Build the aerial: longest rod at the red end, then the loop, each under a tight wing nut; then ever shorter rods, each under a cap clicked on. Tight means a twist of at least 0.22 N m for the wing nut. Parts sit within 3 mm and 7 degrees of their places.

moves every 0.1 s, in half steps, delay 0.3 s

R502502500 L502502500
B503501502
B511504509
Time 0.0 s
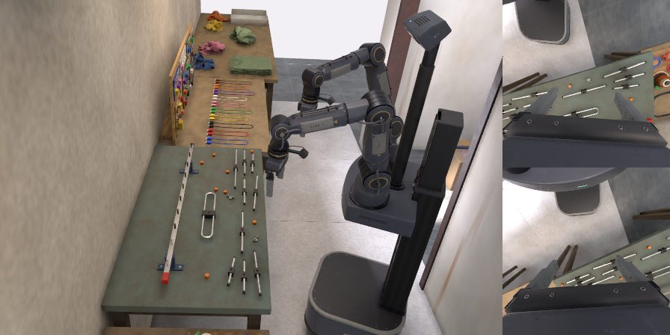C533 R569717659500600500463500407110e634647701 L533724565500600500464500407110e608647570

B523507518
L498502500 B535511527
B544515533
B551518539
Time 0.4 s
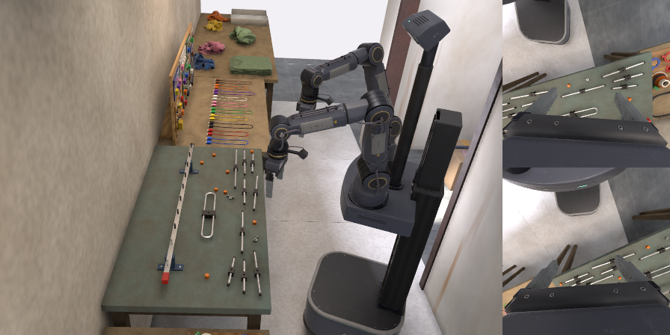C533 R562717656500600500467500406110e628647701 L529724560500600500467500406110e605647569

B558520545
B561521548
B562522549
B561522548
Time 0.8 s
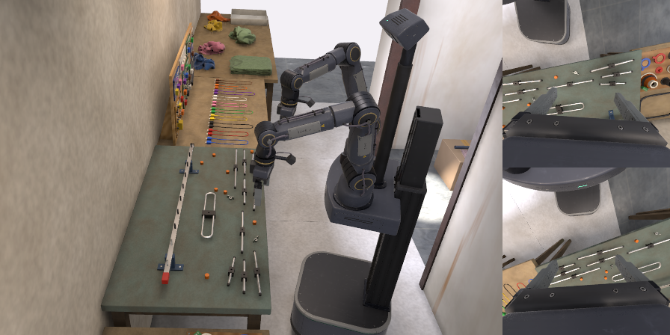C533 R540717646500600500477500403110e599647697 L517724548500600500477500403110e591647564

B559521546
B553518541
B547516537
B537512529
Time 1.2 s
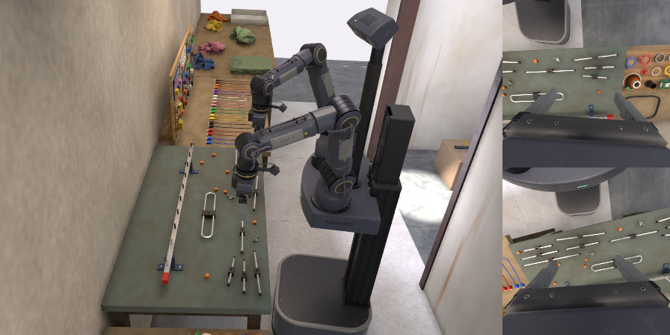C533 R509717627500600500492500400110e563647687 L502724526500600500493500400110e575647555

B527509521
B516505512
hold
hold
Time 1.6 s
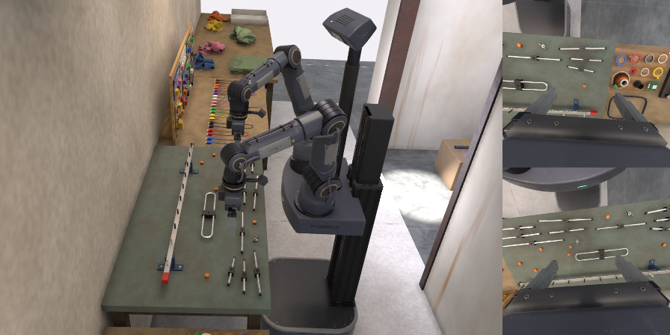C533 R496717616500600500500500400110e542647679 L496724515500600500500500400110e565647548

hold
hold
hold
hold
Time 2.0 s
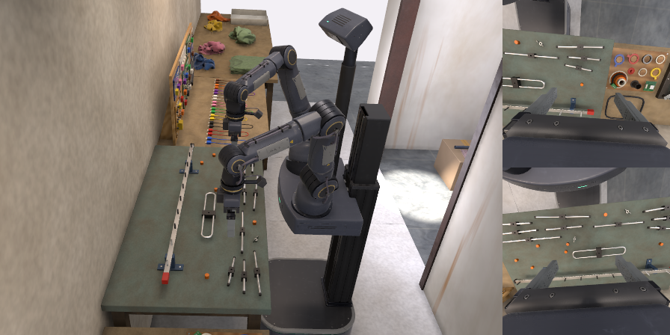C533 R495717615500600500501500400110e540647678 L496724514500600500501500400110e565647547

R507502516 L501506516500504500460
R514502537 L502512534500508500460
R524500566 L502520562500516500460
R533500588 L503526586500522500500
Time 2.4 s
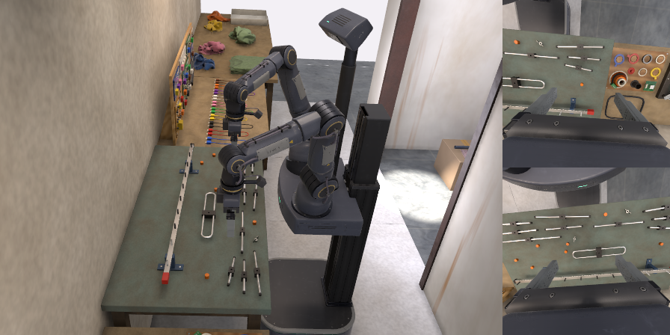C533 R495717616500600500501500400110e540647679 L496725515500600500500500400110e565647547

R536502602 L502530602500526500460
R538502604 L504534606500526500460
R538502602 L504534604500526500462
R538502606 L504534606500528500500
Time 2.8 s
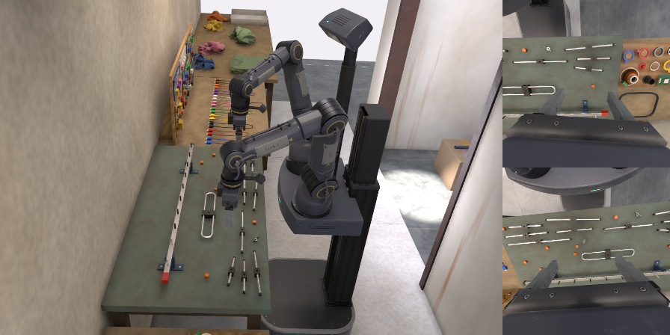C533 R501717633500600500501500400110e550644692 L496730532500600500485500401067e568646549

R538500606 L502534606500528500500
R536500602 L502534602502526500500
R538502604 L502534604502526500500
R538502604 L502534604500528500500
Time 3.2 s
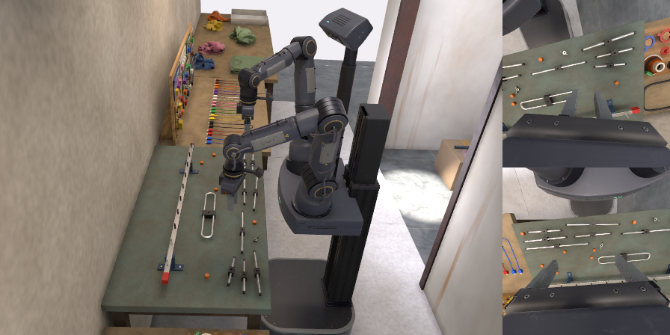C533 R509717658500600499501499400110e567644706 L496738557501600499463500407029e567646550

R536502602 L502534604500528500500
R536502604 L502534606502526500500
R538502604 L502534606502526500500
R536500602 L502534604502526500500
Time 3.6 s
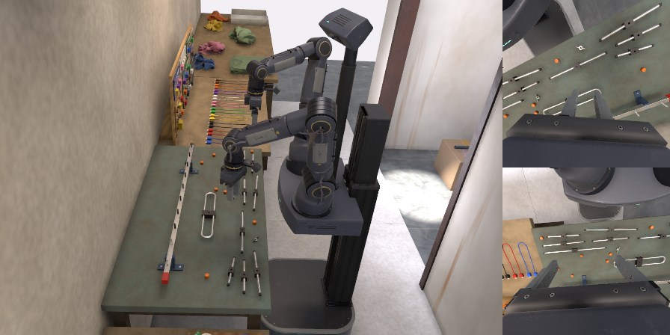C533 R516717678500600499501499400110e584648715 L496744576501600499447500415029e558647551

R536500606 L502536606500528500500
R536502604e556524505 L502534604500528502500
R534502596e546522505 L502534604502528502500
R531500586 L502534602502526500500
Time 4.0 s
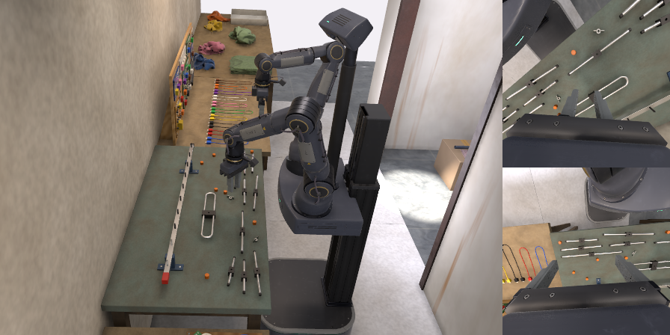C533 R524717700500600499501499400110e600654717 L496751599501600499432500427029e544649556

R524500572 L500534602502526500500
R519502559 L502536604500528500500
R512502539 L502534604500528500500
R509500523 L502534604502526500500
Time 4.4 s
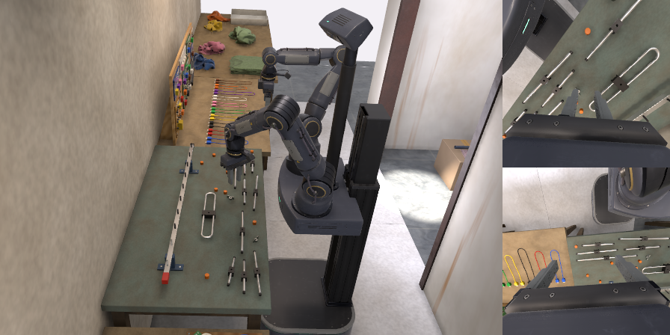C533 R531717720500600499501499400110e608658718 L496759624500600500417500444029e529654568

L502534604502526500500e451542575
R502502502 L502534602502526500500
L500534600502526500500
L502534606500528502500
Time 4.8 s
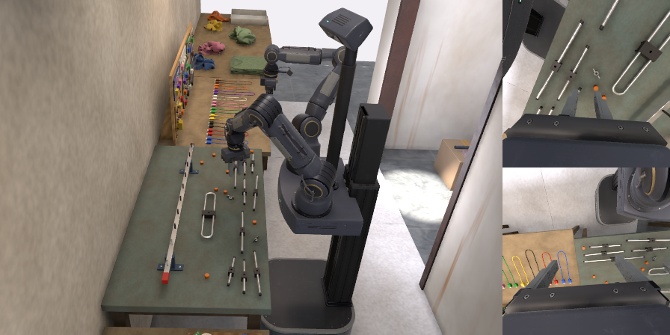C533 R532717725500600500501500400110e610658717 L496766647501600499408500462029e517662584

L502534604500528502500
L502534600502526500500
L501532590502524500500
L501530582502522500500
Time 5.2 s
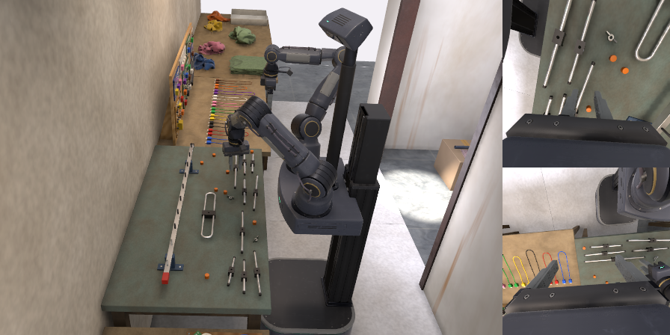C533 R532717725500600500501500400110e610658717 L496773669500600499402500481029e511672603

L502526568502518500500
L501524548500512502500
L500520530500508502500
L501516516
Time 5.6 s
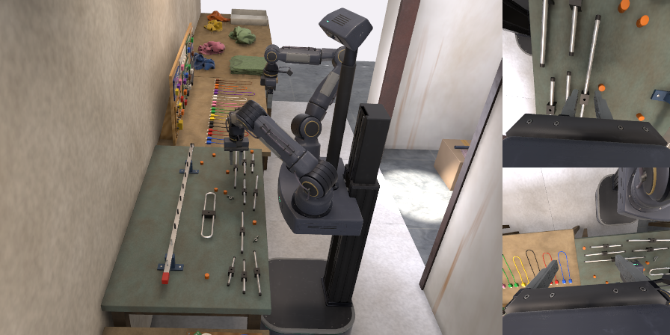C533 R532717725500600500501500400110e610658717 L496778684501600500400501495029e510683617

L500508506502502500500
hold
hold
hold
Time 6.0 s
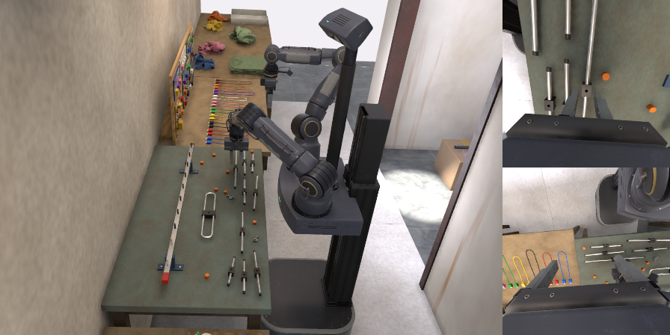C533 R532717725500600500501500400110e610658717 L496781689500600500400500499029e510687622

hold
hold
R502502496 L502502496
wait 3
L500510498
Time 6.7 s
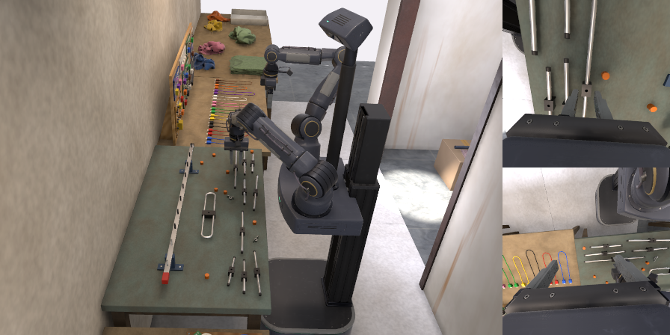C533 R532717725500600500501500400110e610658717 L496781689500600500400500499029e510687621

L500518498
L500524498
L500526498
L502522498
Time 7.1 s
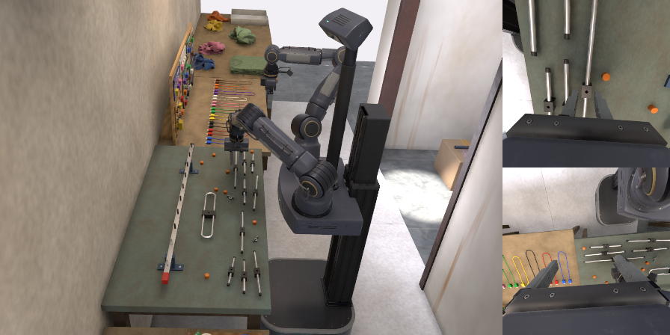C533 R532717725500600500501500400110e610658717 L496784689500600500400500499029e510688622

L502516500
hold
hold
L500500498500500500470
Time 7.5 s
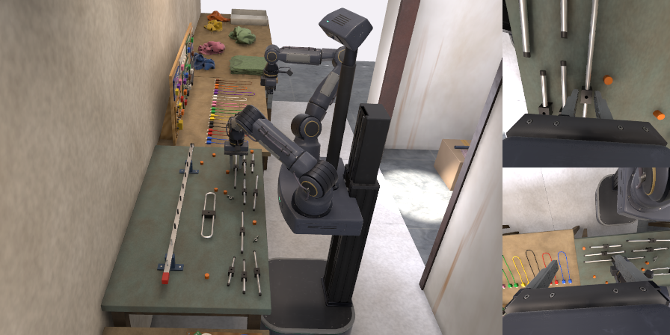C533 R532717725500600500501500400110e610658717 L496788689500600500400500499029e509690623

hold
hold
hold
hold
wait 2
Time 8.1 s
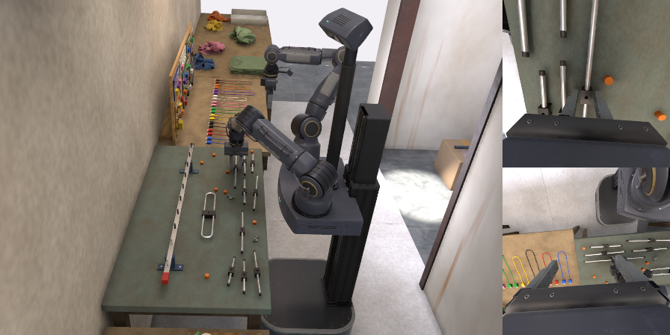C533 R532717725500600500501500400110e610658717 L496788689500600500400500499026e509690623

hold
L497496484500496500500
L492488467500490500500
L481474441500484500500e487466447
L475466418500480500500
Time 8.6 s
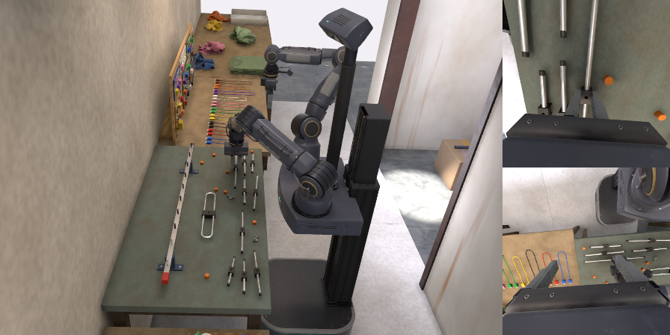C533 R532717725500600500501500400110e610658717 L496788689500600500400500499019e509689622

L472460404500476500500
L472460402500476500500
L472460402498476500500
L470458402498474500500
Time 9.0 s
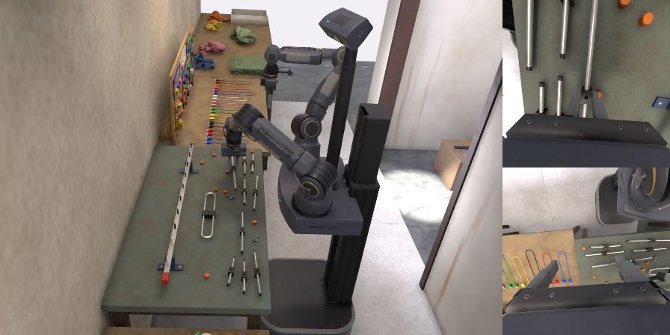C533 R532717725500600500501500400110e610658717 L491780672500600500401500484019e507680608

L470458402500474500500
L472460402500474500500
L470460400500474500500
L470460402498476498500
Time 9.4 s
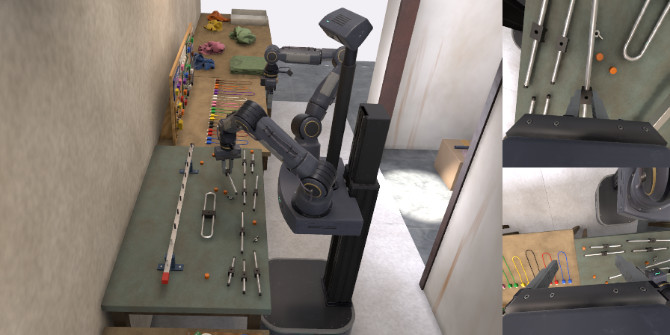C533 R532717725500600500501500400110e610658717 L485772654500600500405500468019e510670591

L468460398498474500500e526476425
L470466400500474500500e530480430
L470474398500474500500
L470484396498474500500
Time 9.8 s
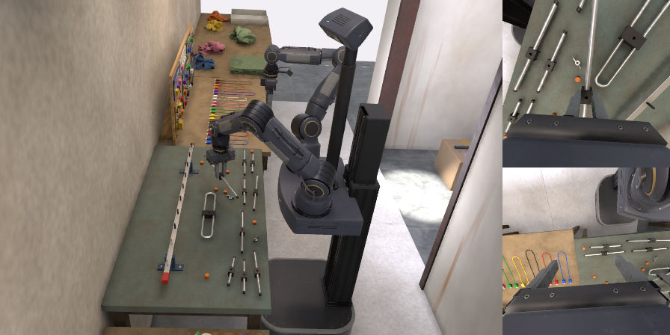C533 R532717725500600500501500400110e610658717 L478762630500600500414500448019e516663575

L468494396500472500500
L466502394500472500500
L468506394500474500500
L468506396498474500500
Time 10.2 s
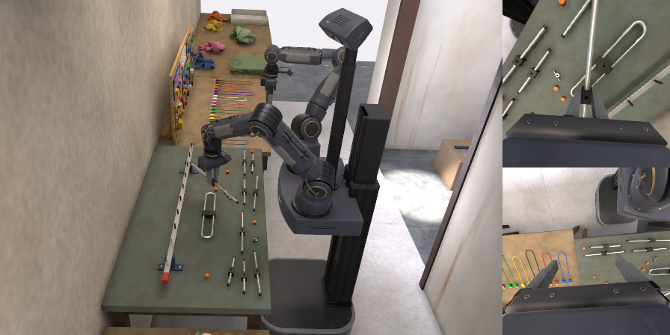C533 R532717725500600500501500400110e610658717 L471758607500600500427500432019e522660562

L466506394498472500500
L466506394500472500500
L468508394500472502500
L468508394500472502500
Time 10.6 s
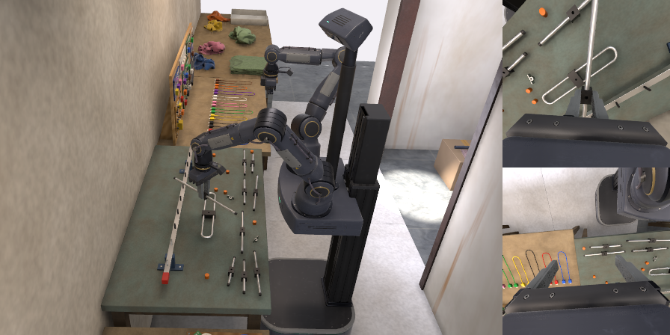C533 R532717725500600500501500400110e610658717 L464759585501600500442500419019e524661554

L468506396500474500500
L468506396500474500500
L468508394498472500500
L468508392498472500500e486530467
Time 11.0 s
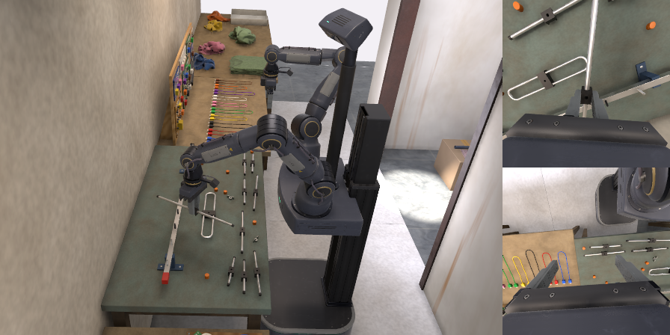C533 R532717725500600500501500400110e610658717 L458760564500600500458500409019e524664548

L468506394500472500500
L468506394500472502500
L470508404498476502500
L473506414498478500500
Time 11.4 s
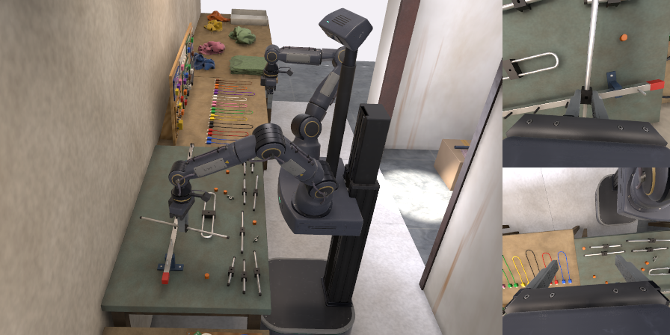C533 R532717724500600500501500400110e610658717 L451761539501600500480500402019e521670541

L478508431500482500500
L485510447500486502500
L492510465500490502500
L495510482
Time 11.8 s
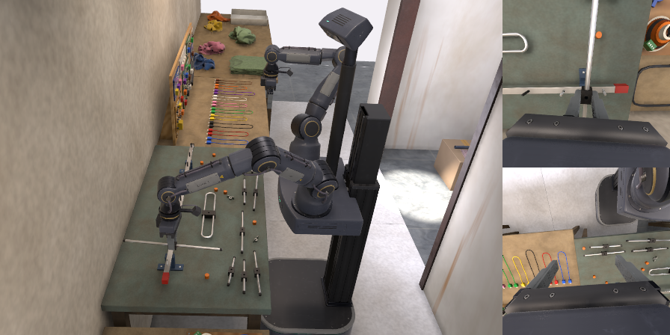C533 R532717724500600500501500400110e610658717 L445762522501600500495500400019e517679537

L496506492498498500500
hold
L502500500500500500500
hold
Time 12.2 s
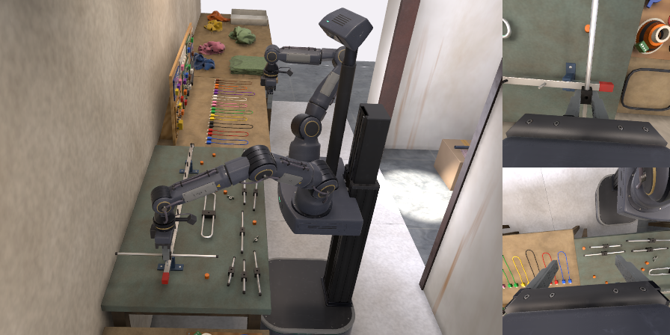C533 R532717724500600500501500400110e610658717 L443764515500600500501500400019e515683536

L502502500
L502508502
L502516502
L502522500
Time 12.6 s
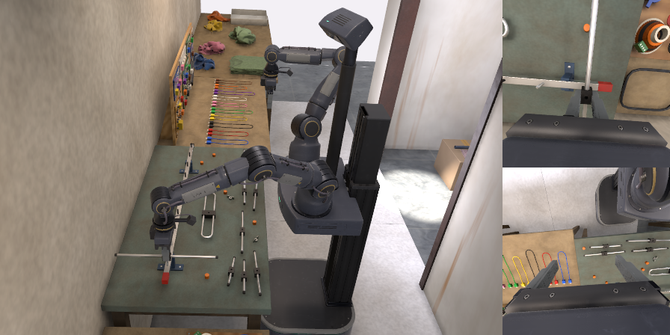C533 R532717724500600500501500400110e610658717 L443764515500600500501500400019e515683535

L502524500
L502530500
L500534500
L500528500
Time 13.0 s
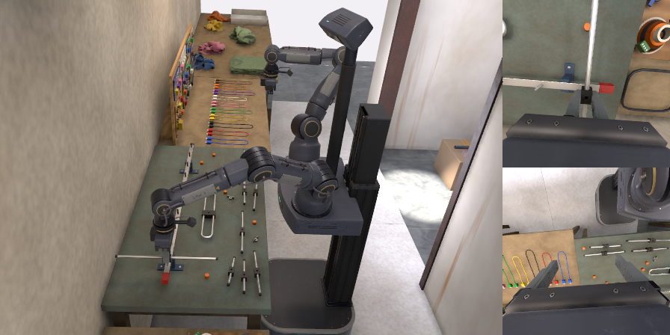C533 R532717724500600500501500400110e610658717 L444768515500600500501500400019e514684535

L500518500
L502508500
hold
hold
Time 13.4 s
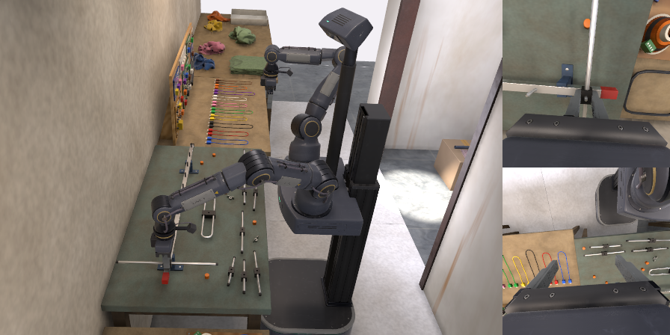C533 R532717724500600500501500400110e610658717 L443774515500600500501500400019e513686535

hold
hold
L502502502
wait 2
L502502502
hold
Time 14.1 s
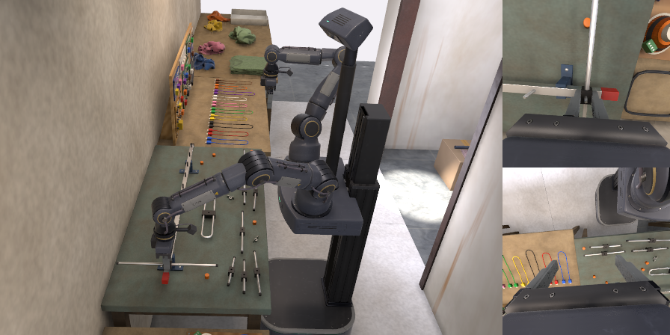C533 R532717724500600500501500400110e610658717 L444774515500600500501500400019e513686535

hold
L502502500500500500511
hold
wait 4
L502494502500498500500
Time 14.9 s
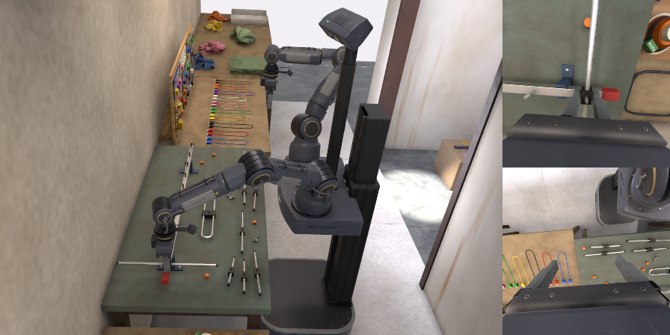C533 R532717724500600500501500400110e610658717 L444774515500600500501500400030e513686535

L506480504
L519470513500494500494
L542468527500484500500
L566474540500476500500
L581480553502470500500
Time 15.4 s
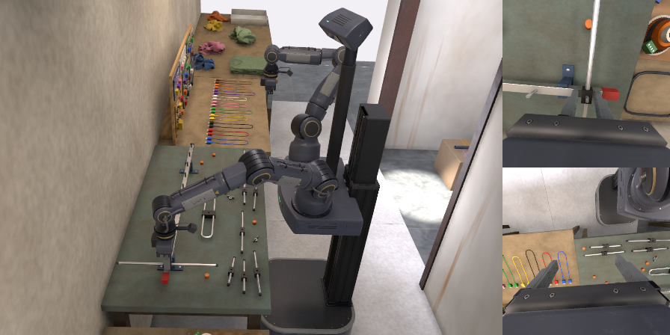C533 R532717724500600500501500400110e610658717 L445770517500600500503500400030e515682535

L589492557502468500500
L591504558500466500500
L591516560500466498500
L591522560500468498500
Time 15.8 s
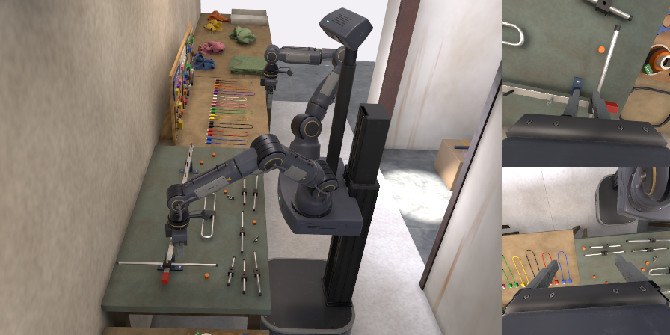C533 R532717724500600500501500400110e610658717 L458766525500600500521500402024e527667539

L589526557500468498500
L591526558502468500500
L589526557502468500500
L587526557500468498500
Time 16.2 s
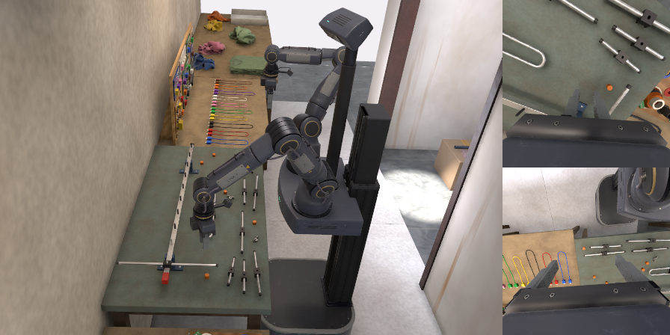C533 R532717724500600500501500400110e610658717 L477769538500600500544500410024e536658544

L589526559500466498500e527482516
L587526557500468500500
L581524551500470500500
L573524546500472498500
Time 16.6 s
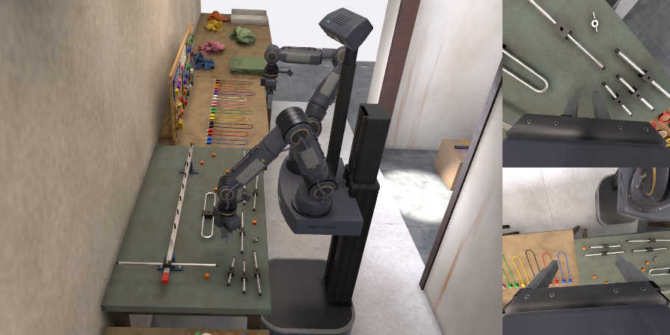C533 R532717725500600500501500400110e610658717 L499775552500600500567500425024e543653548

L564522540502476500500
L548520531502482500500
L533518522500488500500
L521518513500492498500
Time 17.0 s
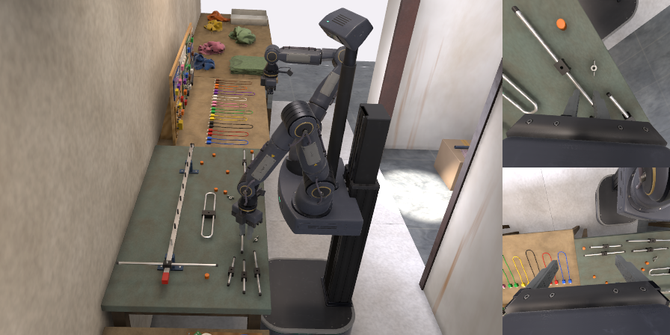C533 R532717725500600500501500400110e610658717 L514780562500600500580500440024e545650552

L512512507
L504506502500498500500
hold
hold
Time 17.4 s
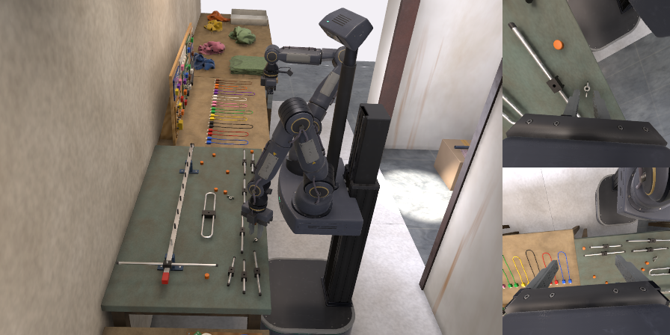C533 R532717725500600500501500400110e610658717 L519783566500600500584500446024e542650555

hold
hold
hold
L498504498
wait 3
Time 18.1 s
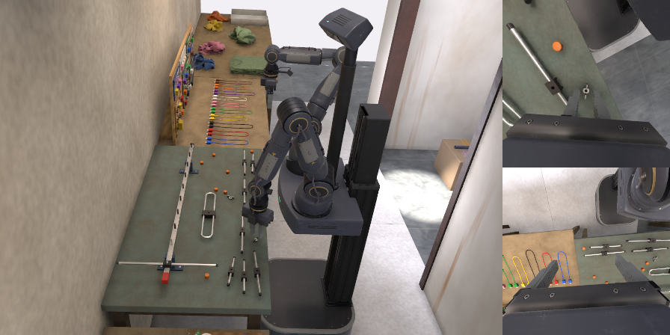C533 R532717725500600500501500400110e610658717 L519783566500600500584500446024e541650555

L502510500500504500500
L502518500500506500500
L500526500500504500500
L500528500
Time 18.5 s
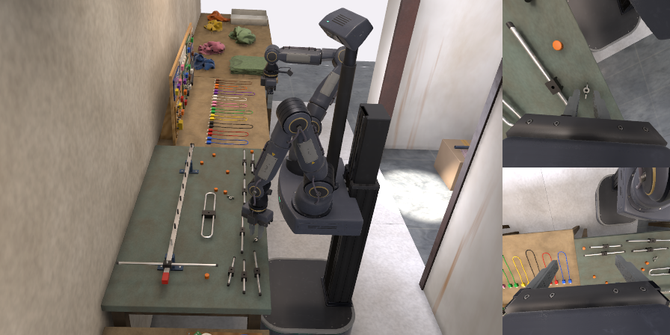C533 R532717725500600500501500400110e610658717 L519783566500600500584500446024e540651556

L500522500
L500514500
hold
hold
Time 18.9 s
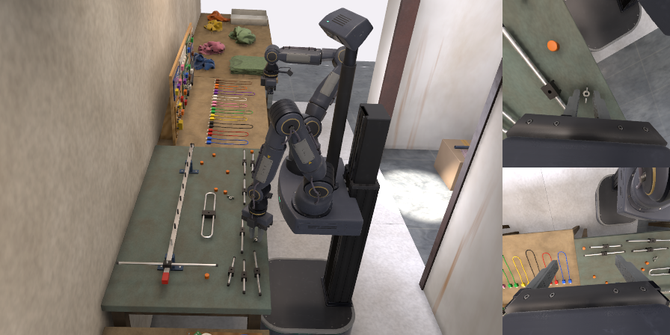C533 R532717725500600500501500400110e610658717 L519788566500600500583500444024e533654558

hold
L502504500500500500476
hold
hold
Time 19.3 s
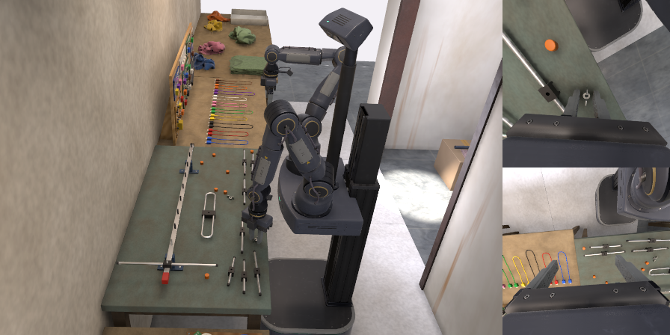C533 R532717725500600500501500400110e610658717 L519789566500600500583500444024e532654558

hold
hold
hold
hold
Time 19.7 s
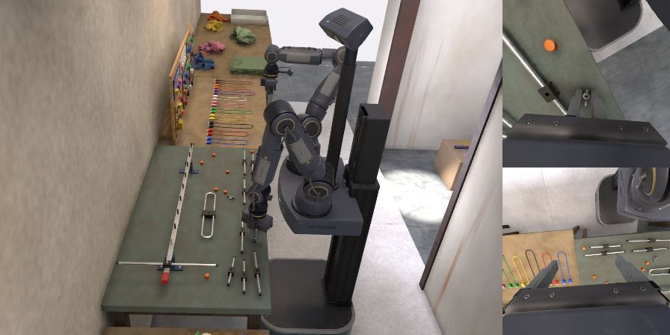C533 R532717725500600500501500400110e610658717 L519789566500600500583500444013e532654559

hold
L494490496500502500500
L483476489
L462468474500504500500
L440466460500506500500
L423466449500508500500
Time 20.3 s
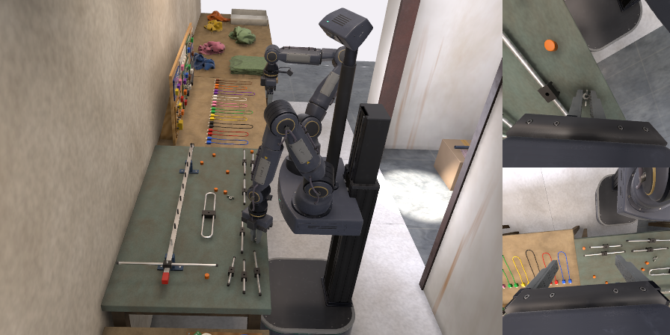C533 R532717725500600500501500400110e610658717 L517787565500600500582500443013e536653556

L417470445500508500500
L417474445500508500500
L419474447500508500500
L417472447500508502500
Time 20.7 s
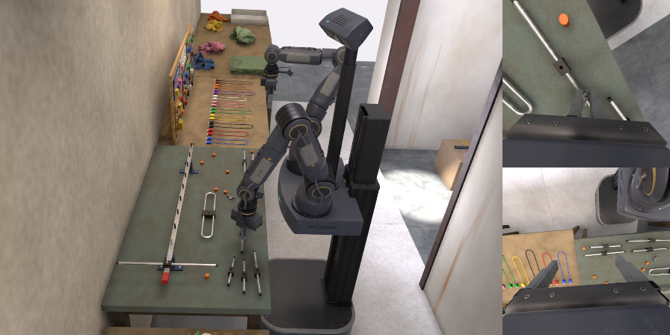C533 R532717725500600500501500400110e610658717 L502779554500600500579500439013e541654548

L417474445500508502500
L415474443500508500500
L417474445500508500500
L417474445498508502500
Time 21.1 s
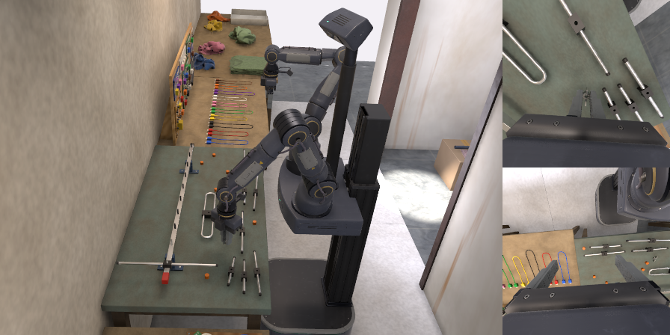C533 R532717725500600500501500400110e610658717 L485773543500600501575500434013e537657544

L415474445498508502500
L417476445500508500500
L419482447500508500500
L423490449498508502500
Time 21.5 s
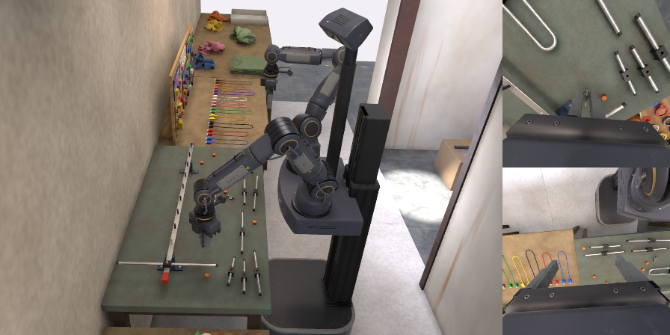C533 R532717724500600500501500400110e610658717 L467767531500600500571500430013e529664541

L431496454498508502500
L442500462500506502500
L456504471
L471508480500502502500
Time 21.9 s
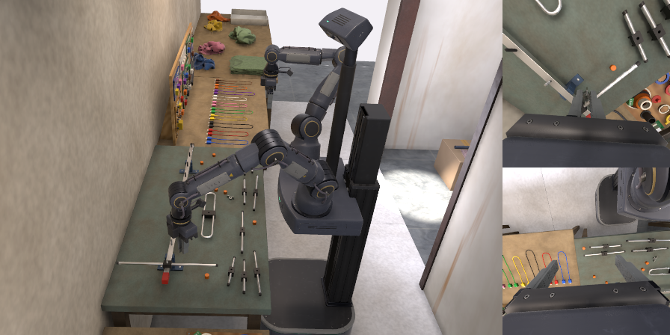C533 R532717724500600500501500400110e610658717 L450764520501600500567500425013e519675539

L487510489
L496506496
hold
hold
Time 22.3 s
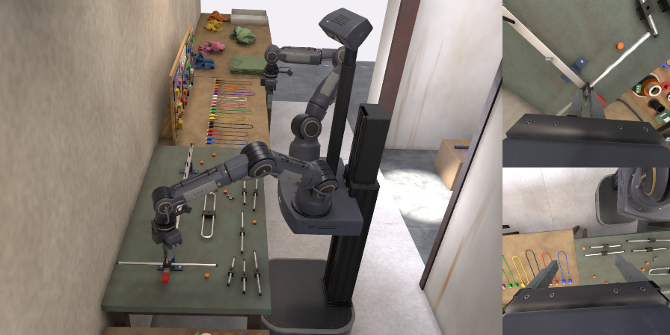C533 R532717724500600500501500400110e610658717 L444765515500600501565500424013e514682538

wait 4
L502508500
L502518500
L502522500
L500518500500506500500
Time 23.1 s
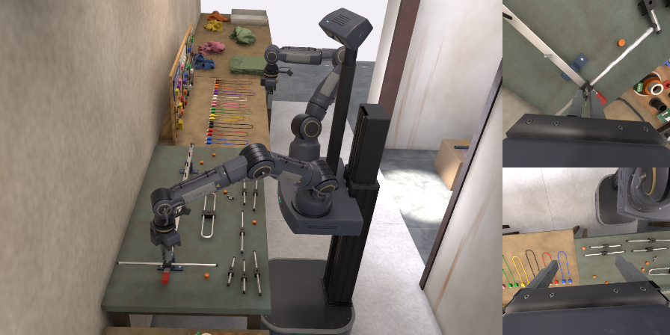C533 R532717724500600500501500400110e610658717 L444766515500600500565500424013e514682538

L500510500500534500500e503510488
L502504500500564500500
L502504500500580500500
L502504500500578500500
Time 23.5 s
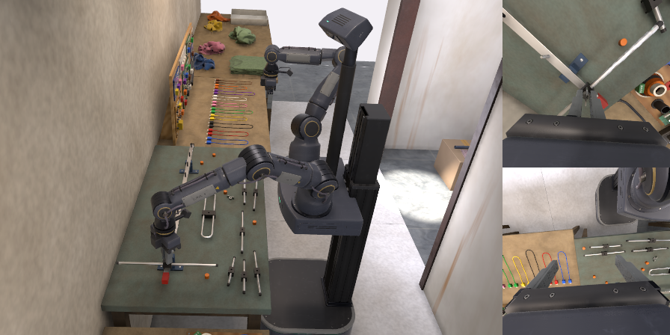C533 R532717724500600500501500400110e610658717 L444769515500600500562500421013e514684537

L500502502500550500500
hold
L500502502500504500500
hold
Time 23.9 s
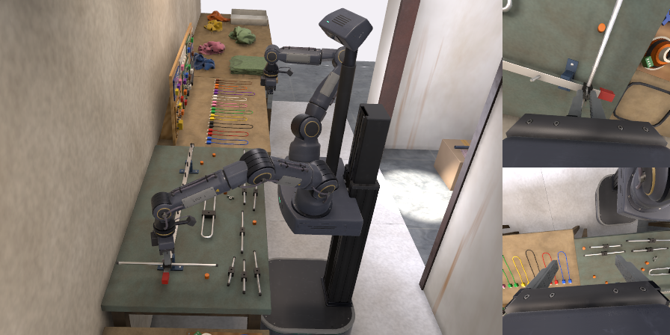C533 R532717724500600500501500400110e610658717 L444769515500600500511500401013e515685534

hold
L500502502500500500525
hold
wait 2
L502502500
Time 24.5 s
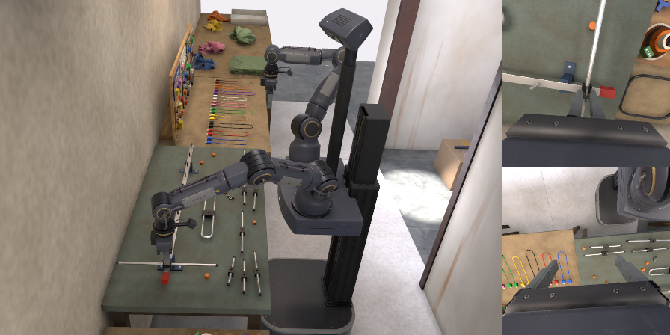C533 R532717724500600500501500400110e610658717 L444769515500600500509500400013e515685534

hold
L506502496500498500500
L523500487500494500500
L539498476500488500500
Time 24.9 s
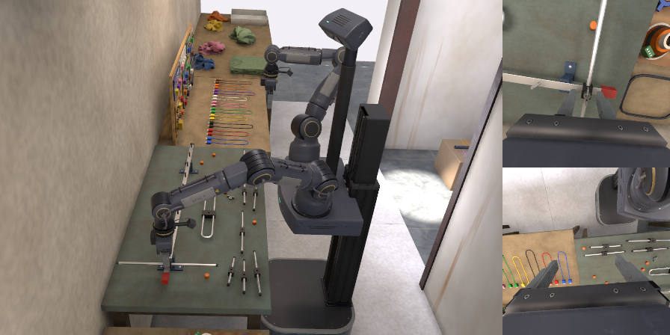C533 R532717724500600500501500400110e610658717 L443770516500600500509500400038e514685534

L536498466500484500500
L518500463500484500500
L492502463500486500500
L472502466498486500500
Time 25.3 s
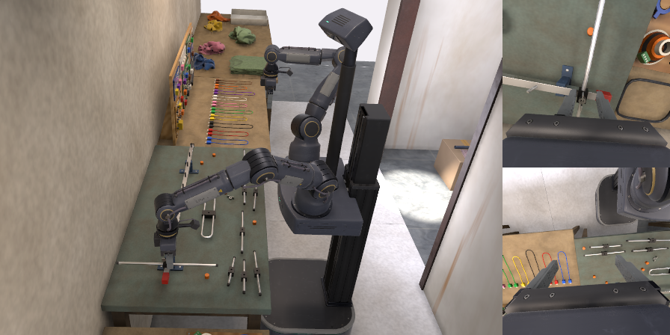C533 R532717724500600500501500400110e610658717 L449769512500600500515500401038e519682532

L459502484498484500500
L454502499500484502500
L465502520500484502500
L482502535500486500500
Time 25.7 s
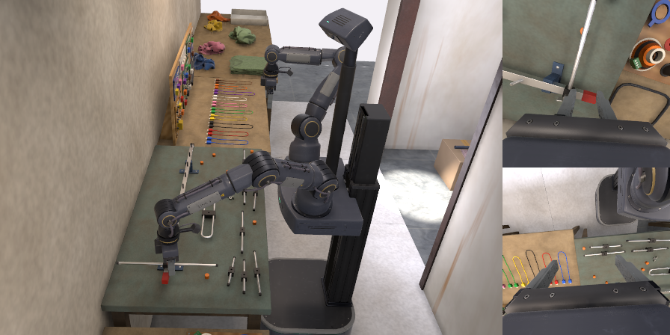C533 R532717724500600500501500400110e610658717 L445769505501600500527500404038e514688532

L507502543500486500500
L530502540500486500500
L546500529500484500500
L553500513500484500500
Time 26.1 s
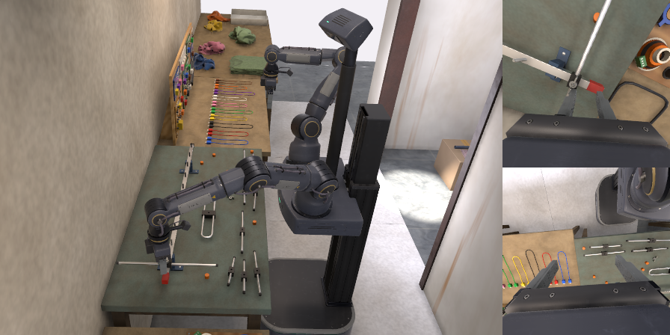C533 R532717724500600500501500400110e610658717 L441770511500600500538500407038e512689535

L547500489500486500500
L532502470502486500500
L506504460502484500500
L485502457500484500500
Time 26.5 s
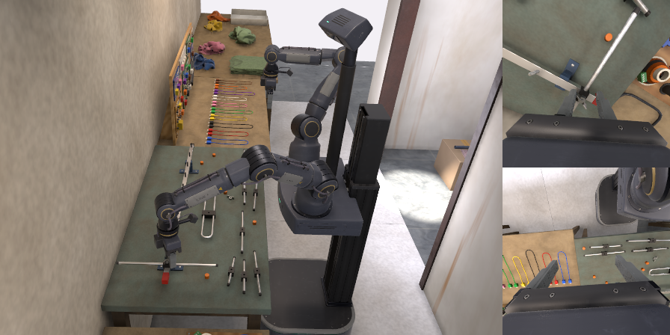C533 R532717725500600500501500400110e610658717 L450769514500600500548500412038e518679535

L466502468498486498500
L457502483498486500500
L459504510500486500500
L474502529500484502500
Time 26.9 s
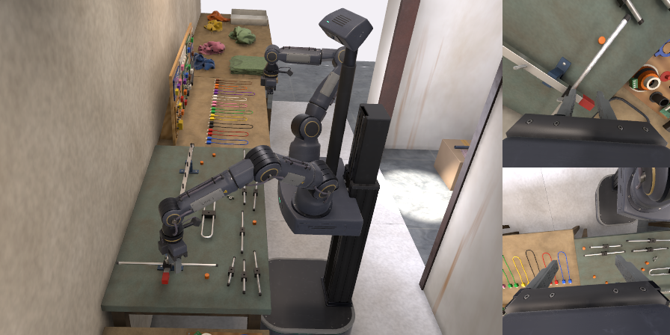C533 R532717725500600500501500400110e610658717 L449769507500600500556500417038e516684533

L494500542500484502500
L513500547500486502500
L534502542500486500500
L548502531500486500500
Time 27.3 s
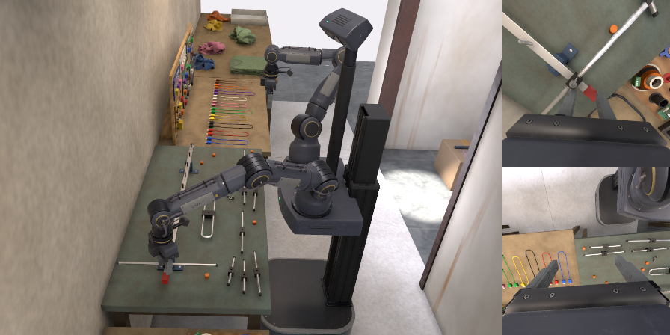C533 R532717724500600500501500400110e610658717 L443770510500600500566500425037e512687536

L548500505500484500500e533464490
L537500482500484500500
L518502463500486500500
L499502454500486498500
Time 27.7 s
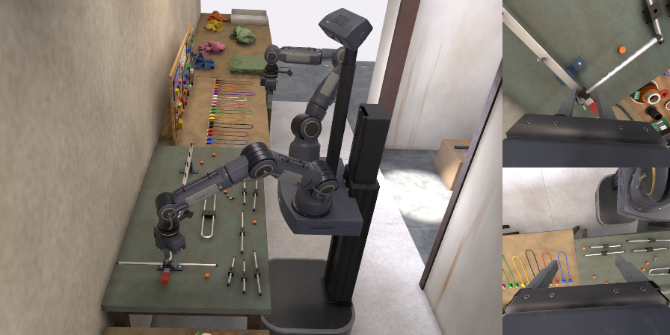C533 R532717725500600500501500400110e610658717 L450770516500600500574500432038e518678537

L478502459500484498500
L464502470500484500500
L460502494500486502500
L467502518500486500500
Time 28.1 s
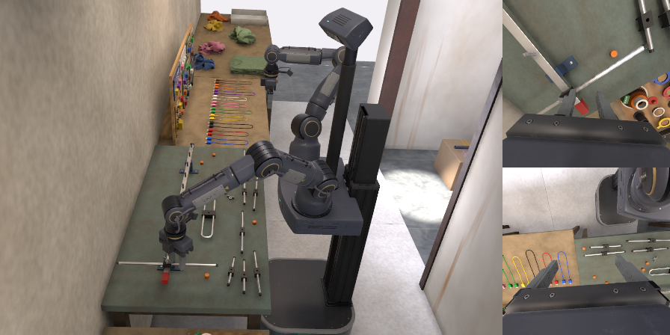C533 R532717725500600500501500400110e610658717 L451770508501600500581499441038e517681534

L482502539500486500500
L497502550500484502500
L519500549500484502500
L535500544500486500500
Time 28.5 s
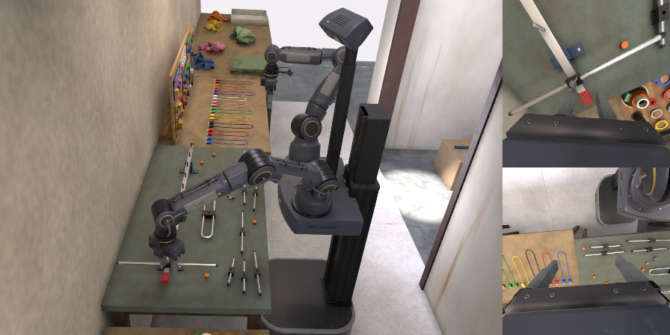C533 R532717724500600500501500400110e610658717 L444770510501600500587499450037e513685536

L543502521500486500500
L540502494500486500500
L528502472500486500500
L515502457500484498500
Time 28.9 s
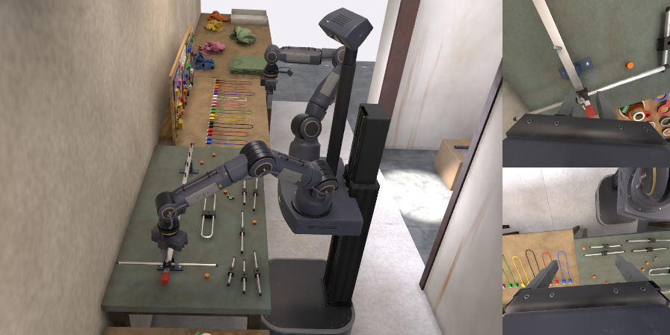C533 R532717725500600500501500400110e610658717 L449770518500600500591500459038e517677539

L495502452500484498500
L476502459500486500500
L465502478500486500500
L464502504500484500500
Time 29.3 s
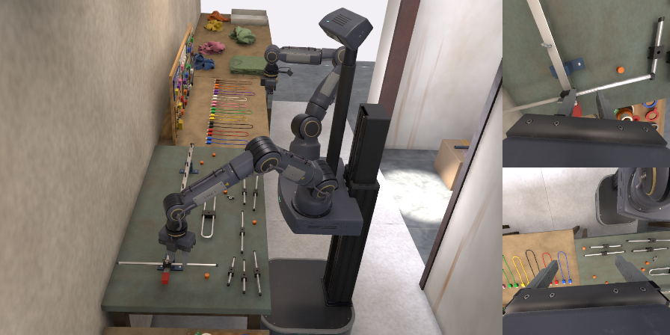C533 R532717725500600500501500400110e610658717 L453770513500600500595500469038e518678537

L470502530500484502500
L479502545500486502500
L486502535500492500500
L489502517500498500500
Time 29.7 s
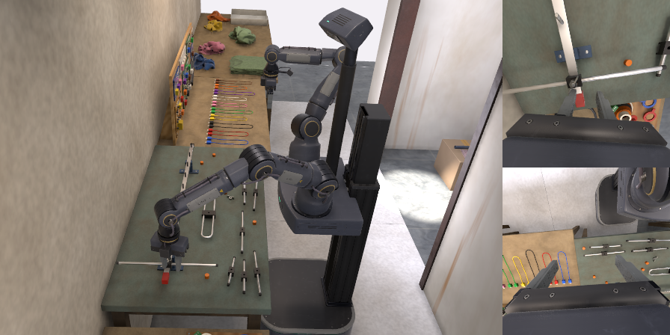C533 R532717724500600500501500400110e610658717 L447770510501600500598499480037e513683538

L494502504
hold
hold
L502500500500500500462
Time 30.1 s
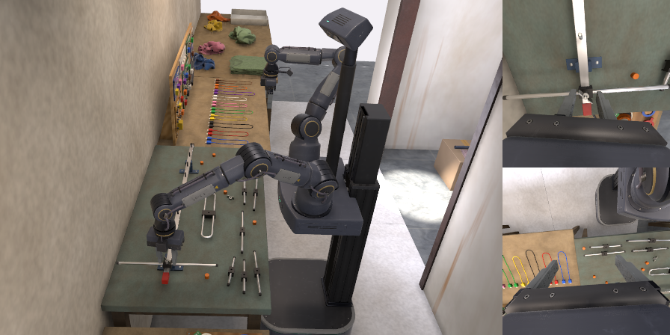C533 R532717724500600500501500400110e610658717 L443770515500600500599500485038e511683540

L502500500500506500500
L502500500500544500500
L502502498500584500500
L500502500500604502500
L500502500500604502500
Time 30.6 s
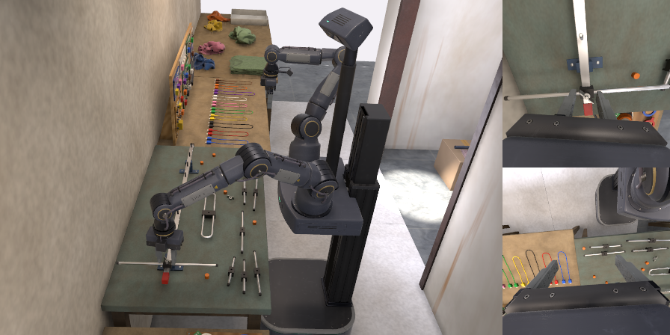C533 R532717725500600500501500400110e610658717 L443770515501600500596499473030e512683540

L500502500500604500500
L500502500500606500500
L500502500500606500500
L500502500500600500500
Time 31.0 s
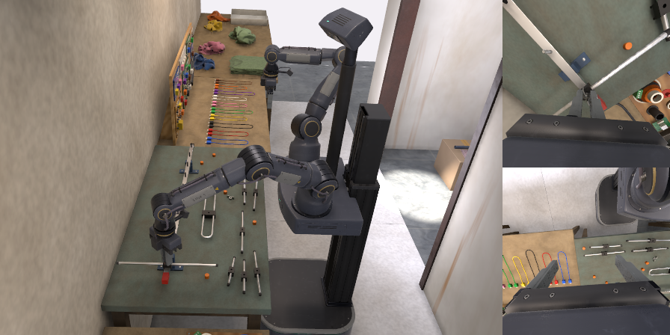C533 R532717724500600500501500400110e610658717 L443770515500600500558500418012e513684537

L500502500500564500500e507508484
L500502500500528500500
hold
hold
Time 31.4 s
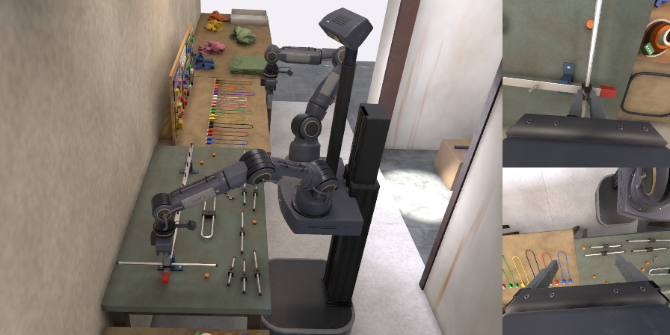C533 R532717725500600500501500400110e610658717 L443770515500600500491500400012e515686533

L500502500500504500517
hold
hold
hold
hold
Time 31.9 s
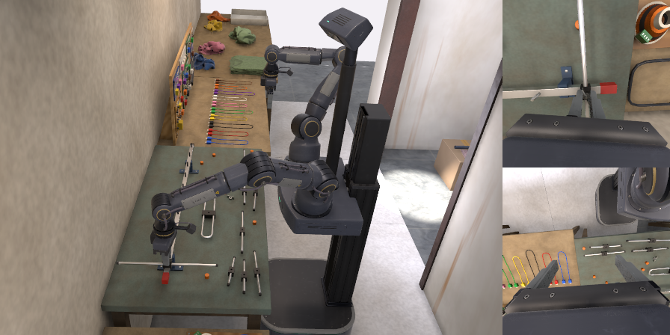C533 R532717725500600500501500400110e610658717 L443770515500600500486500401013e515686533

L502500500
L502498500
L502486502
L504472508500504500500
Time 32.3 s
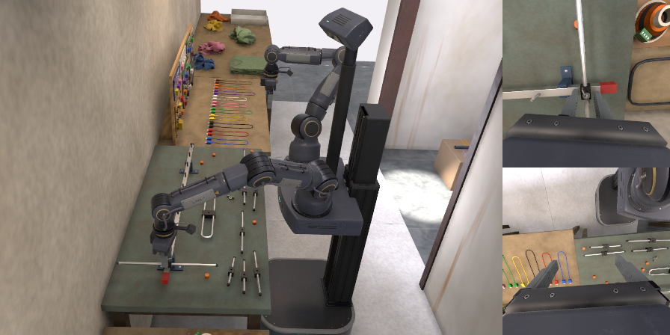C533 R532717724500600500501500400110e610658717 L443770515500600500485500401030e515686533

L511462525500512500500
L517462543500520500536
L522478561500528500500
L524496574500534500500
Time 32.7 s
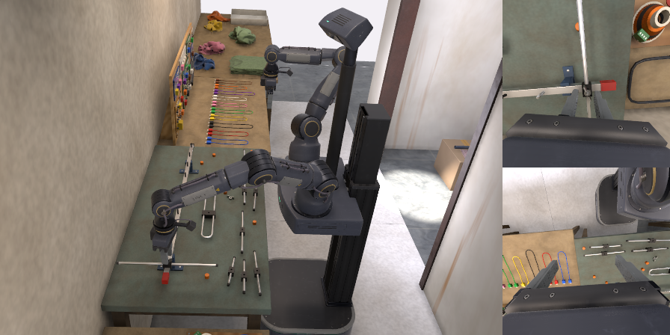C533 R532717724500600500501500400110e610658717 L445764519500600500479500402030e517682534

L527506578500536500500
L527508578500538500500
L527508578500538500500
L527510578500536500500
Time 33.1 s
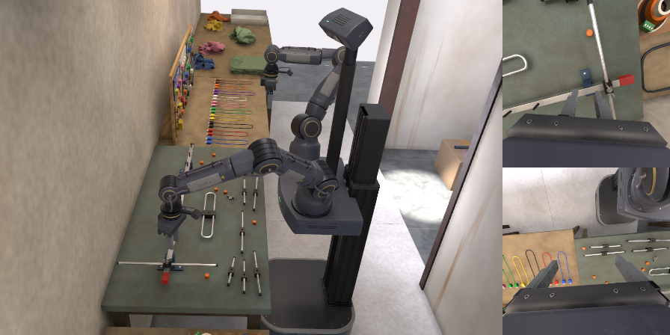C533 R532717724500600500501500400110e610658717 L450763534500600500456500410052e521674537

L527512578502536500500
L527516578502538498500
L527520578500536500500
L527522578500536500500
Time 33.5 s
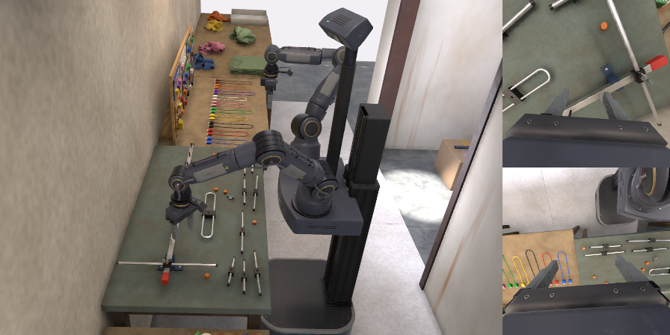C533 R532717724500600500501500400110e610658717 L455765551500600500433500426066e523670540

L528522576500536500500
L526524576500536500500
L527526578500536500500
L526524576500536500500e483508515
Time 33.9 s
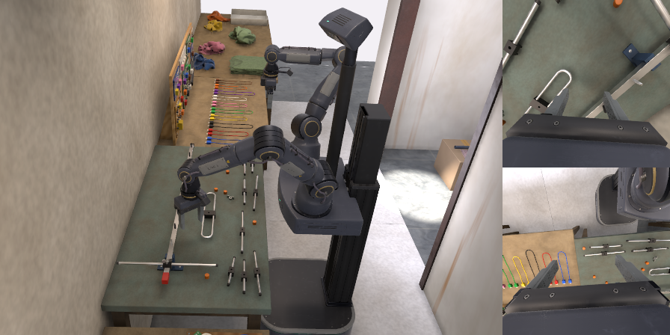C533 R532717725500600500501500400110e610658717 L460769565500600500417500444066e522668544

L525524578502536500500
L528526576502536500500
L528526574500536500500
L524524568500532500500
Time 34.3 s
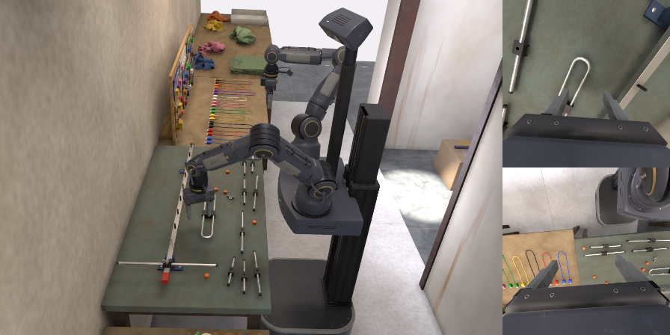C533 R532717725500600500501500400110e610658717 L465774582500600500405500468066e518669548

L519522555500526500500
L515520543500520500500
L508516527500512500500
L505514512500506500500
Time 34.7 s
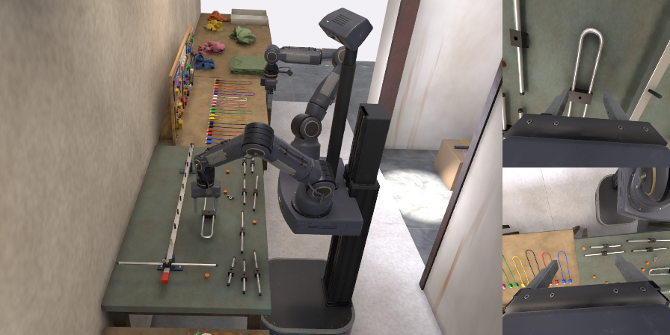C533 R532717725500600500501500400110e610658717 L470779598500600500400500494066e513671554

L504510504
hold
hold
L500500500
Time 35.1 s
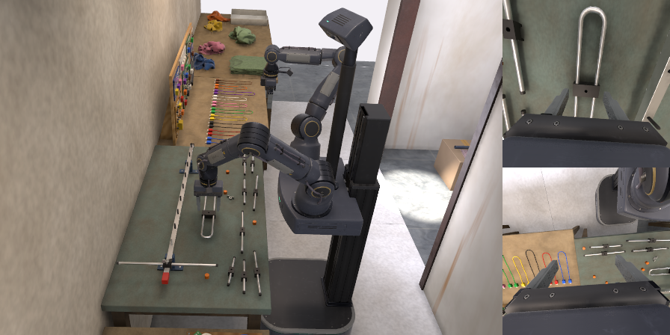C533 R532717725500600500501500400110e610658717 L471781600500600500400500498066e511673556

L500502500
L500510500500502500500
L500518500
L500524498
L500526498
L502522498
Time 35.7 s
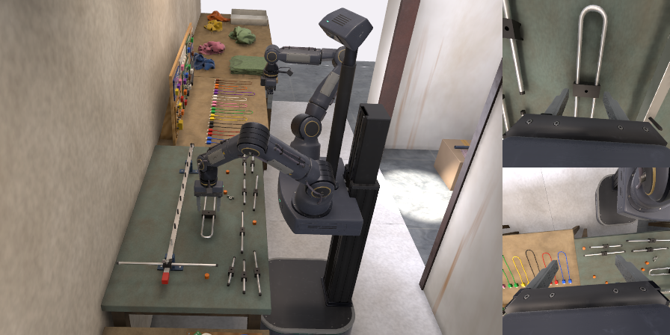C533 R532717725500600500501500400110e610658717 L471783600500600500400500498066e510674556

L502516500
hold
hold
L500500500500500500460
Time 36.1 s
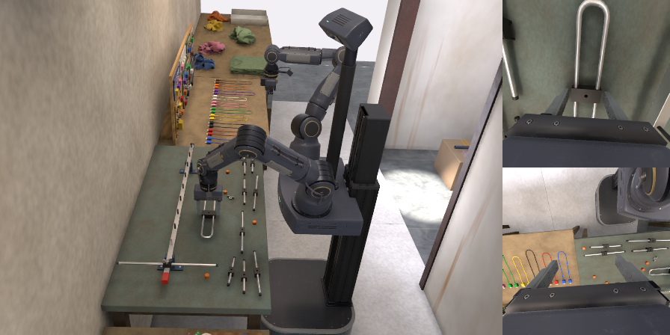C533 R532717725500600500501500400110e610658717 L471787600500600500400500498066e508676557

L500500500500500500460
L500502500502500500460
hold
L502502498500500500460
L502502498500500500490
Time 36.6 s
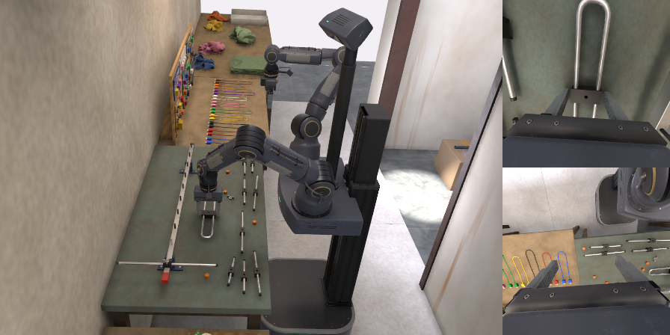C533 R532717725500600500501500400110e610658717 L471787600500600500400500498056e508676557

L502502500500500500490
L500502500500500500490
hold
hold
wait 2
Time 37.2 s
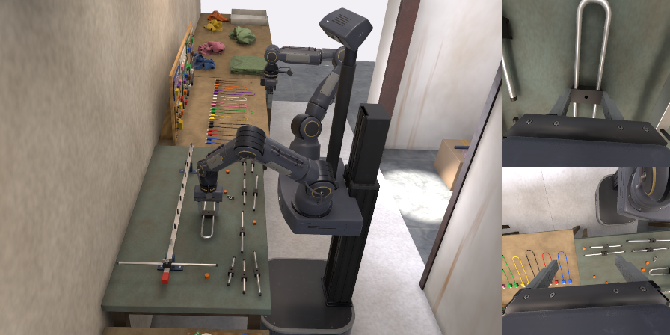C533 R532717725500600500501500400110e610658717 L471787600500600500400500499055e508676557

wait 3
L496492492500494500500
L493478482500486500500
L486460469500476500500
L481448457500468500500
L479442451500464500500
L477438449500462500500
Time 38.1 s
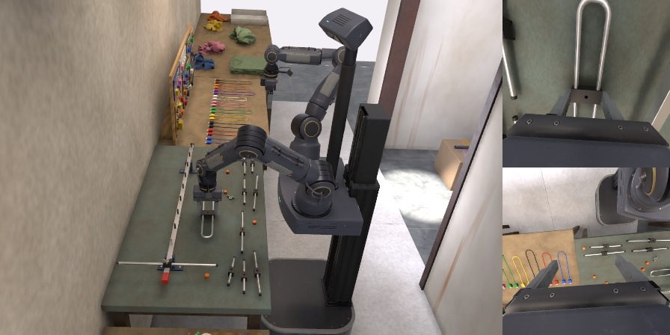C533 R532717725500600500501500400110e610658717 L469783597500600500401500488055e511673555

L477438451500464500500
L477442451500464500500
L477450451500462500500
L477462451500462500500
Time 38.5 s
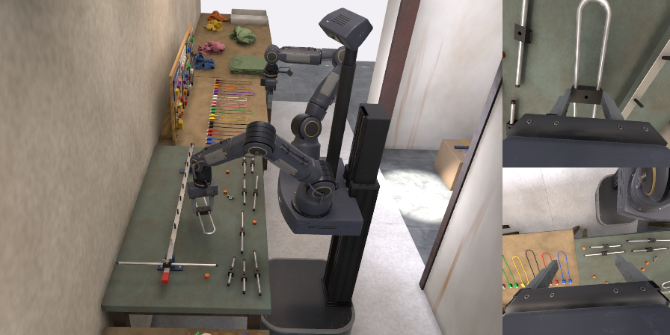C533 R532717725500600500501500400110e610658717 L464770586500600501407500462055e519667551

L477472451500464500500
L477480449500464500500
L477488451500464500500
L477496451500462500500
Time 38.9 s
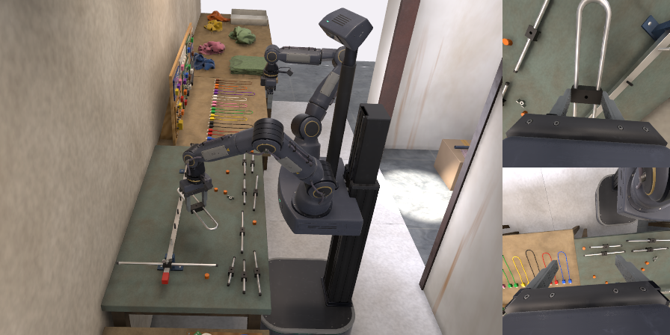C533 R532717725500600500501500400110e610658717 L460761577500600501419500441055e523665548

L477502451498462500500
L477506451498464500500
L477508451500464500500
L477510451500464500500e491518485
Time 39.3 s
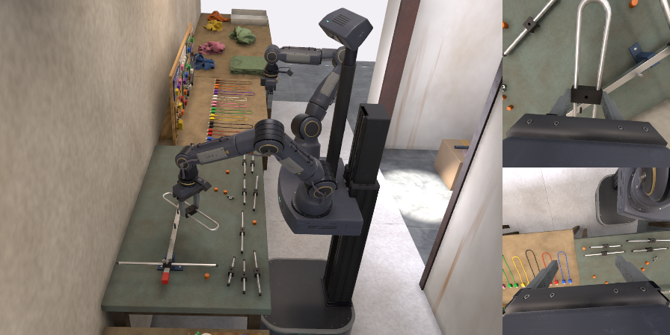C533 R532717724500600500501500400110e610658717 L454759565500600500441500419055e522666547

L479508451500464500500
L477508451500462502500
L477510451500462502500
L479510453500464500500
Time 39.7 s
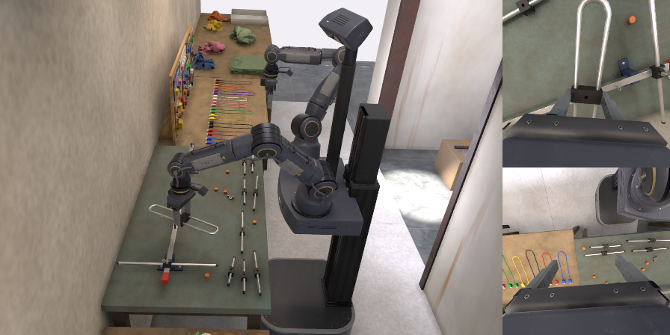C533 R532717724500600500501500400110e610658717 L449760554500600500465500406055e520670545

L481512457500468500500
L484512465500474500500
L490512473498482500500
L493510486500488502500
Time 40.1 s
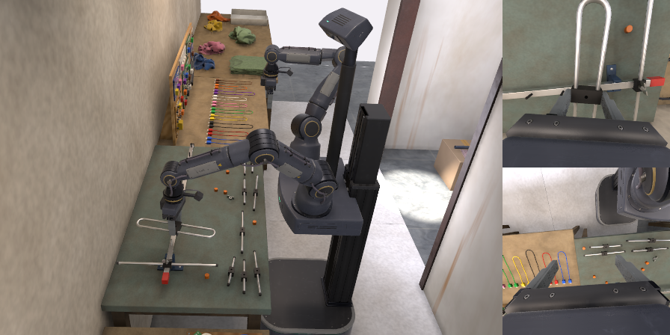C533 R532717724500600500501500400110e610658717 L445762544500600501491501400055e517674544

L498506496
hold
hold
L502508500
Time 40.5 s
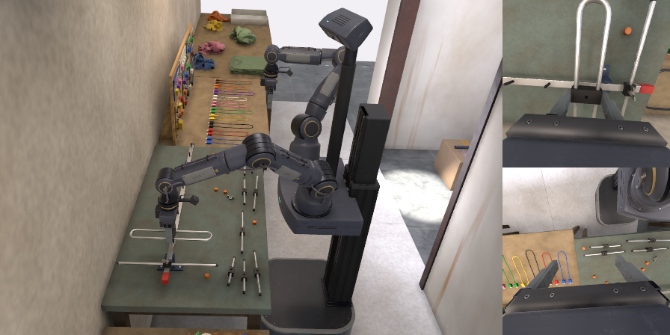C533 R532717725500600500501500400110e610658717 L443764540499600500501500400055e515676543

L502516500498500498500
L502522498
L500524500
L502528500
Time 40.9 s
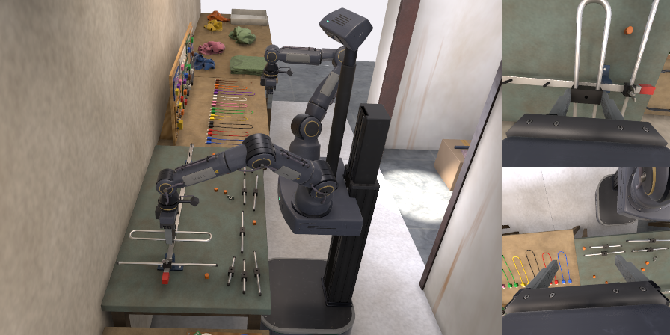C533 R532717724500600500501500400110e610658717 L443766540500600500501500400055e515676543

L502534500
L502528500
L500518500
L500508500
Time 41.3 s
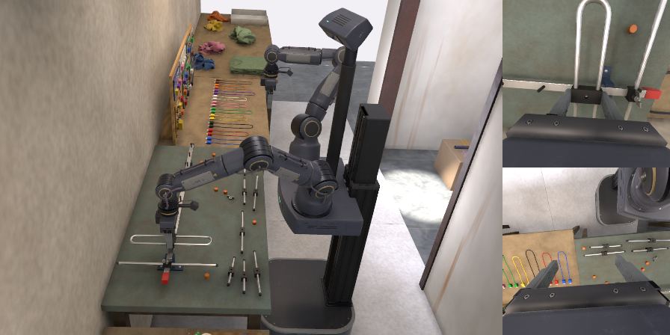C533 R532717725500600500501500400110e610658717 L443771540500600500501500400055e513679543

hold
hold
L502502500500500500511
hold
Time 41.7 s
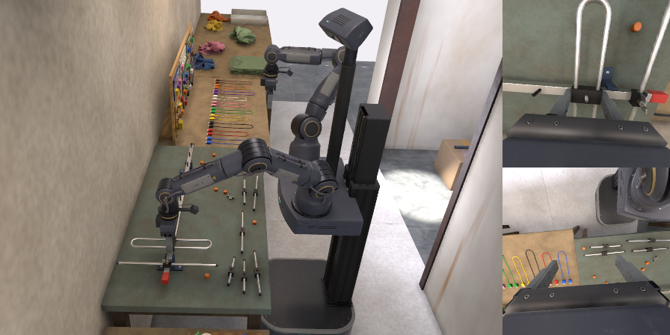C533 R532717724500600500501500400110e610658717 L443774540500600500501500400055e512680543

hold
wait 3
L502494502
L504480504
L513466521500504500460
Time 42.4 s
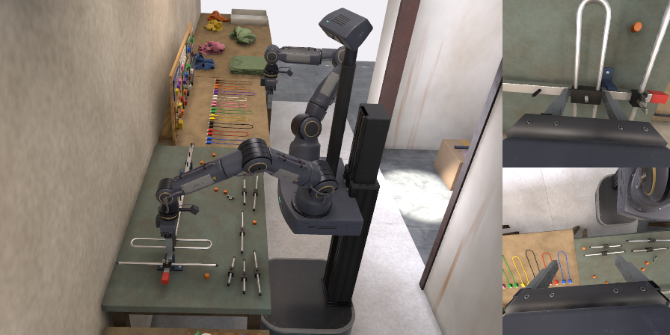C533 R532717724500600500501500400110e610658717 L443774540500600500501500400066e512680543

L527454548500506500460
L540454572500508500460
L547464583500510500466
L551478589502512500500
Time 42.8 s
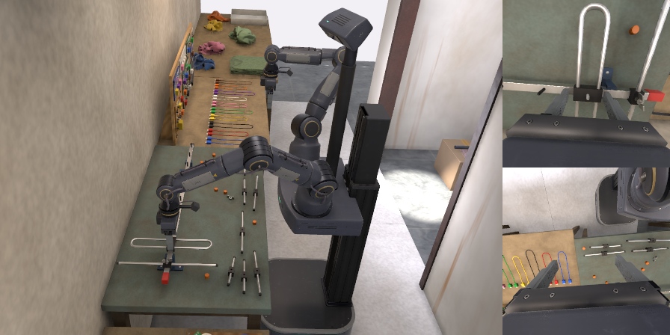C533 R532717724500600500501500400110e610658717 L446767545500600500498500400058e516674544

L553496589502512500500
L553510589500512500500
L551520591500510500500
L553528593500510498500
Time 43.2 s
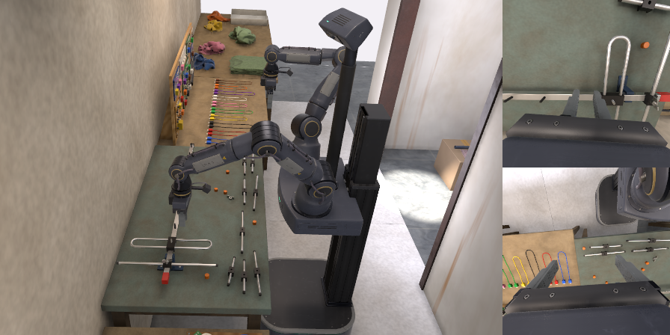C533 R532717725500600500501500400110e610658717 L454762562500600500491500400024e522665550

L553530591500512498500e494494526
L553530591500512500500
L553528591502512500500
L551528589502512500500
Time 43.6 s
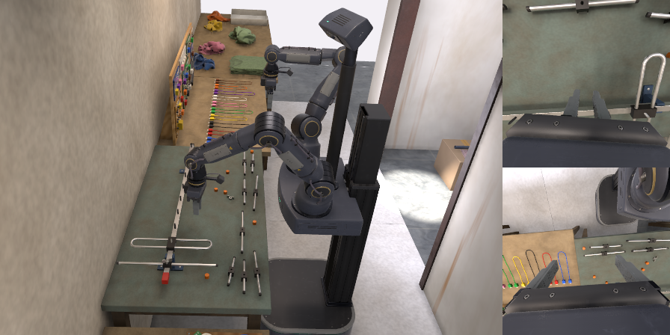C533 R532717725500600500501500400110e610658717 L467767584500600500482500402024e523662556

L551528589500510500500
L551530589500510500500
L553530591500512500500
L547526583500510500500
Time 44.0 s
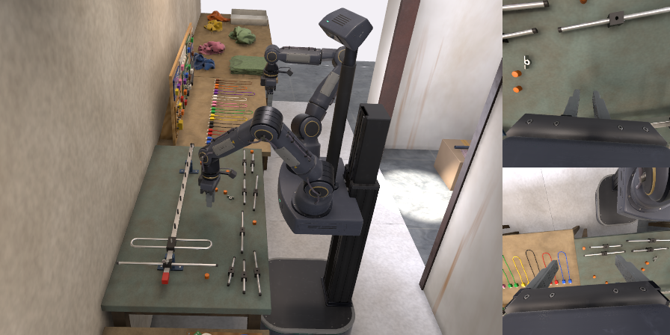C533 R532717725500600500501500400110e610658717 L476772601500600500475500403024e520661565

L545526579500510498500
L538524566502508498500
L531522552502506500500
L520520535502504500500
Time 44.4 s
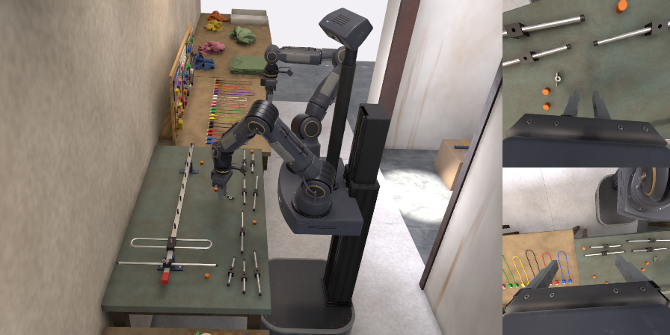C533 R532717725500600500501500400110e610658717 L487778622500600499466499406024e516662578

L513516519500504500500
L506512508
hold
L500502500
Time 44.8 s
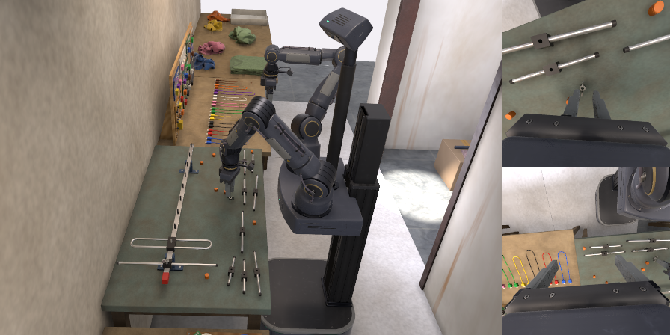C533 R532717725500600500501500400110e610658717 L492782630501600500463500407024e515664585

hold
hold
L500510500
L500520500500498500500
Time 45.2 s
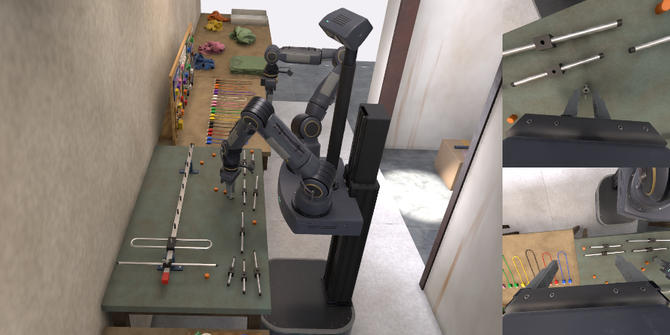C533 R532717725500600500501500400110e610658717 L492783631500600500463500407024e514664586

L500526500
L500528500
L502522500
L502516498
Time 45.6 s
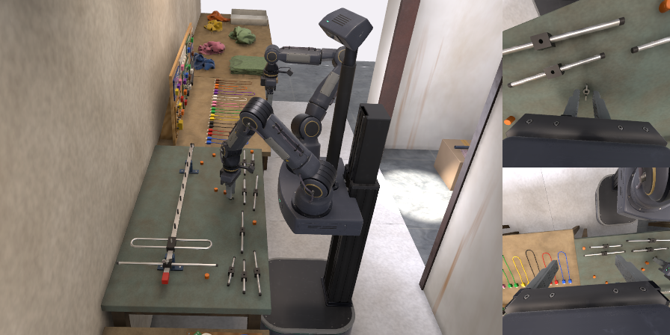C533 R532717725500600500501500400110e610658717 L492786631500600500463500407024e513666587

hold
hold
hold
L500502500502500500476
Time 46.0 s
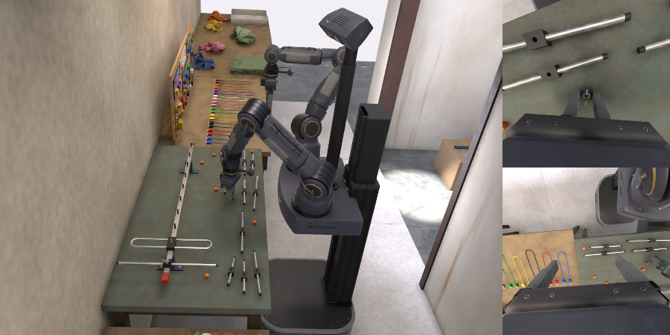C533 R532717725500600500501500400110e610658717 L492789631500600500463500407024e512668589

Le498502492
hold
hold
hold
hold
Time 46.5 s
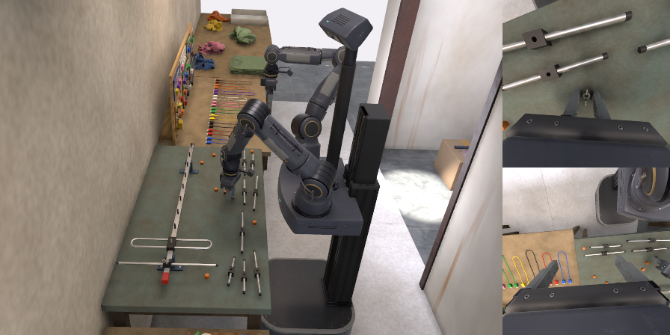C533 R532717725500600500501500400110e610658717 L492789631500600501463501407021e511668588

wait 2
L493496486500498500500
L484492467500496500500
L470486440500492500500
L457480419500490500500
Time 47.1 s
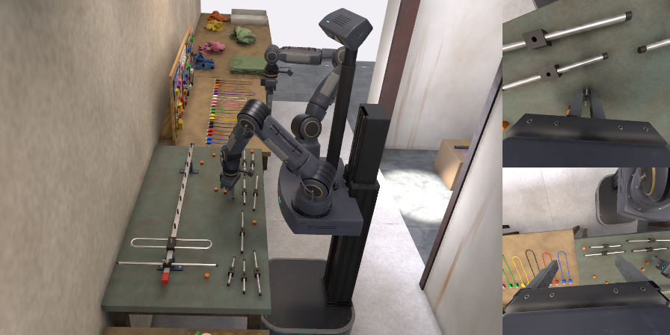C533 R532717725500600500501500400110e610658717 L492789631500600501464501407013e511668587

L449476409500490500500
L448474405498488500500
L449474407498488500500
L450474405500488500500
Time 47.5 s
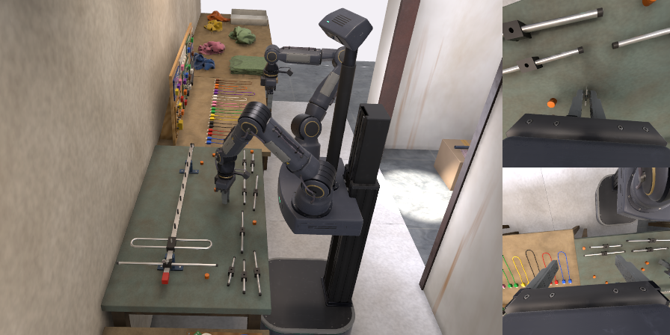C533 R532717725500600500501500400110e610658717 L483784614501600501470501405013e513666574

L448476405500488502500
L448476405500488502500e513504445
L448474405498488500500
L448474403498488500500
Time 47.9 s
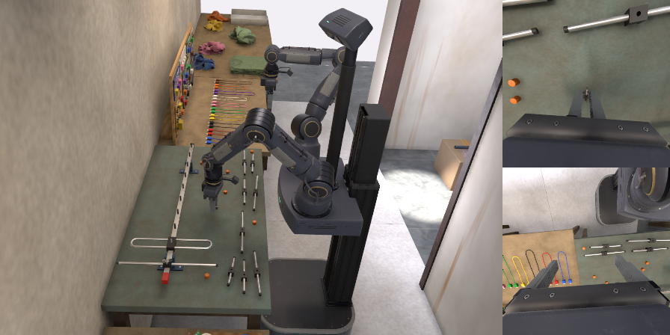C533 R532717725500600500501500400110e610658717 L472779594500600501479501402013e517665561

L448474403500490500500
L448476403500490500500
L449476407500488500500
L447476407500488500500
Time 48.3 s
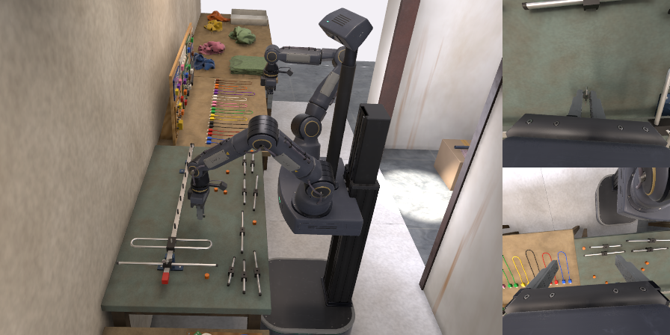C533 R532717725500600500501500400110e610658717 L462773575501600500486500401013e519667551

L449476411500488502500
L457480419498490502500
L466486434498492500500
L473492446500494500500
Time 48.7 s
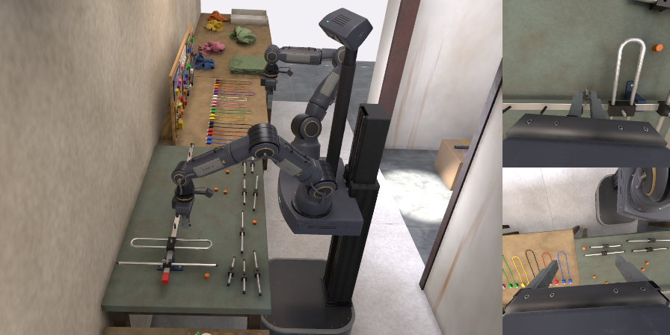C533 R532717725500600500501500400110e610658717 L451768555501600501495501400013e518671546

L482500465500496500500
L489504479
hold
L498502498
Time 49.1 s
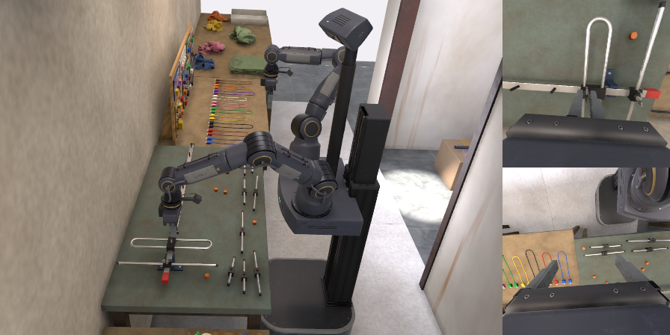C533 R532717724500600500501500400110e610658717 L444765541501600501500501400013e515676543

hold
hold
L502510500
L502518500
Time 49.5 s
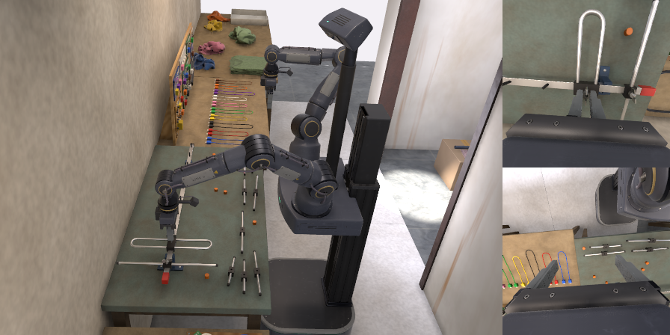C533 R532717725500600500501500400110e610658717 L443765540501600500501500400013e515677543

L502522500
L502518500500504502500
L500512500500532502500
L500506500500564500500
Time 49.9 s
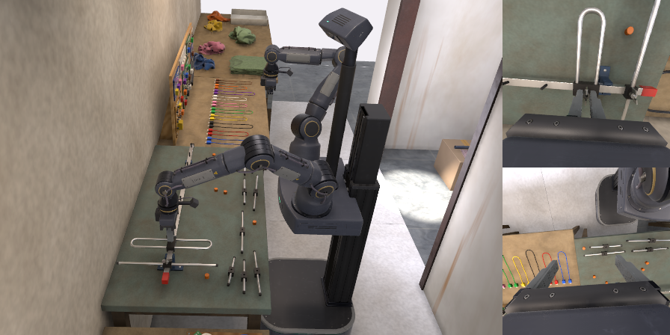C533 R532717724500600500501500400110e610658717 L443768540501600500501500400013e514678543

L500504500500580500500
L500504500500578500500e505512480
L500504500500550500500
hold
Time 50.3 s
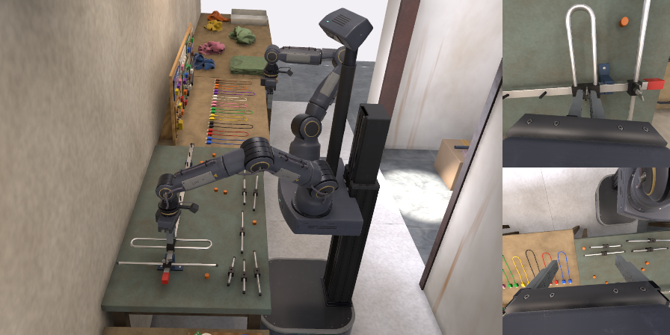C533 R532717725500600500501500400110e610658717 L443769540500600500470500405013e514679541

hold
hold
L500504500500500500525
hold
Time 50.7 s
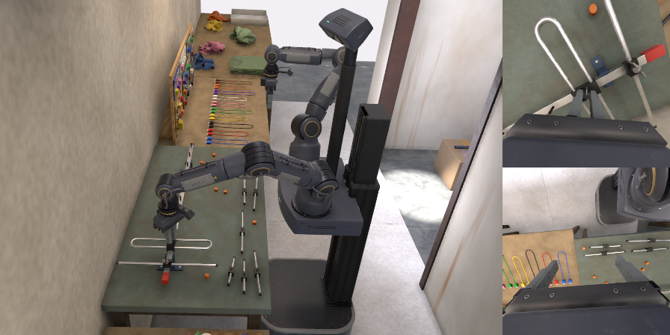C533 R532717725500600500501500400110e610658717 L443769540500600500444500417013e515680539

hold
hold
hold
hold
L495500512500496502500
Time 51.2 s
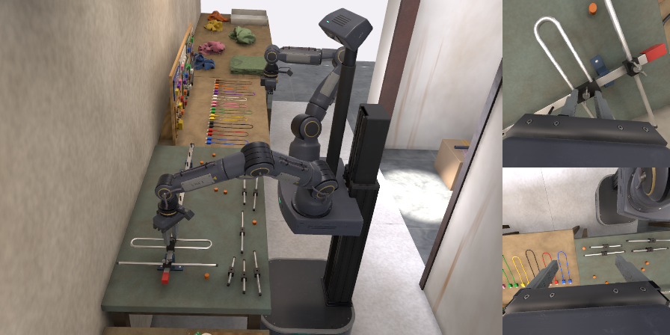C533 R532717724500600500501500400110e610658717 L443770540500600500444500417038e514680539

L486500533500492502500
L489500547500488500500
L503500544500486500500
L524502530500484500500
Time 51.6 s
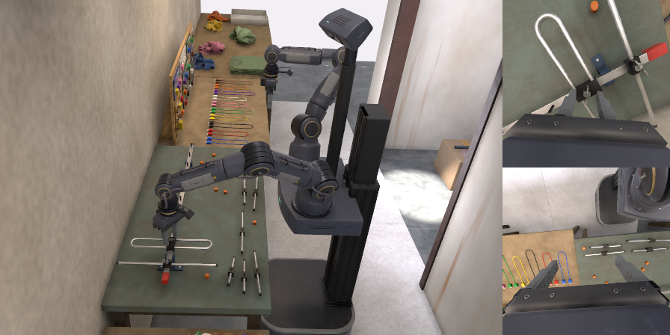C533 R532717724500600500501500400110e610658717 L441769545500600500447500415038e513680540

L539502516500484500500
L546502497500486500500
L541500476500486500500
L528502464500484498500
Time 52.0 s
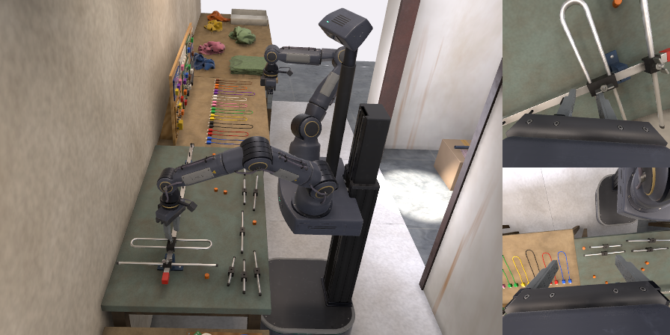C533 R532717724500600500501500400110e610658717 L445769550500600500456500410038e515677543

L504502460502484498500
L480502469500486500500
L461502478500486500500
L450502497500486500500
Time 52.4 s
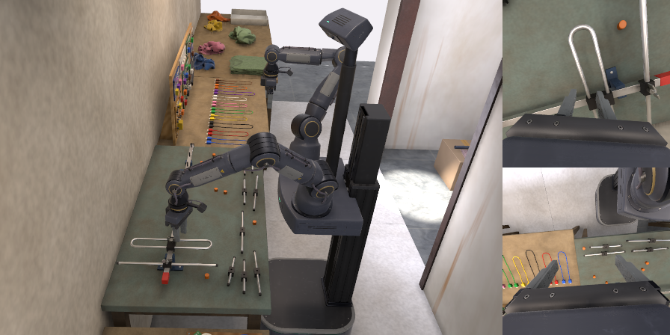C533 R532717725500600500501500400110e610658717 L450769543500600501467501406037e519674540

L449502517500486502500
L462502534500486502500
L486502541500484500500
L512502537500486500500
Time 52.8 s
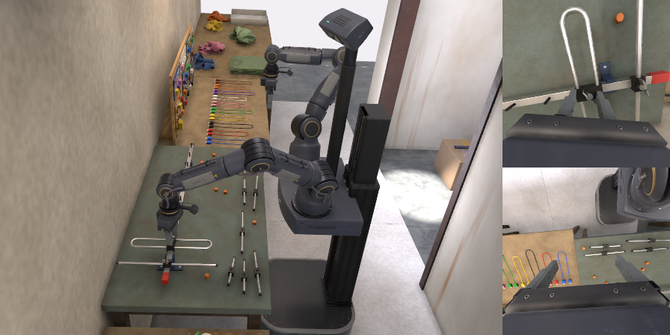C533 R532717724500600500501500400110e610658717 L441770543500600500476500403038e513680543

L532502528500486500500
L545500511500486500500
L549500491500486500500
L540502474500484500500
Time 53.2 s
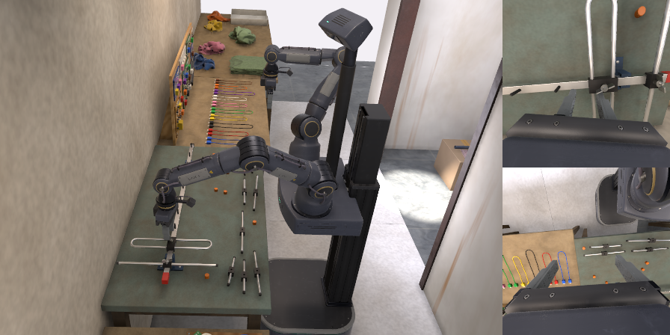C533 R532717724500600500501500400110e610658717 L443770550500600500488500401038e512678546

L516502463500484500500
L490502463500486500500
L470502466500486498500
L455502479500486500500
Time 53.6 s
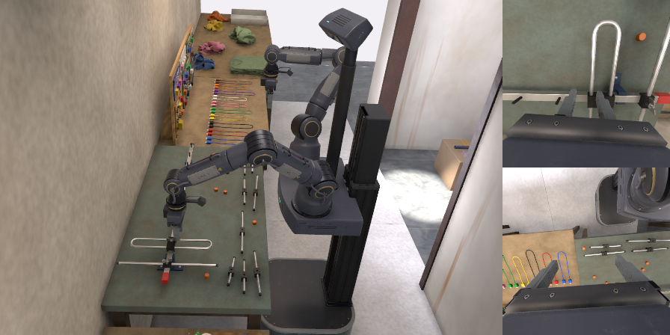C533 R532717725500600500501500400110e610658717 L448770546500600500499500400037e517673544

L446502499500486502500
L453502519500486500500
L474504533500486500500
L500502538500486502500
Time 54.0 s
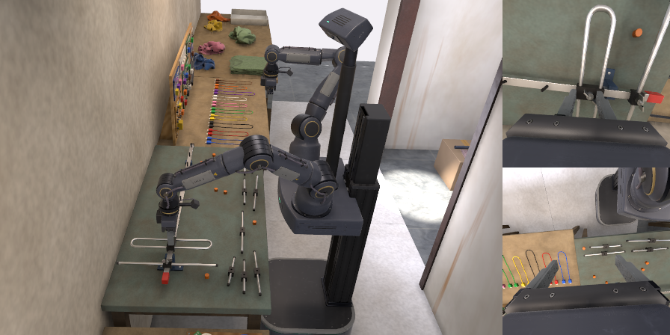C533 R532717724500600500501500400110e610658717 L440770542500600500508500400038e512679545

L522500535500486502500e514476505
L538500526500486500500
L548502507500486500500
L545502489500484498500
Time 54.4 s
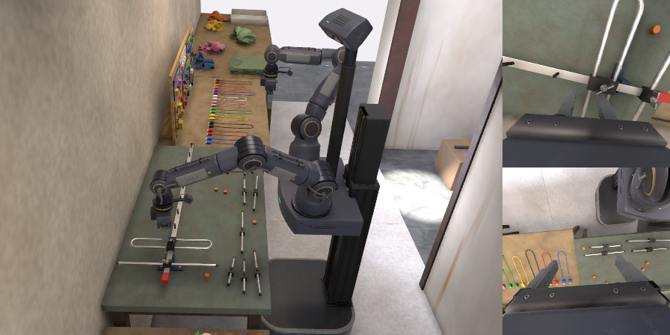C533 R532717724500600500501500400110e610658717 L439770549500600500519500402038e510679548

L528502470500484500500
L504502460500484500500
L483502457500486498500
L462502466500486498500
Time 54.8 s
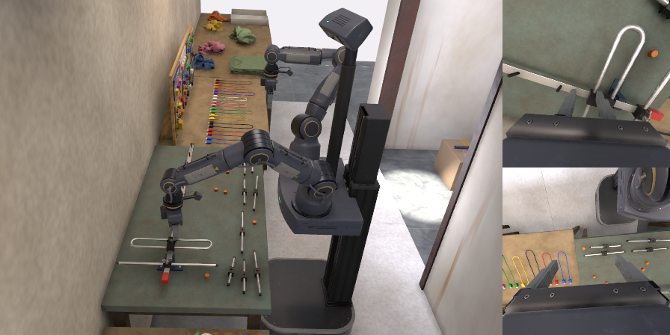C533 R532717725500600500501500400110e610658717 L446770548499600500529500404037e515674546

L449502481500484500500
L452502503500486502500
L465502524500486502500
L486502535500486500500
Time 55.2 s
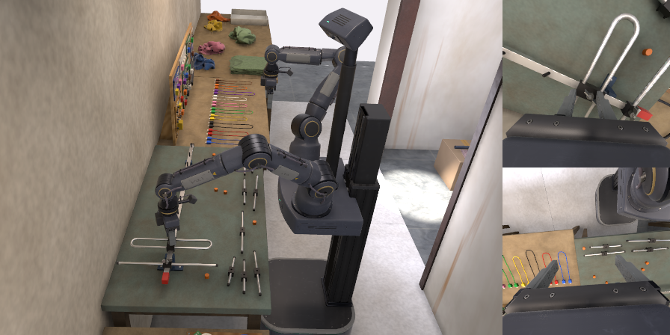C533 R532717724500600500501500400110e610658717 L438770541500600500541500409038e510680546

L509502543500486500500
L530502536500486502500
L545500521500486502500
L546500503500484500500
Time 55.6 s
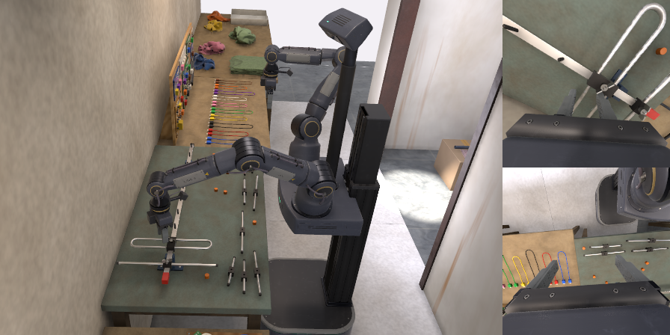C533 R532717724500600500501500400110e610658717 L436770547501600500549500413038e508681550

L535502480500484500500
L516502463500486498500
L497504452500486498500
L487502455500488500500
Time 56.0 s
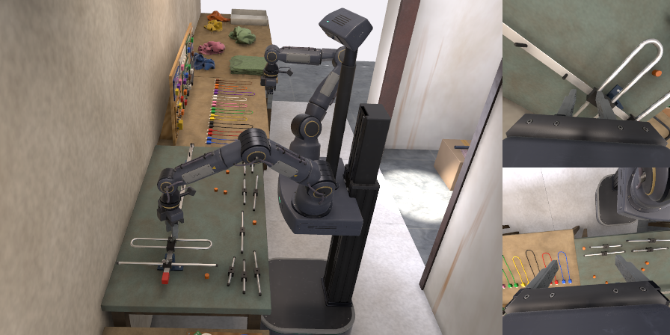C533 R532717725500600500501500400110e610658717 L444770548499600500559500420037e513675549

L494502472
L503502486
hold
hold
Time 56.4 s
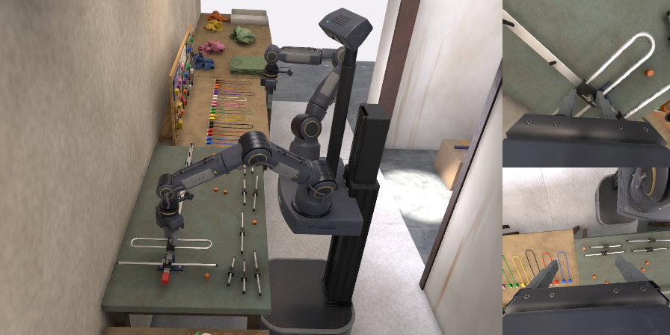C533 R532717724500600500501500400110e610658717 L443771540500600500565500424038e512677547

hold
L502500500500500500462
L502500500500506500500
L502502500500544500500
L500502500500584500500
L500502500500600500500
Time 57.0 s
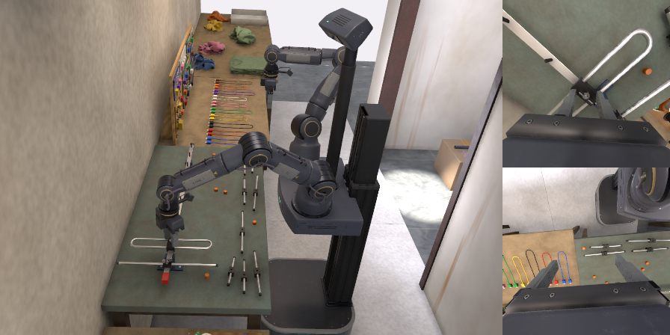C533 R532717724500600500501500400110e610658717 L443770540500600500563500423038e513677547

L500502500500604500500e508512472
L502502500500606500500
L502502500500606500500
L502502498500608500500
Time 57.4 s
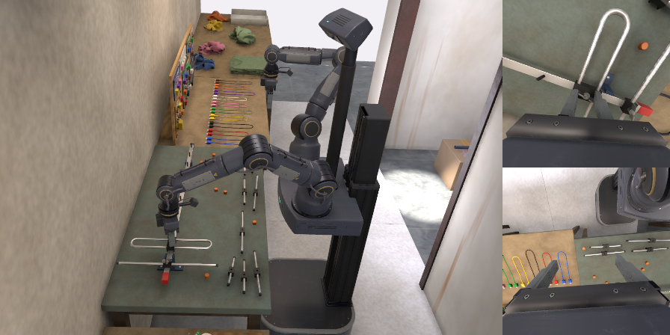C533 R532717725500600500501500400110e610658717 L443770540500600500500500400013e514679542

L502502498500600500500
L502502498500564500500
hold
hold
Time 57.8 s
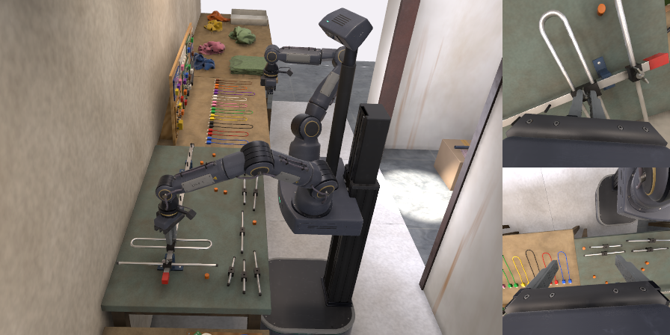C533 R532717725500600500501500400110e610658717 L443770540500600500438500421012e515681538

hold
L500502498500504500517
hold
hold
hold
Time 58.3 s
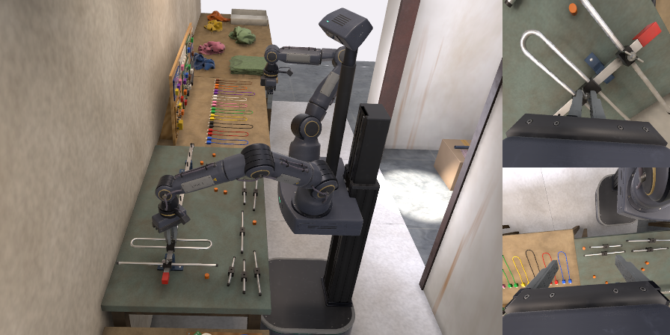C533 R532717725500600500501500400110e610658717 L443770540500600501424501434013e515681537

hold
hold
L502492504
L504478506
L515464519500504500500
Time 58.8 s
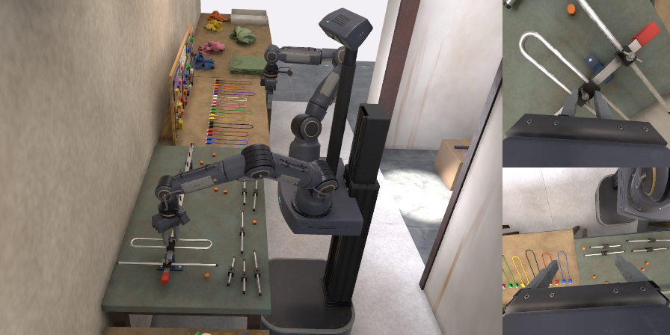C533 R532717724500600500501500400110e610658717 L443771540500600500424500435030e515681537

L532454540500510500500
L550458563500514500500
L561474578500516500500
L563494582500518500500
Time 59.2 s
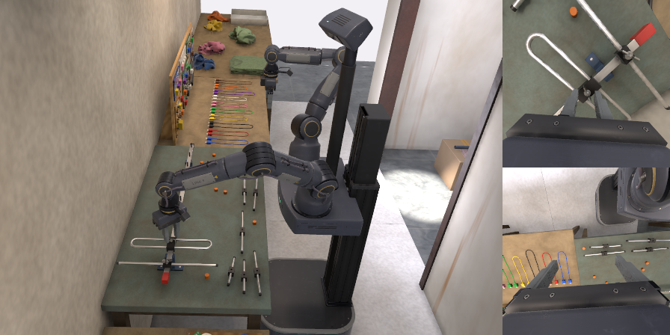C533 R532717724500600500501500400110e610658717 L446764544500600500421500438030e518676539

L567504584500518500500
L567510586500518500500
L567516586500518500500
L565520584500520498500e509486515
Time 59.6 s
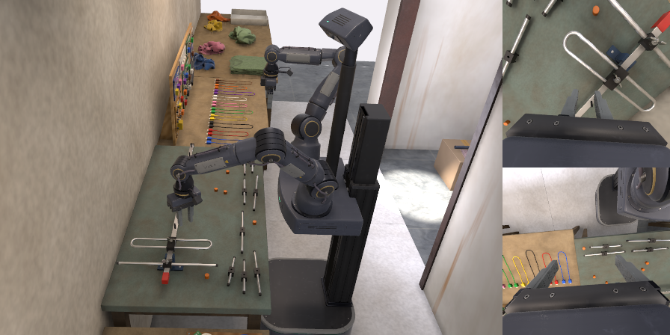C533 R532717725500600500501500400110e610658717 L459761561500600500414500449030e526666542

L565520582500518498500
L565522584502518500500
L563522582502518500500
L565524582500518500500
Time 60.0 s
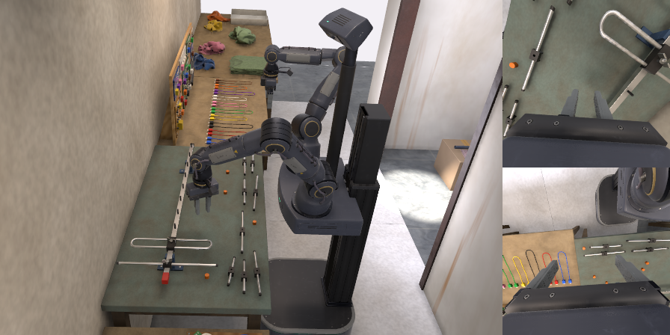C533 R532717725500600500501500400110e610658717 L471764578500600500409500460030e528662546

L565522582500518500500
L565522584500520500500
L563522584500518498500
L565524584502518498500
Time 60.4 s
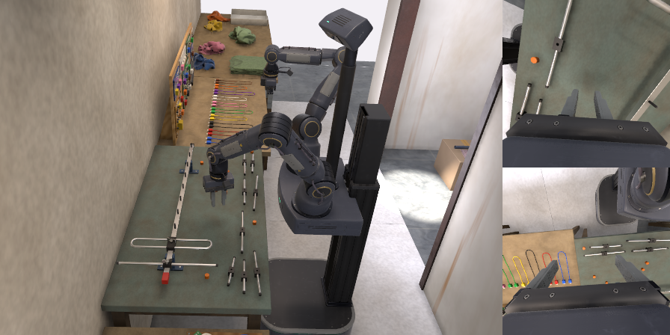C533 R532717725500600500501500400110e610658717 L487769598500600500403499474030e526660553

L565522582502518500500
L565522582500518500500
L565522584500518500500
L561522580500518500500e476512569
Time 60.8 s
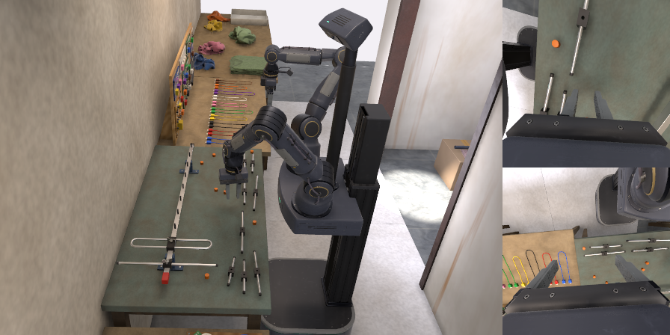C533 R532717725500600500501500400110e610658717 L500773616500600500401500487030e521660564

L558522572502516500500
L548520561502514498500
L539518548500510498500
L526518534500508500500
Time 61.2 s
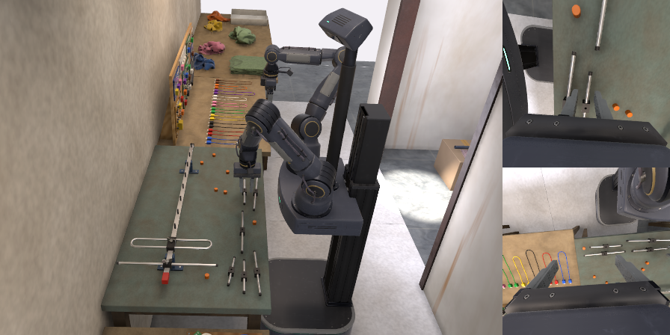C533 R532717725500600500501500400110e610658717 L513777633500600500400500500030e516662579

L515516519
L508510508
hold
hold
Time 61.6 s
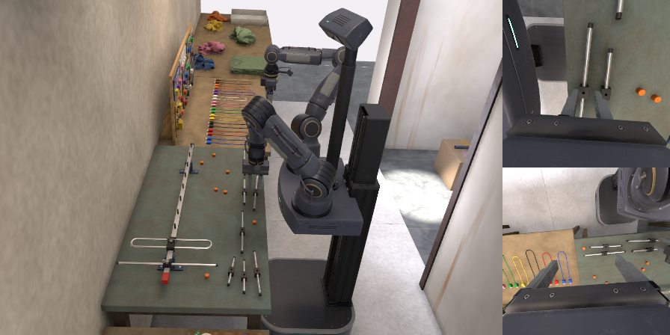C533 R532717725500600500501500400110e610658717 L519781640500600499400500506030e515665589

hold
hold
hold
L500504498
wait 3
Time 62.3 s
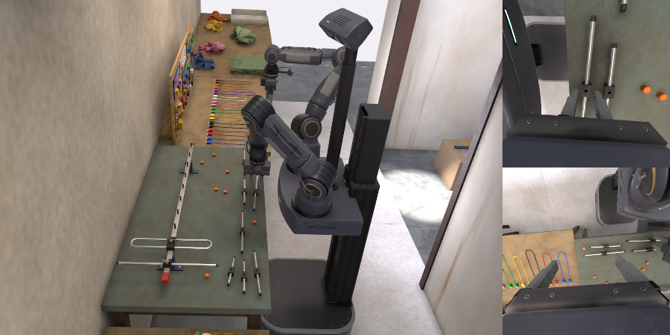C533 R532717725500600500501500400110e610658717 L519781641500600500400500506030e515665589

L500510498500502500500
L502518498
L502526498
L502528498
L500522500
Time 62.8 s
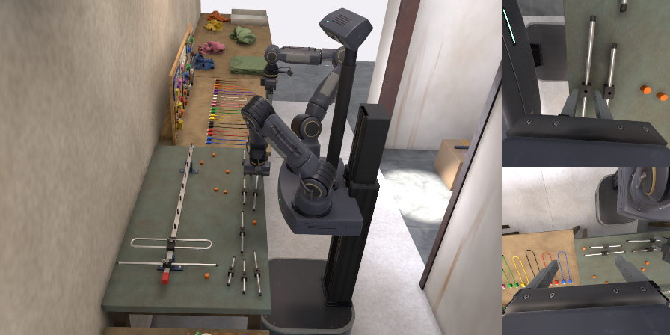C533 R532717725500600500501500400110e610658717 L519783641500600500400500507030e514666590

L500514500
hold
hold
L500502498500500500470
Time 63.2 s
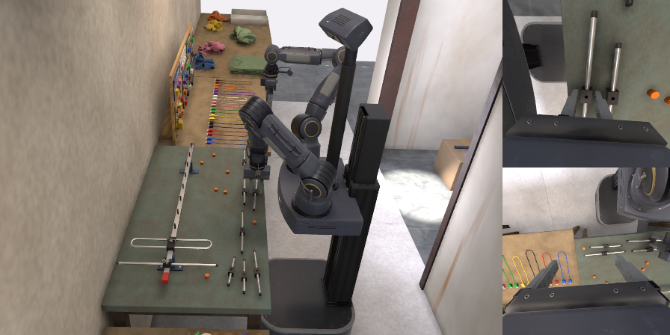C533 R532717725500600500501500400110e610658717 L519787641500600500400500507030e513668593

hold
hold
L502502500
hold
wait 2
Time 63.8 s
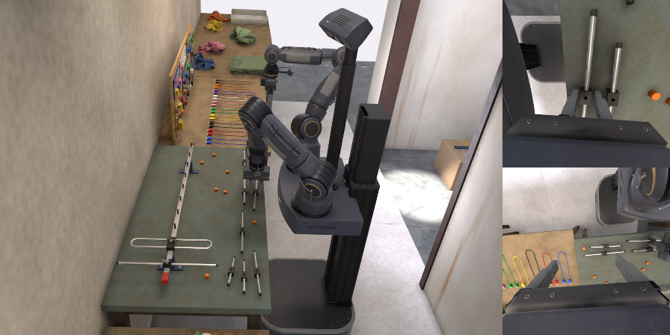C533 R532717725500600500501500400110e610658717 L519788641500600500400500507019e512668593

hold
L494490494500496500500
L487476485500492500500
L470466466500480500500
L453464449500470500500
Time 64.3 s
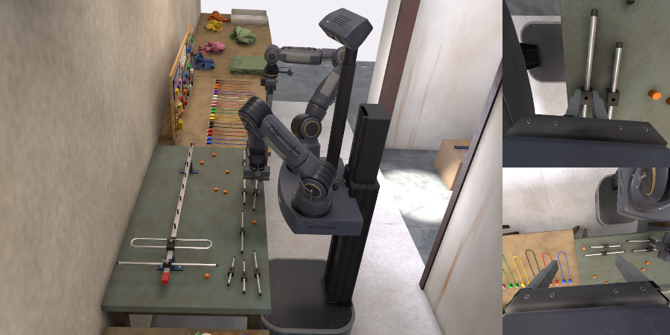C533 R532717725500600500501500400110e610658717 L519787640500600500400500506019e513667593

L441466440500464500500
L440472438500462500500
L438474438500462500500
L438474436500462500500
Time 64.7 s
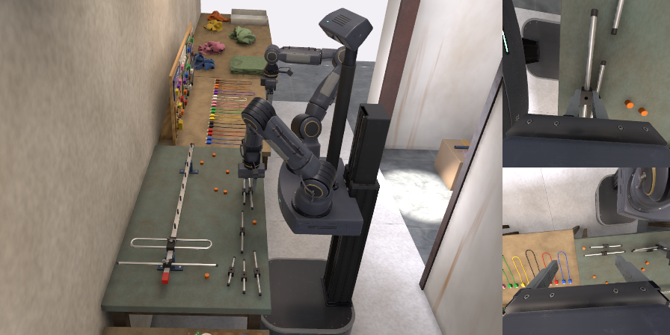C533 R532717725500600500501500400110e610658717 L508778630500600500401500483019e516663579

L440474438500464502500
L440474438498464502500
L440474438498462500500
L440474438500462500500
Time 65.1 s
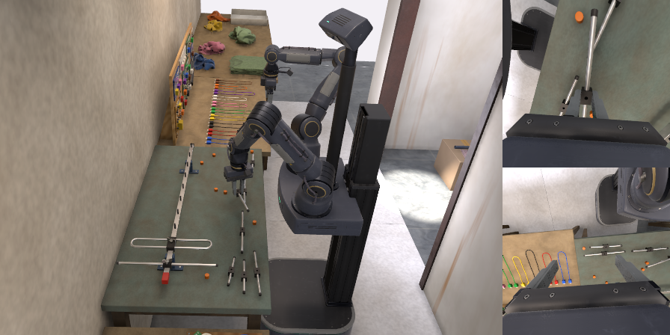C533 R532717725500600500501500400110e610658717 L497773618500600501409500460019e521660567

L442474438500464500500
L442476438500462500500
L438478438500462500500
L438484438500462500500
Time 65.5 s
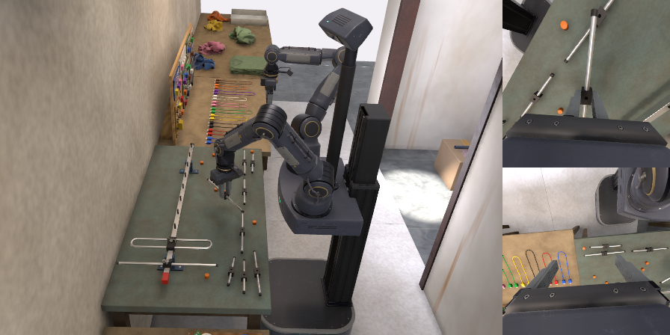C533 R532717725500600500501500400110e610658717 L482766603501600500425500433019e524659560

L440490436498462500500
L442494438498464502500e489514483
L440498438500462502500
L440502438500462500500
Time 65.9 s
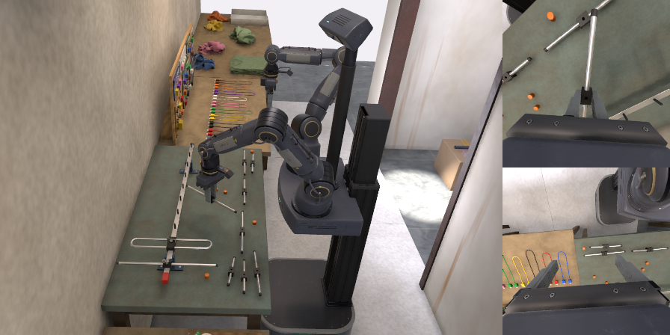C533 R532717725500600500501500400110e610658717 L471763591501600500444501417019e524660556

L440506438500462500500
L440506438500464502500
L443506441500464502500
L445504445500466500500
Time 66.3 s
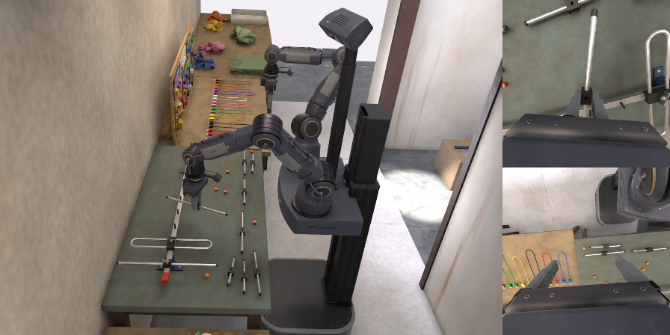C533 R532717725500600500501500400110e610658717 L458763578501600500470500405019e520665553

L455506455500472500500
L466508464498478500500
L477510477498486502500
L489510487500492502500
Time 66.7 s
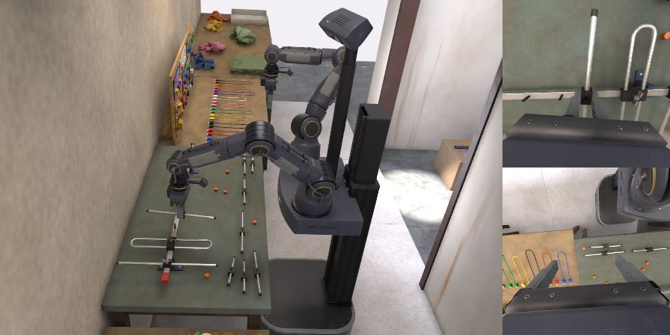C533 R532717725500600500501500400110e610658717 L446764566501600501493501400019e515671552

L496506494
hold
hold
hold
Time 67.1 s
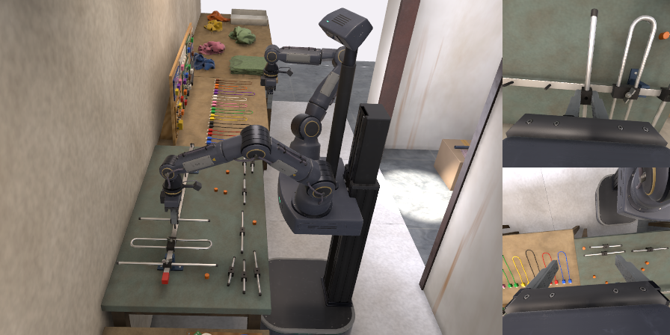C533 R532717725500600500501500400110e610658717 L443765563500600500501500400019e513673552

hold
L502508500
L502516500
L502520500
L502522500
L502526500
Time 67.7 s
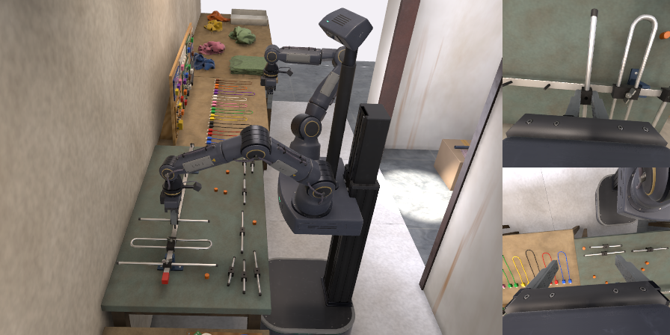C533 R532717725500600500501500400110e610658717 L443767563500600500501500400019e512674552

L500530500
L500524500
L502516500
L502508500
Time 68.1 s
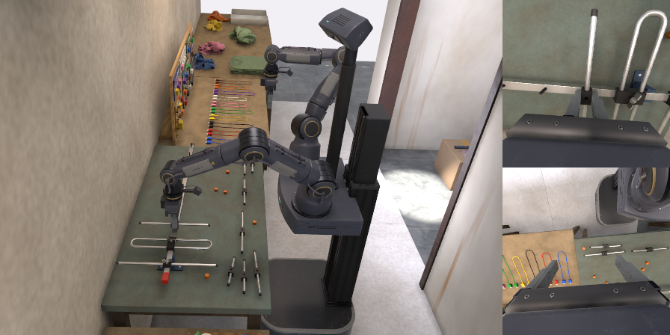C533 R532717725500600500501500400110e610658717 L443773563500600500501500400019e511676552

hold
hold
L500502500500500500511
hold
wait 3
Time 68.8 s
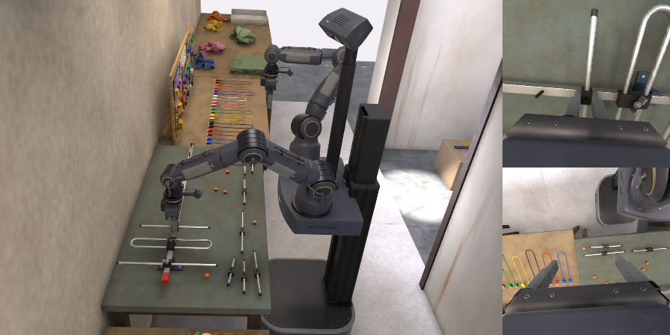C533 R532717725500600500501500400110e610658717 L443774563500600500501500400019e510677551

hold
L502492498
L502478498500498500500
L506464494500492500496
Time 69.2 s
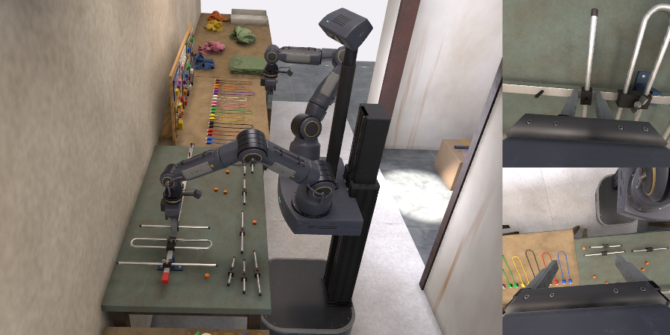C533 R532717725500600500501500400110e610658717 L443774563500600500501500400030e510677552

L513456485500482502500
L520466473500474504500
L526482467500466504500
L528496466498462504500
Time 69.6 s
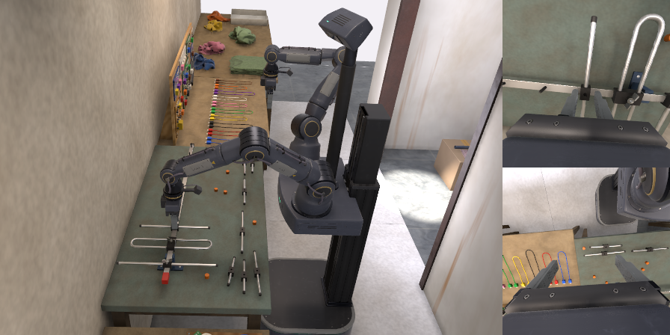C533 R532717725500600500501500400110e610658717 L445766560499600500510500401028e513673551

L526498465498462506500
L526500465498464506500
L528502464498462504500
L528504466498462504500
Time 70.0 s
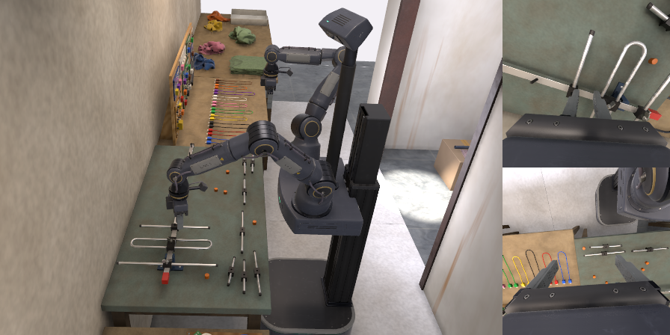C533 R532717725500600500501500400110e610658717 L450764554496600498533500406026e519667550

L526506465498462504500
L528506464498462504500
L528508466498464504500
L528508464496462504500
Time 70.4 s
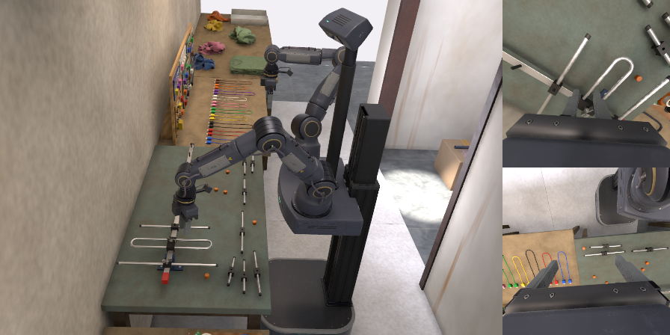C533 R532717725500600500501500400110e610658717 L455765547494600495558500419026e524663549

L526510465496464504500e514492497
L528510466496464504500
L528512466496464502500
L528514466494462502500
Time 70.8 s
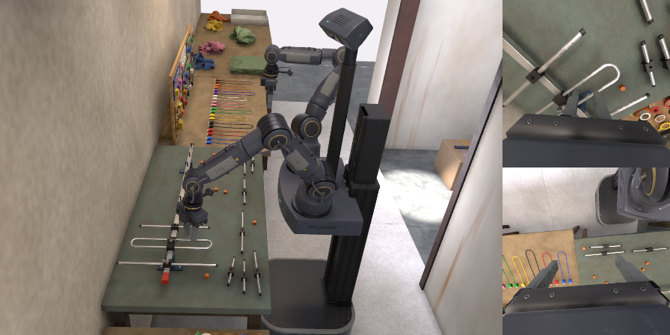C533 R532717725500600500501500400110e610658717 L461766539493599491578500438026e527661549

L528514466494462502500
L528514464496464502500
L528518464496464502500
L530524464494462502500
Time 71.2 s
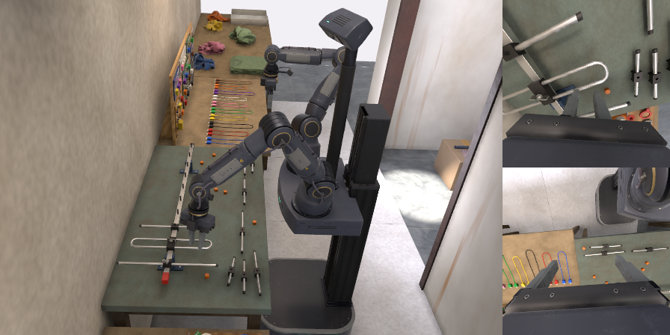C533 R532717725500600500501500400110e610658717 L467769532494599485593500462026e528660550

L530532466494462502500
L526540469496468500500
L519546479498478500500
L511540487498486500500
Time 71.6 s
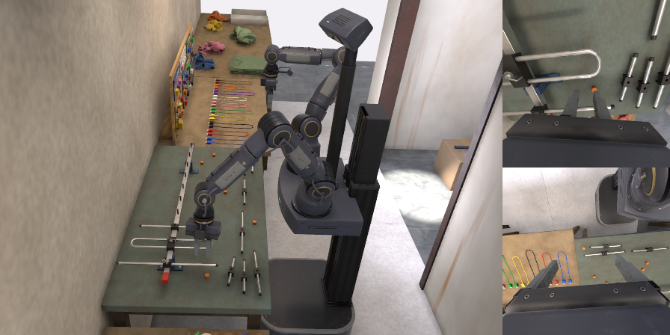C533 R532717725500600500501500400110e610658717 L473774524498598481599500489026e527661551

L506530494
L502518498
hold
hold
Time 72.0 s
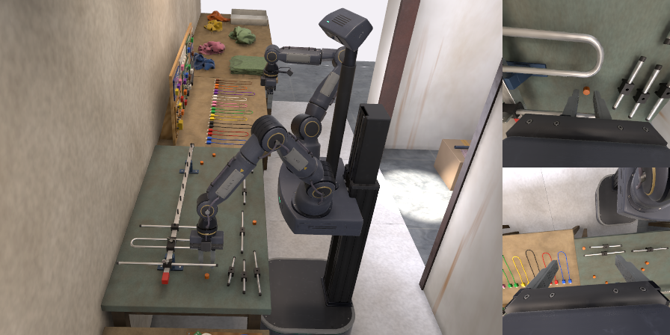C533 R532717725500600500501500400110e610658717 L476782521501598479600499501026e522664551

hold
hold
hold
L500500502
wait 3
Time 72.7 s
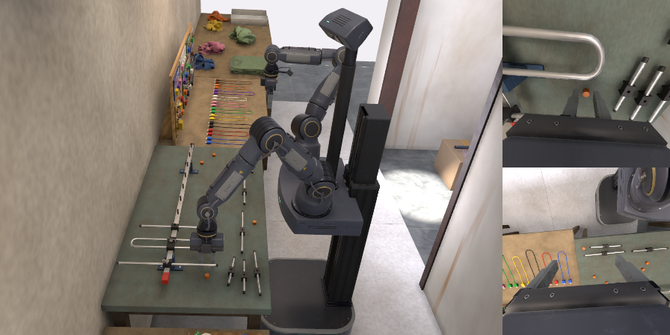C533 R532717724500600500501500400110e610658717 L476782521501598479600499501026e522665551

L502510494
L501518486
L501526482500498502500
L501528484
L503522490
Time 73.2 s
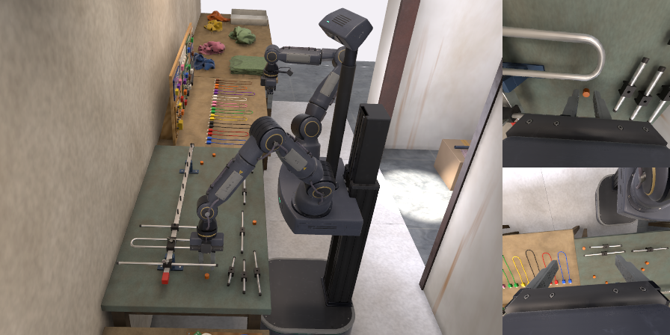C533 R532717725500600500501500400110e610658717 L476783520501598479600500501026e521666550

L502516498
hold
hold
hold
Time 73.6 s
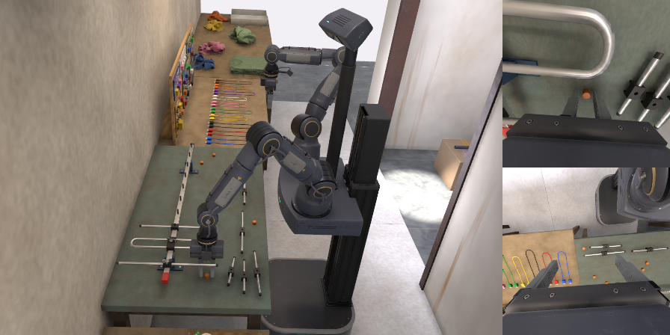C533 R532717724500600500501500400110e610658717 L476788518500598479600500501026e519669548

L500502500500500500474
hold
hold
hold
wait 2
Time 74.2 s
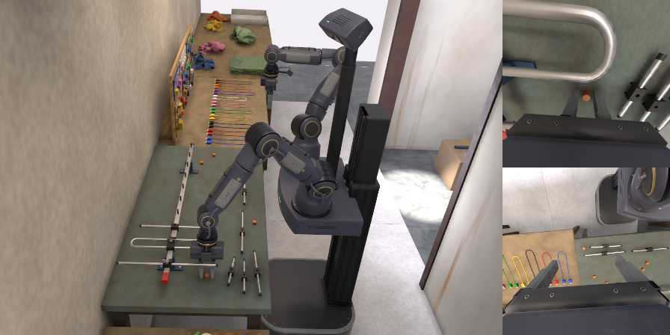C533 R532717724500600500501500400110e610658717 L476789518500598479600500501023e518669548

hold
hold
L502488504
L499474512
L494458528500502500500
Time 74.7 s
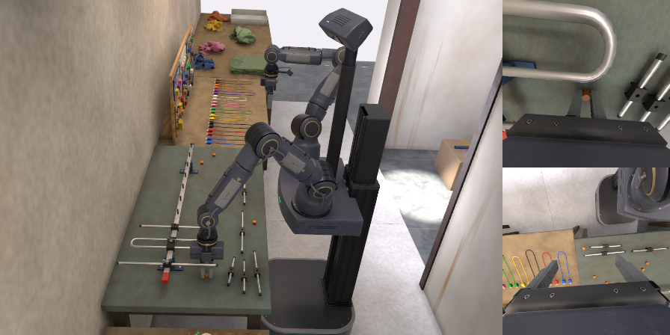C533 R532717724500600500501500400110e610658717 L476789518500598479600500501015e518669548

L488450539500506498500
L475436547500508500500
L463428552500510500500e527470520
L456428558500514500500e521476517
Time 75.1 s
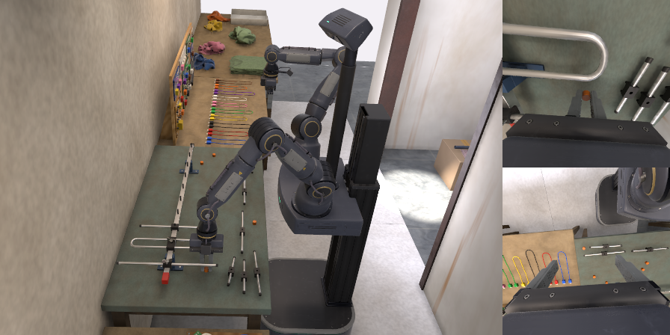C533 R532717725500600500501500400110e610658717 L475781523500598479600500499015e522664552

L454436559500516500500
L450450565500516500500
L444468571500516500500
L439490577500518500500
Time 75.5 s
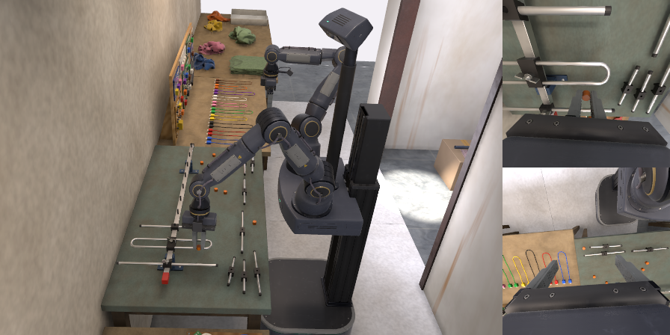C533 R532717724500600500501500400110e610658717 L466765535498598479599500490015e527658556

L439504577500518500500
L444514571500518500500
L452518561500516500500
L461518550500512500500
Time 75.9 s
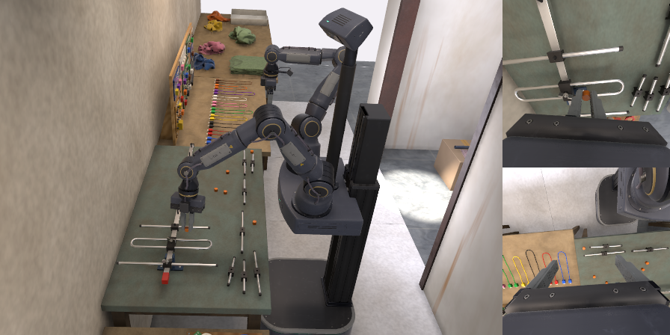C533 R532717725500600500501500400110e610658717 L453761550495598480597500477015e521661563

L472516538500508502500
L483514523500506502500
L491510512
L498506504
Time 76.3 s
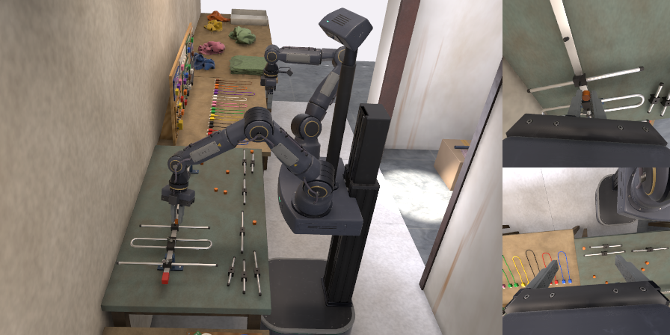C533 R532717725500600500501500400110e610658717 L444765562493598480595500468015e514666568

hold
hold
L500502498
hold
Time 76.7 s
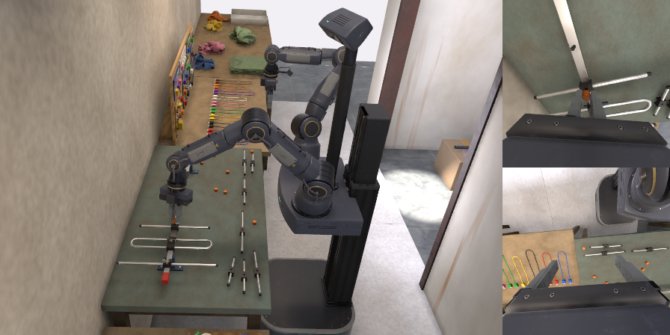C533 R532717725500600500501500400110e610658717 L443766563493598480594500467015e513667569

L502510498
L502516496502500500500
L500524496
L500528498
L502528498
L502526498
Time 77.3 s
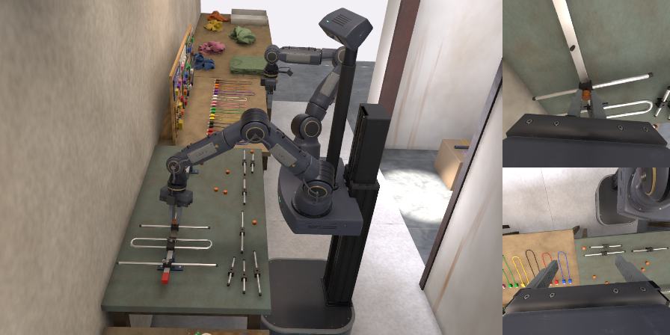C533 R532717725500600500501500400110e610658717 L443769563493598481594500467015e512668569

hold
L502522498
L502508498
L502496500
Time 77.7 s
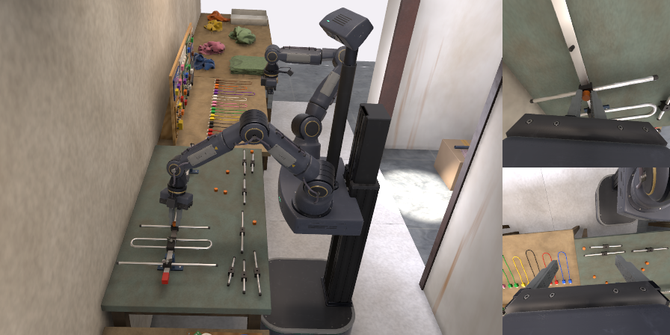C533 R532717725500600500501500400110e610658717 L443770563492598480594501467015e511669569

L502494500
hold
hold
hold
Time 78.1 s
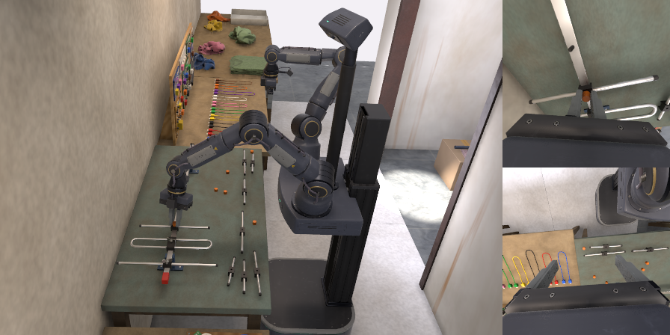C533 R532717725500600500501500400110e610658717 L443770562493598481594500467015e511669569

L502494500
L502488500
L502486500
L500490500
hold
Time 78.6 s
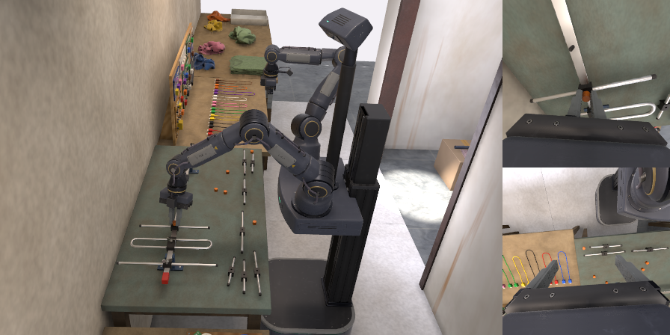C533 R532717725500600500501500400110e610658717 L443768563493598481594500467015e512668569

L500500498
hold
hold
L502502500508500496500
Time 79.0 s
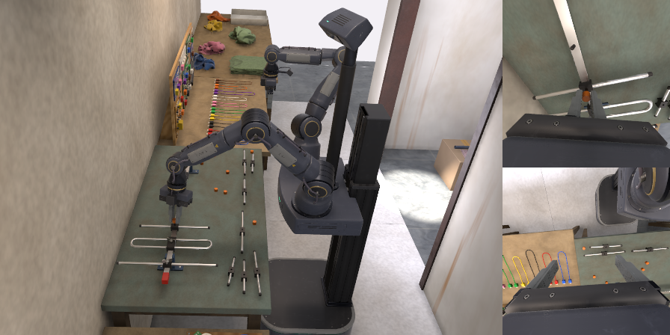C533 R532717725500600500501500400110e610658717 L443767563493598481594500467015e512667569

L502502500516500493500
L502510498516500495500
L500518500510500497500
L502522500
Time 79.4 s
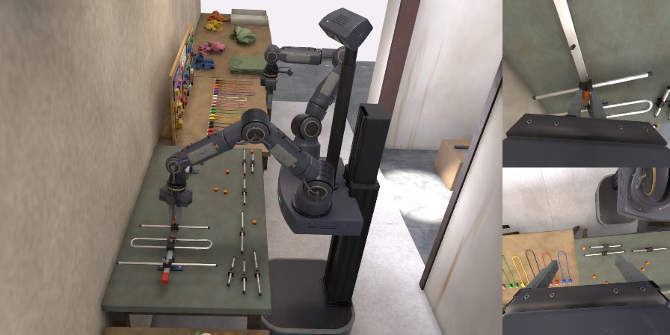C533 R532717725500600500501500400110e610658717 L443766563495599485594500467015e512668566

L502518500
L502512498
hold
hold
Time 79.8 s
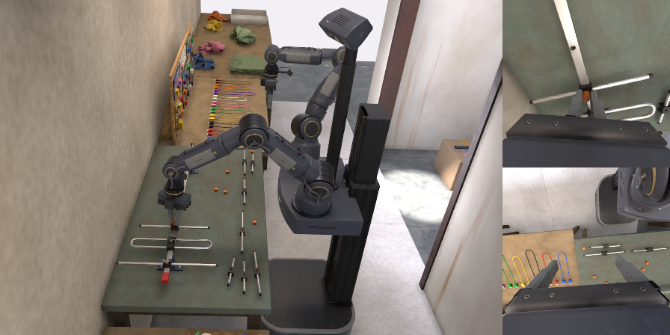C533 R532717725500600500501500400110e610658717 L443770563497600491594500467015e511670564

L502506498500500500510
L502506498500500500509
hold
hold
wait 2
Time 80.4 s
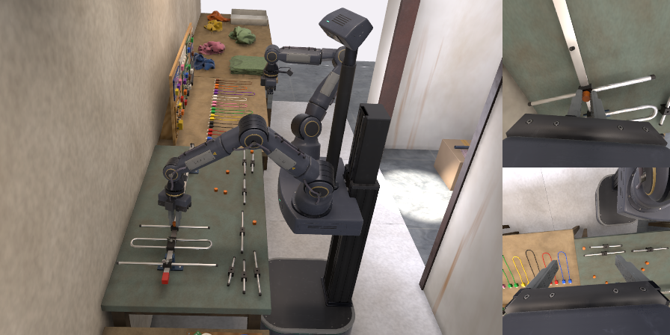C533 R532717725500600500501500400110e610658717 L443770563497600491594500467016e511670564

L500500500
L500490500
L502482500
L502480500506500498500
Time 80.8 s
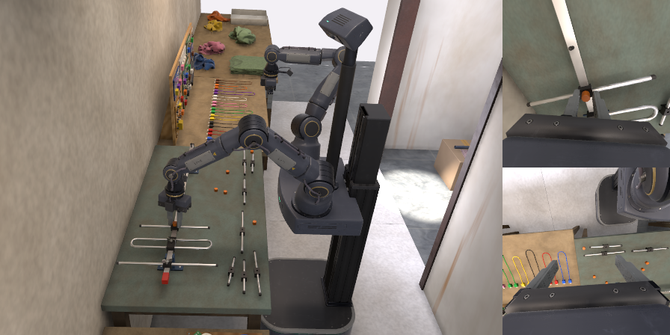C533 R532717725500600500501500400110e610658717 L443770562497600491594500467024e510671564

L502486500512500497500
L500492498512500497500
L500498500510500497500
L500500500
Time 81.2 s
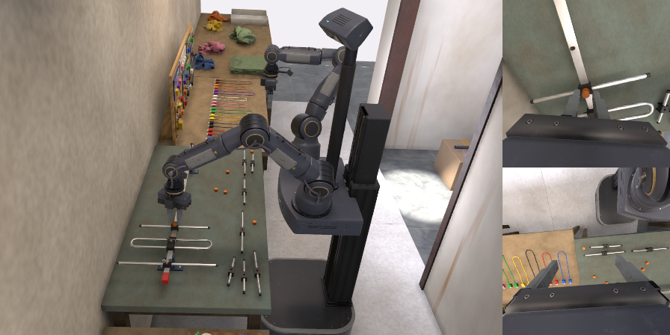C533 R532717725500600500501500400110e610658717 L443767562498600496594500467024e512670562

hold
hold
L502502500500500500476
hold
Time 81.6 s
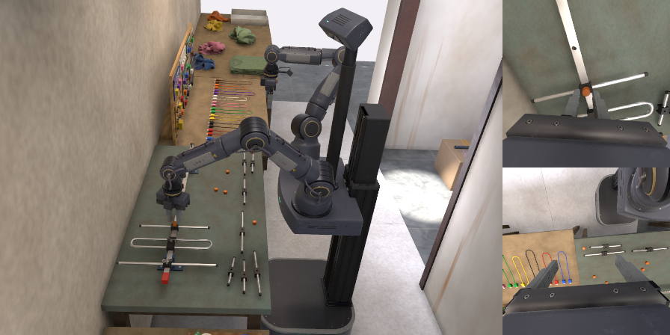C533 R532717725500600500501500400110e610658717 L443766562500600500594500467024e512671560

hold
hold
hold
hold
L500504500
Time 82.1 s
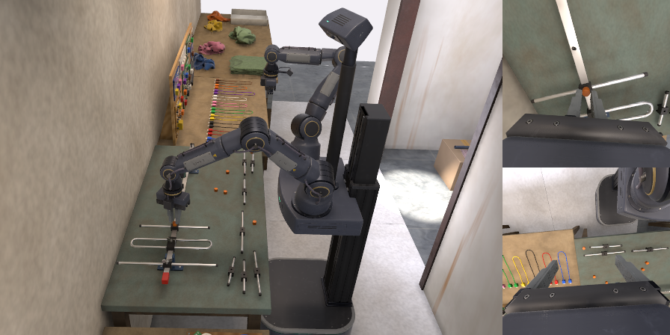C533 R532717725500600500501500400110e610658717 L443766562500600500594500467000e512671560

L502514500
L502524500
L502526498
L502534498
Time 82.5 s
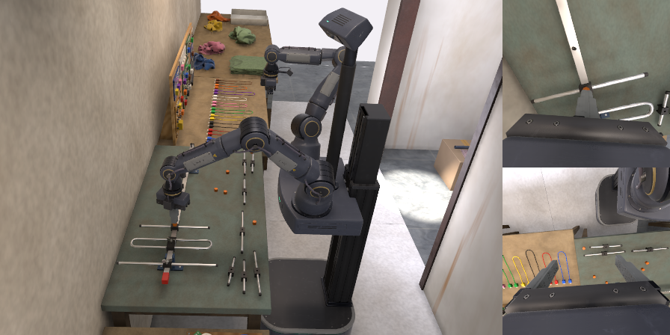C533 R532717725500600500501500400110e610658717 L443767563500600500594500467000e511671560

hold
hold
hold
L502514500
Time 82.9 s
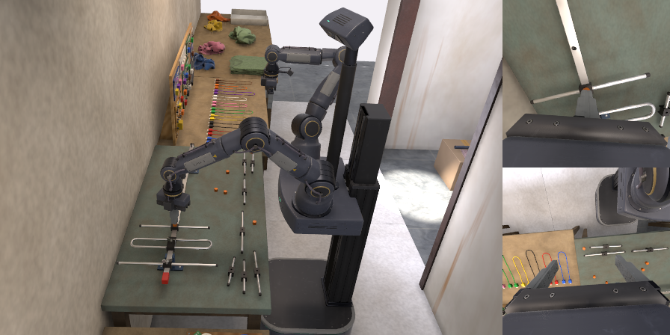C533 R532717725500600500501500400110e610658717 L443767562499600500594501467000e511671560

L504498500500500498530
L518492503500498498500
L536490506500496500500
L563490512500490500500e543458491
L587496517500486500500
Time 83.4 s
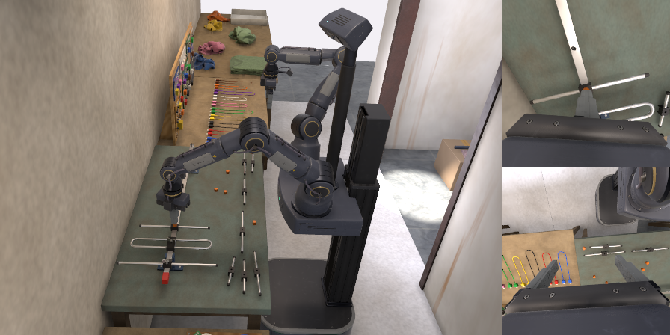C533 R532717725500600500501500400110e610658717 L444767563500600500595499468000e512670560

L601508520500484500500
L605520520500484500500
L605528520500484500500
L603532520500484500500
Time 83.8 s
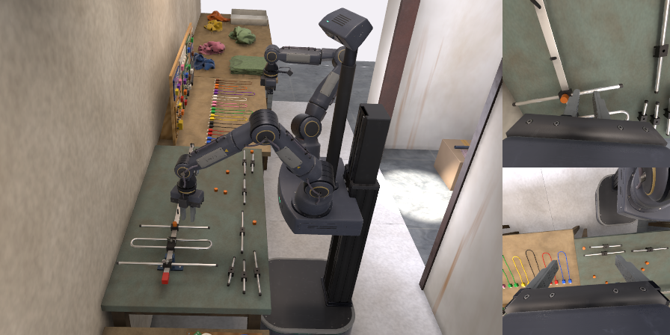C533 R532717725500600500501500400110e610658717 L461766566500600500597500476030e522660559

L605534520500484500500
L603532520500484498500
L595530518502486498500
L585530517502488500500
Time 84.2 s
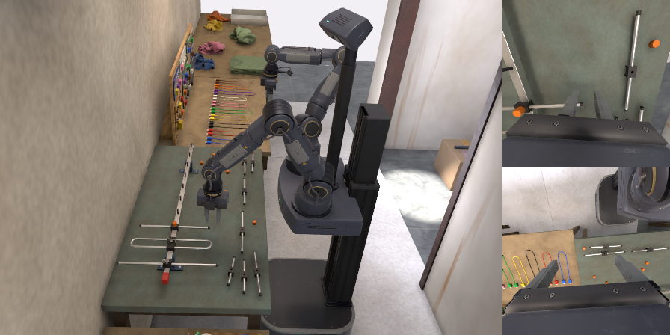C533 R532717725500600500501500400110e610658717 L483772571499600499599501488030e532654561

L569528514500490500500
L551524511500492498500
L532520506500494498500
L518516503
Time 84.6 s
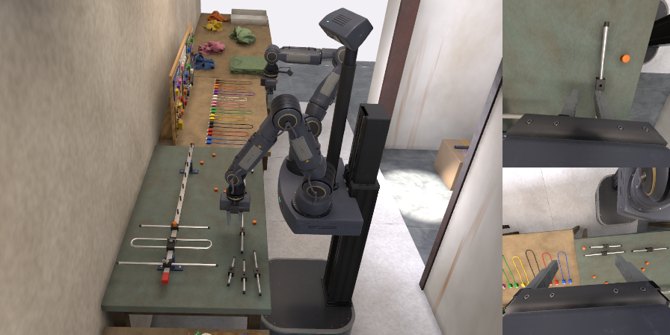C533 R532717725500600500501500400110e610658717 L501778575499600500600501498030e536651564

hold
hold
L500502498
hold
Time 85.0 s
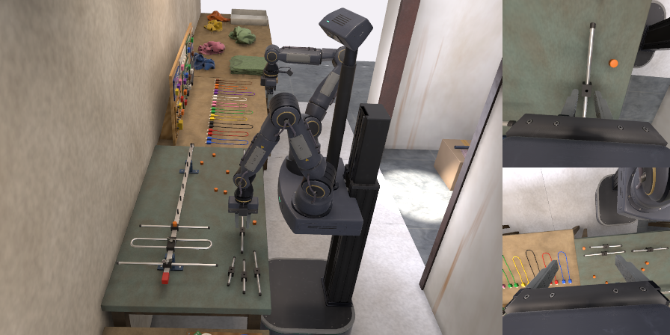C533 R532717725500600500501500400110e610658717 L506781576500600500600500501030e535651565

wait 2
L502510500
L502520502
L500526500
L500528500
L500522500
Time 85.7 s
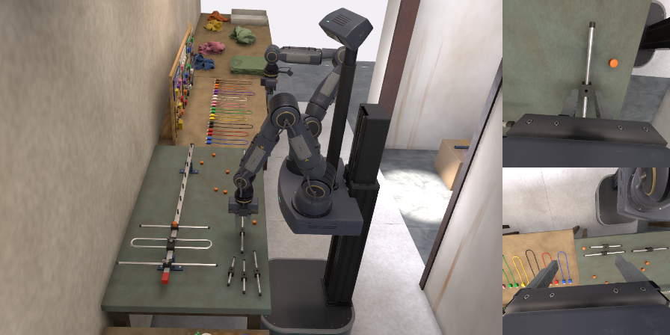C533 R532717725500600500501500400110e610658717 L506783576500600500600500501030e533652566

L500514500
L500508500
hold
hold
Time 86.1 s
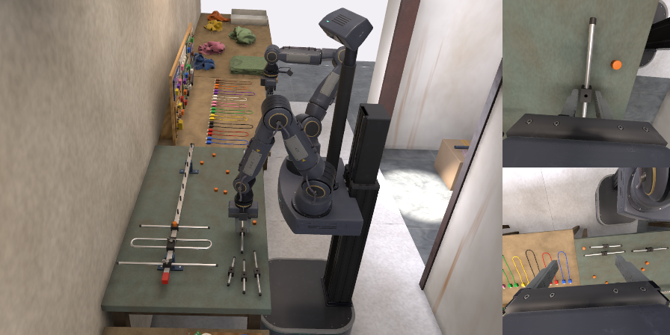C533 R532717725500600500501500400110e610658717 L506787576500600500600500501030e528655567

L500502500500500500470
hold
hold
hold
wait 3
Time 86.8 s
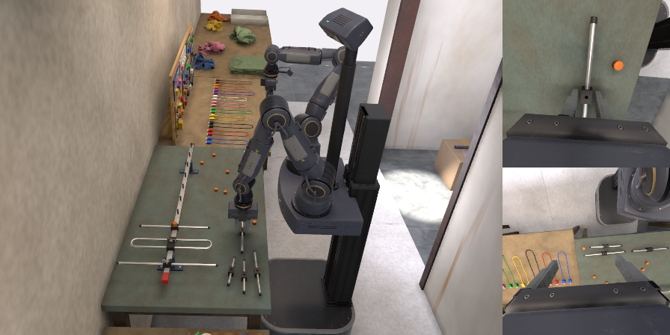C533 R532717725500600500501500400110e610658717 L506787576500600500600500501023e528655568

hold
L492492500500506502500
L482482503500514502500
L466466504500524500500e526490473
L456456505500532498500e528492468
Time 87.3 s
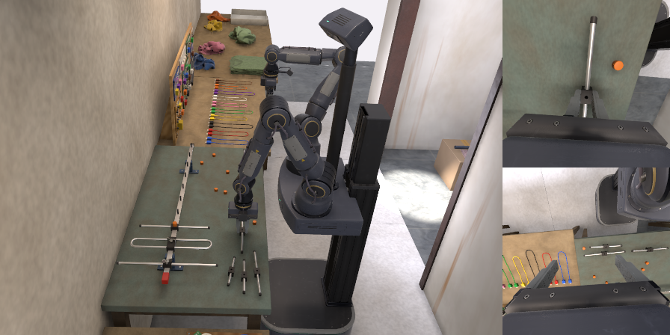C533 R532717725500600500501500400110e610658717 L505786576500600500600500498019e528654567

L450452505500536500500e526492471
L449450507500538500500
L449452507500536500500
L449454507500536500500
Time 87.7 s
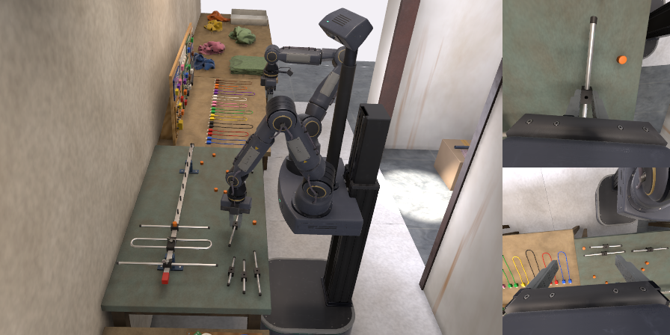C533 R532717725500600500501500400110e610658717 L496778577500600500597500477019e533653562

L447460507500538500500
L449468507500538500500
L449476507500536500500
L449482507500536500500
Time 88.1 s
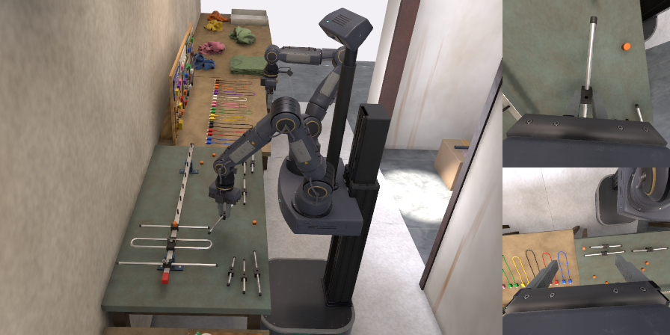C533 R532717725500600500501500400110e610658717 L485768578500600500587500452019e535652559

L449488507500536500500
L449494507500536502500
L449498507500536502500
L449502507500538500500
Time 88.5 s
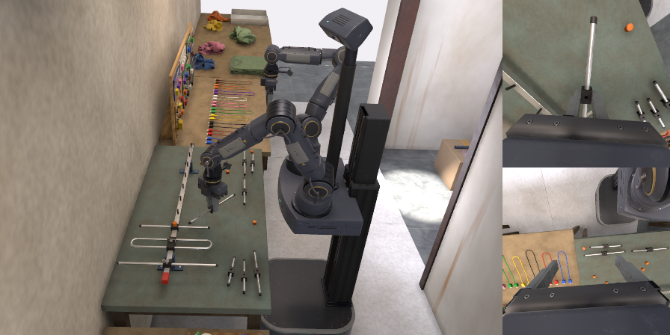C533 R532717725500600500501500400110e610658717 L474763580501600500571499429019e530655559

L449502507500536500500
L448504505500538500500
L450504505500536502500
L449504507500536502500
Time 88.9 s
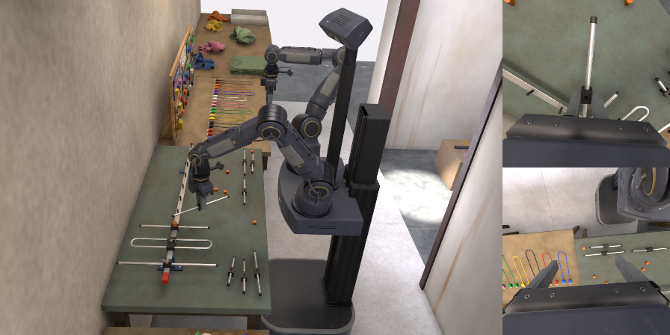C533 R532717725500600500501500400110e610658717 L462763582500600500546500411019e523660559

L451504507500536500500
L451506507500536500500
L456506505500532500500
L460508506500528500500
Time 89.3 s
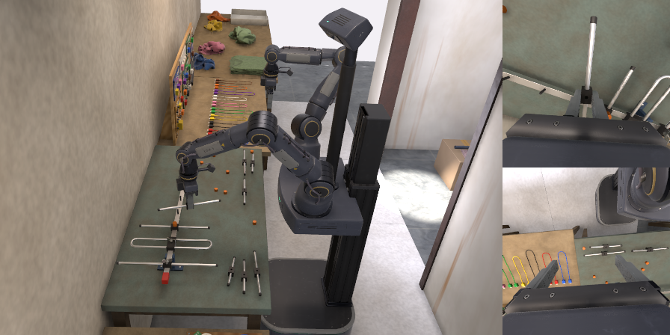C533 R532717725500600500501500400110e610658717 L451763583501600500520500402019e516666560

L474510502500520502500
L486510501500510502500
L496504500500504500500
L500502500
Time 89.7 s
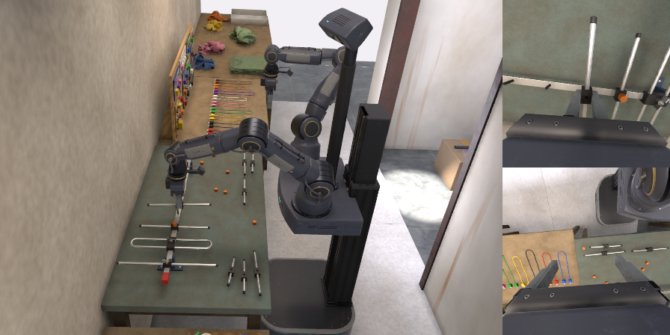C533 R532717725500600500501500400110e610658717 L443765584500600500502500400019e510672561

hold
hold
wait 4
L502508500
L502516500
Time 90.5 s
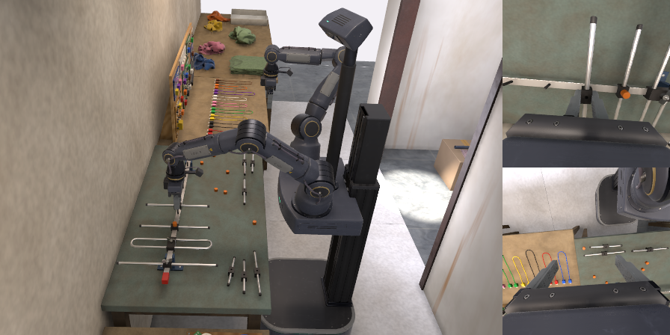C533 R532717725500600500501500400110e610658717 L443765584500600500501500400019e509673561

L500520498
L500522498502500502500
L500526500
L502530500
L502526500
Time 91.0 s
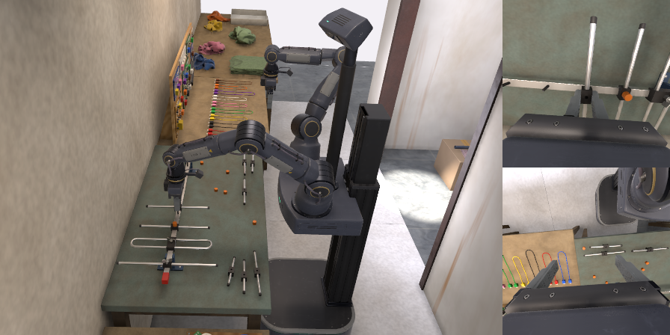C533 R532717725500600500501500400110e610658717 L443769584500600500501500400019e508674561

L502516500
L502508500
hold
hold
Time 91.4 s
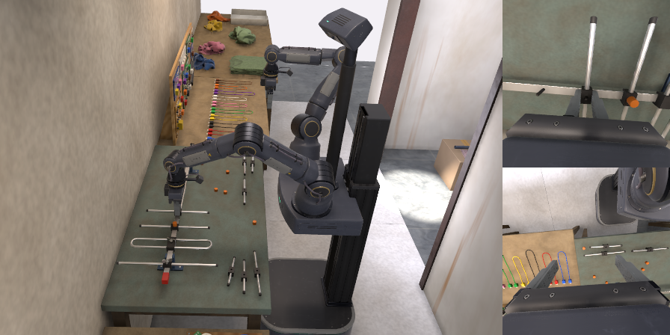C533 R532717725500600500501500400110e610658717 L443773584500600500501500400019e507676561

L502502498500500500511
hold
hold
hold
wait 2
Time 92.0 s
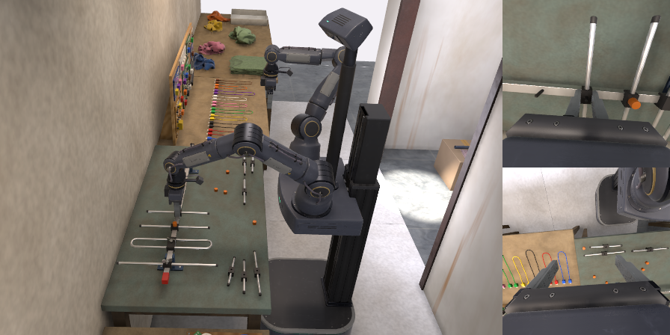C533 R532717725500600500501500400110e610658717 L443774584500600500501500400030e507676561

L508498500500498500500
L522494503500494500500
L548486505500486500496e529468492
L576478507500476500500e549448489
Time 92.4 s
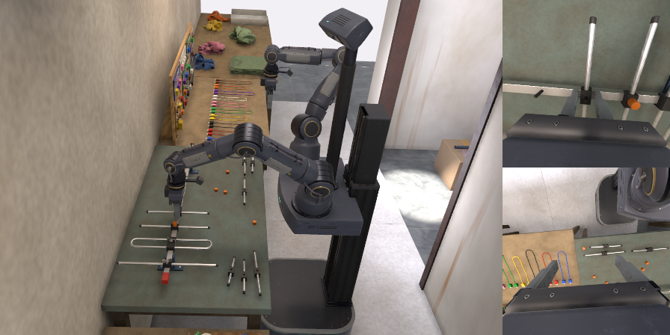C533 R532717725500600500501500400110e610658717 L443774584500600500502500400030e507676561

L596472508500468500500
L604472508500464500500
L610482509500464498500
L610498507500464498500
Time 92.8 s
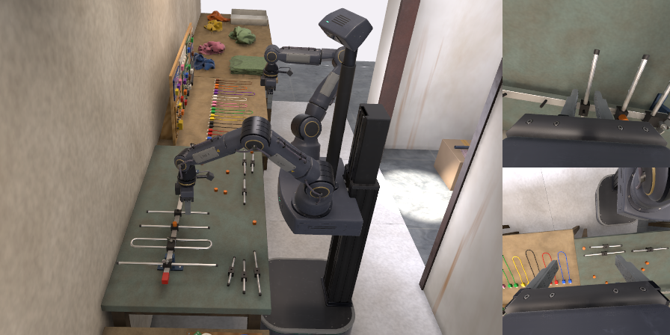C533 R532717725500600500501500400110e610658717 L461768586499600500521500402026e517666559

L612514509500464498500
L608526508500464498500
L606536508500464500500
L606540508500466500500
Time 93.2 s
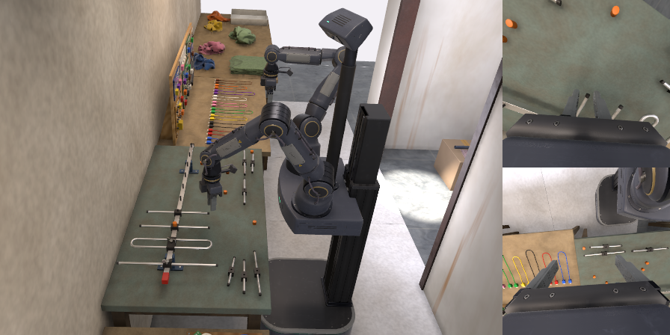C533 R532717725500600500501500400110e610658717 L481768587500600500544500410026e530655560

L600538508500468498500
L592538507500470498500
L574532506500474500500
L562530506502480500500
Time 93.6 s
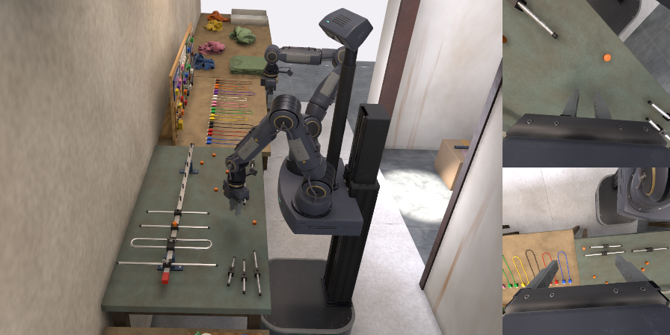C533 R532717725500600500501500400110e610658717 L504775589500600500565500424026e536651564

L544526503502486500500
L526520502500492500500
L512514501
L504508500500498498500
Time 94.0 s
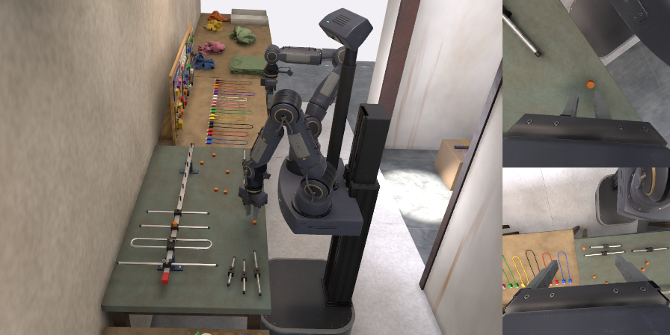C533 R532717725500600500501500400110e610658717 L517782591499600500576501436026e535650571

hold
L500500500500500500500
L500502498
L500502498
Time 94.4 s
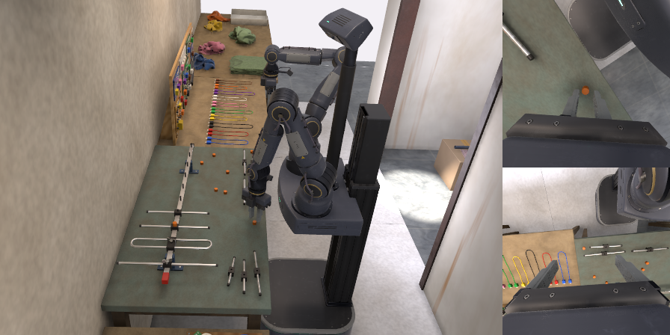C533 R532717725500600500501500400110e610658717 L518783591500600500577500437026e534651573

hold
hold
L498502500
hold
L500504500
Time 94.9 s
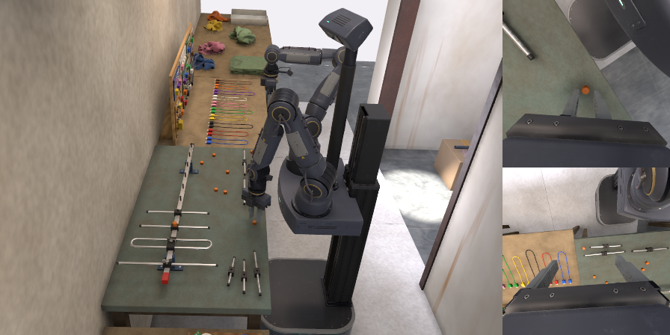C533 R532717725500600500501500400110e610658717 L518783591500600500577500436026e534650573

hold
hold
L502510500
L502518500
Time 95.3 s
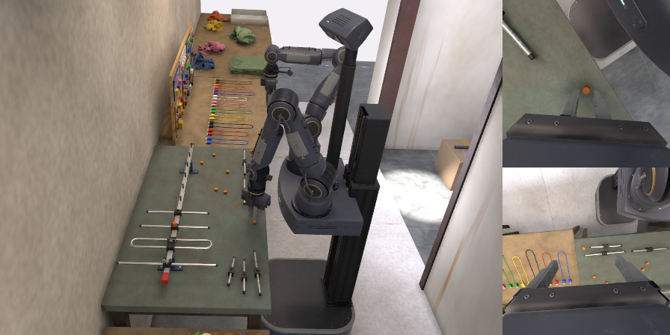C533 R532717725500600500501500400110e610658717 L518783591500600500577500436026e534651573

L502524500
L502526500
L500522500
L500516500
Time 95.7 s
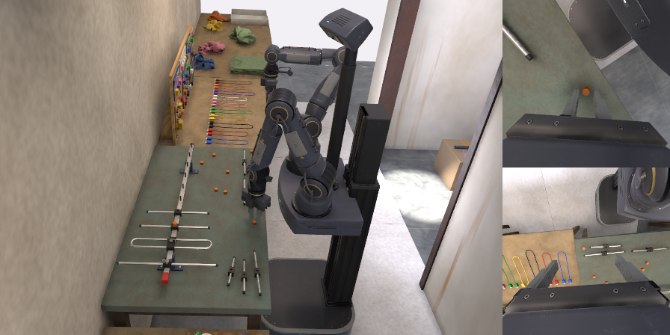C533 R532717725500600500501500400110e610658717 L518786591500600500577500437026e531652576

hold
hold
hold
L500502500500500500474
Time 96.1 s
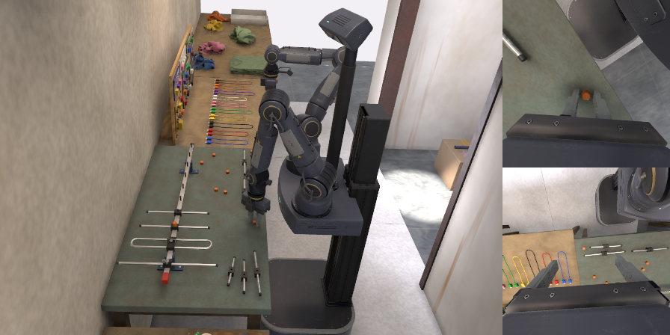C533 R532717725500600500501500400110e610658717 L518789591500600500577500436026e527654580

hold
hold
hold
hold
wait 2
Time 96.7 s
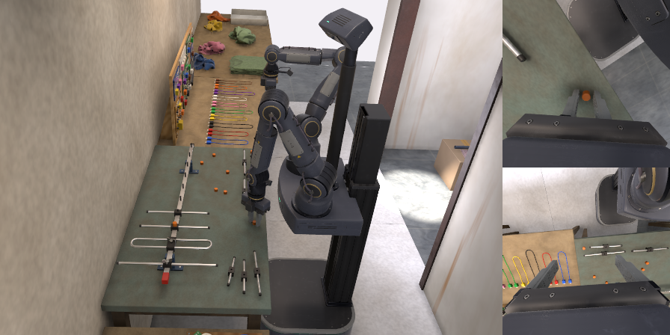C533 R532717725500600500501500400110e610658717 L518789591500600500577500437015e527654580

hold
L486494497500502500500e504496472
L468484496500504500500e509496448
L442470495500508500500
L420456493500510500500
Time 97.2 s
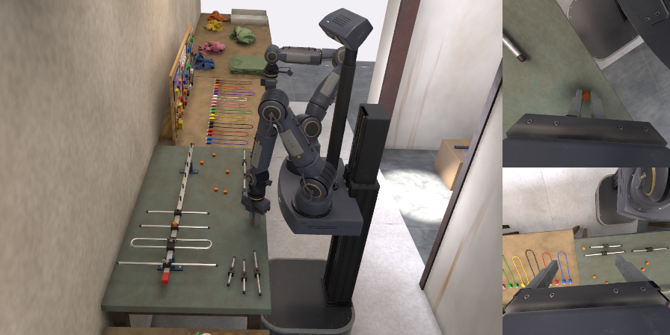C533 R532717725500600500501500400110e610658717 L517789591500600500577500436015e527654578

L406448492500512500500
L402446492500514500500
L402448492500514500500
L402448492500512502500
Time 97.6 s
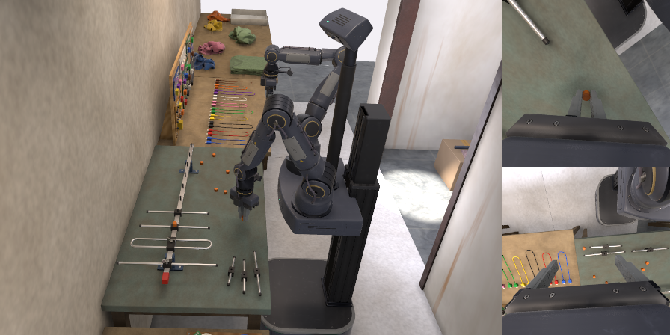C533 R532717725500600500501500400110e610658717 L501780589500600500572500431015e531654564

L398452492500514502500
L398462492500514500500
L392474490500514500500
L392486490500514502500
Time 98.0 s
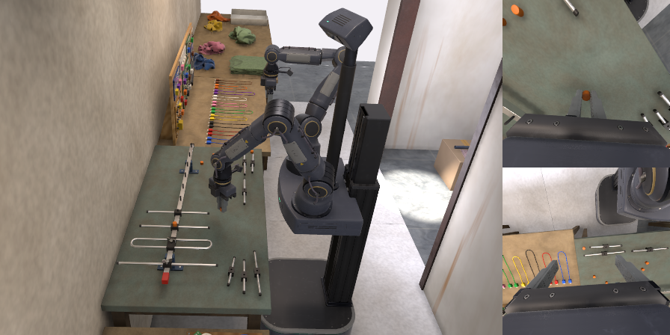C533 R532717725500600500501500400110e610658717 L477767587500600500564500423015e529655561

L396496490500514502500
L404502492500512502500
L424508493500510502500e454546503
L440510494500508502500e462540502
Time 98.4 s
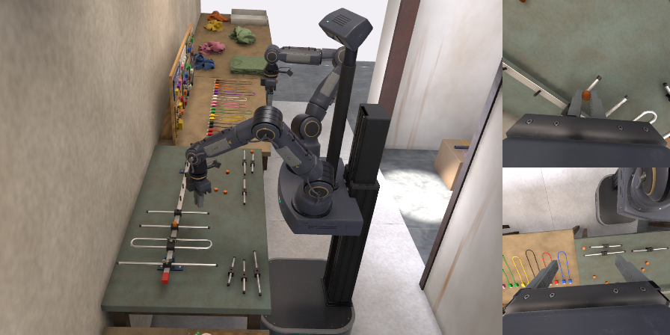C533 R532717725500600500501500400110e610658717 L457764585500600500556500417015e518663561

L460510496500506500500
L478508499
L492506500
L498504500500500502500
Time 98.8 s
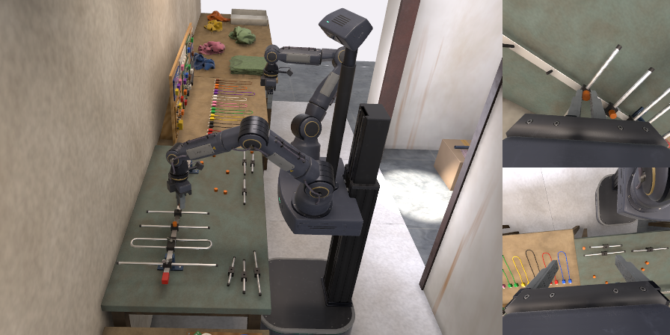C533 R532717725500600500501500400110e610658717 L443766584501600500551500414015e510672562

hold
hold
hold
hold
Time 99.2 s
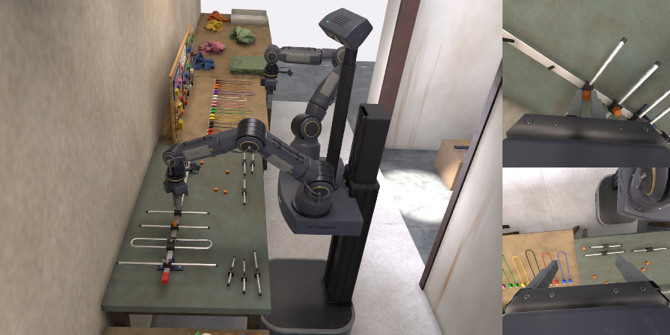C533 R532717725500600500501500400110e610658717 L443766584500600500551500414015e509673562

hold
L504500498
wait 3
L500510500
L500518500
L500520498
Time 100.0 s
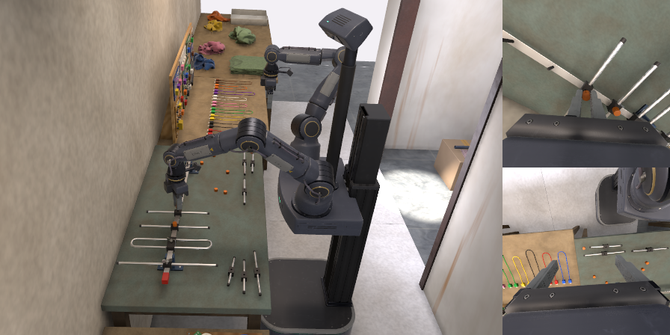C533 R532717725500600500501500400110e610658717 L443766584500600500551500414015e509672562

L500518500
L502512500
hold
hold
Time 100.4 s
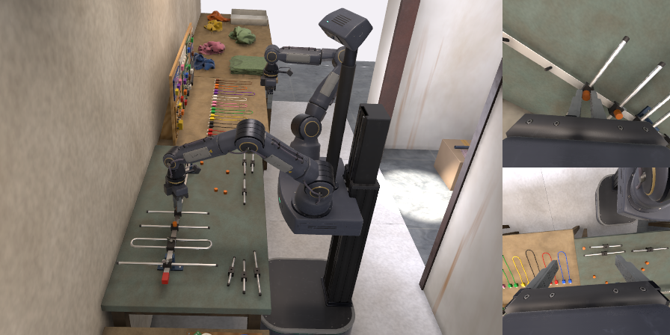C533 R532717725500600500501500400110e610658717 L443770584500600500551500414015e508674563

L502502500500500500510
hold
hold
hold
hold
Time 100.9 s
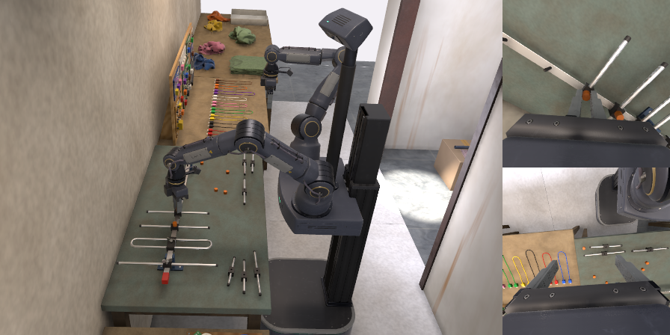C533 R532717725500600500501500400110e610658717 L443770584500600500551500414016e508674563

L500492498
L500484498
L500482500
L502488500
L502494500
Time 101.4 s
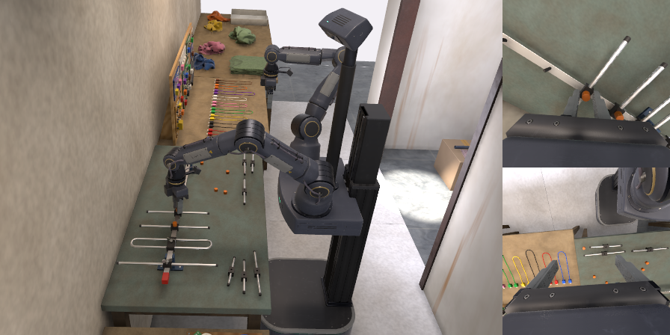C533 R532717725500600500501500400110e610658717 L443769584500600500551500414025e509673562

hold
hold
L500502500500500500475
hold
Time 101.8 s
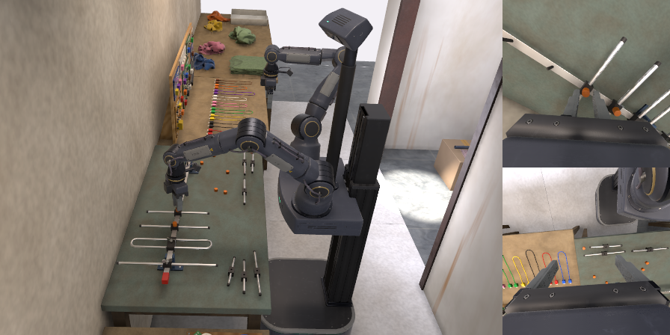C533 R532717725500600500501500400110e610658717 L443766584500600500551500414025e509673562

hold
hold
L502502498
hold
L502504500
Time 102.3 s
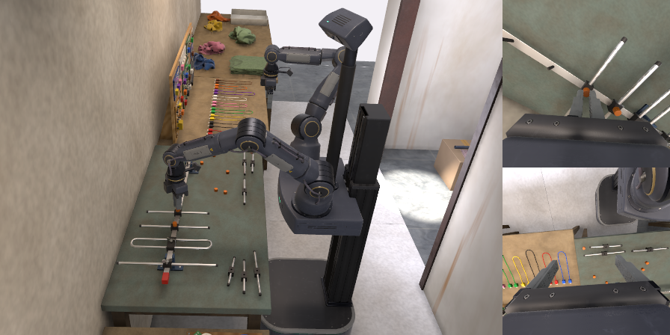C533 R532717725500600500501500400110e610658717 L443766584500600500551500414000e509673563

L502512500
L502522500
L500528498
L502534498
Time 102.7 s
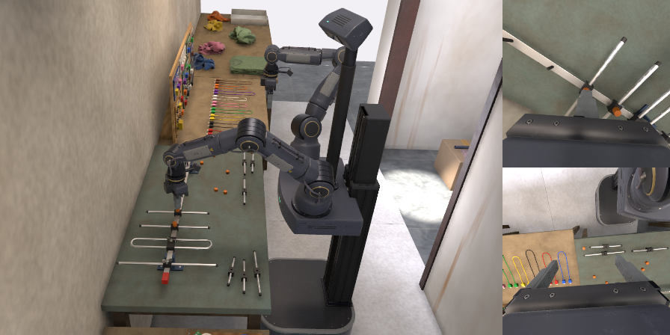C533 R532717725500600500501500400110e610658717 L443767584500600500551500414000e509673563

L502534498
hold
hold
L502514498
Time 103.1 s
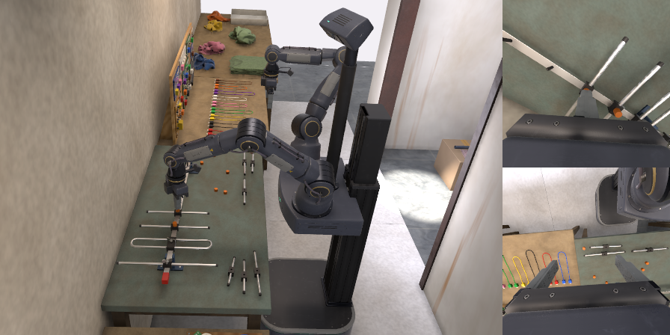C533 R532717725500600500501500400110e610658717 L443767584499600500551501414000e509673563

L504498496
L515494489
L533490480
L558488463500500500500
L579484449
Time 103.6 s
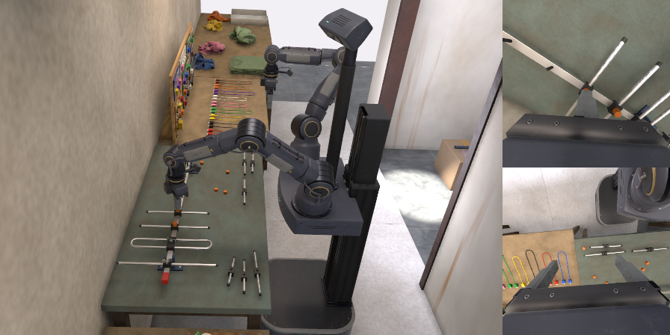C533 R532717725500600500501500400110e610659717 L444767583500600500551500414000e510672562

L592484439
L596484440
L596484440
L594484439
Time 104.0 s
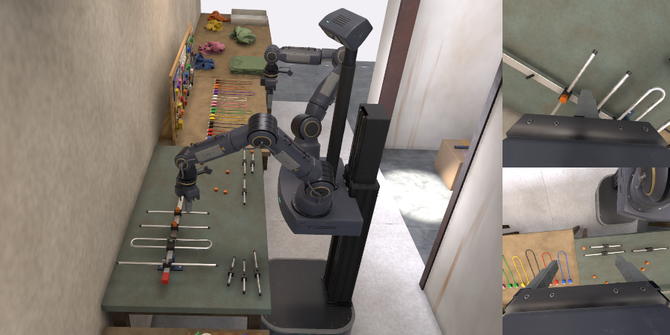C533 R532717725500600500501500400110e610658717 L462763572500600500551500414000e522662555

L596484440
L596484440
L594484441
L594484439
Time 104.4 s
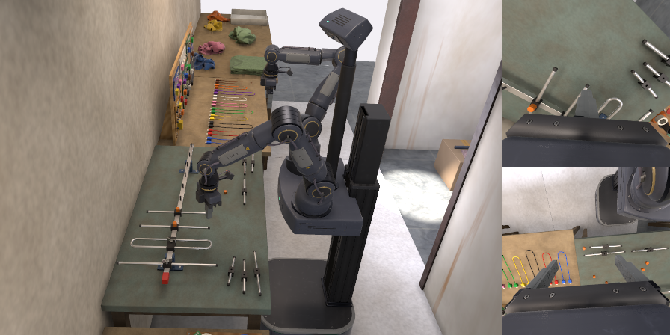C533 R532717725500600500501500400110e610658717 L480760561499600500551500414000e541653549

L596484438
L596484438
L594484441
L596484440
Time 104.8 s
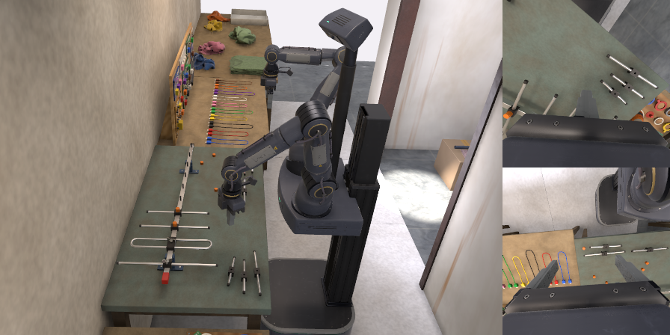C533 R532717725500600500501500400110e610658717 L500756548499600500551500414000e561648548

L594486439
L596484440
L592484441
L594484439
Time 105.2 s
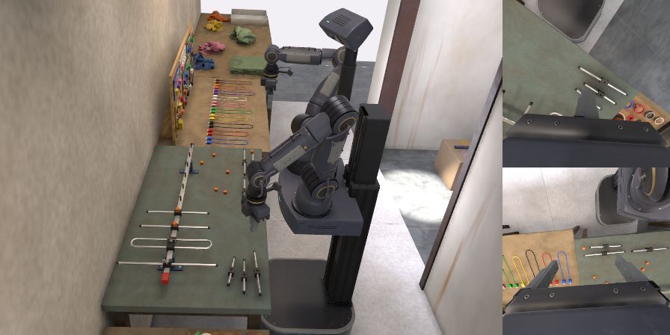C533 R532717725500600500501500400110e610658717 L521752535499600500551501414000e579645553

L588486441
L581488445e526498534
L569490456e515498525
L552492465
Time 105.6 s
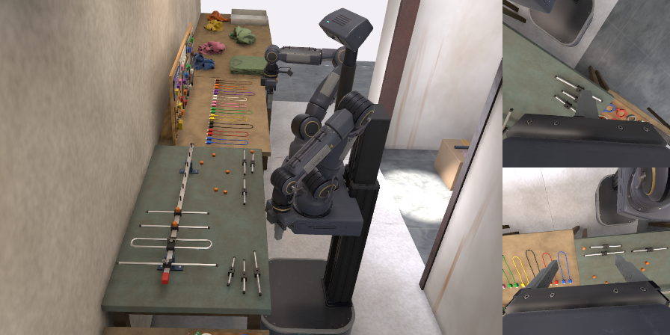C533 R532717725500600500501500400110e610658717 L542748522499600500551501414000e591644561

L535496476
L521498485
L510500493
hold
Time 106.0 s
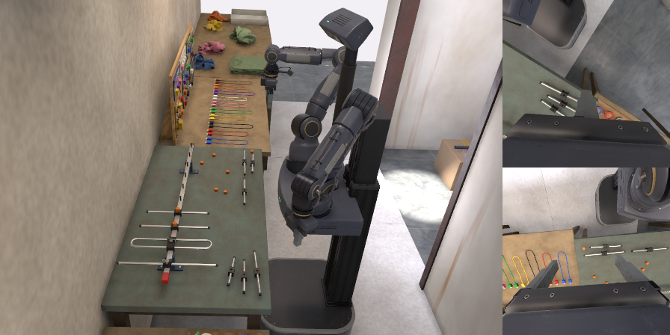C533 R532717724500600500501500400110e610658717 L552746515500600500551501414000e593644565

hold
hold
hold
hold
L498502500
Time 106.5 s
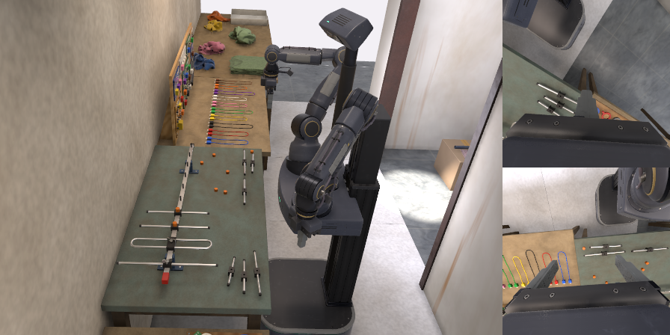C533 R532717725500600500501500400110e610658717 L553746515500600500551500414000e594644565

hold
L498504500
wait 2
B500501500
B500507500
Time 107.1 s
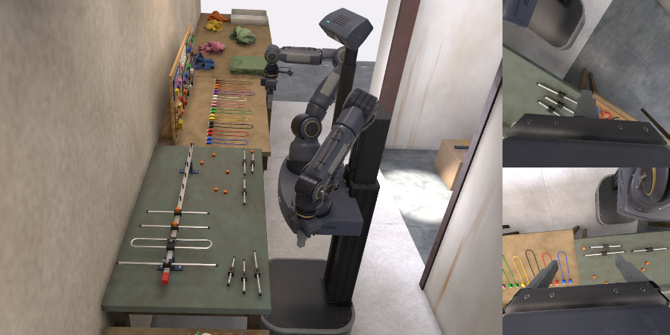C533 R532717724500600500501500400110e610658717 L553746515500600500551500414000e593644565

B500520500
B500534501
B500546501
B500554501
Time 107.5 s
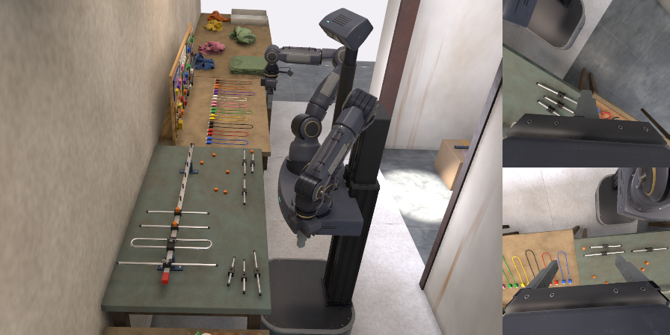C533 R532717723500600500501500400110e610658713 L553746513500600500551500414000e593644561

B500559501
B500561501
B500558500
L500500502 B500554500
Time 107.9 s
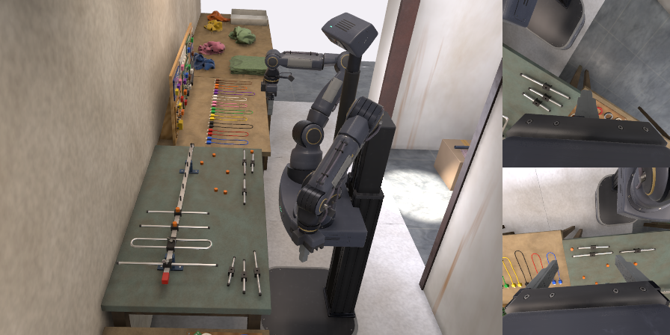C533 R532717702500600500501500400110e610658691 L553746492500600500551500414000e594644539

B500545501
B500532501
B500519500
hold
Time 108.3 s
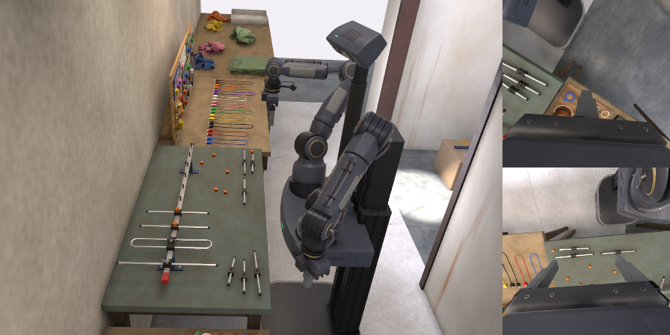C533 R532717677500600500501500400110e610658669 L554746468500600500551500414000e594644516

hold
hold
hold
hold
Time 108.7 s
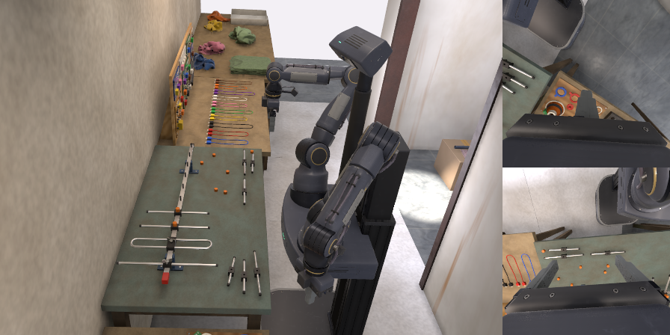C533 R532717669500600500501500400110e610658663 L554747460500600501551500414000e595644512

hold
hold
R496514508500508500460
R491526513500516500460
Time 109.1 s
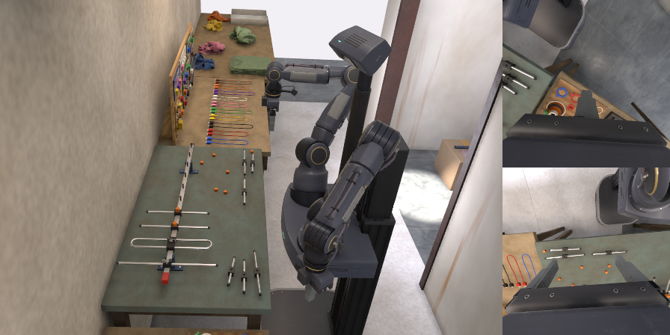C533 R532717671500600500501500400110e610658664 L554746461500600500551500414000e595644512

R485538521500526500460
R480548527500534500500
R478554529500538500460
R478556529500538500460
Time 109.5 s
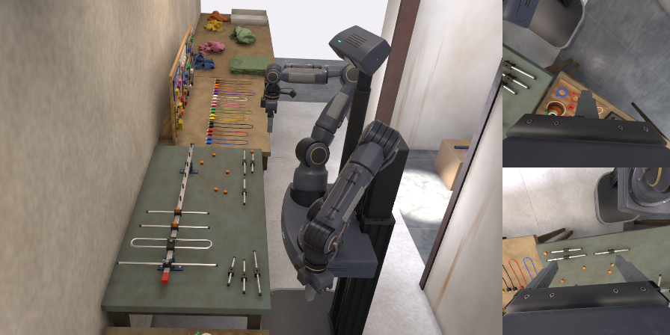C533 R531721673500600500490500400098e607656662 L554746461500600500551500414000e595644512

R480554529500536502460
R480554529500536502500
R478554529500536500500
R478554527500538500500
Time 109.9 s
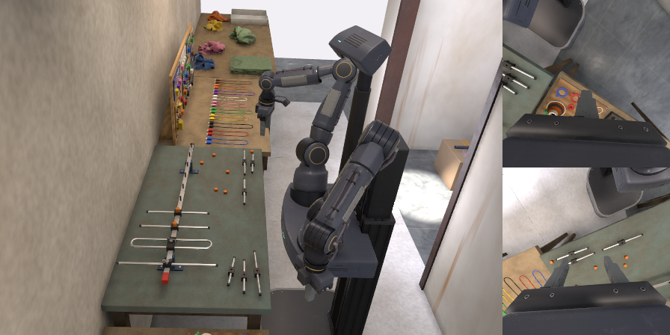C533 R526733678500600500463500407052e597651660 L554746461500600500551500414000e595644512

R478552527502536500500
R480554529502536500500
R478554529500536502500
R478554529500538502500
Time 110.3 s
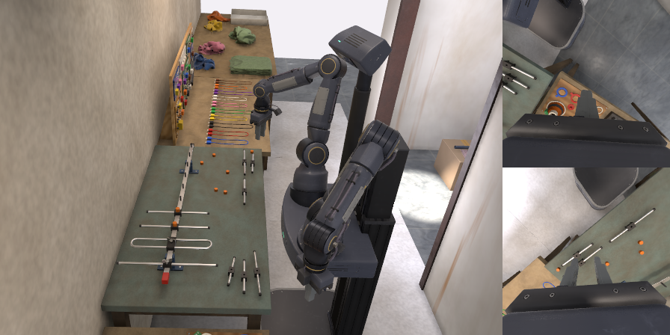C533 R521744684500600500439500421030e582646657 L554746461500600500551500414000e595644512

R478554529500538500500
R480552529500536500500
R480554529500536500500
R478554529500536502500
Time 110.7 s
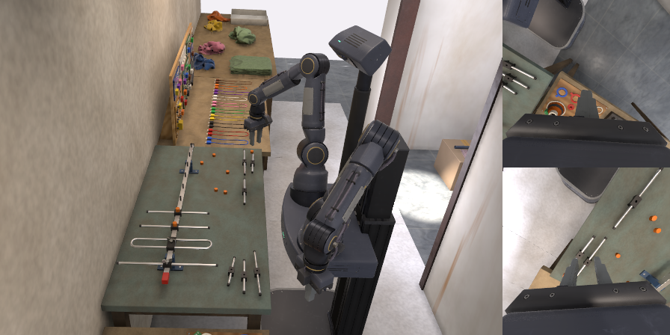C533 R516756690501600500418500443030e564646656 L554746461500600500551500414000e595644512

R478554529500536502500
R480554529500538500500
R480556527500538500500
R478554527500534500500
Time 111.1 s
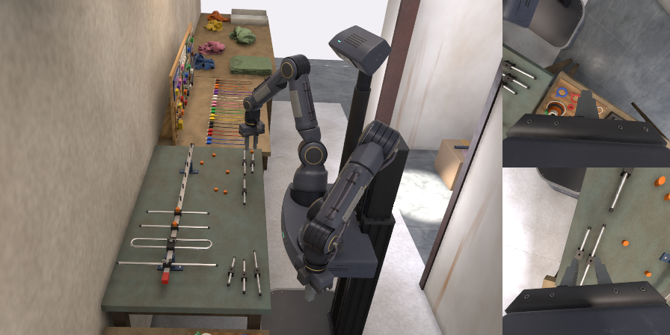C533 R511767696500600500405500467030e547650657 L554746461500600500551500414000e595644512

R483550523500530500500
R487542519502524500500
R493530514502516502500
R496520508500508502500
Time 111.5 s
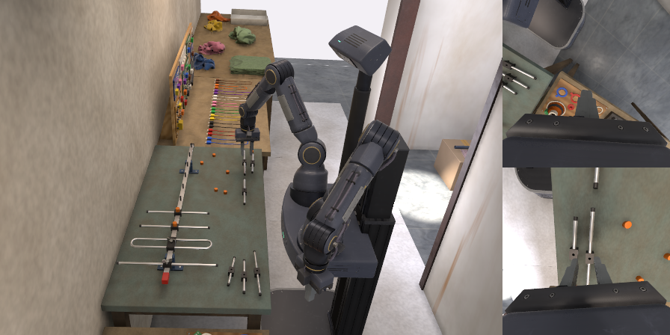C533 R507778701501600500400501491030e533658660 L554746461500600500551500414000e595644512

R500512504
hold
hold
hold
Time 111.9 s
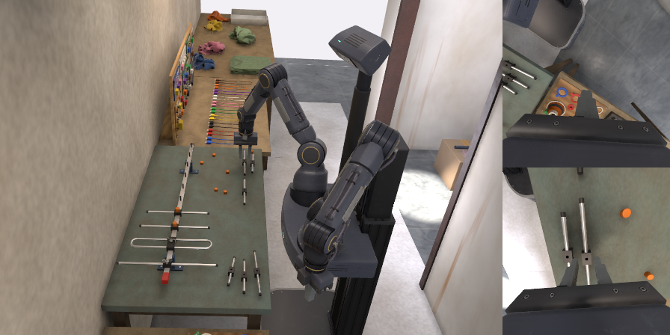C533 R506781702500600500400500497030e530661662 L554746461500600500551500414000e595644512

hold
hold
R500504504
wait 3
R502512504
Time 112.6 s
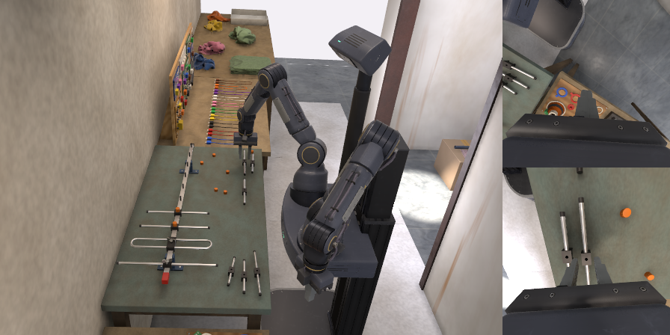C533 R506781702500600500400500497030e530661662 L554746461500600500551500414000e595644512

R502520504
R500526504
R500528502
R502524502
R502516502
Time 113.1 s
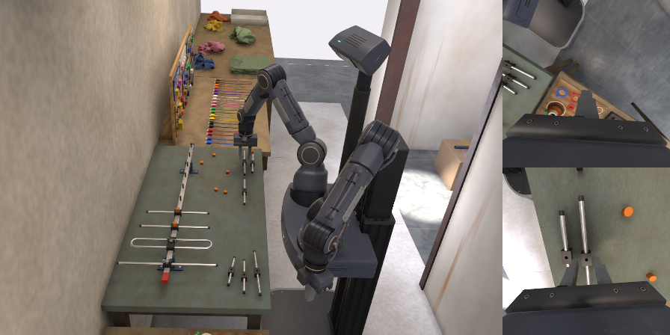C533 R506784702500600500400500497030e528663664 L554746461500600500551500414000e595644512

R500508502
hold
hold
R502502502500500500470
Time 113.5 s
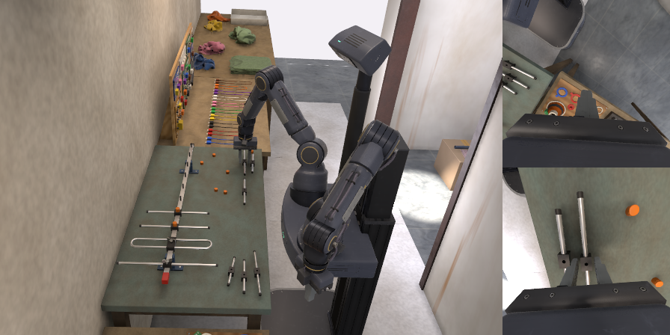C533 R506787702500600500400500497030e527665665 L554746461500600500551500414000e595644512

hold
hold
hold
hold
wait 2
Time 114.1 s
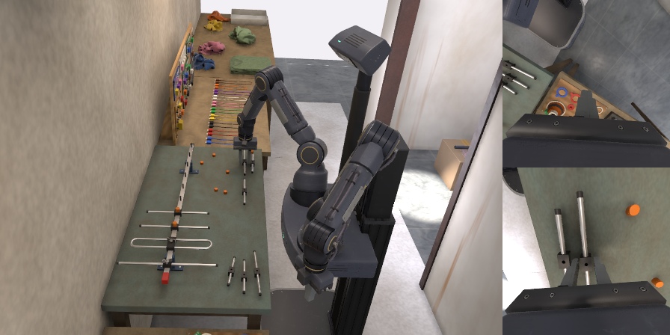C533 R506787702500600500400500497019e527665665 L554746461500600500551500414000e595644512

hold
R493496490500496500500
R483486475500488500500
R469470454500478500500
R456458437500470500500
R448452425500464500500
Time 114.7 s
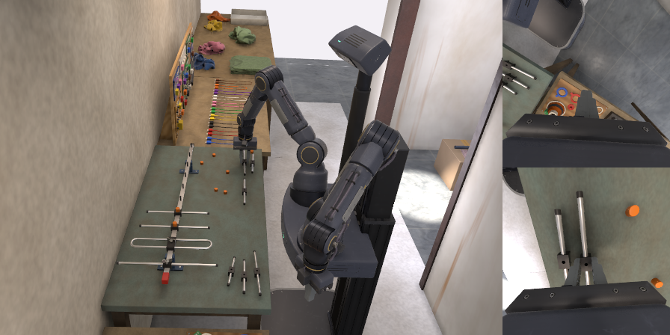C533 R504786700500600500400500493019e527663663 L554746461500600500551500414000e595644512

R445448421498462500500
R445448421498462500500
R447450421500462500500e515474449
R447456419500462500500
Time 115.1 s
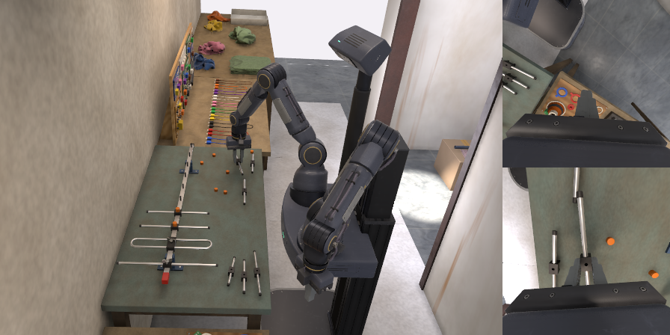C533 R495777686500600500404500472019e530656653 L554746461500600500551500414000e595644512

R445462419500460500500
R443472418498460500500
R443482418498462500500
R443492416500462500500
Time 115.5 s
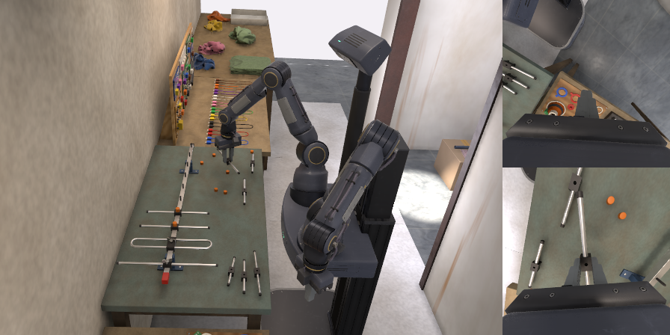C533 R482765666500600501418500443019e533652644 L554746461500600500551500414000e595644512

R445500419500460500500
R445504419498460500500
R445504419498462500500
R445504417500462502500
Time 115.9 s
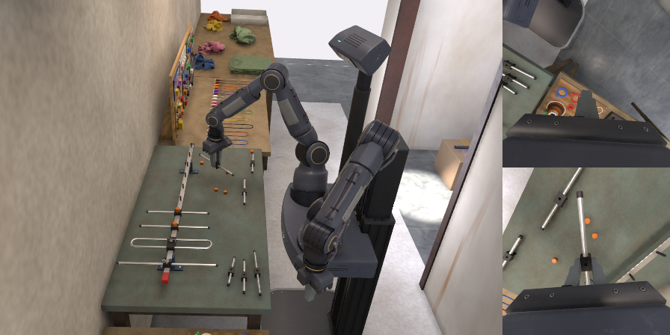C533 R472762650500600501435501424019e528654637 L554746461500600500551500414000e595644512

R447506419500462502500
R445506419498460500500
R445504421498462500500
R447504423500464502500
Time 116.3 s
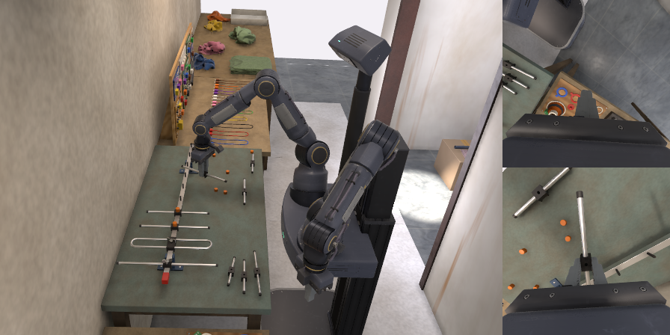C533 R458763630500600500463501407019e521658630 L554746461500600500551500414000e595644512

R452504427500466502500
R461506442500472500500
R471508456498478500500
R482510473498486502500
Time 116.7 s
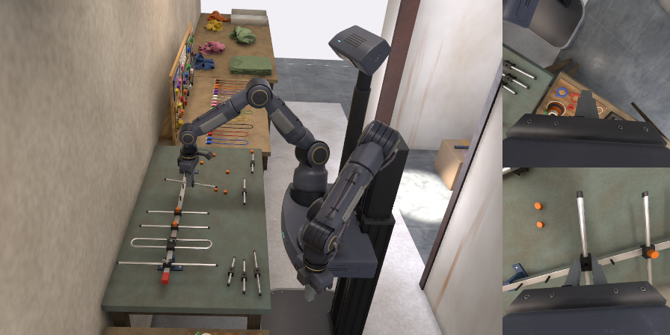C533 R447764613500600500489500401019e513665623 L554746461500600500551500414000e595644512

R491510487500492502500
R496506496
R500502500
hold
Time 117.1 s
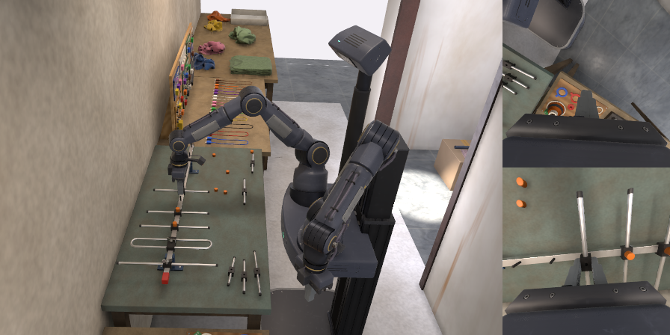C533 R442765606500600500501500400019e509669620 L554746461500600500551500414000e595644512

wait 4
R502500502
hold
hold
hold
R502508500
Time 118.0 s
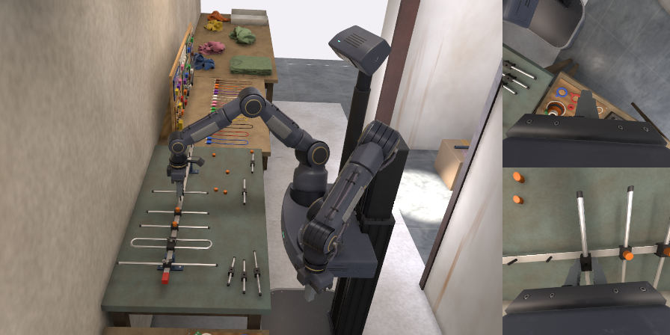C533 R442765606500600500502500400019e509669620 L554746461500600500551500414000e595644512

R502514500
R502520500
R502522502
R502528502
R502530502
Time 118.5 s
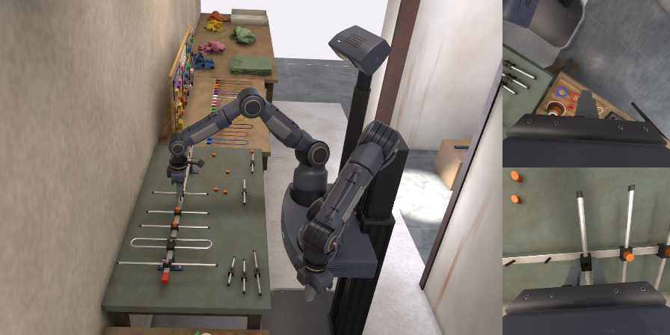C533 R442768605500600500502500400019e509670619 L554746461500600500551500414000e595644512

R502524502
R502514502
R502508502
hold
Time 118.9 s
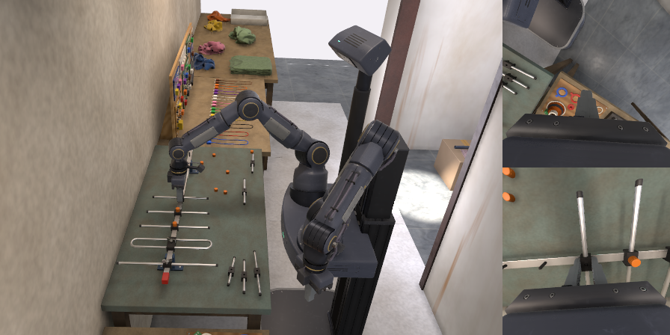C533 R442773605500600500502500400019e507672619 L554746461500600500551500414000e595644512

hold
R502502502500500500511
hold
hold
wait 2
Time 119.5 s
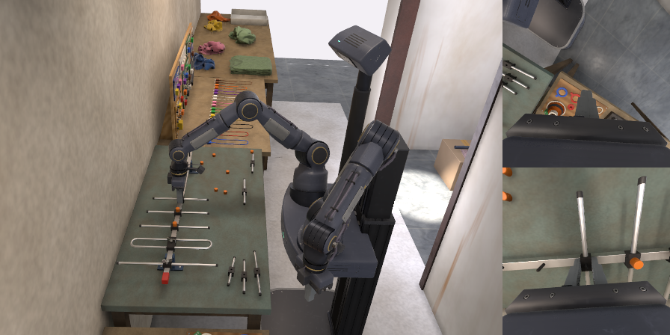C533 R442774605500600500502500400019e507673619 L554746461500600500551500414000e595644512

hold
R502498502
R504486504
R508472506498500500496
R523466519
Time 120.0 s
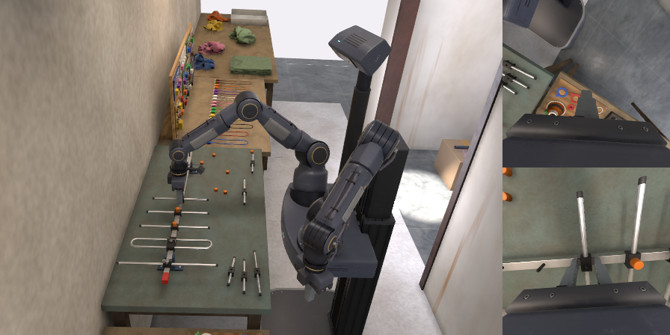C533 R442774605500600500502500400030e507673619 L554746461500600500551500414000e595644512

R542468535
R563482550
R577500561
R582520567
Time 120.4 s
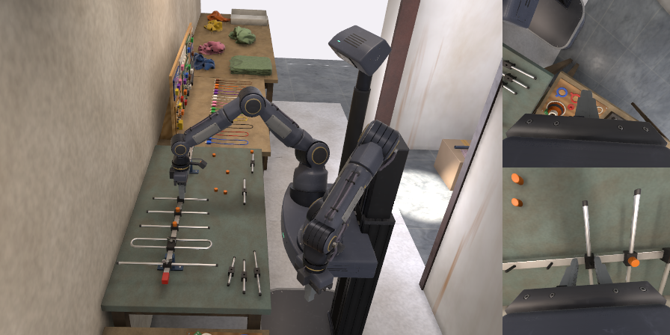C533 R447767609500600499501499400026e512667623 L554746461500600500551500414000e595644512

R586532569
R586538567
R582540565
R577538561
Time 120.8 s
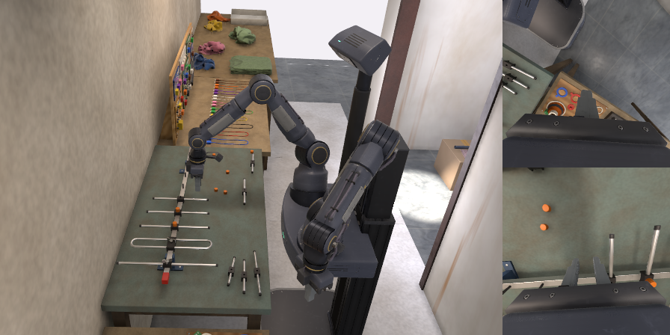C533 R466771624500600499502499400026e520659631 L554746461500600500551500414000e595644512

R571536556
R555532545
R544530537
R527524522
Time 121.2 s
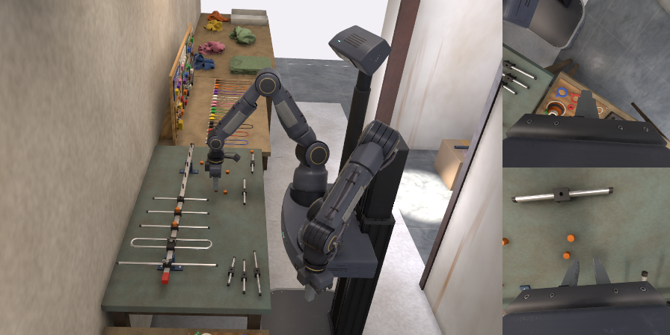C533 R481778637500600499501499400026e525656639 L554746461500600500551500414000e595644512

R515516513
R506510506
hold
hold
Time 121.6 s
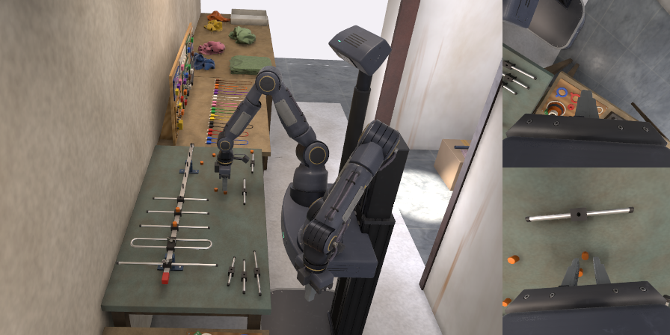C533 R486782641500600499502499400026e525657642 L554746461500600500551500414000e595644512

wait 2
R502502502
R502506502
R500514502
R500522502
R500528502500502500500
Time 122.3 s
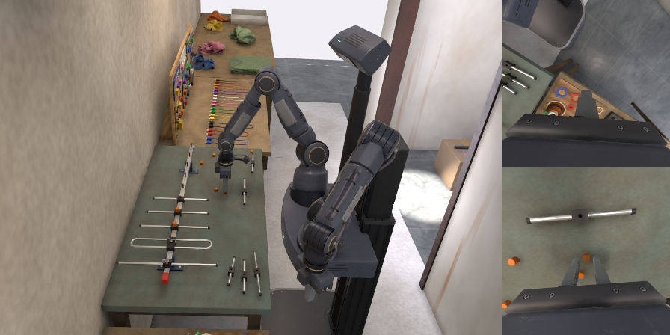C533 R486783641500600500502500400026e525657642 L554746461500600500551500414000e595644512

R502526502
R502520500
R502512500
hold
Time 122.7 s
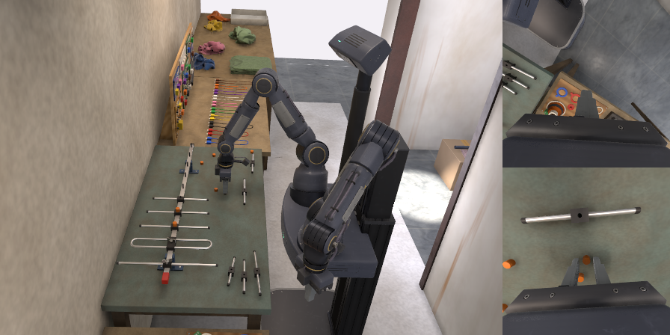C533 R486788641500600500501500400026e521660642 L554746461500600500551500414000e595644512

hold
R500500502500500500474
hold
hold
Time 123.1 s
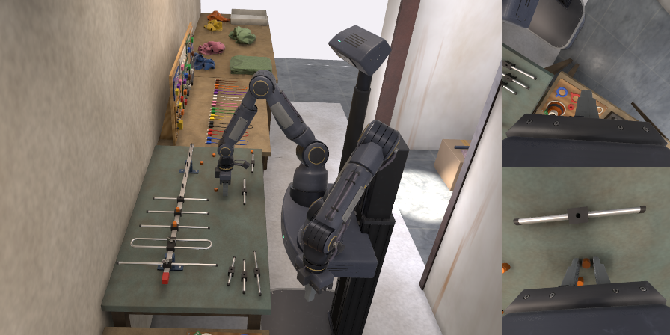C533 R486789641500600500501500400026e520661641 L554746461500600500551500414000e595644512

hold
hold
hold
hold
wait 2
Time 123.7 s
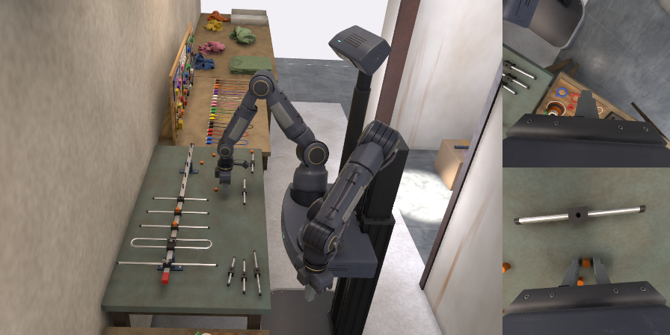C533 R486789641500600500501500400025e520660641 L554746461500600500551500414000e595644512

hold
R492498494
R479490485
R458478469
R442470456
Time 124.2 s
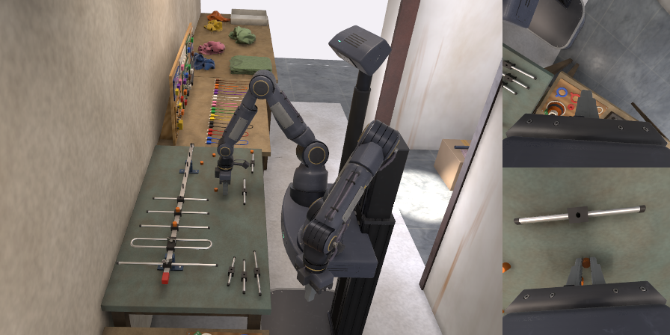C533 R485789640500600500501500400015e520660641 L554746461500600500551500414000e595644512

R433464446e493500451
R431462446e491504453
R429462444
R427462444
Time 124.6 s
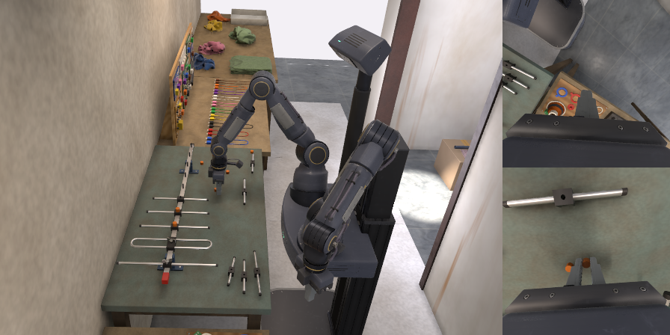C533 R476783632501600500501500400015e519660634 L554746461500600500551500414000e595644512

R427462444
R431464448
R437466450
R442470456
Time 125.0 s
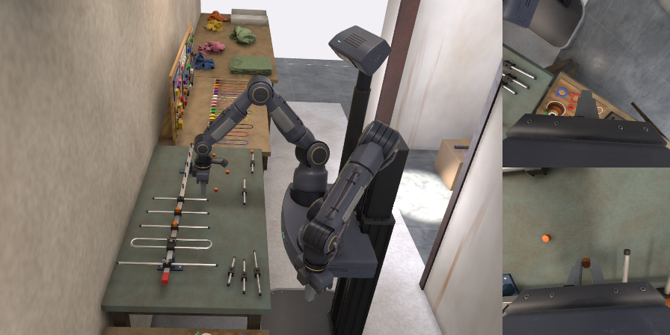C533 R458773618501600500501500400015e515663627 L554746461500600500551500414000e595644512

R452478463
R464486472
R477496483
R487502491
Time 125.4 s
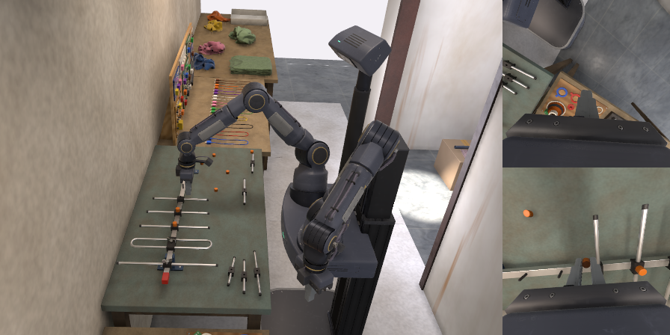C533 R446767608501600500501500400015e511667621 L554746461500600500551500414000e595644512

hold
R500502502
hold
hold
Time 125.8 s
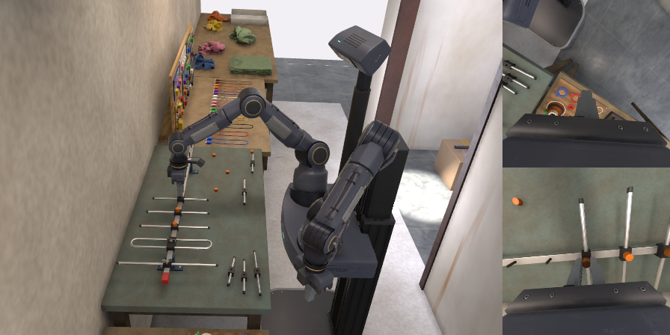C533 R442766605500600500501500400015e509670619 L554746461500600500551500414000e595644512

R502510502
R502518502
R502520502
R502516502
R502510502
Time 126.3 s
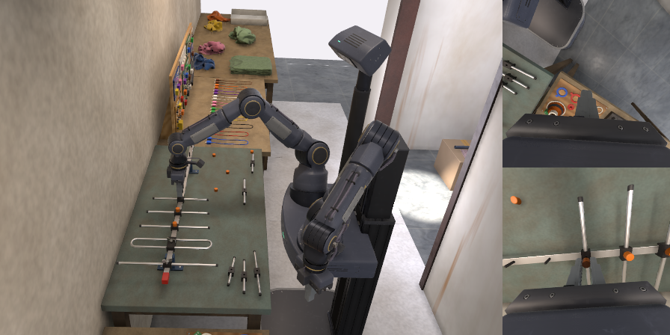C533 R442768605500600500501500400015e509671619 L554746461500600500551500414000e595644512

hold
hold
R502504502500500500510
R502504502500500500509
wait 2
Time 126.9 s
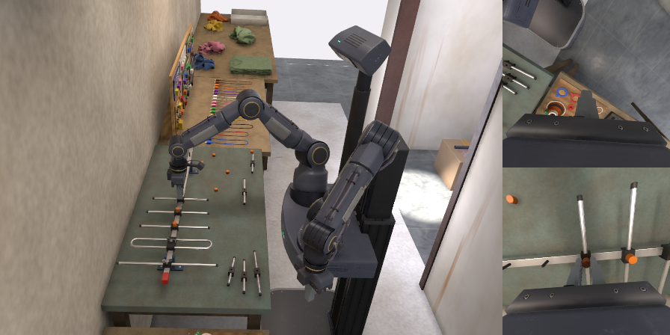C533 R442769605500600500501500400015e508671619 L554746461500600500551500414000e595644512

R502496502
R500488502
R500484502
R502486500
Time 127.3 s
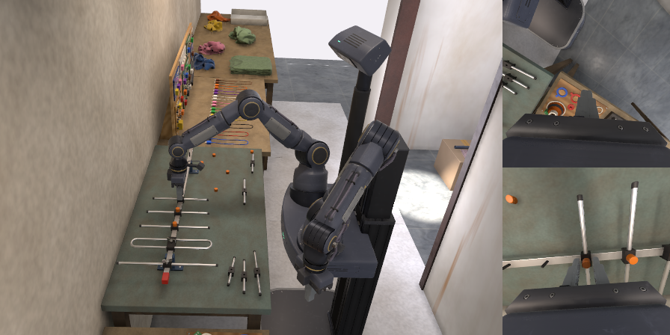C533 R442770605501600500501500400024e508671619 L554746461500600500551500414000e595644512

R502490500
R502496502
hold
R502502502500500500476
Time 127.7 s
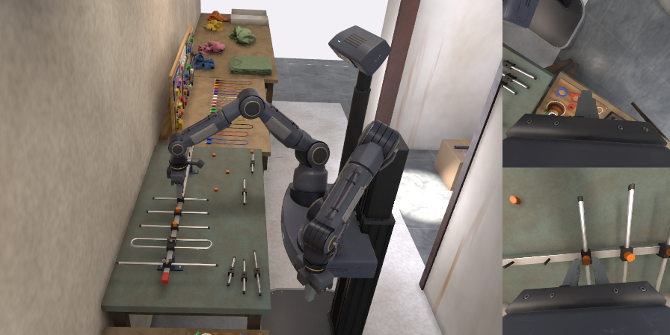C533 R442767605500600500501500400024e509670619 L554746461500600500551500414000e595644512

R502502502
hold
hold
hold
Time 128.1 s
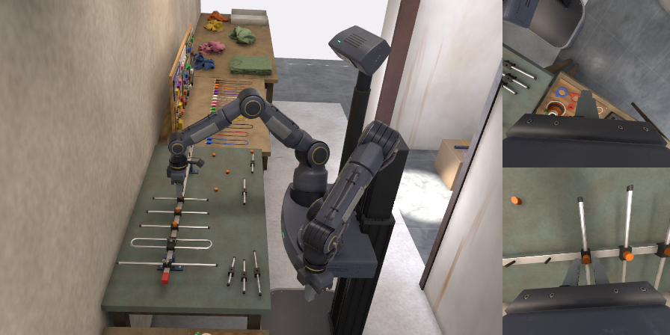C533 R442766605501600500501500400017e509670619 L554746461500600500551500414000e595644512

hold
R502504502
R502512502
R502522502
R502528502
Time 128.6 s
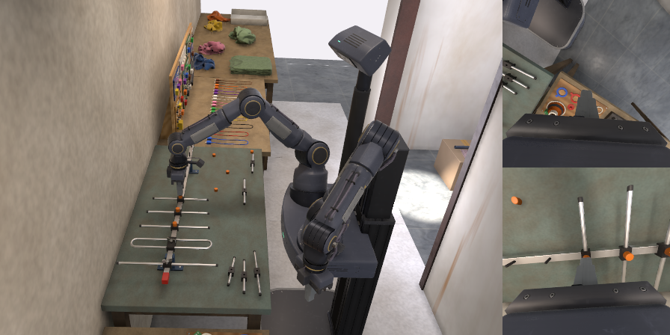C533 R442767605500600500501500400000e509670619 L554746461500600500551500414000e595644512

R502534502
R502534502
R502534502
hold
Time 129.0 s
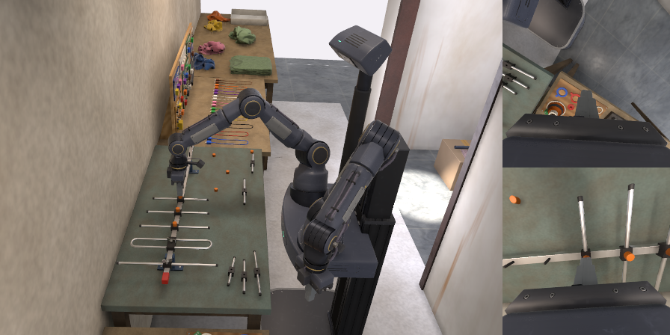C533 R442767605500600500501500400000e509670619 L554746461500600500551500414000e595644512

hold
R502516502
R504500500500498500530
R510494493500494500500
R521494479500486500500
R538492460500476500500
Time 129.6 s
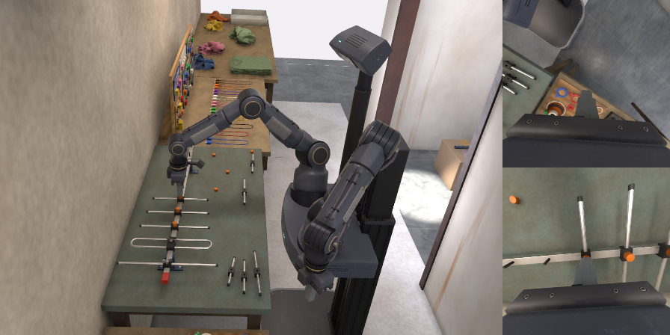C533 R442767605500600500501500400000e509670619 L554746461500600500551500414000e595644512

R551492447500470500500
R560494437500464500500
R564496436500462500500
R564502438500462500500
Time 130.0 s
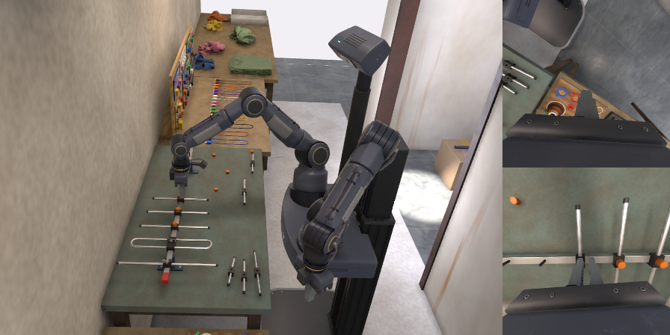C533 R449765597500600500516500401030e513666617 L554746461500600500551500414000e595644513

R560506437498464500500
R562512438498462500500
R562514438500462500500
R562516438500464500500
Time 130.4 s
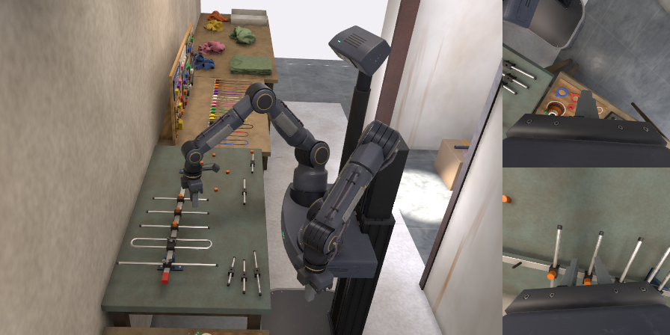C533 R461765585500600501540500409030e519661614 L554746461500600500551500414000e595644512

R562518436500464500500
R562518436500462500500
R560516439500464500500
R562516436498462498500
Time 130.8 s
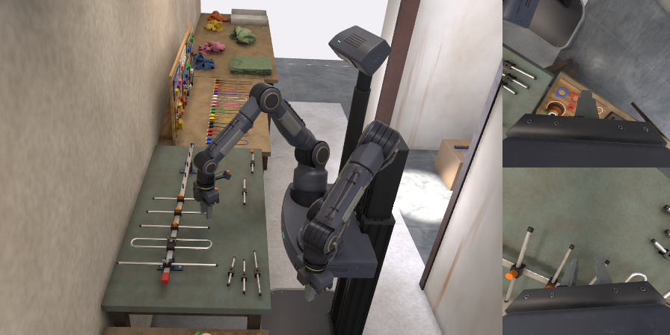C533 R474768571500600500564500423030e522660608 L554746461500600500551500414000e595644512

R562516436498462498500
R562518436500462500500
R562516438500464500500
R562516438500464500500
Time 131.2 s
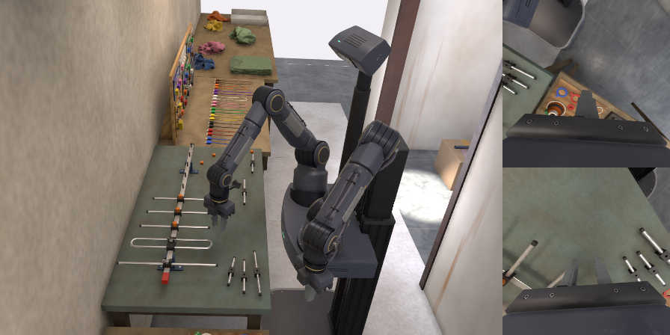C533 R489771556500600500585500447030e525660602 L554746461500600500551500414000e595644513

R560516437498464500500
R562518436498462500500
R562516438500462500500
R560516441500464500500
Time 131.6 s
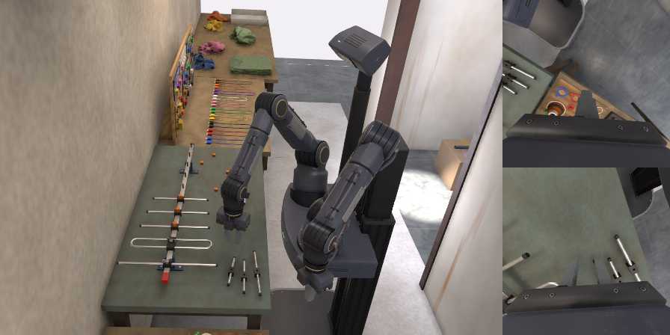C533 R502775542500600500596500471030e527662593 L554746461500600500551500414000e595644513

R553516445500468500500
R545518455498474500500
R536516464498478500500
R521514481500486500500
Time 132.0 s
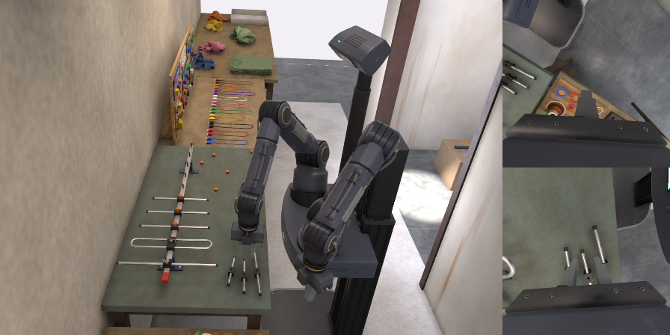C533 R513778530500600501600500495030e530666584 L554746461500600500551500414000e595644513

R513512491500494500500
R506508496
R502504500
hold
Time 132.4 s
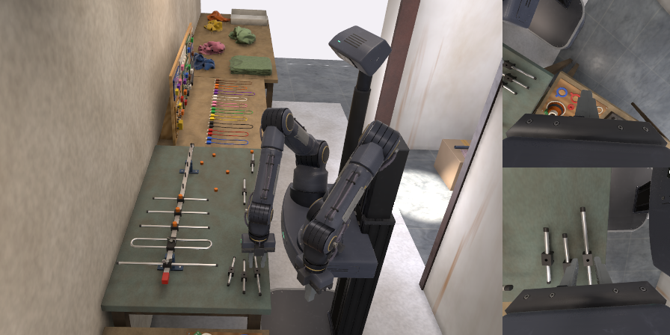C533 R520781523500600501600500509030e531669580 L554746461500600500551500414000e595644513

hold
hold
R500510502
R500518500
R500524500
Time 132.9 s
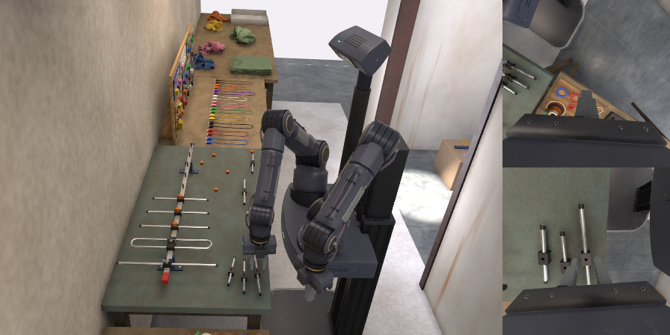C533 R520781523500600500600500509030e531669579 L554746461500600500551500414000e595644513

R502526502
R502522504
R502514502
R500508502
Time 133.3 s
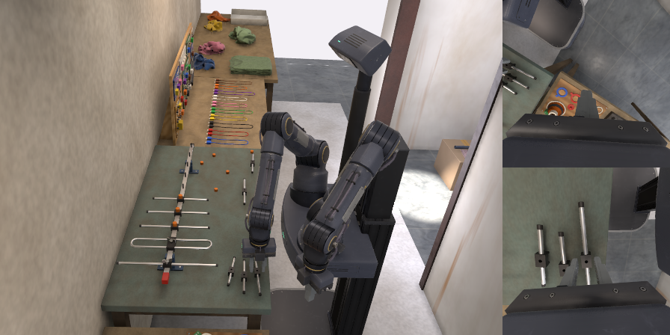C533 R520786523500600500600500509030e531671577 L554746461500600500551500414000e595644513

hold
hold
R502500502500500500470
hold
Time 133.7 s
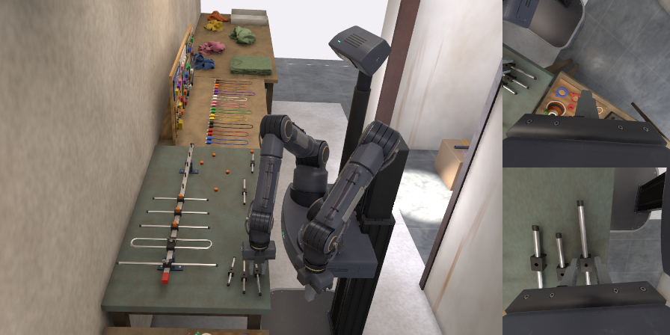C533 R520787523500600500600500509030e530672577 L554746461500600500551500414000e595644513

hold
hold
hold
hold
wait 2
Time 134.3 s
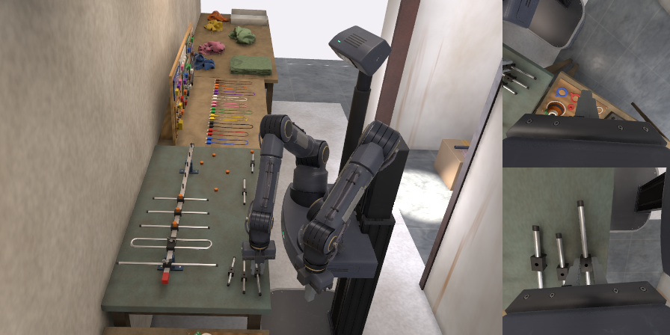C533 R520787523500600500600500509019e530672577 L554746461500600500551500414000e595644513

R493494514500504500500
R482484527500510500500e503484514
R465468548498520500500
R454454565500530500500
R447446577500534500500
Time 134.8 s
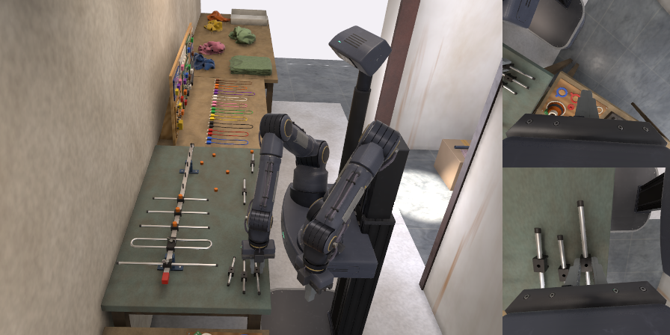C533 R517785526500600500600500504019e530670578 L554746461500600500551500414000e595644513

R445444579500536500500
R443444581502536500500
R443444581502536500500
R441444581500536500500
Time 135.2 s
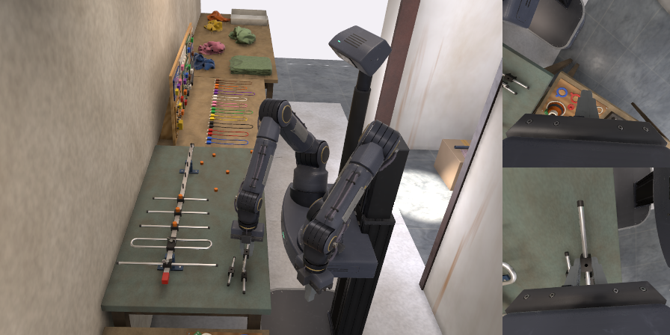C533 R507775540500600499598500481019e529661592 L554746461500600500551500414000e595644513

R441448583500536500500
R441458585502536500500
R439468586502538500500
R439484588500540500500
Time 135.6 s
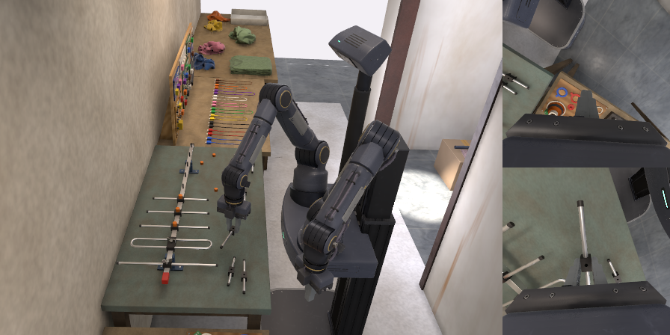C533 R492761559500600500588500453019e530655607 L554746461500600500551500414000e595644512

R439496586500538500500
R437504588500538500500
R439508586500538502500
R439510588500540502500
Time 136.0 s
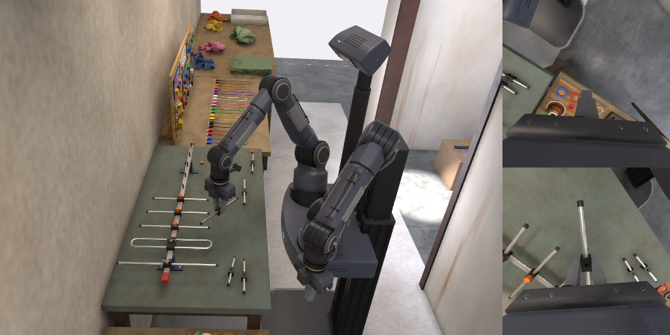C533 R480758575501600500574499433019e529654616 L554746461500600500551500414000e595644512

R437510586502540500500
R439510586502538500500
R439510588500538500500
R441510585500538500500
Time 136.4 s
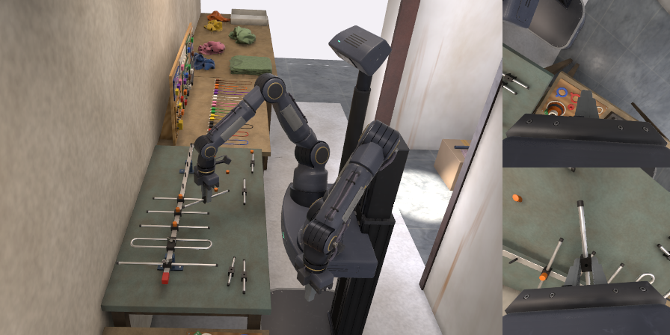C533 R465760596501600500548500412019e524656622 L554746461500600500551500414000e595644512

R439510585500538502500
R443510579500534502500
R450510573500532500500
R460512558500526500500
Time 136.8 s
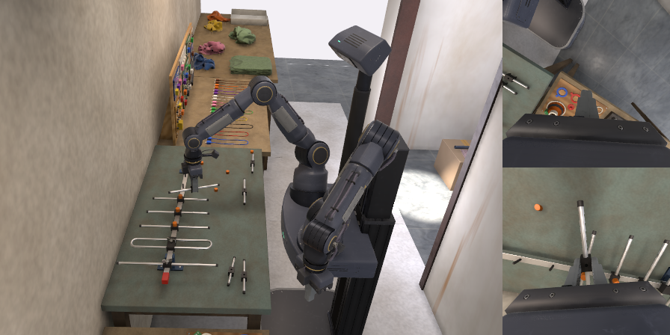C533 R451762614501600500521500402019e517661627 L554746461500600500551500414000e595644512

R469512546500520502500
R480512531500514502500
R489510517
R498506508502502500500
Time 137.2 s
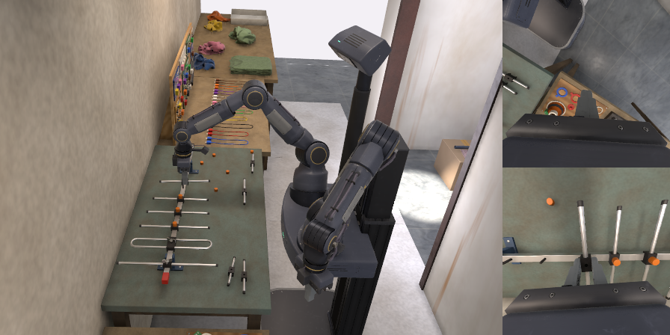C533 R444764624501600500505500400019e511667630 L554746461500600500551500414000e595644512

hold
R502500502500500500500
R502502502
hold
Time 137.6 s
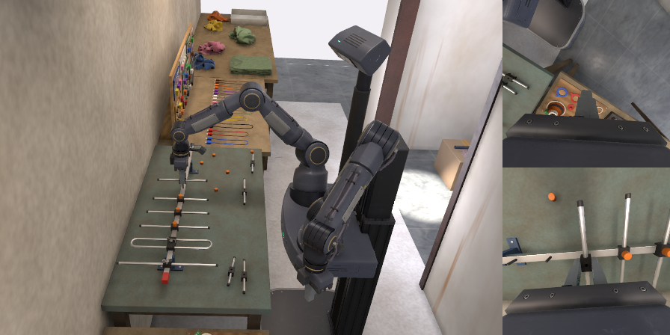C533 R442765626500600501502501400019e510668630 L554746461500600500551500414000e595644512

R502508502
R502514502
R502520502
R502522502
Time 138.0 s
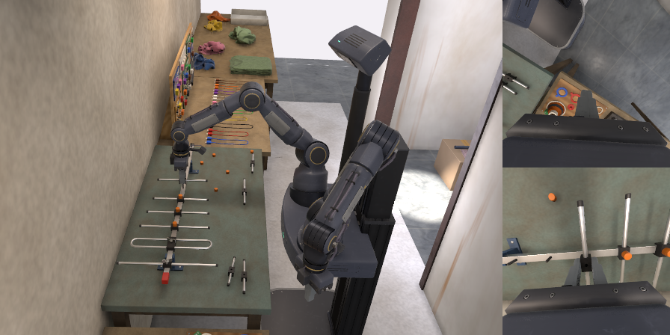C533 R442766626501600500502500400019e510669630 L554746461500600500551500414000e595644512

R502528502
R502530502
R502526502
R502516500
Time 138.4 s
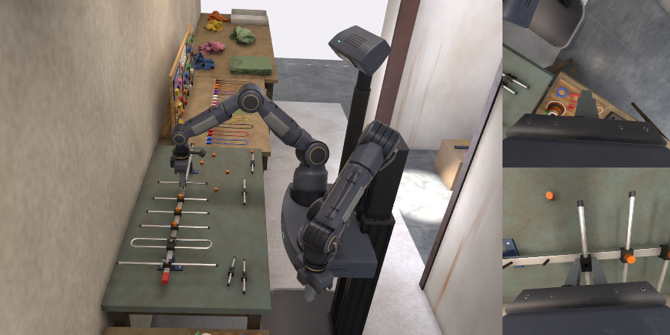C533 R442770626500600500502500400019e508670630 L554746461500600500551500414000e595644512

R502508500
hold
hold
R502502502498500500511
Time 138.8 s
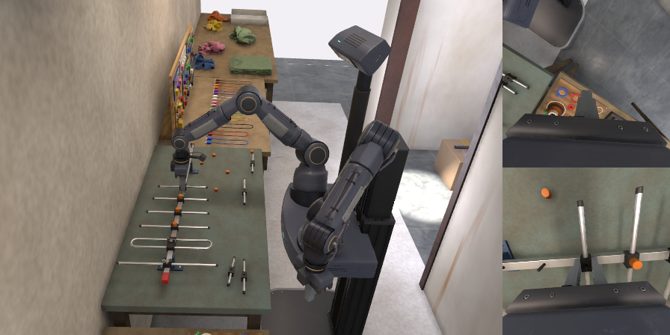C533 R442773626500600500502500400019e507672630 L554746461500600500551500414000e595644512

hold
hold
hold
R502494502
R504480502
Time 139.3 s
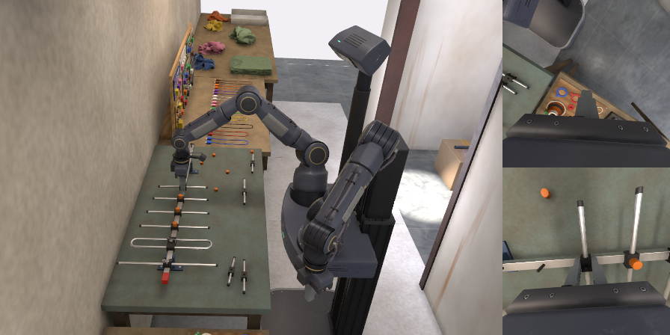C533 R442773626501600500502500400030e507672631 L554746461500600500551500414000e595644512

R512468507500500500496
R523466515
R541476524
R558496534
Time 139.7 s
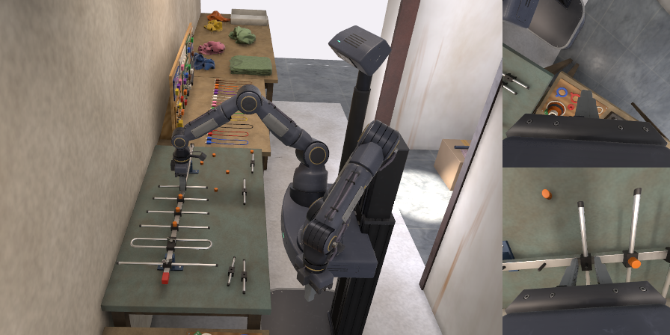C533 R443770627501600500502500400030e509670631 L554746461500600500551500414000e595644512

R572518540
R581538547e533472516
R583548547
R576548541500500500500
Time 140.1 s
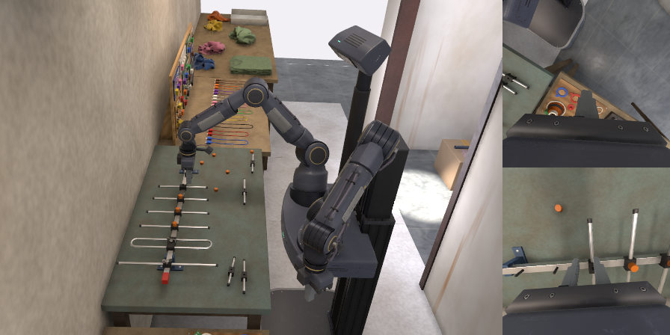C533 R454768633500600500502500400026e516663635 L554746461500600500551500414000e595644512

R566544536
R550538527
R535530520
R521524513
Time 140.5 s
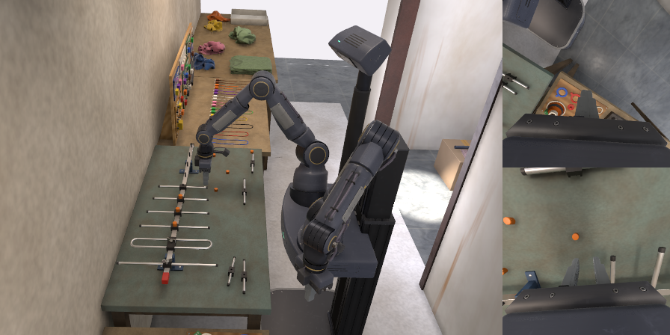C533 R470778642500600500501500400026e520660640 L554746461500600500551500414000e595644512

R510516507
hold
hold
hold
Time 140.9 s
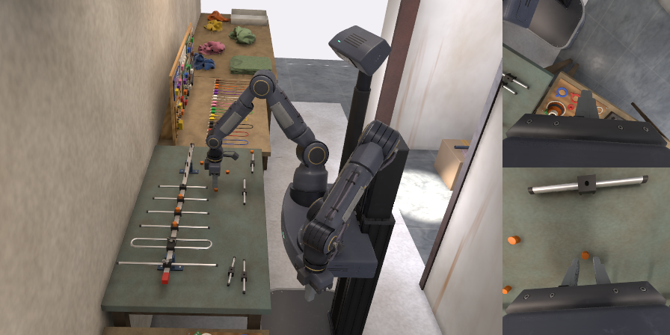C533 R475782645500600500502500400026e520661642 L554746461500600500551500414000e595644512

R502510502
R504520502
R502528502
R502528502500500502500
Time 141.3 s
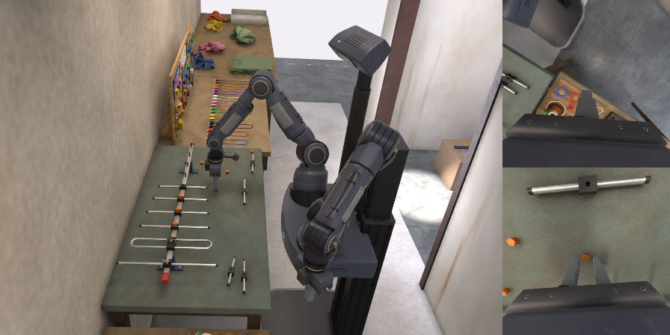C533 R475783645501600500502500400026e519661642 L554746461500600500551500414000e595644512

R502522502
R502514502
R500508502
R500504502
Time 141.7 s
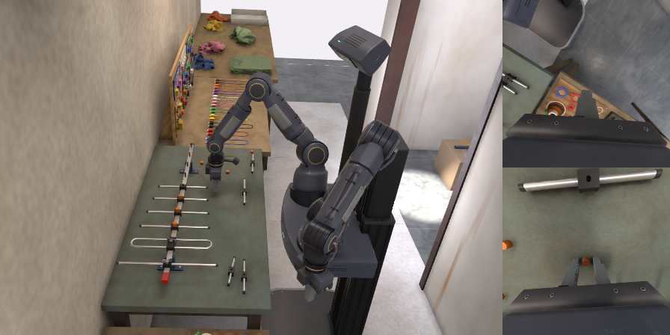C533 R476788645500600500501500400026e516664642 L554746461500600500551500414000e595644512

hold
R500502502500500500474
hold
hold
hold
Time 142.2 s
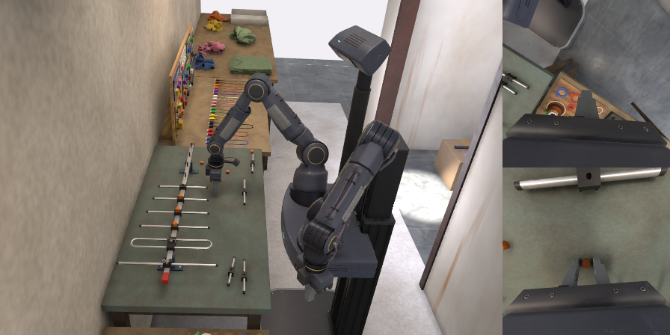C533 R475789645500600500502500400025e516664642 L554746461500600500551500414000e595644512

hold
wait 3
R494494498
R483484491
R463466482
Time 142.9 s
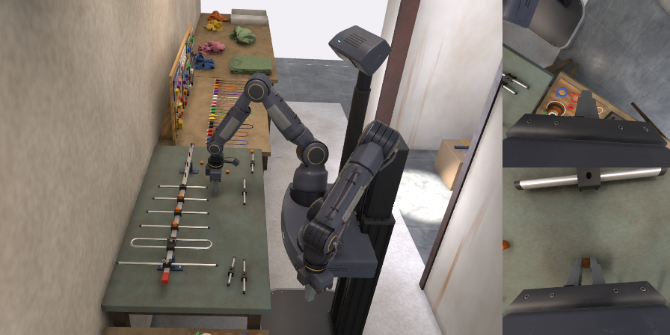C533 R475789645500600500502500400015e516664642 L554746461500600500551500414000e595644512

R448452473
R440444468
R436440466
R436442466
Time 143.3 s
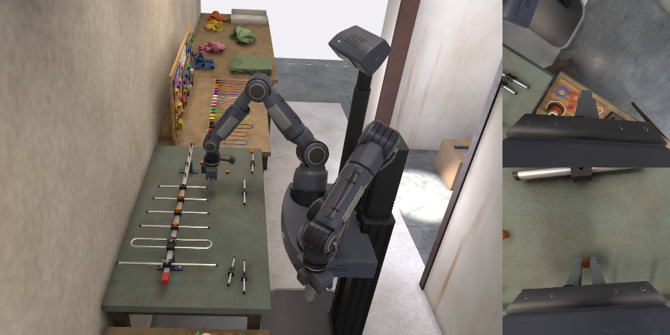C533 R468782641500600500502500400015e517663639 L554746461500600500551500414000e595644512

R436444466
R438452468
R444464471
R451486475
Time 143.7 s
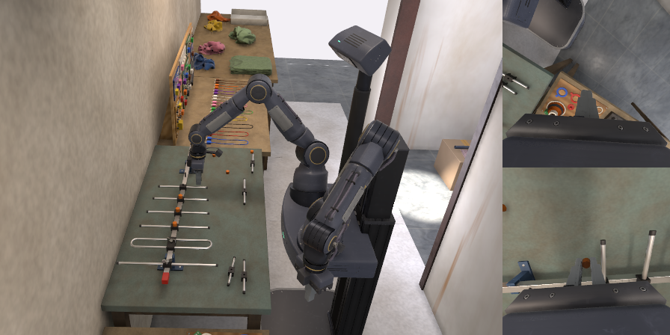C533 R453768632500600500502500400015e516663634 L554746461500600500551500414000e595644512

R463502482
R477510491
R490512495
R498510500
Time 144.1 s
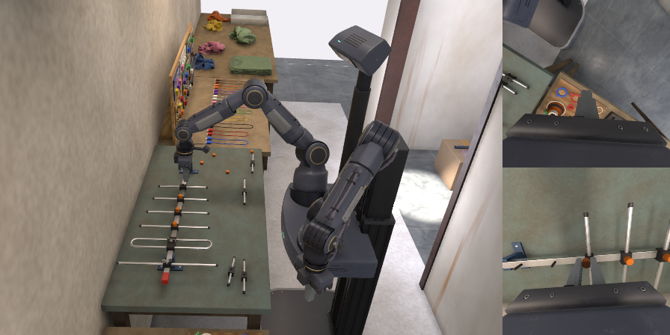C533 R443765627500600500502500400015e511667631 L554746461500600500551500414000e595644512

hold
hold
R500510502
R500518502
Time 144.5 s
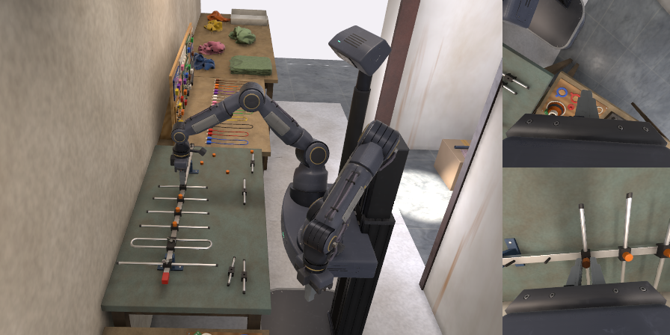C533 R442766626500600500502500400015e510669630 L554746461500600500551500414000e595644512

R500520502
R502518502
R502514502
hold
hold
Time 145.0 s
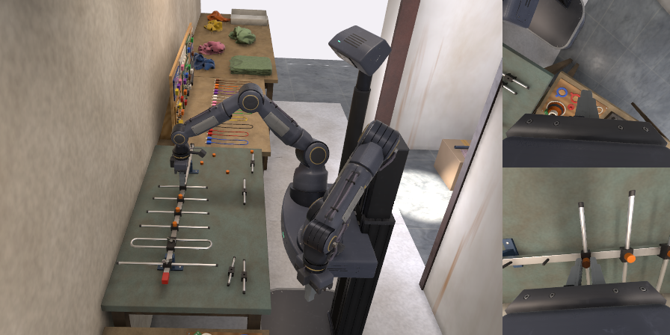C533 R442769626500600500502500400015e508670630 L554746461500600500551500414000e595644512

R502504502500500500510
R502504502500500500509
hold
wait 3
R502496502
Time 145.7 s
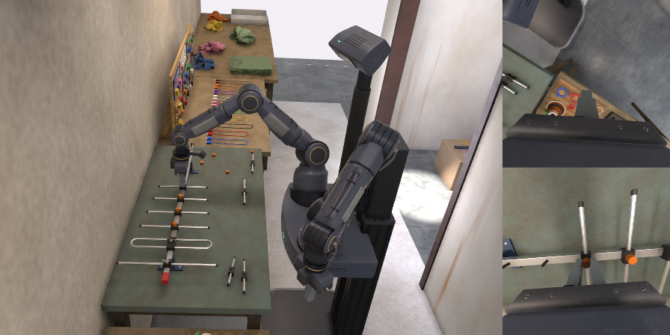C533 R442770626500600500502500400020e508670630 L554746461500600500551500414000e595644512

R502488502
R500484502
R500484502
R502490502
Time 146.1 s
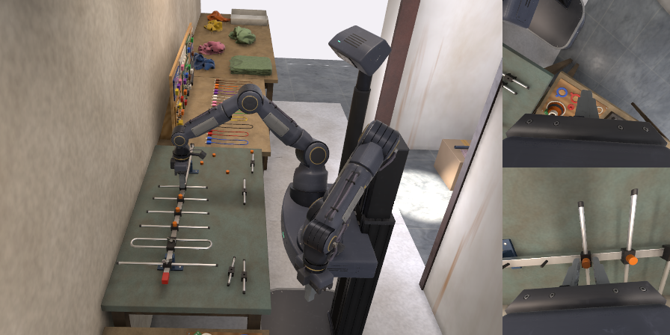C533 R442769626500600500502500400024e509670630 L554746461500600500551500414000e595644512

hold
hold
R502502502500500500476
hold
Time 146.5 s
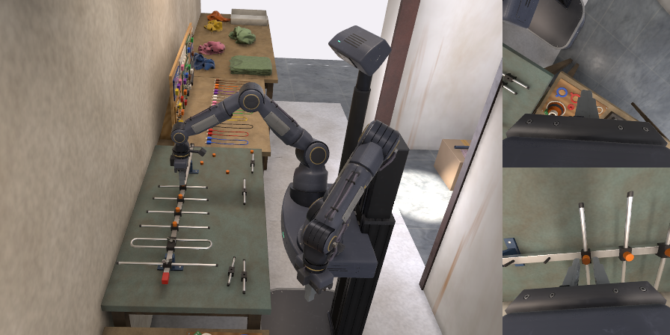C533 R442766626500600500502500400024e510669630 L554746461500600500551500414000e595644512

hold
hold
hold
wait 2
R502512502
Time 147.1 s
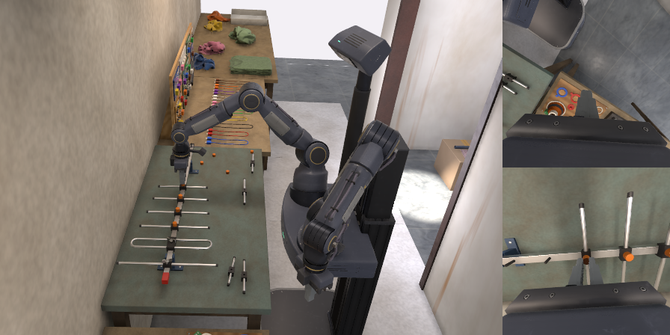C533 R442766627500600500502500400000e509669630 L554746461500600500551500414000e595644512

R502524502
R502528502
R502534502
R502536502
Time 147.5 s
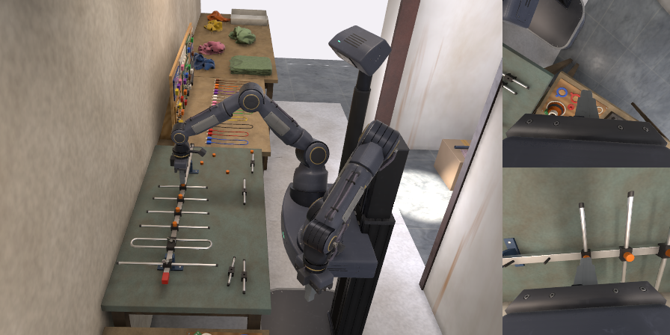C533 R442767626499600500502500400000e509669630 L554746461500600500551500414000e595644512

R502534502
hold
hold
R502516502
R504500502500500498530
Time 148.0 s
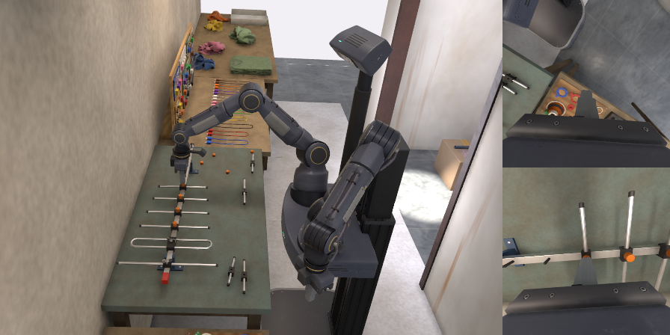C533 R442767627499600500502500400000e509669630 L554746461500600500551500414000e595644512

R514494505500494500500
R526492506500484500500
R539492510500472500500
R549494513500466500500
R553496513498464500500
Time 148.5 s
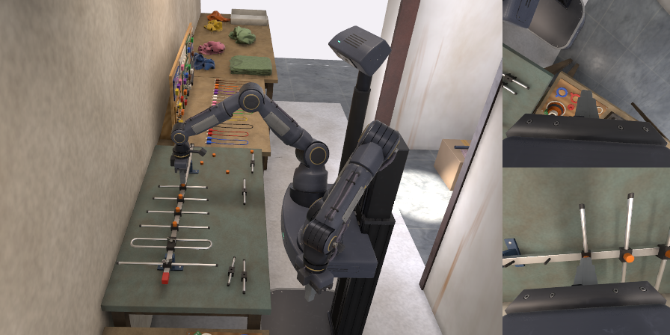C533 R444766627500600500505500400000e511667631 L554746461500600500551500414000e595644512

R555500513498462500500
R555506513500462500500
R555510513500464500500
R553514515500464500500
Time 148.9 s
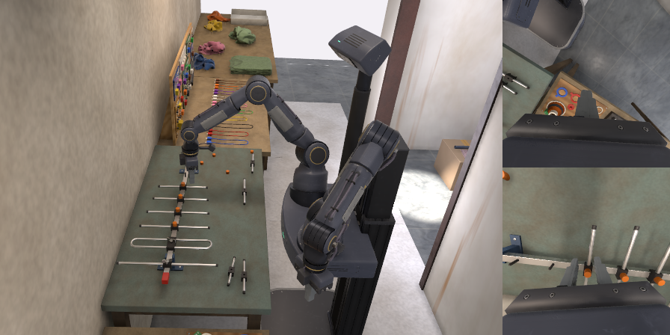C533 R454765629500600500529500404030e518661636 L554746461500600500551500414000e595644512

R553516515500464500500
R555516513500464500500
R555518513500462500500
R555518513500462500500
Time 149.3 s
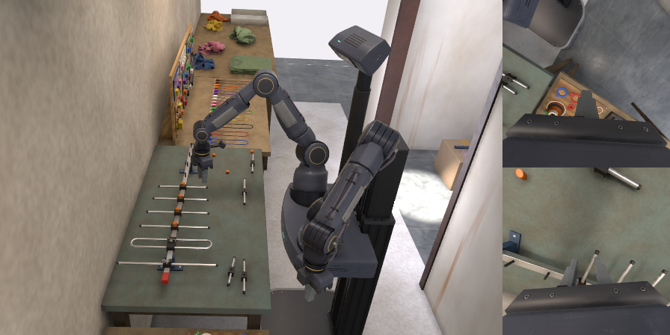C533 R466767632500600500557500418030e524657641 L554746461500600500551500414000e595644512

R553518513500464498500
R553516515500464498500
R553518515500464500500
R555518513498464500500
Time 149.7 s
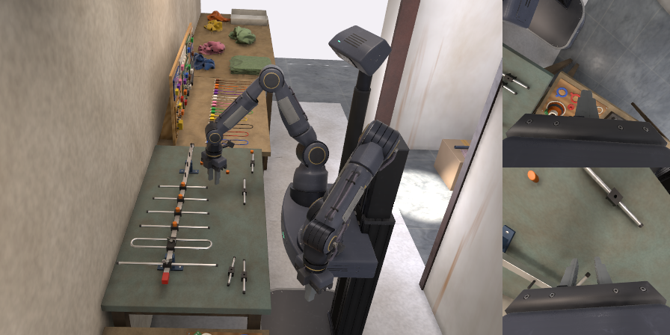C533 R478771635500600500578500437030e530655646 L554746461500600500551500414000e595644512

R555518513498464500500
R553518515500462500500
R553518513500462500500
R555520513500464500500
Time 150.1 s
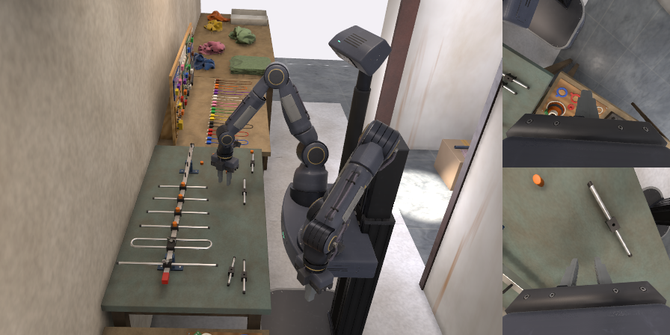C533 R489774638500600500592500460030e534653650 L554746461500600500551500414000e595644512

R553520513500466500500
R547520513500468500500
R539520510500474500500
R528518508500482500500
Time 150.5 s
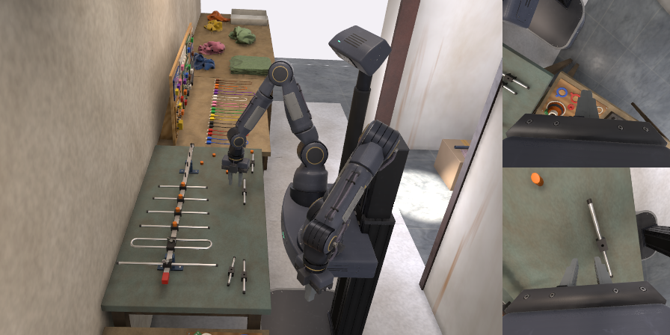C533 R501778640500600500599500486030e538652653 L554746461500600500551500414000e595644512

R514512507500490500500
R506508504
hold
hold
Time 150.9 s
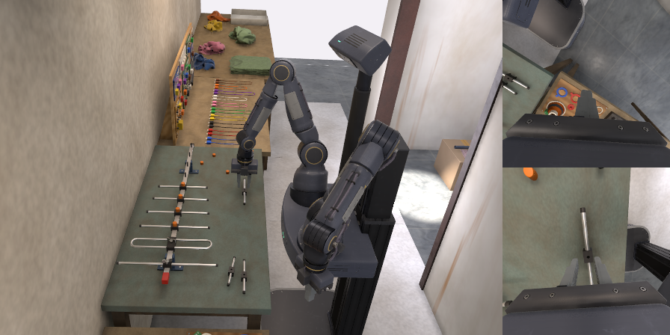C533 R506781641500600500600500500030e539652655 L554746461500600500551500414000e595644512

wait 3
R500504502
hold
hold
R500502502
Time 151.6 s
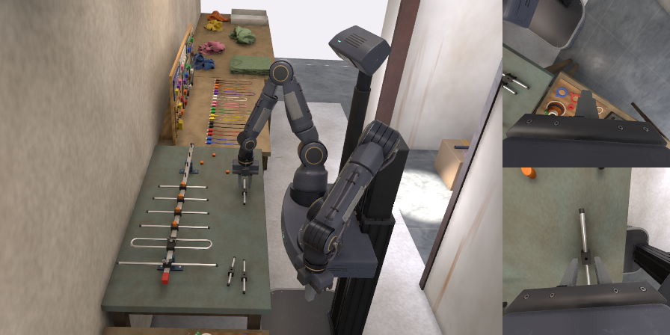C533 R507781642500600500600500501030e538653654 L554746461500600500551500414000e595644512

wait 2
R502510502
R502520502
R502526502
R500526502
R500522502
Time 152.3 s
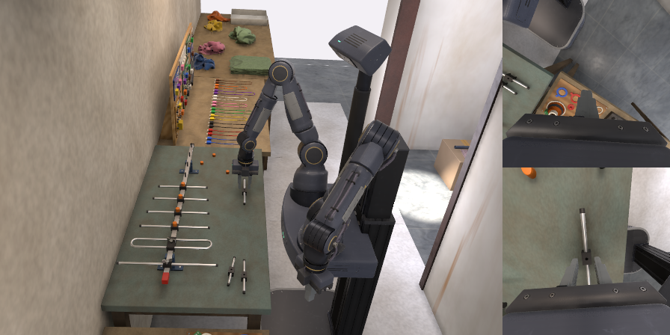C533 R507783642500600500600500501030e536654654 L554746461500600500551500414000e595644512

R500514502
R500508502500500500500
hold
hold
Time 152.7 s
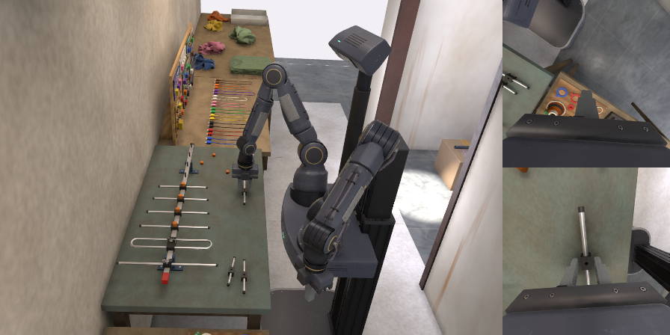C533 R507787642500600500600500501030e531656653 L554746461500600500551500414000e595644512

R502502502500500500470
hold
hold
hold
hold
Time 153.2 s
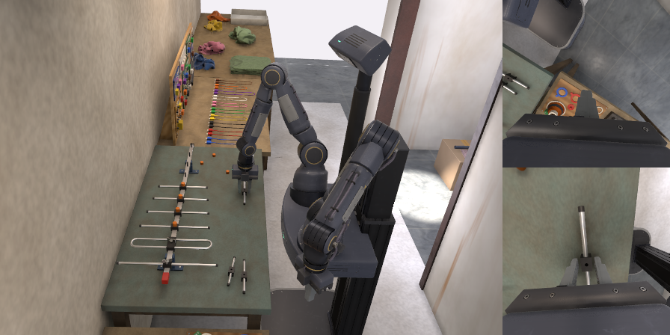C533 R507788642500600500600500501029e531656653 L554746461500600500551500414000e595644512

hold
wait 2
R494488504500504500500
R484474505500510500500
R468466506500522500500
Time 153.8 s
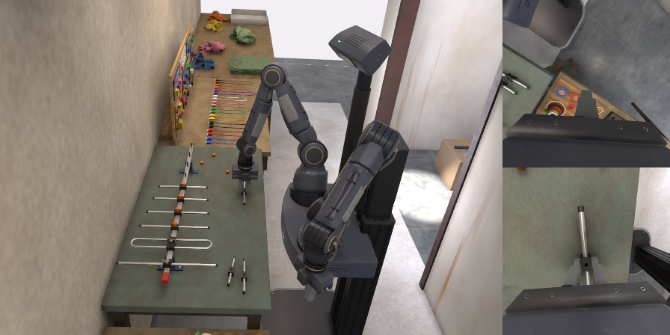C533 R507787642500600500600500501019e531656653 L554746461500600500551500414000e595644512

R456464505500532500500
R447464507500536500500
R445468507498538500500
R447472507498538500500
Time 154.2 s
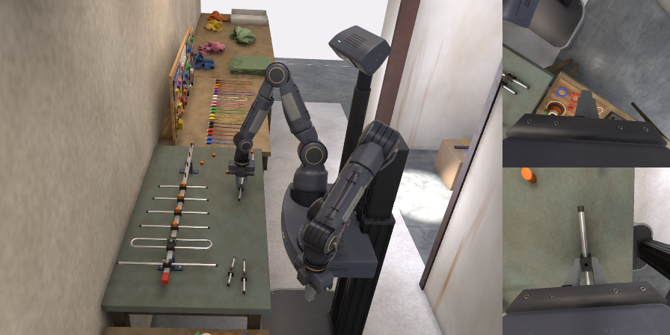C533 R500781642500600501599500486019e536654654 L554746461500600500551500414000e595644512

R445472509500538500500e491498481
R445472509502538500500
R447474507500536500500
R447476507500536502500
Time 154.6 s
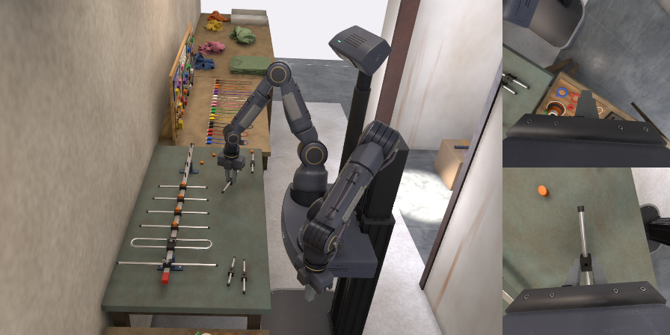C533 R489774643500600500591500459019e535653652 L554746461500600500551500414000e595644512

R445474509500538502500
R447478507500538500500
R447482507500538500500
R447486507500536500500
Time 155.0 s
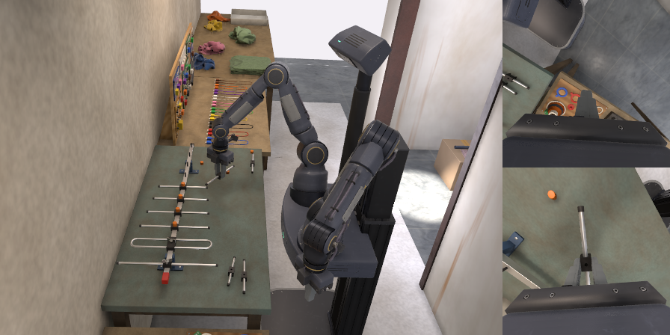C533 R476767645500600500574500433019e532654649 L554746461500600500551500414000e595644512

R445488509500536500500
R447492509500536500500
R445496507500538500500
R447500507500538502500
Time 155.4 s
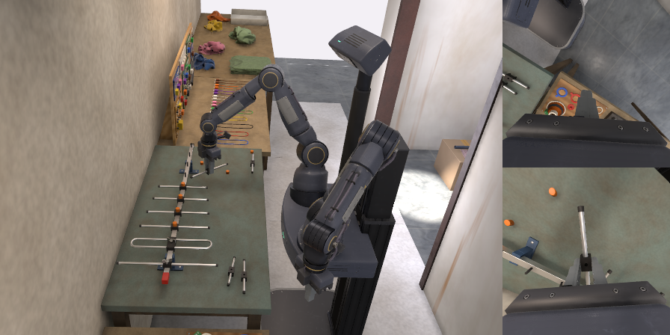C533 R465764645501600500556500417019e526657647 L554746461500600500551500414000e595644512

R447504509500538502500
R447504509500538500500
R447506507500536500500
R453508507500532502500
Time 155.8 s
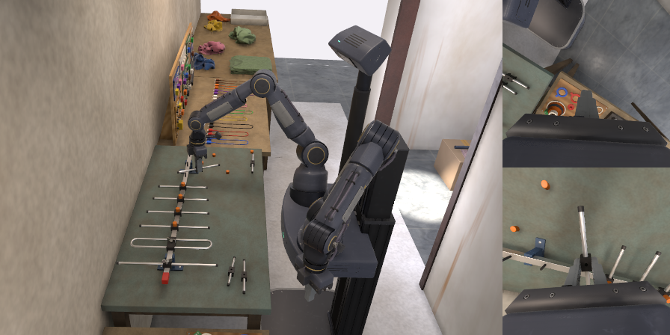C533 R452763647500600500527500404019e519662644 L554746461500600500551500414000e595644512

R460510506500528502500
R474510504500520500500
R486510503500512500500
R494506504
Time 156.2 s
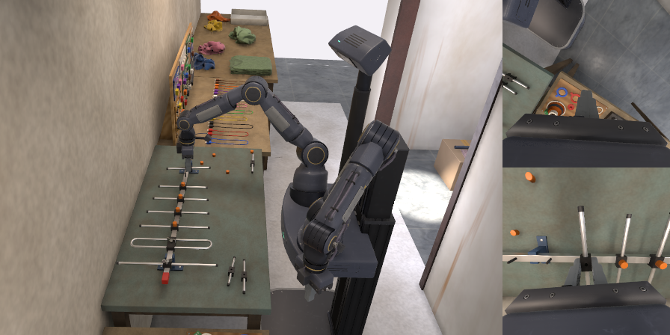C533 R443764647500600500507500400019e511668641 L554746461500600500551500414000e595644512

hold
R502502502
hold
hold
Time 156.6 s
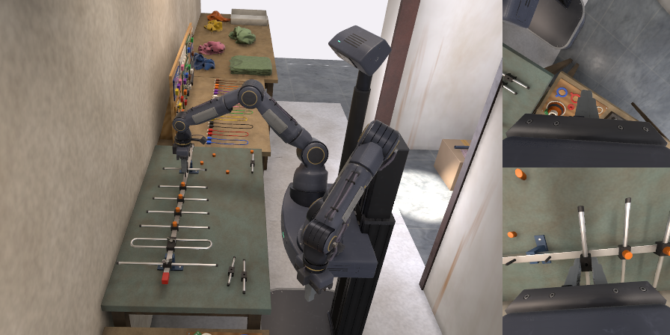C533 R441765648500600500501500400019e509670640 L554746461500600500551500414000e595644512

hold
R502500502
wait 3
R504508502
R504514502
R502520502
R502522502
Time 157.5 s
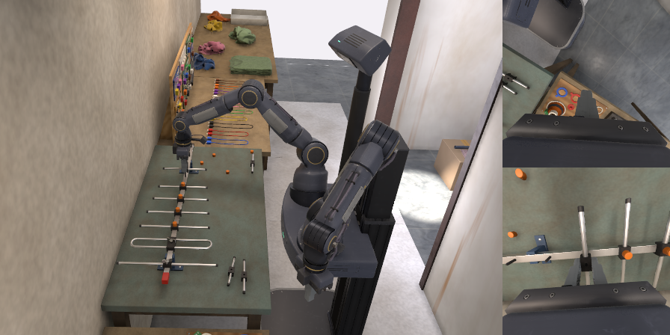C533 R442766648500600500501500400019e510670641 L554746461500600500551500414000e595644512

R502528502
R502530502
R502526502
R502516502
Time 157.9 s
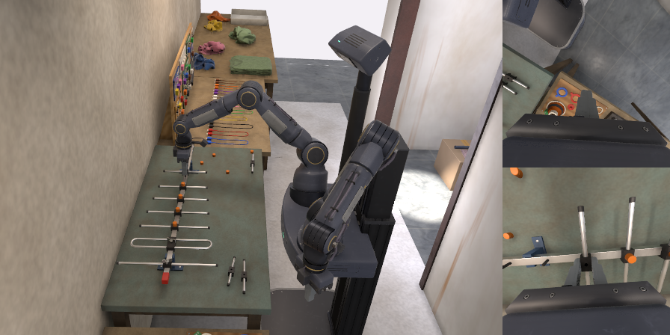C533 R442771648500600500501500400019e508672641 L554746461500600500551500414000e595644512

hold
hold
R502502500
hold
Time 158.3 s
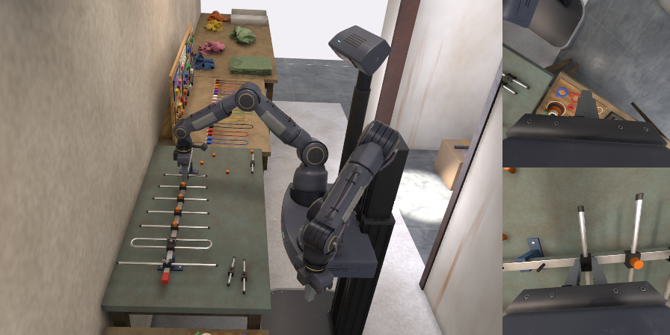C533 R442774648500600500501500400019e507674641 L554746461500600500551500414000e595644512

hold
hold
R502502502500500500511
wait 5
R502494502
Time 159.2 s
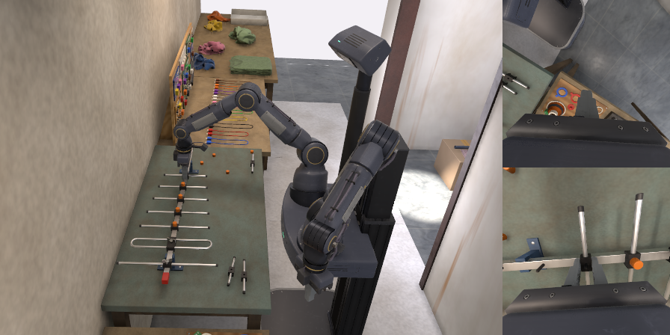C533 R442774648500600500501500400030e507674641 L554746461500600500551500414000e595644512

R504480504
R515468513500500500496
R533464524
R554474539
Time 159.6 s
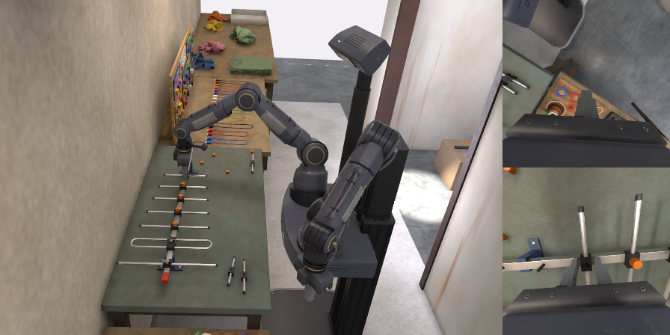C533 R442771648500600500501500400030e508673641 L554746461500600500551500414000e595644512

R571490554
R584510563
R586526561
R585536561
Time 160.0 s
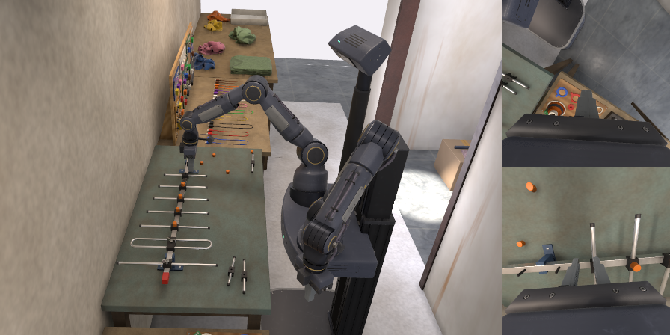C533 R452766656500600500501500400026e516665645 L554746461500600500551500414000e595644512

R585540561
R583540559
R577538557
R565534548
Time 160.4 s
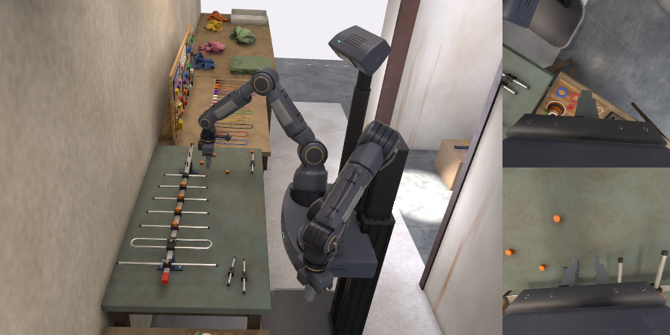C533 R472774670500600500501500400026e524661653 L554746461500600500551500414000e595644512

R552532539
R537526526
R521520515
R512514509
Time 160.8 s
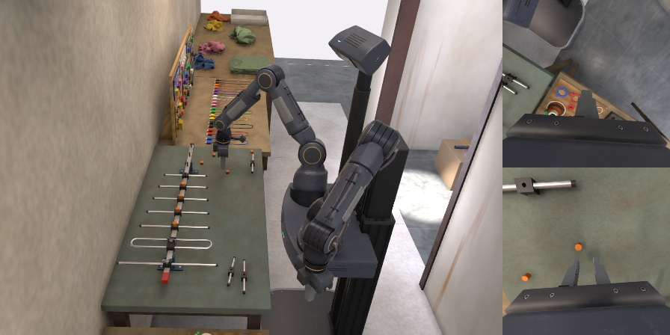C533 R485781679500600500501500400026e528661659 L554746461500600500551500414000e595644512

hold
hold
R500502502
hold
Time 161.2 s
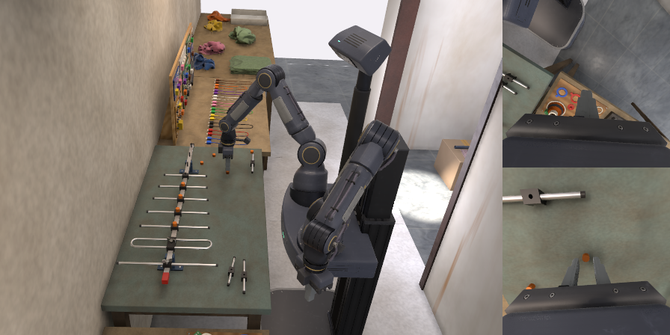C533 R487782681500600500501500400026e528662661 L554746461500600500551500414000e595644512

hold
R500512502
R500520502
R500528504
R502528504
R500522502
R500516500
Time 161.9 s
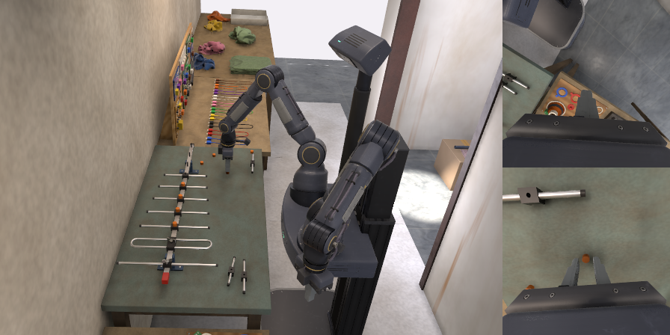C533 R487786681500600500501500400026e526663662 L554746461500600500551500414000e595644512

hold
hold
R502502502500500500474
hold
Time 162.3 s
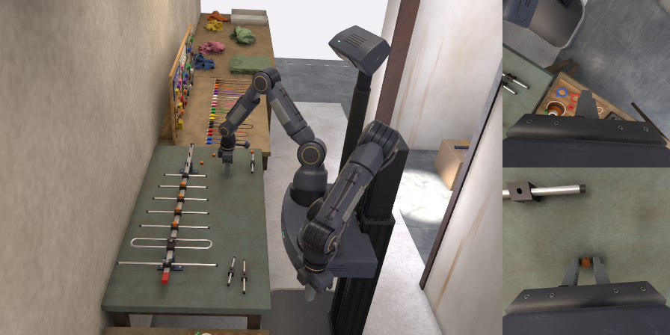C533 R487789681500600500501500400026e524665662 L554746461500600500551500414000e595644512

hold
hold
hold
hold
hold
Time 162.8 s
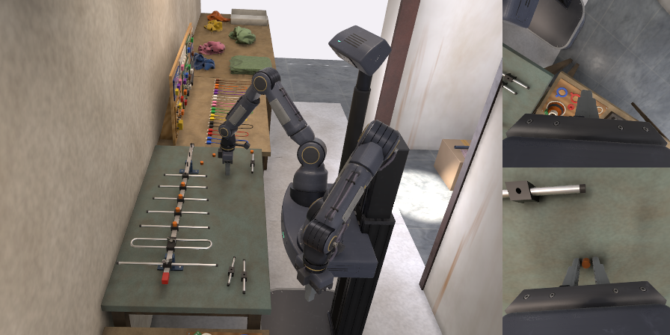C533 R487789681501600500501500400015e524665662 L554746461500600500551500414000e595644512

hold
R490496495
R477490485
R458478469
R442470460
R429464452
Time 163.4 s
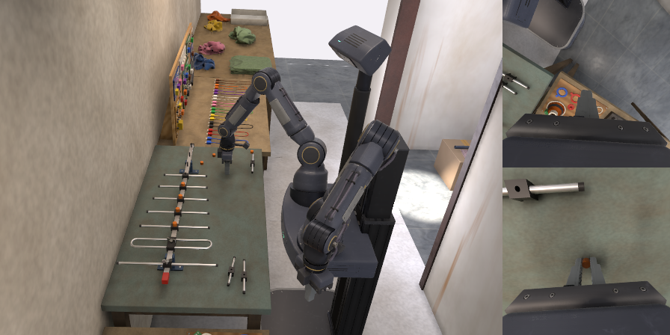C533 R484788679500600500501500400015e523665661 L554746461500600500551500414000e595644512

R427464448e481496453
R427462448e481498455
R425460447e480502459
R425460447e478504463
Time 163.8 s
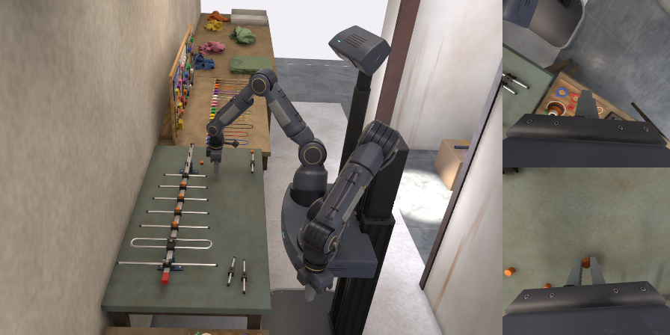C533 R468779667501600500501500400015e520664653 L554746461500600500551500414000e595644512

R429464450e478508465
R435466454e478512467
R444474461
R452480467
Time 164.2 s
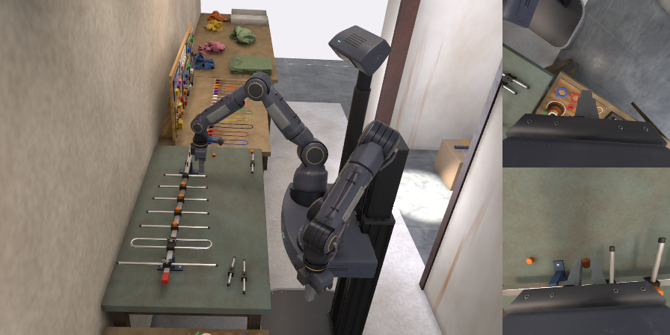C533 R454771657501600500501500400015e515666645 L554746461500600500551500414000e595644512

R462486474
R477496485
R487502491500500502500
hold
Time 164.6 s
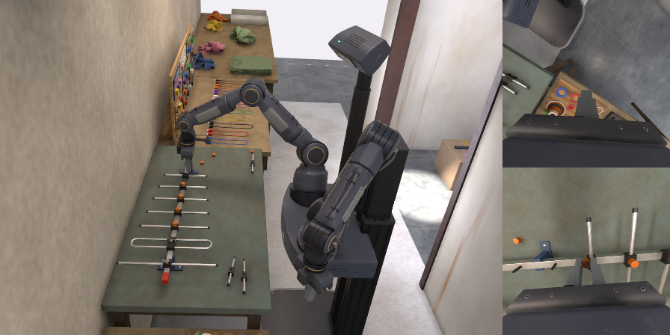C533 R444766649501600500501500400015e511669640 L554746461500600500551500414000e595644512

hold
hold
hold
R502510502
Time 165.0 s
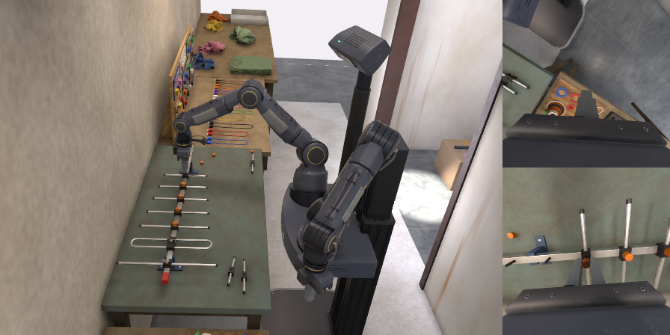C533 R442766648500600500501500400015e510670640 L554746461500600500551500414000e595644512

R502518502
R502520502
R500516502
R500512502
R502506502
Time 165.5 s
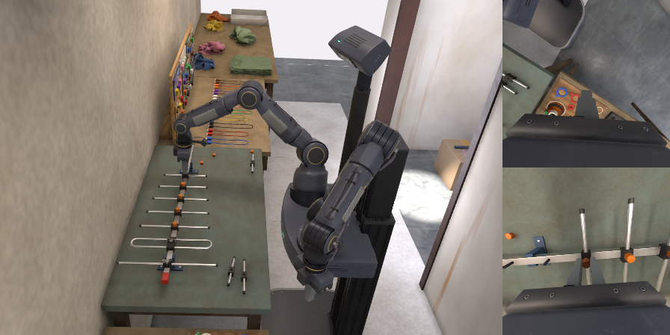C533 R442769648500600500501500400015e509671640 L554746461500600500551500414000e595644512

hold
hold
R502504502500500500510
R502504502500500500509
hold
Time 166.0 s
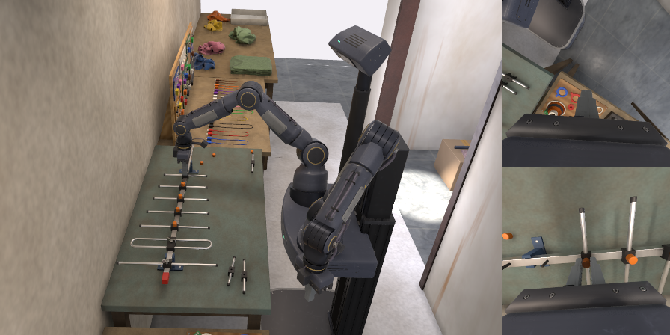C533 R442770648500600500501500400015e508672640 L554746461500600500551500414000e595644512

hold
R502502502
hold
R502496502
R502488502
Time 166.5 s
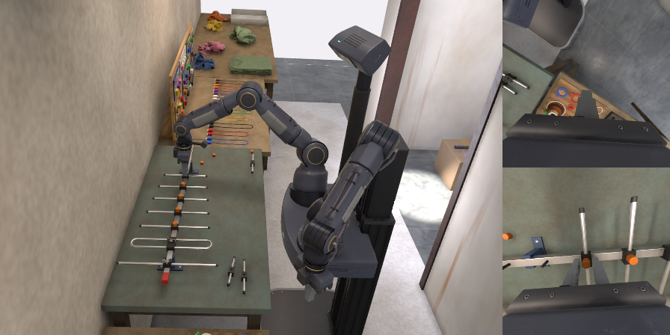C533 R442770648500600500501500400024e508672640 L554746461500600500551500414000e595644512

R500484502
R500486502
R500490502
hold
hold
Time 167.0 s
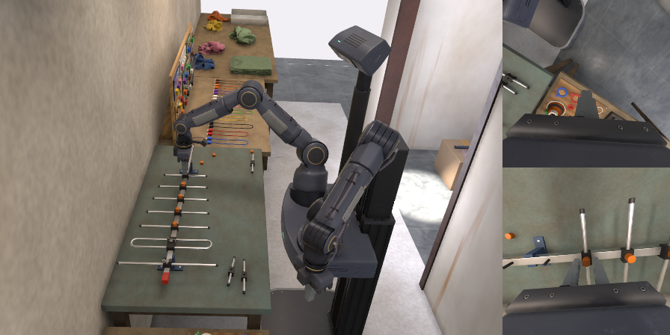C533 R442767648500600500501500400024e509670640 L554746461500600500551500414000e595644512

R502502502500500500476
hold
hold
hold
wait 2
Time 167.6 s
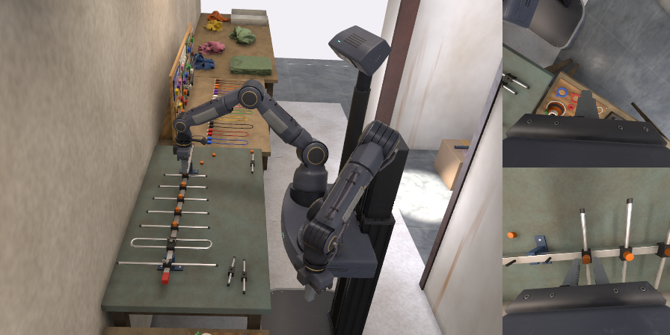C533 R442766648500600500501500400024e510670640 L554746461500600500551500414000e595644512

R502504502
R502514502
R502524502
R502526502
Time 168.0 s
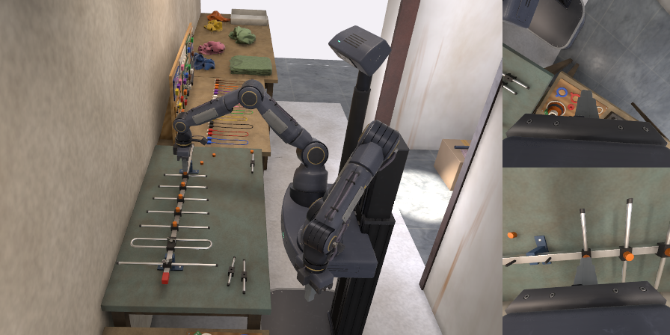C533 R442766648500600500501500400000e510670640 L554746461500600500551500414000e595644512

R502532502
R502534502
hold
hold
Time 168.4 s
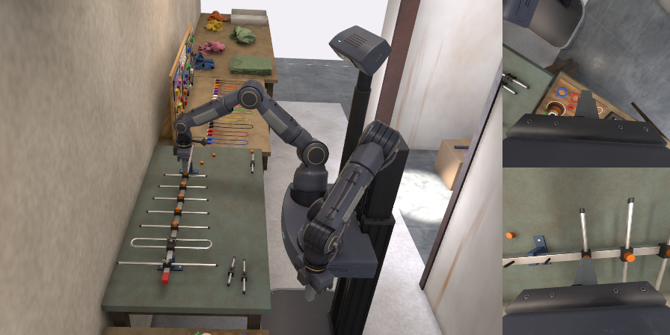C533 R442767648499600500501500400000e509671640 L554746461500600500551500414000e595644512

R502514502
R504500502498502498530
R513494509500508500500
R527492520500514500500
R542490531500524500500
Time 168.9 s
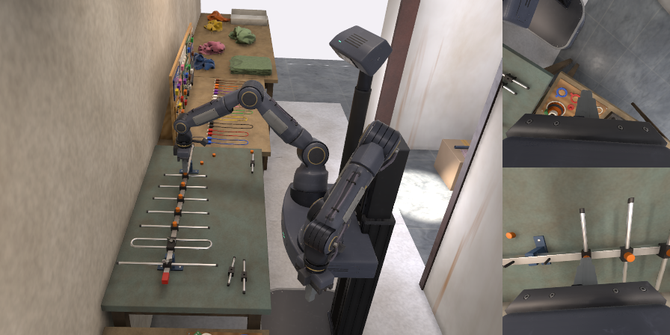C533 R442767648500600500501500400000e509671640 L554746461500600500551500414000e595644512

R556492541500534500500
R563494544500538500500
R565500546500540500500
R565506546500540500500
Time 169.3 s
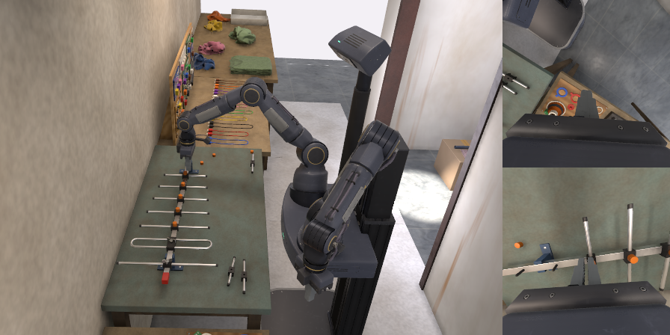C533 R450765654500600500484500401027e515665642 L554746461500600500551500414000e595644512

R565512546500540500500
R563516546500538500500
R563516546500538500500
R563516546500538500500
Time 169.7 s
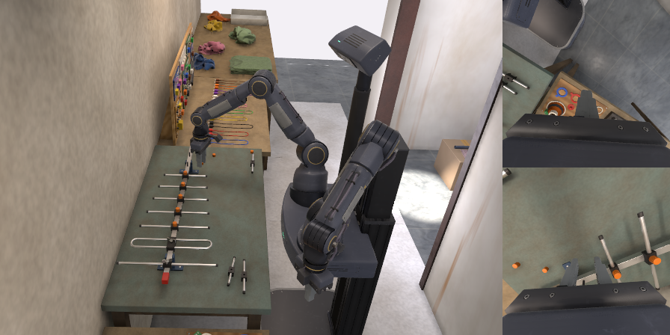C533 R462765662500600500459500409030e522660645 L554746461500600500551500414000e595644512

R563518544500538500500
R565518546500540500500
R563518546500538500500
R563518546500538500500
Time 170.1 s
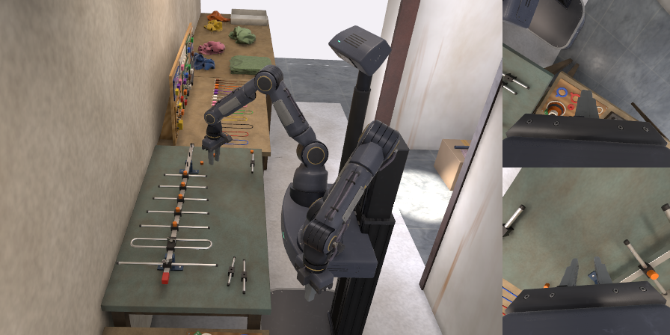C533 R477769672500600500432500426030e527657648 L554746461500600500551500414000e595644512

R562518544500538498500
R562518544500538498500
R563520544500538500500
R563520546500538500500
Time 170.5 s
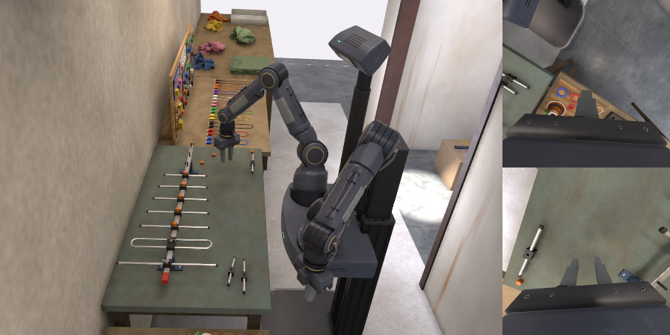C533 R489772681500600500416500446030e531655652 L554746461500600500551500414000e595644512

R563518546500538500500
R562518544500536500500
R562520542500536500500
R552520539500532500500
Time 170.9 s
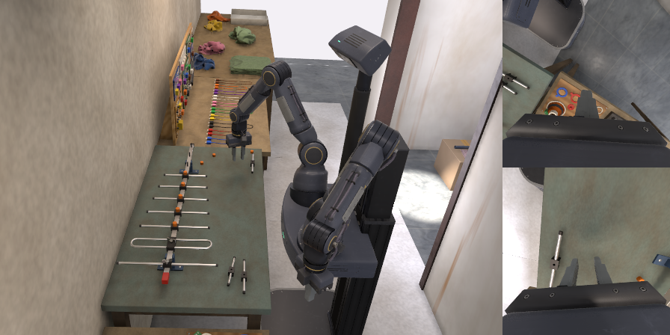C533 R502775690500600500404500472030e534656656 L554746461500600500551500414000e595644512

R540520530500524500500
R527518520500516500500
R515516511500510500500
hold
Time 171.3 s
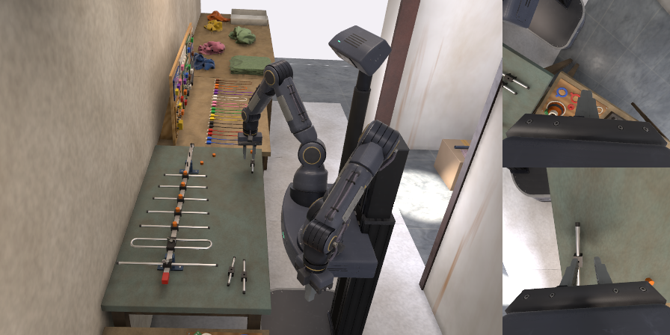C533 R514779699500600500400500498030e535657661 L554746461500600500551500414000e595644512

hold
hold
hold
hold
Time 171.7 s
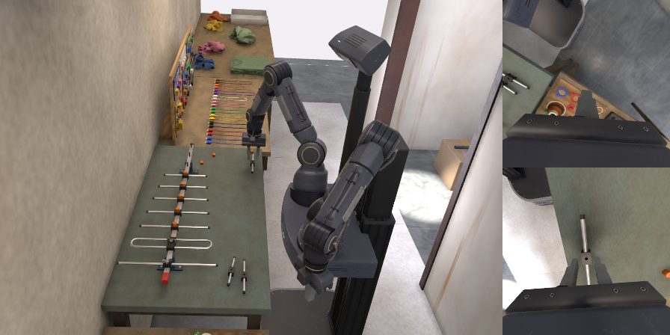C533 R516781700500600500400500502030e535658662 L554746461500600500551500414000e595644512

R500504502
hold
R500504504
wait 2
R502512502
R502522502
R502528502
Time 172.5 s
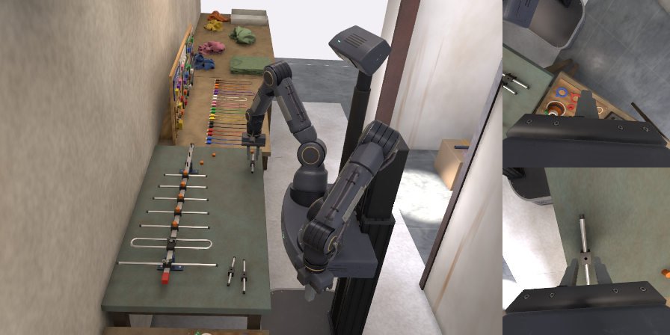C533 R516781700500600500400500502030e534658662 L554746461500600500551500414000e595644512

R502528502
R502524500
R500518502
hold
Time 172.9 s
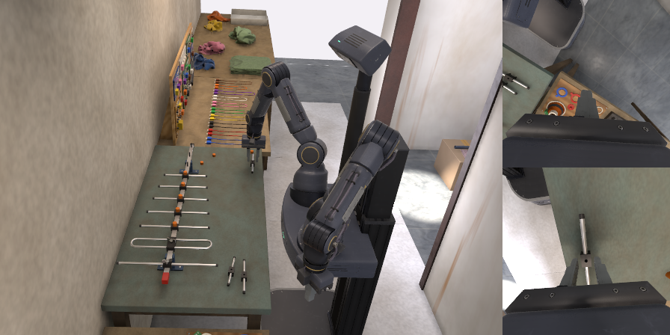C533 R516785700500600500400500502030e532661664 L554746461500600500551500414000e595644512

hold
R502502502500500500470
hold
hold
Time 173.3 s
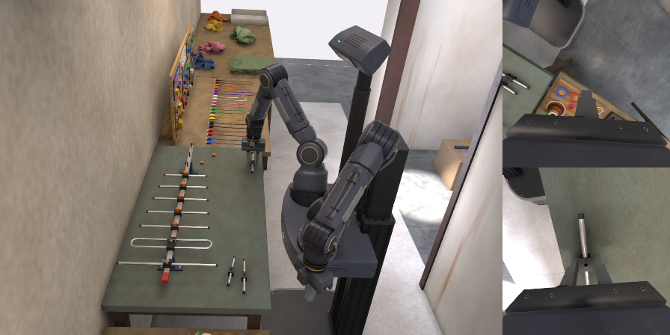C533 R516787700500600500400500502030e531662665 L554746461500600500551500414000e595644512

hold
hold
hold
hold
hold
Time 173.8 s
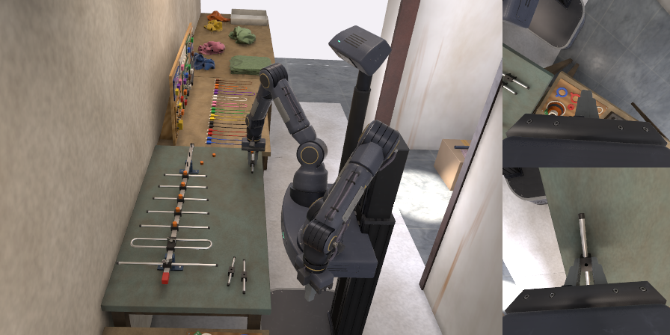C533 R516787700500600500400500502019e531662665 L554746461500600500551500414000e595644512

R488500497498492500500
R475494490498484500500
R459488484500474500500
R445484479500466500500
R439482478500462500500
R439482478500462502500e488494471
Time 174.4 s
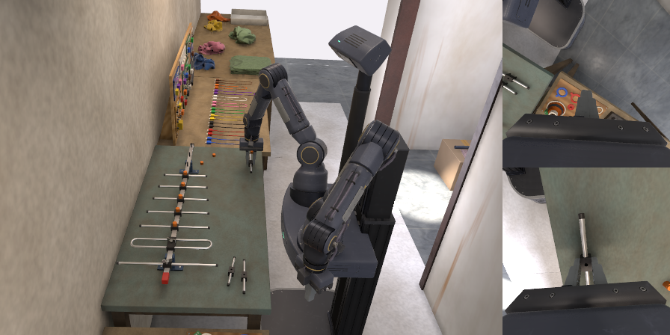C533 R511786698500600500400500491019e530661663 L554746461500600500551500414000e595644512

R437482476500462502500e488494473
R437482476500462500500
R439482476500462500500
R439482476500460500500
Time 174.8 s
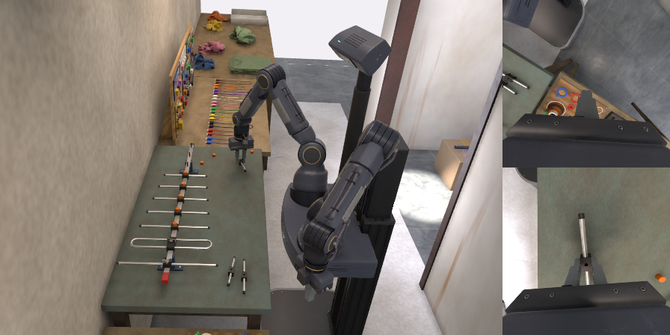C533 R498781693500600500407500464019e527660658 L554746461500600500551500414000e595644512

R439482476500460500500
R437482476500462502500
R437480478500462502500
R439482478498464500500
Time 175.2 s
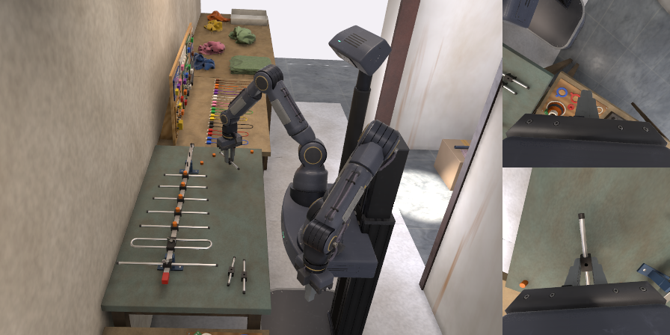C533 R485777687500600500421501439019e525661655 L554746461500600500551500414000e595644512

R439482476498462500500
R439482476500462500500
R441482476500462500500
R437482476500462502500
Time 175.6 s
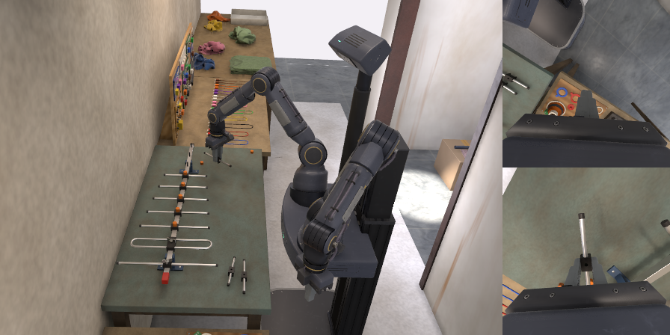C533 R470772681500600500444500417019e522663653 L554746461500600500551500414000e595644512

R441482478500464502500
R439480476500462500500
R441482476500462500500
R441486478500464502500
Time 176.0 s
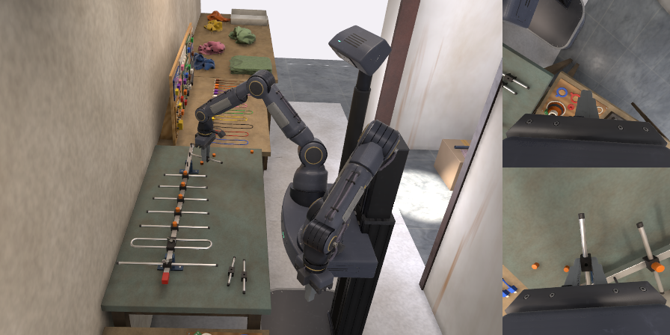C533 R456767675500600500470500405019e518666652 L554746461500600500551500414000e595644512

R449492481500468502500
R457498483500474500500
R472504492500484500500
R484510495500490500500
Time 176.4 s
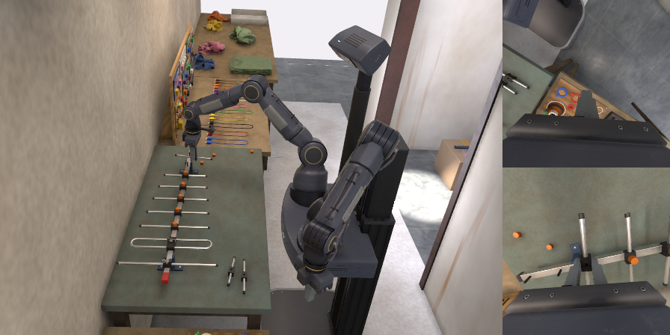C533 R445764670500600500494500400019e512671650 L554746461500600500551500414000e595644512

hold
R500504502
hold
hold
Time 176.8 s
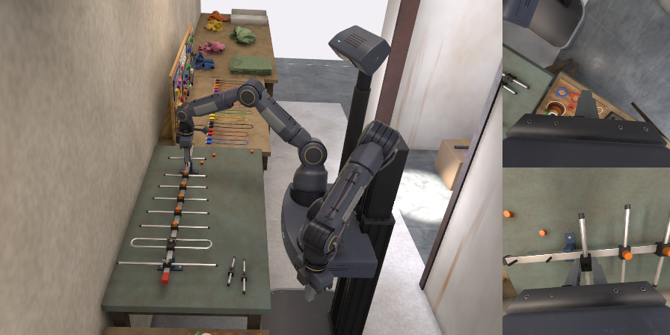C533 R441765669500600500501500400019e509674650 L554746461500600500551500414000e595644512

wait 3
R502500502
hold
hold
R502502502
hold
R502506502
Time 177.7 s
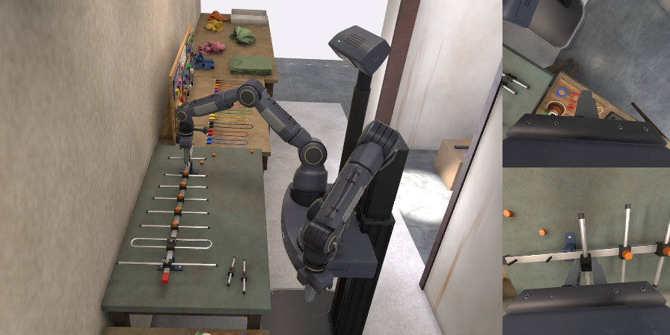C533 R441765669500600500501500400019e509674650 L554746461500600500551500414000e595644512

R502512502
R502518502498498500500
R502520502
R502524502
R502530500
R502530502
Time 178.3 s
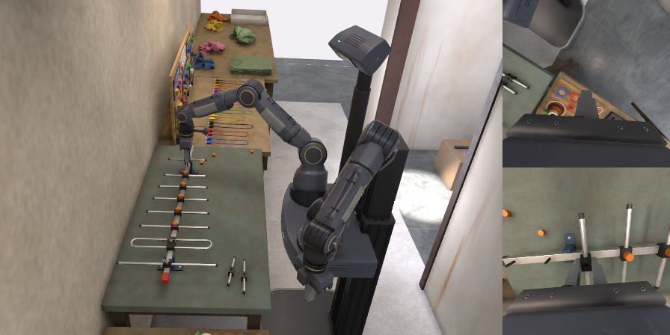C533 R442767669500600500501500400019e509675651 L554746461500600500551500414000e595644512

R502522502
R502512502
hold
hold
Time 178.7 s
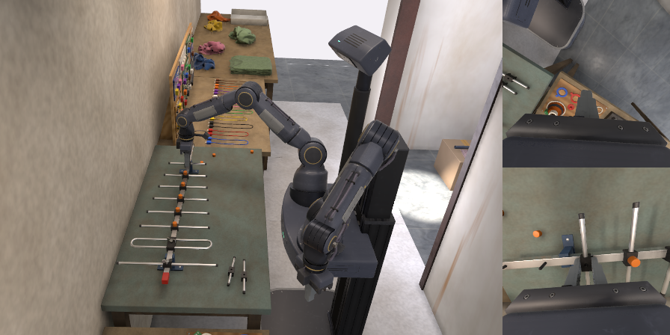C533 R442773669500600500502500400019e507677651 L554746461500600500551500414000e595644512

R502504502500500500511
hold
hold
hold
hold
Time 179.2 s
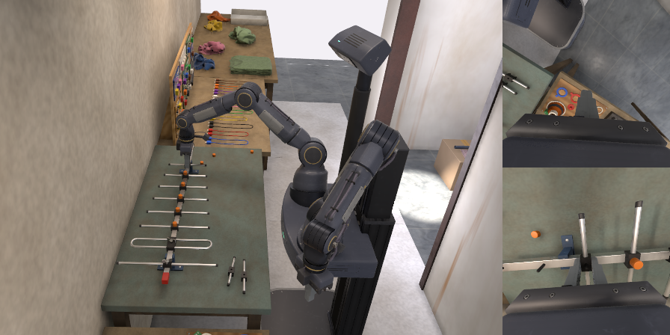C533 R442774669500600500502500400027e507677651 L554746461500600500551500414000e595644512

hold
R502492502
R506478504
R521470517500500500496
R544470537
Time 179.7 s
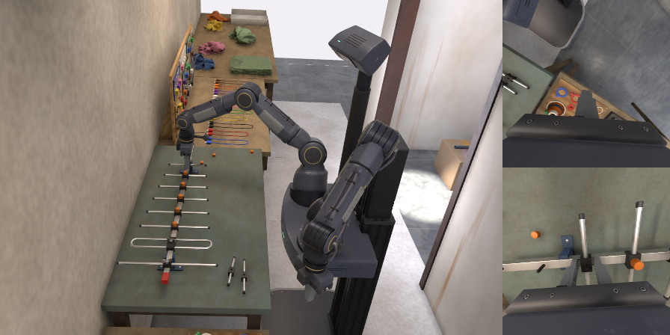C533 R442773669500600500502500400030e507677651 L554746461500600500551500414000e595644512

R567474556
R578482565
R586494569
R586506569
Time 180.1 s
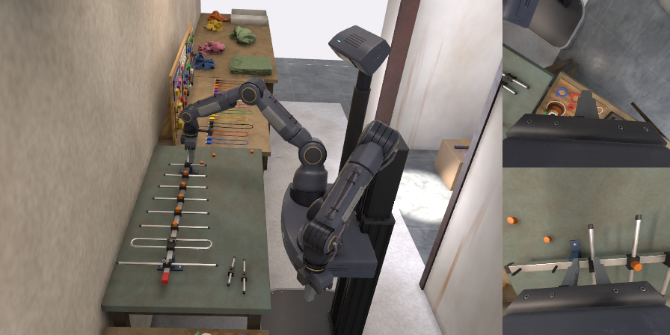C533 R450767676500600500502500400026e514670654 L554746461500600500551500414000e595644512

R586516569
R586524569
R584526569
R584526569
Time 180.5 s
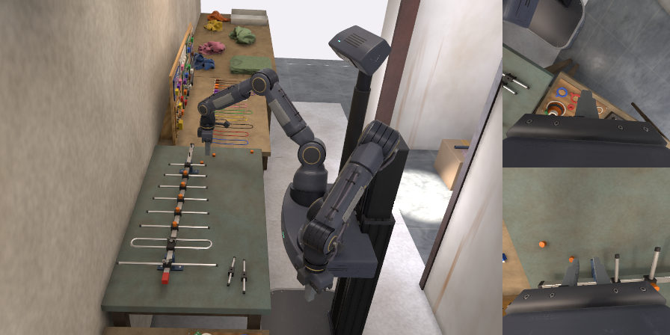C533 R468767690500600500502500400026e524664661 L554746461500600500551500414000e595644512

R586526569
R584526567
R586526569
R584526569
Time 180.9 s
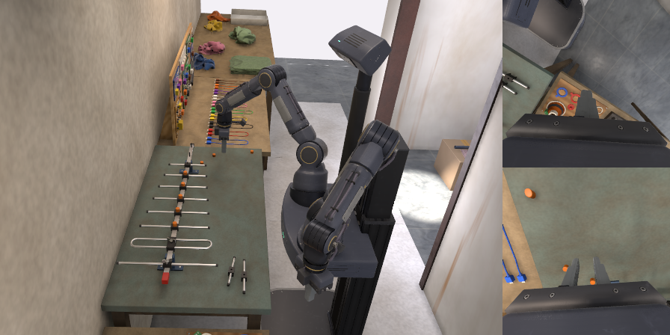C533 R488773707500600500502500400026e532664668 L554746461500600500551500414000e595644512

R582526567
R575524561
R565524554
R550522541
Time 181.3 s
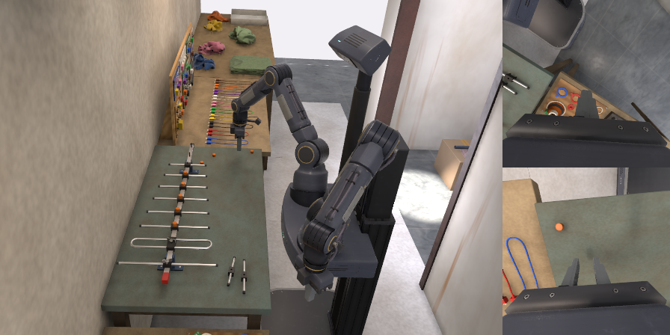C533 R503777719500600500502500400026e538665676 L554746461500600500551500414000e595644512

R536520530
R521518519e498506504
R509514511
R504508504
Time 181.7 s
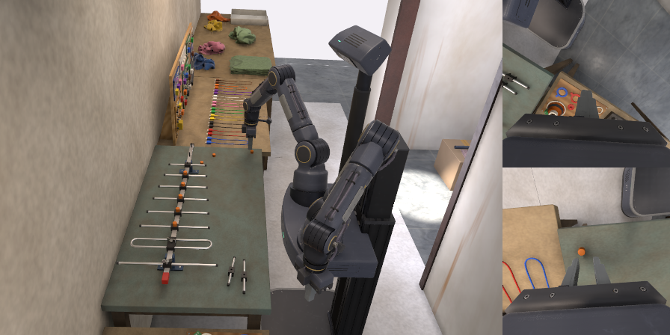C533 R514781728500600500502500400026e541668681 L554746461500600500551500414000e595644512

hold
hold
hold
hold
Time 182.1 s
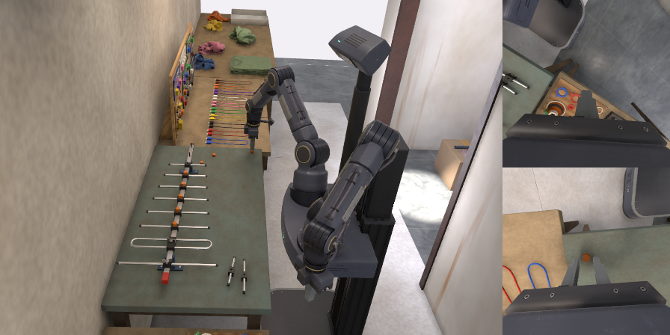C533 R516783729500600500502500400026e540669682 L554746461500600500551500414000e595644512

hold
R498504502
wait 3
R502512500
R502520500
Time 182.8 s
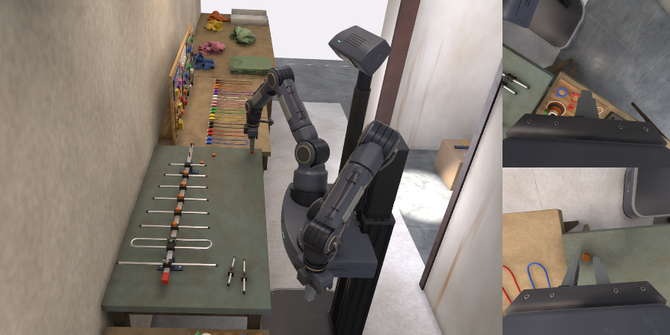C533 R515783729500600500502500400026e540669682 L554746461500600500551500414000e595644512

R502528502
R502528502
R502522502
R502516502
hold
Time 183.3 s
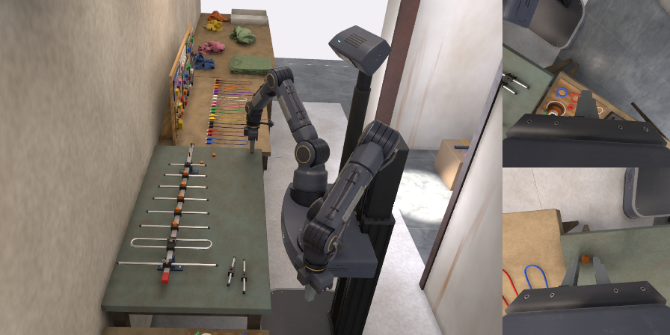C533 R515787729500600500502500400026e539672683 L554746461500600500551500414000e595644512

hold
R500502502500500500474
hold
hold
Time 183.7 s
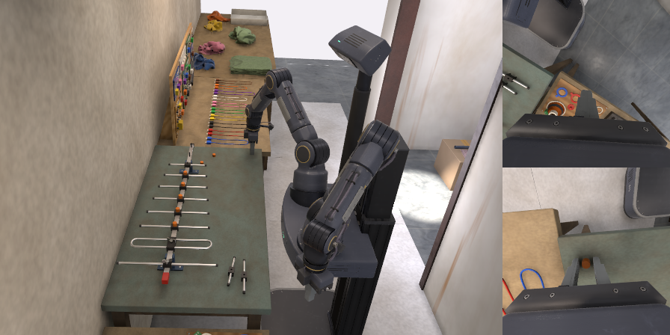C533 R516789729500600500502500400026e538673684 L554746461500600500551500414000e595644512

hold
hold
hold
hold
hold
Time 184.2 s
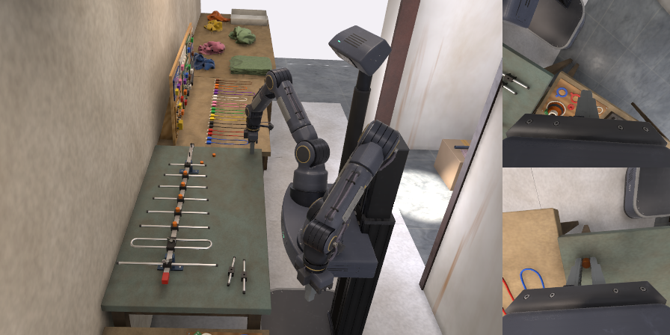C533 R515789729500600500502500400015e538673684 L554746461500600500551500414000e595644512

R488500493
R475494480
R454486463
R437482450
R425480441
R421476439
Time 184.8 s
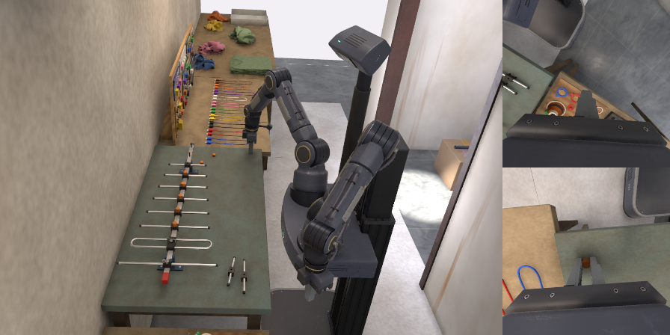C533 R512788726500600500502500400015e536671681 L554746461500600500551500414000e595644512

R419476439
R421476439
R420476437
R420476437
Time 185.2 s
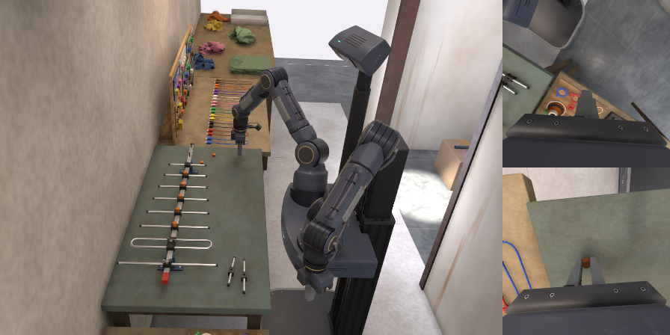C533 R494782711500600500502500400015e530668673 L554746461500600500551500414000e595644512

R421478439
R421476439
R421476439
R421476439
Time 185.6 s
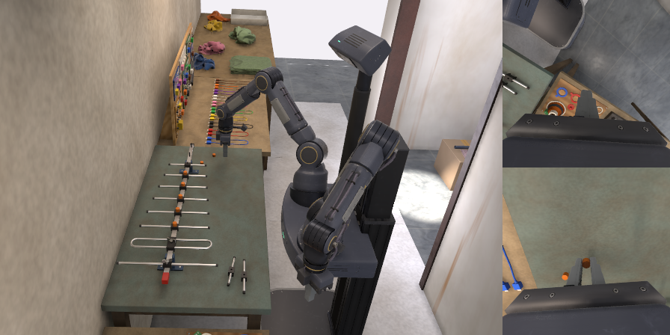C533 R479777699500600500502500400015e524667665 L554746461500600500551500414000e595644512

R423478439
R423478439
R429480444
R437482450
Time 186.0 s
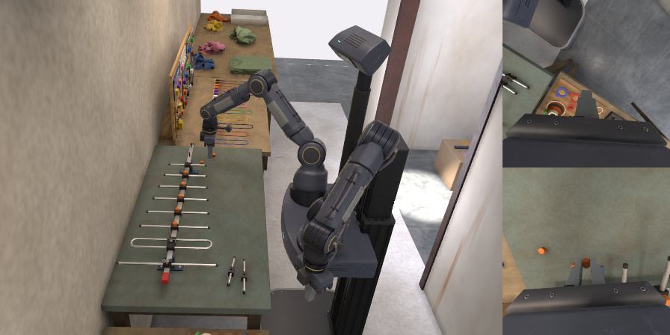C533 R461771685500600500501500400015e518668657 L554746461500600500551500414000e595644512

R448488459
R460494470
R475500482
R485504489
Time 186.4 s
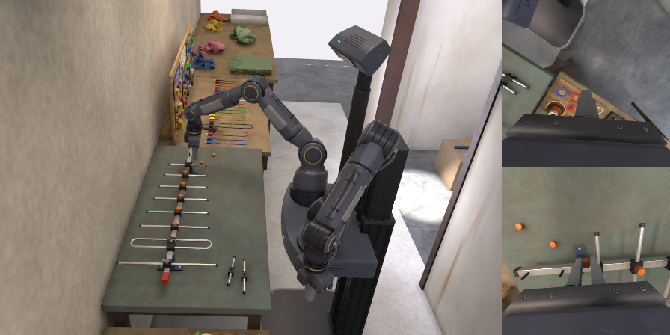C533 R447766673500600500502500400015e511672651 L554746461500600500551500414000e595644512

R494504496
hold
hold
hold
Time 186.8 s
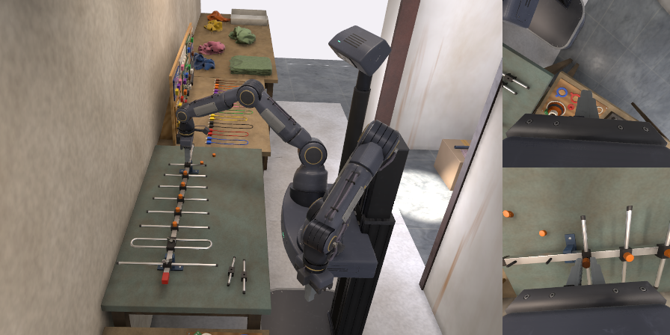C533 R441766669500600500501500400015e509674650 L554746461500600500551500414000e595644512

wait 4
R502510504
R502518504
R502522502
R502518502
R502512502
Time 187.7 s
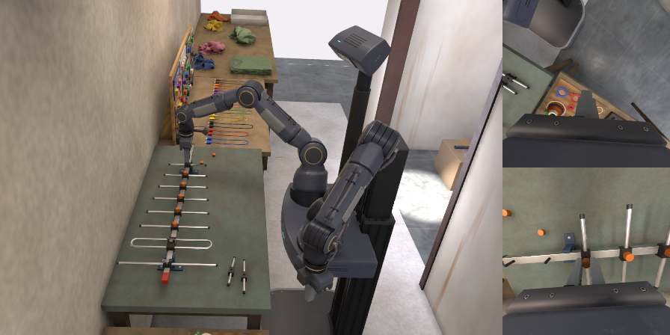C533 R442768669500600500502500400015e508675650 L554746461500600500551500414000e595644512

hold
hold
R502504502500500500510
R502504502500500500509
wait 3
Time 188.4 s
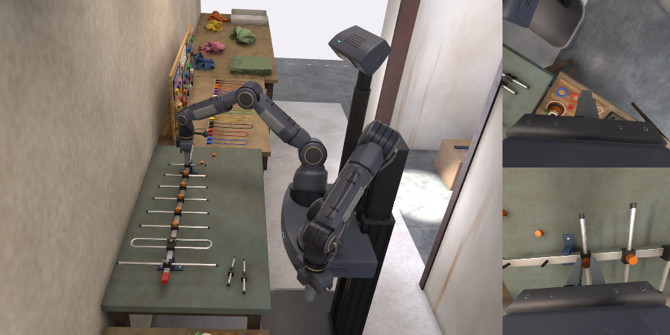C533 R442770669500600500502500400015e508676650 L554746461500600500551500414000e595644512

hold
R502496502
R502486502
R502482502
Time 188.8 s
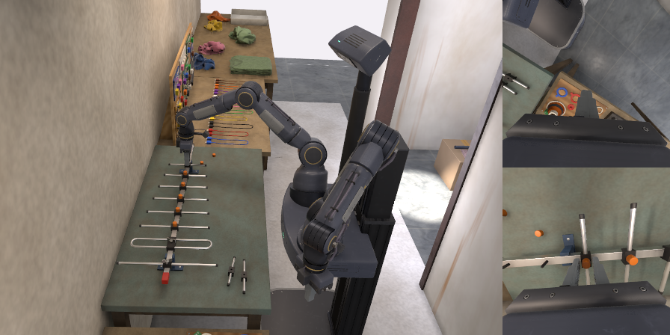C533 R442770669500600500502500400024e508676650 L554746461500600500551500414000e595644512

R502486502
R500492502
hold
hold
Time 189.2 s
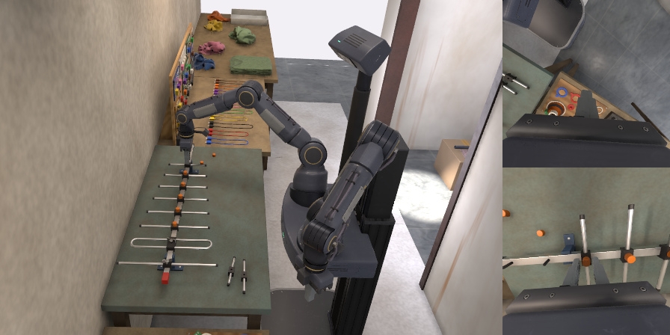C533 R442767669500600500502500400024e509674650 L554746461500600500551500414000e595644512

hold
R502502502500500500476
hold
hold
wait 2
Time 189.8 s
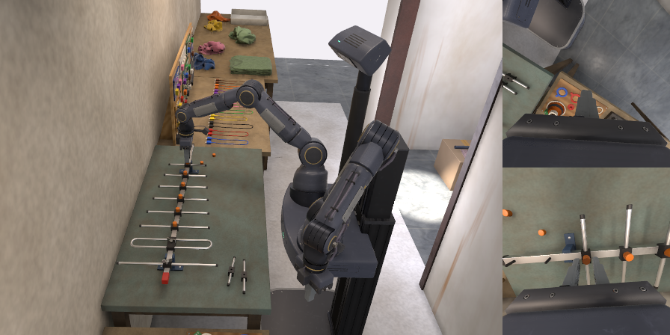C533 R442766669500600500502500400024e509674650 L554746461500600500551500414000e595644512

hold
R502508502
R502518502
R502526500
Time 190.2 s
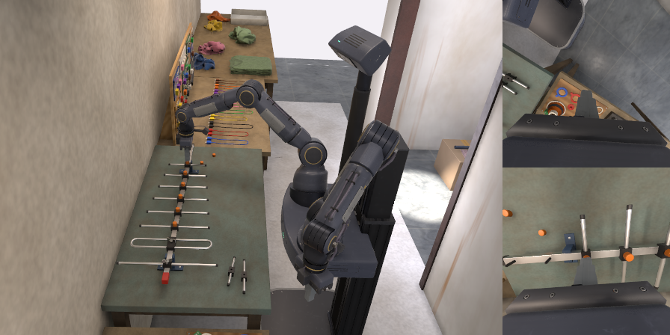C533 R442766669500600500502500400000e509674650 L554746461500600500551500414000e595644512

R502532500
R502534502
R502534502
hold
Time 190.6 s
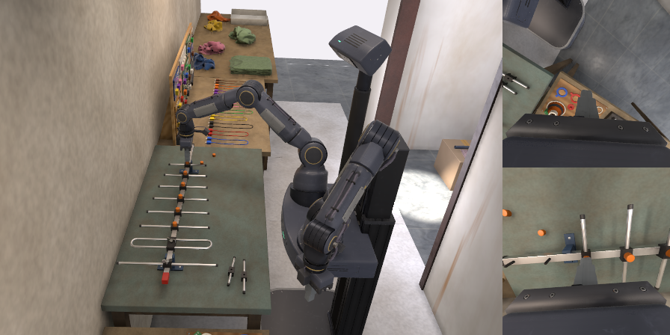C533 R442767669499600500501500400000e509675650 L554746461500600500551500414000e595644512

hold
R502516502
R502500500
R509496487500496500500
R516494467500490500530
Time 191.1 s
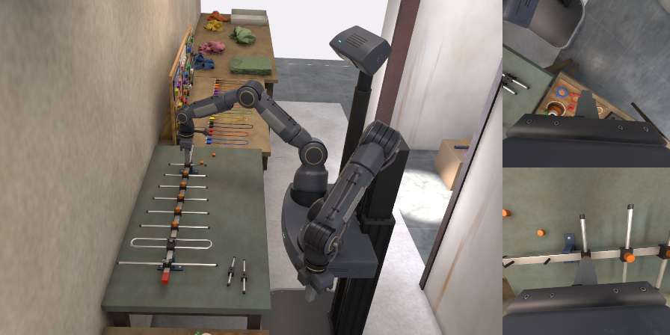C533 R442767669500600500502500400000e509675650 L554746461500600500551500414000e595644512

R528496440500482500500e520462467
R537498416500476500500
R542496404500472500500
R546496403500470500500
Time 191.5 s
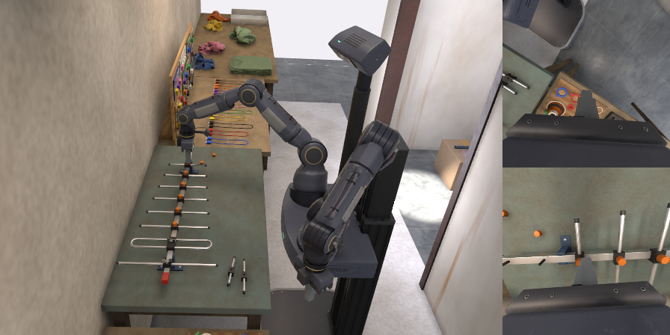C533 R446766659500600500511500401000e511670647 L554746461500600500551500414000e595644512

R546496399498468500500
R546496397498468500500
R546498399500470500500
R548498397500470500500
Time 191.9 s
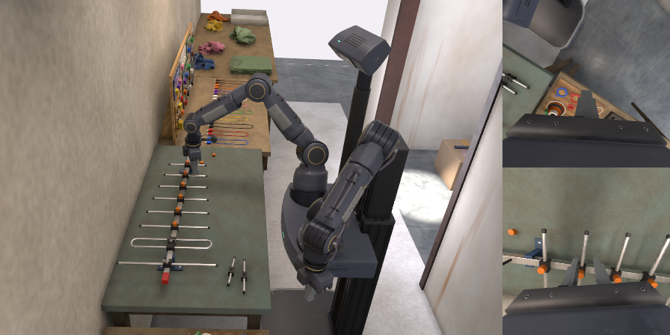C533 R455765638500600500533500406030e518662639 L554746461500600500551500414000e595644512

R546498397500468500500
R544502400500470498500
R546506395498468498500
R546510401498470500500
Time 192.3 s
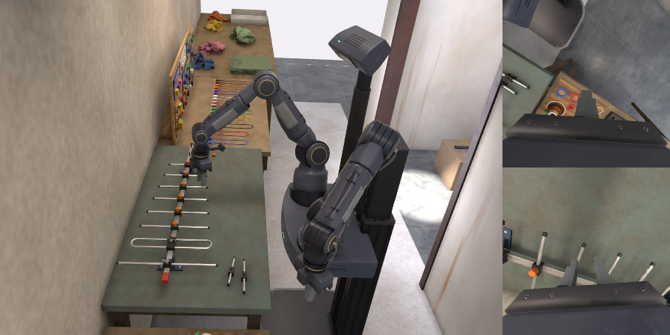C533 R465764615500600500554501416030e523656632 L554746461500600500551500414000e595644512

R546514401500470500500
R546518397500470500500
R544520400498470500500
R544518402498470500500e502508440
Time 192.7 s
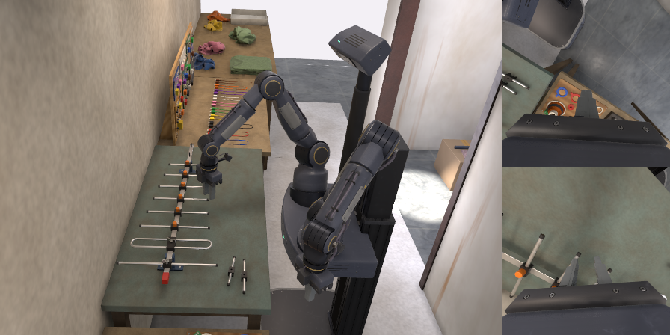C533 R474766596500600500570500428030e525655624 L554746461500600500551500414000e595644512

R546518401500470500500
R546518397500468500500
R544518400498470500500
R544518400498470500500
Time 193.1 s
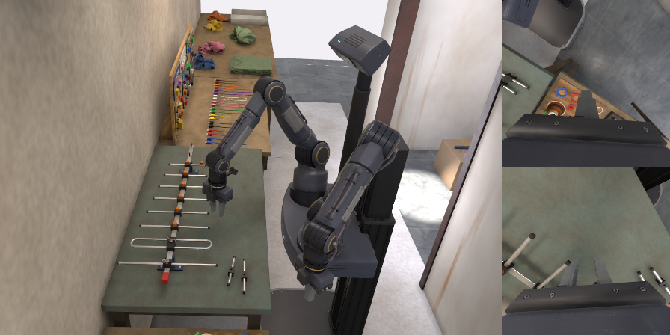C533 R484769574500600501584500446030e526657612 L554746461500600500551500414000e595644512

R546520397498468500500
R546520399500470500500
R546518399500470500500
R544518400498470500500
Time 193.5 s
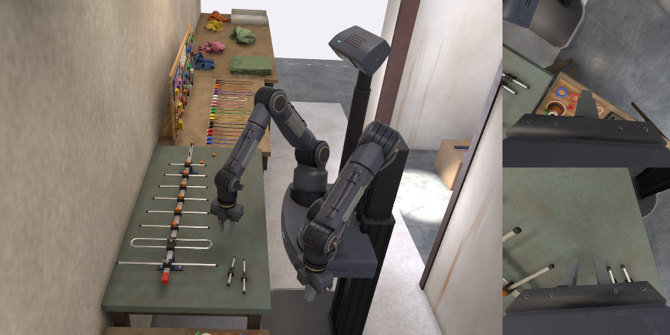C533 R493773552500600500594500467030e526661599 L554746461500600500551500414000e595644513

R539518410498472500500
R539518418498474500500
R530516434498480500500
R525516449500484500500
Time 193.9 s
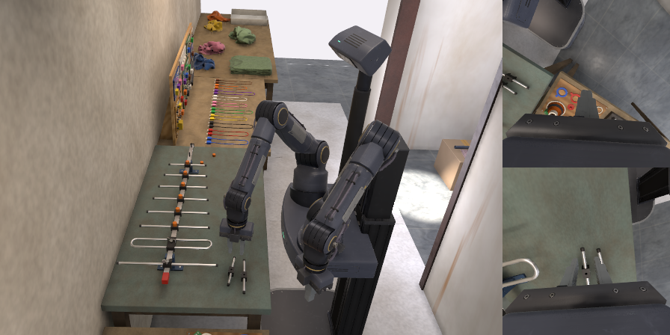C533 R504777528500600500600500490030e527668585 L554746461500600500551500414000e595644513

R516514469500490500500
R509512483
R502508496498498502500
hold
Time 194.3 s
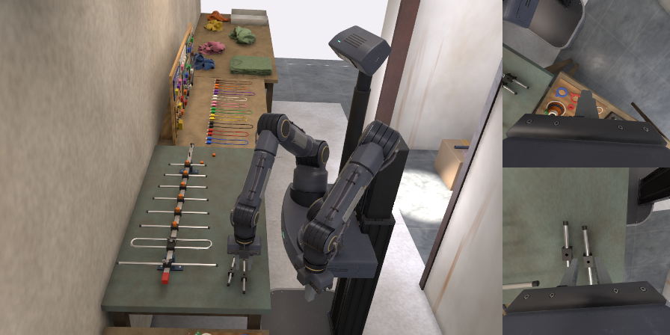C533 R508780519501600501600499500030e528673577 L554746461500600500551500414000e595644513

R500502502500500500500
hold
hold
R502508502
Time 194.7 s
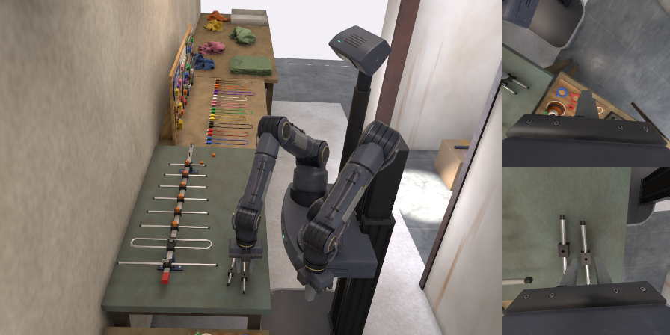C533 R508781518500600500600500501030e529674576 L554746461500600500551500414000e595644513

R502518502
R500526502
R500528502
R502520502
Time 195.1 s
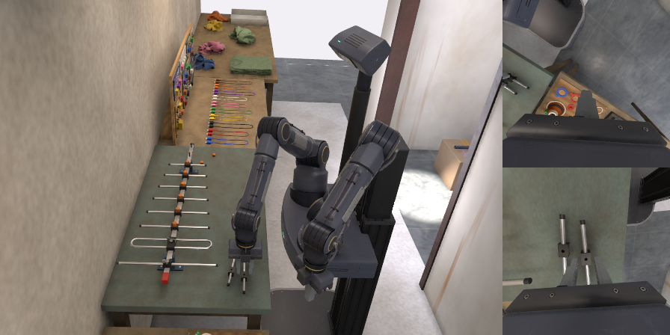C533 R508783518500600500600500501030e528675576 L554746461500600500551500414000e595644513

R502514502
hold
hold
R502500502498500500470
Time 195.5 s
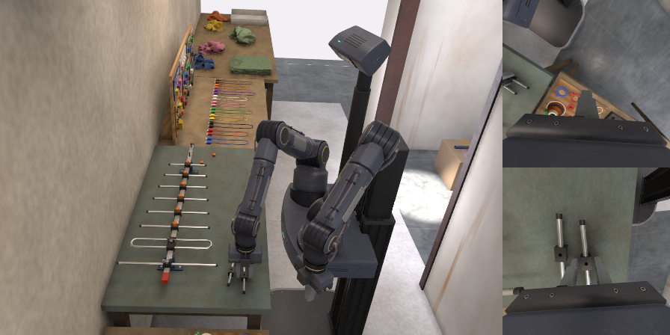C533 R508787518500600500600500501030e527677574 L554746461500600500551500414000e595644513

hold
hold
hold
hold
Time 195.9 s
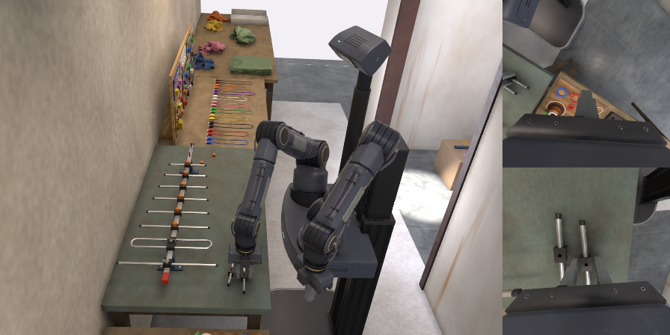C533 R508787518500600500600500501030e527677575 L554746461500600500551500414000e595644513

hold
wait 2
R497488512500502500500
R493476524500506500500
R481466553500514500500
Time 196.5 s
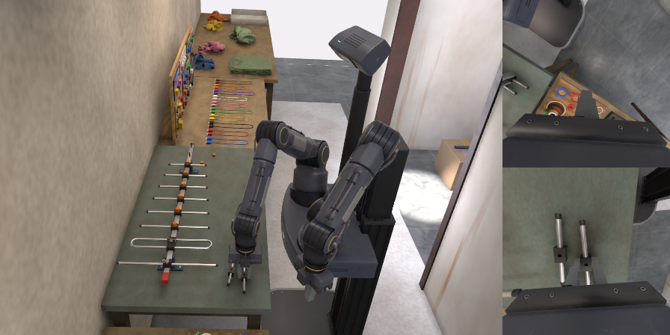C533 R508787518500600500600500501019e527677575 L554746461500600500551500414000e595644513

R473462579500520500500
R466464594500524500500
R462468604502526500500
R464470602502526500500
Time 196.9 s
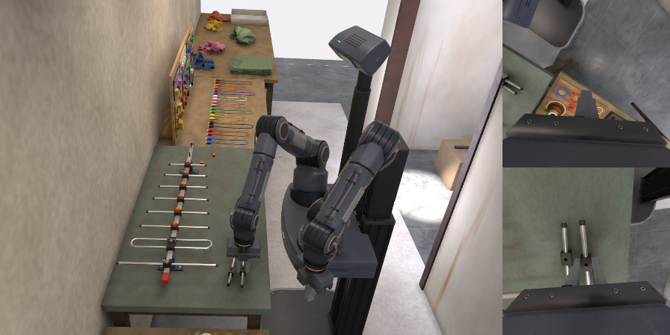C533 R505781525500600499600500494019e527670583 L554746461500600500551500414000e595644513

R464470602500526500500
R464470602500526500500
R464470602500526500500
R464470602502526500500e513474557
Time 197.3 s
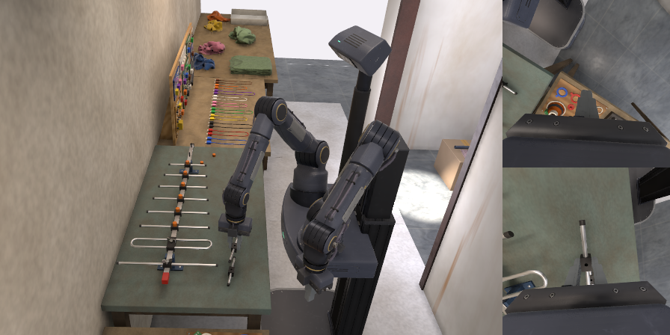C533 R497774546500600500597500475019e526661598 L554746461500600500551500414000e595644513

R464470602502526500500e513478553
R464472602500526500500e513482555
R462476604500526500500
R461482608500528500500
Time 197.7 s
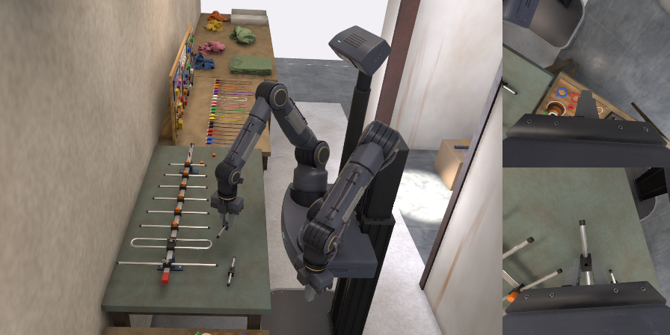C533 R489767568500600500590500456019e528655613 L554746461500600500551500414000e595644513

R464488604500528500500
R461496608500528500500
R462500606502526500500
R462502606502526500500
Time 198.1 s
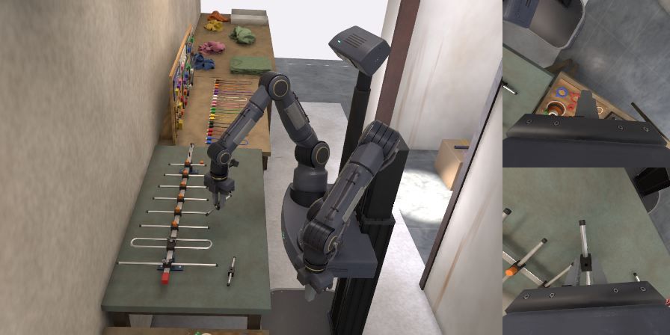C533 R480762590500600499579500439019e530652625 L554746461500600500551500414000e595644513

R462502606500526500500
R462504606500528500500
R462504606500528502500
R462504604500526502500
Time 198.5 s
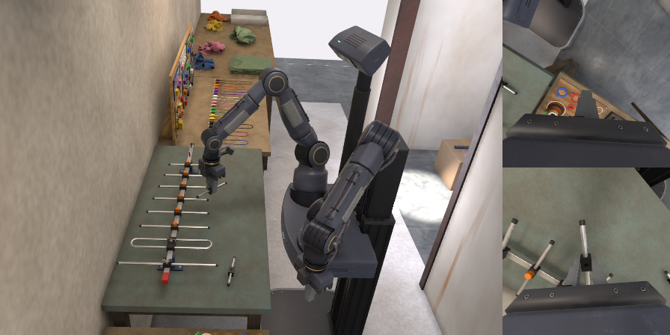C533 R470762616500600499564499423019e528654634 L554746461500600500551500414000e595644513

R461504608500526500500
R459504608500528500500
R459504608502528500500
R461504608502528500500
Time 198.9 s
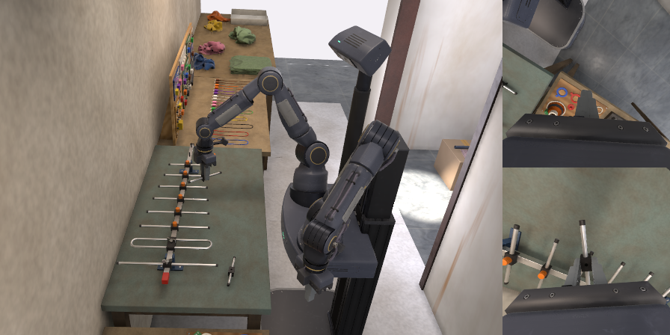C533 R462762638500600499547499412019e524657642 L554746461500600500551500414000e595644512

R461504608500528500500
R461504608500528502500
R462504606500526502500
R464504600500526502500
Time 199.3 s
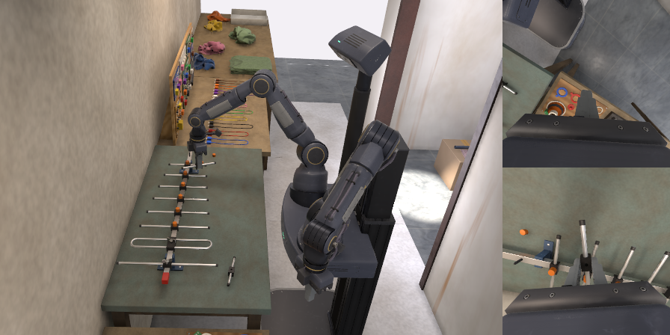C533 R453763661500600500527499404019e518664648 L554746461500600500551500414000e595644512

R469504588500522500500
R476506575502518500500
R480508559502514500500
R488510537500510502500
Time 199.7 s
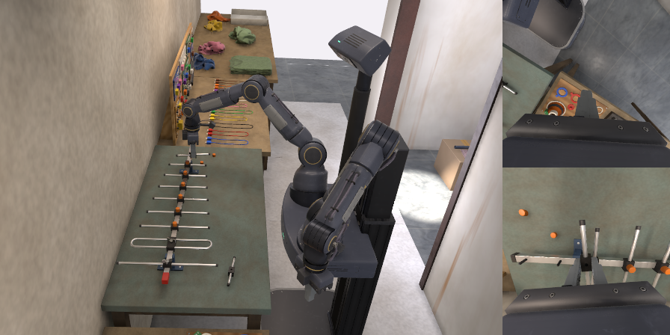C533 R445763681500600499509499400019e512674656 L554746461500600500551500414000e595644512

R493510522500506500500
R497506510
R500504504
R502502502500500502500
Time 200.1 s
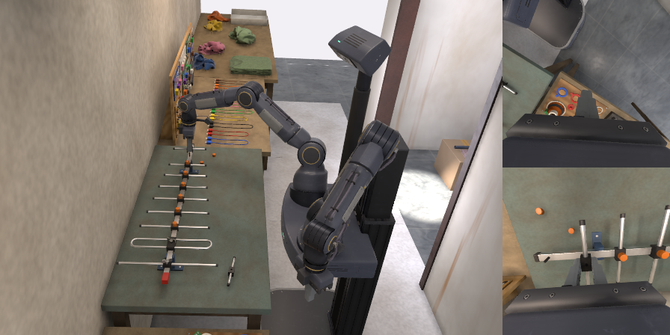C533 R442764690500600500502500400019e508681659 L554746461500600500551500414000e595644512

hold
hold
R500510502
R500516502
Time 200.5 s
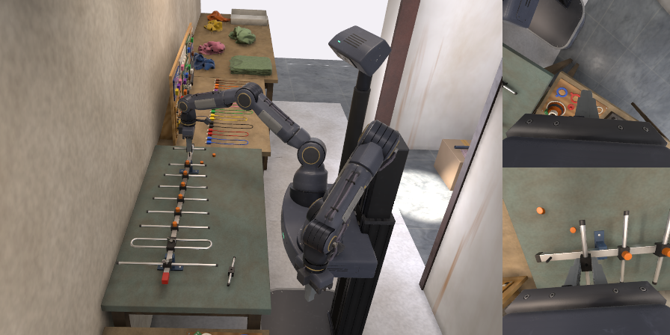C533 R442765690499600500501500400019e508681659 L554746461500600500551500414000e595644512

R500520502
R502522502
R502528502
R502530502
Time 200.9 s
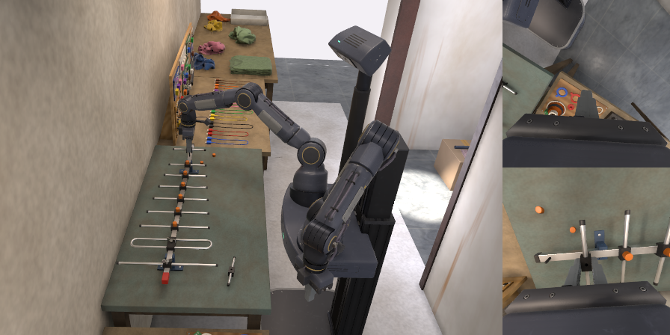C533 R441767690499600500501500400019e508682659 L554746461500600500551500414000e595644512

R502524502
R500516502
R500510502
hold
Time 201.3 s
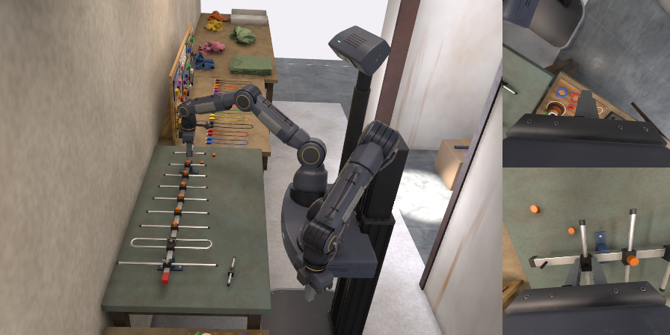C533 R441773690499600500501500400019e507684660 L554746461500600500551500414000e595644512

hold
R502502502500500500511
hold
hold
hold
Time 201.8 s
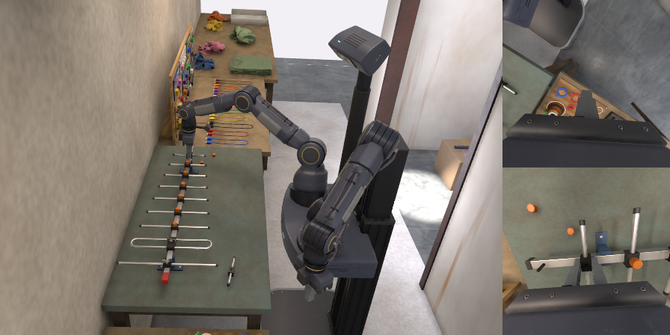C533 R441773690499600500501500400019e506684660 L554746461500600500551500414000e595644512

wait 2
R502496502500498500500
R504482504500492500500
R508476504500484500496
R512480509500472500500
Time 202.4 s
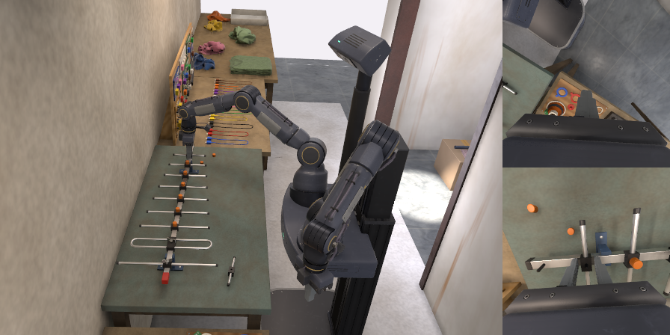C533 R441773690499600500501500400030e506684660 L554746461500600500551500414000e595644512

R515488509498464500500e510484501
R515492511498462500500e510484501
R515494509500462500500e512486505
R515494511500464500500
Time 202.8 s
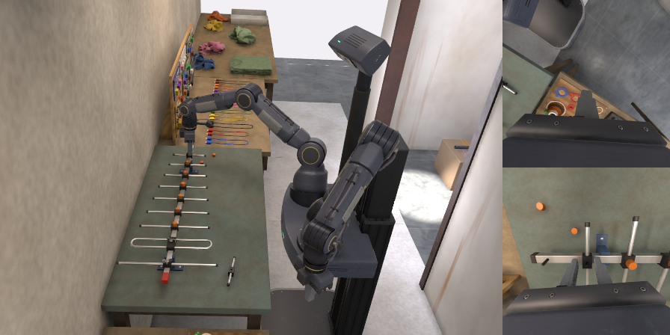C533 R444768692500600500521500402026e509681661 L554746461500600500551500414000e595644512

R515494511500464500500
R515494511500462500500
R515494509500462500500
R515494511500464500500
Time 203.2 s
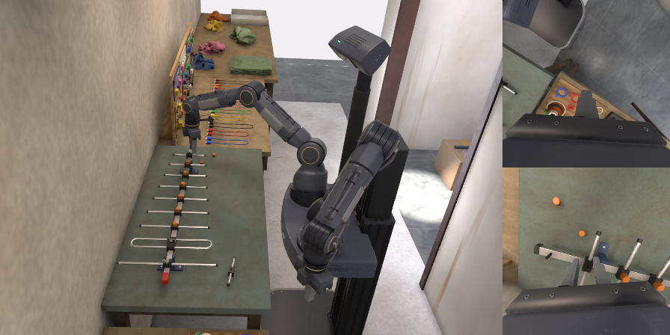C533 R447767693500600500547500412026e511679663 L554746461500600500551500414000e595644512

R515496511500464500500
R515496511500462500500
R515496511500462500500
R515498511500462500500
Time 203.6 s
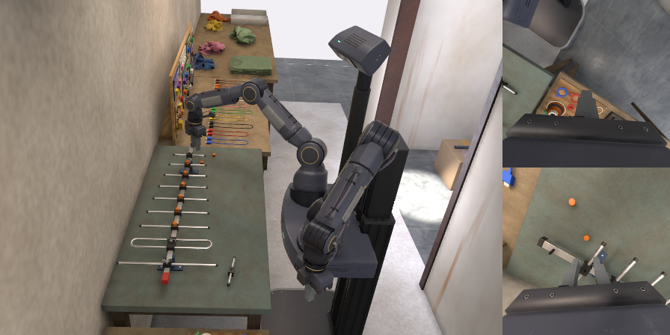C533 R449765695500600500567500426026e514677665 L554746461500600500551500414000e595644512

R515502511500464500500
R515508509500464500500
R513530509500468500500
R510558507500478500500
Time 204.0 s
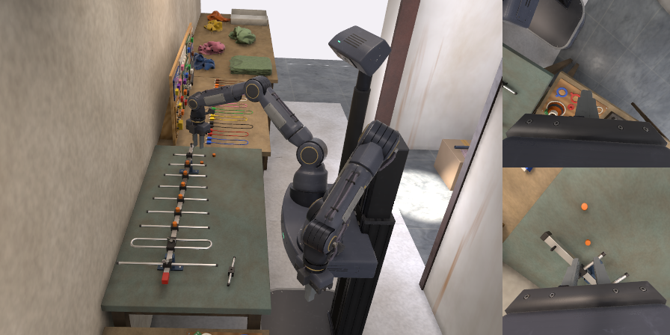C533 R452764697500600500585500448026e517675667 L554746461500600500551500414000e595644512

R508574504498488500500
R504568502
R502552502
R500534502
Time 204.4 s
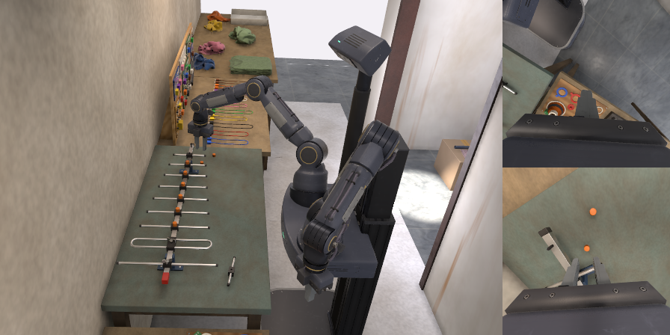C533 R455774698500600500594500466026e517679670 L554746461500600500551500414000e595644512

R500518502
hold
hold
hold
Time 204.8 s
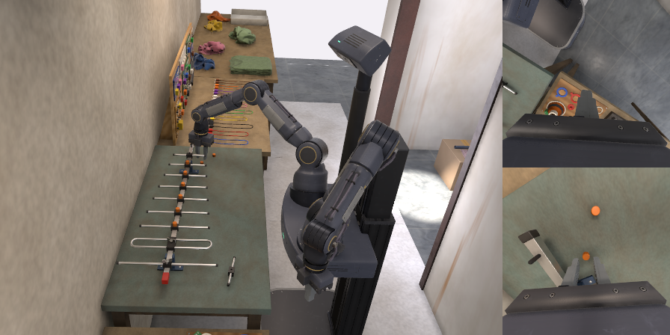C533 R455782698500600499594500467026e514683671 L554746461500600500551500414000e595644512

R502510502
R502520502502498500500
R502528502
R502528500500500500500
R502522502
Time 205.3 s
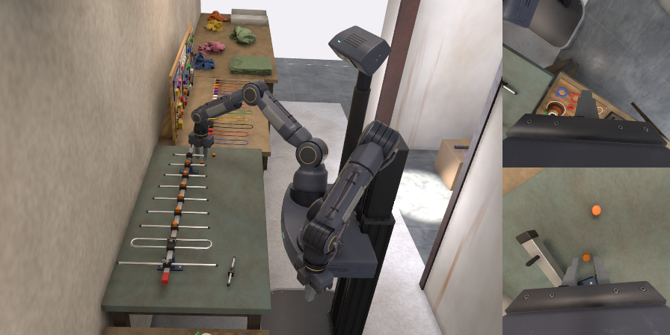C533 R455783698500600500594500467026e514683671 L554746461500600500551500414000e595644512

R502514502
hold
R500504502
R500502502500500500474
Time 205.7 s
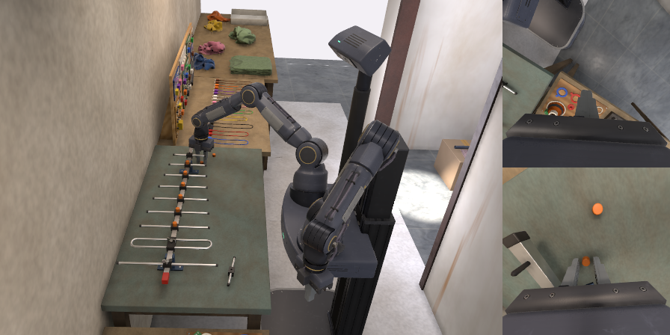C533 R455788698500600500594500467026e513686672 L554746461500600500551500414000e595644512

hold
R502502502
hold
hold
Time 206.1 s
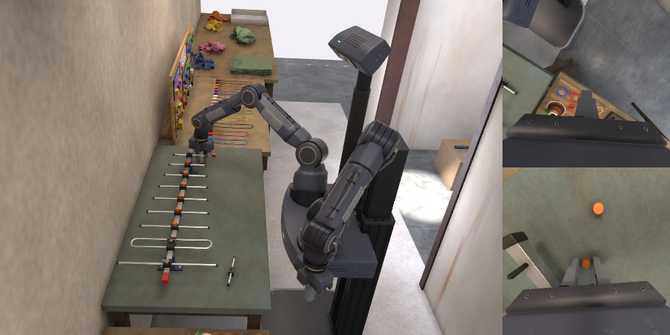C533 R455788698500600500594500467015e513686672 L554746461500600500551500414000e595644512

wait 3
R502486502
R500466502
R498438500
R494414500500504500500
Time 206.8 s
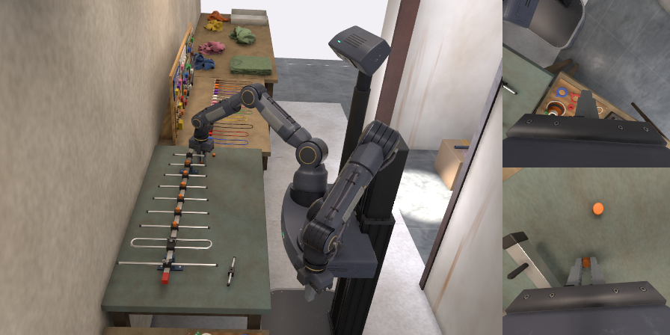C533 R455788698500600500594500467014e513685672 L554746461500600500551500414000e595644512

R486410493500512500500
R477420489500518500500
R465450480500526500500
R457478475500532500500
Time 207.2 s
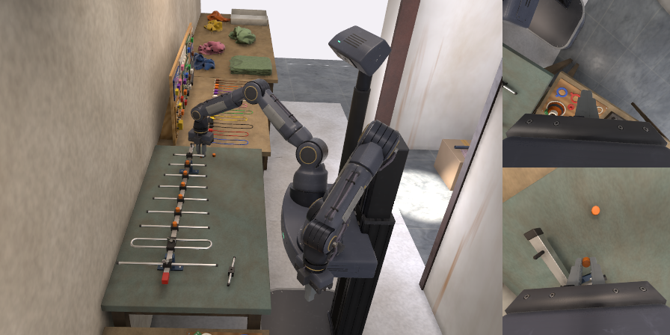C533 R453771697500600500593500463014e517678669 L554746461500600500551500414000e595644512

R457500475498532500500
R463506480498528500500
R477512489500520500500
R486514493
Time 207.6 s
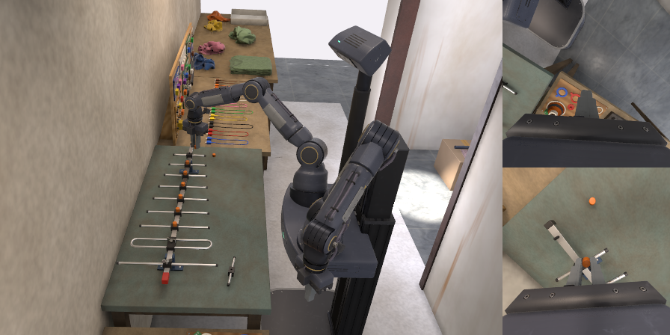C533 R446763693500600500585500447014e513679665 L554746461500600500551500414000e595644512

R496510500500504502500
hold
hold
hold
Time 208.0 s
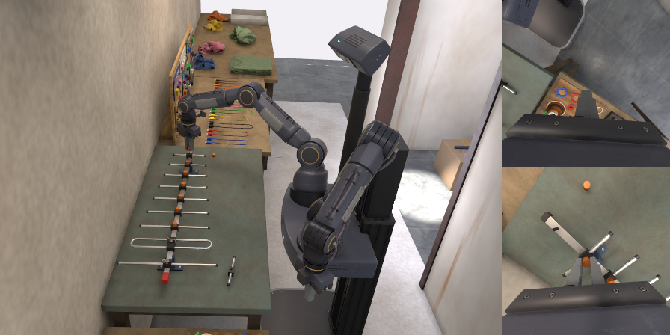C533 R441765690500600500578500437014e510682663 L554746461500600500551500414000e595644512

R502510502
R502518502
R502520502
R500518502
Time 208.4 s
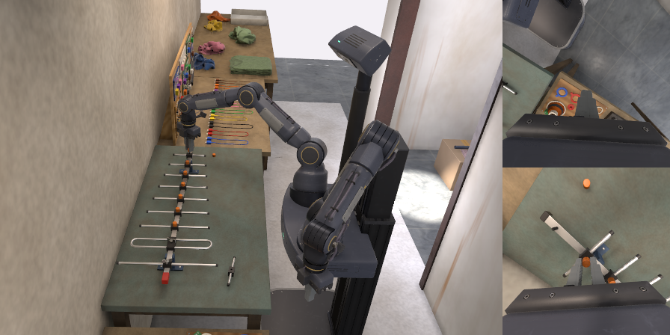C533 R441767690500600500577500437014e510682663 L554746461500600500551500414000e595644512

R500512502
hold
hold
R502504502500500500510
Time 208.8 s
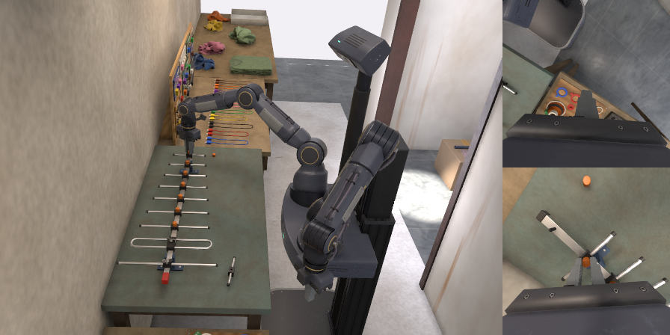C533 R441769690500600500577500437014e509683664 L554746461500600500551500414000e595644512

R502504502500500500509
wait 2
R500500502
R500494502
R502488502
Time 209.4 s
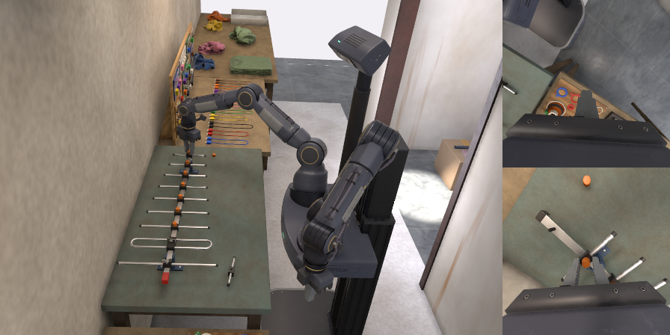C533 R441769690500600500577500437023e509683664 L554746461500600500551500414000e595644512

R502486502
R502490502
hold
hold
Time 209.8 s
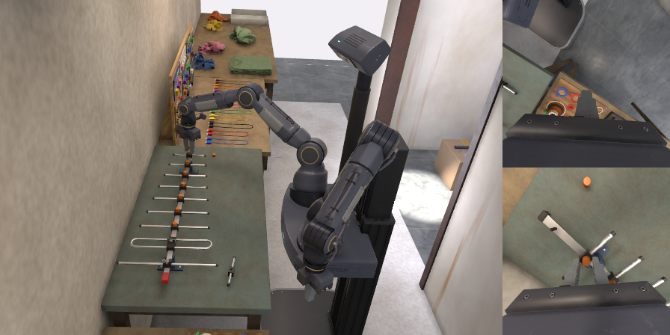C533 R441767690500600500577500437023e510682664 L554746461500600500551500414000e595644512

R502502502500500500476
hold
hold
hold
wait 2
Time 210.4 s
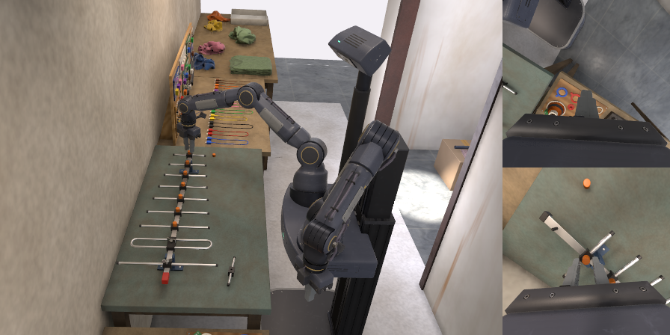C533 R441766690500600500577500437023e510682663 L554746461500600500551500414000e595644512

R502504502
R502514502
R502524502
R502528502
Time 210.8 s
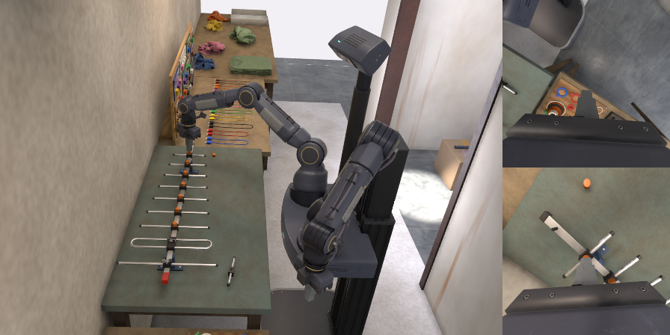C533 R441766690500600500577500437000e510682664 L554746461500600500551500414000e595644512

R502534502
hold
R502534502
hold
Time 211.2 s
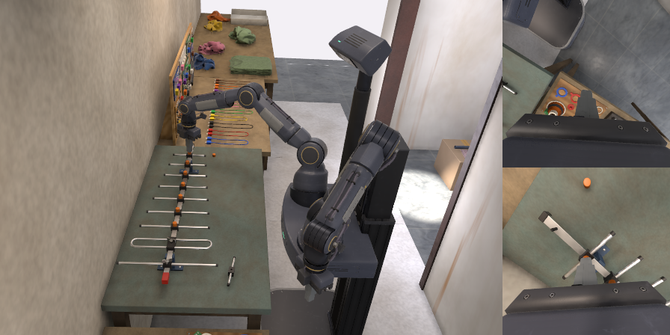C533 R441767690499600500577501437000e510682664 L554746461500600500551500414000e595644512

hold
R502516502
R502500498
R507496486500498498500
R512494465500496500500
R522494437500494500500
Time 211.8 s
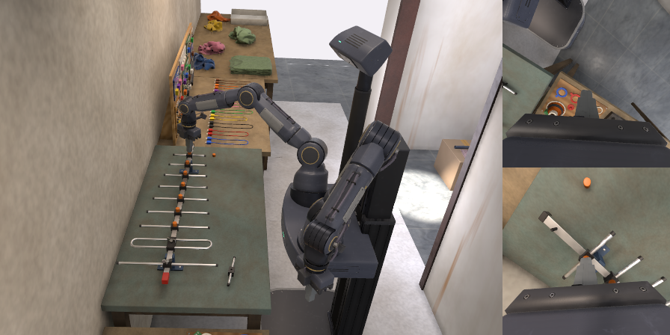C533 R441767690500600500577500437000e510682664 L554746461500600500551500414000e595644513

R529494414500492500530e523442457
R534492400500490500500
R536492396500490500500
R536494394500490500500
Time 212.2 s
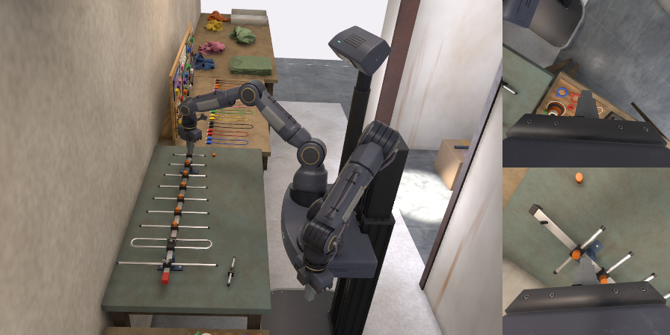C533 R445766680500600500580500439000e513674658 L554746461500600500551500414000e595644512

R536494396498490500500
R536494396498488500500
R536494394498488500500
R537494392500490498500
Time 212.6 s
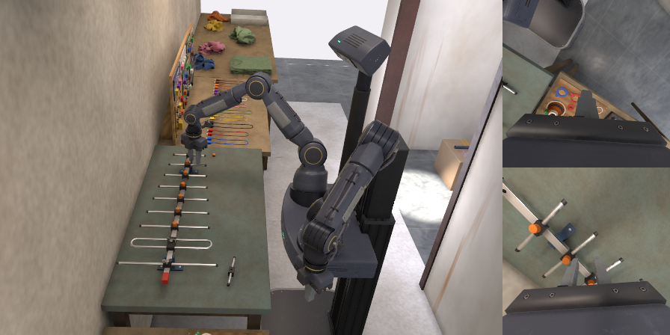C533 R452764657500600501584501445030e519664650 L554746461500600500551500414000e595644512

R536494396500490498500
R536494394500490500500
R536494398498490500500
R536494396498490500500
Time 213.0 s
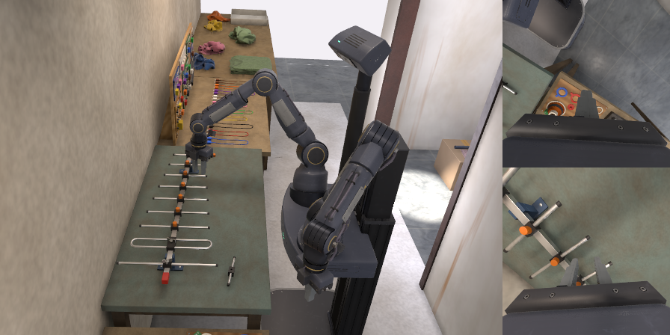C533 R461762631500600501588500453030e523658642 L554746461500600500551500414000e595644512

R536494394500490500500
R536496396500490500500
R536498394498488500500e503494444
R536506394498488500500
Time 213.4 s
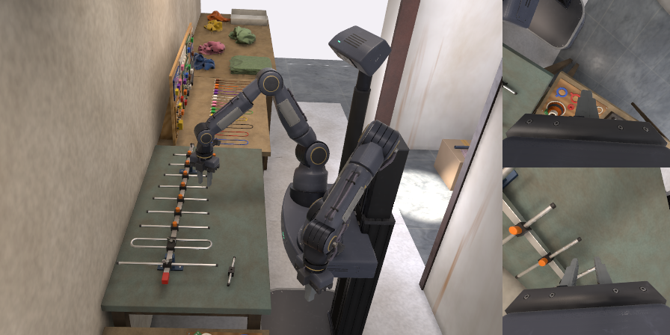C533 R469760609500600501592500460030e526655634 L554746461500600500551500414000e595644512

R536512396500490500500
R536522396500490500500
R534526400498490500500
R534532400498490500500
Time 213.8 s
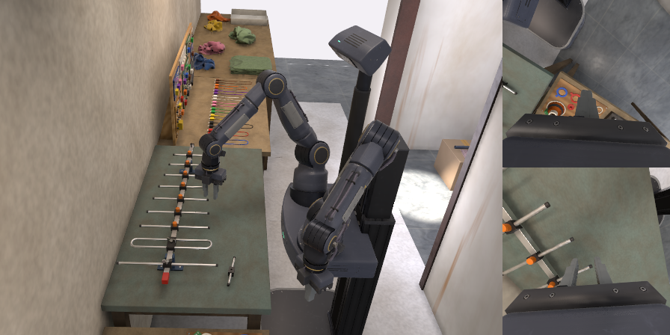C533 R477761586500600501595500468030e526654622 L554746461500600500551500414000e595644512

R534532398500490500500
R534532400500490500500
R536532398498490500500
R536532400498490500500
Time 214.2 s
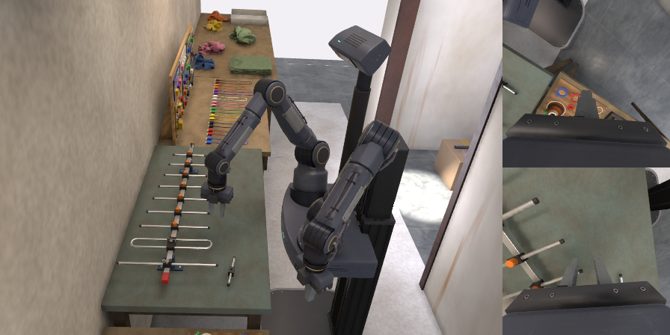C533 R484767564500600501597500475030e524658608 L554746461500600500551500414000e595644512

R534532400498490500500
R534532406500490500500
R531530414500492500500
R524526431498494500500
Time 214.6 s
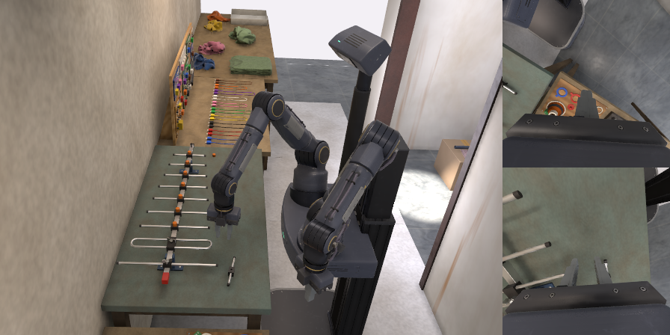C533 R491774542500600500598500482030e524665593 L554746461500600500551500414000e595644512

R517524449498494500500
R514520467
R507514484
R504510494
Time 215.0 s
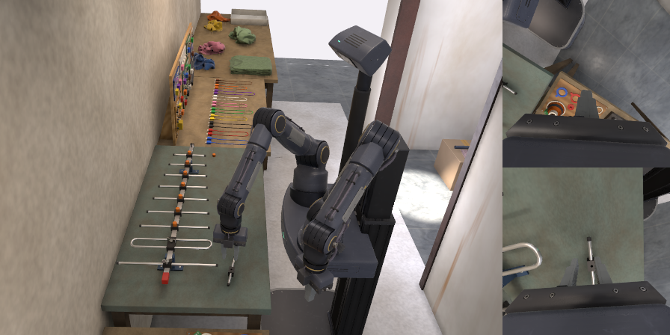C533 R496779527501600500599499487030e525673581 L554746461500600500551500414000e595644513

hold
hold
hold
R498508502500498502500
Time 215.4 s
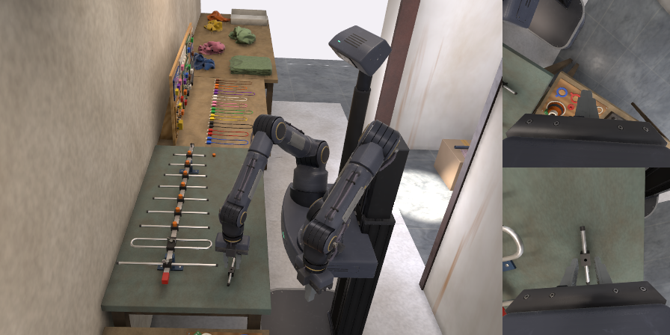C533 R498782523501600500599499488030e525675579 L554746461500600500551500414000e595644513

R496516502
R498522500
R500524502
R502520502
R502514502
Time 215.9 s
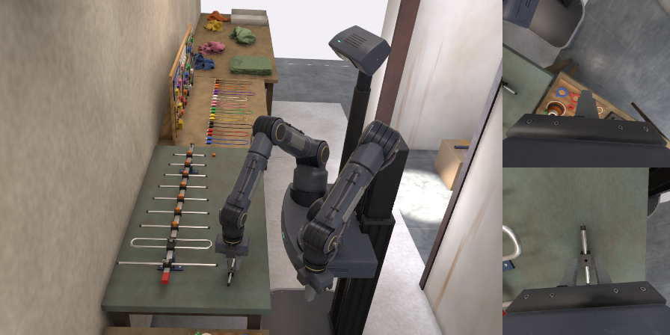C533 R497784523500600500599500488030e524676578 L554746461500600500551500414000e595644513

hold
hold
R502502502498500500470
hold
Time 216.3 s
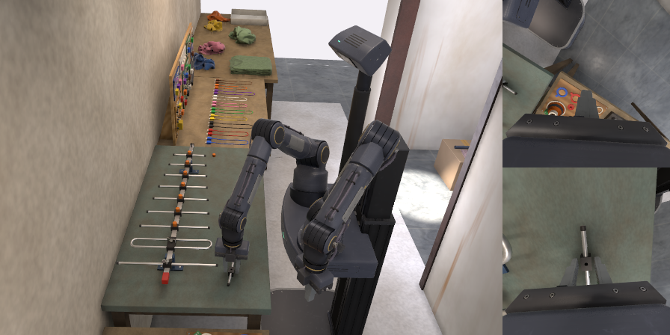C533 R497787523500600500599500488030e524678577 L554746461500600500551500414000e595644513

R500500502500500500500
R500500502
hold
hold
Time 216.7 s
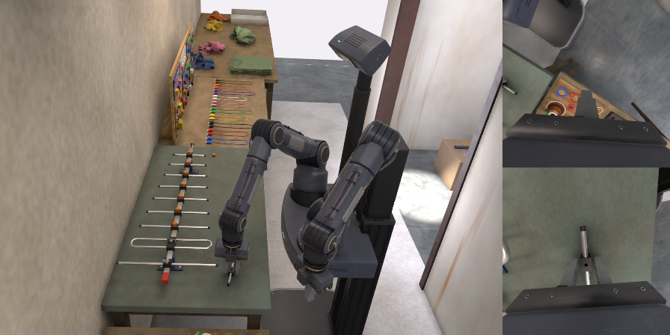C533 R497787523500600500599500488022e524678577 L554746461500600500551500414000e595644513

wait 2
R499492516500504500500
R494480534500506500500
R485462557500512500500
R477450577500516500500
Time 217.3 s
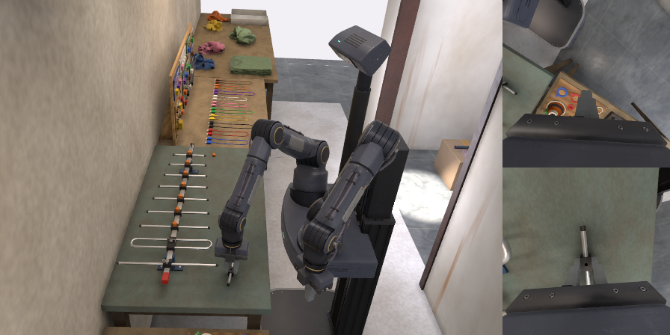C533 R497787523500600500599500488019e524677578 L554746461500600500551500414000e595644513

R477442589500518500500e513446559
R476440593500520500500
R474440593500520500500
R472444597502522500500
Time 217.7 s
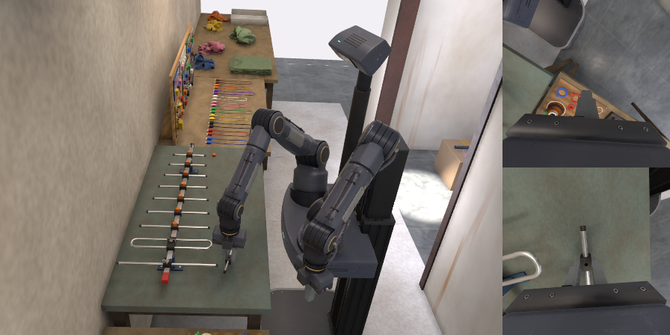C533 R492776539500600500597500477019e525667589 L554746461500600500551500414000e595644513

R474456599502522500500
R474466605500522500500
R472480606500522500500
R469490610500524500500
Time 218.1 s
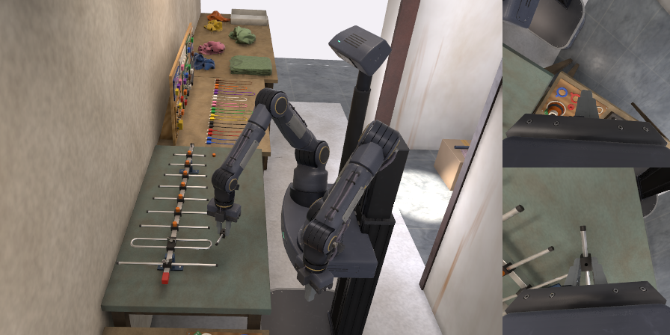C533 R486764559499600500592501462019e528657605 L554746461500600500551500414000e595644513

R469498610500524498500
R469502610500524500500
R469504610502524500500
R469502610502524500500
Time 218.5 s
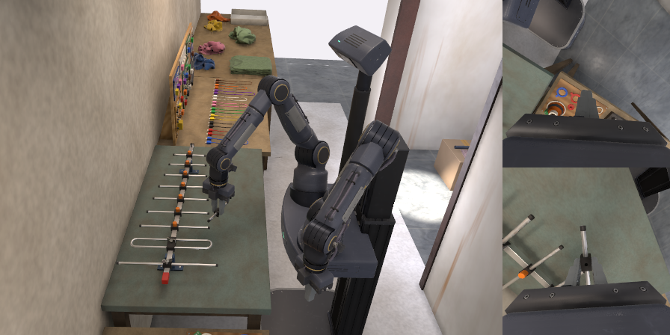C533 R480761582500600499584500446019e528653619 L554746461500600500551500414000e595644512

R467502612500524500500
R469502610500524500500
R469504608500522500500
R469502608500522500500
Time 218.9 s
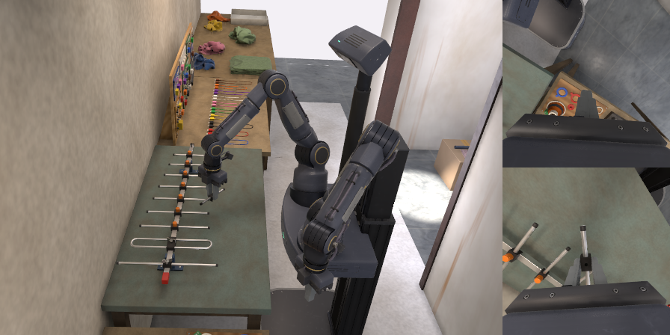C533 R473762602500600500575500434019e528653629 L554746461500600500551500414000e595644512

R469502612500524500500
R469504608500524502500
R469504612500524502500
R469504608500524500500e483518523
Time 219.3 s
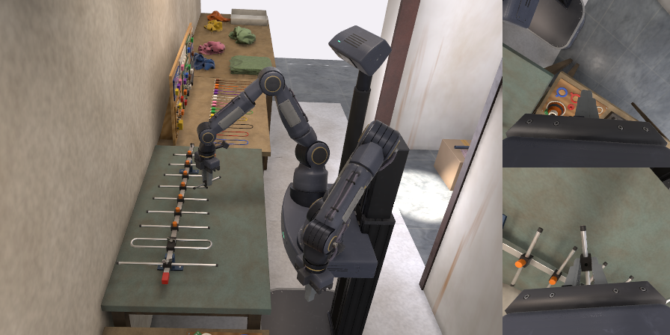C533 R466762625500600499563499422019e526655638 L554746461500600500551500414000e595644512

R469504612502524500500
R469502610502524500500
R469502610500524500500
R469504610500524500500
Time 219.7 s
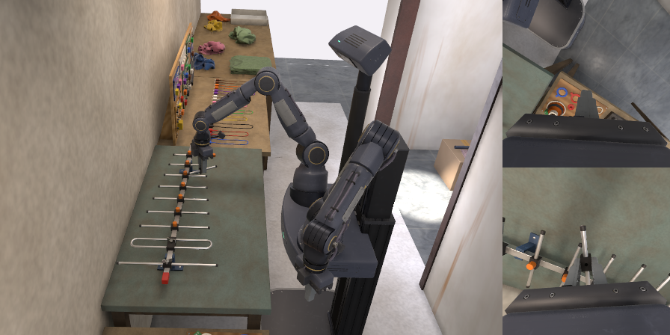C533 R458762652500600500546500411019e522660645 L554746461500600500551500414000e595644512

R469504610500524502500
R469502610500524502500
R469502610500522500500
R469504610500522500500
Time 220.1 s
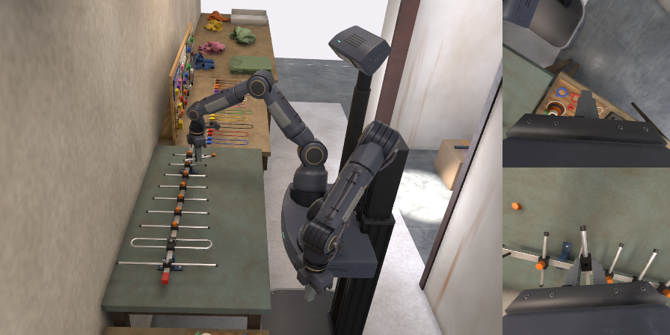C533 R451762675500600500529500404019e516667653 L554746461500600500551500414000e595644512

R470504602502522502500
R473504591502520502500
R477506579500518500500
R484508561500512500500
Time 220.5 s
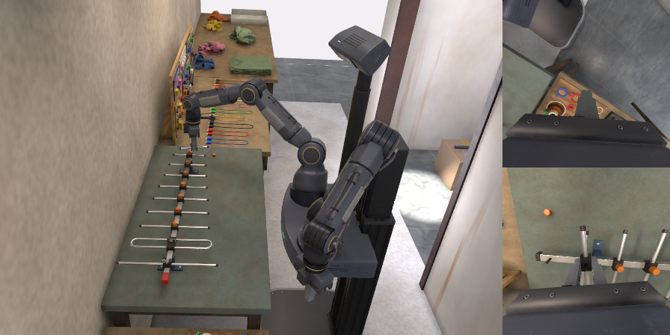C533 R445763697500600499513499401019e510681662 L554746461500600500551500414000e595644512

R490508539502508502500
R493508522
R495506512500502502500
hold
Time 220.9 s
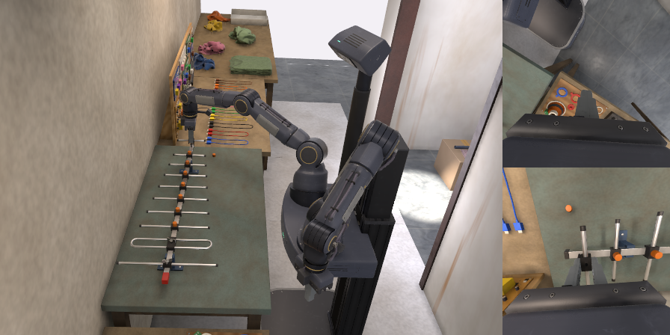C533 R441764710500600500503500400019e506695669 L554746461500600500551500414000e595644512

R502502502
hold
R502502502
R504506502500500498500
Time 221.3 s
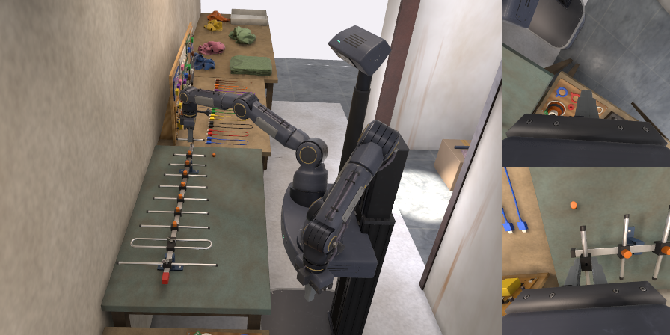C533 R440764711499600500502500400019e505696670 L554746461500600500551500414000e595644512

R506512502
R504518502
R502522502
R502530502
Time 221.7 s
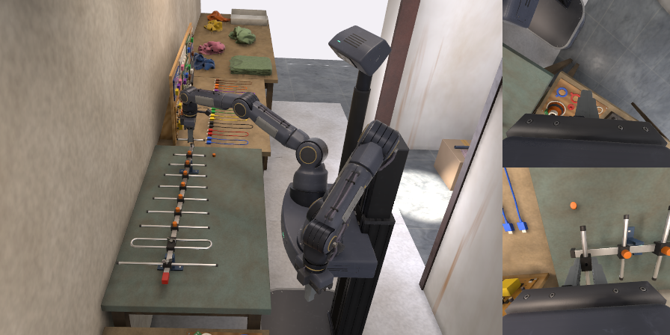C533 R441765711500600500502500400019e505696669 L554746461500600500551500414000e595644512

R502534502
R500530502
R500520502
R500510502
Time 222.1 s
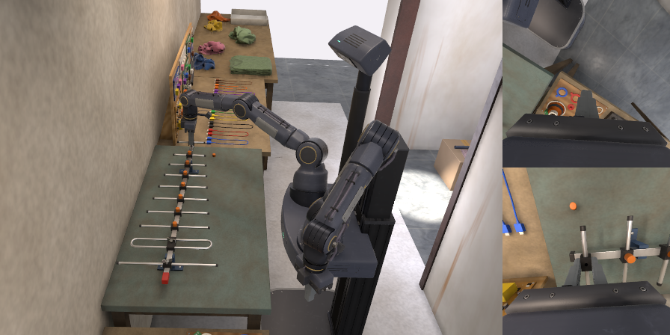C533 R441770711500600500502500400019e505698670 L554746461500600500551500414000e595644512

hold
hold
R502502502500500500511
hold
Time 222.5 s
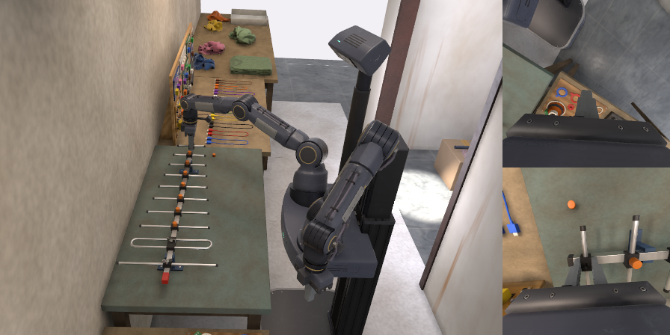C533 R441773711500600500502500400019e505699670 L554746461500600500551500414000e595644512

hold
hold
R502500502
R504488502
R512474505500500500496
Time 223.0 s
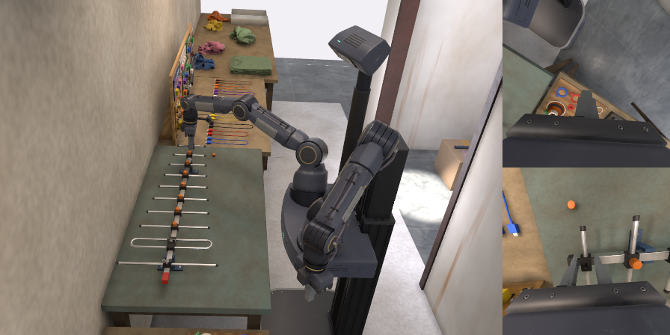C533 R441773711500600500502500400030e505699670 L554746461500600500551500414000e595644512

R537466510
R565472516
R587486519
R597506522
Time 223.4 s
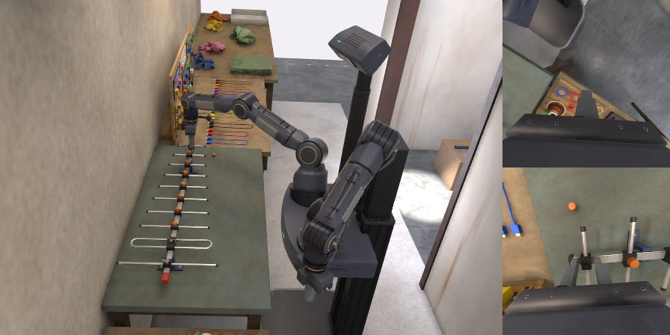C533 R443769712500600500502500400030e507693670 L554746461500600500551500414000e595644512

R585536519
R563560514e514486505
R538566508
R520560505
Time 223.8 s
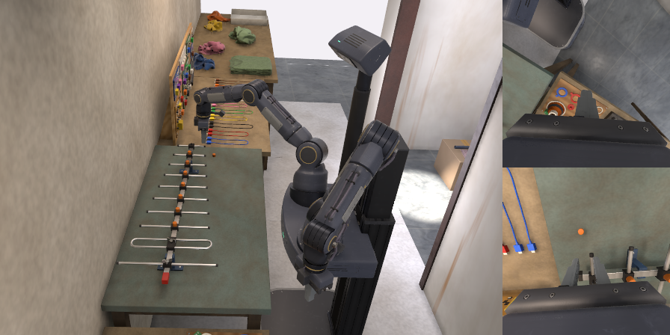C533 R461768716500600500502500400026e517679671 L554746461500600500551500414000e595644512

R508544504
R504526502
R500514500
hold
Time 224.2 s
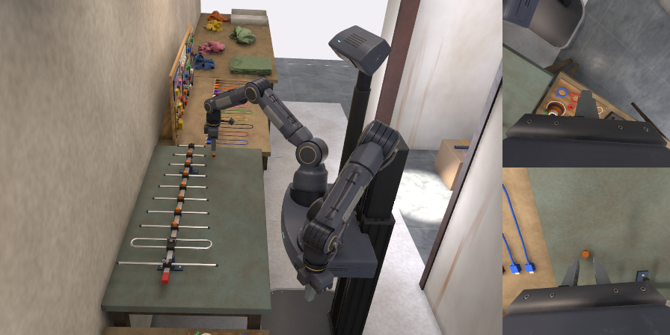C533 R468781717500600500502500400026e516682673 L554746461500600500551500414000e595644512

R500502502
hold
hold
R502510504
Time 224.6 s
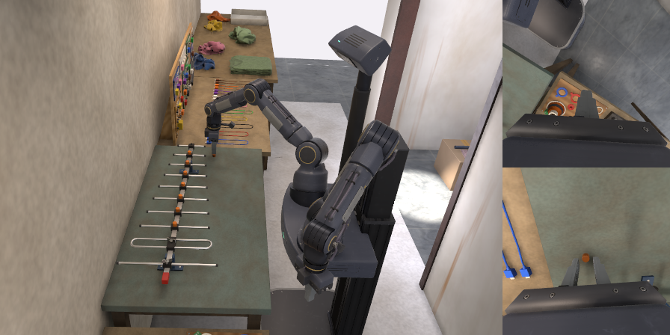C533 R468783717500600500502500400026e516682673 L554746461500600500551500414000e595644512

R502520504500502500500
R500528502
R500528502
R502524502
R502516502
hold
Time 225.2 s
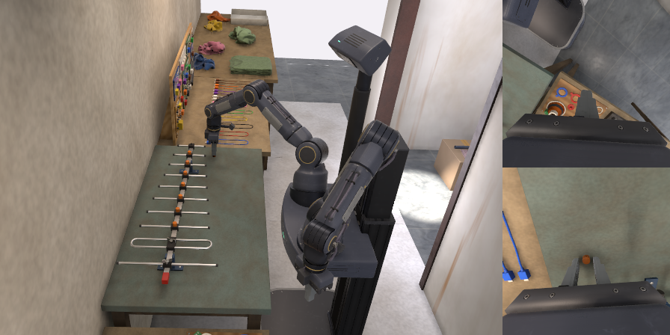C533 R468786717500600500501500400026e515685674 L554746461500600500551500414000e595644512

hold
R502502502498500500474
hold
R500504502500500500500
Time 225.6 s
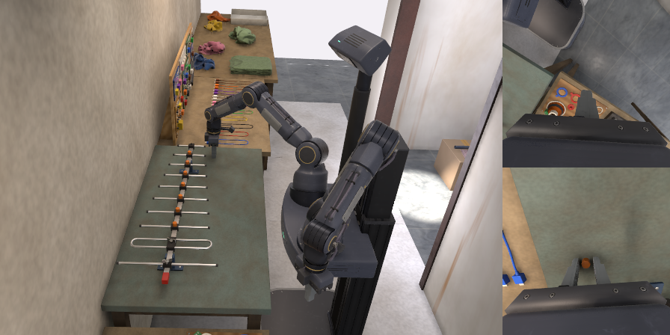C533 R468789717500600500501500400026e514686674 L554746461500600500551500414000e595644512

R500502502
hold
hold
hold
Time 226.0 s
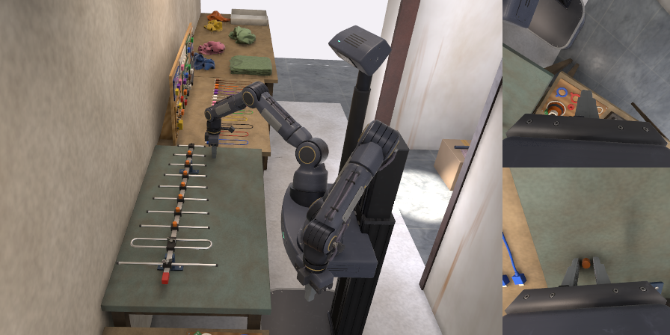C533 R468789717500600500501500400020e514686674 L554746461500600500551500414000e595644512

hold
R500486502
R498466502
R492436500
R482414499
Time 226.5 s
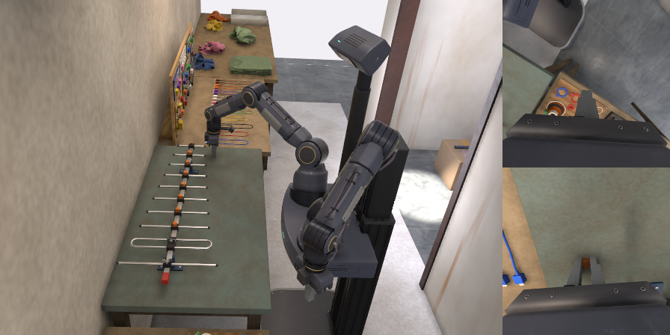C533 R468788717500600500501500400014e515685674 L554746461500600500551500414000e595644512

R458410494
R437424488
R421452485
R415476485
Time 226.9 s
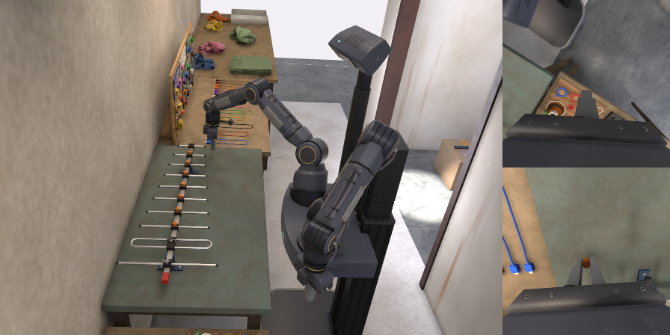C533 R465773717500600500501500400014e517679671 L554746461500600500551500414000e595644512

R425498487
R442508491
R460514496
R480514499
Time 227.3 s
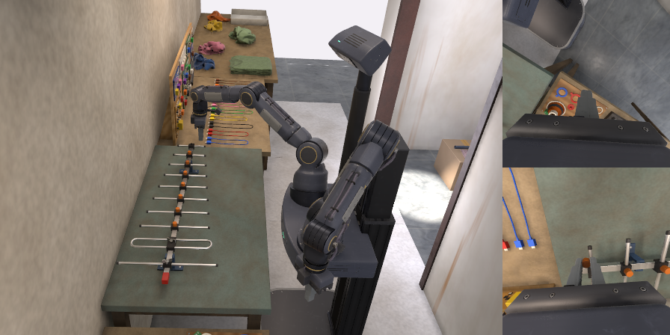C533 R447764713501600500501500400014e509689669 L554746461500600500551500414000e595644512

R492510502
hold
hold
hold
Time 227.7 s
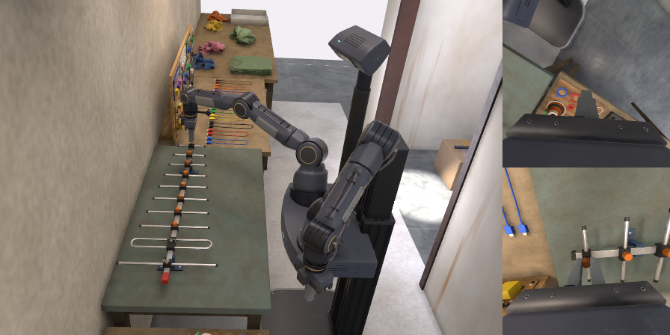C533 R441765712501600500501500400014e505697670 L554746461500600500551500414000e595644512

R502510502
R502518502
R502522502
R500518504
hold
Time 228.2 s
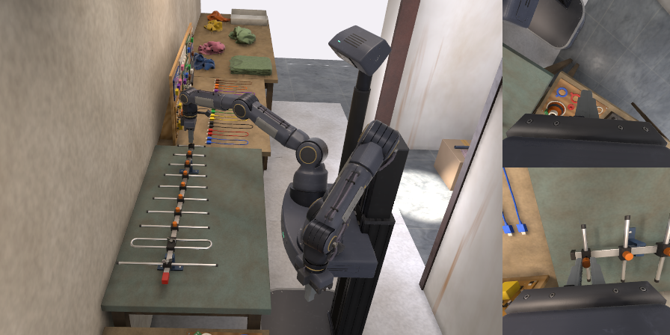C533 R441767711501600500501500400014e505697670 L554746461500600500551500414000e595644512

R502504502
R502502502
hold
R502502502500500500510
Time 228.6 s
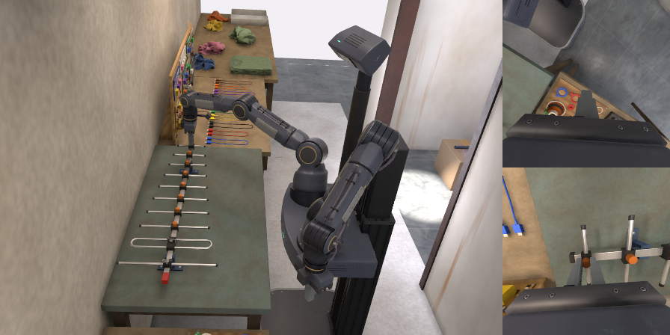C533 R441769712500600500501500400014e505698670 L554746461500600500551500414000e595644512

hold
hold
hold
hold
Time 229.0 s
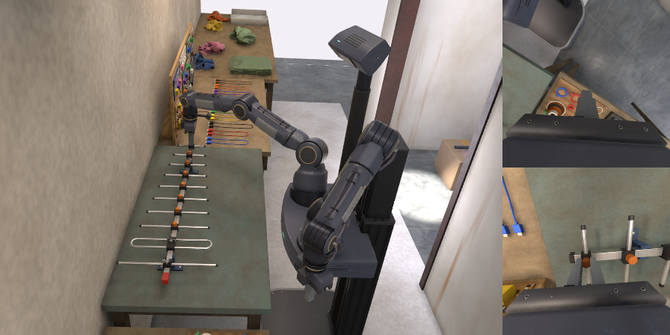C533 R441769712500600500501500400024e505698670 L554746461500600500551500414000e595644512

R500494502
R500486502
R500484502
R500490502
R500496504
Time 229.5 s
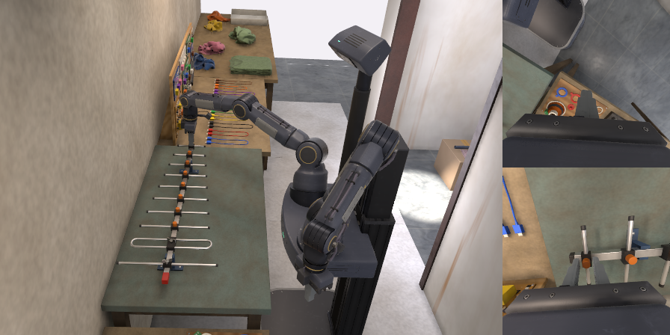C533 R441768712500600500501500400024e505697670 L554746461500600500551500414000e595644512

hold
R502502502
R502502502500500500475
hold
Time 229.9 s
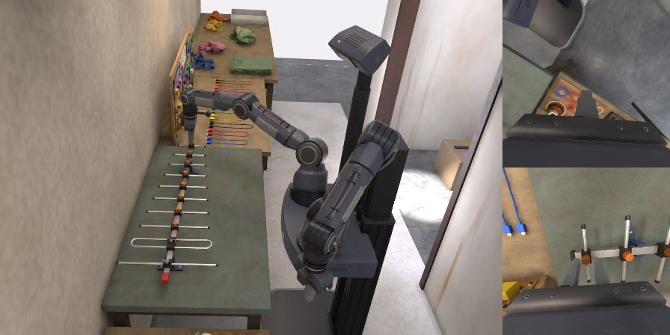C533 R441766712500600500501500400024e505697670 L554746461500600500551500414000e595644512

hold
hold
hold
hold
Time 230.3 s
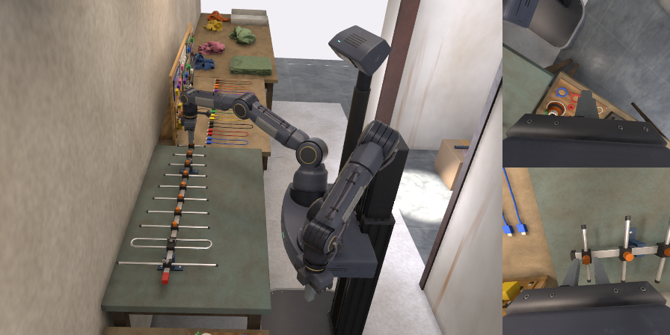C533 R441766712500600500501500400015e505697670 L554746461500600500551500414000e595644512

R500504502
R500514502
R502524502
R502526502
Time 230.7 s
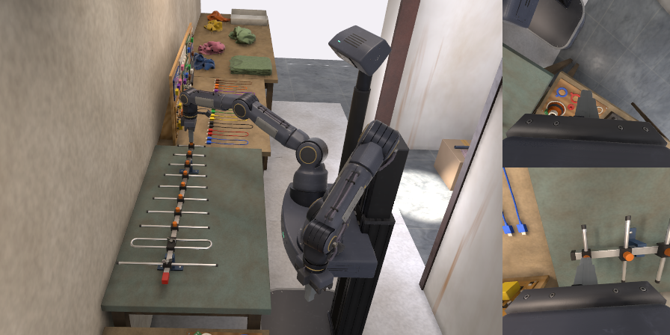C533 R441766712500600500501500400000e505697670 L554746461500600500551500414000e595644512

R502532502
R502534502
hold
hold
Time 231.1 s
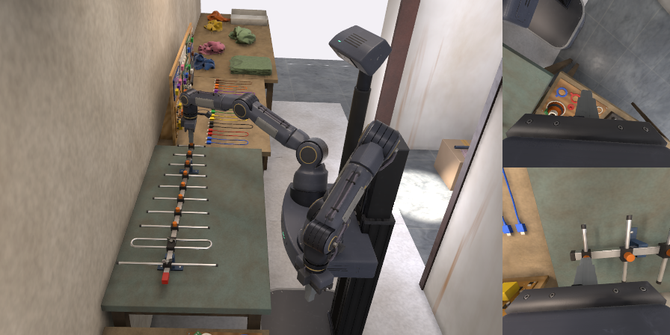C533 R441767712500600501501501400000e505697670 L554746461500600500551500414000e595644512

R502516502
R504498502
R512488501
R522478501500500500540
R540464502500500500540
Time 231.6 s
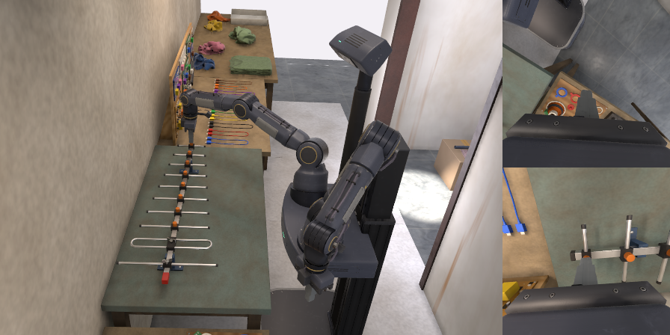C533 R441767712500600500501500400000e505697670 L554746461500600500551500414000e595644512

R558454503500500500540
R568446502500500500540
R570444502498500500540
R566446502498500500538
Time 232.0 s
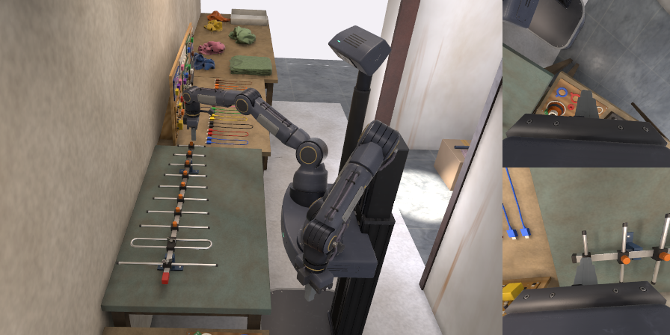C533 R447761712500600500501500400000e511684668 L554746461500600500551500414000e595644512

R558456501
R546466503
R536474504500500500500
R524484503
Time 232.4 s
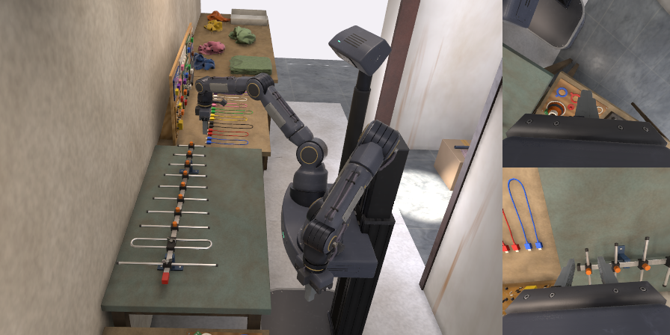C533 R461749712500600500501500400057e522670667 L554746461500600500551500414000e595644512

R516490503e509486488
hold
hold
hold
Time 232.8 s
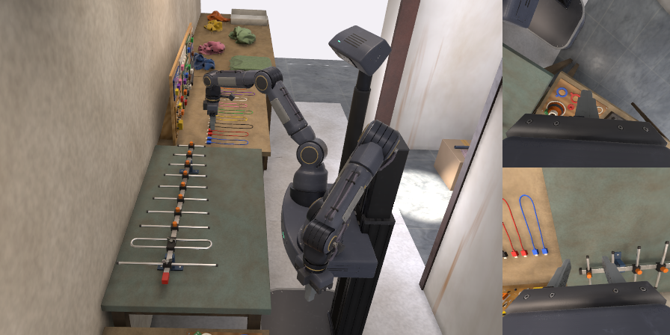C533 R468744712500600500501500400059e527665665 L554746461500600500551500414000e595644512

hold
hold
hold
hold
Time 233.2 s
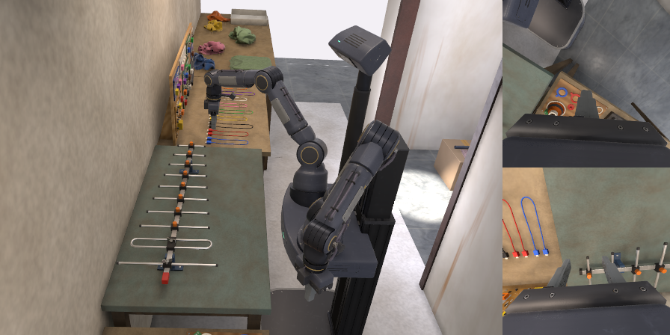C533 R469743712500600500501500400059e527665665 L554746461500600500551500414000e595644512

hold
hold
hold
hold
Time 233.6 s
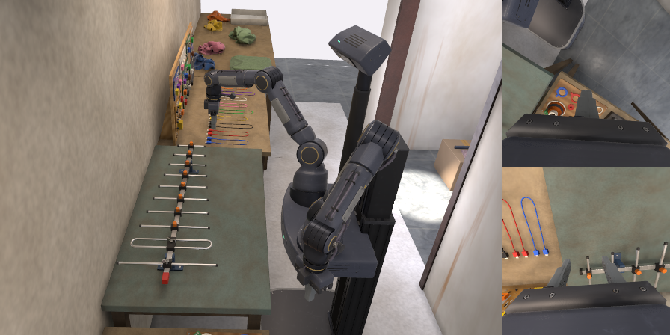C533 R469743712500600500501500400059e527665665 L554746461500600500551500414000e595644512

hold
hold
hold
hold
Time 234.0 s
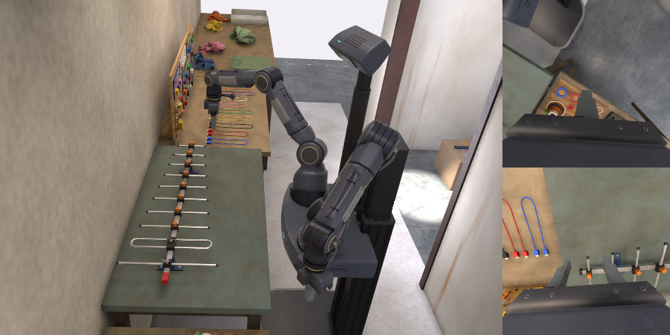C533 R469743712500600500501500400059e527665665 L554746461500600500551500414000e595644512

done
